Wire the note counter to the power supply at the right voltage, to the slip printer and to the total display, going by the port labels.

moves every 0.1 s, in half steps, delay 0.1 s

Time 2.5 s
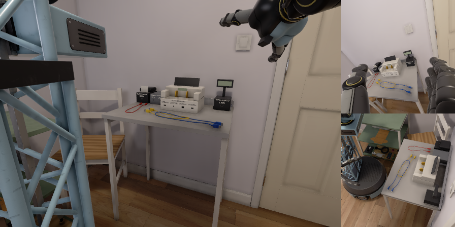C516 R561477387505513599591541490152t500408676i530590678m500590678r470590678e512362331

hold
Ri500503499r500503499
Ri500513494r500513494
Ri500520490r500520490
Ri500527483r500527483
Ri500521485r500521485
Ri500514489r500514489
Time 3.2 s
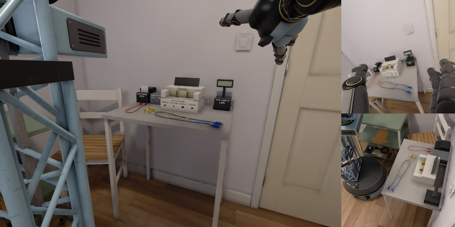C516 R561477387505513599591541490152t500407676i530614665m500590678r470614665e512362331

Ri500507494r500507494
hold
hold
Rt500504500m500497500
R500498500t500507500m500493500
Rt500510500m500490500
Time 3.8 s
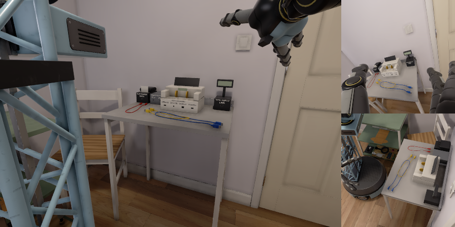C516 R561477387505513599591541490152t500410676i530624657m500588678r470624657e512362331

Rt500510499m500490499
Rt500509499m500490499
Rt500508500m500490500
Rt500507500m500490500
Rt500506500m500489500
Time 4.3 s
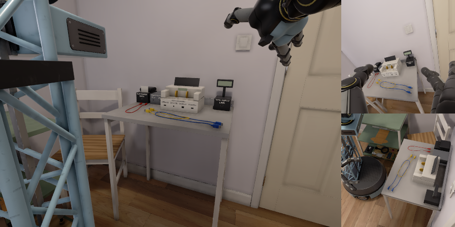C516 R561476387505513599591541490124t500424676i530625657m500571678r470625657e512362331

Rt500507500m500489500
Rt500507500m500489500 B493500500
Rt500508499m500489500 B480500500
R499498496t500509500m500489500 B468500501
Rt500509500m500489500 B467500501
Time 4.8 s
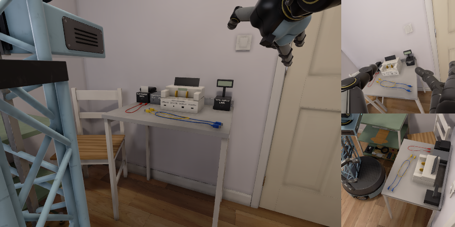C516 R561476380505513599591541490094t500435676i530625657m500553678r470625657e511362324

Rt500509500m500489500 B478500501
Rt500509500m500488500
Rt500509500m500488500
Rt500509500m500488500
Rt500510500m500488500
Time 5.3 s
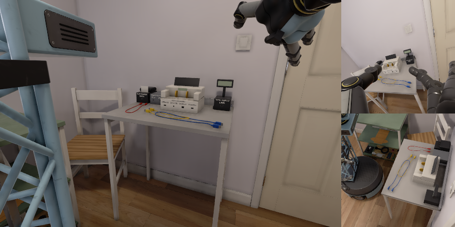C516 R560476375505513599591541490067t500446676i530625657m500537678r470625657e511362319

Rt500511500m500488500
Rt500511500m500490500
Rt500512500m500495500
Rt500512500m500496500
Rt500512500m500498500
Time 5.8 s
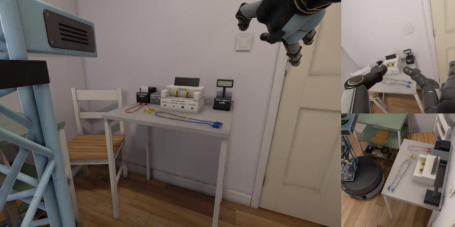C516 R560476375505513599591541490036t500463676i530625657m500523678r470625657e511362318

Rt500512500
Rt500502499i500499501m500497499r500499501
Rt500503499i500494505m500493498r500494505
Rt500503500i500501500m500501500r500501500
R500500502t500505500m500502501
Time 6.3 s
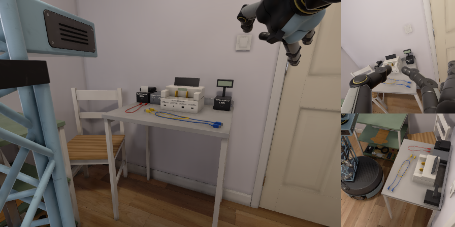C516 R560476375505513599591541490022t500472676i530622659m500518677r470622659e511362318

R497502504498498498500
R494504509498496498500t500501499i500500501m500497499r500500501
R493504513496494497500t500501500i500501500m500501500r500501500
R492506517497492495500t500501500
R490508520495492493500
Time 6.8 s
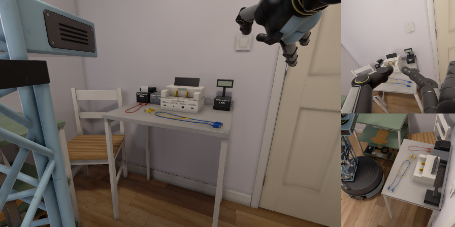C516 R558477377501514599592539493021t500476675i530624657m500520678r470624657e511362320

R487512524495490493500
R484512527494488491500
R481514531494484489500
R479516532494484489500
R479518534492482488500
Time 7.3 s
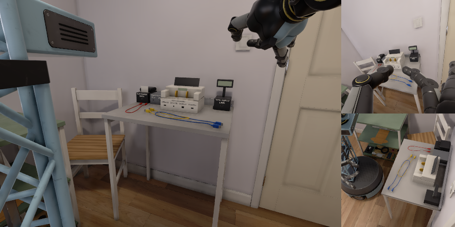C516 R554481385491519598595530503021t500476675i530625657m500521678r470625657e512362324

R476518538491480486500e502500537
R473520539492478482500e504500542
R471522541493476482500
R469522541493474482500
R467524542492472480500
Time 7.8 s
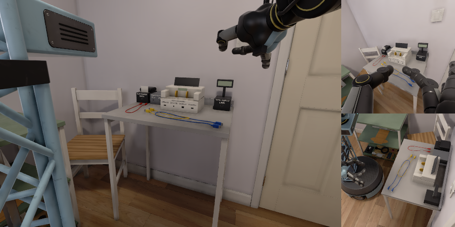C516 R548486394477527594597518518021t500476675i530625657m500521678r470625657e513363332

R464526546492470478500
R462528543492470478500e500500551
R462528543493468476500e497500554
R460528543495466474500e495502552
R460528543495464474500e495502552
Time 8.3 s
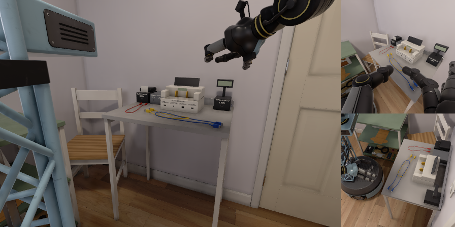C516 R538494405459539583590501544021t500476675i530625657m500521678r470625657e514363343

R461530541497462475500e495502554
R461532541497460473500e493502554
R459532540498458471500e491502555
R459530539500456471500e486500556
R461530539502456472500e486502558
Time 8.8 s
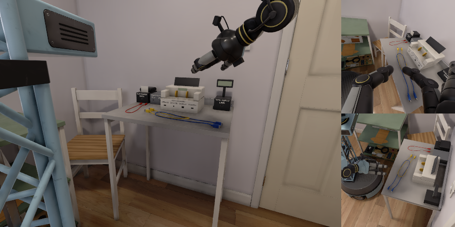C516 R526503416442553562563480575021t500476675i530625657m500521678r470625657e512364360

R464532537502454472500e484502558
R464530537504452472500e480500559
R464530537504452470500e478500559
R466528538506452473500e476500558
R468528536508450473500e473500560
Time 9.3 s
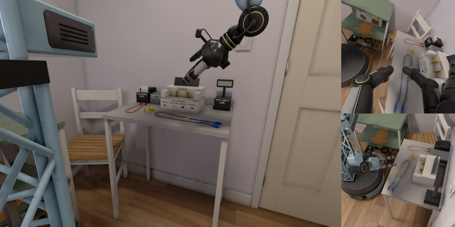C516 R517511425436566538520466592021t500476675i530625657m500521678r470625657e508365374

R470528537508448473500e471502559
R471526539508446473500e470500557
R473526539510446473500e468502557
R473524541511446476500e466502556
R475522544511446478500e464502554
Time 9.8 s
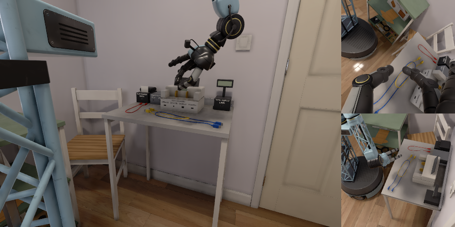C516 R510518433439578516472459587021t500476675i530625657m500521678r470625657e502366386

R476520546511446478500e462502553
R476522546511446478500e461502551
R476518546513446478500e459500549
R476516548512446480500e458500546
R477514550512448482500e456502546
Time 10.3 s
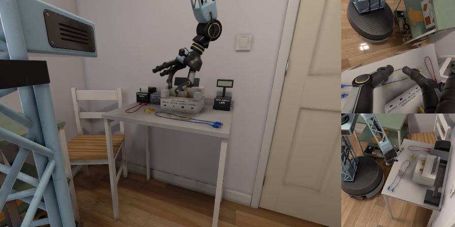C516 R505524445452587498427461557021t500476675i530625657m500521678r470625657e493367400

R474514554512448482500e456502544
R474512554511448484500e457502540
R474510554513448484500e455502538
R474508554511450484500e454502535
R472506555511450486500e454500533
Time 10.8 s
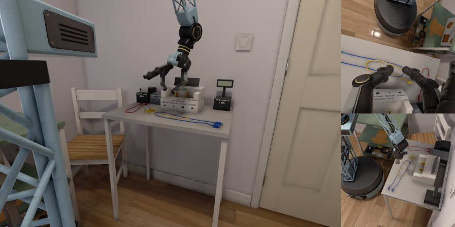C516 R499527458468594489406469512021t500476675i530625657m500521678r470625657e483368411

R470506555511452488500e456500534
R470506555511454488500e457500530
R470504555511456488500e458500526
R469502553510456490500e458502524
R467500550508458489500
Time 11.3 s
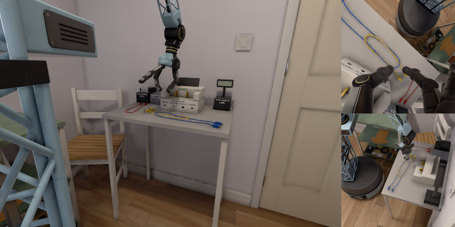C516 R491529474485598487408481464021t500476675i530625657m500521678r470625657e470368421

R467500548508462489500
R468500546508464491500
R468500544508466493500e466500517
R469500543508468493500
R468500538508470493500
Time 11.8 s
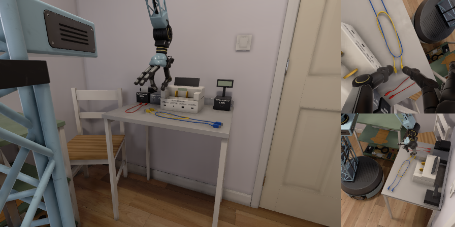C516 R484529485495599490422490438021t500476675i530625657m500521678r470625657e463369425

R471500533506472493500
R473498531506474493500
R473498529505478495500e471500510
R476498526505480497500
R481498521503484496500
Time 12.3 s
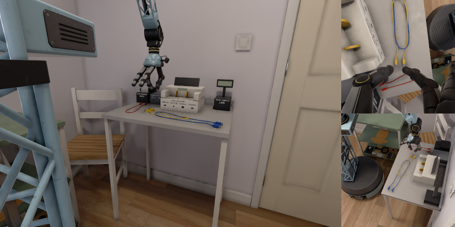C516 R477529494502600495439497421021t500476675i530625657m500521678r470625657e456369428

R484498517503486496500
R487498514503488496500
R490498510502492498500
R494500507502496498500
R497500505
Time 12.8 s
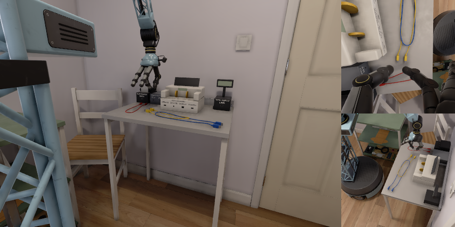C516 R473528498504600497448500415021t500476675i530625657m500521678r470625657e452369429

R498500502500498500500
hold
hold
hold
R498520500
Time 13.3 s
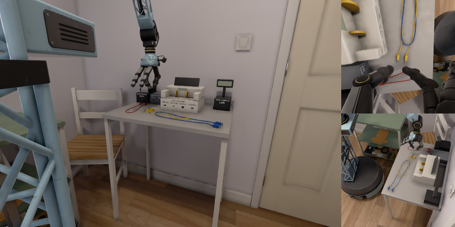C516 R473528498505600497448500414021t500476675i530625657m500521678r470625657e452369429

R498542502e519526516
R495566503500498500500
R495574503500496500500
R492578500
R494572501500498500500
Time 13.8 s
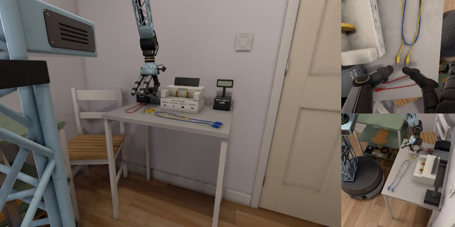C516 R472542499504600497450499413021t500476675i530625657m500521678r470625657e455377434

R496556501502498500500
R498538500
R498518500
hold
hold
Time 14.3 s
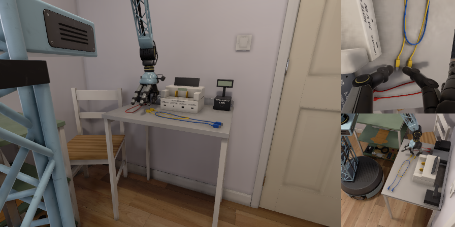C516 R471553499504600497451500413021t500476675i530625657m500521678r470625657e456386440

hold
R500500500
R500502500t500501500
R505512497500504500500t500502500i500498501m500496499r500498501
R511524496500508500500t500500501i500500501m500499500r500500501
R509530496t500501500i500500501m500497499r500500501
R504526499500504498500t500500501i500501499m500501500r500501499
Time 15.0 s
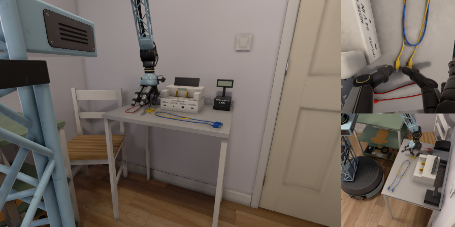C516 R472557498504600497448500415019t500477676i530624657m500519678r470624657e457389441

R500516498
R500506500500500500500i500501499m500502501r500501499
Ri500503497r500503497
Rt500500499i500503497r500503497
Ri500504496r500504496
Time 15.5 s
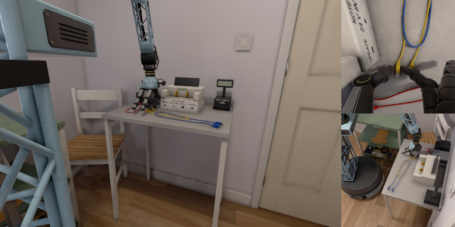C516 R473560498504600497447500415020t500477677i530621660m500521678r470621660e457390442

R500502500
R500504500i500505496r500505496
R500506500
R500508500
R500508500
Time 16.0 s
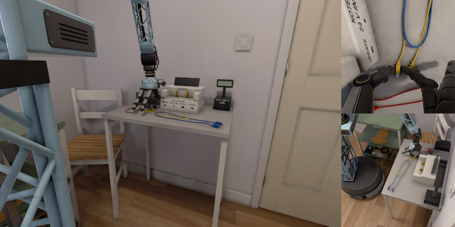C516 R473560498504600497447500415020t500477676i530624658m500521678r470624658e457391443

R500508500
R498508500
R498508498
R500498498m500503501
hold
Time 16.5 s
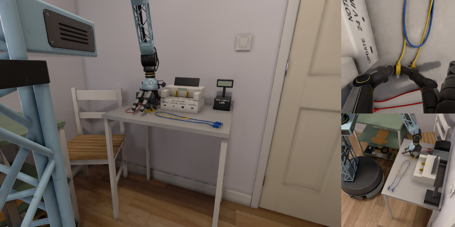C516 R473562498504600497447500415017t500477676i530625657m500518677r470625657e458392443

R500498500
hold
hold
hold
Rt500502500m500497500
R500502498t500504500m500495500
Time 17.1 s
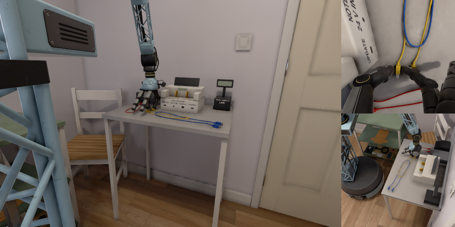C516 R473561498504600497447500415019t500478676i530625657m500520678r470625657e457392443

Rm500495500
Rt500504501m500494500
Rt500504501m500495500
Rt500505500m500494500
Rt500502499i500499501m500496498r500499501
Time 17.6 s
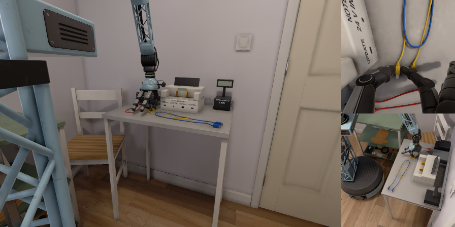C516 R473562498504600497447500415009t500482677i530625657m500514679r470625657e458392443

Rt500504497i500495504m500492496r500495504
R500496500t500505497i500493506m500490495r500493506
R498476500t500510496i500493506m500484493r500493506
R496452497t500513494i500492506m500479490r500492506
R497434495500502500500t500513494i500492506r500492506
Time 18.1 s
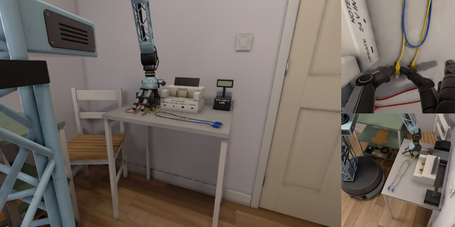C516 R472559498504600497447500415007t500483675i530618663m500513678r470618663e457391442

R500426492498504500500t500514494i500492506m500479490r500492506
R502412490500510500500t500513495i500492505r500492505
R507404485500518500500i500493504r500493504e487430454
R518408483500526500500e489438457
R526426483498532502500i500494503r500494503e495454464
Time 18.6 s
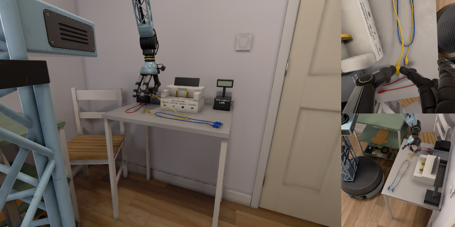C516 R474535495505600497437501422006t500483675i530605672m500513678r470605672e454372430

R542450486498540502500i500494503r500494503
R552466486498548502500i500494503r500494503
R556476485500552500500i500495502r500495502
R558478486500552500500i500495502r500495502
R559480484498552500500
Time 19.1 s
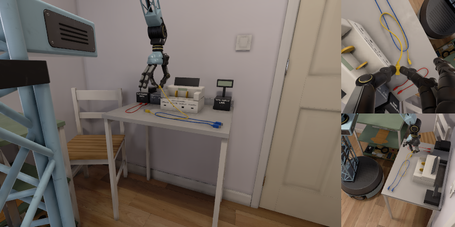C516 R486525491502600495411500455006t500483675i530596675m500513678r470596675e457367425

R559482484498554500500
R557488481500554500500
R557490479500552500500
R557496473500552500500e509502498
R556502469500552500500e508504500
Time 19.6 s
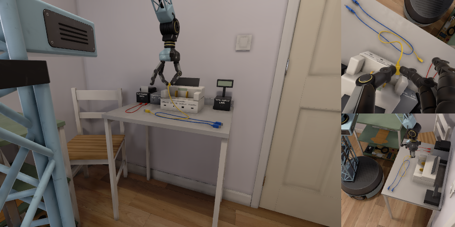C516 R501522486500600494400500502006t500483675i530595676m500513678r470595676e460367424

R554506464500554500500
R557508463500554500500
R557510463500552500500
R553510462500552500500
R553510460500554500500
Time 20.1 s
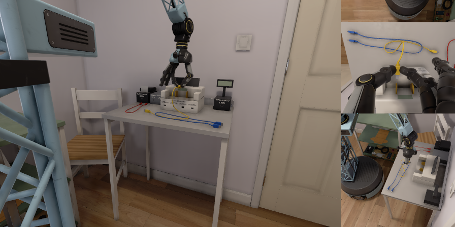C516 R516524476497600495413500549006t500483675i530595676m500513678r470595676e465368423

R551512460500554500500
R550516457500552500500
R544520454500552502500e520512502
R540524447499552504500
R532528443499552506500
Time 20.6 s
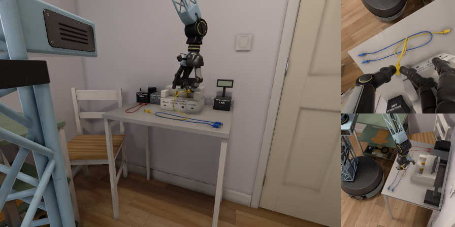C516 R528529464494600497446499584006t500483675i530595676m500513678r470595676e471371423

R529532441499552506500
R529534439499552506500
R528534436498552508500
R528534436498554508500
R528536436498554508500e541520488
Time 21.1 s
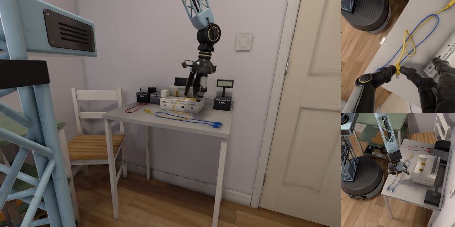C516 R534536450487599500486498599006t500483675i530595676m500513678r470595676e479374421

R525536438499552506500e542522486
R526536436501552506500e545518481
R524534434502552509500
R521536431504552509500
R517536430504552509500
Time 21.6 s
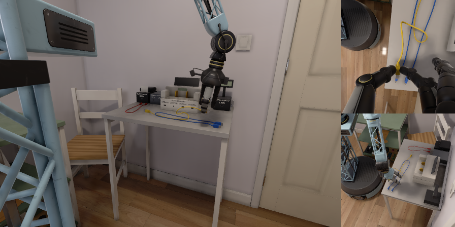C516 R541547431482598509538499592006t500483675i530595676m500513678r470595676e494380414

R513536427506552511500
R511538427508550512500
R511536429508546510500e561516441
R507532438507542508500
R505532458503530505500
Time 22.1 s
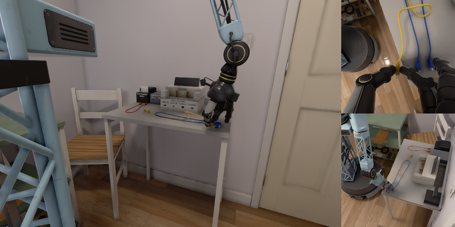C516 R543556414480595522574500567006t500483675i530595676m500513678r470595676e509384400

R503532474502518502500
R502522490
hold
hold
hold
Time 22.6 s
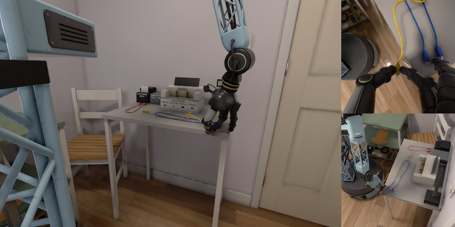C516 R544561410481595525579500561006t500483675i530595676m500513678r470595676e514387397

R500500500
R500500500500502500500
Rt500511496m500481492
Rt500505498m500492497
Rt500499500m500501500
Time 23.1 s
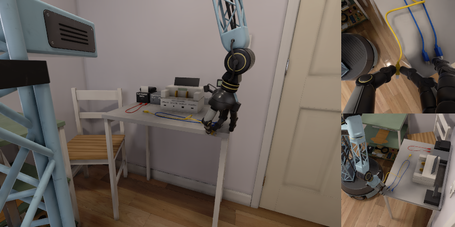C516 R544561410481595525580500560006t500483675i530595676m500513678r470595676e514387397

hold
Rt500499500
Rt500499500m500500499
Rt500498500m500502500
Rt500493500i500507497m500507500r500507497
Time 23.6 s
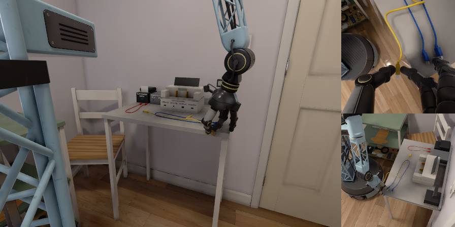C516 R544561410481595525580500561011t500481675i530595676m500515678r470595676e514387397

Rt500489500i500518490m500511500r500518490
Rt500492500i500520488m500508500r500520488
Rt500496500i500518488r500517488
Ri500513490r500513490
Ri500509493r500509493
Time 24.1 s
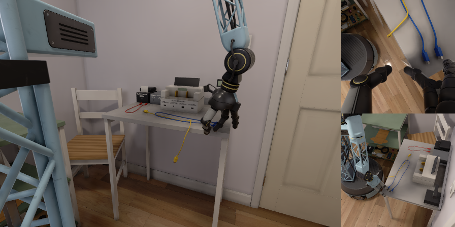C516 R544561410481595525580500561030t500472675i530617663m500525678r470617663e514387397

hold
Rr500503498
R500486500i500501499
R500472500
R498462500
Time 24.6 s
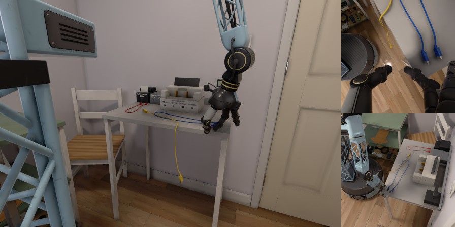C516 R544558411481595525580500560030t500472676i530624657m500525678r470625657e512385396

R498466498
R500478500
hold
hold
hold
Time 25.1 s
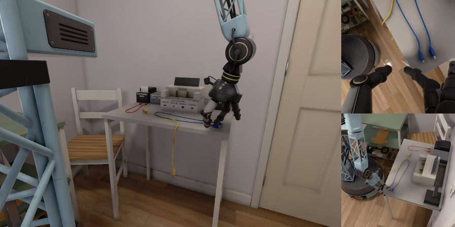C516 R544553410481595525580500560030t500472676i530625657m500525678r470625657e510381396

hold
hold
hold
hold
hold
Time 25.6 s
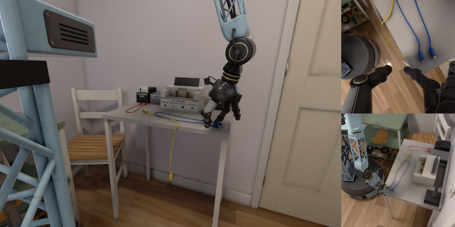C516 R544553411481595525580500560030t500472676i530625657m500525678r470625657e510381396

hold
hold
hold
hold
hold
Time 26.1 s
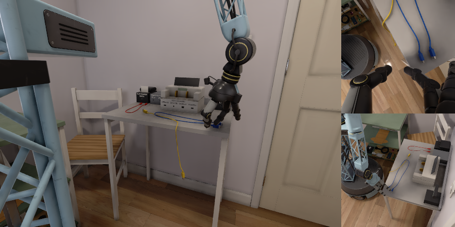C516 R544553411481595525580500560030t500472676i530625657m500525678r470625657e510381396

hold
hold
hold
hold
hold
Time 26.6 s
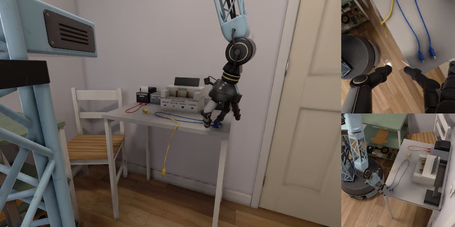C516 R544553411481595525580500561030t500472676i530625657m500525678r470625657e510381396

hold
hold
hold
hold
hold
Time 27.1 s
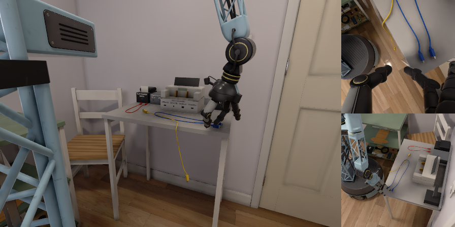C516 R544553411481595525580500560030t500472676i530625657m500525678r470625657e510381396

hold
hold
hold
hold
hold
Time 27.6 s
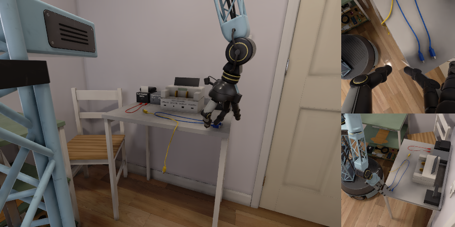C516 R544553411481595525580500560030t500472676i530625657m500525678r470625657e510381396

hold
hold
hold
hold
hold
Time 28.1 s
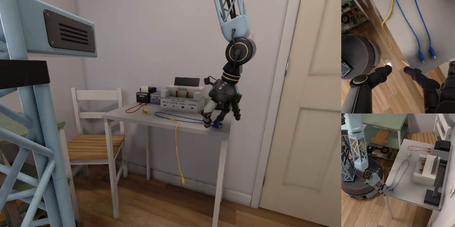C516 R544553411481595525580500560030t500472676i530625657m500525678r470625657e510381396

hold
hold
hold
hold
hold
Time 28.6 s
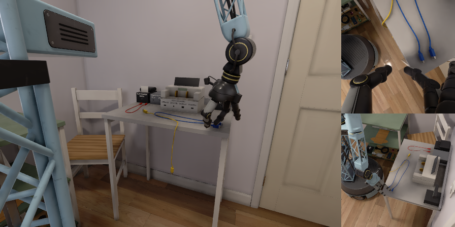C516 R544553411481595525580500561030t500472676i530625657m500525678r470625657e510381396

hold
hold
hold
hold
hold
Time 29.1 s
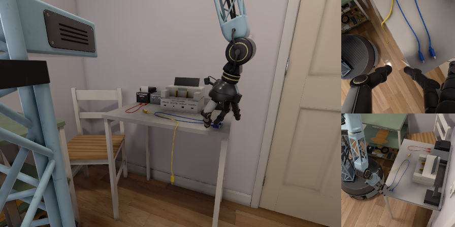C516 R544553411481595525580500561030t500472676i530625657m500525678r470625657e510381396

hold
hold
hold
hold
hold
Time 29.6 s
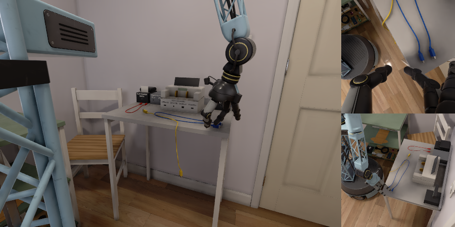C516 R544553411481595525580500561030t500472676i530625657m500525678r470625657e510381396

hold
hold
hold
hold
hold
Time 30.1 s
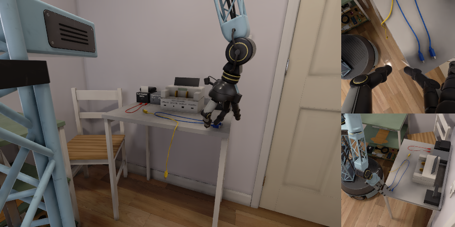C516 R544553411481595525580500561030t500472676i530625657m500525678r470625657e510381396

hold
hold
hold
hold
hold
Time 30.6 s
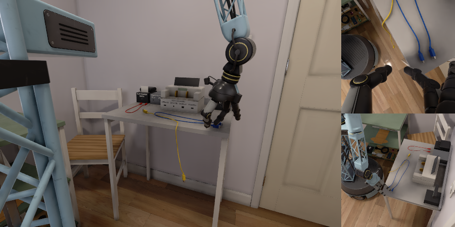C516 R544553411481595525580500560030t500472676i530625657m500525678r470625657e510381396

hold
hold
hold
hold
hold
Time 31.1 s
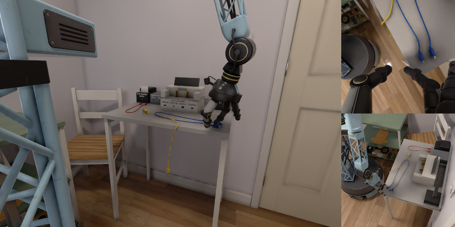C516 R544553411481595525580500560030t500472676i530625657m500525678r470625657e510381396

hold
hold
hold
hold
hold
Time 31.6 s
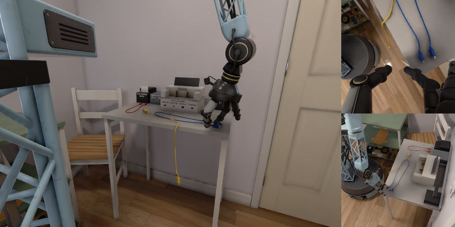C516 R544553411481595525580500560030t500472676i530625657m500525678r470625657e510381396

hold
hold
hold
hold
hold
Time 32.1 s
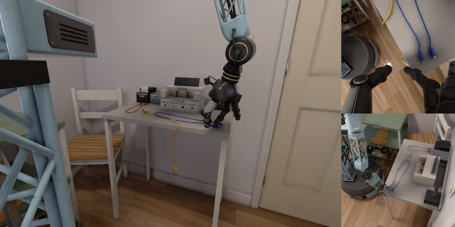C516 R544553411481595525580500560030t500472676i530625657m500525678r470625657e510381396

hold
hold
hold
hold
hold
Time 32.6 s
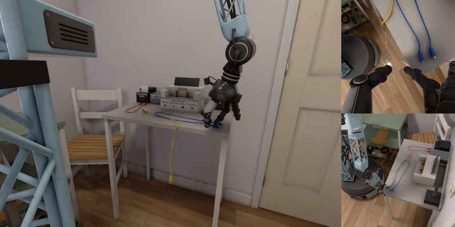C516 R544553411481595525580500560030t500472676i530625657m500525678r470625657e510381396

hold
hold
hold
hold
hold
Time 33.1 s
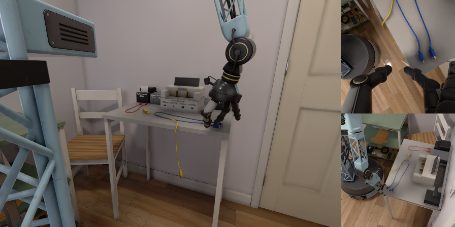C516 R544553411481595525580500561030t500472676i530625657m500525678r470625657e510381396

hold
hold
hold
hold
hold
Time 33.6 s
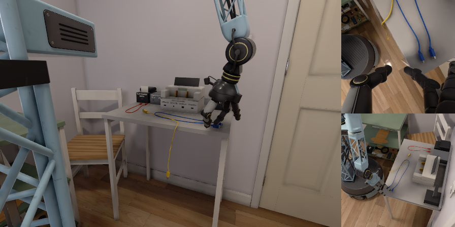C516 R544553411481595525580500560030t500472676i530625657m500525678r470625657e510381396

hold
hold
hold
hold
hold
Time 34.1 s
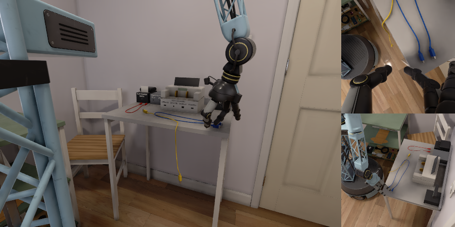C516 R544553411481595525580500561030t500472676i530625657m500525678r470625657e510381396

hold
hold
hold
hold
hold
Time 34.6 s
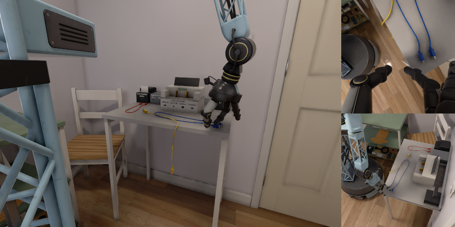C516 R544553411481595525580500560030t500472676i530625657m500525678r470625657e510381396

hold
hold
hold
hold
hold
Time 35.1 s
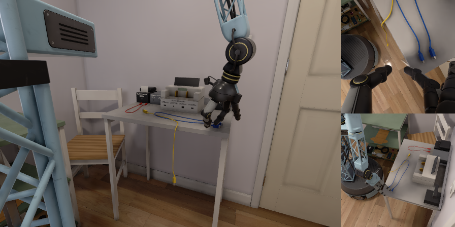C516 R544553411481595525580500561030t500472676i530625657m500525678r470625657e510381396

hold
hold
hold
hold
hold
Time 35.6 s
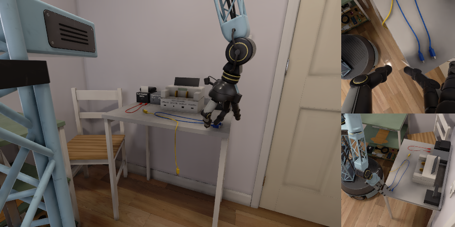C516 R544553411481595525580500561030t500472676i530625657m500525678r470625657e510381396

hold
hold
hold
hold
hold
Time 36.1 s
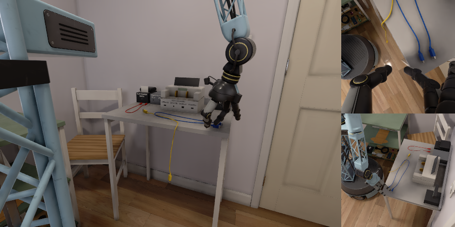C516 R544553411481595525580500560030t500472676i530625657m500525678r470625657e510381396

hold
hold
hold
hold
hold
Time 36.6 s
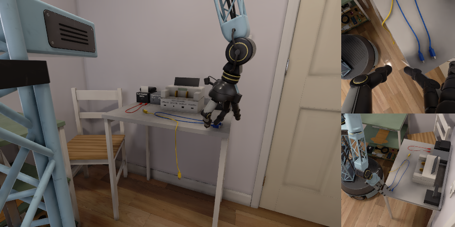C516 R544553411481595525580500561030t500472676i530625657m500525678r470625657e510381396

hold
hold
hold
hold
hold
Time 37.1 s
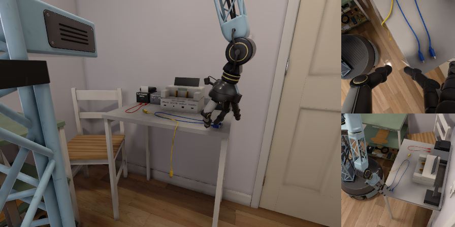C516 R544553411481595525580500561030t500472676i530625657m500525678r470625657e510381396

hold
hold
hold
hold
hold
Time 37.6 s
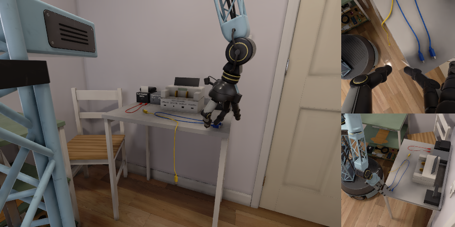C516 R544553411481595525580500561030t500472676i530625657m500525678r470625657e510381396

hold
hold
hold
hold
hold
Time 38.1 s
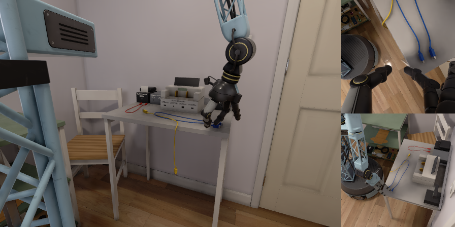C516 R544553411481595525580500560030t500472676i530625657m500525678r470625657e510381396

hold
hold
hold
hold
hold
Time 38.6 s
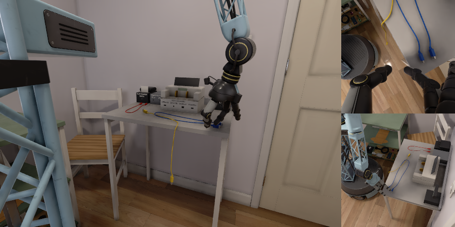C516 R544553411481595525580500561030t500472676i530625657m500525678r470625657e510381396

hold
hold
hold
hold
hold
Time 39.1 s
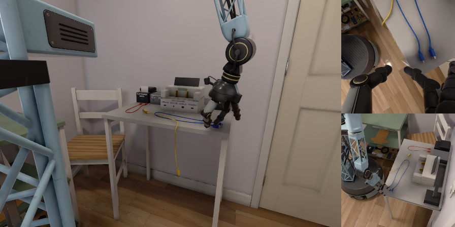C516 R544553411481595525580500561030t500472676i530625657m500525678r470625657e510381396

hold
hold
hold
hold
hold
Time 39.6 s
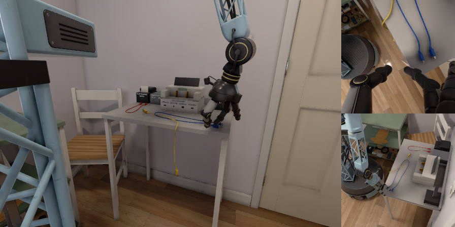C516 R544553411481595525580500561030t500472676i530625657m500525678r470625657e510381396

hold
hold
hold
hold
hold
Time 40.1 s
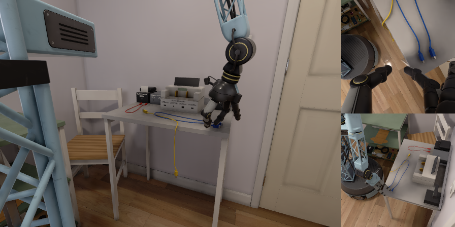C516 R544553411481595525580500560030t500472676i530625657m500525678r470625657e510381396

hold
hold
hold
hold
hold
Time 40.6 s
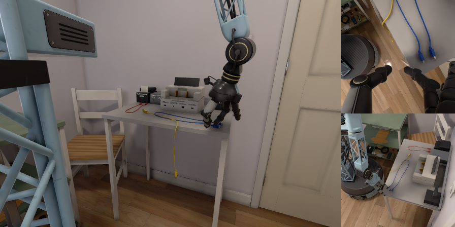C516 R544553411481595525580500560030t500472676i530625657m500525678r470625657e510381396

hold
hold
hold
hold
hold
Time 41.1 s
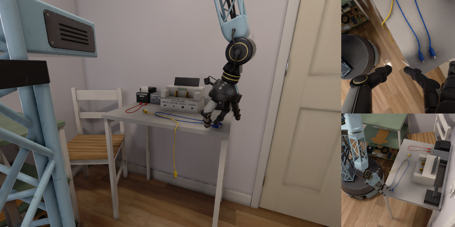C516 R544553411481595525580500561030t500472676i530625657m500525678r470625657e510381396

hold
hold
hold
hold
hold
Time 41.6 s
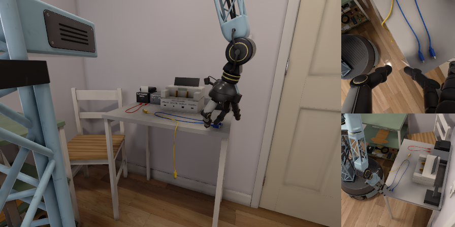C516 R544553411481595525580500560030t500472676i530625657m500525678r470625657e510381396

hold
hold
hold
Re510496484
Re517492467
Re521492459
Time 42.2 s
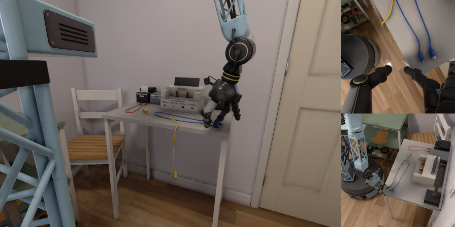C516 R544553411481595525580500561030t500472676i530625657m500525678r470625657e512381393

R500498498e519494459
Re519494459
Re518496461
Re518496463
R498500500e516498464
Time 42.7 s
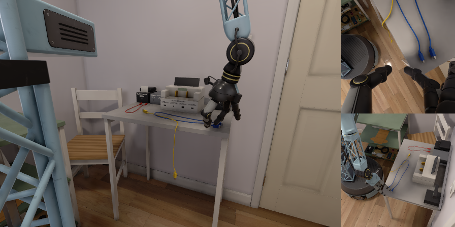C516 R544553410481595525580500561030t500472676i530625657m500525678r470625657e515379385

Re516498464
R493504496495500493500
R481510492490502481500
R468516489483504472500
R459520483479506465500
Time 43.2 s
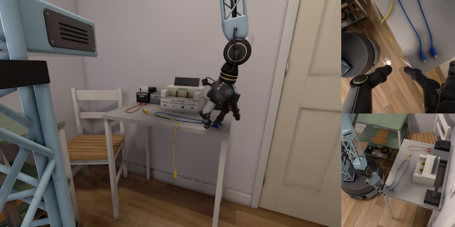C516 R541555409489597520580496560030t500472676i530625657m500525678r470625657e515377381

R457522479476506460500
R453524478472506457500e474506554
R453526480472506455500e466520585
R450528484472506455500e459538610
R449528479473506454500e454558625
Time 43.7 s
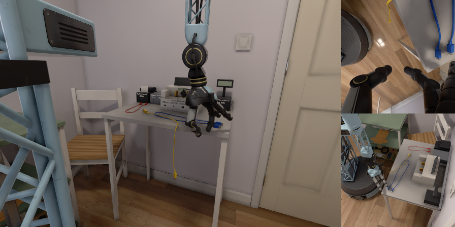C516 R532560404521598501580482558030t500472676i530625657m500525678r470625657e511377390

R449530479473508454500e450576635
R450534484479510455500
R451540490488514459500
R450544494501518464500
R451550502517520469500
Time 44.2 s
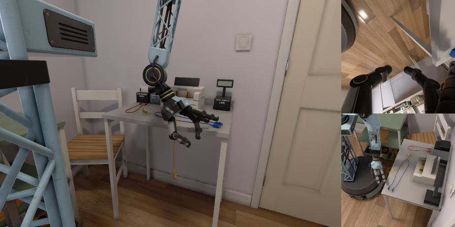C516 R520569400557580481574461554030t500472675i530625657m500525678r470625657e500402423

R451554508528522471500
R454556513536524475500e507616534
R454556515539524478500e509614526
R456556515543522480500e508612520
R458554514544522485500
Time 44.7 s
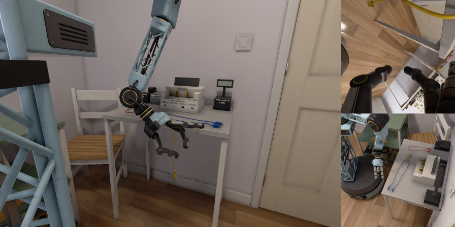C516 R509581402570571487571435527030t500472675i530625657m500525678r470625657e501425431

R458552514545520489500
R461548512547520491500
R463548513550518494500
R465548511552516496500e511598486
R463546511552516496500e512598482
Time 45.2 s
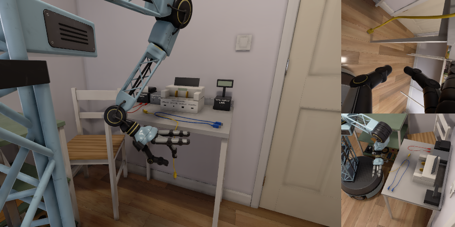C516 R499594407575566501565426483030t500472675i530625657m500525678r470625657e503450433

R465546513549516498500e506596481
R474546519549516498500e504590478
R483544523551516500500
R493540531553514503500
R501540535552512505500
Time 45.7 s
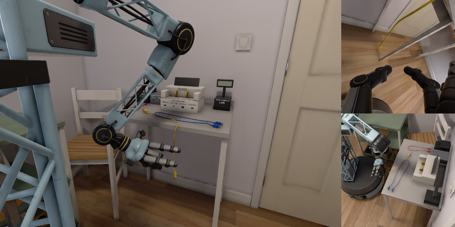C516 R491606412578560517557441442030t500472675i530625657m500525678r470625657e505474427

R506540538552512507500
R510538539551512509500
R510536539551510511500e502540480
R513534537545508509500e480528508
R513532533535506507500e466516526
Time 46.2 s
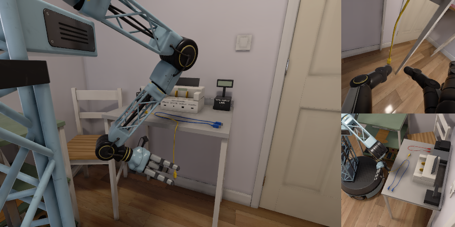C516 R493615422578553533550478416030t500472675i530625657m500525678r470625657e508488419

R519526528523504505500e470508524
R526522522511502504500e487500512
R525518515
R517508508
hold
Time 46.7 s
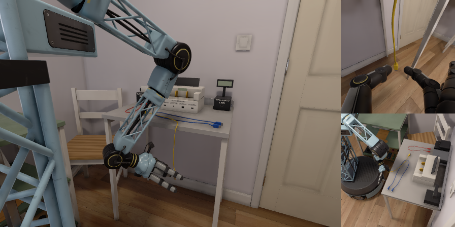C516 R498623429578549540547497412030t500472675i530625657m500525678r470625657e503490423

R500500500500500500500
R500500500
R502506502498502500500
R506518509496506499500
R512528519494510499500e489510504
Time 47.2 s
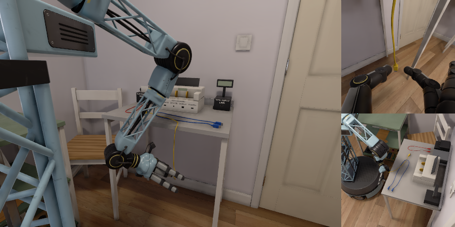C516 R499623429578549539547496412030t500472675i530625657m500525678r470625657e503490423

R514532521494512499500e474508519
R514530519494510501500m500499500e468500528
R515524515496506501500t500502500i500498502m500495499r500499501
R520518512t500500501i500499500m500499500r500500499
R523516509498502500500t500499500i500500499
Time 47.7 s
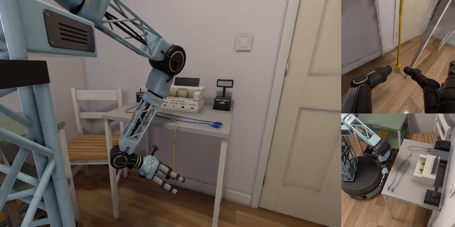C516 R503631434581550530539492408027t500473676i530624657m500523678r470624658e497493426

R519512508t500503499i500499501m500496499r500500499
R509506504t500501500i500502499m500499500r500503497
Rt500501500m500499500
R500498500t500501501m500502501r500503497
Rt500501500
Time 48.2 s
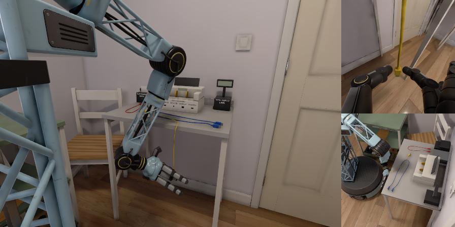C516 R506633435581550529539491408025t500474676i530625657m500521678r470620661e498493426

Rt500502500m500498500r500505495
R498500500t500505500m500495500
Rm500495500
Rt500505500m500495500
Rt500505500m500495500
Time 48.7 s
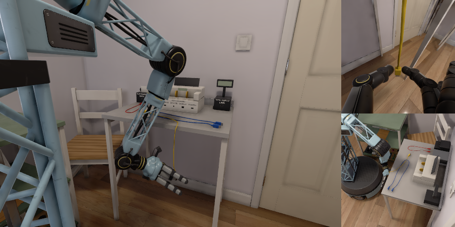C516 R506633435581550529539491408018t500477676i530625657m500519678r470619662e498493426

Rt500505500m500495500
Rt500501500m500497499
Rt500505498i500497502m500490496r500503497
Rt500509496i500493506m500484493r500499500
Rt500511495i500493506m500483492r500496503
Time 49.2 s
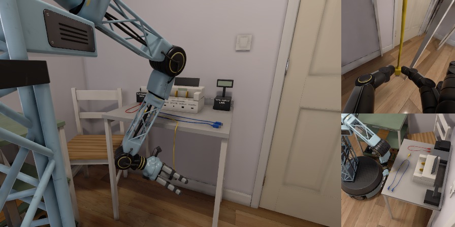C516 R506633435581550529539491408012t500480676i530624658m500516678r470619662e498493426

Rt500515493i500492506m500477488r500496503
Rt500521490i500492506m500467482r500498502
Rt500521490i500492506r500499501
Rt500522490i500492505m500466482r500499501
Ri500492505
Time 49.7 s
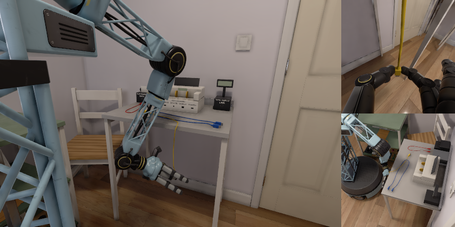C516 R506633435581550529539491408009t500482675i530611668m500514677r470611669e498493426

Ri500492505r500498501
Ri500492504
R497492495r500498501
R493472486i500496502r500496502
R491452476i500495502r500495503
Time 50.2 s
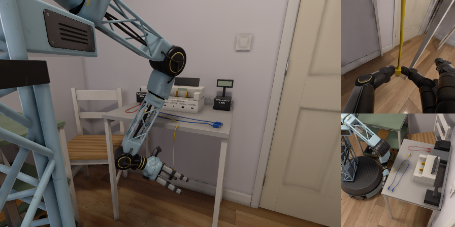C516 R506633434581550529539491408009t500482675i530600674m500514677r470608670e498493426

R490444469
R490442469496498499500r500496502
R494440472490494498500
R497434475484486497500
R501428476472478496500r500497501
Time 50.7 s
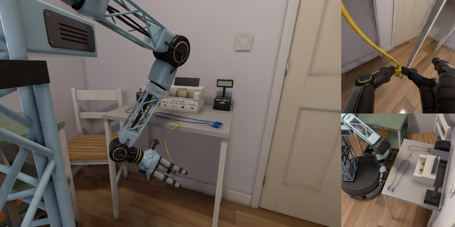C516 R503618428581551530541488410009t500482675i530595676m500514677r470601674e501482428

R504420478464472495500
R506416481460468494500r500497501
R508416481459466491500r500496501
R508416481459466491500
R506416481461466492500
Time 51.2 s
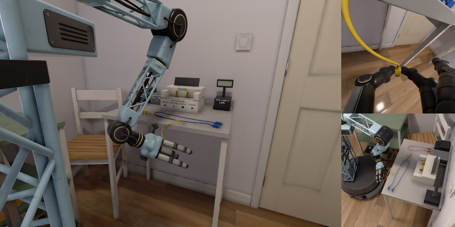C516 R504598422574558534561462431009t500482675i530595676m500514677r470596676e498458436

R506416481461466492500
R508416481461464492500
R513416486463462492500
R520418492465462491500
R527422497465462491500
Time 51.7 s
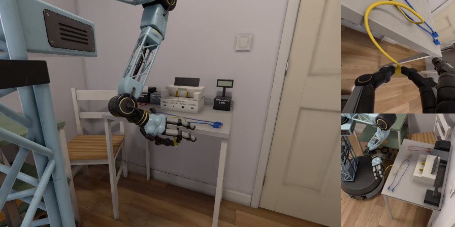C516 R506576417567565536575440472009t500482675i530595676m500514677r470594676e487430443

R534424503465462491500
R538424506465460491500
R541424509467460491500
R541424509469460492500
R543426511469458490500
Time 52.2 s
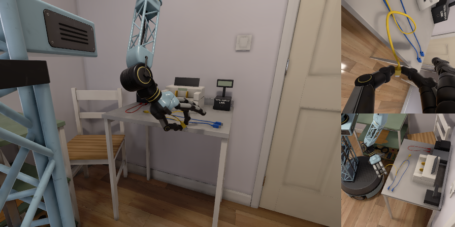C516 R515555418557572538570432524009t500482675i530595676m500514677r470594676e474396439

R544434515469456490500
R548446522471456490500
R555462532473456490500e476452479
R559480543473456490500e484474490
R560494553476456489500e495492497
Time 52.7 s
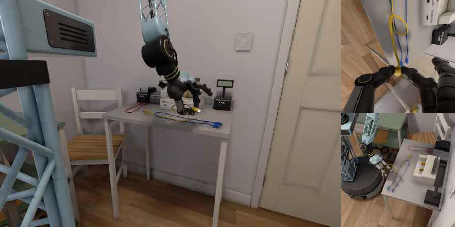C516 R528541424548578540545439565009t500482675i530595676m500514677r470594676e467380432

R564502556476454489500e504502501
R566506557476454489500
R563504558478454489500
R563504560480454490500
R565504559480454490500
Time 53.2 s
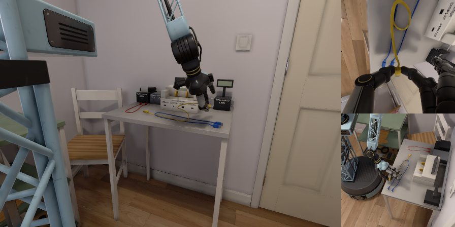C516 R542542437539582541511451587009t500482675i530595676m500514677r470594676e469382432

R565504559482452488500
R563504558482450488500e528526502
R563506558484452489500
R561506562484452489500
R554510562484450489500
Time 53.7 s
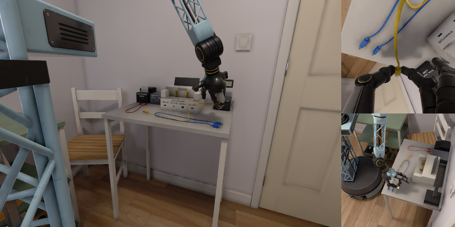C516 R561544454528586542463469588009t500482675i530595676m500514677r470594676e478389432

R547512567486450489500
R536518571488450489500
R530520574490450490500
R527522575490450488500
R525522575492450488500
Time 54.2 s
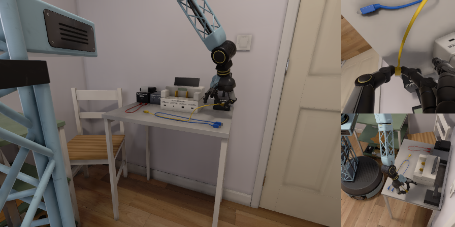C516 R571549472517589541425485564009t500482675i530595676m500514677r470594676e483402436

R524522572494452489500
R521520566496460491500
R516518559497474493500
R512518550499486496500
R508518542
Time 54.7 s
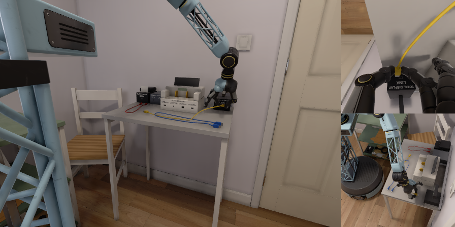C516 R577554488510591541407493536009t500482675i530595676m500514677r470594676e486414439

R506516532
R502508519
hold
hold
hold
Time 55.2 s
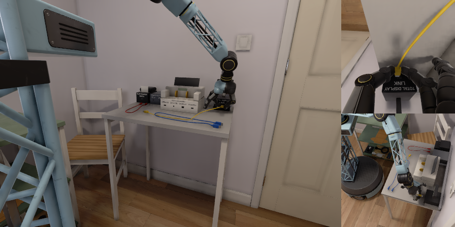C516 R578557495509591541406494534009t500482675i530595676m500514677r470594676e486420441

R496500511
R494500519502498500500
R495500515
R499500504
hold
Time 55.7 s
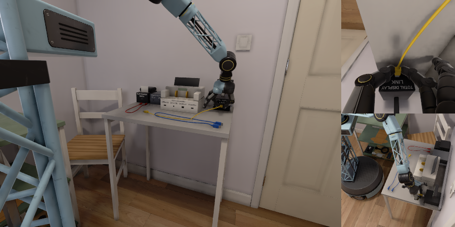C516 R577557497509590542406494533009t500482675i530595676m500514677r470594676e486421441

hold
hold
hold
R500500502
R501502504
R501504506
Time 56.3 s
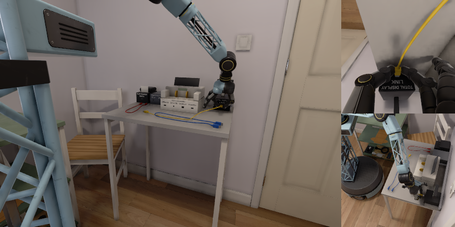C516 R577557498509590542406494533009t500482675i530595676m500514677r470594676e486421441

R503504507
R502502509
R502502509
R502504509
R502506509
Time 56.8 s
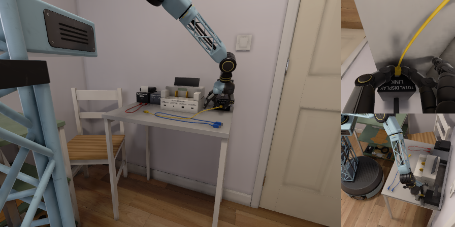C516 R578558499509590542406494533009t500482675i530595676m500514677r470594676e486423441

R500500500
hold
hold
R498500498
hold
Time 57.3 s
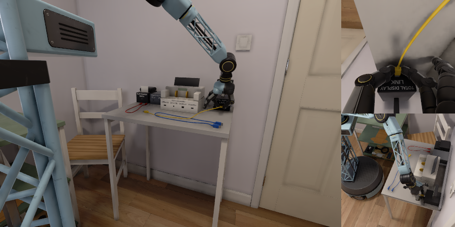C516 R578559500509590542406494533009t500482675i530595676m500514677r470594676e486423442

hold
hold
hold
R499500504
R503500507
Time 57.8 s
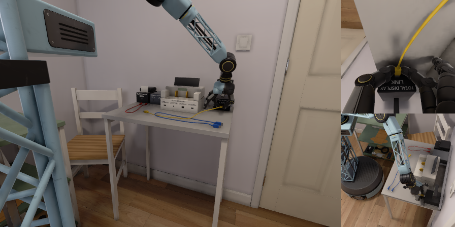C516 R578558500509590542406494534009t500482675i530595676m500514677r470594676e486423442

R504500511
R504500511
R504500511
R503498513500500500500
R500500500
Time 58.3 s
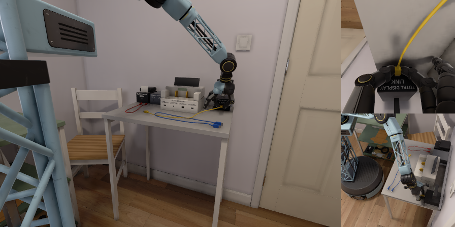C516 R579559501509590542406494534009t500482675i530595676m500514677r470594676e486425442

R498500498
R498500498
hold
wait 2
R503498513
R507498524
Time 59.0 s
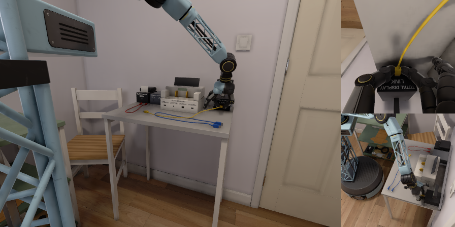C516 R579559501509591542406494534009t500482675i530595676m500514677r470594676e486425442

R507498524
hold
hold
R499498504
R495498495
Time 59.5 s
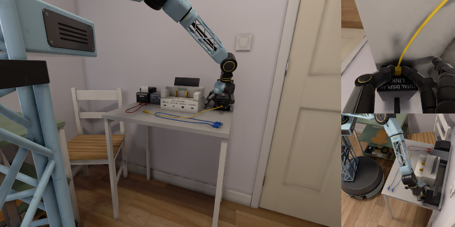C516 R579559502509591541406494534009t500482675i530595676m500515677r470594676e486426442

hold
R496500497
hold
hold
R500500500
hold
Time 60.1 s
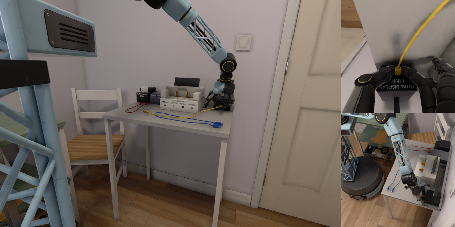C516 R579559502509590542406494534009t500482675i530595676m500514677r470594676e486425442

hold
hold
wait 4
R500500498502500509500t500516493m500475488
R501500496507500518500t500505498m500492497
R503500495509500526500t500499500m500500501
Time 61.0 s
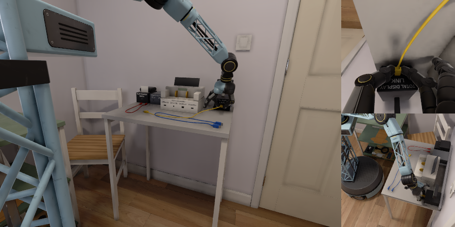C516 R579559502504590544407488534010t500482675i530595676m500515678r470594676e489426440

R504500493510500529500m500500499
R501490486510498522500t500499500m500500499
R500478480505498513500t500499500m500500499
R501466478504500509500t500497500i500504498m500503499r500504498
R499468477503500507500t500494500i500514493m500506499r500513494
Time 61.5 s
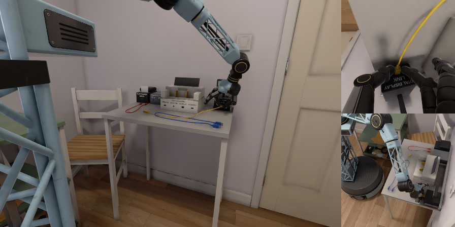C516 R579554499489586549410471532015t500479675i530595676m500518678r470595676e498426434

R501472478503500507500i500517491m500506500r500520489
R500476482t500497501i500516490r500516490
R500486488i500515489r500515490
R500496498500500502500i500512490r500511492
Ri500509493r500508494
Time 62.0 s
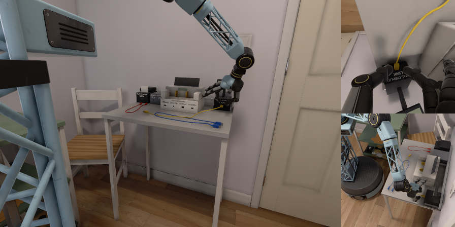C516 R579550495487585550411467532025t500474676i530619661m500523678r470621660e499422432

Rr500503497
R498496498r500503497
R495482483r500503497
R495466466r500504496
R488452450500498498500
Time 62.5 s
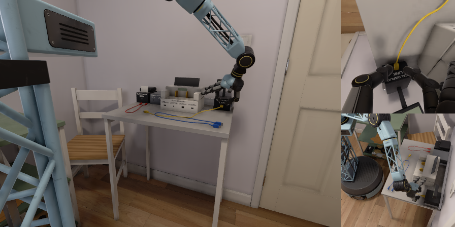C516 R578546492487585550411467532025t500474676i530624657m500523678r470621660e498418432

R479450443497494495500r500505496
R462450439494490491500
R448452436491484486500r500503497
R436454434489480483500
R432458433490480481500
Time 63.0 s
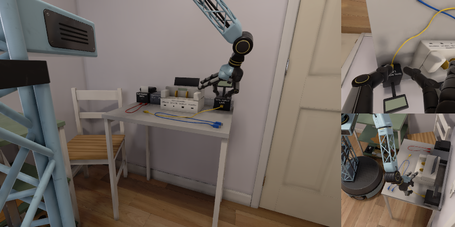C516 R568534476491589546405478523025t500474676i530624657m500523678r470625657e487397431

R433462437489480483500
R440464445489482483500
R454472458490486488500
R468482469491490492500
R483492482495494495500
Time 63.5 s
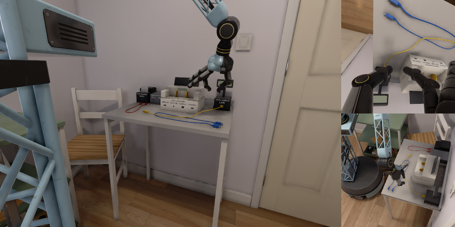C516 R555526463497592539401492512025t500474676i530624657m500523678r470625656e475383429

hold
hold
hold
Rt500499500m500501501
Rt500490503m500510503
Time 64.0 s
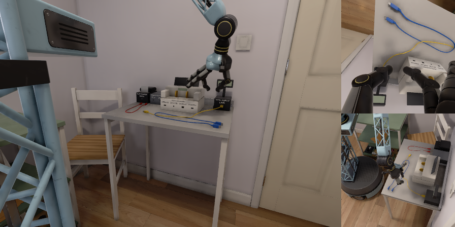C516 R554526462498593538401493510025t500474676i530624657m500523678r470625656e473380429

Rt500468507m500531506
Rt500447504m500552503
Rt500444496m500553497
Rt500462494m500537494
Rt500479494
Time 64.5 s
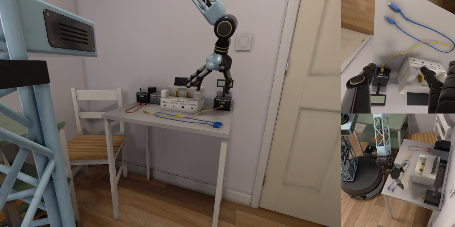C516 R554526462498593538401493510144t500417679i530624657m500584680r470625656e473381429

Rt500489496
hold
R496500501500498500500t500499499m500499500
R476506507498492500500t500505500m500495500
R450514514496486499500t500508500m500492500
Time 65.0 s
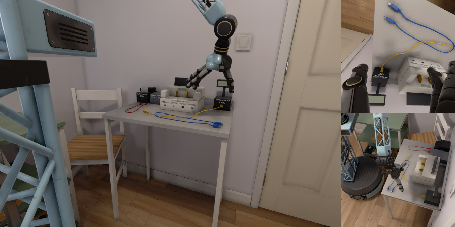C516 R553526462497593538401493509152t500408676i530624657m500589679r470625656e473381429

R422520523495478497500t500510499m500491499
R406524529495472497500t500510499m500490499e458490514
R398528530495470497500t500509499m500490499
R395530531494470499500t500507500m500490500
R395530531494470499500t500506500m500490500
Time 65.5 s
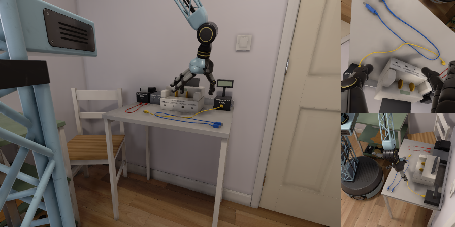C516 R528533469491594532401496484124t500424676i530624657m500571678r470625656e461379434

R395528533496470499500t500507500m500489500
R396528529496470499500t500507500m500489500
R396528529496470501500t500508500m500489500
R395528533496468501500t500508500m500489500
R395528531496468499500t500508500m500489500
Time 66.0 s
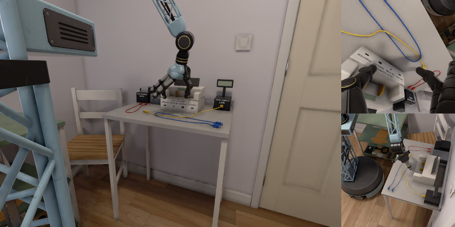C516 R504539477484595525408495461100t500432676i530624657m500556678r470625656e451379438

R393528531498470500500t500509499m500489495
R393528531498470502500t500509500m500488490
R395530531497468504500t500509500m500489486
R400530530500470502500t500509500m500490487
R411528526500474502500t500509498m500491492
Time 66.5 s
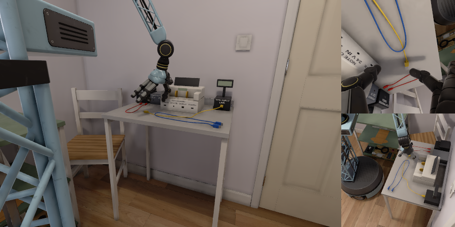C516 R476547485477596518423494436069t500444676i530624657m500537666r470625656e438383443

R428526522500478502500t500510493m500490496
R456532513500486502500t500511488m500494499
R483534505t500511485m500495500
R498522500t500510488m500495500
R500508500t500509493
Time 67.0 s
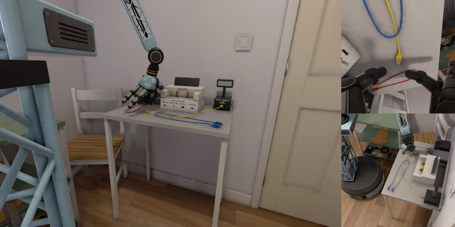C516 R463555489475596514432493427041t500462662i530624657m500526660r470625656e432388446

R500500500t500507498m500498500
Rt500506500
Rt500505501
Rt500502500m500499500r500499501
Rt500503499i500497502m500496498r500496504
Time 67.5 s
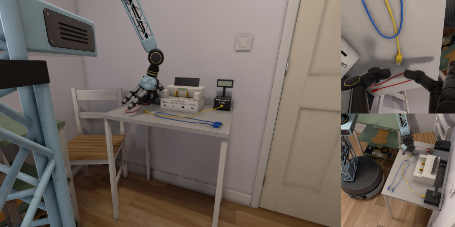C516 R463556489474596515432493427028t500472658i530624657m500523660r470625656e432389447

Rt500502500i500500499m500499500r500500501
Rt500501500i500501499m500499500
Rt500502500m500502501
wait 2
R506514491500500502500
R514528482497500504500
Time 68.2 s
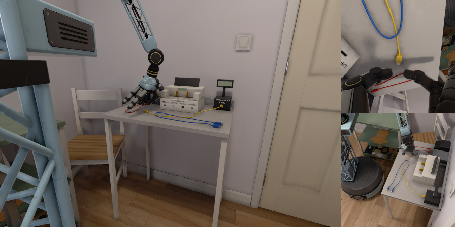C516 R463556489474596515432493427025t500474658i530624657m500523660r470623658e432389447

R516536481497502504500
R511534486497500504500
R506530491
R503524496
R500516498
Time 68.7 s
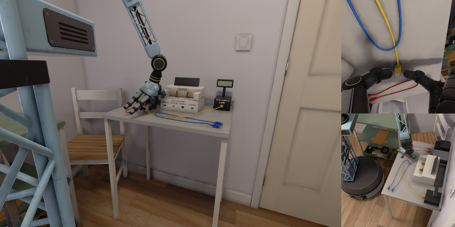C516 R466564485472595513432489427025t500475658i530624657m500523660r470623658e438396450

hold
hold
hold
R500500500
R500504500
R500506500
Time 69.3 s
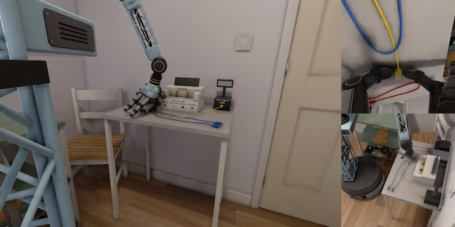C516 R466565485472595513432490427025t500475658i530624657m500523660r470623658e438397450

R500506500
R500500500
Rt500500501
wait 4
Rm500499500
Rt500504500m500496500
Rt500505500m500495500
Rm500495500
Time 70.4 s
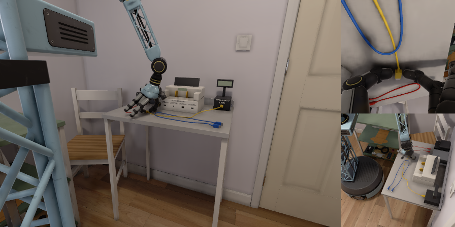C516 R466566485472595513432490427019t500478658i530624657m500520660r470623658e438397450

Rt500504500m500495500
Rt500503500m500495500
Rt500499500m500499500
Rt500500499i500498502m500497498r500500499
Rt500502498i500493506m500495496r500496504
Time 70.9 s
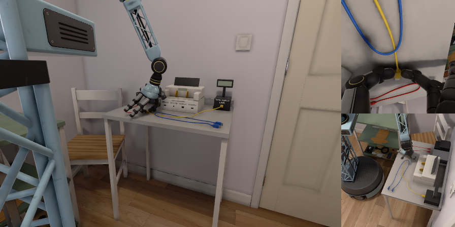C516 R466566485472595513432490427013t500480658i530624657m500517661r470623658e438397450

Ri500493506m500495497r500492507
Ri500492506m500496499r500492506
Rt500501500i500492506m500498500r500495504
Ri500492505
Ri500494504
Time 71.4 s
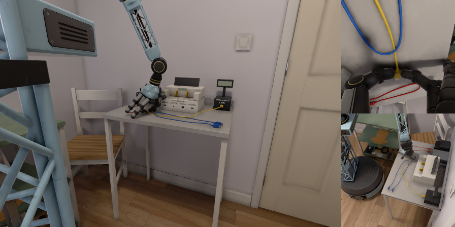C516 R466566485472595513432490427012t500480657i530614666m500516660r470614666e438398450

R500502500m500497499r500502498
Rt500502499r500502499
Ri500495503m500496498r500501499
R500500500500500500500t500503499i500493504m500495498r500500499
R500494500i500492505r500496502
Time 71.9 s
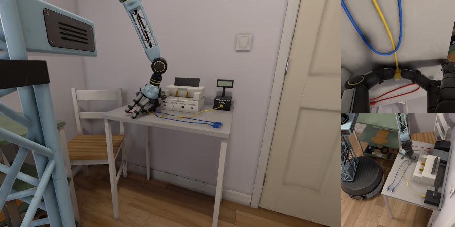C516 R466566485472595512432489427012t500480657i530611667m500515660r470614666e438398450

R500484500i500492505r500492505
R500478500t500504499i500492505m500494498r500492505
R500476500i500492504m500495498r500492505
R500482500t500502499i500496502m500497498r500493504
Ri500502499m500497498r500498501
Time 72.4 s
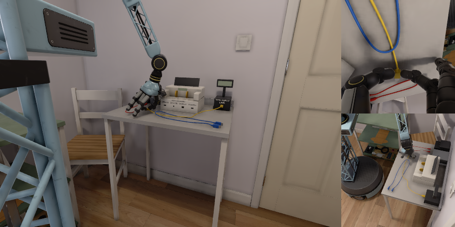C516 R466562485472595513432489427011t500480658i530599674m500515660r470604672e437395449

Ri500507496r500503498
Ri500508495r500506496
Ri500507496r500506496
R502498502502510500500t500503498i500501499m500494497r500501499
R503496507504522501500t500504498i500495503r500495503
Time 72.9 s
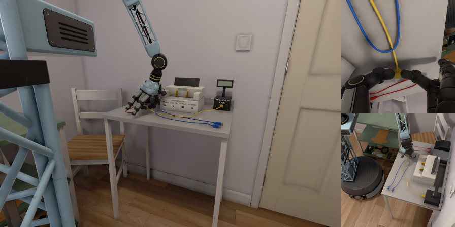C516 R466561485472595513432489428012t500480658i530608669m500516660r470608669e437394449

R504492509504532501500i500492505m500493497r500493504
R504490511506538501500t500505498i500493504m500492496r500493504
R504492511506540499500i500493503m500491496r500493504
R504492511506540499500t500506497i500495502m500490495r500494503
R506492511506540499500t500507497i500497502m500488494
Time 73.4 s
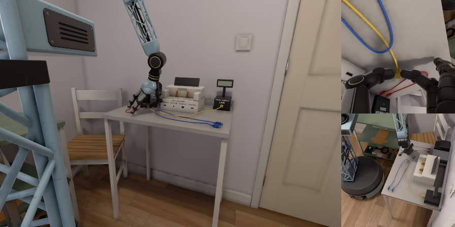C516 R467560488477594525413492452011t500481657i530597675m500515660r470598675e439390447

R506490511506540501500t500508496i500498501m500487493
R512492509506542501500
R521494508506542501500r500499501
R538496506504540499500
R553496503502538498500
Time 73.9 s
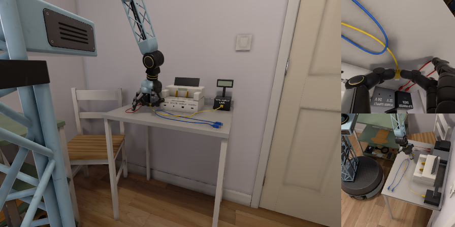C516 R471558491488593536401493487010t500481657i530595676m500515660r470596676e439387445

R568498498500536500500
R575500491500532500500
R579502484500524500500
R578500477500514498500
R581500474500510498500t500506497i500499500m500490495r500499500
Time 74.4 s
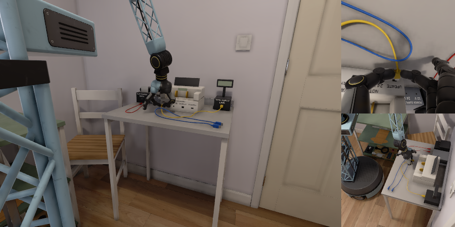C516 R490558489499593538401493515010t500481657i530595676m500515660r470595677e446387444

R581502474500508500500t500503498i500499501m500494497
R576504477500508500500t500503499
R572504480500506500500e538514496
R560504486500504500500
R551504492500504498500
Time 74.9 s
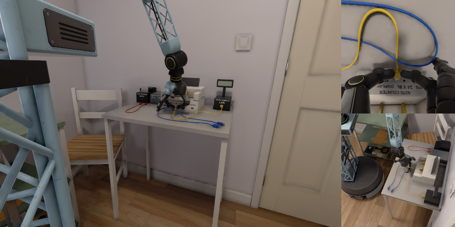C516 R509558483501593538402493521011t500480658i530594677m500515660r470594677e458390442

R534504493
R513502497
R500500500500500500500
hold
hold
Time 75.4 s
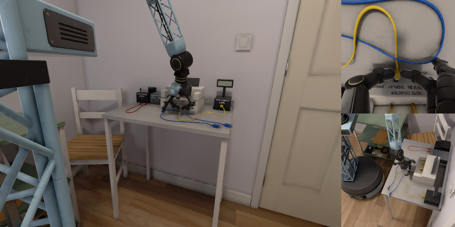C516 R515559482502593538403493522011t500480658i530594677m500515660r470594677e462392441

R505498505500496500500
R509498508498492500500
R509498506498492502500
hold
hold
hold
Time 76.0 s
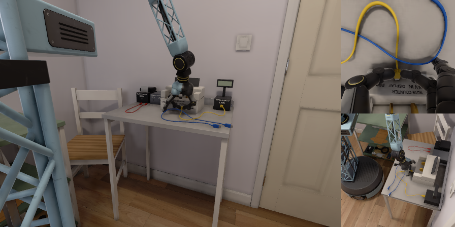C516 R516559483500593537402493518011t500480658i530594677m500515660r470594677e463392441

R500502502
R499502506
R500504508
R500504508
R500504508
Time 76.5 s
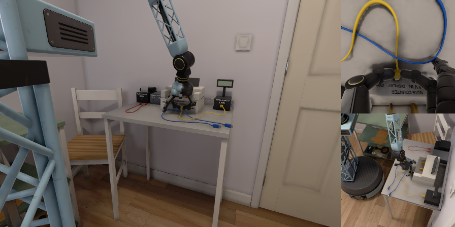C516 R516560484500593537402493518011t500480658i530594677m500515660r470594677e463393442

R500504508
R500504508
R502504509
R502504509
R500498500t500505498i500501499m500492497r500501500
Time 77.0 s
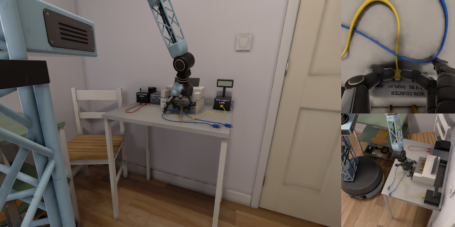C516 R516561486500593537402493518011t500480657i530594677m500515659r470594677e464395442

hold
hold
hold
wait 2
Rt500504498m500493497r500499500
R501500504
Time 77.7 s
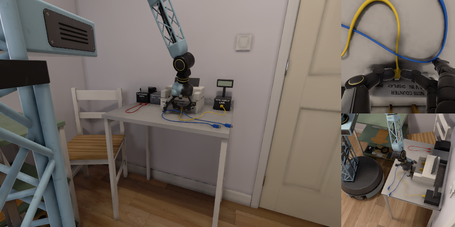C516 R516560486500593537402493518011t500481658i530595676m500515660r470595677e463394442

R502500509
R504500509
R504500511t500505498m500492496
R500500500t500506497m500490495r500501500
Rm500489495
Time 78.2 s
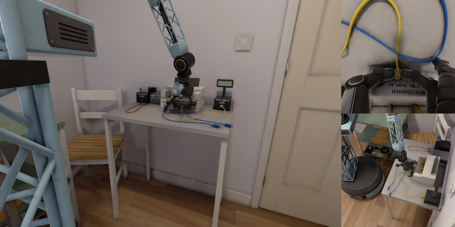C516 R517560487500593537402493518011t500481657i530595676m500515660r470594677e464395442

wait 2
Rt500507497
hold
Rt500506498i500499501m500491496r500499500
R498500500t500504498i500498501m500494497
R497500504i500499501
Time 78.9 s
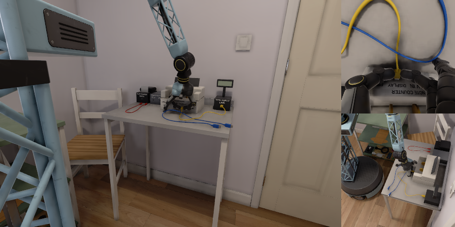C516 R517560487500593537402493518011t500481658i530595676m500515660r470594677e464395442

R497500505m500493497
R499498506
R498498508t500505498i500500499m500491496
R500500508t500506497m500490495r500501500
R500500508t500507497m500489495
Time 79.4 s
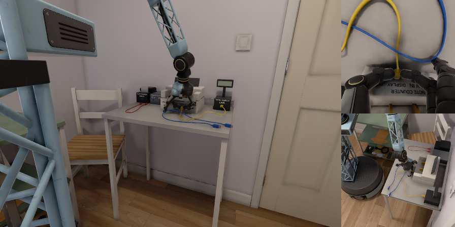C516 R517560487500593537402493518011t500481658i530594676m500514660r470594677e463395442

R500500500t500508497i500501500m500488494
R498500500t500509496m500486493
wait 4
Rt500508496m500487493
R497500504t500504498m500494497
Rt500499500m500499500
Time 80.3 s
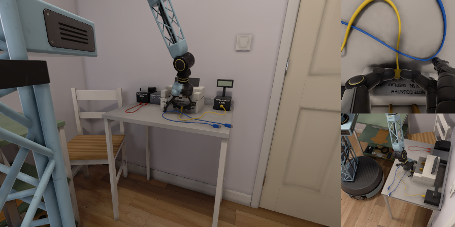C516 R517560487500593537402493518010t500481658i530595676m500514660r470595677e463395442

Rm500501500
hold
Rt500499500m500501500
R500500500t500498500m500501500
Rt500495500i500504498m500505500r500504498
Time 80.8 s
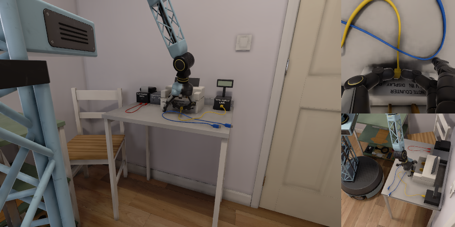C516 R516560487500593537402493518014t500479658i530595676m500516660r470595677e463395442

Rt500495500i500516491m500506499r500516491
Rt500497500i500520489m500504500r500518489
Rt500501500i500520488r500518489
R502504500502500502500i500514489r500515489
R502512500504500509500i500508493r500511492
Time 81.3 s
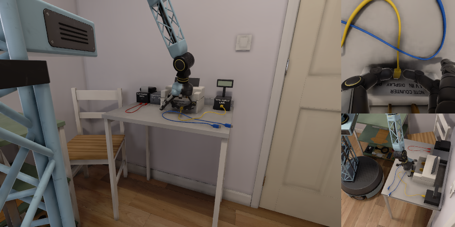C516 R516560488500593537402493518023t500475658i530618663m500522660r470616664e464395442

R504514501504500509500
Ri500508493r500505496
hold
Ri500505496
hold
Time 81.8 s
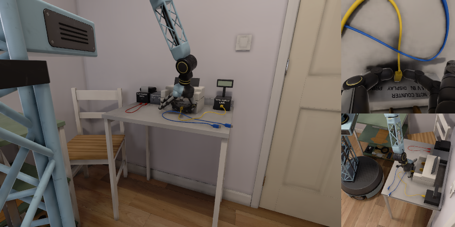C516 R516562488496592539402488518022t500476658i530623658m500522660r470624657e467397442

hold
Rr500502498
R499496494
R498494489t500502500m500498500
R498496491t500505500m500495500r500502498
Rm500495500
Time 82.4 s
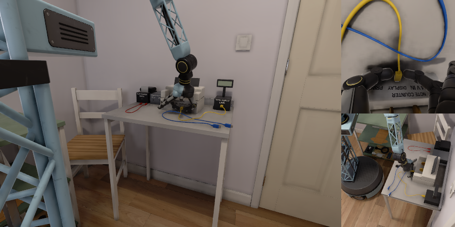C516 R516562487496592539402488518021t500477658i530624657m500521660r470623659e467396442

Rt500504500m500495500r500502498
Rt500503500m500498500
Rt500501498i500499501m500495497r500502498
Rt500506495i500496504m500487492r500499501
Rt500511493i500493506m500479487r500495504
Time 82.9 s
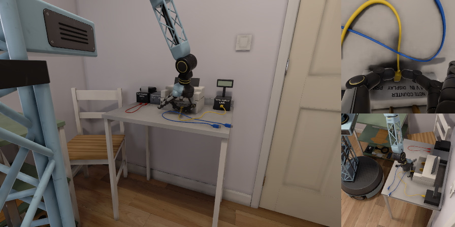C516 R516562486496592539402488518012t500481658i530624657m500516660r470622660e467396442

Rt500512493i500491507m500479487r500492506
Rt500513493i500491507m500479488r500491507
Ri500494504r500492506
R498498500i500497502r500492505
R498498502r500496503
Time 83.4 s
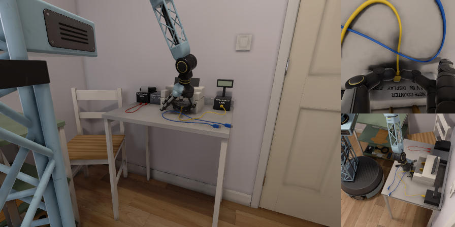C516 R516562486496592539402488518009t500482656i530608670m500514659r470611668e467396442

R503498515r500497502
R507498526i500502498r500496502
R507498526r500499500
Rr500499501
Rm500479488r500496502
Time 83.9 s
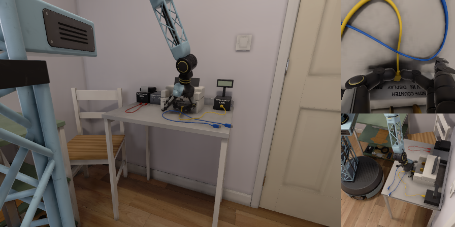C516 R517562488496592539402488518009t500482656i530603674m500515659r470605672e467397442

Rr500496502
R500498508r500500499
R496498499500496500500r500498501
R492498490500492500500r500496502
R492500490
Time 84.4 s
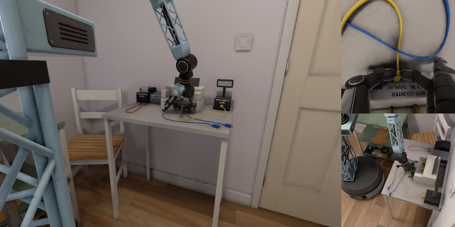C516 R517562488496592539402488517009t500482656i530602674m500514659r470602673e467396442

R497500495
R503498515r500497501
R508498530
R506498530
Rr500498501
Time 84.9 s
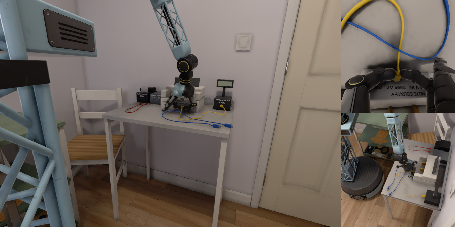C516 R517562489495592538402488515009t500482656i530602674m500515659r470596676e467397442

hold
hold
R498498502
R497498495
R495500495
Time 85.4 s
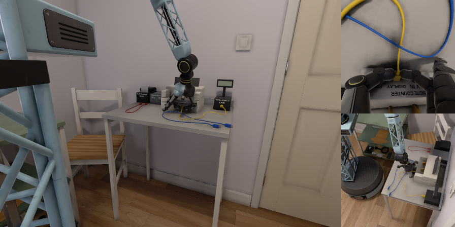C516 R517562490495592539402488515009t500482656i530602674m500514659r470595676e467397442

hold
hold
R498498498
R500500500
hold
hold
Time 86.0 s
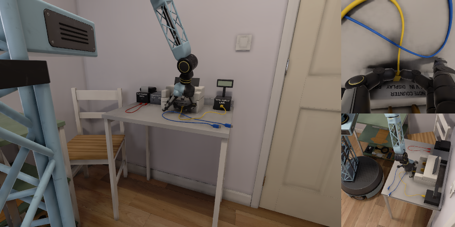C516 R517562490495592539402488515009t500482656i530602674m500515659r470595676e467397442

hold
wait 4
Rt500512494i500506497
Rt500506497i500503498m500489495
Rt500499500i500499500m500499500
R500500500i500496503m500501500
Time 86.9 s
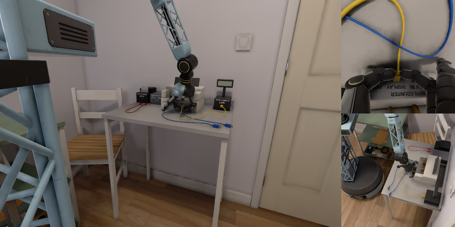C516 R517562490495592539402488515010t500481657i530604672m500515660r470595676e467397442

Ri500499501
Rt500500499m500500499
Rt500499500i500502499m500501500r500504498
Rt500494500i500505497m500506499r500509496
Rt500492502i500513491m500509500r500517491
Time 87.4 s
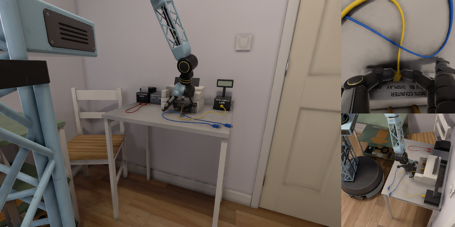C516 R517562490495592539402488515015t500479657i530604673m500517660r470597676e467397442

Rt500493501i500510493m500506500r500520487
Rt500498501i500513490r500517488
Ri500510491
Rr500507494
Ri500505495r500504496
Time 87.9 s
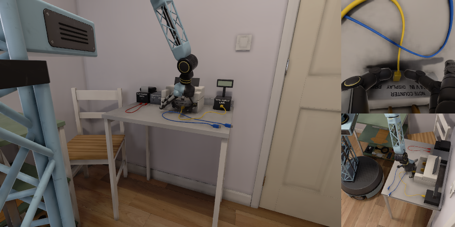C516 R517562490495592539402488515027t500473658i530620661m500524660r470621660e467398442

Ri500504497r500503497
R498488489r500505496
R497470475r500503497
R496460469r500503497
R496462469
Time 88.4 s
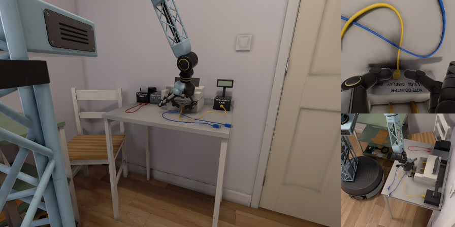C516 R517558487495592539402488515027t500474658i530625657m500524660r470623658e466395441

R498474479
hold
R498498498
hold
hold
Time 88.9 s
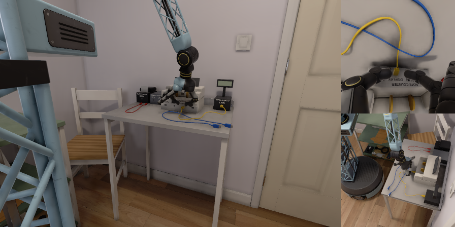C516 R516554483495592539402488515027t500474658i530625657m500524660r470624657e466389438

R496492489
R491480474
R492468458500508500500
R498464449498518498500
R511466447497530493500
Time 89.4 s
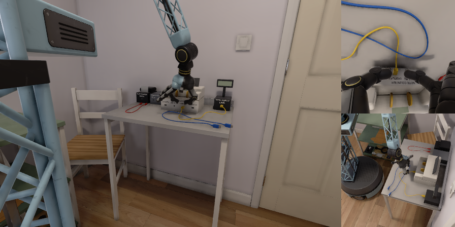C516 R515548476498592539403489521027t500474658i530625657m500524660r470624657e464382435

R523468448498540491500
R529468449498546491500
R531468451498548491500
R528470455498546491500
R525472456498542491500
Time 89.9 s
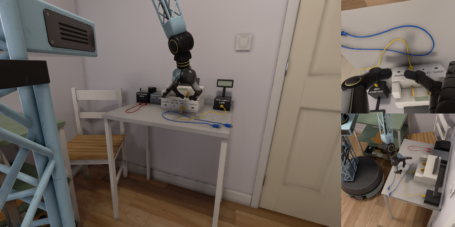C516 R522540464517592535416496553027t500474658i530625657m500524660r470624657e459374431

R521476466500534492500
R517482475499524494500
R509490486499514496500
hold
R500500498498502500500
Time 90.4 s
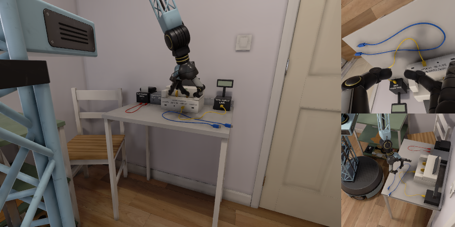C516 R527536457529591529430500572027t500474658i530625657m500524660r470624657e452370430

hold
hold
hold
Rt500497504m500503504
Rt500483514m500518514
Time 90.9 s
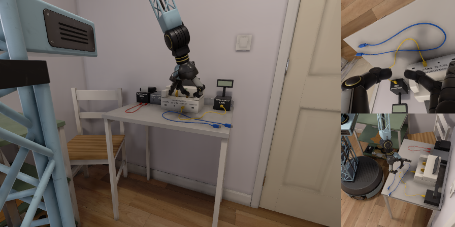C516 R527536456529591528430500572027t500473658i530625657m500524660r470624657e452370430

Rt500458521m500543520
Rt500444515m500554514
Rt500452504m500545503
Rt500474498m500526497
Rt500487496
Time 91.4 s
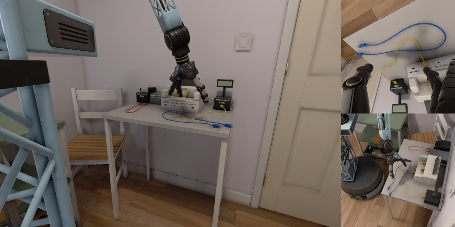C516 R527536457529591528430500572145t500416679i530625657m500584680r470624657e452370430

hold
Rm500500499
R507502497500508500500t500502499m500496500
R520504492499518504500t500506500m500492500
R534508485497530505500t500509500m500491500
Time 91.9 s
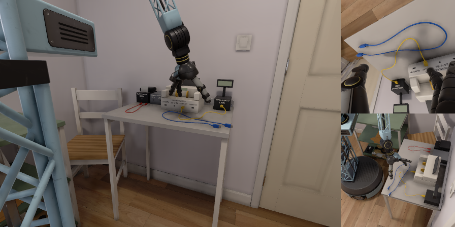C516 R528536456530591527433500574152t500410676i530625657m500587678r470624657e452370430

R546510475497540505500t500510500m500490500
R548512473497548505500t500510500m500490500
R550512474497550505500t500508500m500490500
R555512473497550504500t500506499m500489500
R555514471498550502500t500506499m500489500e572512466
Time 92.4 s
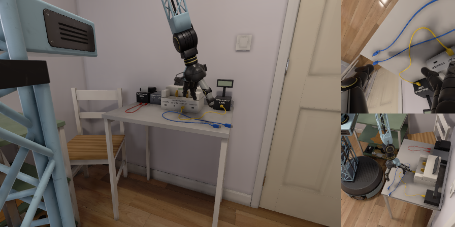C516 R540539450533594512467500594123t500424677i530625657m500571678r470624657e469369422

R553514472498550502500t500506499m500489500e562518478
R555514473498550500500t500508500m500489500e547522489
R553514472498550498500t500508500m500489500e535528501
R550516474499550494500t500509500m500489500e525532507
R552512474500550492500t500509500m500489500e517534516
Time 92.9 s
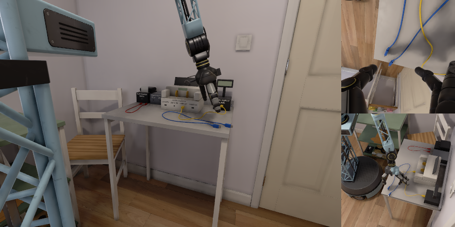C516 R555543441536593492517502599094t500435676i530625657m500552678r470624657e485376417

R553514472500550492500t500509500m500488500e512538523
R548514477500544492500t500509500m500488500e509536524
R537518481498536491500t500509500m500488500e508536522
R523522488499522494500t500509500m500488500e506534522
R511530494498510498500t500510500m500488500
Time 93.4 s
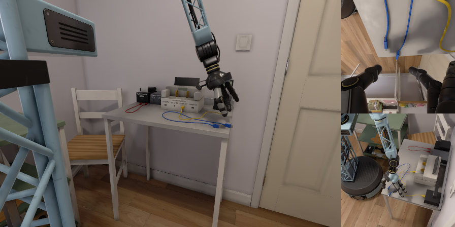C516 R566548435536591479551500586064t500448676i530625657m500534678r470624657e489385422

R504526499t500511500m500489500
Rt500512500m500489500
Rt500512500m500495500
R498498500t500512500m500496500
Rt500512500m500498500
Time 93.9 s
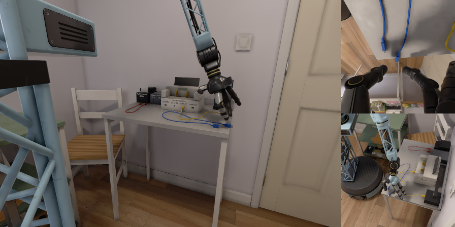C516 R566551435536591478551501586035t500464676i530625657m500522678r470624657e489388424

Rt500512500
Rt500502500m500498500
Rt500503499i500498502m500494498r500497503
Rt500503500i500500499m500499500r500501500
Rt500505500m500501500
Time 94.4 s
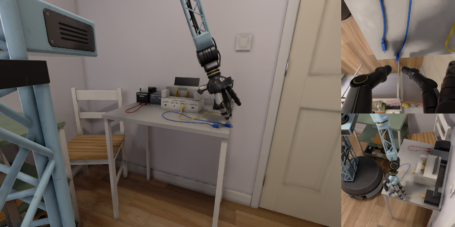C516 R566551435536591478551501586022t500472676i530624658m500517677r470624658e489388424

Rt500505500i500501499r500501499
Rt500501500m500499500
Rt500503499i500501499m500494498r500498502
R500502500t500501500i500503497m500500501r500501499
R498514498500506498500t500502500m500499500
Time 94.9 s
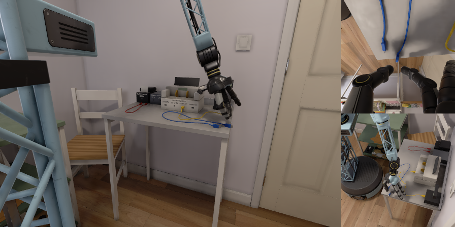C516 R566551435536591478551501586016t500477676i530620661m500516677r470623659e489388424

R496528497500514498500i500505496m500503501
R496534499500514500500r500502498
R500530498500510500500i500504496
R499526496r500503497
R498522500i500501499
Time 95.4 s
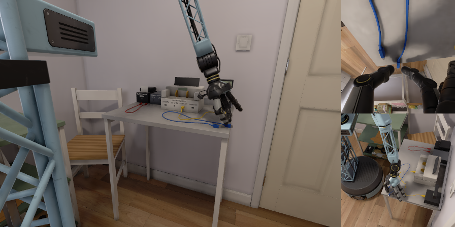C516 R566558434534590475559500581017t500478676i530624657m500519678r470622659e490394427

R500514500
hold
R502500500
hold
hold
R500502500
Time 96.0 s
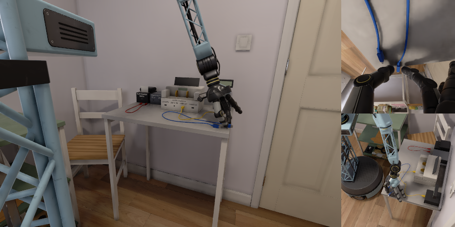C516 R566561434534590475559500581017t500478676i530625657m500519678r470622659e491397428

R498504500
R500506500
R500506500
R500508500
R498508500
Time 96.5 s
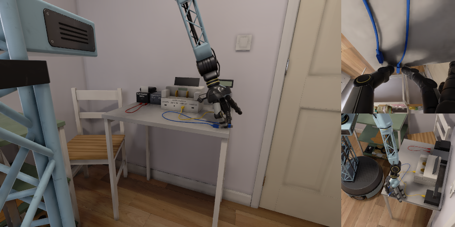C516 R566562434535590475559500581017t500478676i530625657m500519678r470622659e491398429

R500500500
hold
hold
hold
hold
hold
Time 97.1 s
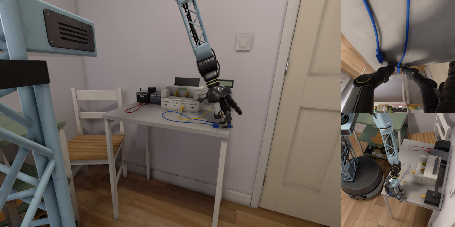C516 R566562434534590475559500581017t500479675i530625657m500519678r470622659e491398429

Rt500503500m500497500r500502498
Rt500504500m500495500
R500502500t500504500m500495500
Rt500504500m500495500
Rt500504500m500495500
R500502500t500504500m500495500
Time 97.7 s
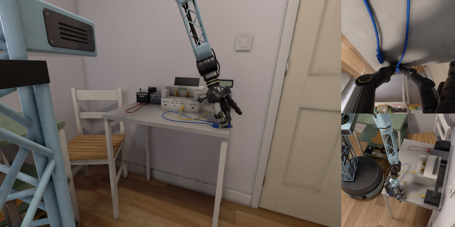C516 R566562434534590475559500581007t500482676i530625657m500513678r470621660e491398429

Rt500501500i500499501m500498499
Rt500503498i500495504m500494496r500501499
R500498500t500506497i500493506m500490495r500497502
R498480498502502500500t500510496i500493506m500484493r500495504
R495458493502504500500t500511496i500492506m500483493r500494505
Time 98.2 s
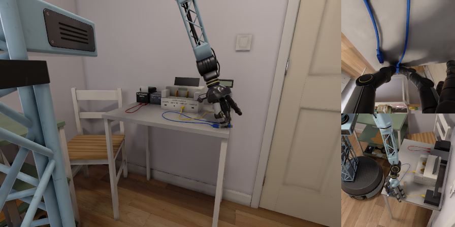C516 R566561434534591475559500580004t500483675i530619662m500511677r470615665e490396428

R488454479505512505500t500507498i500492506m500490496r500495503
R476470460508522510500t500505498i500492506m500492497r500496503
R465486442515532515500i500492505m500491496r500497502
R453496429519540518500t500507497i500492505m500488495r500494503
R442506425523544519500t500509497i500492505m500486494r500497502
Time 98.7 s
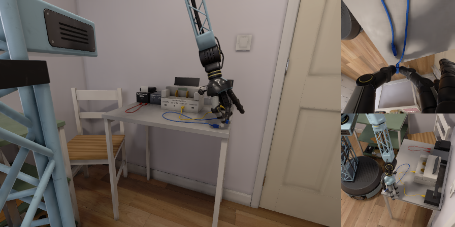C516 R559554425523595477573499569004t500484675i530608670m500511678r470609669e494387419

R435516429525544519500t500510496i500492504m500484493r500496502
R437520438523540517500t500511495m500482491r500495503
R445522448520532514500t500512495m500480490r500496502
R458526465512522509500i500496502r500496502
R472528478507514506500i500496502
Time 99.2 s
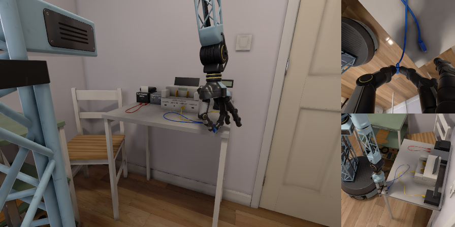C516 R543559409505599491592499539003t500484675i530598675m500511677r470602674e508380398

R486520491502508502500t500510496m500483492r500497501
Rt500506498i500497501m500490496r500496502
Rt500504499m500492497
Rr500496501
R500500498t500504498i500501500m500493497r500498500
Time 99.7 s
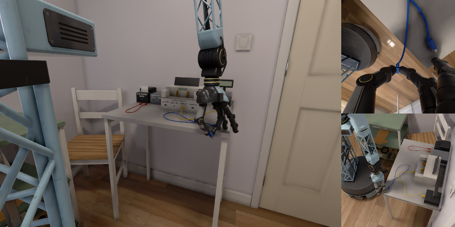C516 R542561408504600492593499536004t500484675i530593677m500511678r470597676e509381397

Rt500502499i500501500m500498499r500501500
Rt500500499m500501500r500503499
Rt500499500
hold
Rt500499500m500500499
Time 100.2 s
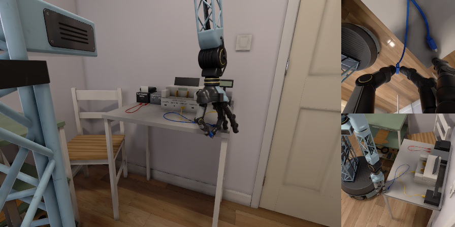C516 R542561408504600492593499536007t500482675i530594677m500513678r470598675e509381397

Rt500497500m500503499
Rt500492500i500510495m500509500r500509495
Rt500489500i500517491m500512500r500517490
Rt500492500i500517490r500518488
Rt500496500i500516490m500505500r500516489
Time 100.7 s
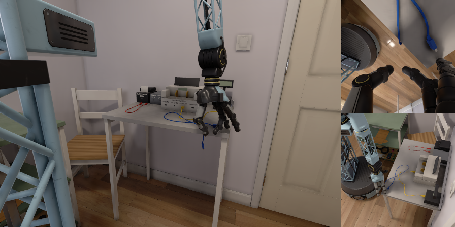C516 R542561408504600492593499536027t500473675i530609669m500524678r470612667e509381397

Ri500513490r500511491
Ri500511491r500507494
Ri500507494
R500498500r500503497
R500484500r500503497
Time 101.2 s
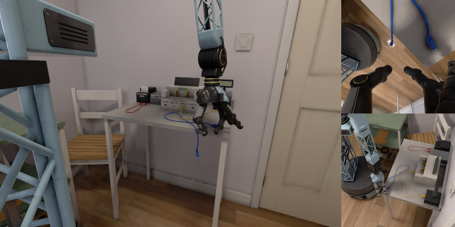C516 R542561408504600492593499536029t500472675i530623658m500525678r470620662e509381397

R500470500i500501499r500503497
R500462500r500503497
R498468500r500503497
R500480500r500503497
hold
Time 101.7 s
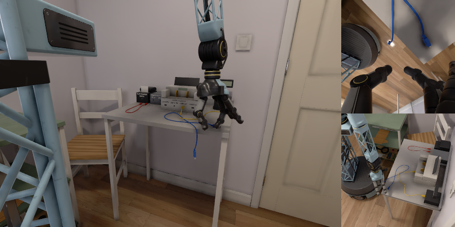C516 R542554408504600492593499536029t500472675i530624657m500525678r470616664e506375394

Rr500505496
Rr500506495
hold
Rr500505496
Rr500505496
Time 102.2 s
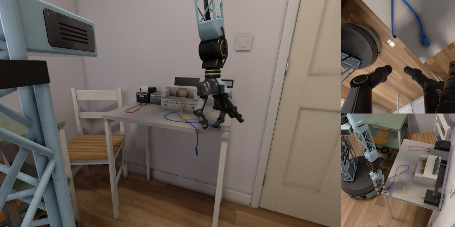C516 R542554408504600492593499536029t500472675i530624657m500525678r470619662e506375394

Rr500505496
Rr500503497
hold
hold
hold
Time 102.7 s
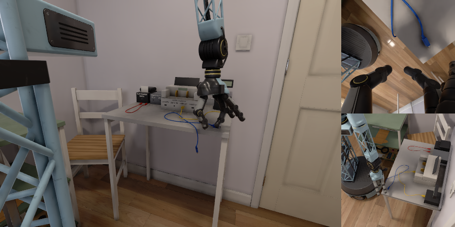C516 R542554408504600491593499536029t500472675i530624657m500525678r470624658e506375394

hold
hold
hold
hold
hold
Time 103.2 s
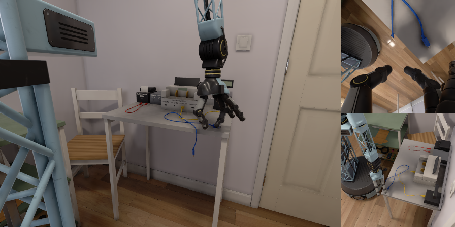C516 R542554408504600491593499536029t500472675i530624657m500525678r470624657e506375394

hold
hold
hold
hold
hold
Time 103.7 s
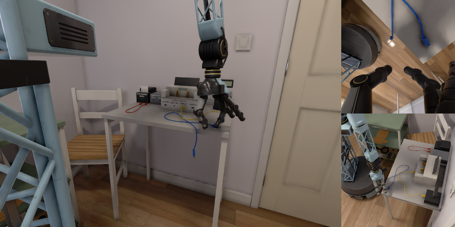C516 R542554408504600491593499536029t500472675i530624657m500525678r470624657e506375394

hold
hold
hold
hold
hold
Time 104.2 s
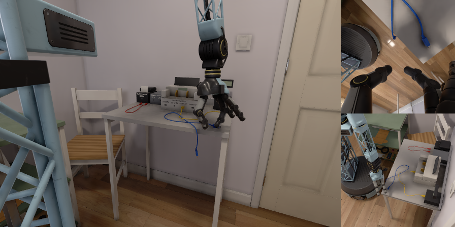C516 R542554408504600491593499536029t500472675i530624657m500525678r470624657e506375394

hold
hold
hold
hold
hold
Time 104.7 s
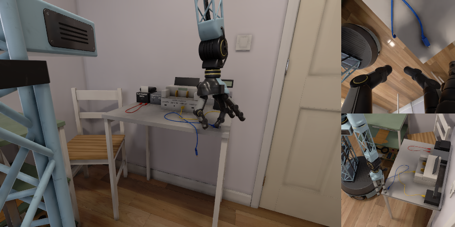C516 R542554408504600491593499536029t500472675i530624657m500525678r470624657e506375394

hold
hold
hold
hold
hold
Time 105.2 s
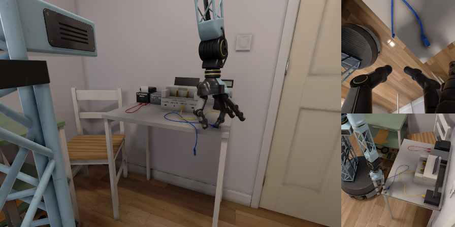C516 R542554408504600491593499536029t500472675i530624657m500525678r470624657e506375394

hold
hold
hold
hold
hold
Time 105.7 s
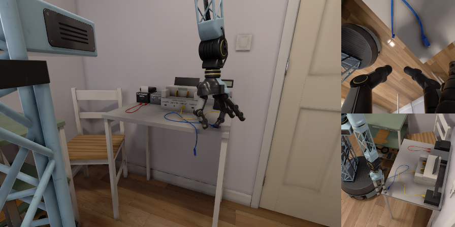C516 R542554408504600491593499536029t500472675i530624657m500525678r470624657e506375394

hold
hold
hold
R486504497509498494500
R475510493519498486500
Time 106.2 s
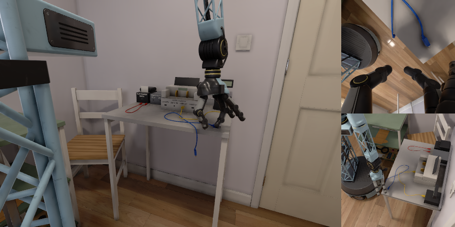C516 R542554408504600492593499536029t500472675i530624657m500525678r470624657e506375394

R464514488525498479500
R461514490530498476500
R459514489530496476500
R462514486530498476500
R462516488530498476500
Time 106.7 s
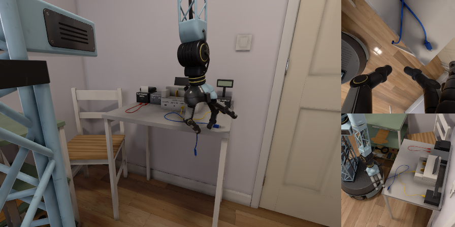C516 R533557406523596515589473535030t500472675i530625657m500525678r470624657e503375398

R462518488530500476500
R462518488530502476500
R461518490529504477500
R460522494529508477500
R462526496531516480500
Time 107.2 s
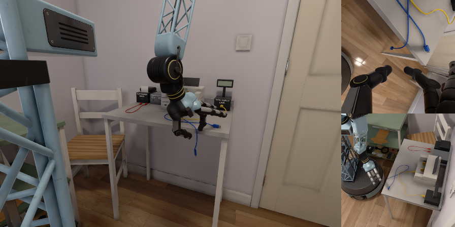C516 R522561404544581539581445522030t500472675i530625657m500525678r470624657e512395406

R465530501530526484500
R468532506526536491500
R471536512526542495500
R472536515525544497500
R474536515527546497500
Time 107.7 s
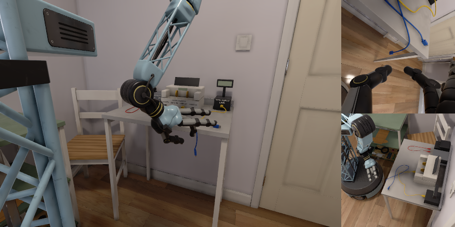C516 R515569406563567539576438482030t500472675i530625657m500525678r470624657e521422409

R474536515527544497500
R474536515527544496500
R474536515530542494500
R474536517532540494500
R476536516532538492500e515612477
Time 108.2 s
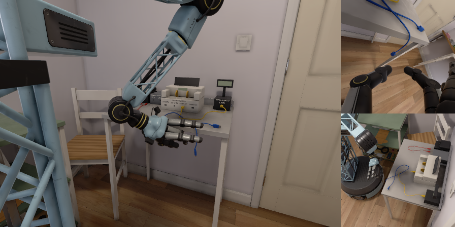C516 R509578410578556526559446440030t500472675i530625657m500525678r470624657e526449407

R478534516533538490500e499602494
R480534516533538490500e474582525
R487530524535538491500e453560549
R499526526535536489500e452540553
R509522526537534487500e453532549
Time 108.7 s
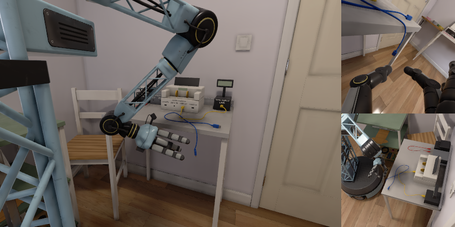C516 R505585414588545513532463413030t500472675i530625657m500525678r470624657e522466410

R515520528538532485500e453526547
R518520530538532483500e451522549
R518520530536530483500e449518549
R519518528534526485500e453518541
R520514523527522487500e460508535
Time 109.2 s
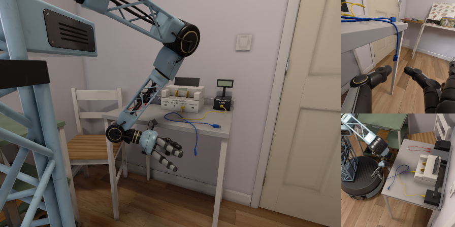C516 R511591421596528498499496400030t500472675i530625657m500525678r470624657e507474425

R526512514518514492500e467498530
R531510507509506496500e472486529
R526506501e481484521
R512502500e492488511
R502500500
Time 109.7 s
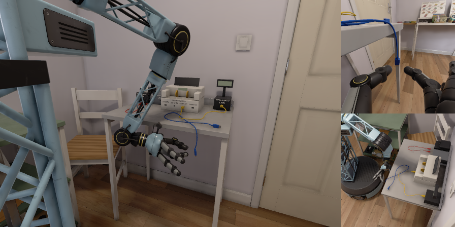C516 R517593423597524494493505400030t500472675i530625657m500525678r470624657e501473431

hold
hold
R506498499499496504500e496482507
R517494497500490510500e488462518
R526490495500486512500e490450518
R529490496499486514500
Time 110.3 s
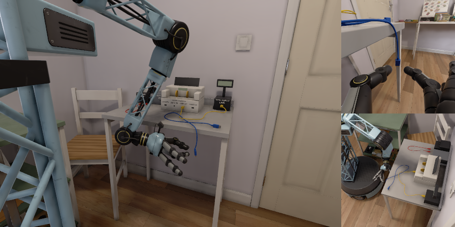C516 R518593423596527498496505400030t500472675i530625657m500525678r470624657e500469433

R529494496498488512500t500501500m500499500
R529500498498492508500t500504499i500496504m500494498r500496503
R526504501t500502500i500501500m500498500r500501500
R526506501t500502500i500499501m500497500r500500501
R520506500t500500501i500501499m500502502r500502498
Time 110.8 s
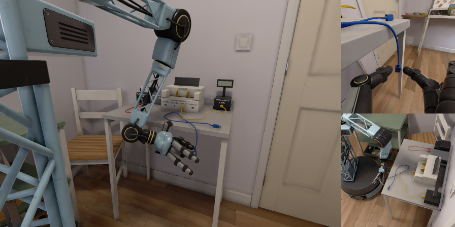C516 R526592423594534506505504400025t500474675i530624658m500522677r470623658e503461432

Rt500501500m500498500r500499500
Rt500500501i500503497m500501500r500501499
Rm500501500r500505496
Rr500505496
R498500502
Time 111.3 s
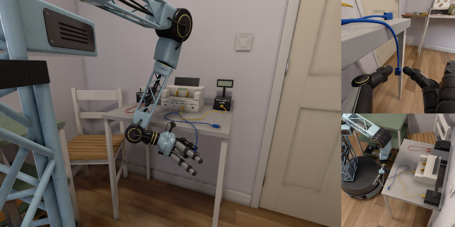C516 R528593422594534506505504400025t500474676i530622659m500523678r470622659e503461431

R496500501t500501499
R496500501t500505499i500503497m500496500
Rt500506500m500495500
Rm500495500
Rt500504500i500503497m500495500
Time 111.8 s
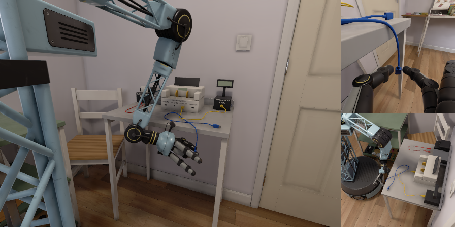C516 R527593423594534506505504400018t500479676i530622660m500520678r470623658e503461432

Rt500505500m500495500
Rt500502500m500499500
Rt500505498i500502498m500493497r500500499
Rt500509496i500499501m500485493r500496503
Rt500513494i500495504m500479490r500493506
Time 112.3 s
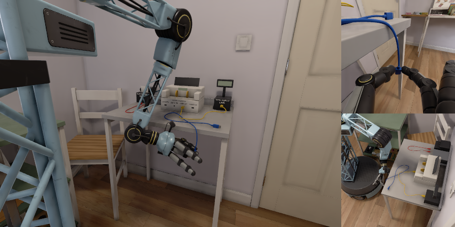C516 R527593423594534506505504400012t500482676i530620661m500517678r470621660e503461432

Ri500493505m500480492r500493505
Ri500492506m500480492r500495504
Ri500492505r500495503
Ri500492505r500493504
Ri500493504
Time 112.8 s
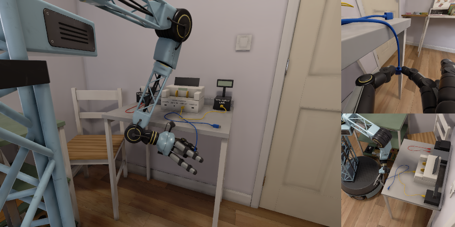C516 R527593423594534506505504400010t500483675i530609669m500516678r470610669e503461432

Ri500493504r500493504
Ri500493504r500493504
hold
Ri500496502r500495502
hold
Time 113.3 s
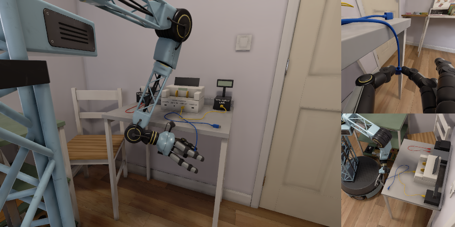C516 R527593423594534506505504400010t500483675i530600674m500516678r470601674e503461432

R496490489t500519492m500470485r500498501
R490476471t500521490i500498500m500466482r500498501
R484466458500498500500i500498501r500497501
R483462456496498499500t500521490i500497501
R485460464489494502500
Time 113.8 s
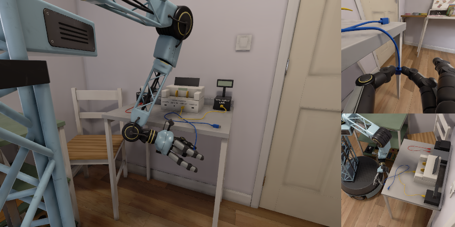C516 R525589418594535506505504400009t500483675i530597675m500516677r470596676e504459431

R489460473479488502500
R491460484469482504500
R491460492460478506500
R495458497456474507500
R495458497456472507500
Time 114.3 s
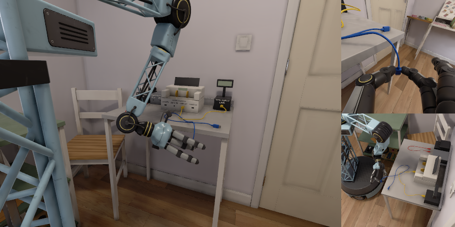C516 R522578412591541511521479404009t500483675i530594676m500516677r470594676e499443436

R495458497456472505500
R493458496456472503500
R494458499456470503500
R496458501456468503500
R497460505458468504500
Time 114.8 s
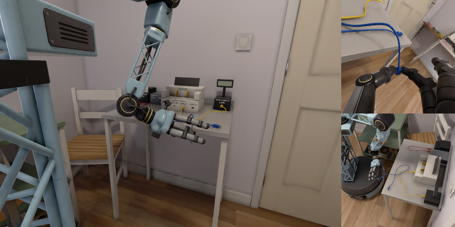C516 R521568411585549517544450425009t500483675i530594676m500516677r470594676e491429440

R498462512458468504500
R500464518461466502500
R501466523461464502500
R503468527461464500500
R504468527463462500500
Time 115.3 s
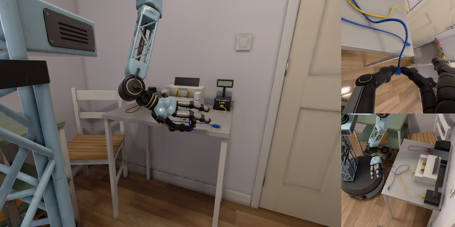C516 R520559415578559523563430465009t500483675i530594676m500516677r470594676e479411442

R504468529463462500500
R506468530464462499500
R504468529465460499500
R504468529467460499500
R506468528468458497500
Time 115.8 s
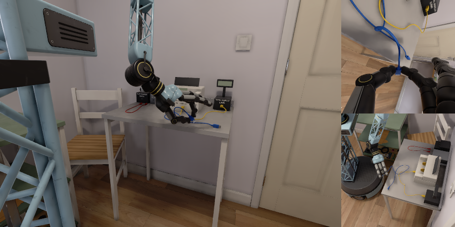C516 R521550423568568529565427518009t500483675i530594676m500516677r470594676e464393441

R506470530468458497500
R504472531470458496500
R506476532470456496500
R505484534472456496500
R505490536472456496500
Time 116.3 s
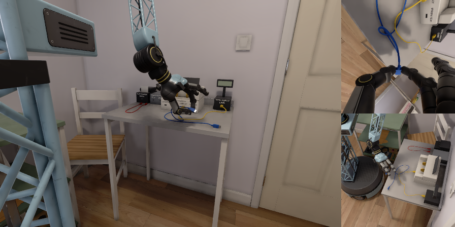C516 R522544430559574533550434557009t500483675i530594676m500516677r470595676e457384439

R504494540475454495500
R506498540477452495500
R506502540477454495500
R508502540477454493500
R504502542479452494500
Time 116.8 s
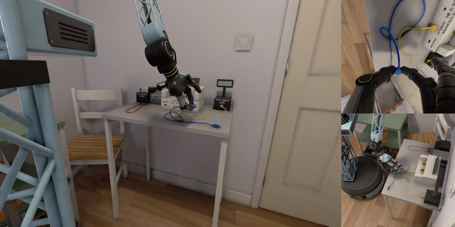C516 R524543441547580537517450585009t500483675i530594676m500516677r470595676e454380437

R506502542481450494500
R508502540483450492500
R506502542483450492500
R504502542483450492500
R506502540485450493500
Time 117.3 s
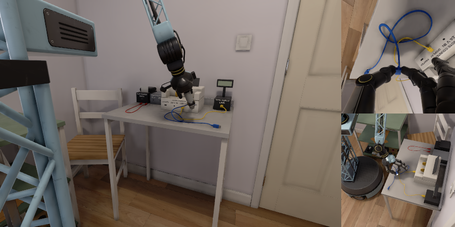C516 R525544452535584542474466590009t500483675i530594676m500516677r470595676e455380437

R506506538488450491500
R506508538488450491500
R506510538489450492500e511518508
R509512537489450492500e510522510
R507516536492448490500e514526511
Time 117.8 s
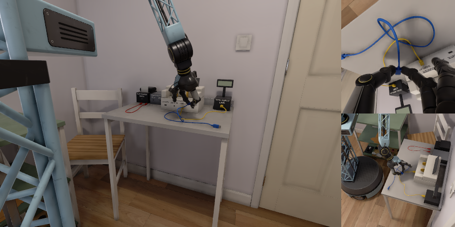C516 R526546462522587544434480572009t500483675i530594676m500516677r470595676e458383438

R507516536494448491500e516528511
R507514536496450491500e516530511
R507514536496450491500
R508518532498456491500
R506520528499466494500
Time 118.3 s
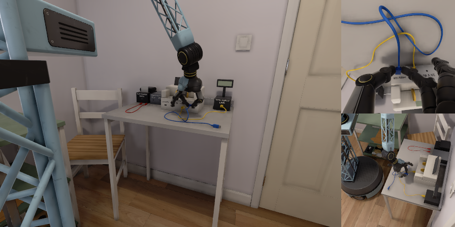C516 R528550472508589545407491535009t500483675i530594676m500516677r470595676e461390441

R507526524499480496500
R506530522500492498500
R503526515
R503512507
hold
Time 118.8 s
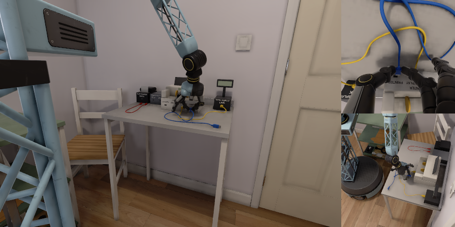C516 R529557478503589546402494519009t500483675i530594676m500516677r470594676e464398444

hold
R500500502
R506498509500500498500
R513498515501500496500
hold
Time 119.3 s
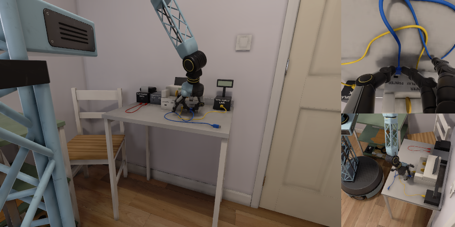C516 R530557478504589546402495519009t500483675i530594676m500516677r470595676e464398444

R503498505
R500498500
hold
hold
hold
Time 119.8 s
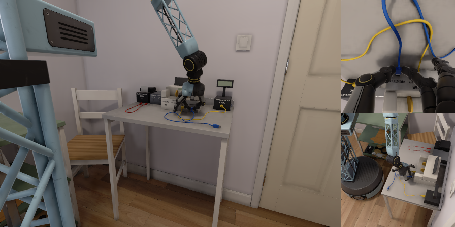C516 R531557480505589546402496519009t500483675i530594676m500516677r470595676e464399444

R502500502
R501502506
R500504508
R500504508
R502504509
R502504509
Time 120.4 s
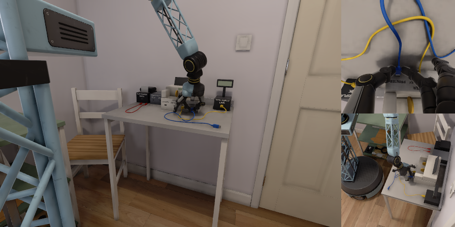C516 R531558481505589546402496519009t500483675i530594676m500516677r470595676e464400445

R502504509
R500504508
R500504508
R500504510
R500500500
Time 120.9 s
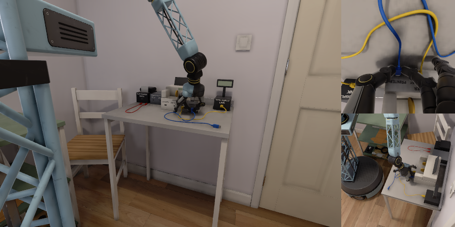C516 R532559483505589546402496519009t500483675i530594676m500516677r470595676e464401445

hold
hold
hold
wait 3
R502500502
R503500507
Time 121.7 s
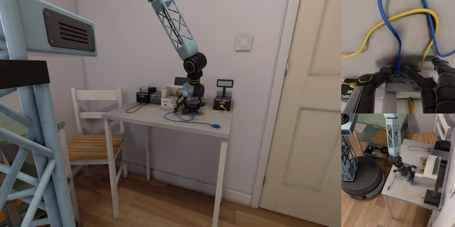C516 R532558483505588546402496519009t500483675i530594676m500516677r470595676e464401445

R502500511
R503498513
R505498515
R500500500
hold
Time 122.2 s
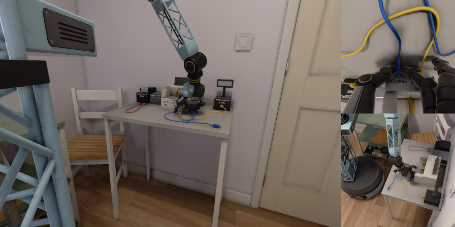C516 R532558484505589546402496519009t500484675i530594676m500516677r470595676e464401445

hold
R498500498
hold
hold
Rt500517493m500473487r500499501
Rt500512495i500499500m500480491
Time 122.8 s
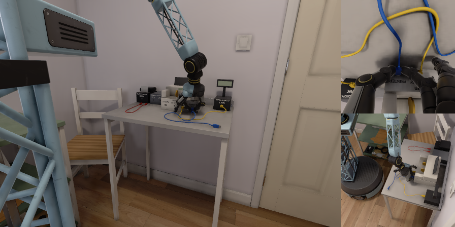C516 R532558484505588546402496519009t500483675i530594676m500516677r470594676e464401445

Rt500509497m500484494
Rt500507497m500487495
R500500500t500506498i500501500m500490496
R500500502t500505498m500491497
R499498504t500504499i500502499m500493498r500502499
R499498506i500503499r500504498
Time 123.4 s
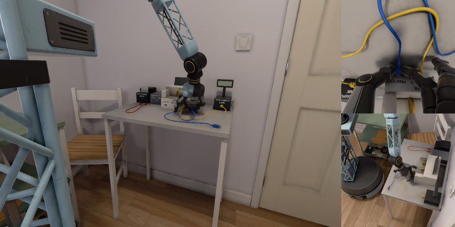C516 R532558484505588546402496519011t500482675i530594676m500516678r470594677e464401445

Rt500504499i500506497m500494498r500506497
Rt500504499i500507497r500507496
Rt500503499i500507497m500495498r500507496
Ri500506497r500506497
Ri500505497r500505497
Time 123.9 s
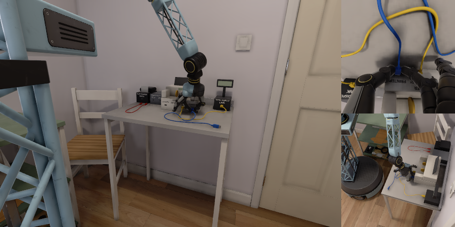C516 R532558484505589546402496519012t500481676i530603672m500517678r470602672e464401445

R500500502r500504498
Rt500502499m500497499
Rt500501500i500499501m500499500r500499500
Rt500499500i500498502m500501500r500497502
Rr500498501
Rt500499500i500498501m500501500
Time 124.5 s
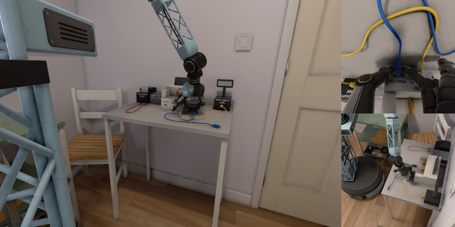C516 R532558484505589546402496519014t500481676i530606671m500518678r470605671e464401445

R500500500t500499500m500501500
Rt500497500m500503500
Rm500502500
Ri500503498r500502499
Ri500511492m500501500r500511493
R498500498i500514490r500514491
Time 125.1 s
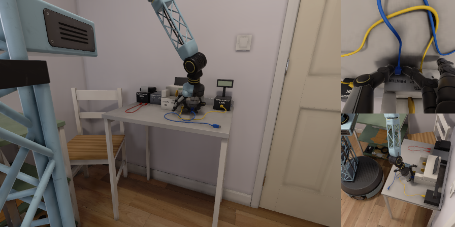C516 R532558484505588546402496519020t500477676i530606671m500520678r470606671e464401445

R494498491496502499500i500514490r500513490
R489498483493504496500i500510492r500510492
R486496479491504496500i500506495
R488498481491504496500r500504497
R494498489
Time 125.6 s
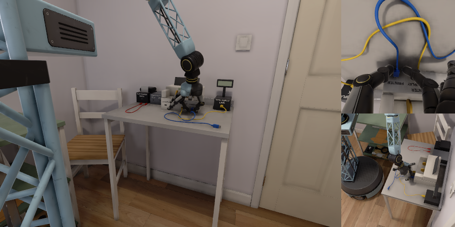C516 R530558481508591542402499521021t500477676i530623658m500521678r470623658e461399445

R497500495496500499500i500501499r500501499
R500500500498500500500
hold
R500502500
R504504499
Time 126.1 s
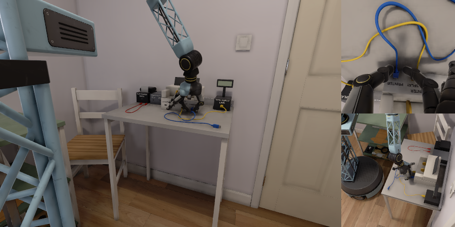C516 R529558480509591540402500522021t500477676i530624657m500521678r470624657e459398446

R508504500t500502500m500498500
Rt500506500m500495500
Rm500495500
Rt500506500m500495500
R500500500t500506500m500495500
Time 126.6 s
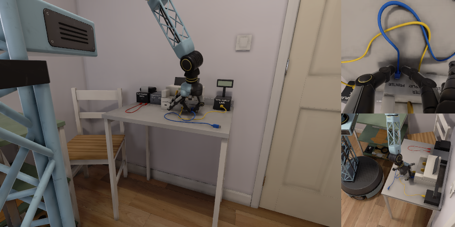C516 R530558480509591540402500522010t500482676i530624657m500516678r470624657e460399446

Rt500505500m500495500
Rt500505500m500494500
Rt500501500m500494500
Rt500505498i500500501m500494497r500499501
Rt500511495i500494505m500485493r500495504
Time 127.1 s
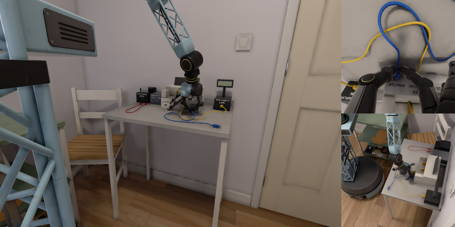C516 R530559480509591540402500522002t500486677i530624657m500512679r470624657e460399446

Rt500517493i500493506m500478489r500493506
Rt500517493i500490508m500477489r500492506
Ri500494505r500492506
Rt500512495i500496503m500483492r500492506
Rt500508497i500497502m500488495r500492505
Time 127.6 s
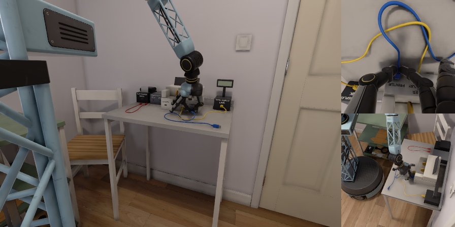C516 R530559480509591540402500522000t500487676i530611668m500511678r470613666e460399446

Rr500492505
Rr500492505
Ri500499501r500492505
Ri500499501r500492504
Rt500509496i500499500m500486494r500492504
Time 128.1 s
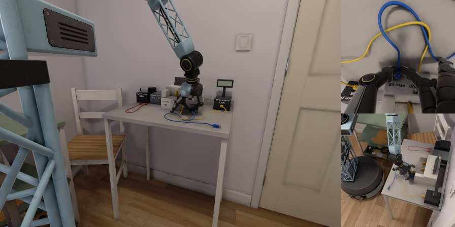C516 R530559480509591540402500522001t500487676i530608670m500512678r470601673e460399446

R496498501t500512495m500482492
R493496503
Ri500495503r500498501
Rt500514494i500493504m500480491
Rt500516493m500476489
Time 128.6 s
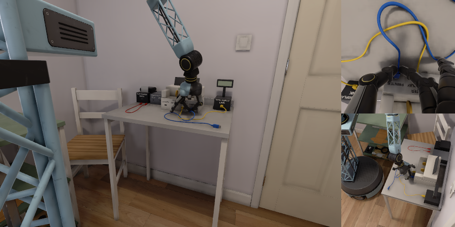C516 R530558480509591540402500522001t500487676i530605672m500511678r470595676e459398446

Rt500518491m500473486
Rt500520490i500498501m500470484
R499500504t500524488i500498501m500466480
R505500517t500524487i500498501m500464479
R508500528
R508498530i500498500
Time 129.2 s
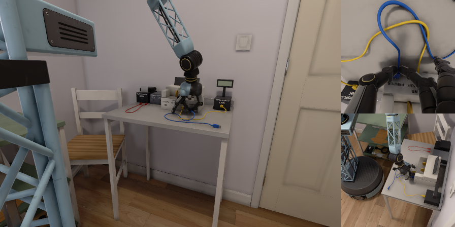C516 R531558481509592539403500522000t500488676i530599675m500511678r470595676e460399446

hold
Ri500498501
Ri500498501
R498500510
R495500503
R493500496
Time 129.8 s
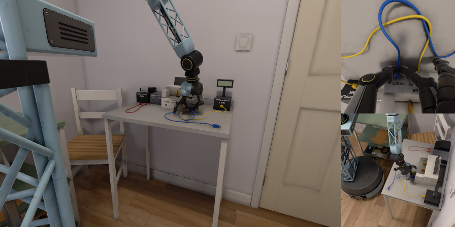C516 R531558482509592539403500522000t500488676i530595676m500511678r470595676e460399446

hold
hold
hold
Rt500524488m500465480
Rt500516492i500507496m500474486r500507496
Rt500503497i500519489m500493495r500517491
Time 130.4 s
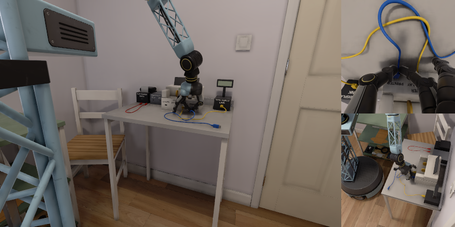C516 R531558482509591540402500522000t500488676i530595676m500511678r470595676e460399446

Rt500493500i500522487m500506500r500522487
Rt500492500i500517489m500508500r500519487
Rt500492501i500513490m500509501r500514489
Rm500505501
Rt500498500m500501500
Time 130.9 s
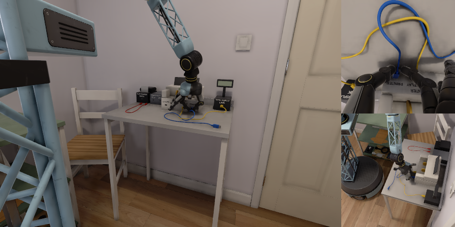C516 R530558482509591540402500522016t500480676i530621660m500519678r470622659e460399446

Ri500502498
Rt500501500
R501496496
R497482485
R493468474
R490462469
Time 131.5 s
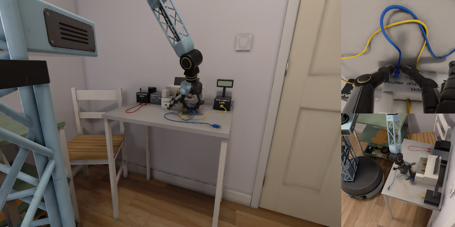C516 R530555479509591540402500522016t500479676i530624657m500519678r470624657e459395444

R491466474
R495480483
hold
hold
hold
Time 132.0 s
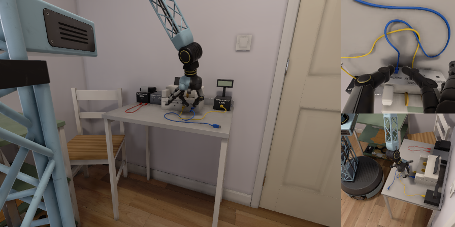C516 R528550476509591540402500522016t500479676i530624657m500519678r470624657e458391442

R495480485
R485458472498502500500
R467438481494504499500
R449434502488508498500
R441438520485510495500e416442482
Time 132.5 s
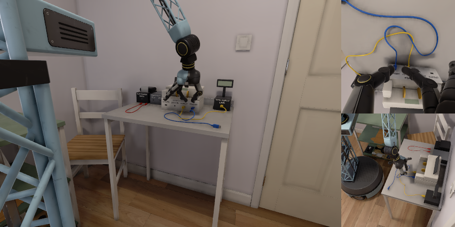C516 R522539472511593536403502524016t500479676i530624657m500519678r470624657e450379438

R443444529483510494500e408456489
R444450533483510494500
R446452534485510495500
R444452531485510495500e398492501
R449456530485510495500e406498501
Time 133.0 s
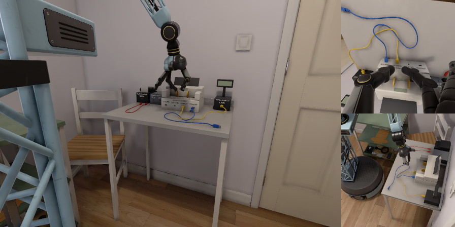C516 R508526479517596522406510532016t500479676i530624657m500519678r470624657e426372436

R460462526487508495500e411510504
R474476517490506498500
R486490509
R498498502
hold
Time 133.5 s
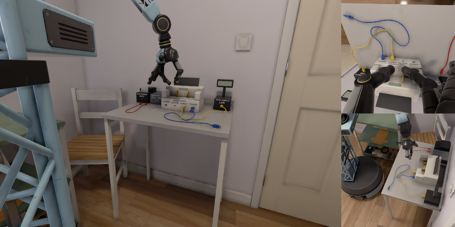C516 R502521483520597514407514535016t500479676i530624657m500519678r470624657e413373437

hold
Rt500496501i500499501m500503501r500499501
Rt500479506i500491507m500520505r500491507
Rt500459507i500479515m500539506r500479515
Rt500441501i500472518m500557501r500473517
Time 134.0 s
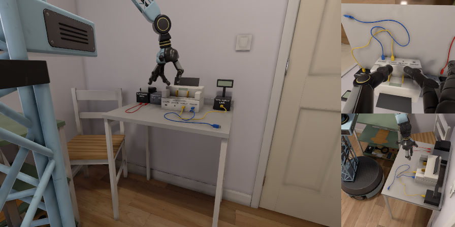C516 R502521483520597514407514535038t500469680i530619661m500531682r470619662e413373437

Rt500449495i500475514m500549496r500475513
Rt500466493m500533493
Rt500482494m500516495r500493503
Rt500489496m500507498
hold
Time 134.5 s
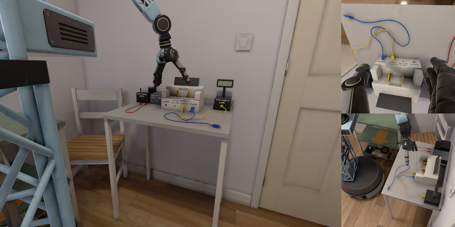C516 R502521483520597514407514535152t500410677i530591678m500590678r470591678e413373437

R499500514498500498500t500497499
R500500539493500494500
R498500567488500489500e445566538
R497500591484500487500e437588546
R497500602482502486500e439606549
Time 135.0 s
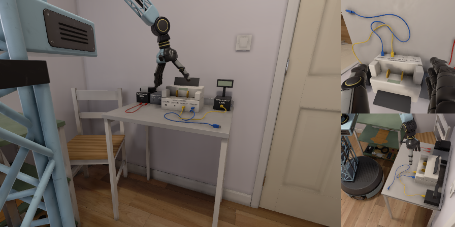C516 R503521493524597508408520534152t500407676i530591678m500591678r470591678e407381441

R499500604480502486500e451616549
R498502606481500484500e468616544
R500500606481500484500
R501506594484500487500
R502514570488500489500
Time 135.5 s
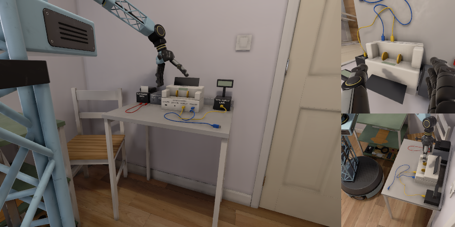C516 R503520519537593491412538530152t500407676i530591678m500591678r470591678e397409453

R506526540493500494500
R509538516
R514546501
R520542494502500500500
R528528492502502500500
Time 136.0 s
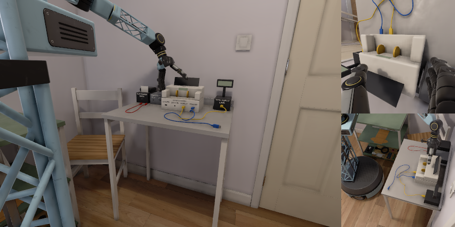C516 R505529526540591486414542529152t500407676i530591678m500591678r470591678e401425458

R541512488500504500500
R548504485500504500500
R548500485e532496503
R546500487500504498500m500495502e528498502
R537500487i500491504m500490504r500490505
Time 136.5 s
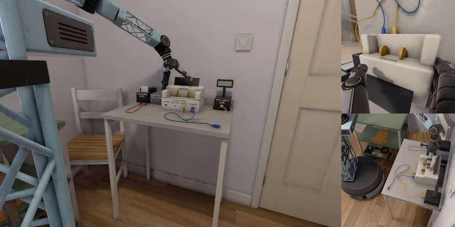C516 R513532524538591486414541530152t500407676i530599674m500600674r470600674e408427459

R524500491i500488505m500487505r500487506
Ri500488505m500487505r500486506
Ri500488505m500487505r500486506
R513498495i500488505m500487505r500486506
R520498492m500487505r500486505
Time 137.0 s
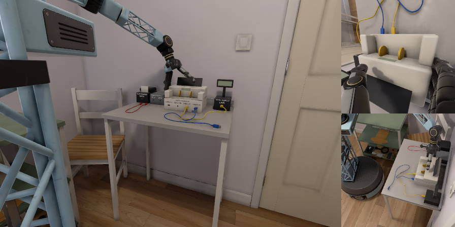C516 R516532523538592486414540531152t500407676i530594677m500594676r470595676e411427460

R529498488i500488505m500487505r500485505
R533498487i500488505m500486505r500485505
R531498486i500488504m500486505r500485505
Rr500487505
R511498494
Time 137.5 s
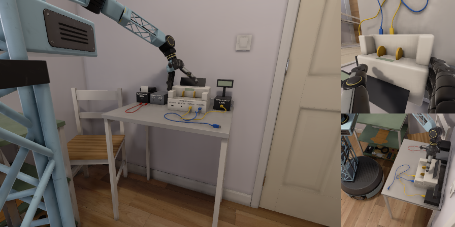C516 R520532522538591485414541532152t500407676i530587679m500588679r470589678e413427460

Rm500492503
Ri500496502m500493503r500491503
R502496498m500494503r500492503
R485492503i500497501m500495502
R465482503i500498501r500493503
R450468496i500502499m500499500r500496501
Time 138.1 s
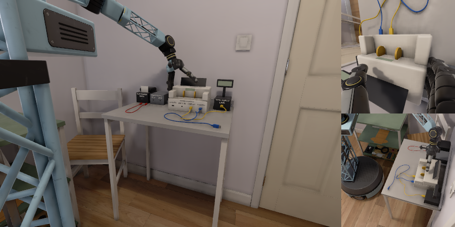C516 R518531522539591485415542532152t500407676i530584681m500584681r470584681e410426460

R447462489i500505498m500506498r500505498
R456464487i500506498m500507497r500508497
R469474490r500508497
R485486495i500502499
Rm500502499
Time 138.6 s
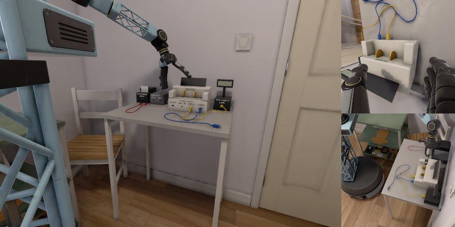C516 R508523520539591485415542532152t500407676i530590679m500589679r470588679e400420457

hold
R500502500500500500500
R500500498
hold
Ri500501499r500502499
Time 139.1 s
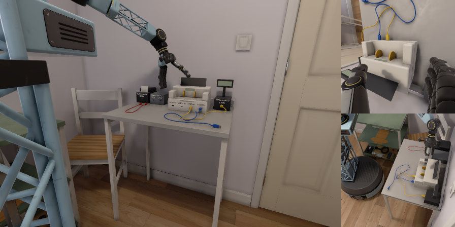C516 R507523520540591485415542532152t500407676i530590678m500591678r470590678e399420457

Ri500509496r500509496
Ri500517491r500517491
Ri500526485r500523488
Ri500521487r500522486
Ri500514490r500516489
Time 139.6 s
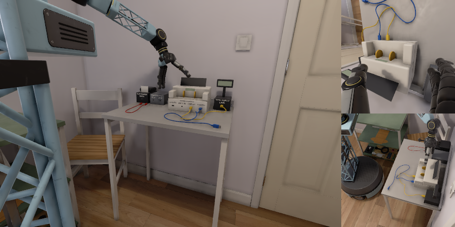C516 R507523520539591485415542532152t500407676i530612667m500591678r470612668e399420457

Ri500510492r500505495
Rr500505496
Rr500505495
R498492502t500503500i500501499m500497500
R495474503501496504500t500506500m500493500e506468493
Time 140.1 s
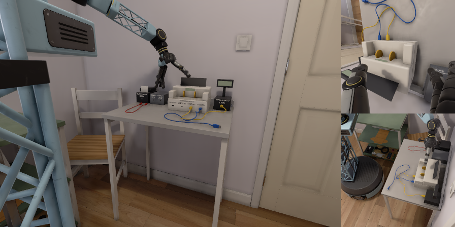C516 R507523520539591485415542532152t500407676i530625657m500590678r470623658e399420457

R491456502503494507500t500509500m500491500
R492448500504494509500t500510500m500490500
R489450502504494509500t500510500m500490500
R491448504502494509500t500509500m500490500
R491448504502494509500t500507500m500490500
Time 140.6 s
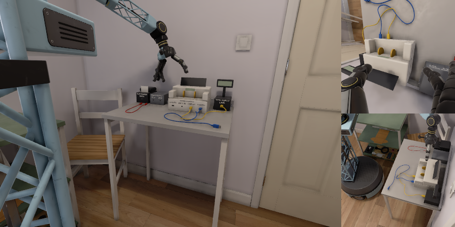C516 R505512521534593490411536528130t500421676i530625657m500575678r470624657e401407453

R489452504502492509500t500506500m500489500
R485456505504492509500t500506499m500489500
R478464506504494509500t500507499m500489500
R472474508504494509500t500508499m500489500
R463488513503494507500t500508500m500489500
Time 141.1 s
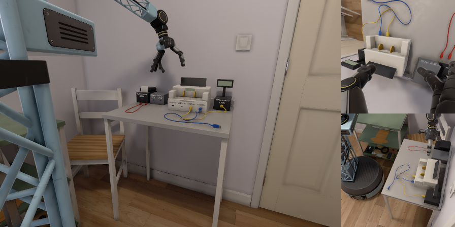C516 R500501522528596495407528523104t500431676i530625657m500559678r470624657e401397449

R456494515503494507500t500509500m500488498e494478489
R452498516505494507500t500509500m500488493e494478489
R454498515504494509500t500509500m500489488
R454500515504492509500t500509500m500490485
R453498519505492507500t500509500m500491489
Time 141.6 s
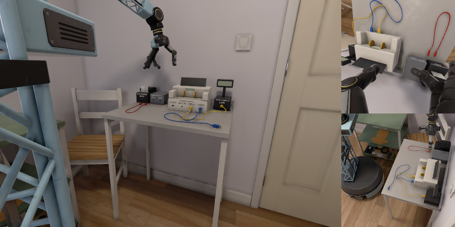C516 R490500526522598499404522519076t500442676i530625657m500541671r470624657e400393447

R452498516505492507500t500510496m500490494
R452500516505494507500t500511491m500490498
R454500517504494509500t500511486m500494499
R454500517504494509500t500510486m500495500
R454500517505492507500t500510490m500496500
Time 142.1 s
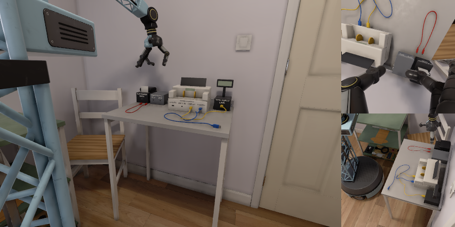C516 R477500531516599504402515514045t500458668i530625657m500526660r470624657e397390445

R454502517505492507500t500508495m500497500
R456504515505494507500t500507499
R463508513505494507500t500506500
R467516510505492507500t500506501
R472524508505492507500t500502500i500499501m500498499r500499501
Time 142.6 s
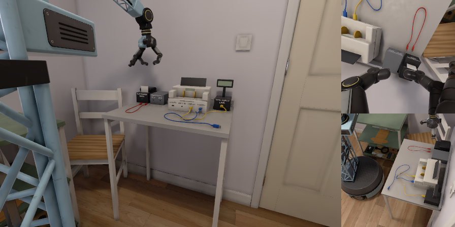C516 R466500535509599509401509508029t500471658i530625657m500523660r470624657e394388443

R478532508505494507500i500501500m500500501r500500501
R485538505507494508500m500500501
R489544504507494508500t500502499i500498502m500497499r500498502e525500507
R493546503507492508500t500502500i500499501m500500499r500499500e527502508
R495548503507492508500m500501500r500500499e527506510
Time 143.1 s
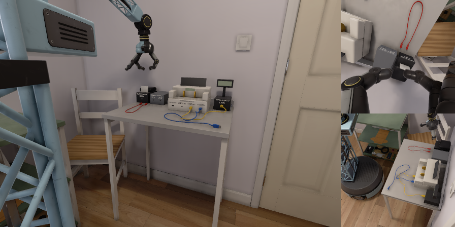C516 R460510537502599514400501502024t500474657i530624658m500521660r470623658e398389445

R496550501505492507500i500501499
R494550501505494507500r500502499
R494552501507494508500r500500501
R496550501507494508500r500500501
R496550501507492508500
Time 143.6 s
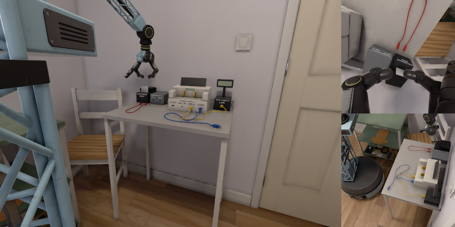C516 R458522538495598518400496496025t500475658i530623658m500523660r470626656e403392447

R496550501507492506500i500502498
R494550501505494505500r500501499
R496546501505496505500
R496542501r500502498
R500532500504498503500
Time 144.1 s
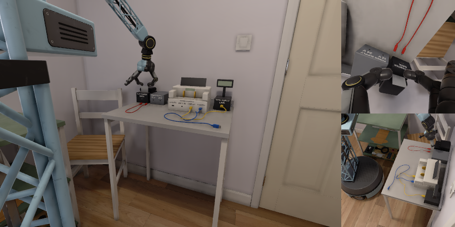C516 R457535538489597522401491490025t500475658i530623659m500523660r470623658e409396450

R498524500
R500520500
R500520500
R500520500502498500500r500503497
R500520500
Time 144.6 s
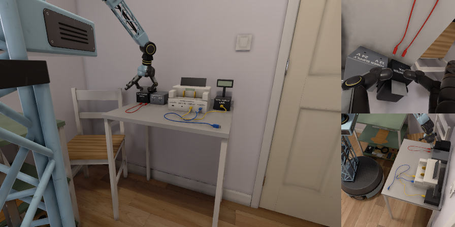C516 R456543538487596524401490488025t500475658i530623659m500523660r470623659e412401452

R500520498
R500520500
R500520500
R500520500
R500520500
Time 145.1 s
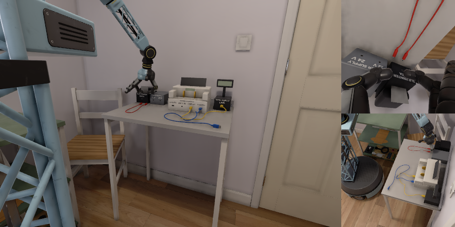C516 R456548538487596524401490488025t500475658i530623659m500523660r470622659e413403453

R500520500
R500522500e511510504
R500522500
R500520500
R500516498
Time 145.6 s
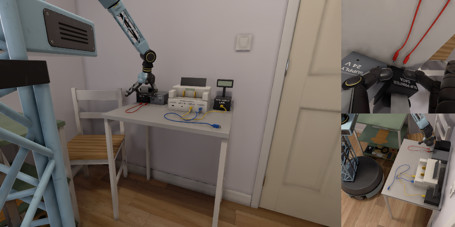C516 R456554538487596524401490488025t500475658i530623659m500523660r470622659e415407455

R500510500
hold
hold
R502514488502500502500
R506528479505500505500
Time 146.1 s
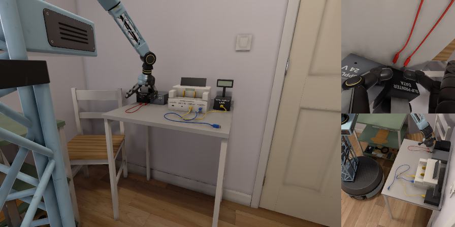C516 R456556538487596525401490488024t500475658i530623659m500523660r470622659e415408455

R507534475507500506500
R506530483
R502528488504500503500
R499526496
R502516498
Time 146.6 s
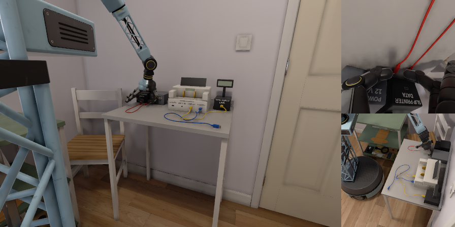C516 R457563534484595529402487488024t500475658i530623659m500523660r470622659e422409456

hold
hold
hold
hold
R500502500
R500506500
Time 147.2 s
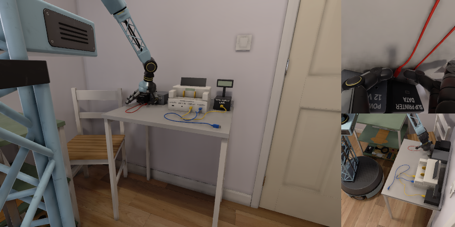C516 R457565534484594529402487488024t500475658i530623659m500523660r470622659e423410456

R500508500
R500506500
R500500500
hold
Rt500500501
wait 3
Rt500501501i500502498m500498500r500502498
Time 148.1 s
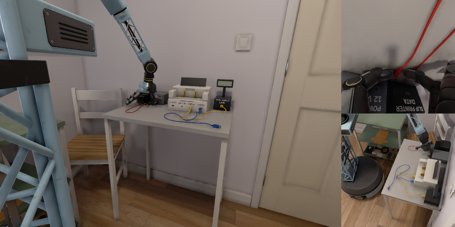C516 R458566534484594529402487488024t500476658i530623659m500522660r470622659e423411456

R498500500t500504500m500495500
Rt500505500m500495500
Rm500495500
Rt500503500m500495500
Rt500503500m500495500
Rt500503500m500495500
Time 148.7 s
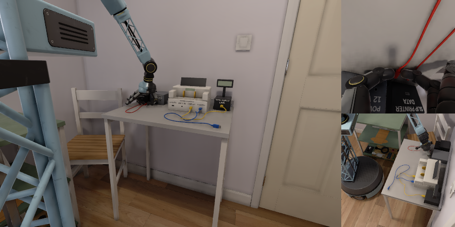C516 R457566534484594529402487488012t500480658i530622659m500516660r470621660e423411456

Rt500504500m500495500
Rt500500499m500499500
Rt500501498i500501499m500498498r500502498
Ri500497502m500497498r500498502
Rt500502499i500495504m500496498r500496503
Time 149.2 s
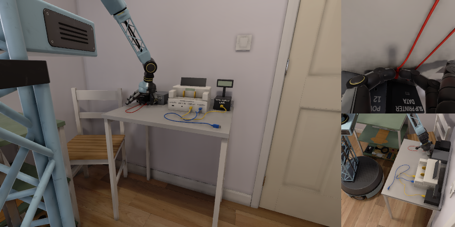C516 R457566534484594529402487488005t500482657i530620661m500511659r470620661e423411456

Ri500496503r500496503
Ri500499501r500496503
R500502500t500502499r500494504
Ri500501499r500494504
Rr500495503
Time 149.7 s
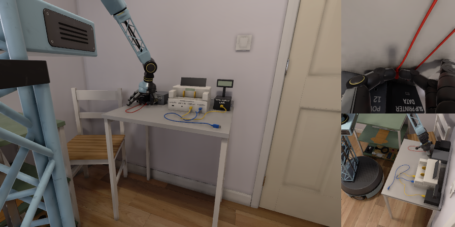C516 R457566534484594529402487488005t500483657i530614666m500511659r470613666e423411456

Rr500495503
Ri500498501r500495503
Ri500497502
Ri500496502
R500498500i500496502
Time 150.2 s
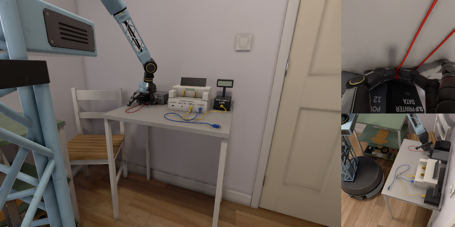C516 R457566534484594529402487488005t500483657i530611668m500511659r470606670e423411456

R500488500i500496502
R500480500i500497502
R500474500
R500480498
R502488500
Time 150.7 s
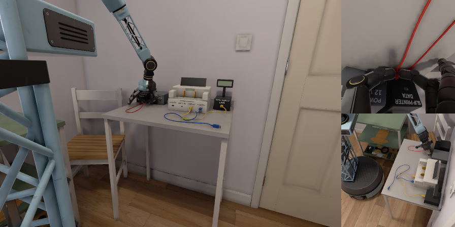C516 R457562534484594529402487488005t500483657i530606671m500511659r470606670e422408456

hold
hold
hold
R502488488500510500500t500503499i500499500r500499501
R506478479500524500500i500498501m500496498r500497502
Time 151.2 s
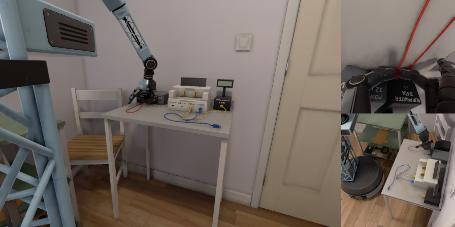C516 R458561533485594529401487490005t500483657i530605671m500511659r470606671e422406455

R512478472500534500500i500497502r500496502
R517490467500540500500i500497502
R522496464500546500500i500497502m500495498r500497501
R523498460498550500500i500497501r500498501
R523498458498552500500
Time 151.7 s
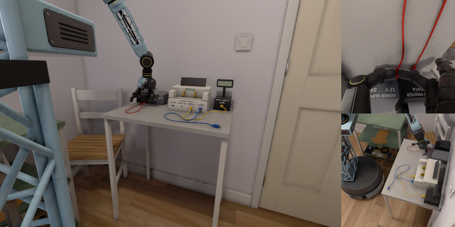C516 R462558526495594533404487523005t500483658i530602673m500511660r470601673e419400452

R523500456500552500500
R524500454500552500500
R524498454500554500500
R522498453500552500500
R524500454500552498500
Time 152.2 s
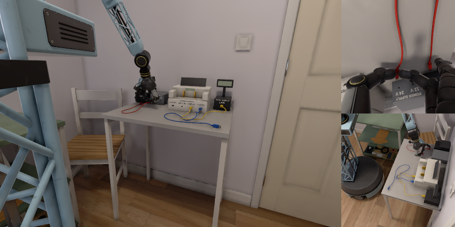C516 R469557513512594531428486568005t500483658i530600674m500511660r470600674e414395450

R524502452498552500500
R523502450498552500500
R523500448500552500500
R520500445500552500500
R514500444500552500500
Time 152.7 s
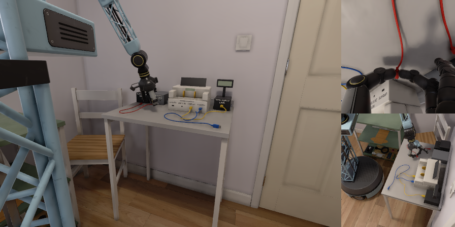C516 R475557501523594523463486592005t500483658i530600674m500511660r470600674e410393449

R512502441498552500500
R511502439498552500500
R511502437498552500500
R511502437500554500500
R511504435500554500500
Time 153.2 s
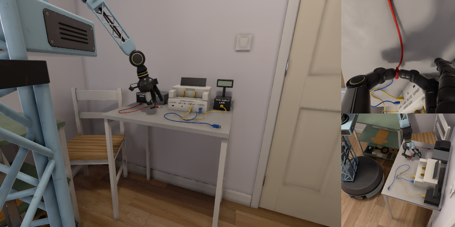C516 R478558483531595508515487598005t500483658i530600674m500511660r470600674e389402449

R508504430502552502500
R509504428503550507500
R510504424506550509500e516492503
R508504420506550511500e532484505
R505504417508550512500
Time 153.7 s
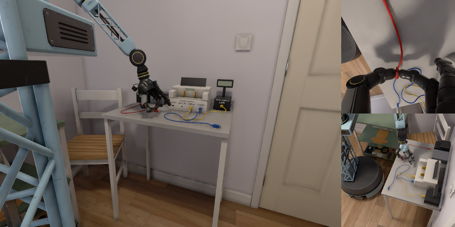C516 R480559464527596498558485580005t500483658i530600674m500511660r470600674e387404449

R503504417509550514500
R506506413513548515500
R506508411517546516500
R504510411519542516500e566490508
R504510421520534514500e549512512
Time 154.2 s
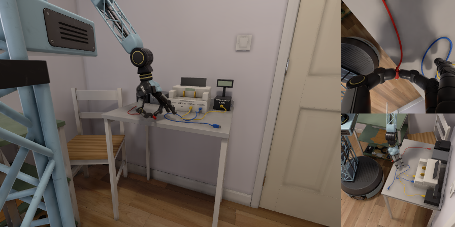C516 R480560442514599503587486547005t500483658i530600673m500511660r470600674e403398450

R503516446514522509500e529528516
R505522468509512504500
R501518486
R499508494500500502500
R500500498
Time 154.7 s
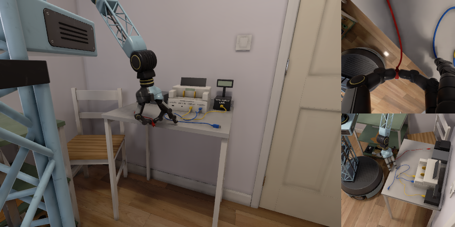C516 R481564434511599509592486536005t500483658i530600673m500511660r470600674e407404453

hold
hold
Rt500503499m500497498
Rt500501500m500499500
Rt500499500m500501500
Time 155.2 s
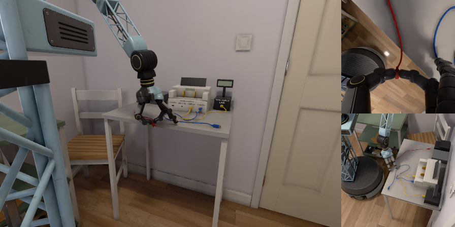C516 R481564434510599508592487536005t500483658i530600673m500511660r470600674e408403453

hold
Rt500498500i500502499m500502500r500502499
Rt500495500i500513493m500507500r500513493
Rt500493500i500515491m500510500r500518489
Rt500490500i500516489m500512500r500515490
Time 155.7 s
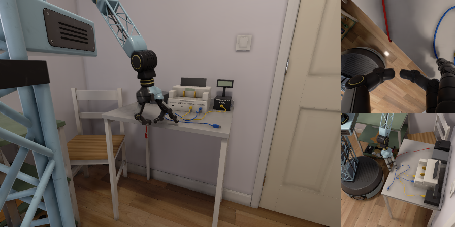C516 R481564434510599508592487536015t500478658i530610668m500517660r470612667e408403453

Ri500513490r500508493
Rt500496500r500506495
Rt500499500i500506495r500505496
Rr500508493
Rr500504496
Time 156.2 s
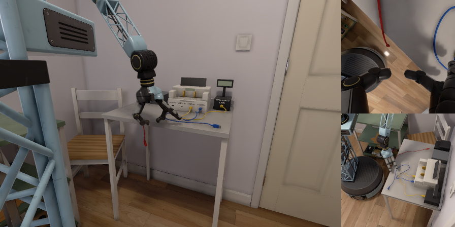C516 R481564434510599508592487536030t500472658i530624658m500525660r470622659e408403453

hold
R500498500r500501499
R500484500
R500470500
R500462500
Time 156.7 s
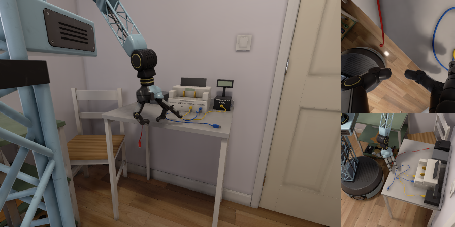C516 R481561434510599508592487536030t500472658i530624657m500525660r470625657e408400452

R500468500e495466485
R500480500e494482491
Re496494497
hold
hold
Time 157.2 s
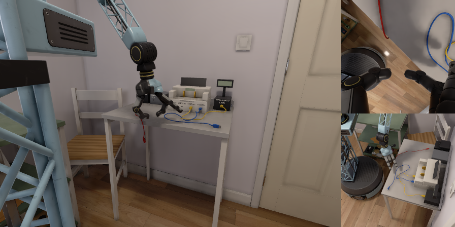C516 R481556434510599508592487536030t500472658i530624657m500525660r470625657e408395449

hold
hold
hold
hold
hold
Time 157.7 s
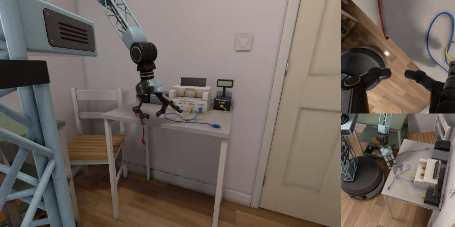C516 R481556434510599508592487536030t500472658i530624657m500525660r470625657e408395449

hold
hold
hold
hold
hold
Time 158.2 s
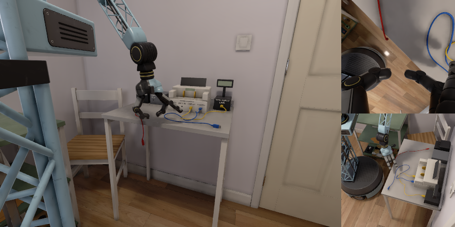C516 R481556434510599508592487536030t500472658i530624657m500525660r470625657e408395449

hold
hold
hold
hold
hold
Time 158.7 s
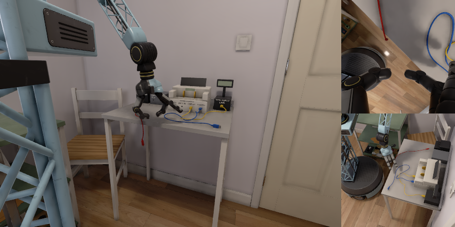C516 R481556434510599508592487536030t500472658i530624657m500525660r470625657e408395449

Rt500494507m500507506
Rt500478517m500525517
Rt500455520m500548519
Rt500445512m500553511
Rt500457502m500534502
Rt500479497m500519497
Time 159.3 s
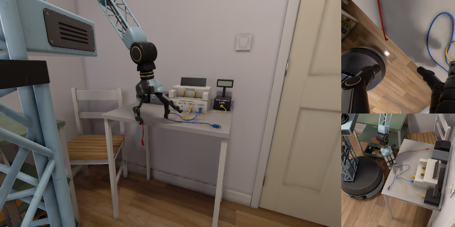C516 R481556434510599508592487536116t500432680i530624657m500571681r470625657e408395449

Rt500491497
hold
Rt500498499m500499500
R493502494502510500500t500504499m500495500
R486504489502520500500t500507500m500492500
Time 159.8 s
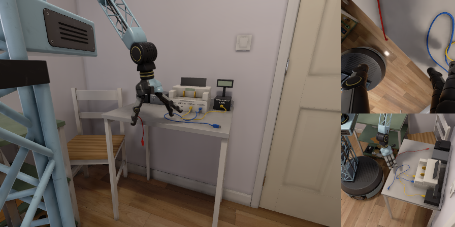C516 R481556434510599508593487536152t500409676i530624657m500588678r470625657e408395449

R481506484502524502500t500509500m500490500
R481506484504524503500t500510500m500490500
R481506484504526503500t500509499m500490499
R479506483504526503500t500507499m500490499e496498499
R479504481504526503500t500506500m500490500e496498499
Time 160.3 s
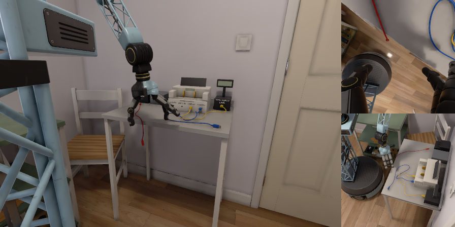C516 R476558430511599509598488516129t500422677i530624657m500574678r470625657e408394449

R479506483502526502500t500507500m500490500e500498498
R481506484502526502500t500508500m500489500e502496498
R481506482504524503500t500508499m500488500
R481506482504524503500t500508499m500488500
R479506483504526503500t500508500m500489500
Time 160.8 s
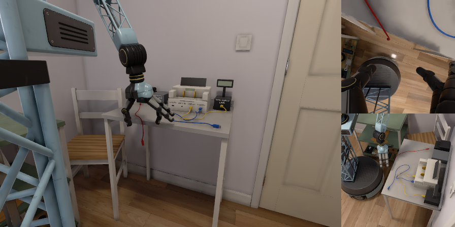C516 R471559426511599509599490492102t500432676i530624657m500557678r470625657e408393449

R480508488504526501500t500509500m500489500
R482508488504524501500t500509500m500489500e487510503
R481510492506524499500t500510500m500488500
R481512494509524498500t500510500m500488500
R480514496509524498500t500510500m500488500
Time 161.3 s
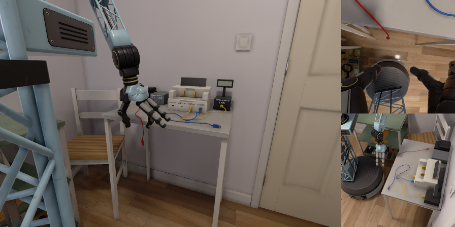C516 R466562422513599511594491467070t500445676i530624657m500538678r470625657e404396449

R482516498509522496500t500510500m500488500
R483518503511522494500t500511500m500495500
R481518504511522494500t500512500m500495500e448540504
R481518504511522494500t500512500e447538501
R483518503514522493500t500512500e461530502
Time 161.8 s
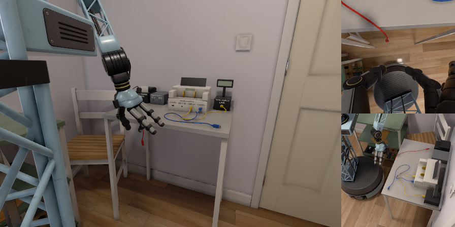C516 R461565423519597515586491449045t500458676i530624657m500527678r470625657e396402451

R483518503514522493500t500508500e473526503
R483518503514520493500t500502499i500498502m500495499r500498502e465530501
R481520504514518491500t500501500i500501500m500500501r500499500e457532501
R479520504515516489500t500504500m500501500e453536498
R479520504515516489500t500502500i500499500m500499500e444544493
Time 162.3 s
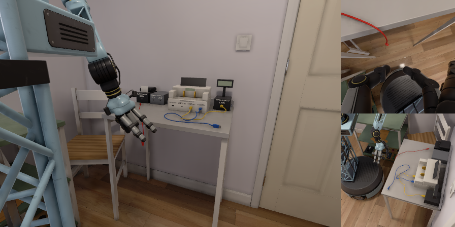C516 R457570424529593522574493433030t500468676i530624657m500522678r470624658e387410451

R479522504517514487500t500505499i500497503m500493498r500501500e440546494
R477522503517512485500t500502500i500501499m500501500r500505495e443552490
R479522504517510485500t500502500i500505496r500505496
R478522506518510483500
R476524505518508483500i500502498
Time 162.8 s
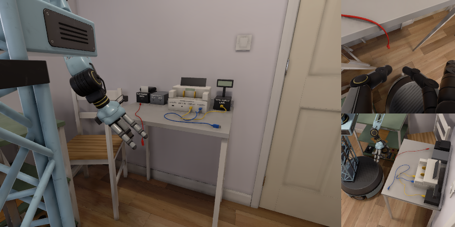C516 R452576425544584531564495423027t500473676i530623658m500523678r470624657e368425447

R477524503518508481500
R481524504518508481500
R482522507518506481500
R485522511519504479500
R493520513517504479500e417574436
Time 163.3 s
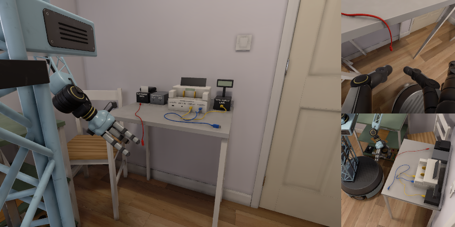C516 R447582427559570540558498419028t500473676i530624657m500524678r470625657e344443435

R497520516517502479500e428576434
R502520521517502479500e437572438
R506520522515500477500e449574442
R506518522515500477500e462572449
R508518522515500479500e471572453
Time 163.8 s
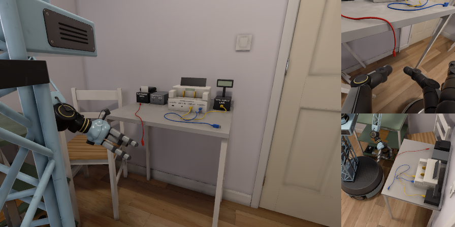C516 R448586432570553547556499417028t500473676i530624657m500524678r470624657e331458423

R508520522515500479500e480568461
R508520522515500479500e492566472
R510518522515500479500e513556499
R514518523512500482500e533540527
R522514523508500489500e536530532
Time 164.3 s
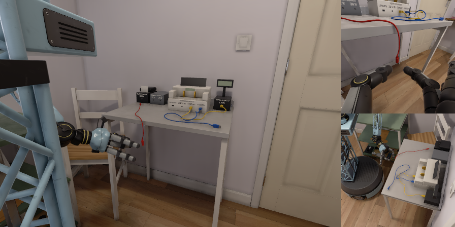C516 R450590438579532553556498417028t500473676i530624657m500524678r470624657e328475415

R527510520505500495500e539518537
R518506512
hold
R502500500
hold
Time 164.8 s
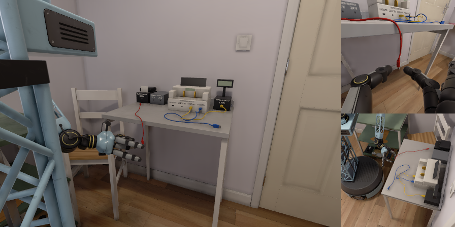C516 R455593441581526554556498417028t500473676i530624657m500524678r470624657e336479422

hold
hold
R514500509495500503500
R527500518491500504500t500501500m500499500
R532502521m500497499
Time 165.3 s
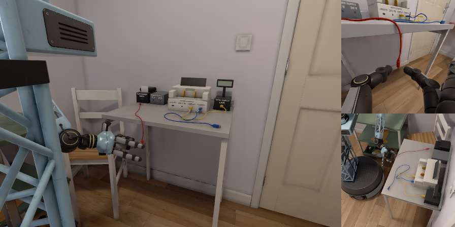C516 R455592442580527553556498417028t500473676i530624657m500524678r470624657e336479423

R527504518496500501500t500504499i500495504m500493498r500496504
R523506517498500502500t500502500i500500499m500498500r500500499
R520506514i500501499m500499500r500500499
R513506507t500504499i500497503m500495499r500496503
R505502503t500499501i500502499m500502501r500502499
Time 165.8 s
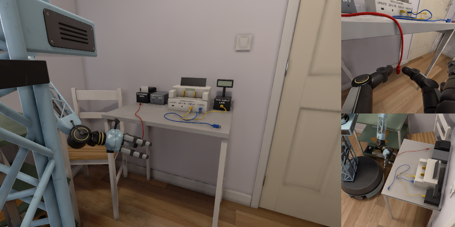C516 R462594447580530552556496417021t500475675i530623658m500520677r470623658e341479427

Rt500502500i500500501m500498500r500501500
Rt500499501i500503498m500504501r500503498
hold
R504502501
R507506504t500501500m500499500
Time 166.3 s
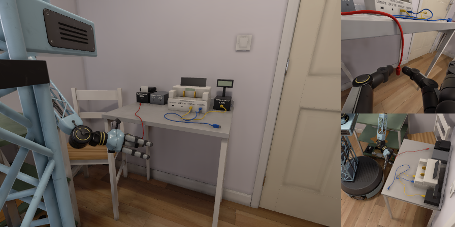C516 R463594447580530552556496417021t500476676i530625657m500521678r470624658e342479428

Rt500505500m500496500
hold
Rt500505500m500496500
R500500500t500505500m500496500
Rt500505500m500496500
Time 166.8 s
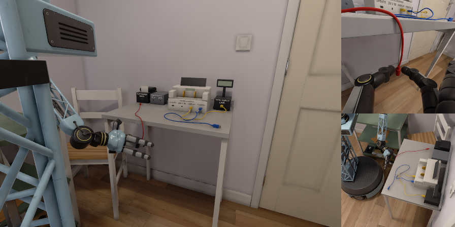C516 R464595448580530552556496417014t500480676i530624658m500518678r470623658e343480428

Rt500505500m500496500
Rt500502499m500496499r500501499
Rt500507497i500498502m500488495r500498502
Rt500511494i500494505m500481491r500494505
Rt500512494i500490508m500480491r500491507
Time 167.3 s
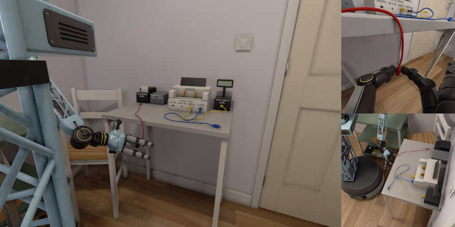C516 R464595448580530552556496417007t500484676i530623659m500515678r470622660e343480428

Rt500513495i500491507r500491507
Rt500512495i500492506r500494504
Ri500492505r500497502
Ri500492505
Ri500493504m500480491
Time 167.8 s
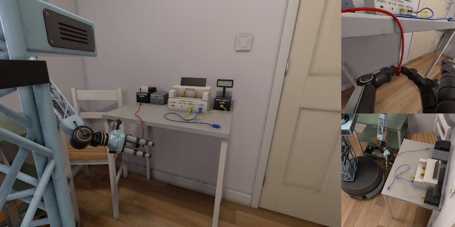C516 R464595448580530552556496417006t500485675i530609669m500514677r470606672e343480428

Ri500493504
hold
Ri500495503r500502498
R498498498t500514494m500476489r500503498
R493486482t500521490m500468483
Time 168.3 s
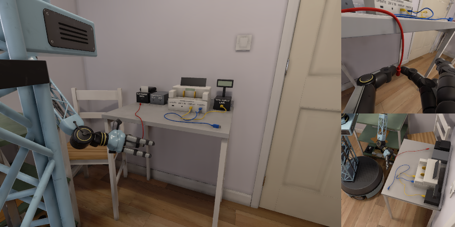C516 R464595448580530552556496417006t500485675i530601674m500514677r470605672e343480428

R489472465i500499500m500466482
R487462456496498499500r500503498
R486460458491496496500t500521490i500499500e470474479
R490454469481490492500i500497501
R494448478469484490500
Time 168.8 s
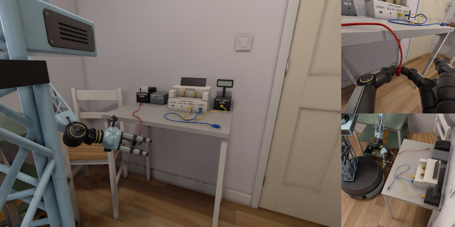C516 R461588440579531553557493418005t500485675i530598675m500514677r470606672e338475425

R497444485462480488500
R499444487458478485500
R498442489457476483500e473450482
R500442490457474483500e475454481
R499444494459472483500e479452485
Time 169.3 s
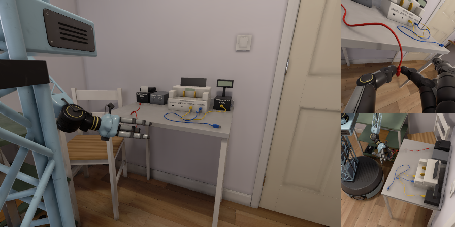C516 R460572435573542554569457441005t500485675i530596676m500514677r470606672e330461420

R502448498458472485500e489454492
R508454510461472484500e496458499
R514458521461470484500e505462507
R519464535462468484500e511470515
R524470544462466484500e518474522
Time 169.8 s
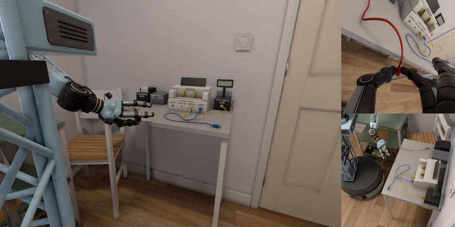C516 R461560438565553555571432481005t500485675i530596676m500514677r470606672e329450421

R525472548462466484500
R525470548462464484500
R525472546464464484500e526478524
R523472546466464485500e522478521
R521474547468462485500e522478523
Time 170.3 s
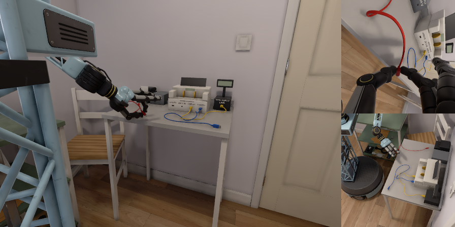C516 R467554450555563555559424528005t500485675i530596676m500514677r470606672e336443427

R522476550468460485500e524484523
R520482553470460486500
R513484554472460486500
R511490555473458484500
R508494559473456484500e514512513
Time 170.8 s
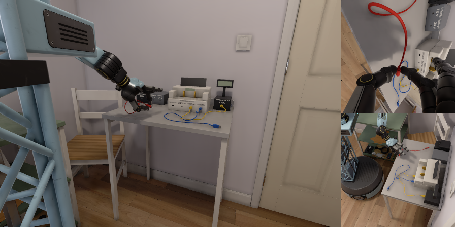C516 R472549463544572554532431565005t500485675i530596676m500514677r470606672e342440433

R506498558474456486500e513514515
R504498558474456486500e517510516
R504498560476456487500e519512516
R504498560478456487500e519518516
R506498560480454488500
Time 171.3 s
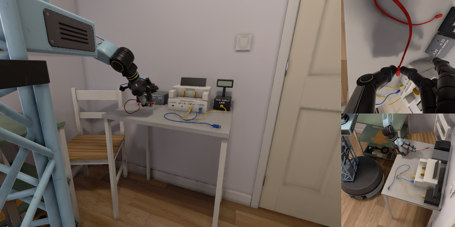C516 R473548477534579551497446584005t500485675i530596676m500514677r470606672e345443436

R506498560480452486500
R504498560482452486500e523530517
R504498560482452488500e523536517
R506500558482452488500
R506500560484452489500
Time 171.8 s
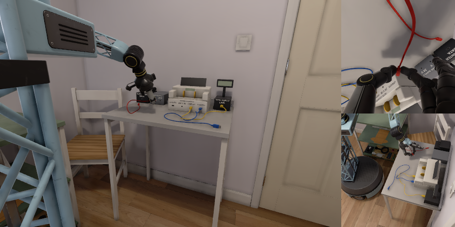C516 R474549493522585548455465582005t500485675i530596676m500514677r470606672e351450440

R507506557486452489500e538532522
R507508557488450489500e542536523
R509512555488450491500e546538524
R509512555489450492500e545538522
R507514553491450492500e550534523
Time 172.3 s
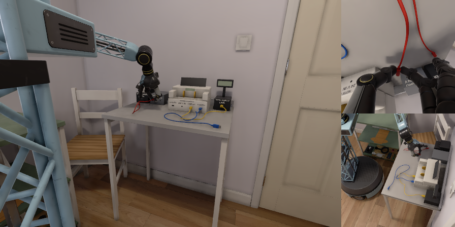C516 R476551509509590542418482554005t500485675i530596676m500514677r470606672e364460447

R508514551493450492500e549534520
R509514547495460495500
R510516541497472495500
R509520537500486498500
R510520533502494500500
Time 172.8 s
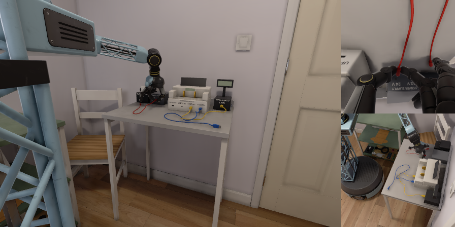C516 R478555521499592538403490523005t500485675i530596676m500514677r470606672e374467451

R508514518
hold
hold
hold
R505500505505502505500
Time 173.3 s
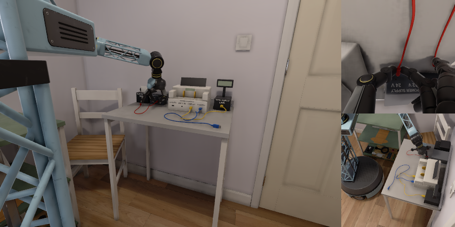C516 R479557524498592539403489522005t500485675i530596676m500514677r470606672e377468452

R508500510508504510500
R510500510510506512500e526494512
R511500508510506510500e523498509
R505500505
R504500503502500502500
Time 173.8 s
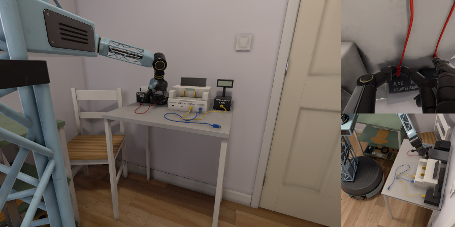C516 R481557526494589545405481524005t500485675i530596676m500514677r470606672e381466454

R500500500
hold
hold
hold
R502502502
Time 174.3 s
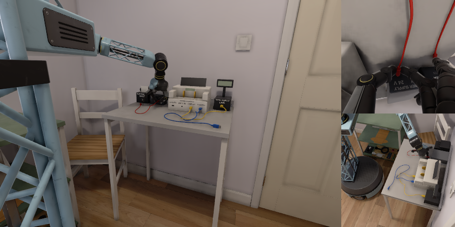C516 R481557527493589546405480524005t500485675i530596676m500514677r470606672e382466454

R501502504
R501504506
R500504508
R500504508
R500504508
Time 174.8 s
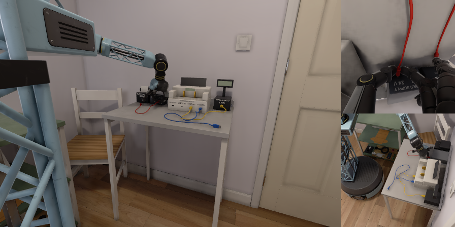C516 R481558528493589545405480524005t500485675i530596676m500514677r470606672e383466454

R500504508
R500504508
R501502506
hold
R500500500
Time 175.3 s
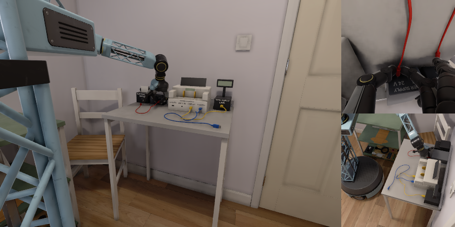C516 R481559530493589545405480524005t500485675i530596676m500514677r470606672e384467455

hold
hold
R500500500
hold
hold
R500500502
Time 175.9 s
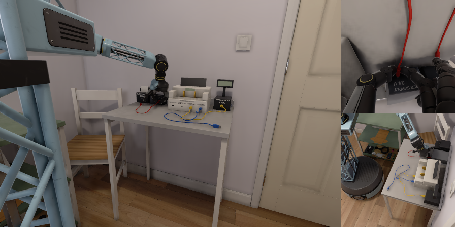C516 R481559530493589546405480524005t500485675i530596676m500514677r470606672e384467455

R501500504
R504500509
R504500511
R503500513
R505500513i500499500m500466481
R500500498
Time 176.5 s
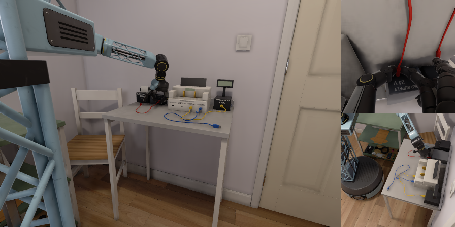C516 R482559531492589545405480524005t500485675i530595676m500514677r470606672e385466455

R498500498
Rt500521490m500467482
hold
hold
hold
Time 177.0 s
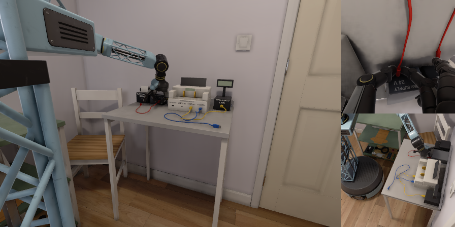C516 R482559531493589546405480524005t500485675i530594676m500514677r470606672e384466455

Rt500512495m500481492
Rt500501500m500498500r500501500
Rt500499500m500501500
hold
Rt500499499m500500499r500499500
R500500498r500500501
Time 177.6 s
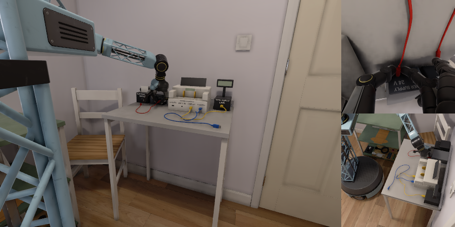C516 R481559531493589546405480524010t500484675i530594676m500517678r470606671e384466455

Rt500497500i500502499m500501500r500501500
Rm500501500
R498500498500498500500r500501500
R495498493498492502500
R493496486498488502500i500510495r500505496
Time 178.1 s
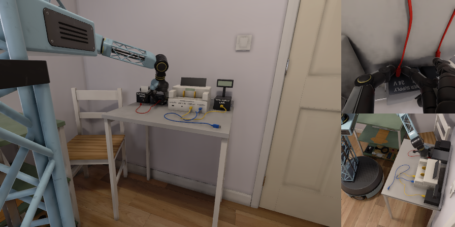C516 R481559530492589545405480523013t500481675i530596675m500518678r470607671e384466455

R493494486498486502500t500499500i500515492m500501500r500511492
R494496489498488502500i500516490r500510493
Rt500499500i500514491r500508494
Ri500510493r500506495
Ri500508494r500505496
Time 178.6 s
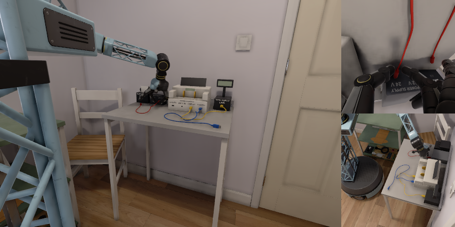C516 R480558528487589543403479515015t500480675i530617663m500518678r470615666e385466455

Ri500507495r500506495
R500500498t500499500
R499502494t500499501i500503497r500505496
R500504492t500502501i500501499m500498501r500507494
R501502494t500504500m500496500
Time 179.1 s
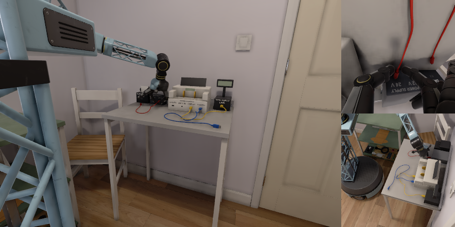C516 R480559527487589543403479515016t500479676i530624658m500518678r470621661e385466455

Rt500505500m500495500
Rt500505500m500494500
Rt500505500m500495500
Rt500505500m500495500
R500500500t500501500m500494500
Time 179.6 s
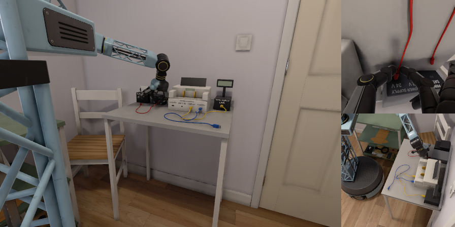C516 R480559526487589543403479515004t500485676i530625657m500512679r470625657e385466455

Rt500499500m500493500
Rt500504499m500494498
Rt500511496i500495504m500486493r500497502
Rt500517494i500493506m500479489r500493506
Rt500518493i500493506m500476488r500493506
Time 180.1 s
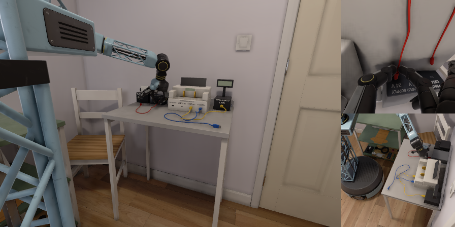C516 R480559526487589543403479515001t500486676i530621660m500510679r470621660e385466455

Ri500492506r500492506
Ri500492506r500492506
Ri500492506r500492506
Ri500492505r500492505
Ri500492505r500492505
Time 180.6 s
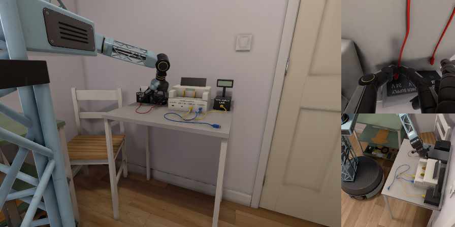C516 R480559526487589543403479515001t500486677i530609669m500510679r470609669e385466455

Ri500492505
Ri500492504r500494503
R500498502t500522489i500495502m500468482
R500494502t500525487i500497501m500464478r500495502
R500492502i500496502r500495502
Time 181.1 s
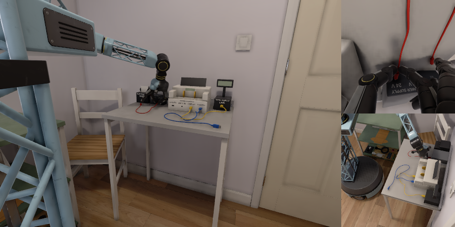C516 R480558526487590543403479515000t500487676i530599674m500510679r470600674e385465455

Ri500496502m500463478r500495502
hold
R500500500
hold
R502500509i500499500
R507500524e512508502
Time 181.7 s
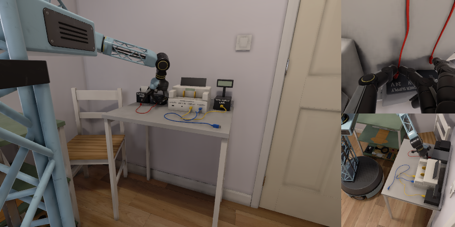C516 R480557526487589543403479515000t500487676i530595676m500510679r470595676e385465455

R510500531
hold
R505498517m500463478
hold
hold
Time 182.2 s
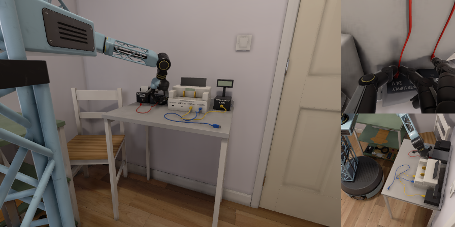C516 R481558528487590542403479515000t500487676i530594676m500511679r470595676e387466456

hold
R505498515
R502498509
R499500504
R496500497502500498500
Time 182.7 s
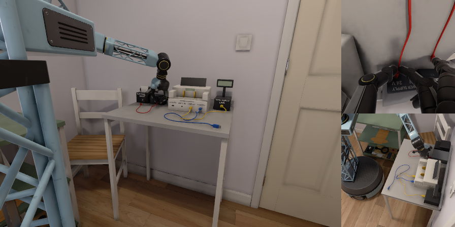C516 R480558528487590542403479515000t500487676i530594676m500510679r470595676e387466456

R495500493
R497500493
hold
hold
hold
hold
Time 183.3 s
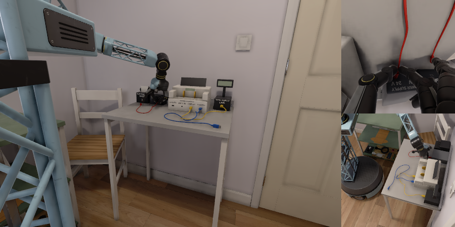C516 R480558527487589543403479515000t500487676i530594676m500510679r470595676e385466455

hold
hold
hold
hold
hold
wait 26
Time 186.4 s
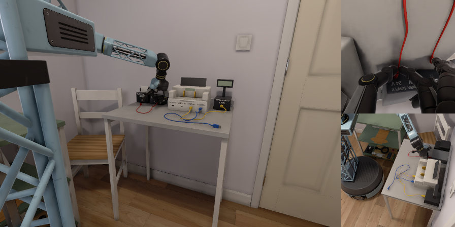C516 R480558527487589543403479515000t500487676i530594676m500510679r470595676e385466455

hold
hold
hold
hold
hold
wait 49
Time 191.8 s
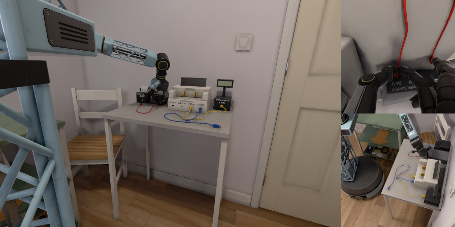C516 R480558527487589543403479515000t500487676i530594676m500510679r470595676e385466455

hold
hold
hold
hold
hold
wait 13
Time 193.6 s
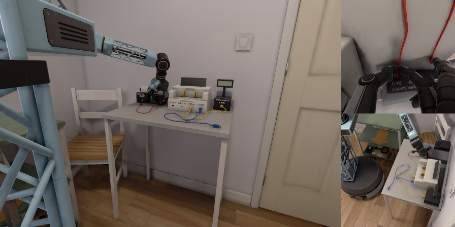C516 R480558527487589543403479515000t500487676i530594676m500510679r470595676e385466455

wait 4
Rt500520490i500505498m500469482r500504498
Rt500507495i500517491m500487492r500515492
Rt500495499i500519489m500504498r500522487
Rt500492500i500520487m500509500r500520487
Rt500491501i500517488m500509501r500515489
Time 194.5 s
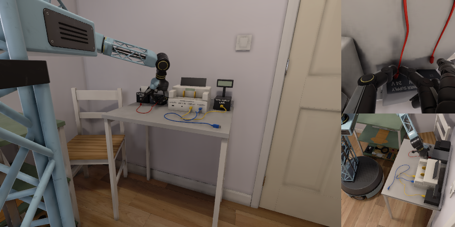C516 R480558527487589543403479515004t500485675i530611667m500513677r470613666e385466455

Rt500494501m500507501r500509492
Rt500498500m500502500r500505496
hold
Ri500502498
hold
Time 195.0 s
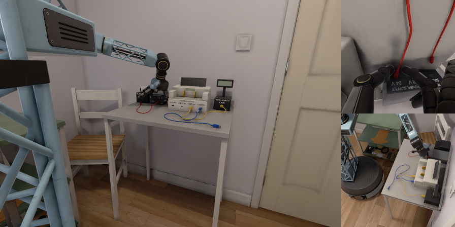C516 R480558527487589543403479515018t500478676i530623659m500520678r470625657e385466455

R497486493499502494500
R493466486499502485500
R488448481498504481500e434492476
R488442479500506482500e434492474
R490430478503508486500e441476478
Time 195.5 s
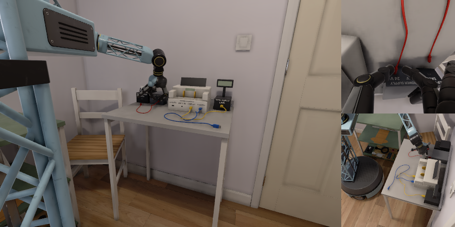C516 R478550524497591542402489517018t500479676i530623659m500520678r470625657e374464451

R491414474506510491500e443464478
R505410468507512495500
R523420468510512500500
R554436468513510507500e527456516
R578450469515508515500e568460535
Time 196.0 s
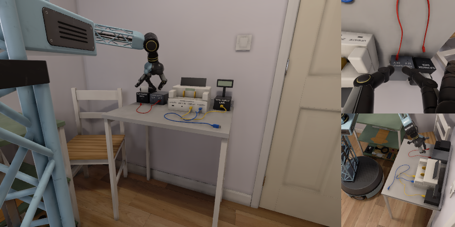C516 R479531518506588548403493525018t500479676i530623659m500520678r470625657e366455449

R594464471518508520500e601460545
R604474473518508522500e617468545
R606474479518506520500e629468539
R610486482516506520500e634478534
R611494488514504519500e636488526
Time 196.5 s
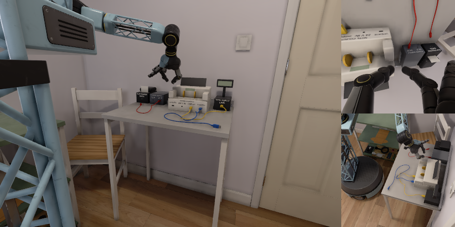C516 R502521511497580560408474529018t500479676i530623659m500520678r470625657e391445458

R612494493515504517500e637488518
R612504491515504517500e637496510
R611500495515506517500e638498502
R608502494513506515500
R599504496511504515500
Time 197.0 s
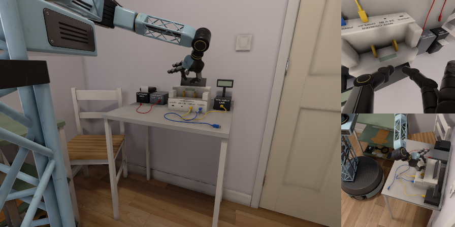C516 R534520508487569571416454529018t500479676i530623659m500520678r470625657e434443461

R582502497510504512500
R562500497509502508500e574504487
R533500499505502503500e540506492
R510500500e511506498
hold
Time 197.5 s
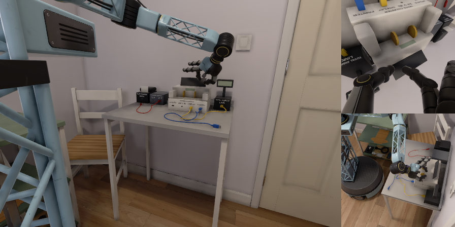C516 R550521508483563576421445527018t500479676i530623659m500520678r470625657e451444459

hold
hold
hold
R500500500t500499501m500501501
Rt500486505m500513504
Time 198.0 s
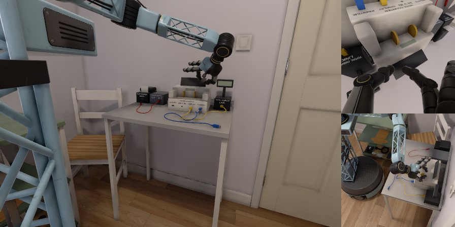C516 R550520508483563576421446527018t500479676i530623659m500520678r470625657e450444459

Rt500464508m500538506
Rt500444503m500555502
Rt500441495m500556495
hold
hold
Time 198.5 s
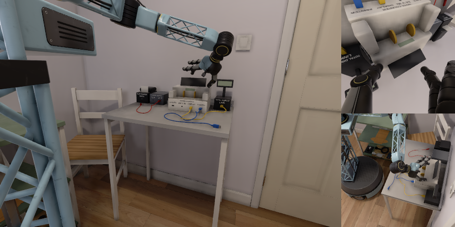C516 R549518508483562577420446526114t500443685i530623659m500581681r470625657e450444459

Rt500459487
R513520495t500455484
Rt500451481
Rt500450480
Rt500476490
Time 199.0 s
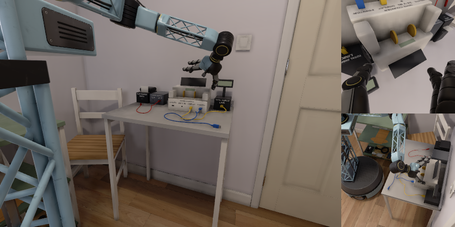C516 R550520507484563576420447527152t500408675i530623659m500590678r470625657e450444459

R495504503t500503502
R494520509500500502500t500513508
R495536513t500512506
R496540511t500507504
R488530510
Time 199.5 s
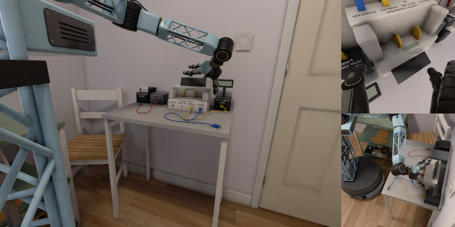C516 R549527510483563576421445527152t500406675i530623659m500590678r470625657e451447459

R480518506
R473508504
R467502503e470504506
R464502507500498500500
R462504506t500503501
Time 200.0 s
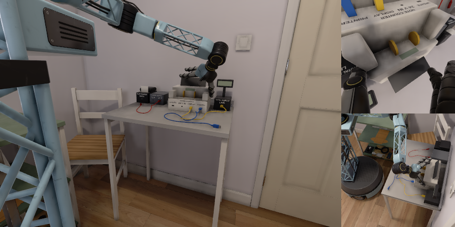C516 R544529511483563576420446527152t500403674i530623659m500590678r470625657e447448460

R458504508t500507503
R455506509t500511505
R457506511t500515507
R467506512t500518508
Rt500521510
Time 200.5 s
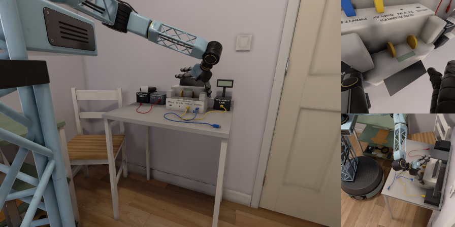C516 R538529511484564575419448527152t500396669i530623659m500590678r470625657e440448461

R483504511t500523510
Rt500524511
Rt500525511
R488502510t500526511
Rt500526510
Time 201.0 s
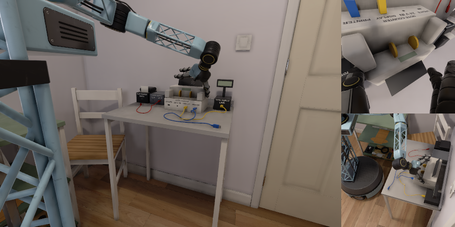C516 R537530511485564575419448528152t500403674i530623659m500590678r470625657e438447461

Rt500525509
Rt500524509
Rt500524508
Rt500523508
hold
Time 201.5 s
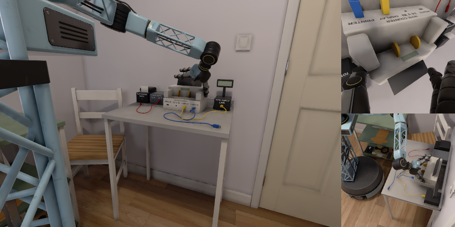C516 R537530511485564575420447528152t500409676i530623659m500590678r470625657e438447461

hold
Rt500519506
Rt500518506
Rt500517505
Rt500516505
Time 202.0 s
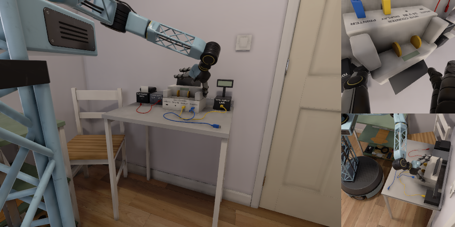C516 R537530511484564575420447528152t500411678i530623659m500590678r470625657e438447461

R494498507t500515505
R510494502t500514505
R526488493t500513504e531502496
R522470484t500510503
R505456475t500497499i500502498m500498500
R490444469t500488496m500495500
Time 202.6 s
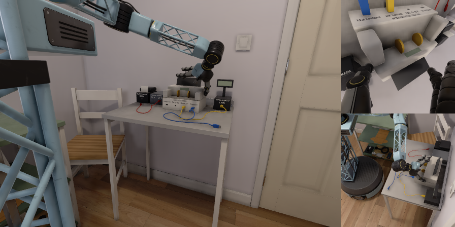C516 R540528510483563576421446527145t500422681i530623659m500590678r470625657e442447460

R480446467500498500500t500487495m500492500
R468454479496496497500t500491496m500490500e465474503
R451466490495492497500m500490500e452488504
R434482501491488494500t500497499m500490500e436496505
R425492509489486492500m500490500e430498504
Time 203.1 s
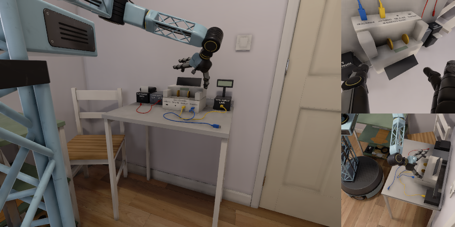C516 R533515504482564575419447526145t500409676i530622659m500578678r470625657e435439461

R419498514489484492500m500489500e422502502
R418498513489484492500m500489500e427502499
R420500512489484494500m500489500e427502497
R420498512489484494500m500489500e427504495
R421500514489484492500m500489500e428504493
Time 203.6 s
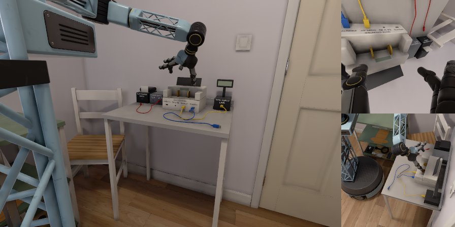C516 R513515506478572566412456519131t500407676i530622659m500561678r470625657e415440462

R421504514489484492500m500489500e426508491
R423506517489484492500m500489494e429510489
R425510519488484491500m500488489e429516487
R426512521490484490500m500489485e431520486
R430516522490484490500m500490488
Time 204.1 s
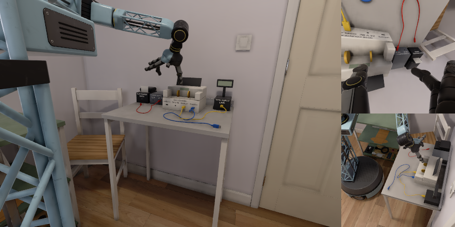C516 R493516510475580555407464510112t500407676i530622659m500542673r470625657e396442459

R432520525490484490500m500491493
R434524525490484490500m500490497
R435526527490484488500m500494499e446526483
R437528528490482488500m500494499e449536481
R437532530490482488500m500494500
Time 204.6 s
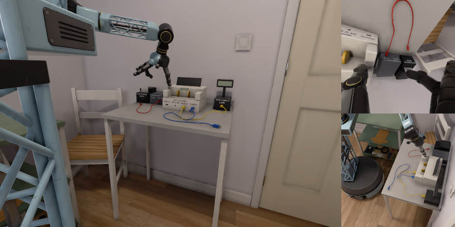C516 R475521517477587544403474499097t500407676i530622659m500527660r470625657e381447455

R439532530490482488500t500501500m500499499
R439534530490484488500t500506502i500501499m500497499r500498502
R439534530490484488500t500502500i500503497m500498500r500500499e465532482
R439534530490484488500t500504499i500503497e463536480
R443536529490484488500t500505499e469538481
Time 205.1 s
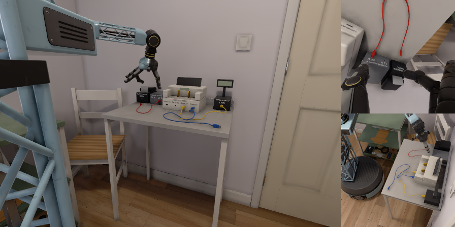C516 R458531525481593530402485484088t500410677i530621660m500522660r470622659e368458449

R454534525494486491500t500508499r500503497
R468534518495490493500t500510500
R481528512496494497500t500511500
R488522508498496498500t500511500
R494520507t500511499
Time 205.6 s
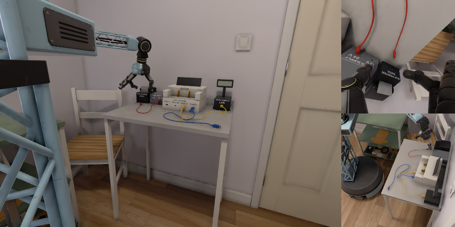C516 R449539530485596524403490476076t500422676i530621660m500521660r470620661e365463447

R494520507500498500500t500511499
R495522505t500511500
R499522504t500511500
R499522504500500498500t500512500
R501524504t500508500
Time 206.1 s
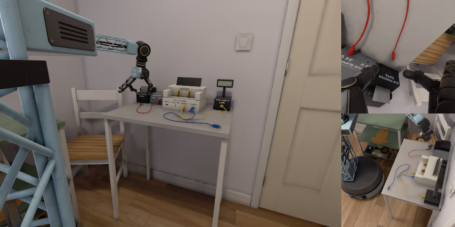C516 R447545531485596523404491475060t500439676i530621660m500521660r470620661e366465447

R501526504t500503500e504520499
R503526505t500499500e506522499
R503526505t500497500
R501524504t500488501i500503497m500497499r500504496
R502526502t500484500m500499500r500505496
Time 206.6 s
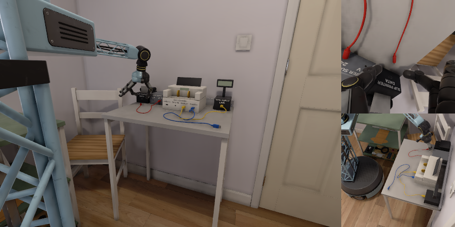C516 R448552533486596523404492475054t500444676i530621660m500521660r470620661e367470447

R502524502t500490500m500501500
R502514502t500499499i500504496m500501500
R502504502
Rt500504500
Rt500505500
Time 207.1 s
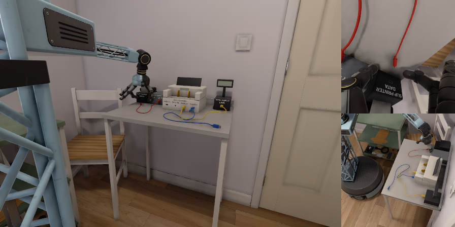C516 R448556534486596523404492475063t500435676i530620661m500521660r470623659e368472447

Rt500507500
Rt500506500
Rt500505500
hold
Rt500501500
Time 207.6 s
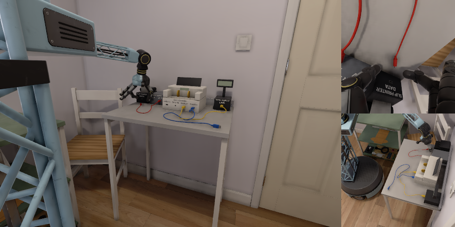C516 R448556534486596523404492475055t500443676i530620661m500521660r470623659e368472447

Rt500499500
Rt500498500
Rt500488501
Rt500490501i500503497m500497499r500499500
Rt500494500i500498501m500495498r500495504
Rt500499500i500496503r500493506
Ri500496503r500495504
Ri500498501r500497502
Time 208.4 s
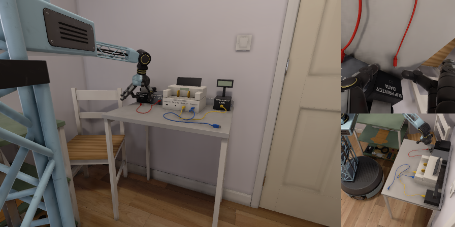C516 R448556534486596523404492475060t500434676i530614666m500517658r470616665e368472447

Rt500495499i500513489m500505502r500510491
Rt500499499
Rt500503500
Rt500506500
hold
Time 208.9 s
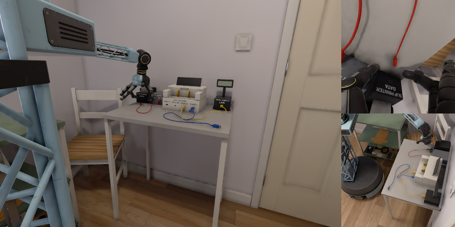C516 R448556534486596523404492475064t500434676i530621661m500521660r470624657e368472447

Rt500505500
Rt500505500
Rt500505500
Rt500504500
hold
Rt500501500
hold
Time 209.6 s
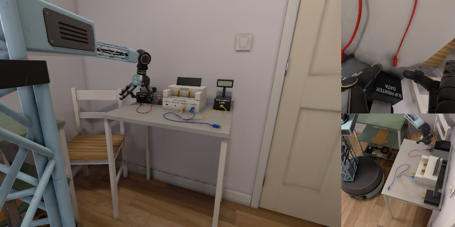C516 R448556534486596523404492475056t500442676i530621660m500521660r470624657e368472447

Rt500499500
Rt500493500
Rt500490501i500502498m500497499r500498502
Rt500493501i500498502m500495498r500494505
Ri500495504r500493506
Ri500494505r500492506
Ri500494504r500492506
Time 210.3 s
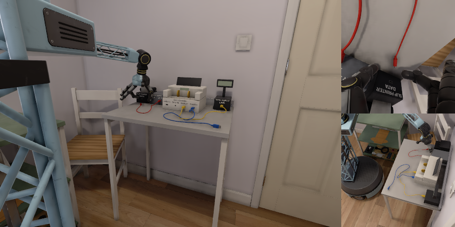C516 R448556534486596523404492475060t500433677i530617664m500517658r470619662e368472447

Ri500495504r500492506
Rt500501500i500496503r500492505
Ri500495503r500492505
Ri500499501r500492505
Ri500500499r500493504
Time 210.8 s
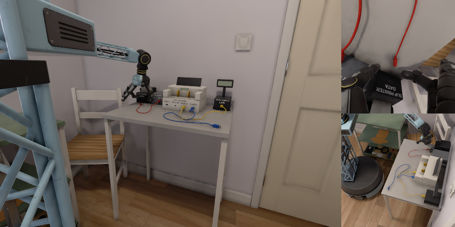C516 R448556534486596523404492475059t500434677i530609670m500517658r470607670e368472447

Ri500498501r500495503
hold
Ri500494503
hold
Ri500496502r500499500
Ri500496502
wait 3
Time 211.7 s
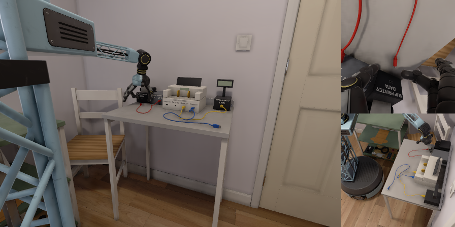C516 R448556534486596523404492475059t500434677i530600674m500517658r470600674e368472447

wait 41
Rt500492499i500522485m500507502r500523485
Rt500496499i500525483r500525483
Rt500500499
Rt500507500
hold
Rt500507500
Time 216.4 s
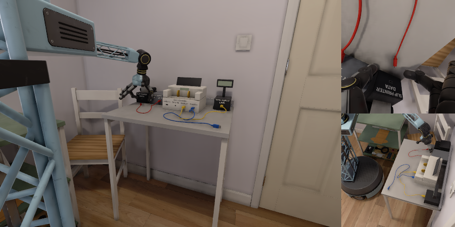C516 R448556534486596523404492475066t500434676i530625657m500523660r470624657e368472447

Rt500508499
Rt500507499
Rt500506500
hold
hold
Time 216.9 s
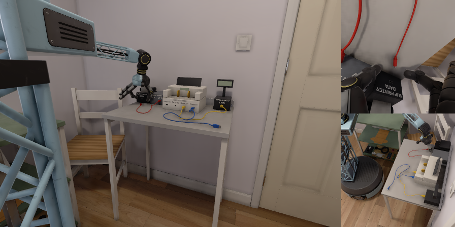C516 R448556534486596523404492475056t500444676i530625657m500523660r470624657e368472447

Rt500499500
Rt500498500
Rt500496500
Rt500496500
Rt500487500i500499500m500498499r500500501
Rt500492501i500496503m500495498r500496504
Ri500493506r500493506
Ri500492506r500493506
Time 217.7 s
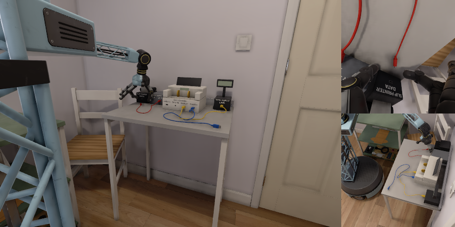C516 R448556534486596523404492475063t500434676i530622659m500520659r470623659e368472447

Ri500492506r500492506
Rt500501500i500492506r500492506
Ri500492505r500492506
Ri500492505r500492505
Rt500501500i500492505r500494504
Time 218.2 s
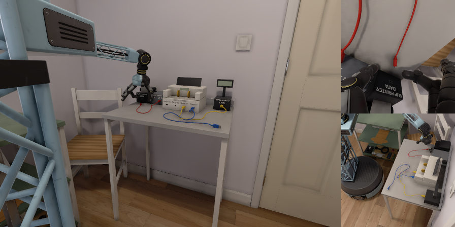C516 R448556534486596523404492475061t500434677i530608669m500519658r470609669e368472447

Ri500493504r500496502
Ri500494503r500496502
Ri500496502
Rr500496502
Rr500496502
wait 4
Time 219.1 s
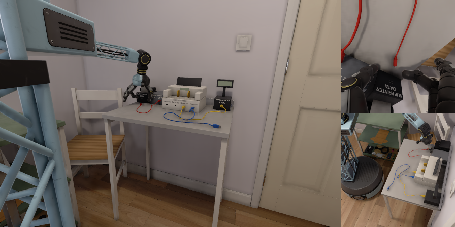C516 R448556534486596523404492475061t500434677i530600674m500519658r470600674e368472447

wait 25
Rt500502500i500504498m500504504r500504498
Rt500506500i500513492m500517513r500514492
R500498500t500510499i500520487m500525516r500519487
Rt500510499i500519487m500527514r500519486
Ri500513490m500519508
Rt500503499
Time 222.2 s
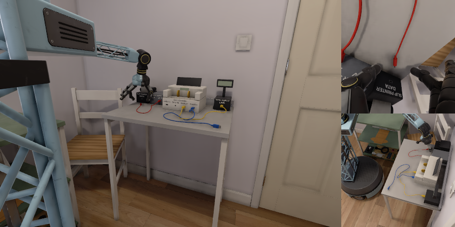C516 R448556534486596523404492475082t500444676i530623658m500549677r470622659e368471447

Rt500501500m500504501
Ri500504497r500501499
hold
Rt500501500i500502498m500499500
Rt500504500m500496500
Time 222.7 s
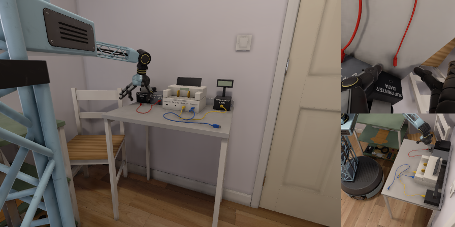C516 R448556534486596523404492475084t500445676i530625657m500552678r470624657e368471447

Rt500508498m500492497
Rt500511493m500490492
Rt500512488m500489488
Rt500511484m500490485
Rt500511488m500491490
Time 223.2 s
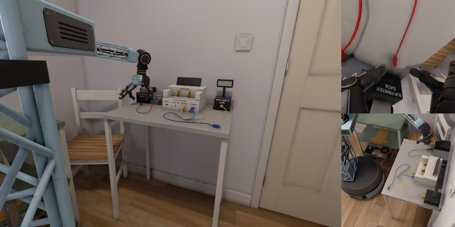C516 R448556534486596523404492475054t500460665i530624657m500537666r470624657e368471447

Rt500508493m500491495
Rm500490498
Rt500503499m500494499
Rt500503501m500494500
Rt500505502m500495500
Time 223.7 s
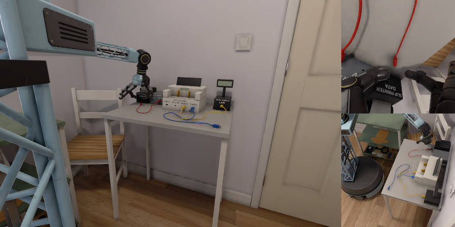C516 R448556534486596523404492475033t500469657i530624657m500525660r470624657e368471447

Rt500506501
hold
Rt500504500
Rt500499500m500498500
Rt500501499i500496504m500496498r500496504
Rt500501500i500501500m500501500r500501500
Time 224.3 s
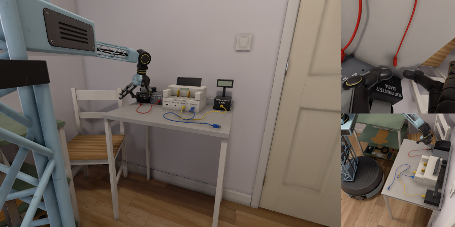C516 R448556534486596523404492475023t500474658i530624657m500520660r470624657e368471447

Rt500502500
Rt500502500m500502501
R500500498
hold
hold
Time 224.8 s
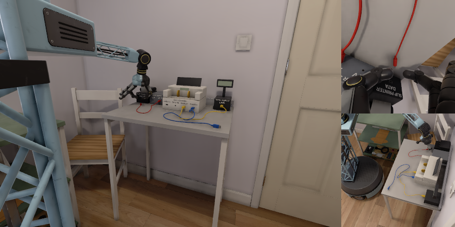C516 R448556533486596523404492475021t500476658i530624658m500521660r470624658e368471447

hold
R507516497500500502500
R509530494501502504500
R511534494501502504500
R507528495
R502526498502500502500e508518500
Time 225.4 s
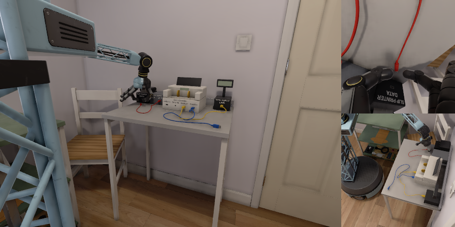C516 R450561533484596523404490476021t500476658i530624658m500521660r470624658e370474448

R500524498
R500514500500500500500
R500504500
hold
hold
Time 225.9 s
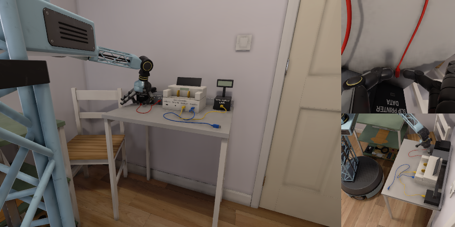C516 R450565532483596524404489475021t500476658i530624658m500521660r470624658e371476448

hold
R500502500
R500506500
R500508500
R500506500
R500506500
R500500500
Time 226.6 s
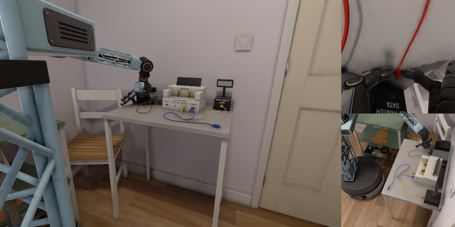C516 R450566532483596524404489475021t500477658i530624658m500521660r470624658e371476448

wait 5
Rt500502500m500497500r500501499
Rt500505500m500495500
Rm500495500
Rt500504500m500495500
Rt500503500m500495500
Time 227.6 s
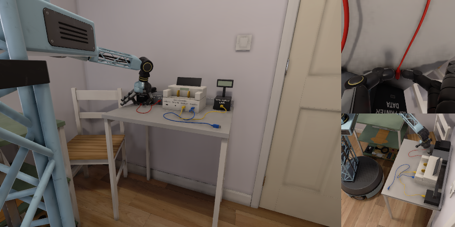C516 R450566532483596524404489475014t500480657i530624658m500517660r470623658e371476448

Rt500503500m500495500
Rt500504500m500495500
Rt500504500m500498500
Rt500500499i500500499m500498498r500501499
Rt500501498i500497503m500496497r500497502
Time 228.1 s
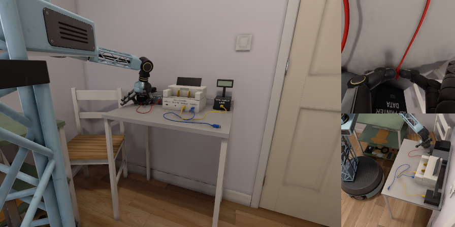C516 R450566532483596524404489475005t500484658i530624658m500512661r470623658e371476448

Ri500495504r500495504
Rt500503499i500495504m500495499r500495504
Ri500495504m500496499r500498502
Ri500494505
Rm500496498r500501499
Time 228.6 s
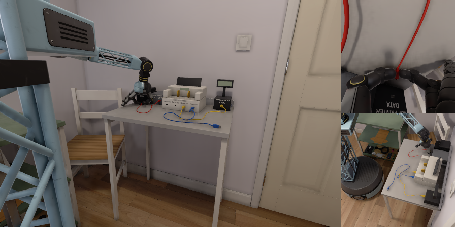C516 R450566532483596524404489475005t500483658i530616664m500511660r470614666e371476448

Ri500498501
Rr500499501
Rr500497502
Ri500497502r500497502
R500496500i500495503r500499501
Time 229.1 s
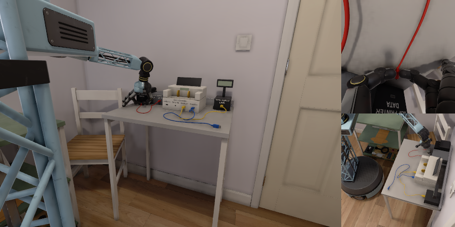C516 R450566532483596524404489475005t500483658i530612667m500511660r470612668e371476448

R500488500i500495503r500498501
R500480500i500496502r500499501
R500476498i500497502r500500499
R502480498r500499500
R502488500r500501499
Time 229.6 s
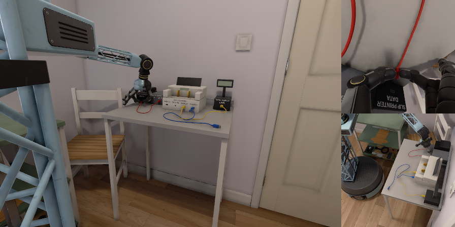C516 R450562532483596524404489475005t500483658i530606671m500511660r470609670e370474448

hold
hold
hold
R492484488500490500500t500503498i500499500m500495498
R483472476500476500500i500498501r500504497
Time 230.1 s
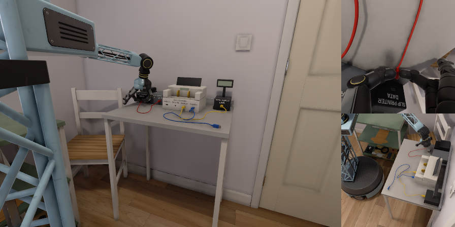C516 R450560532483596523404489473005t500483658i530605671m500511660r470609670e370473448

R467476461500464500500i500497501r500503498e474502486
R459490451500456500500i500497502e469512481
R457500442500452500500r500502498e468518479
R458498438498450500500i500498501e470516479
R463500433498448502500e474522478
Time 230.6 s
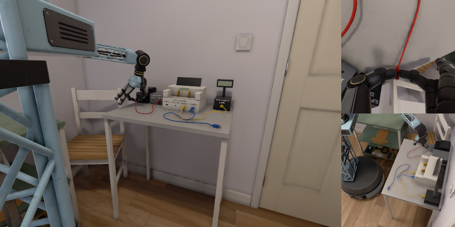C516 R440557519476596516421490439005t500483658i530601673m500511661r470608670e362475443

R469502432498446502500
R476502430498448502500e475514481
R478502428498448500500e474484488
R483500427498448500500e478458497
R486500428498448500500e478462496
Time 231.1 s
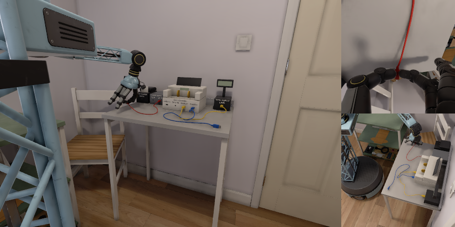C516 R433557502471596505453490412005t500483658i530600674m500511661r470605672e356477439

R493502425498448500500e482464496
R496504422496446499500e483480492
R500502420496448499500e480490488
R505502419496448497500e475486485
R507502420499450494500e465496474
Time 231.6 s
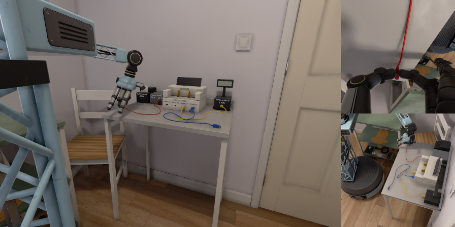C516 R432557480474596490503490401005t500483658i530600674m500511661r470605672e349469436

R507504420500450490500
R509506416501450484500
R509506418504452480500e439522438
R509508418507454477500e433506431
R510510420509458475500e431492428
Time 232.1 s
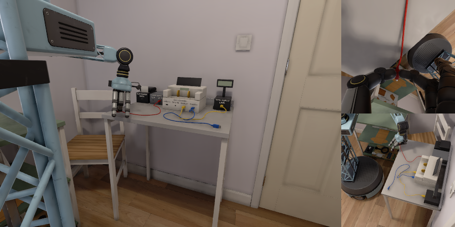C516 R434559459493599486543491410004t500483658i530600674m500511661r470605672e334473423

R511510429512462474500e431478428
R511514437514470474500e442468437
R507520455510480482500e461484453
R506524471504492489500
R505518487
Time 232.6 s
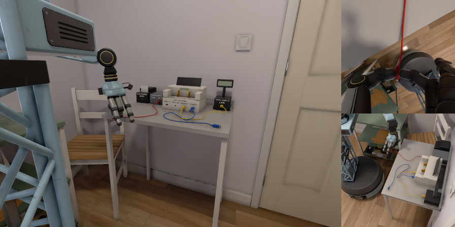C516 R437562445511599496561490422004t500483658i530600674m500511661r470605672e323468411

R503506496500500498500m500495497
Rt500502499i500503498m500496498r500508495
Ri500506497r500509494
Ri500505498m500497498r500506496
Rt500501500i500499501m500499500r500499501
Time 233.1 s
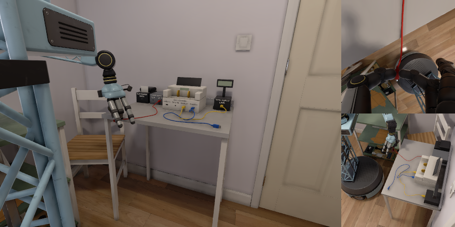C516 R437564444513599496561489422005t500483658i530604671m500511661r470611668e322470409

Rt500499500i500495503m500501500r500494504
Ri500495502
Rt500498500m500502500
Rt500496500i500510494m500506500r500507495
Rt500493500i500518489m500508500r500511492
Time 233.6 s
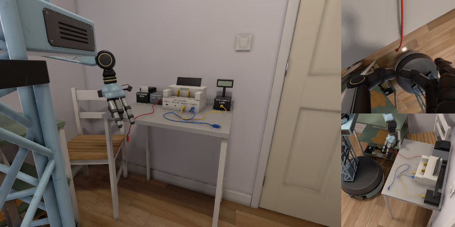C516 R437564444513599496561489422007t500482658i530600673m500513661r470606671e322470409

Rt500491500i500518488m500510499r500514490
Rt500491500i500513490m500509499
Rt500495500i500508494m500506500r500507494
Ri500505496r500505496
hold
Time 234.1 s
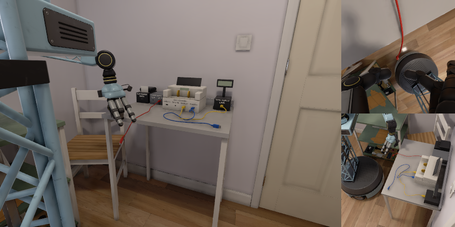C516 R437564444513599496561489422029t500472658i530624658m500525660r470622660e322470409

Ri500501499r500503497
hold
hold
hold
R500498500
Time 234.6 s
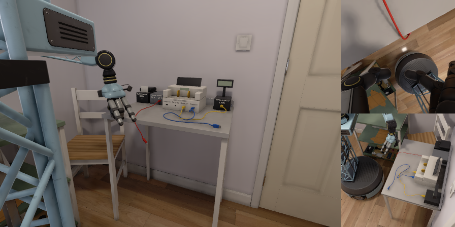C516 R437564444513599496561489422030t500472658i530625657m500525660r470624657e322470409

R500486500
R500474500
R500466500
R500466500
R500468498
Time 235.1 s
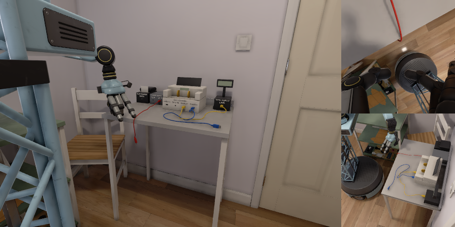C516 R437558444513599496561489422030t500472658i530625657m500525660r470624657e322467409

R500474500e500490500
R500484500
hold
hold
hold
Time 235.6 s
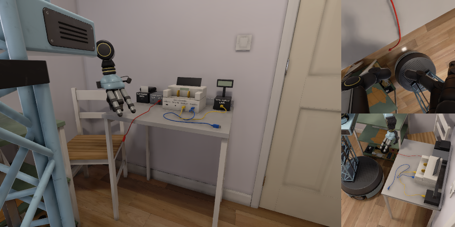C516 R437554444513599496561489422030t500472658i530625657m500525660r470625657e321464409

hold
hold
hold
hold
hold
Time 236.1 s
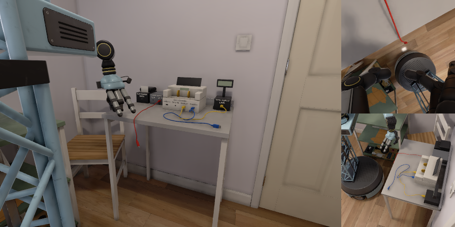C516 R437554444513599496561489422030t500472658i530625657m500525660r470625657e321464409

hold
hold
hold
hold
hold
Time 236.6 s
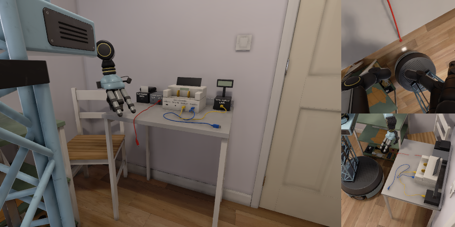C516 R437554444513599496561489422030t500472658i530625657m500525660r470625657e321464409

hold
hold
hold
hold
hold
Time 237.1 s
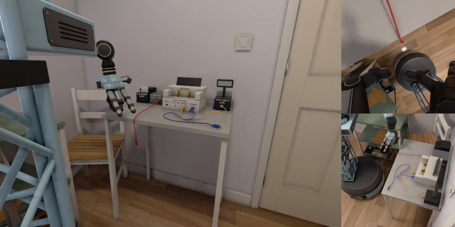C516 R437554444512599496561489422030t500472658i530625657m500525660r470625657e321464409

hold
hold
hold
hold
hold
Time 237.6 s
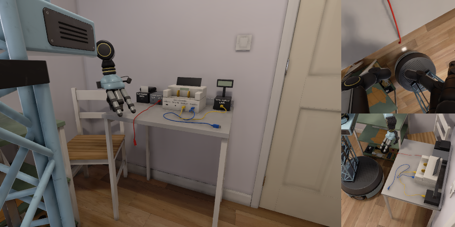C516 R437554444513599496561489422030t500472658i530625657m500525660r470625657e321464409

hold
hold
hold
hold
hold
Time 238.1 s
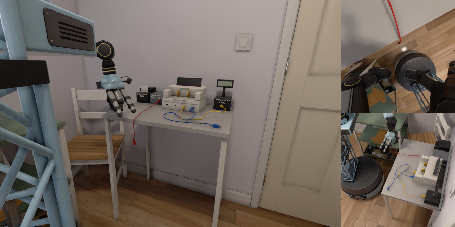C516 R437554444513599496561489422030t500472658i530625657m500525660r470625657e321464409

hold
hold
hold
hold
Rt500497503m500504503
Rt500484514m500519514
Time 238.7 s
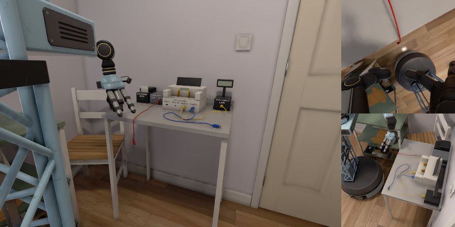C516 R437554444513599496561489422030t500472658i530625657m500525660r470625657e321464409

Rt500460521m500542520
Rt500446515m500552514
Rt500453504m500544503
Rm500525497
Rt500487497
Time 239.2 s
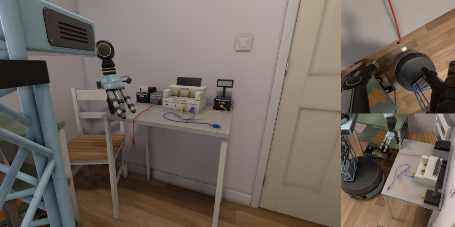C516 R437554444513599496561489422136t500420679i530625657m500580681r470625657e321464409

Rt500495498
Rm500500499
R501500496502508498500t500503499m500496500
R501498494505520497500t500506499m500493500
R500496490509534496500t500509500m500491500
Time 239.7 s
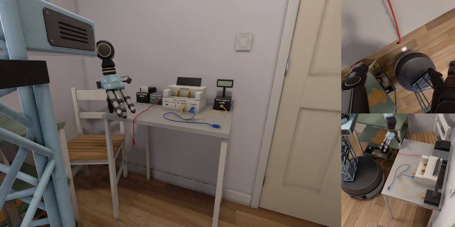C516 R437554444513599497558490419152t500410676i530625657m500587678r470625657e320463408

R499496485513546495500t500510500m500490500e484486480
R500494482516554493500t500510500m500490500e479488473
R500494480516558491500t500508500m500490500e479484471
R500494480516560491500t500506500m500489500e479478471
R500494482518560493500t500506500m500489500e481478474
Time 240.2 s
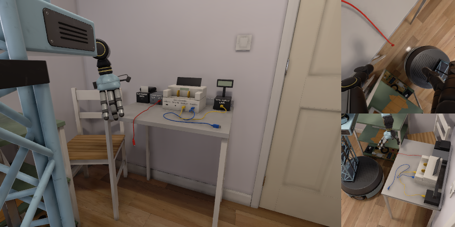C516 R437553440518598501522497402126t500423676i530625657m500573678r470625657e317460404

R500494482520560494500t500507500m500489500e485480474
R500494482522560494500t500508499m500489500e483478472
R500496482521558496500t500508499m500489500e481476474
R498498481521558496500t500508499m500489500e485476474
R499502484523558497500t500508500m500488500
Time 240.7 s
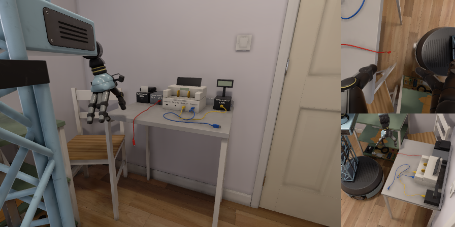C516 R437551435526596508463517409096t500435676i530625657m500554678r470625657e312453396

R499506487525558499500t500509500m500488500
R498512491526556501500t500510500m500488500
R497518493528556502500t500510500m500489500e494484489
R497520495528556502500t500509500m500489500e493490486
R497520495528556502500t500510500m500488500
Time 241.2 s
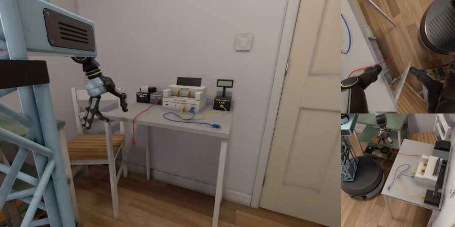C516 R437554433532594514427534441069t500446676i530625657m500538678r470625657e311448394

R497520495530556504500t500511500m500490500
R495522495530556504500t500512500m500495500e497476495
R495520495530556502500t500512500m500497500e501476496
R497520495528556502500t500512500e504472503
R497520495530554504500t500512500e505474507
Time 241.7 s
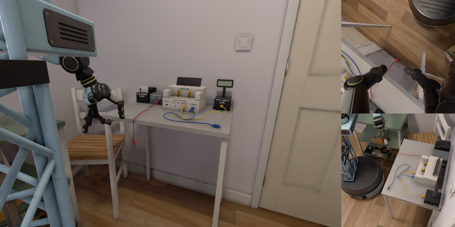C516 R436560432540589521409541502040t500462676i530625657m500526678r470625657e310441393

R497522495530554504500t500501500i500499501m500496499r500499501e506478509
R495522495531554507500t500503499i500494505m500491498r500494505e503484507
R495522495533552509500t500502500i500500499m500501500r500501500e501494504
R497522495535550509500t500502500i500501499m500501500r500501499e498510498
R497520495537548510500t500505499i500500501m500498499r500499501e496520491
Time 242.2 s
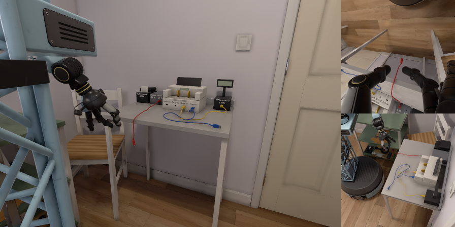C516 R435565431546585525419530550027t500469676i530621660m500520677r470622660e311438394

R497522495539548510500t500502500i500502499m500502500r500502499e491524486
R497522495539548510500t500501500m500500501r500501499e493524486
R497522495538548512500t500501500m500504501r500502498e491522486
R497520495538548512500
R497522493539548510500
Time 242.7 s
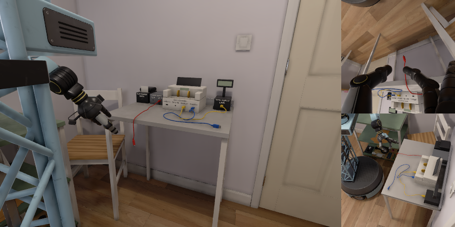C516 R434571430552579532453495588028t500472675i530624657m500523678r470624657e309444391

R497522495539548510500
R496522497538548512500
R496522497538546512500
R500520502540544512500
R501520504542544515500
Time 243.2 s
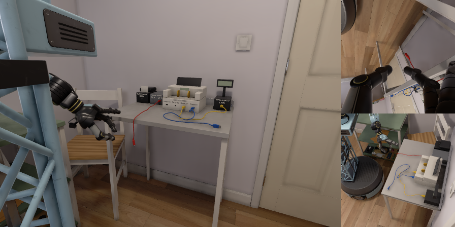C516 R434576429559573535496460591029t500473675i530624657m500525678r470625657e308450388

R503518507546542516500
R504518509546540516500
R504516509546538516500
R505518513545538518500e498534489
R507518514547538518500
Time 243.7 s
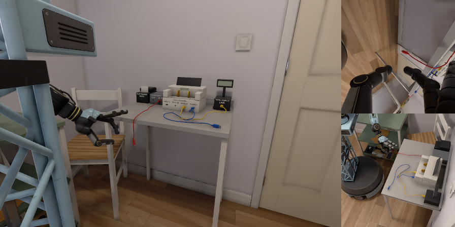C516 R435581432564566540534429562029t500473675i530625657m500525678r470625657e307458386

R506516511548538516500
R504518511546538516500
R504518511545538518500
R505516513547536520500
R505516513549534520500
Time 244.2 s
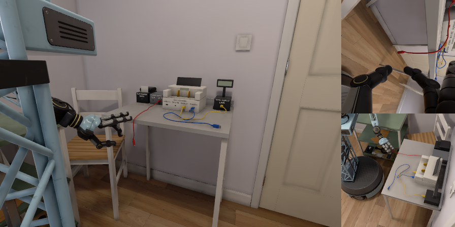C516 R436585435569558543558420517029t500473675i530625657m500525678r470625657e307466382

R506516511549532520500e502536488
R506518511551530521500e504536493
R506518511551530521500e507530504
R506518511551528521500e518508541
R505516513551528521500e525498558
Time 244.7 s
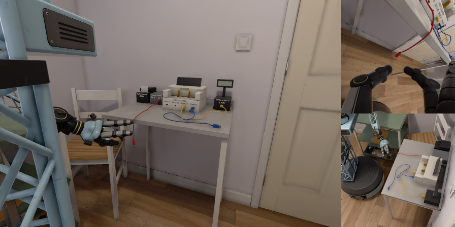C516 R438589438572551547568437463029t500473675i530625657m500525678r470625657e308473382

R507516514551528521500e525504554
R506516511549526520500e527504555
R504514511547526520500e534498564
R508514512541524519500e539488576
R510514512534518515500e536496563
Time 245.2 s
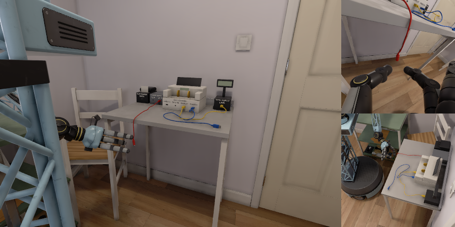C516 R440593442576541550561479424029t500473675i530625657m500525678r470625657e317472401

R514512513523510509500e533504550
R521512515e536506550
R521512515502502500500e535502548
Re521498529
R504502503
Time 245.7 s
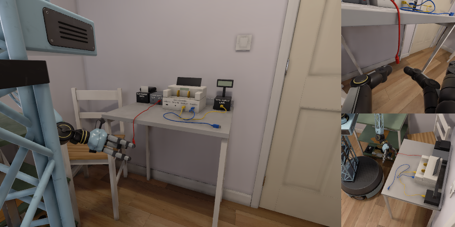C516 R444596445578539550556493417029t500473675i530625657m500525678r470625657e325473412

hold
hold
hold
R503494505495500495500
R508488512492498488500
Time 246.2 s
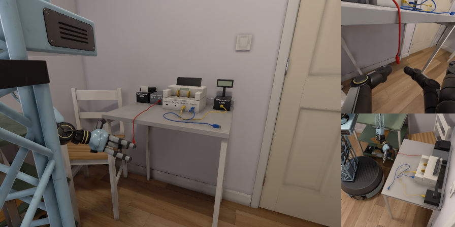C516 R444596445578539550556493417029t500473675i530625657m500525678r470625657e326473413

R511486517491498486500
R513490515491500486500m500499500
R515494515494500491500m500498500
R518502514497500495500t500503499i500497502m500494498r500495504
R520506512498500498500t500502500i500500499m500498500r500500501
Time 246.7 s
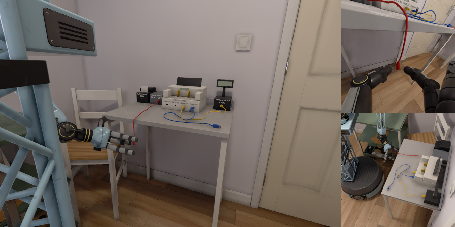C516 R447594449581534547555481419027t500473675i530624657m500523678r470624657e329473416

R520508512t500500501i500501499
R514504509t500502500i500502498m500496499r500498502
Rt500501501i500505496m500500501r500501499
R500500500t500501500m500498500r500501499
Rt500504499i500502498m500495499r500497503
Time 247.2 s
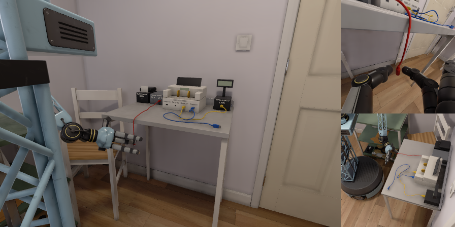C516 R451595451582534547555480419021t500475676i530620661m500520677r470622659e331475418

Rt500501500i500504496m500501500r500501499
R504504501
R507506504t500500501i500504496m500501501
Rt500504501m500497501
Rt500505500
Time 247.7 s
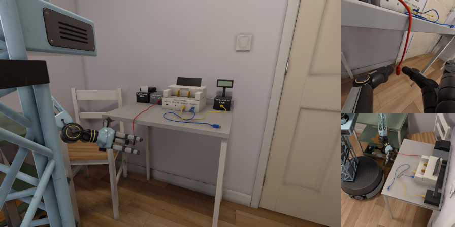C516 R452596451582534547555480419020t500476676i530620661m500520678r470620661e331476418

R500500500t500506500m500495500
Rt500506500m500494500
Rt500505500m500494500
Rt500501499m500498499
Rt500505497i500503497m500491495r500503497
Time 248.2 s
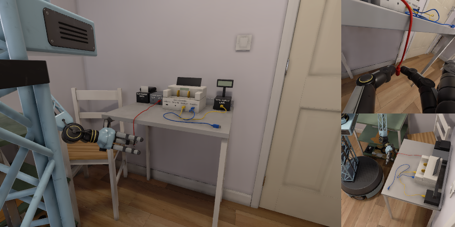C516 R452596451582534547555480419009t500482677i530620661m500515679r470620661e331476418

Rt500510495i500499500m500483492r500499501
Rt500514494i500496503m500480491r500495504
Rt500513495i500495504r500493505
Ri500496503r500493505
Ri500497502r500493505
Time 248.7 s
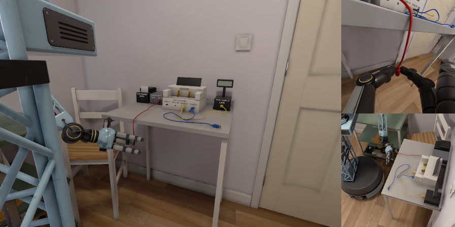C516 R452596451582534547555480419006t500484675i530612667m500513677r470615665e331476418

Rr500492505
hold
Ri500497502
Ri500497502r500495502
hold
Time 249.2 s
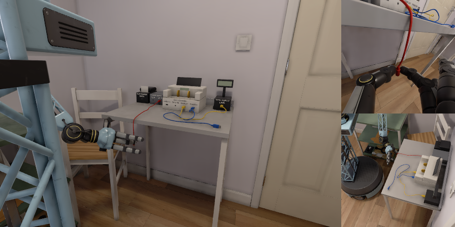C516 R452596451582534547555480419006t500484675i530609670m500513677r470605672e331476418

Rr500495503
R499498496t500515494m500477489r500494503
R493486482t500521490m500469483r500495502e483490484
R489472465t500522490m500467482r500498501
R486464458496498499500r500499500
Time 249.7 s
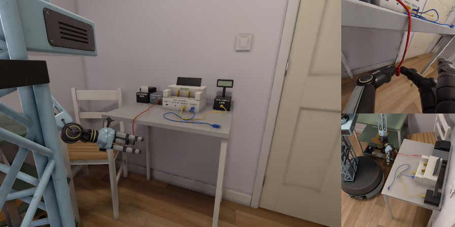C516 R451594449581534547555480419005t500484675i530606671m500513677r470596676e328474416

R488462459490496498500
R494458468481490494500
R501456476469484490500
R506452483462480488500
R510452484458478487500e484456489
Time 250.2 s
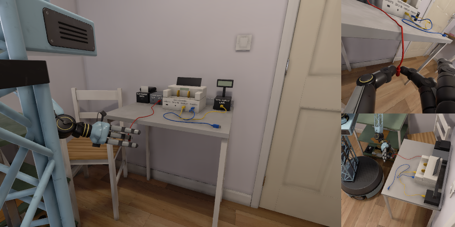C516 R449584441579538548561464429005t500485675i530606671m500513677r470595676e323464412

R509450486456476487500e486458487
R509450486456474487500e489452494
R509450486458474487500e496452499
R511452488460472488500e501452506
R514454493460470488500
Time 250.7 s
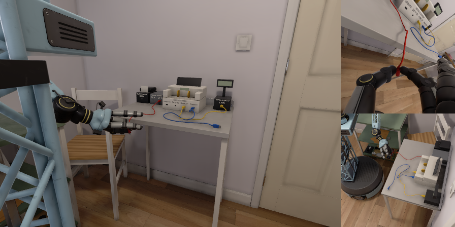C516 R451572437573548549567437461005t500485675i530606671m500513677r470595676e321454410

R519456498460470488500
R525460505460470488500
R530464512462468488500e524470530
R535466519462466488500
R537468520464466486500
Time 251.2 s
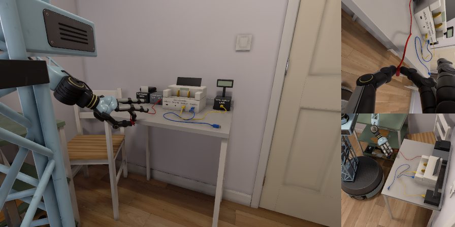C516 R455562437565558548564424506005t500485675i530606671m500513677r470595676e325443416

R536468522464464486500
R536468522464462488500
R536468522466462489500e539474539
R538470522468462489500e536484534
R537474526470462488500
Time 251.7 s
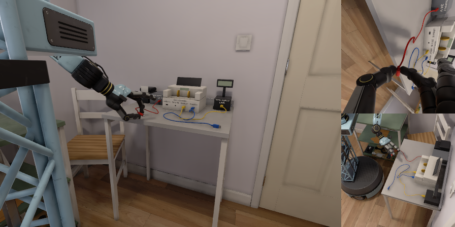C516 R465554443556568547546427550005t500485675i530606671m500513677r470595676e335437426

R537480528470460488500
R539486531470460488500
R538488532472458488500
R539492537471458490500e538518532
R537496536473458490500e537524530
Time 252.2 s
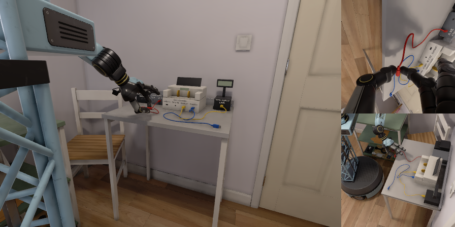C516 R474549450547575546514442580005t500485675i530606671m500513677r470595676e344436434

R537496536474456488500
R537496536476456489500
R539496539476454489500e541532529
R539498537477454491500e541540529
R537498536479454492500
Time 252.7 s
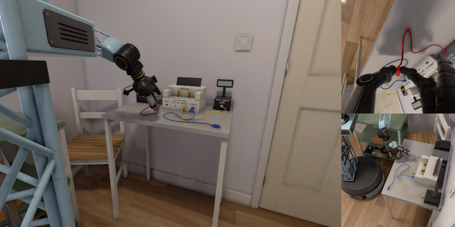C516 R483548460536582543475464590005t500485675i530606671m500513677r470595676e354442442

R535498536480454490500
R533500538480452490500e539546520
R530502541481452492500e541546521
R528508541483452492500e541542521
R528508543485452493500e541540519
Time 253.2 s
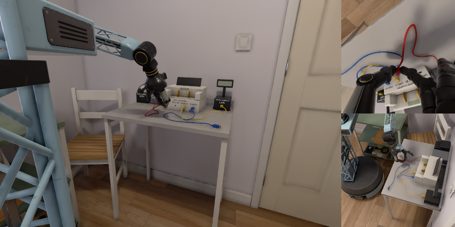C516 R492549469525588540436484575005t500485675i530606671m500513677r470595676e364453448

R526508542487450493500e543544517
R526510542487450493500e546544516
R526512540489452494500e544538515
R522510539491456494500e544532513
R519514537493468496500e537528510
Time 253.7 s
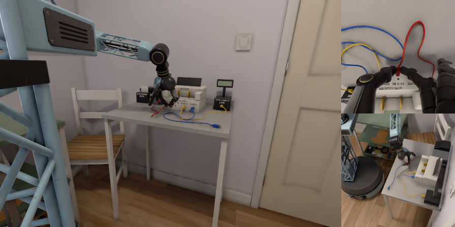C516 R499551480514592536409497541005t500485675i530606671m500513677r470595676e376464452

R517518534496480497500
R515522534
R512522531500498500500
R506514520
hold
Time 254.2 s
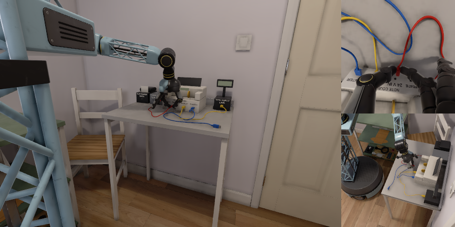C516 R503556489509593534403500525005t500485675i530606671m500513677r470595676e384469454

hold
hold
hold
R508498510502502500500
R516496520502504500500
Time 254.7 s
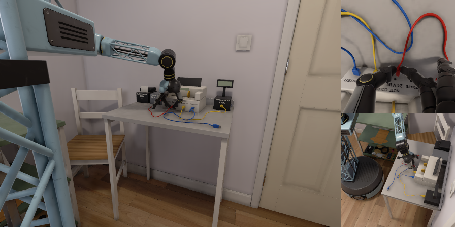C516 R503557490509593535403500526005t500485675i530606671m500513677r470595676e385469454

R515498515
R507498506
hold
hold
hold
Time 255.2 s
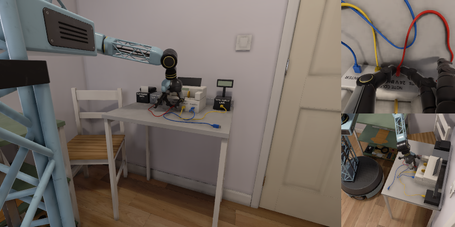C516 R506556493510593535404500527005t500485675i530606671m500513677r470595676e387468455

R500502502
R501504506
R502506509e500512498
R502506509e500512498
R501504506e502504500
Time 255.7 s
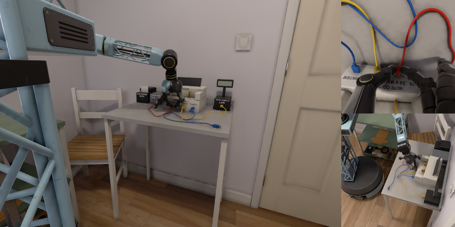C516 R506557494510593535404500527005t500485675i530606671m500513677r470595676e387469455

R503504507
R503504507
R502504509
R500500500
R498498498
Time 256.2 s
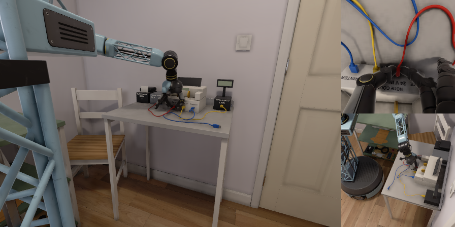C516 R506558495510593535404500527005t500485675i530606671m500513677r470595676e388470455

hold
hold
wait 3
R501500504
R503500507
R502500511
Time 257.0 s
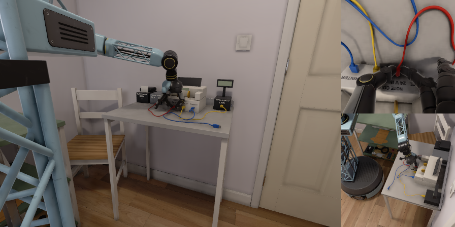C516 R506558495510593535404500527005t500485675i530606671m500513677r470595676e388470455

R504500511
R500500500
hold
hold
hold
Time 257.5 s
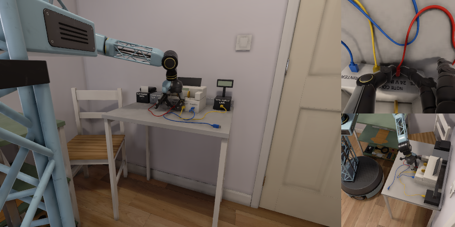C516 R507558496510593535404500527005t500485675i530606671m500513677r470595676e388469455

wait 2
Rt500518492m500471485
Rt500508497m500487495
R498500500t500499500m500499500
Rm500501500
hold
Rt500500499m500500499
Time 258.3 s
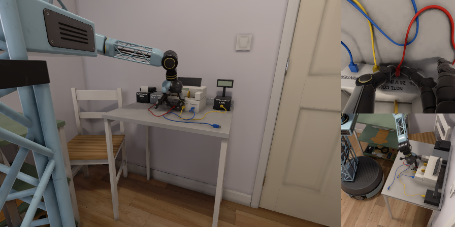C516 R506558495510593535404500527009t500482676i530606671m500515678r470595676e388469455

Rt500498499m500501499
Rm500502499
Rt500498500
R497498493502500498500i500502498r500504498
R491498484505500497500t500499501i500510493m500501501r500515492
R486498479505500497500t500499501i500514490m500501501r500520488
R488498479504498499500t500499501i500512491m500501501r500519488
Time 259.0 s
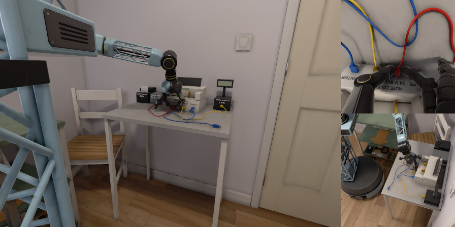C516 R505558493511592537404500527015t500480675i530612667m500518678r470604671e385469454

R493500486i500508494r500513491
R497500495502500500500i500505495r500509493
Ri500504496r500506495
R500500500i500504497
hold
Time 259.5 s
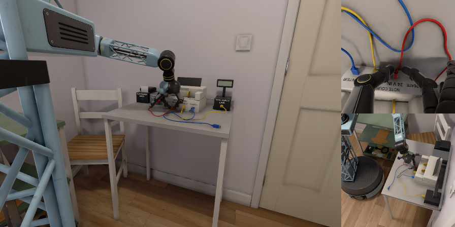C516 R504558491511591539404500527016t500479676i530622659m500519678r470622659e384469454

R502502500r500501499
R506502501t500501500m500499500
R506502501t500505500m500495500
Rt500505500
Rt500505500m500495500
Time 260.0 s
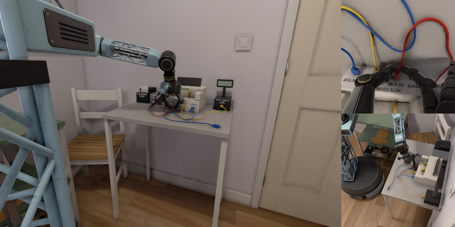C516 R504558492511591539404500527010t500482676i530625657m500515678r470624657e384469454

R500500500t500505500m500495500
Rt500505500m500495500
Rt500500499m500494500
Rt500499499m500493499
Rm500492499
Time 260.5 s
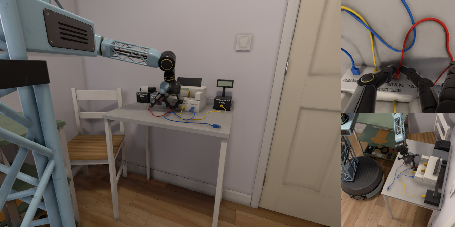C516 R504558492511591539404500527004t500483676i530625657m500511679r470624657e384470454

Rm500492499
Rt500503499m500496498
Rt500509497i500497503m500488494r500496503
Rt500515495i500493506m500480490r500493506
Rt500517493i500493506m500476488r500492506
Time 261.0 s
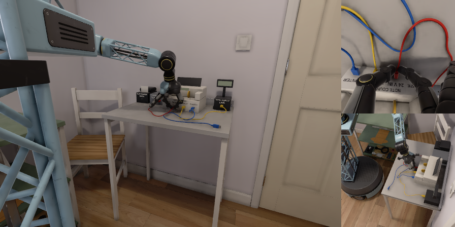C516 R504558492511591539404500527002t500483676i530622659m500508679r470621660e384469454

Ri500492506r500492506
Ri500492506r500492506
Ri500492506r500492505
Ri500492505r500492505
Ri500492505r500492505
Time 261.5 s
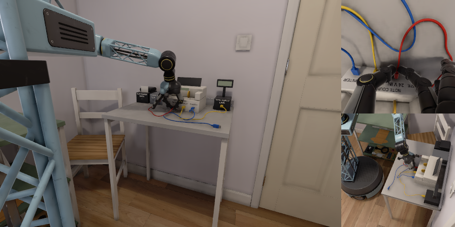C516 R504558492511591539404500527001t500483676i530611668m500508679r470610668e384469454

Ri500493504r500492505
Ri500493504r500492505
Rt500517493i500494503m500475487r500491504
R498498502t500524489m500466479r500494503
R496496501t500524488i500496502m500464478
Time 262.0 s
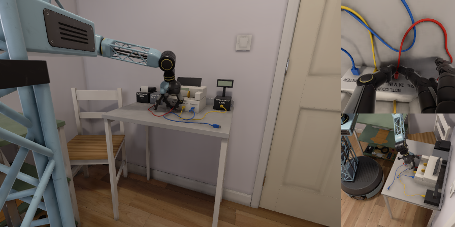C516 R504558492511591539404500527001t500484676i530600674m500508679r470597675e384469454

Rt500524488i500496502
Rr500499500
R500500502
Ri500498500
hold
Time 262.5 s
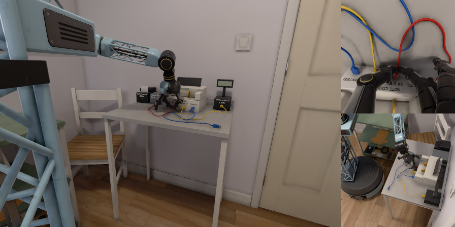C516 R504557492511591539404500527000t500484676i530596676m500508678r470595676e384469454

R505500513i500499500
R510500529e512508502
R510500529e512506502
R506500520
hold
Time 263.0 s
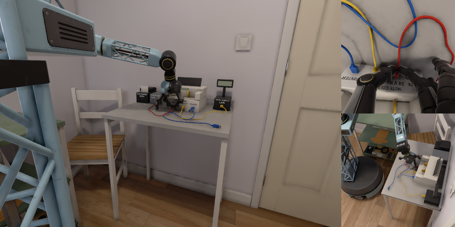C516 R505558495511592538404500527000t500485676i530595676m500508678r470595676e385470454

R504498509
hold
R502498502
R499498496
R497498493
hold
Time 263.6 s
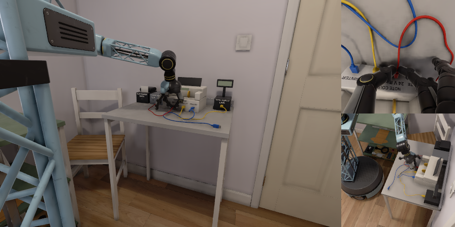C516 R505558494511591539404500527000t500484676i530595676m500508678r470595676e385469454

hold
R500500500
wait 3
R500498498
Rt500520490i500504499m500469481r500504499
Rt500509496i500514493m500487492r500516492
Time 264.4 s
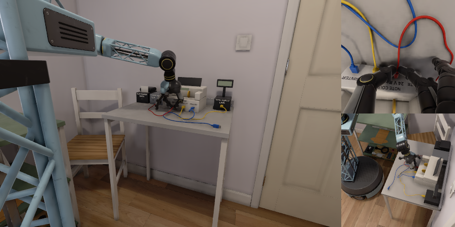C516 R505558494511591539404500527000t500484676i530595676m500508678r470595676e385469454

Rt500498499i500524485m500506498r500518490
Rt500494500i500522485m500511500r500519488
Rt500493500i500515489m500512500r500515489
Rt500494501i500509493m500509501r500511491
Rt500498500m500503500
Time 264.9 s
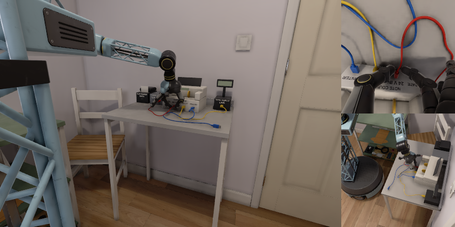C516 R505557494511591539404500527016t500479675i530622660m500519678r470621661e385469454

Rm500499500r500504496
hold
Rr500504496
R498490491r500503497
R494474478
R492464470
R492462468500502500500e484486497
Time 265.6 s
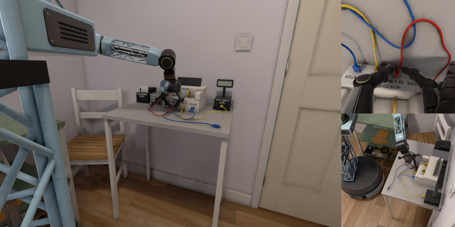C516 R504555492511591539404500527018t500478675i530625657m500519678r470621660e384468454

R498466469498510500500r500503497e484484497
R504472470496518499500e486480497
R513478466496528499500e490480498
R523482460494540501500r500503497e490482498
R528484455492548500500
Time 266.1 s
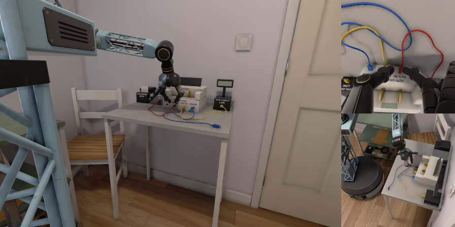C516 R505547483517592535409501542018t500478675i530625657m500519678r470619662e379462454

R530484455492552498500r500503497
R530484455492552498500r500506494e492476500
R530484455492552498500e496482501
R530484455492552498500e502486502
R534486456493550496500e504490503
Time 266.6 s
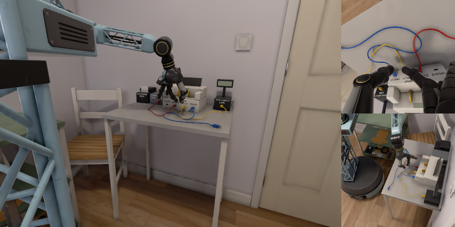C516 R513543470530594518437505578018t500478675i530625657m500519678r470619662e379456454

R536490454495550495500e510506502
R540496453498550491500
R545502450499550487500
R545506450501550484500
R547506453501550484500r500503497e512538500
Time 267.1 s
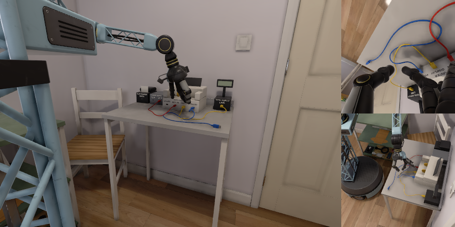C516 R522541459539592502474509596018t500478675i530625657m500519678r470619662e381458455

R547506453501548484500
R549508451501548484500r500503497
R547508451503548484500r500503497
R545510452503544484500e528542502
R542516458501538486500r500505496e527550499
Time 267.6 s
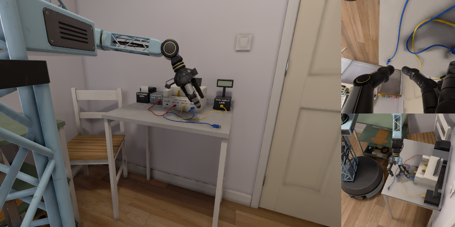C516 R536543444549585482523507597018t500478675i530625657m500519678r470616664e388468456

R540524457501532486500
R538532457503528486500
R533532460502522488500r500505496
R527530467502516490500r500505496
R519520479502510492500
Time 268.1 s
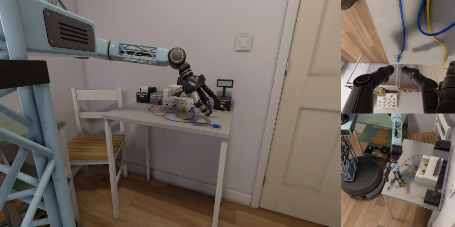C516 R545550433552580470548502588018t500478675i530625657m500519678r470622660e395480455

hold
hold
Rr500502498
hold
R502502498
R511516498502498498500
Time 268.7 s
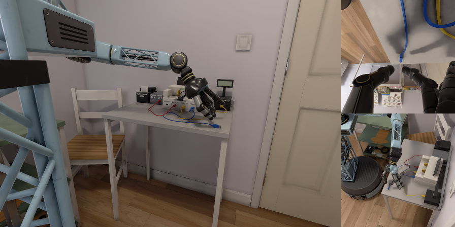C516 R547551431553579469551500586018t500478675i530625657m500519678r470623659e395481454

R518528500507496497500t500499500r500502498
R518534500507496497500t500502500i500498501m500496499r500501499e513520497
R515532499505498497500t500501500i500499500m500499500r500502498e511524494
R508530500t500502500i500499500m500497499r500502498
R502522500t500500501i500502499m500502501r500504496
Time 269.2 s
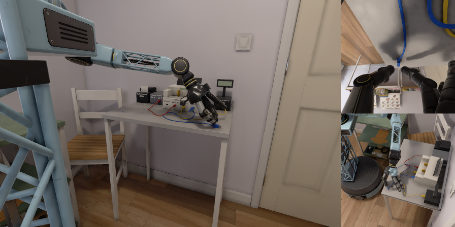C516 R550558431555579473549496587015t500479675i530623658m500517677r470622660e398485454

R500512498
Rm500502501
R500502500r500503497
hold
hold
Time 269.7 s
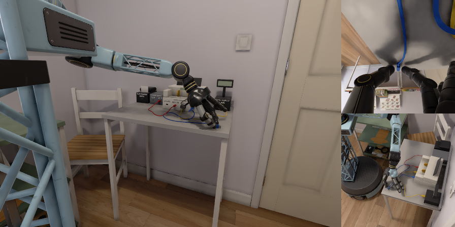C516 R551561431555579473549495587017t500479676i530625657m500519678r470621660e398487453

hold
Rr500503497
R500502500
R500506500
R500508500r500503497
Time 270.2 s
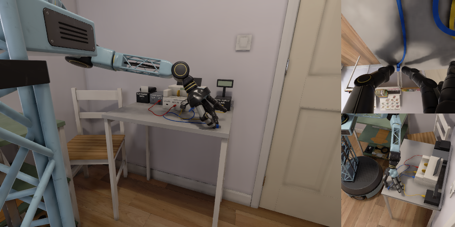C516 R551561431555579473549495587017t500479676i530625657m500519678r470620662e398487453

R500500500
Rr500503497
Rt500499500r500507494
Rr500507494
Rr500507493
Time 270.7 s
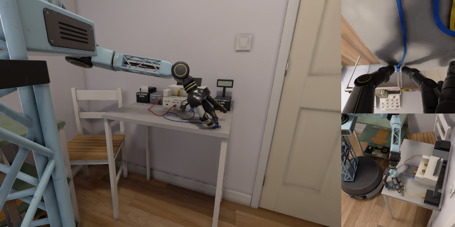C516 R551561431555579473549496587017t500479676i530625657m500519678r470620661e398487453

Rr500503497
Rt500502500m500498500
Rt500505500m500495500
R500502500m500495500
Rt500505500m500495500
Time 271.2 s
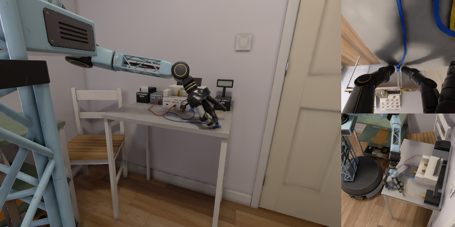C516 R551561431555579473549495587011t500481676i530625657m500516678r470625656e398487453

Rt500505500m500494500
Rt500506500m500494500
Rt500502499m500496498r500499501
Rt500504498i500496503m500492496r500494506
Rt500504497i500493506r500493506
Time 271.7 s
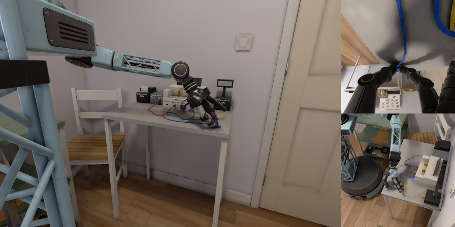C516 R551561431555579473549496587005t500484677i530625657m500513679r470625657e398487453

R500500500t500507497i500493506m500489496r500493506
R498484500502504500500t500510496i500492506m500485494r500492506
R493466494502510500500t500508497i500492506m500488495r500492506
R481460482504518503500t500506498i500492506m500492497r500492506
R470468469505528507500i500492505r500492505
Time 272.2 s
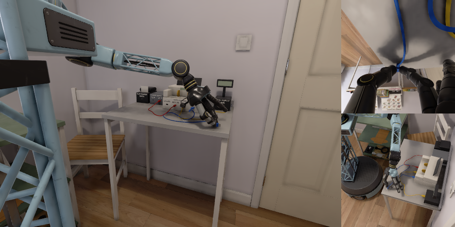C516 R550558431554579472552495585004t500485676i530614666m500512678r470614666e398484454

R461478459508536510500r500495503e504464511
R458484457510540512500t500507498i500496502m500490496r500497502e510462512
R455492452513540515500t500508497i500494503m500488495r500495503e520456514
R454498454517538516500t500509497i500493504m500487495
R457502452521538517500t500510496i500492504m500485493
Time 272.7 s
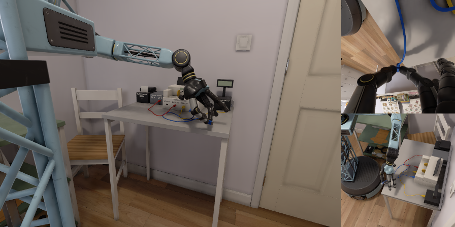C516 R538553419536587465577494563004t500485676i530603672m500512678r470604672e401472458

R456506454523536517500i500494503m500484493r500497501
R458512457525536515500t500510496i500496502r500497501
R460516459525534515500i500497501r500497501e549452512
R460522465528532514500r500495502e553458509
R461528469532528513500e556462507
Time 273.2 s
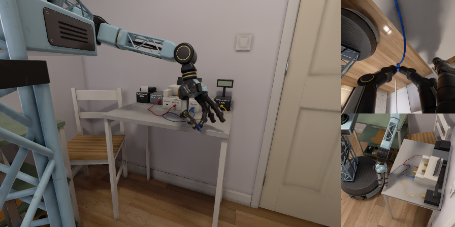C516 R528556410517596476593494537003t500485676i530596676m500512678r470599674e410460461

R465536474534526511500
R464542476534526511500
R466546485537526510500e573484501
R468548489537524508500e572496499
R470552498540522506500e570508498
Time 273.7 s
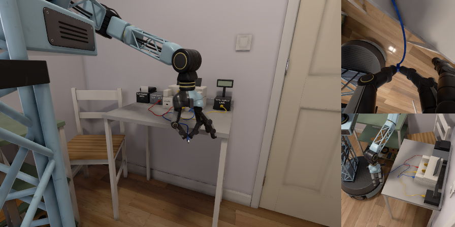C516 R518565404505600503599495512003t500485676i530595676m500512678r470595676e425453462

R472556506540520504500e571518494
R474562515540520502500e574528489
R476564519540518502500e570538488
R481562525539514500500e566544485
R484556529537512500500e557550483
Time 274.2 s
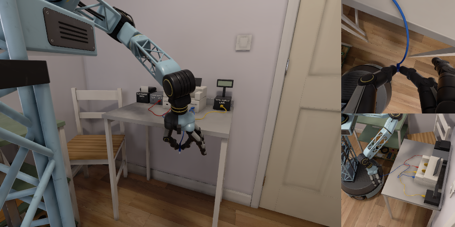C516 R510582408506592539600497491003t500485676i530595676m500512678r470595676e445460459

R489550534531508500500e544544485
R490546537527504499500e536542485
R496544540525502499500e531538486
R498542540525502499500e529536488
R498538540523500499500e525536487
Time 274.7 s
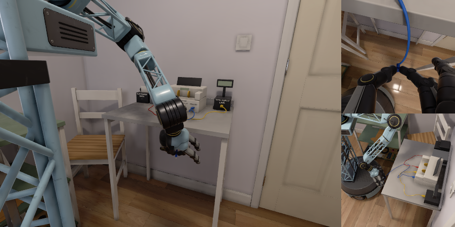C516 R508594418510579561599500485003t500485676i530595676m500512678r470595676e454470456

R497532534519500498500
R498518520
R498508508t500509497m500486494r500499501
R500502500502500500500t500508497m500487495
Rt500505499m500492497
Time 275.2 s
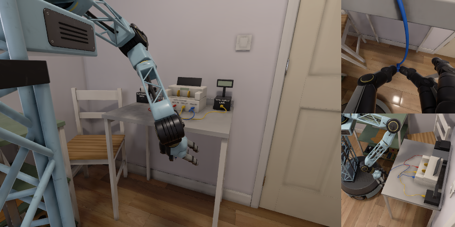C516 R508599425511572569599500485003t500485676i530595676m500512678r470595676e457474454

R500500498i500503499r500503498
Rt500504498i500504498m500493497
Rt500502499i500501500m500497499r500501500
Rt500500499i500498501m500500499r500498501
Rm500501500
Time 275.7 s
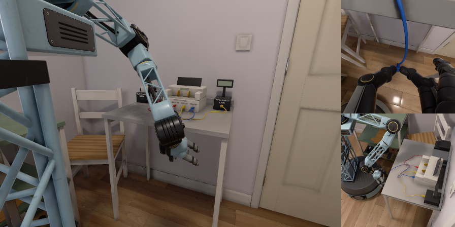C516 R508599424511572569599500485005t500485676i530597675m500513679r470597675e457475454

Rt500499500
Rt500499500
Rt500497500m500502500
Rt500493500i500508496m500507500r500509496
Rt500491500i500517491m500509499r500519489
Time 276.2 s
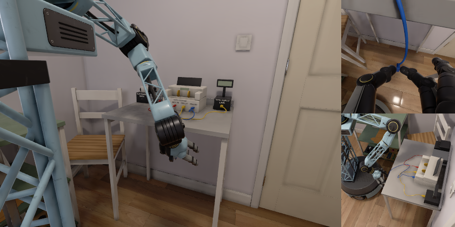C516 R508599424511572569599500485008t500483676i530595676m500515679r470594676e457475454

Rt500489500i500517490m500510500r500522486
Rt500493500i500516489m500507500r500516489
Ri500514490m500504500r500512492
Ri500511492r500508494
hold
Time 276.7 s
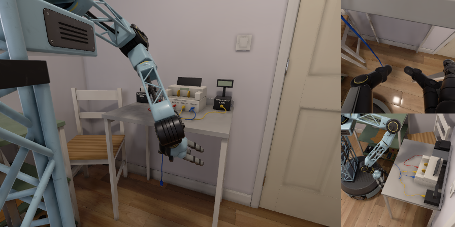C516 R508599424511572569599500485031t500472676i530620661m500526678r470620660e457475454

Ri500502498r500503498
hold
Ri500503497
Rr500501499
R500498500
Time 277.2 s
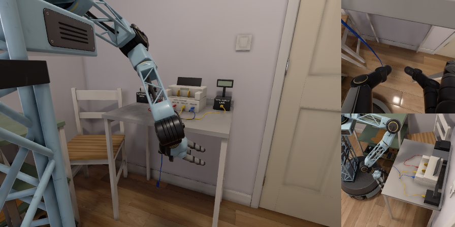C516 R508599424511572569599500485032t500471676i530622660m500527678r470623659e457475454

R498490491
R497482483
R497476477
R497476477e500500500
R497478477
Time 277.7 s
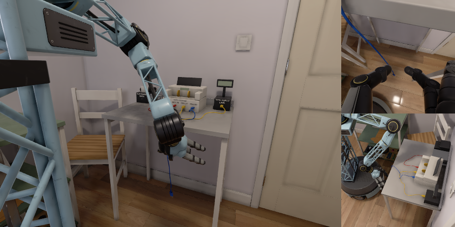C516 R507595421511572569599500484032t500471676i530622659m500527678r470623659e458473454

R496480481500498500500
R499488487
hold
hold
hold
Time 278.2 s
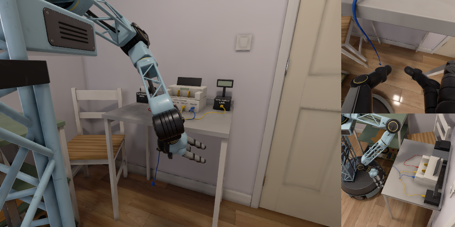C516 R507592418510572569599500485032t500471676i530622659m500527678r470623659e459473454

hold
hold
hold
hold
hold
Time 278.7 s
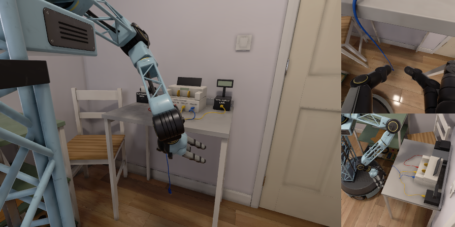C516 R507592418510572569599500485032t500471676i530622659m500527678r470623659e459473454

hold
hold
hold
hold
hold
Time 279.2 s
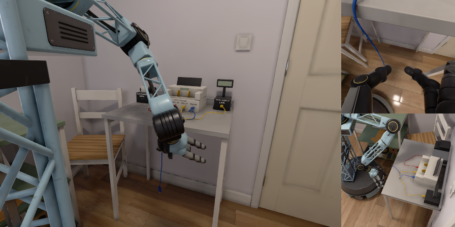C516 R507592418510572569599500485032t500471676i530622659m500527678r470623659e459473454

hold
hold
hold
hold
hold
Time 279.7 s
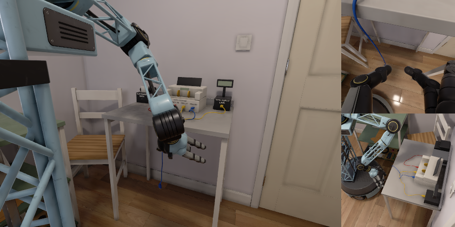C516 R507592418510572569599500485032t500471676i530622659m500527678r470623659e459473454

hold
hold
hold
hold
hold
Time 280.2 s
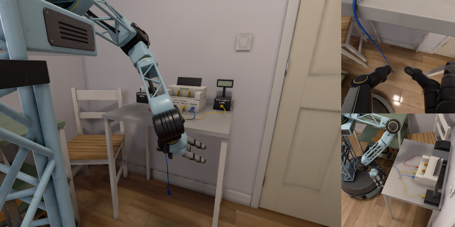C516 R507592418510572569599500485032t500471676i530622659m500527678r470623659e459473454

hold
hold
hold
hold
hold
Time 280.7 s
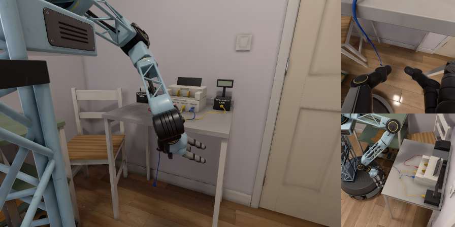C516 R507592418510572569599500485032t500471676i530622659m500527678r470623659e459473454

hold
hold
hold
hold
hold
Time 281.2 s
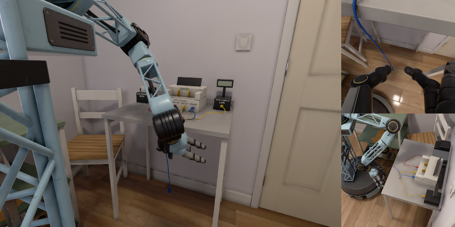C516 R507592418510572569599500485032t500471676i530622659m500527678r470623659e459473454

hold
hold
hold
hold
hold
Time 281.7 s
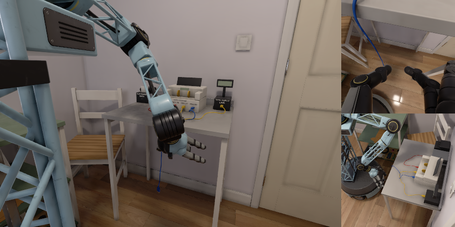C516 R507592418510572569599500485032t500471676i530622659m500527678r470623659e459473454

hold
hold
hold
hold
hold
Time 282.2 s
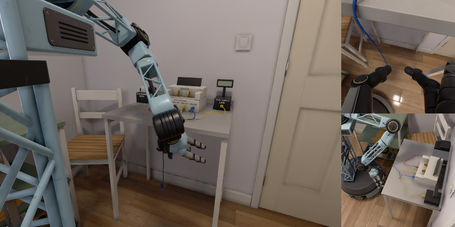C516 R507592418510572569599500485032t500471676i530622659m500527678r470623659e459473454

hold
hold
hold
hold
hold
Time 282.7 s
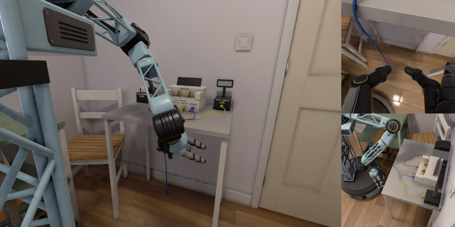C516 R507592418510572569599500485032t500471676i530622659m500527678r470623659e459473454

hold
hold
hold
hold
hold
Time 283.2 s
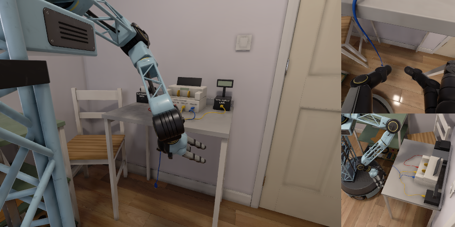C516 R507592418510572569599500485032t500471676i530622659m500527678r470623659e459473454

hold
hold
hold
hold
hold
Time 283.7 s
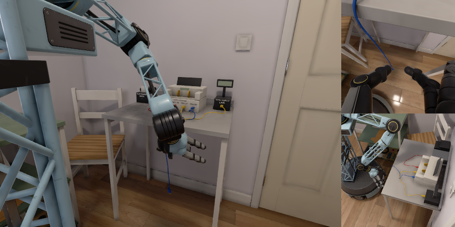C516 R507592418510572569599500485032t500471676i530622659m500527678r470623659e459473454

hold
hold
hold
hold
hold
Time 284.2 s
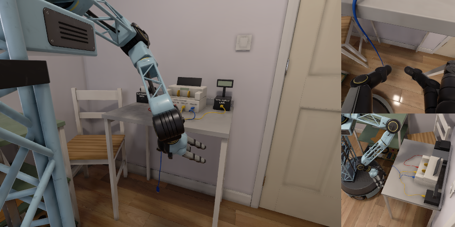C516 R507592418510572569599500485032t500471676i530622659m500527678r470623659e459473454

hold
hold
hold
hold
hold
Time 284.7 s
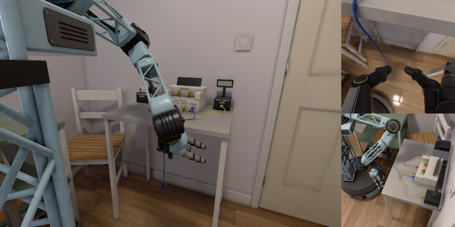C516 R507592418510572569599500485032t500471676i530622659m500527678r470623659e459473454

hold
hold
hold
hold
hold
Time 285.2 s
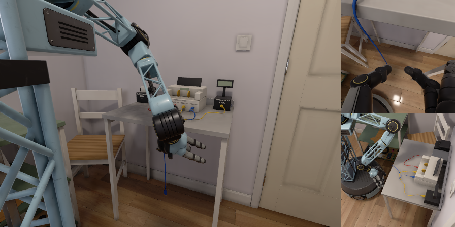C516 R507592418510572569599500485032t500471676i530622659m500527678r470623659e459473454

hold
hold
hold
hold
hold
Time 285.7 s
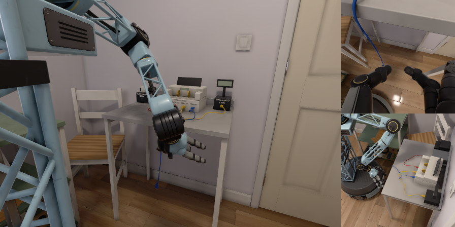C516 R507592418510572569599500485032t500471676i530622659m500527678r470623659e459473454

hold
hold
hold
hold
hold
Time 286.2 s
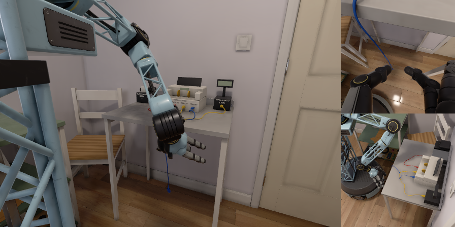C516 R507592418510572569599500485032t500471676i530622659m500527678r470623659e459473454

hold
hold
hold
hold
hold
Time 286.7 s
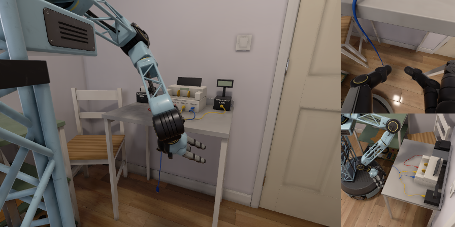C516 R507592418510572569599500485032t500471676i530622659m500527678r470623659e459473454

hold
hold
hold
hold
hold
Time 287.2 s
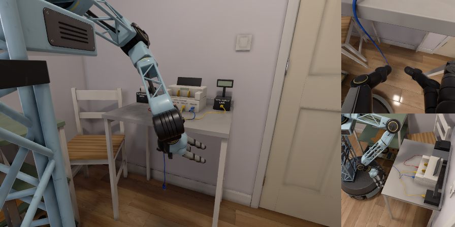C516 R507592418510572569599500485032t500471676i530622659m500527678r470623659e459473454

hold
hold
hold
hold
hold
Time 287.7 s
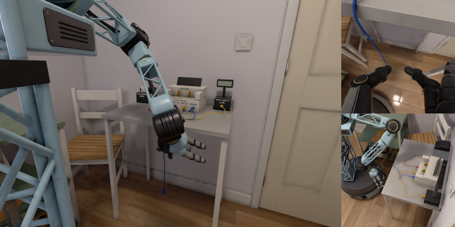C516 R507592418510572569599500485032t500471676i530622659m500527678r470623659e459473454

hold
hold
hold
hold
hold
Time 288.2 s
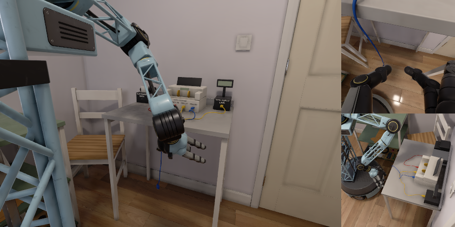C516 R507592418510572569599500485032t500471676i530622659m500527678r470623659e459473454

hold
hold
hold
hold
hold
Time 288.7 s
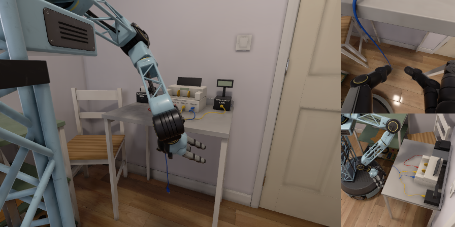C516 R507592418510572569599500485032t500471676i530622659m500527678r470623659e459473454

hold
hold
hold
hold
hold
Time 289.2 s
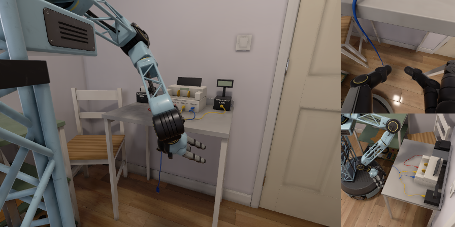C516 R507592418510572569599500485032t500471676i530622659m500527678r470623659e459473454

hold
hold
hold
hold
hold
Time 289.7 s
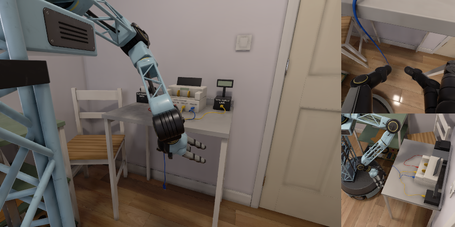C516 R507592418510572569599500485032t500471676i530622659m500527678r470623659e459473454

hold
hold
hold
hold
hold
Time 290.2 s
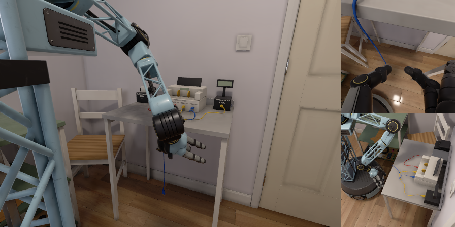C516 R507592418510572569599500485032t500471676i530622659m500527678r470623659e459473454

hold
hold
hold
hold
hold
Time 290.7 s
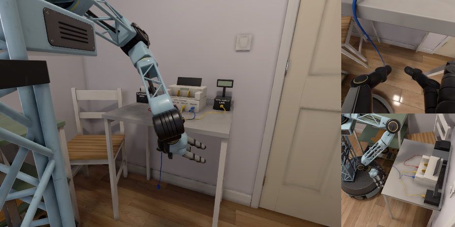C516 R507592418510572569599500485032t500471676i530622659m500527678r470623659e459473454

hold
hold
hold
hold
hold
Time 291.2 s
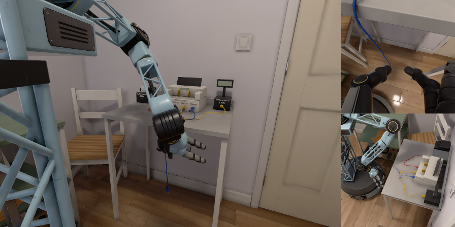C516 R507592418510572569599500485032t500471676i530622659m500527678r470623659e459473454

hold
hold
hold
hold
hold
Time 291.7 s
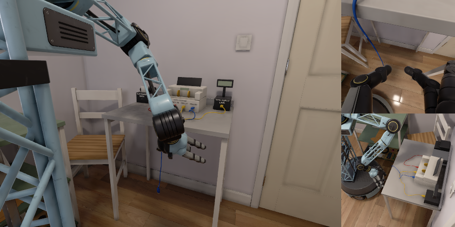C516 R507592418510572569599500485032t500471676i530622659m500527678r470623659e459473454

hold
hold
hold
hold
hold
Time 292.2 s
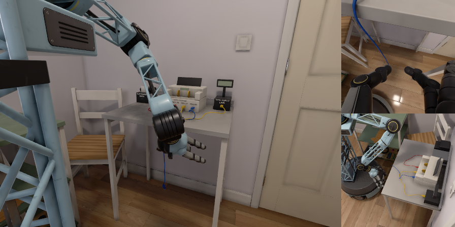C516 R507592418510572569599500485032t500471676i530622659m500527678r470623659e459473454

hold
hold
hold
hold
hold
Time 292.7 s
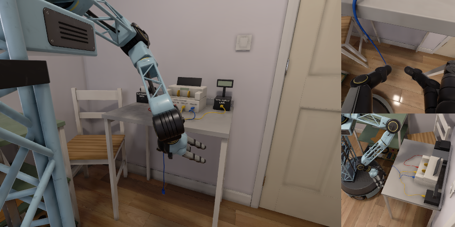C516 R507592418510572569599500485032t500471676i530622659m500527678r470623659e459473454

hold
hold
hold
hold
hold
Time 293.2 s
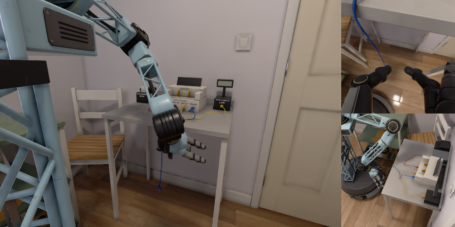C516 R507592418510572569599500485032t500471676i530622659m500527678r470623659e459473454

hold
hold
hold
hold
hold
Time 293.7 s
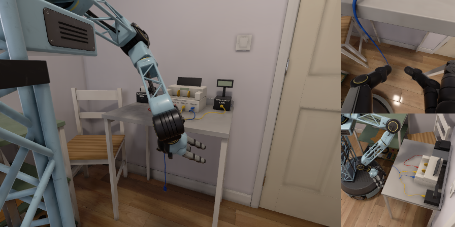C516 R507592418510572569599500485032t500471676i530622659m500527678r470623659e459473454

hold
hold
hold
hold
hold
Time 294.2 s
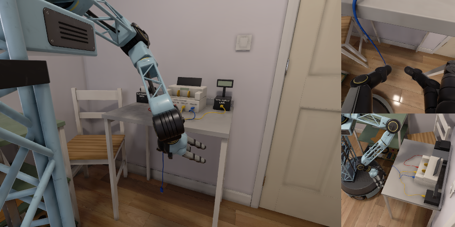C516 R507592418510572569599500485032t500471676i530622659m500527678r470623659e459473454

hold
hold
hold
hold
hold
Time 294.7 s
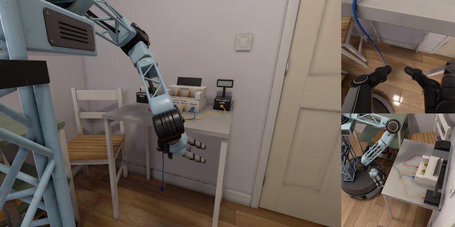C516 R507592418510572569599500485032t500471676i530622659m500527678r470623659e459473454

R485502505504512499500
R465502509507526495500t500499500m500501500
R448504514511536494500e486476509
R441506518512540492500
R441508520514542493500t500498500m500501500
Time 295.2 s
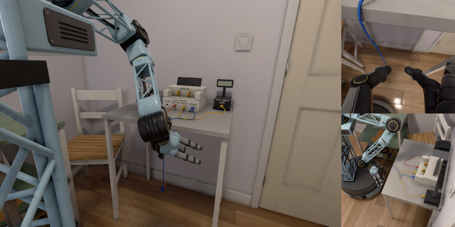C516 R500593420526567570594498467033t500471676i530622659m500527678r470623659e457469455

R442506523514542493500
R446506525514540493500e493484505
R450508535512538492500e487486505
R455508540511538494500
R459510540511536494500
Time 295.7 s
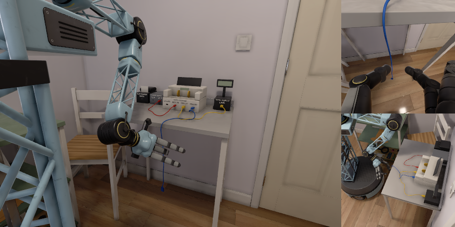C516 R487594426552557563578497438036t500469676i530622659m500528678r470623659e455465456

R471508539511530494500
R488508538509522496500
R513508537504514499500
R531508535
R540508535
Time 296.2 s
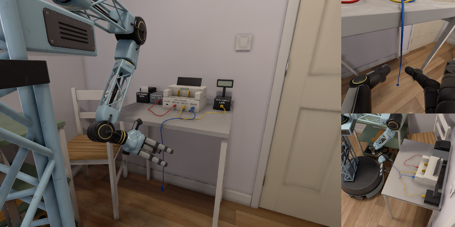C516 R484596437569550552560500420036t500469676i530622659m500528678r470623659e457461456

R541508531500500500500t500503500i500502498m500497500
R535508526t500506500m500494500
R525512517
R514516511t500506500i500503497m500494500
R505522503t500506500m500494500
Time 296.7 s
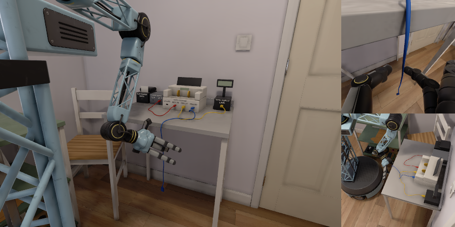C516 R493599443569550552560500420026t500474676i530621660m500523678r470623659e461460455

R502524500t500506500m500494500e494522499
R500526500t500506500m500494500e492522500
R500524500t500506500m500494500
R500526498t500506500m500494500
R500524498t500506500m500494500
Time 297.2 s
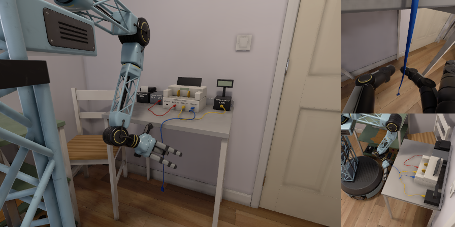C516 R493606444569550552560500420008t500482676i530621661m500514679r470623659e460467455

R500526500t500506500m500494500
R500526500t500506500m500495500
R498526500t500503499m500496498r500501499
R498526500t500504498i500501499m500493497r500498501
R498528498t500504498i500499501r500497502
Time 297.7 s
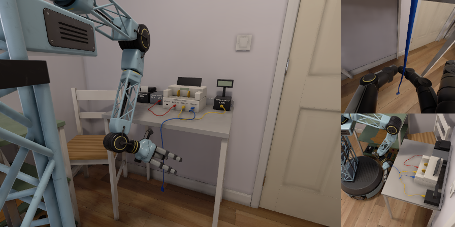C516 R493612444569550552560500420000t500488676i530621661m500509679r470622659e460473454

R498538498i500498501r500497502
R496548497i500499501r500499500
R495556495i500499501
R495554495i500496503e488552487
R495554495i500498501r500505496
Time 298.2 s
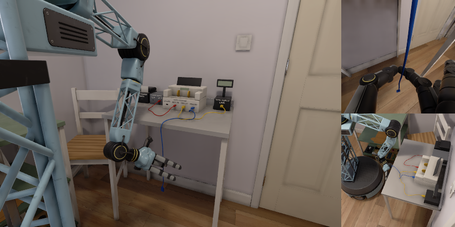C516 R492624443570550552560500420000t500489676i530618663m500508678r470612668e459485451

R496556497r500505496
R498556498i500498501
R498554500i500495503
R498550500
R500542500i500497502
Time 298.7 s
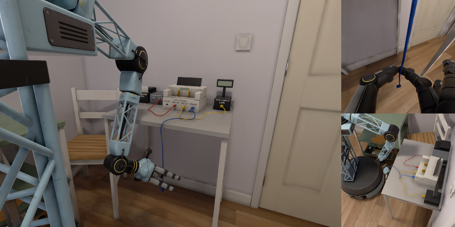C516 R492638442570550552560500420000t500489676i530612666m500508678r470612667e457497446

R500524500
hold
R500500500
hold
hold
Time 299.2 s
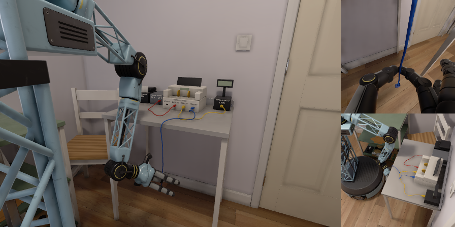C516 R492643442569550552560500420000t500489676i530611667m500508678r470612667e457500445

hold
hold
hold
hold
hold
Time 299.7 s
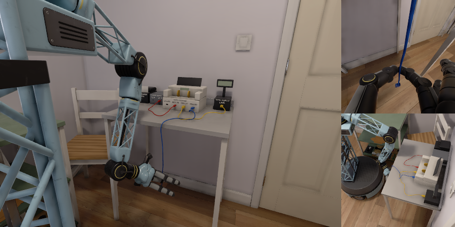C516 R492643442569550552560500420000t500489676i530611668m500508678r470612667e457500445

hold
hold
hold
hold
hold
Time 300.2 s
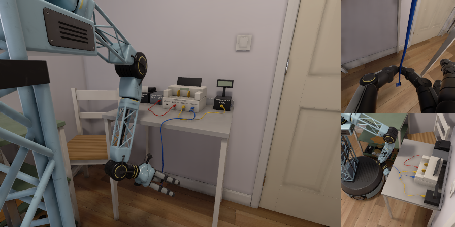C516 R492643442569550552560500420000t500489676i530611668m500508678r470612667e457500445

hold
hold
hold
hold
hold
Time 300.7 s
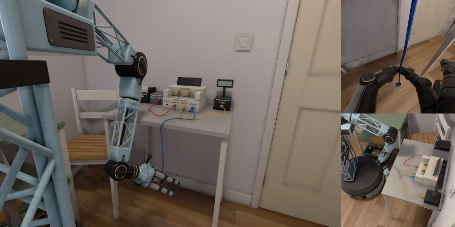C516 R492643442569550552560500420000t500489676i530611668m500508678r470612667e457500445

hold
hold
hold
hold
hold
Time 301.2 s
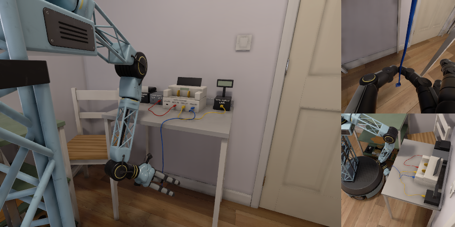C516 R492643442569550552560500420000t500489676i530611668m500508678r470612667e457500445

hold
hold
hold
R500498500e494502507
Re496502509
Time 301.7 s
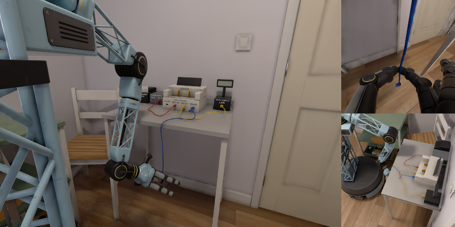C516 R492643442569550552560500420000t500489676i530611668m500508678r470612667e457500446

Re500504510
Re504504509
Re504506511
Re504504511
Re504506511
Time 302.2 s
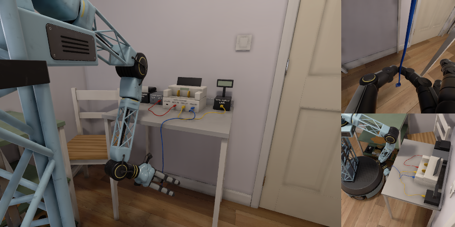C516 R492643442569550552560500420000t500489676i530611668m500508678r470612667e457501448

Re503506513
Re503508513
Re503506513
Re502506511
Re502506509
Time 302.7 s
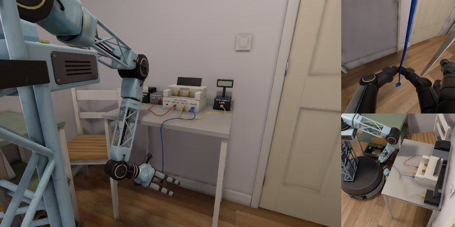C516 R491643442569550552560500420000t500489676i530611668m500508678r470612667e458502451

Re502506509
Re502508509
Re500508508
R500500500e501506506
Re501506504
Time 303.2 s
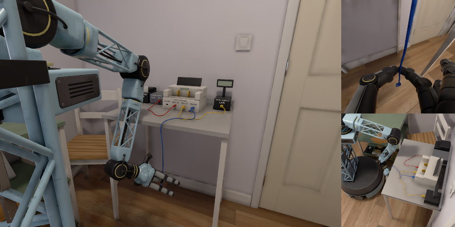C516 R491643442569550552560500420000t500489676i530611668m500508678r470612667e459503454

hold
R500502500e500506502
hold
hold
hold
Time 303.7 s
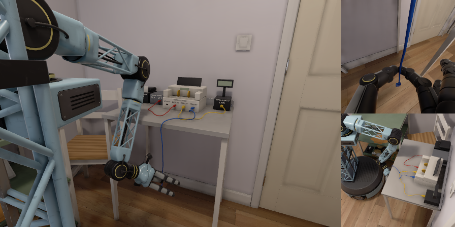C516 R491643442569550552560500420000t500489676i530611668m500508678r470612667e459504454

hold
hold
hold
R500512498502494500500t500502499i500501499m500496498r500503497
R499524496504488499500t500495500i500507496m500504500
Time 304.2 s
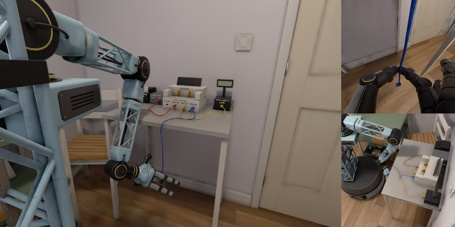C516 R491643442569550552560500420000t500489676i530611668m500508678r470612667e459504454

R499532494504486499500t500488500i500511492m500513500r500513489
R497532493504486499500t500486500i500511491m500515500
R497532493504486499500i500505495
R497530493504486499500i500503497r500507494
R497530493504486499500r500503497
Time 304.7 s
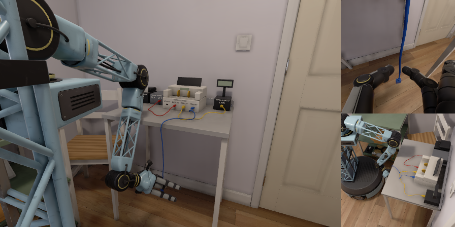C516 R491650441563547561569502427022t500476676i530619662m500522678r470619662e457515452

R496530491504488501500i500503497r500503497
R495530493504488501500i500504497r500505496
R496530491502490498500r500503497
R496528491502490498500r500503497
R496526491502490498500i500505496r500505496e486538489
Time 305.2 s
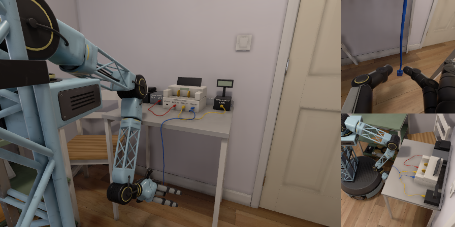C516 R490659439556545570577504436026t500474676i530619662m500524678r470620662e455528448

R497516495502492500500i500505496r500503497e487526493
R498506498
Ri500502498r500505496
Ri500502498r500503497
hold
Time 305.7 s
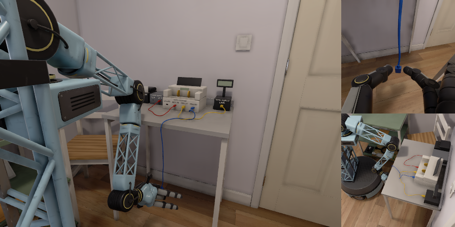C516 R489661438553544573579505439026t500474676i530623659m500524678r470618663e453531447

Ri500503497r500505496
R500494500r500503497
R502488500t500502500i500502498m500498500r500507494
R502490500t500505500m500495500
Rt500505500m500495500
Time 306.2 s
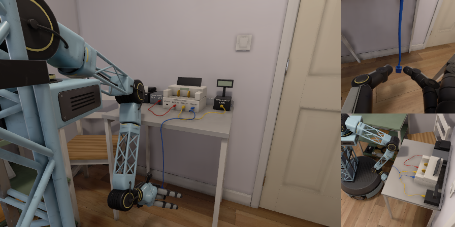C516 R489660438553544572579504439026t500474676i530622659m500523678r470619662e453530448

Rt500505500m500495500r500503497
Rt500505500m500495500
Rt500505500m500495500
Rt500501500m500499500
Rt500505498i500502498m500492496r500502498
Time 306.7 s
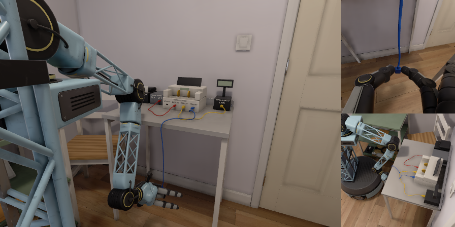C516 R489660438553544572579504439013t500481676i530622660m500517679r470622660e453530448

Rt500509496i500498501m500484493r500498501
Rt500513494i500494505m500479490r500494505
Ri500493505r500493506
Ri500494504r500494504
Ri500496503r500495503
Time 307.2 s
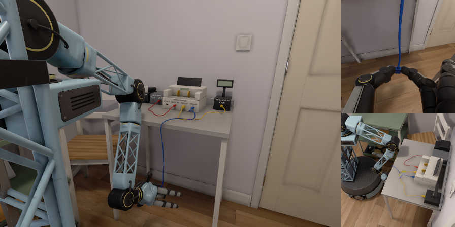C516 R489660438553544573579504439010t500482675i530614666m500516677r470614666e453530448

Ri500499500r500495503
Rr500493504
Ri500501499r500492505
Ri500494503r500493504
hold
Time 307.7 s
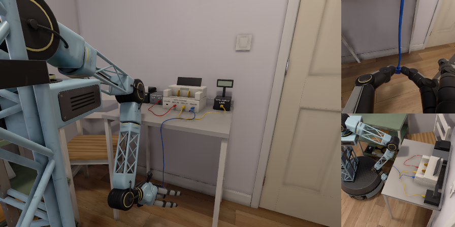C516 R489660438553544573579504439010t500482675i530608670m500516677r470603673e453530448

hold
R500496500i500494503r500497501
R500488500e500488500
R500474500i500495502r500497501e498474500
R500462500i500496502r500497501e498462500
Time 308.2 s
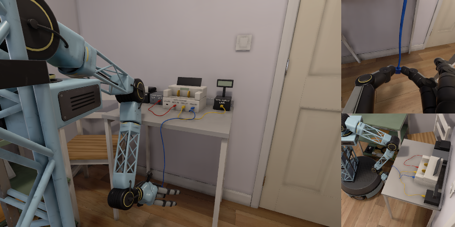C516 R489658438553544573579504439010t500482675i530598675m500516677r470598675e453527448

R500452500e502452502
R500448500e502450502
R500448500e502450502
R500456498e500458500
R500460500e500460500
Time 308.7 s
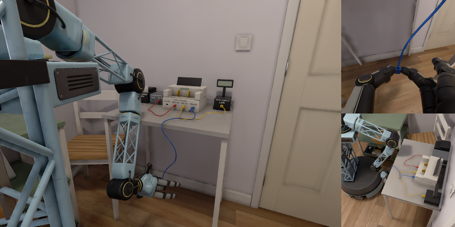C516 R489645438553544573579504439010t500482675i530595677m500516677r470595676e454515449

R500462500e500464498
R500460500e500460500
R500460498e500460500
R500458500e500460500
R500462500e500464498
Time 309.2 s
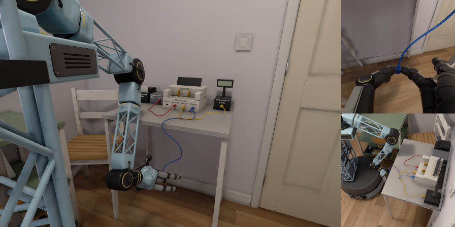C516 R490636438553544572579504439010t500482675i530595677m500516677r470595676e454507449

R500462500e500462498
R500460500e500460498
R500456500e500458500
R500464500e498464500
R500476500e497474495
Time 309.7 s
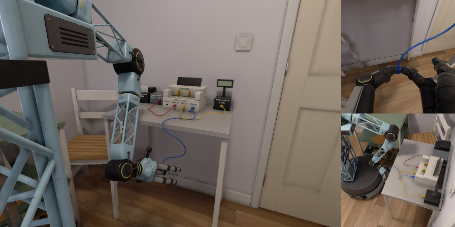C516 R490625438553544573579505439010t500482675i530595677m500516677r470595676e454496449

R498488500
hold
R500500500
hold
hold
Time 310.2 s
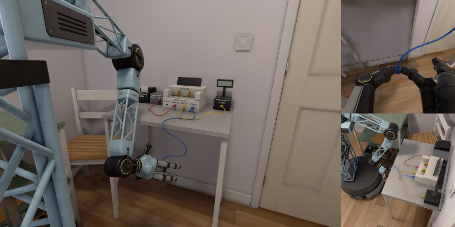C516 R489622438553544572579504439010t500482675i530595677m500516677r470595676e453493448

R493484482t500514494m500477490
R487470467t500515494m500475489r500499500
R484460458498500498500
R484456460495496493500t500516493m500475488
R483444466486490487500e466476517
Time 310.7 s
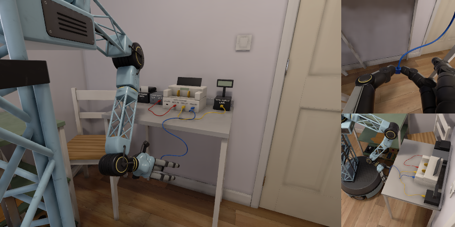C516 R487616432553544572579503439010t500482675i530595677m500515678r470594676e453491449

R481432474480482479500
R481422482475478474500
R481418484472476470500
R482414488470474467500e412444529
R479412492468472467500e403438527
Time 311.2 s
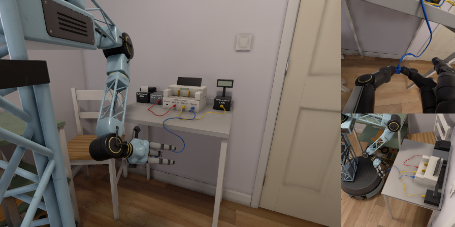C516 R482597426550549571587475457010t500482675i530595677m500515677r470594676e441481455

R479412502470472469500e399432522
R480414510470472469500
R478414516472470470500
R478412518472470470500
R479414520472470470500e393414496
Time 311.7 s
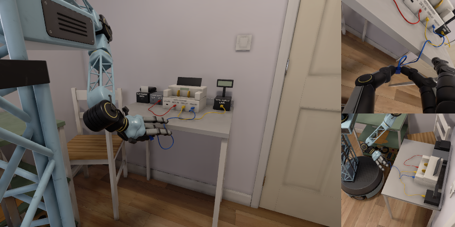C516 R476573428544557569581442496010t500482675i530595677m500515677r470594676e410458461

R479416524472468470500e384416486
R477426534474468470500
R482448537479474475500
R491474525489486485500
hold
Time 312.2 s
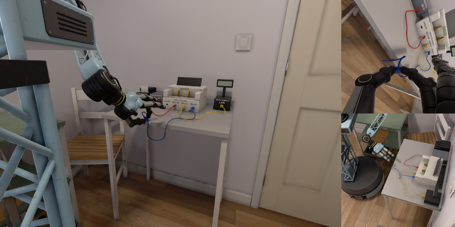C516 R471557435541562567564428527010t500482675i530595677m500515677r470594676e389441457

R502500500
hold
hold
R500500500
hold
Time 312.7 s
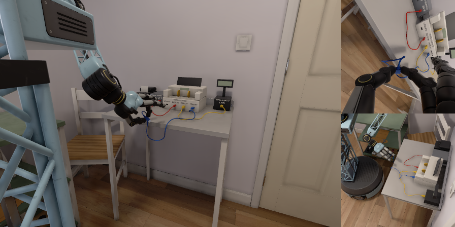C516 R471557435541561567564428527010t500482675i530595677m500515677r470594676e387440457

hold
R494494519493492492500
R487486542485482485500t500520491m500468484
R478480565478474479500t500521490m500466482e423440466
R474476576475468474500t500522490e413436457
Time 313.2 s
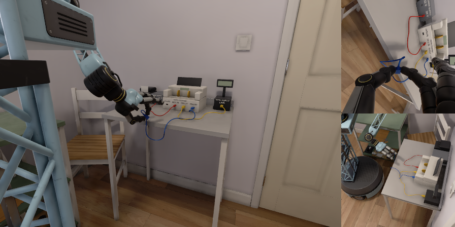C516 R470556441540563567556426537009t500482675i530595677m500515677r470594676e382436455

R472474584475464472500e411438455
R472474586473464472500e420444451
R474476585475464472500
R473480580477466473500
R475486570481470476500
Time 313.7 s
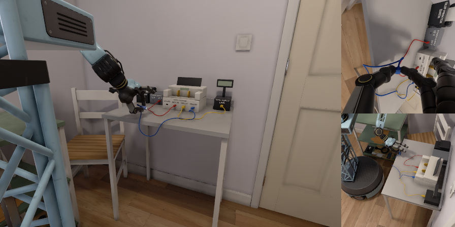C516 R463550464534570563517430569009t500483675i530595677m500515677r470594676e359420442

R477492561484474480500e463486474
R481496553485474483500e470498479
R480500555485474483500e473502482
R480502555485476483500e477506483
R480500555487476485500e482502488
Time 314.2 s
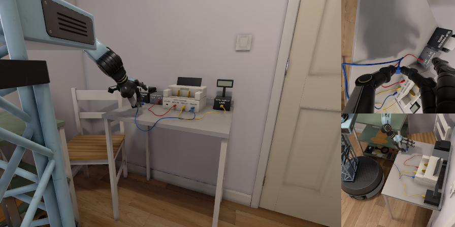C516 R457549480531573560488440579009t500483675i530595677m500515677r470594676e351419437

R479502553487474485500e482506488
R478500555487474485500
R478502555487474483500
R480500555487474483500
R480502555487474485500
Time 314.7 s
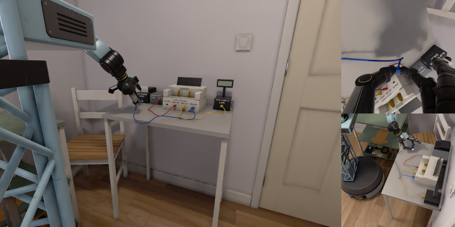C516 R452550492528576558464452580009t500483675i530595677m500515677r470594676e349419435

R478502555487474485500e498504500
R480502555487472485500e494508499
R478502555489472485500e500508502
R481502553489472485500e507504506
R485502554489472485500e511502508
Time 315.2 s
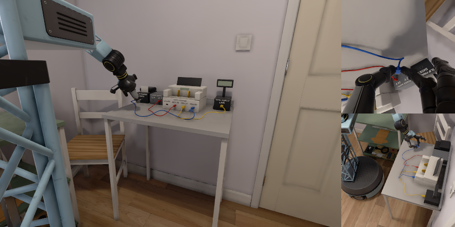C516 R447551507525580555439468573009t500483675i530595677m500515677r470594676e348421435

R487504554489472485500e512508511
R486504556488472487500e512508511
R487502554488472487500e512508511
R487502554490472488500e518506514
R487502554491472486500e518506514
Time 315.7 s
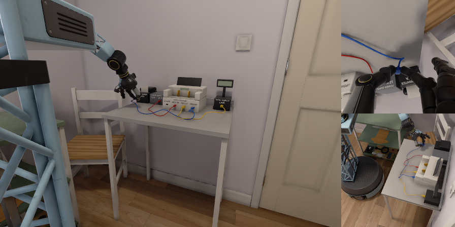C516 R443552522520583552418486555009t500483675i530595677m500515677r470594676e352422438

R487506554490472488500e518510514
R489508553492474488500
R494510550494480491500
R501516543495488495500
R509520535
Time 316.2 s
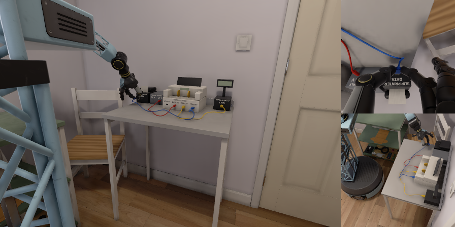C516 R441554535518585550408497539009t500483675i530595677m500515677r470594676e356425441

R508516520
hold
hold
R500498500502500500500
hold
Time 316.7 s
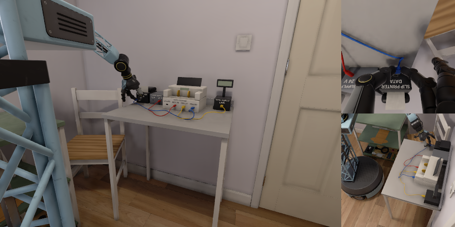C516 R442557538518585550408497538009t500483675i530595677m500515677r470594676e360427444

hold
R511498508502498502500
R519498516501496504500
R518498514501496504500
R507498506
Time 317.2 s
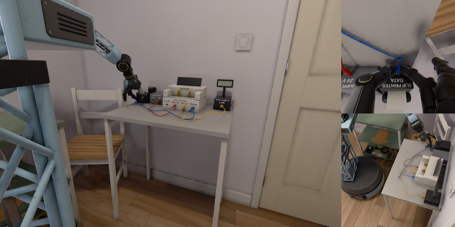C516 R444557540516585551407495536009t500483675i530595677m500515677r470594676e362428446

hold
hold
hold
hold
R502500502
R503502507
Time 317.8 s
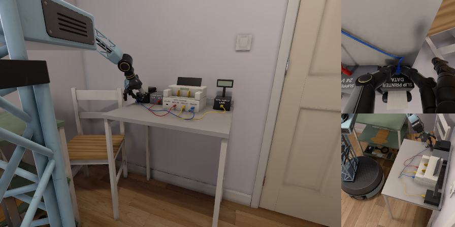C516 R445556541515585551407495536009t500483675i530595677m500515677r470594676e364428446

R504504509e502510502
R502504509
R502504509
R505504507
R505504507
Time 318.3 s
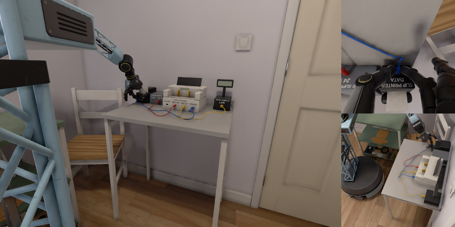C516 R445557543515585551407495536009t500483675i530595677m500515677r470594676e365429447

R502502509
R500500500
hold
hold
R500498500
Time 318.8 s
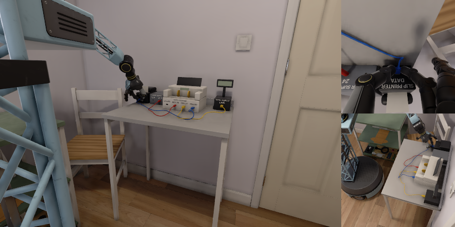C516 R446558543515585551407495536009t500483675i530595677m500515677r470594676e365430447

hold
hold
hold
R502500502
R503500507
R504500509
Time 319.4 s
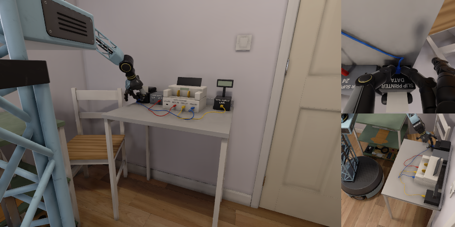C516 R446558543515585551407495536009t500483675i530595677m500515677r470594676e365429447

R506498511
R505498513
R500502500
R499502496
R498502498
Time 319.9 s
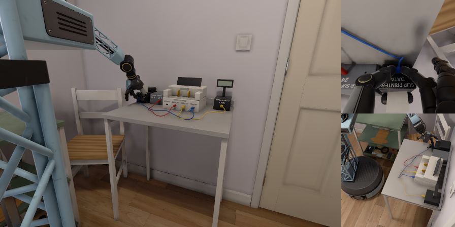C516 R446558544515585551407495536009t500483675i530595677m500515677r470594676e366429448

hold
hold
hold
R503498513
R510498522
R510498522
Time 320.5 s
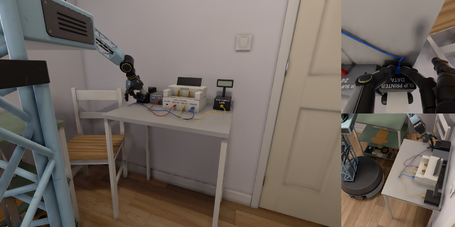C516 R446558544515585551407495536009t500483675i530595677m500515677r470594676e367429448

hold
R503498513
hold
R502498511
R500500502
R497500495
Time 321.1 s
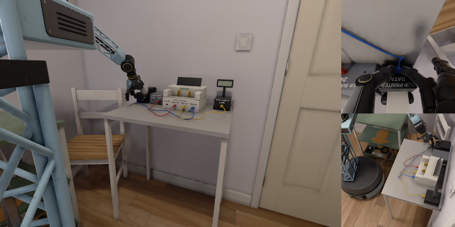C516 R447558546515585550407495536009t500483675i530595677m500515677r470594676e368429449

R497500495
R497500495
hold
hold
hold
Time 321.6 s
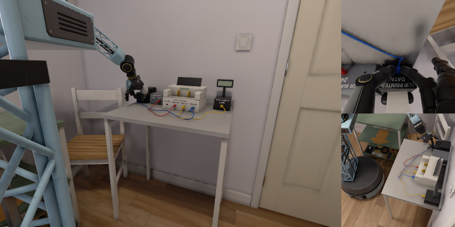C516 R446558545515585551407495536009t500483675i530595677m500515677r470594676e367429448

Rt500517493m500474488
Rt500506498m500491497
Rt500499500m500499500
Rm500501500
Rt500500499
Rt500500499m500500499
Rt500498499i500502499m500503499r500502499
Rt500494500i500511494m500506500r500511495
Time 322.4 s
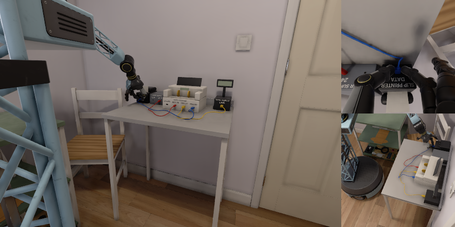C516 R446558545515585551407495536014t500480675i530595677m500518678r470594676e367429448

Rt500493500i500517491m500506500r500516491
Rt500496501i500517490r500520488
Ri500515489r500518488
Ri500511491r500514490
R500496498i500510492
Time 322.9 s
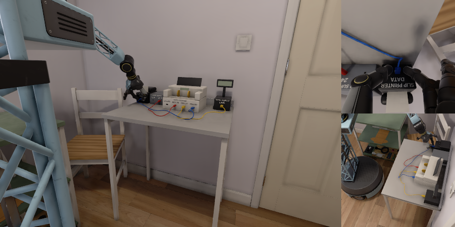C516 R446558545515585551407495536026t500474676i530616664m500524678r470618662e367429448

R498480489r500504497
R495462476i500504497r500502498e480472486
R490450469
R491448463t500498500m500502500
R491444455502500498500
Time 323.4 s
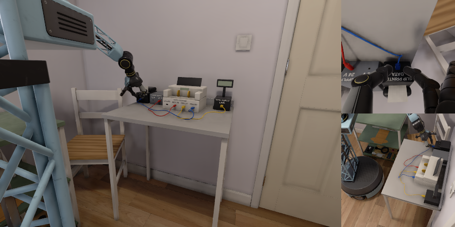C516 R445551541515585551407494536026t500474676i530625657m500524678r470624658e363424446

R491438445505498497500e455458462
R485432434505496495500t500495500m500505500e443460451
R486428428506496493500t500498500m500502500e438458444
R487426426508496493500t500495500m500504500e439458440
R487426424508496493500t500498500m500502500e443460439
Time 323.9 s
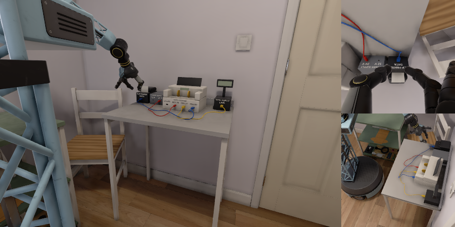C516 R441532524516581556406496533034t500470676i530625657m500528678r470624657e348410432

R485426423508496493500t500495500m500505500e448462438
R485426423508496493500t500498500m500502500e450460436
R486430428507498495500t500496500m500504500e454462437
R489436434507498495500t500498500m500501500
R492450449505498495500t500495500m500504500
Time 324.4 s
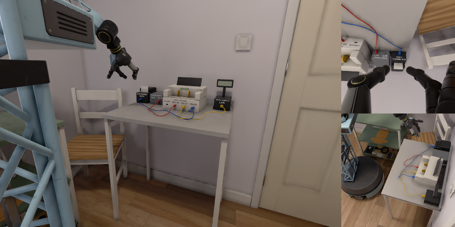C516 R438515506518577562404499530043t500466676i530625657m500532678r470624657e337402419

R495464464503498496500t500493500m500507500
R497482483t500493500m500507500
R499494496
hold
hold
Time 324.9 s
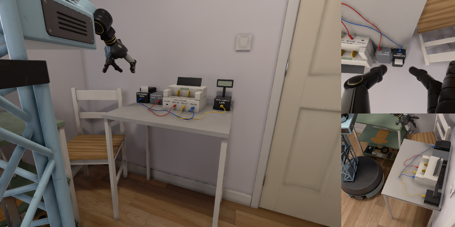C516 R436507498519575564404500528058t500458676i530625657m500540678r470624657e333397411

hold
hold
hold
hold
hold
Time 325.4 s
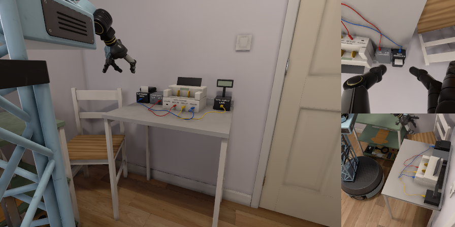C516 R436507498519575564404500528059t500458676i530625657m500540678r470624657e333397411

hold
hold
hold
hold
hold
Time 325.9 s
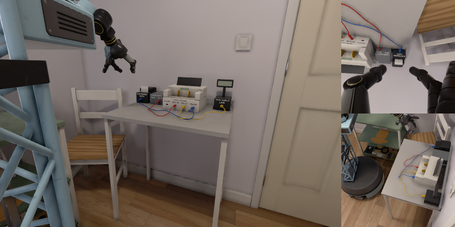C516 R436507498519575564404500528059t500458676i530625657m500540678r470624657e333397411

done
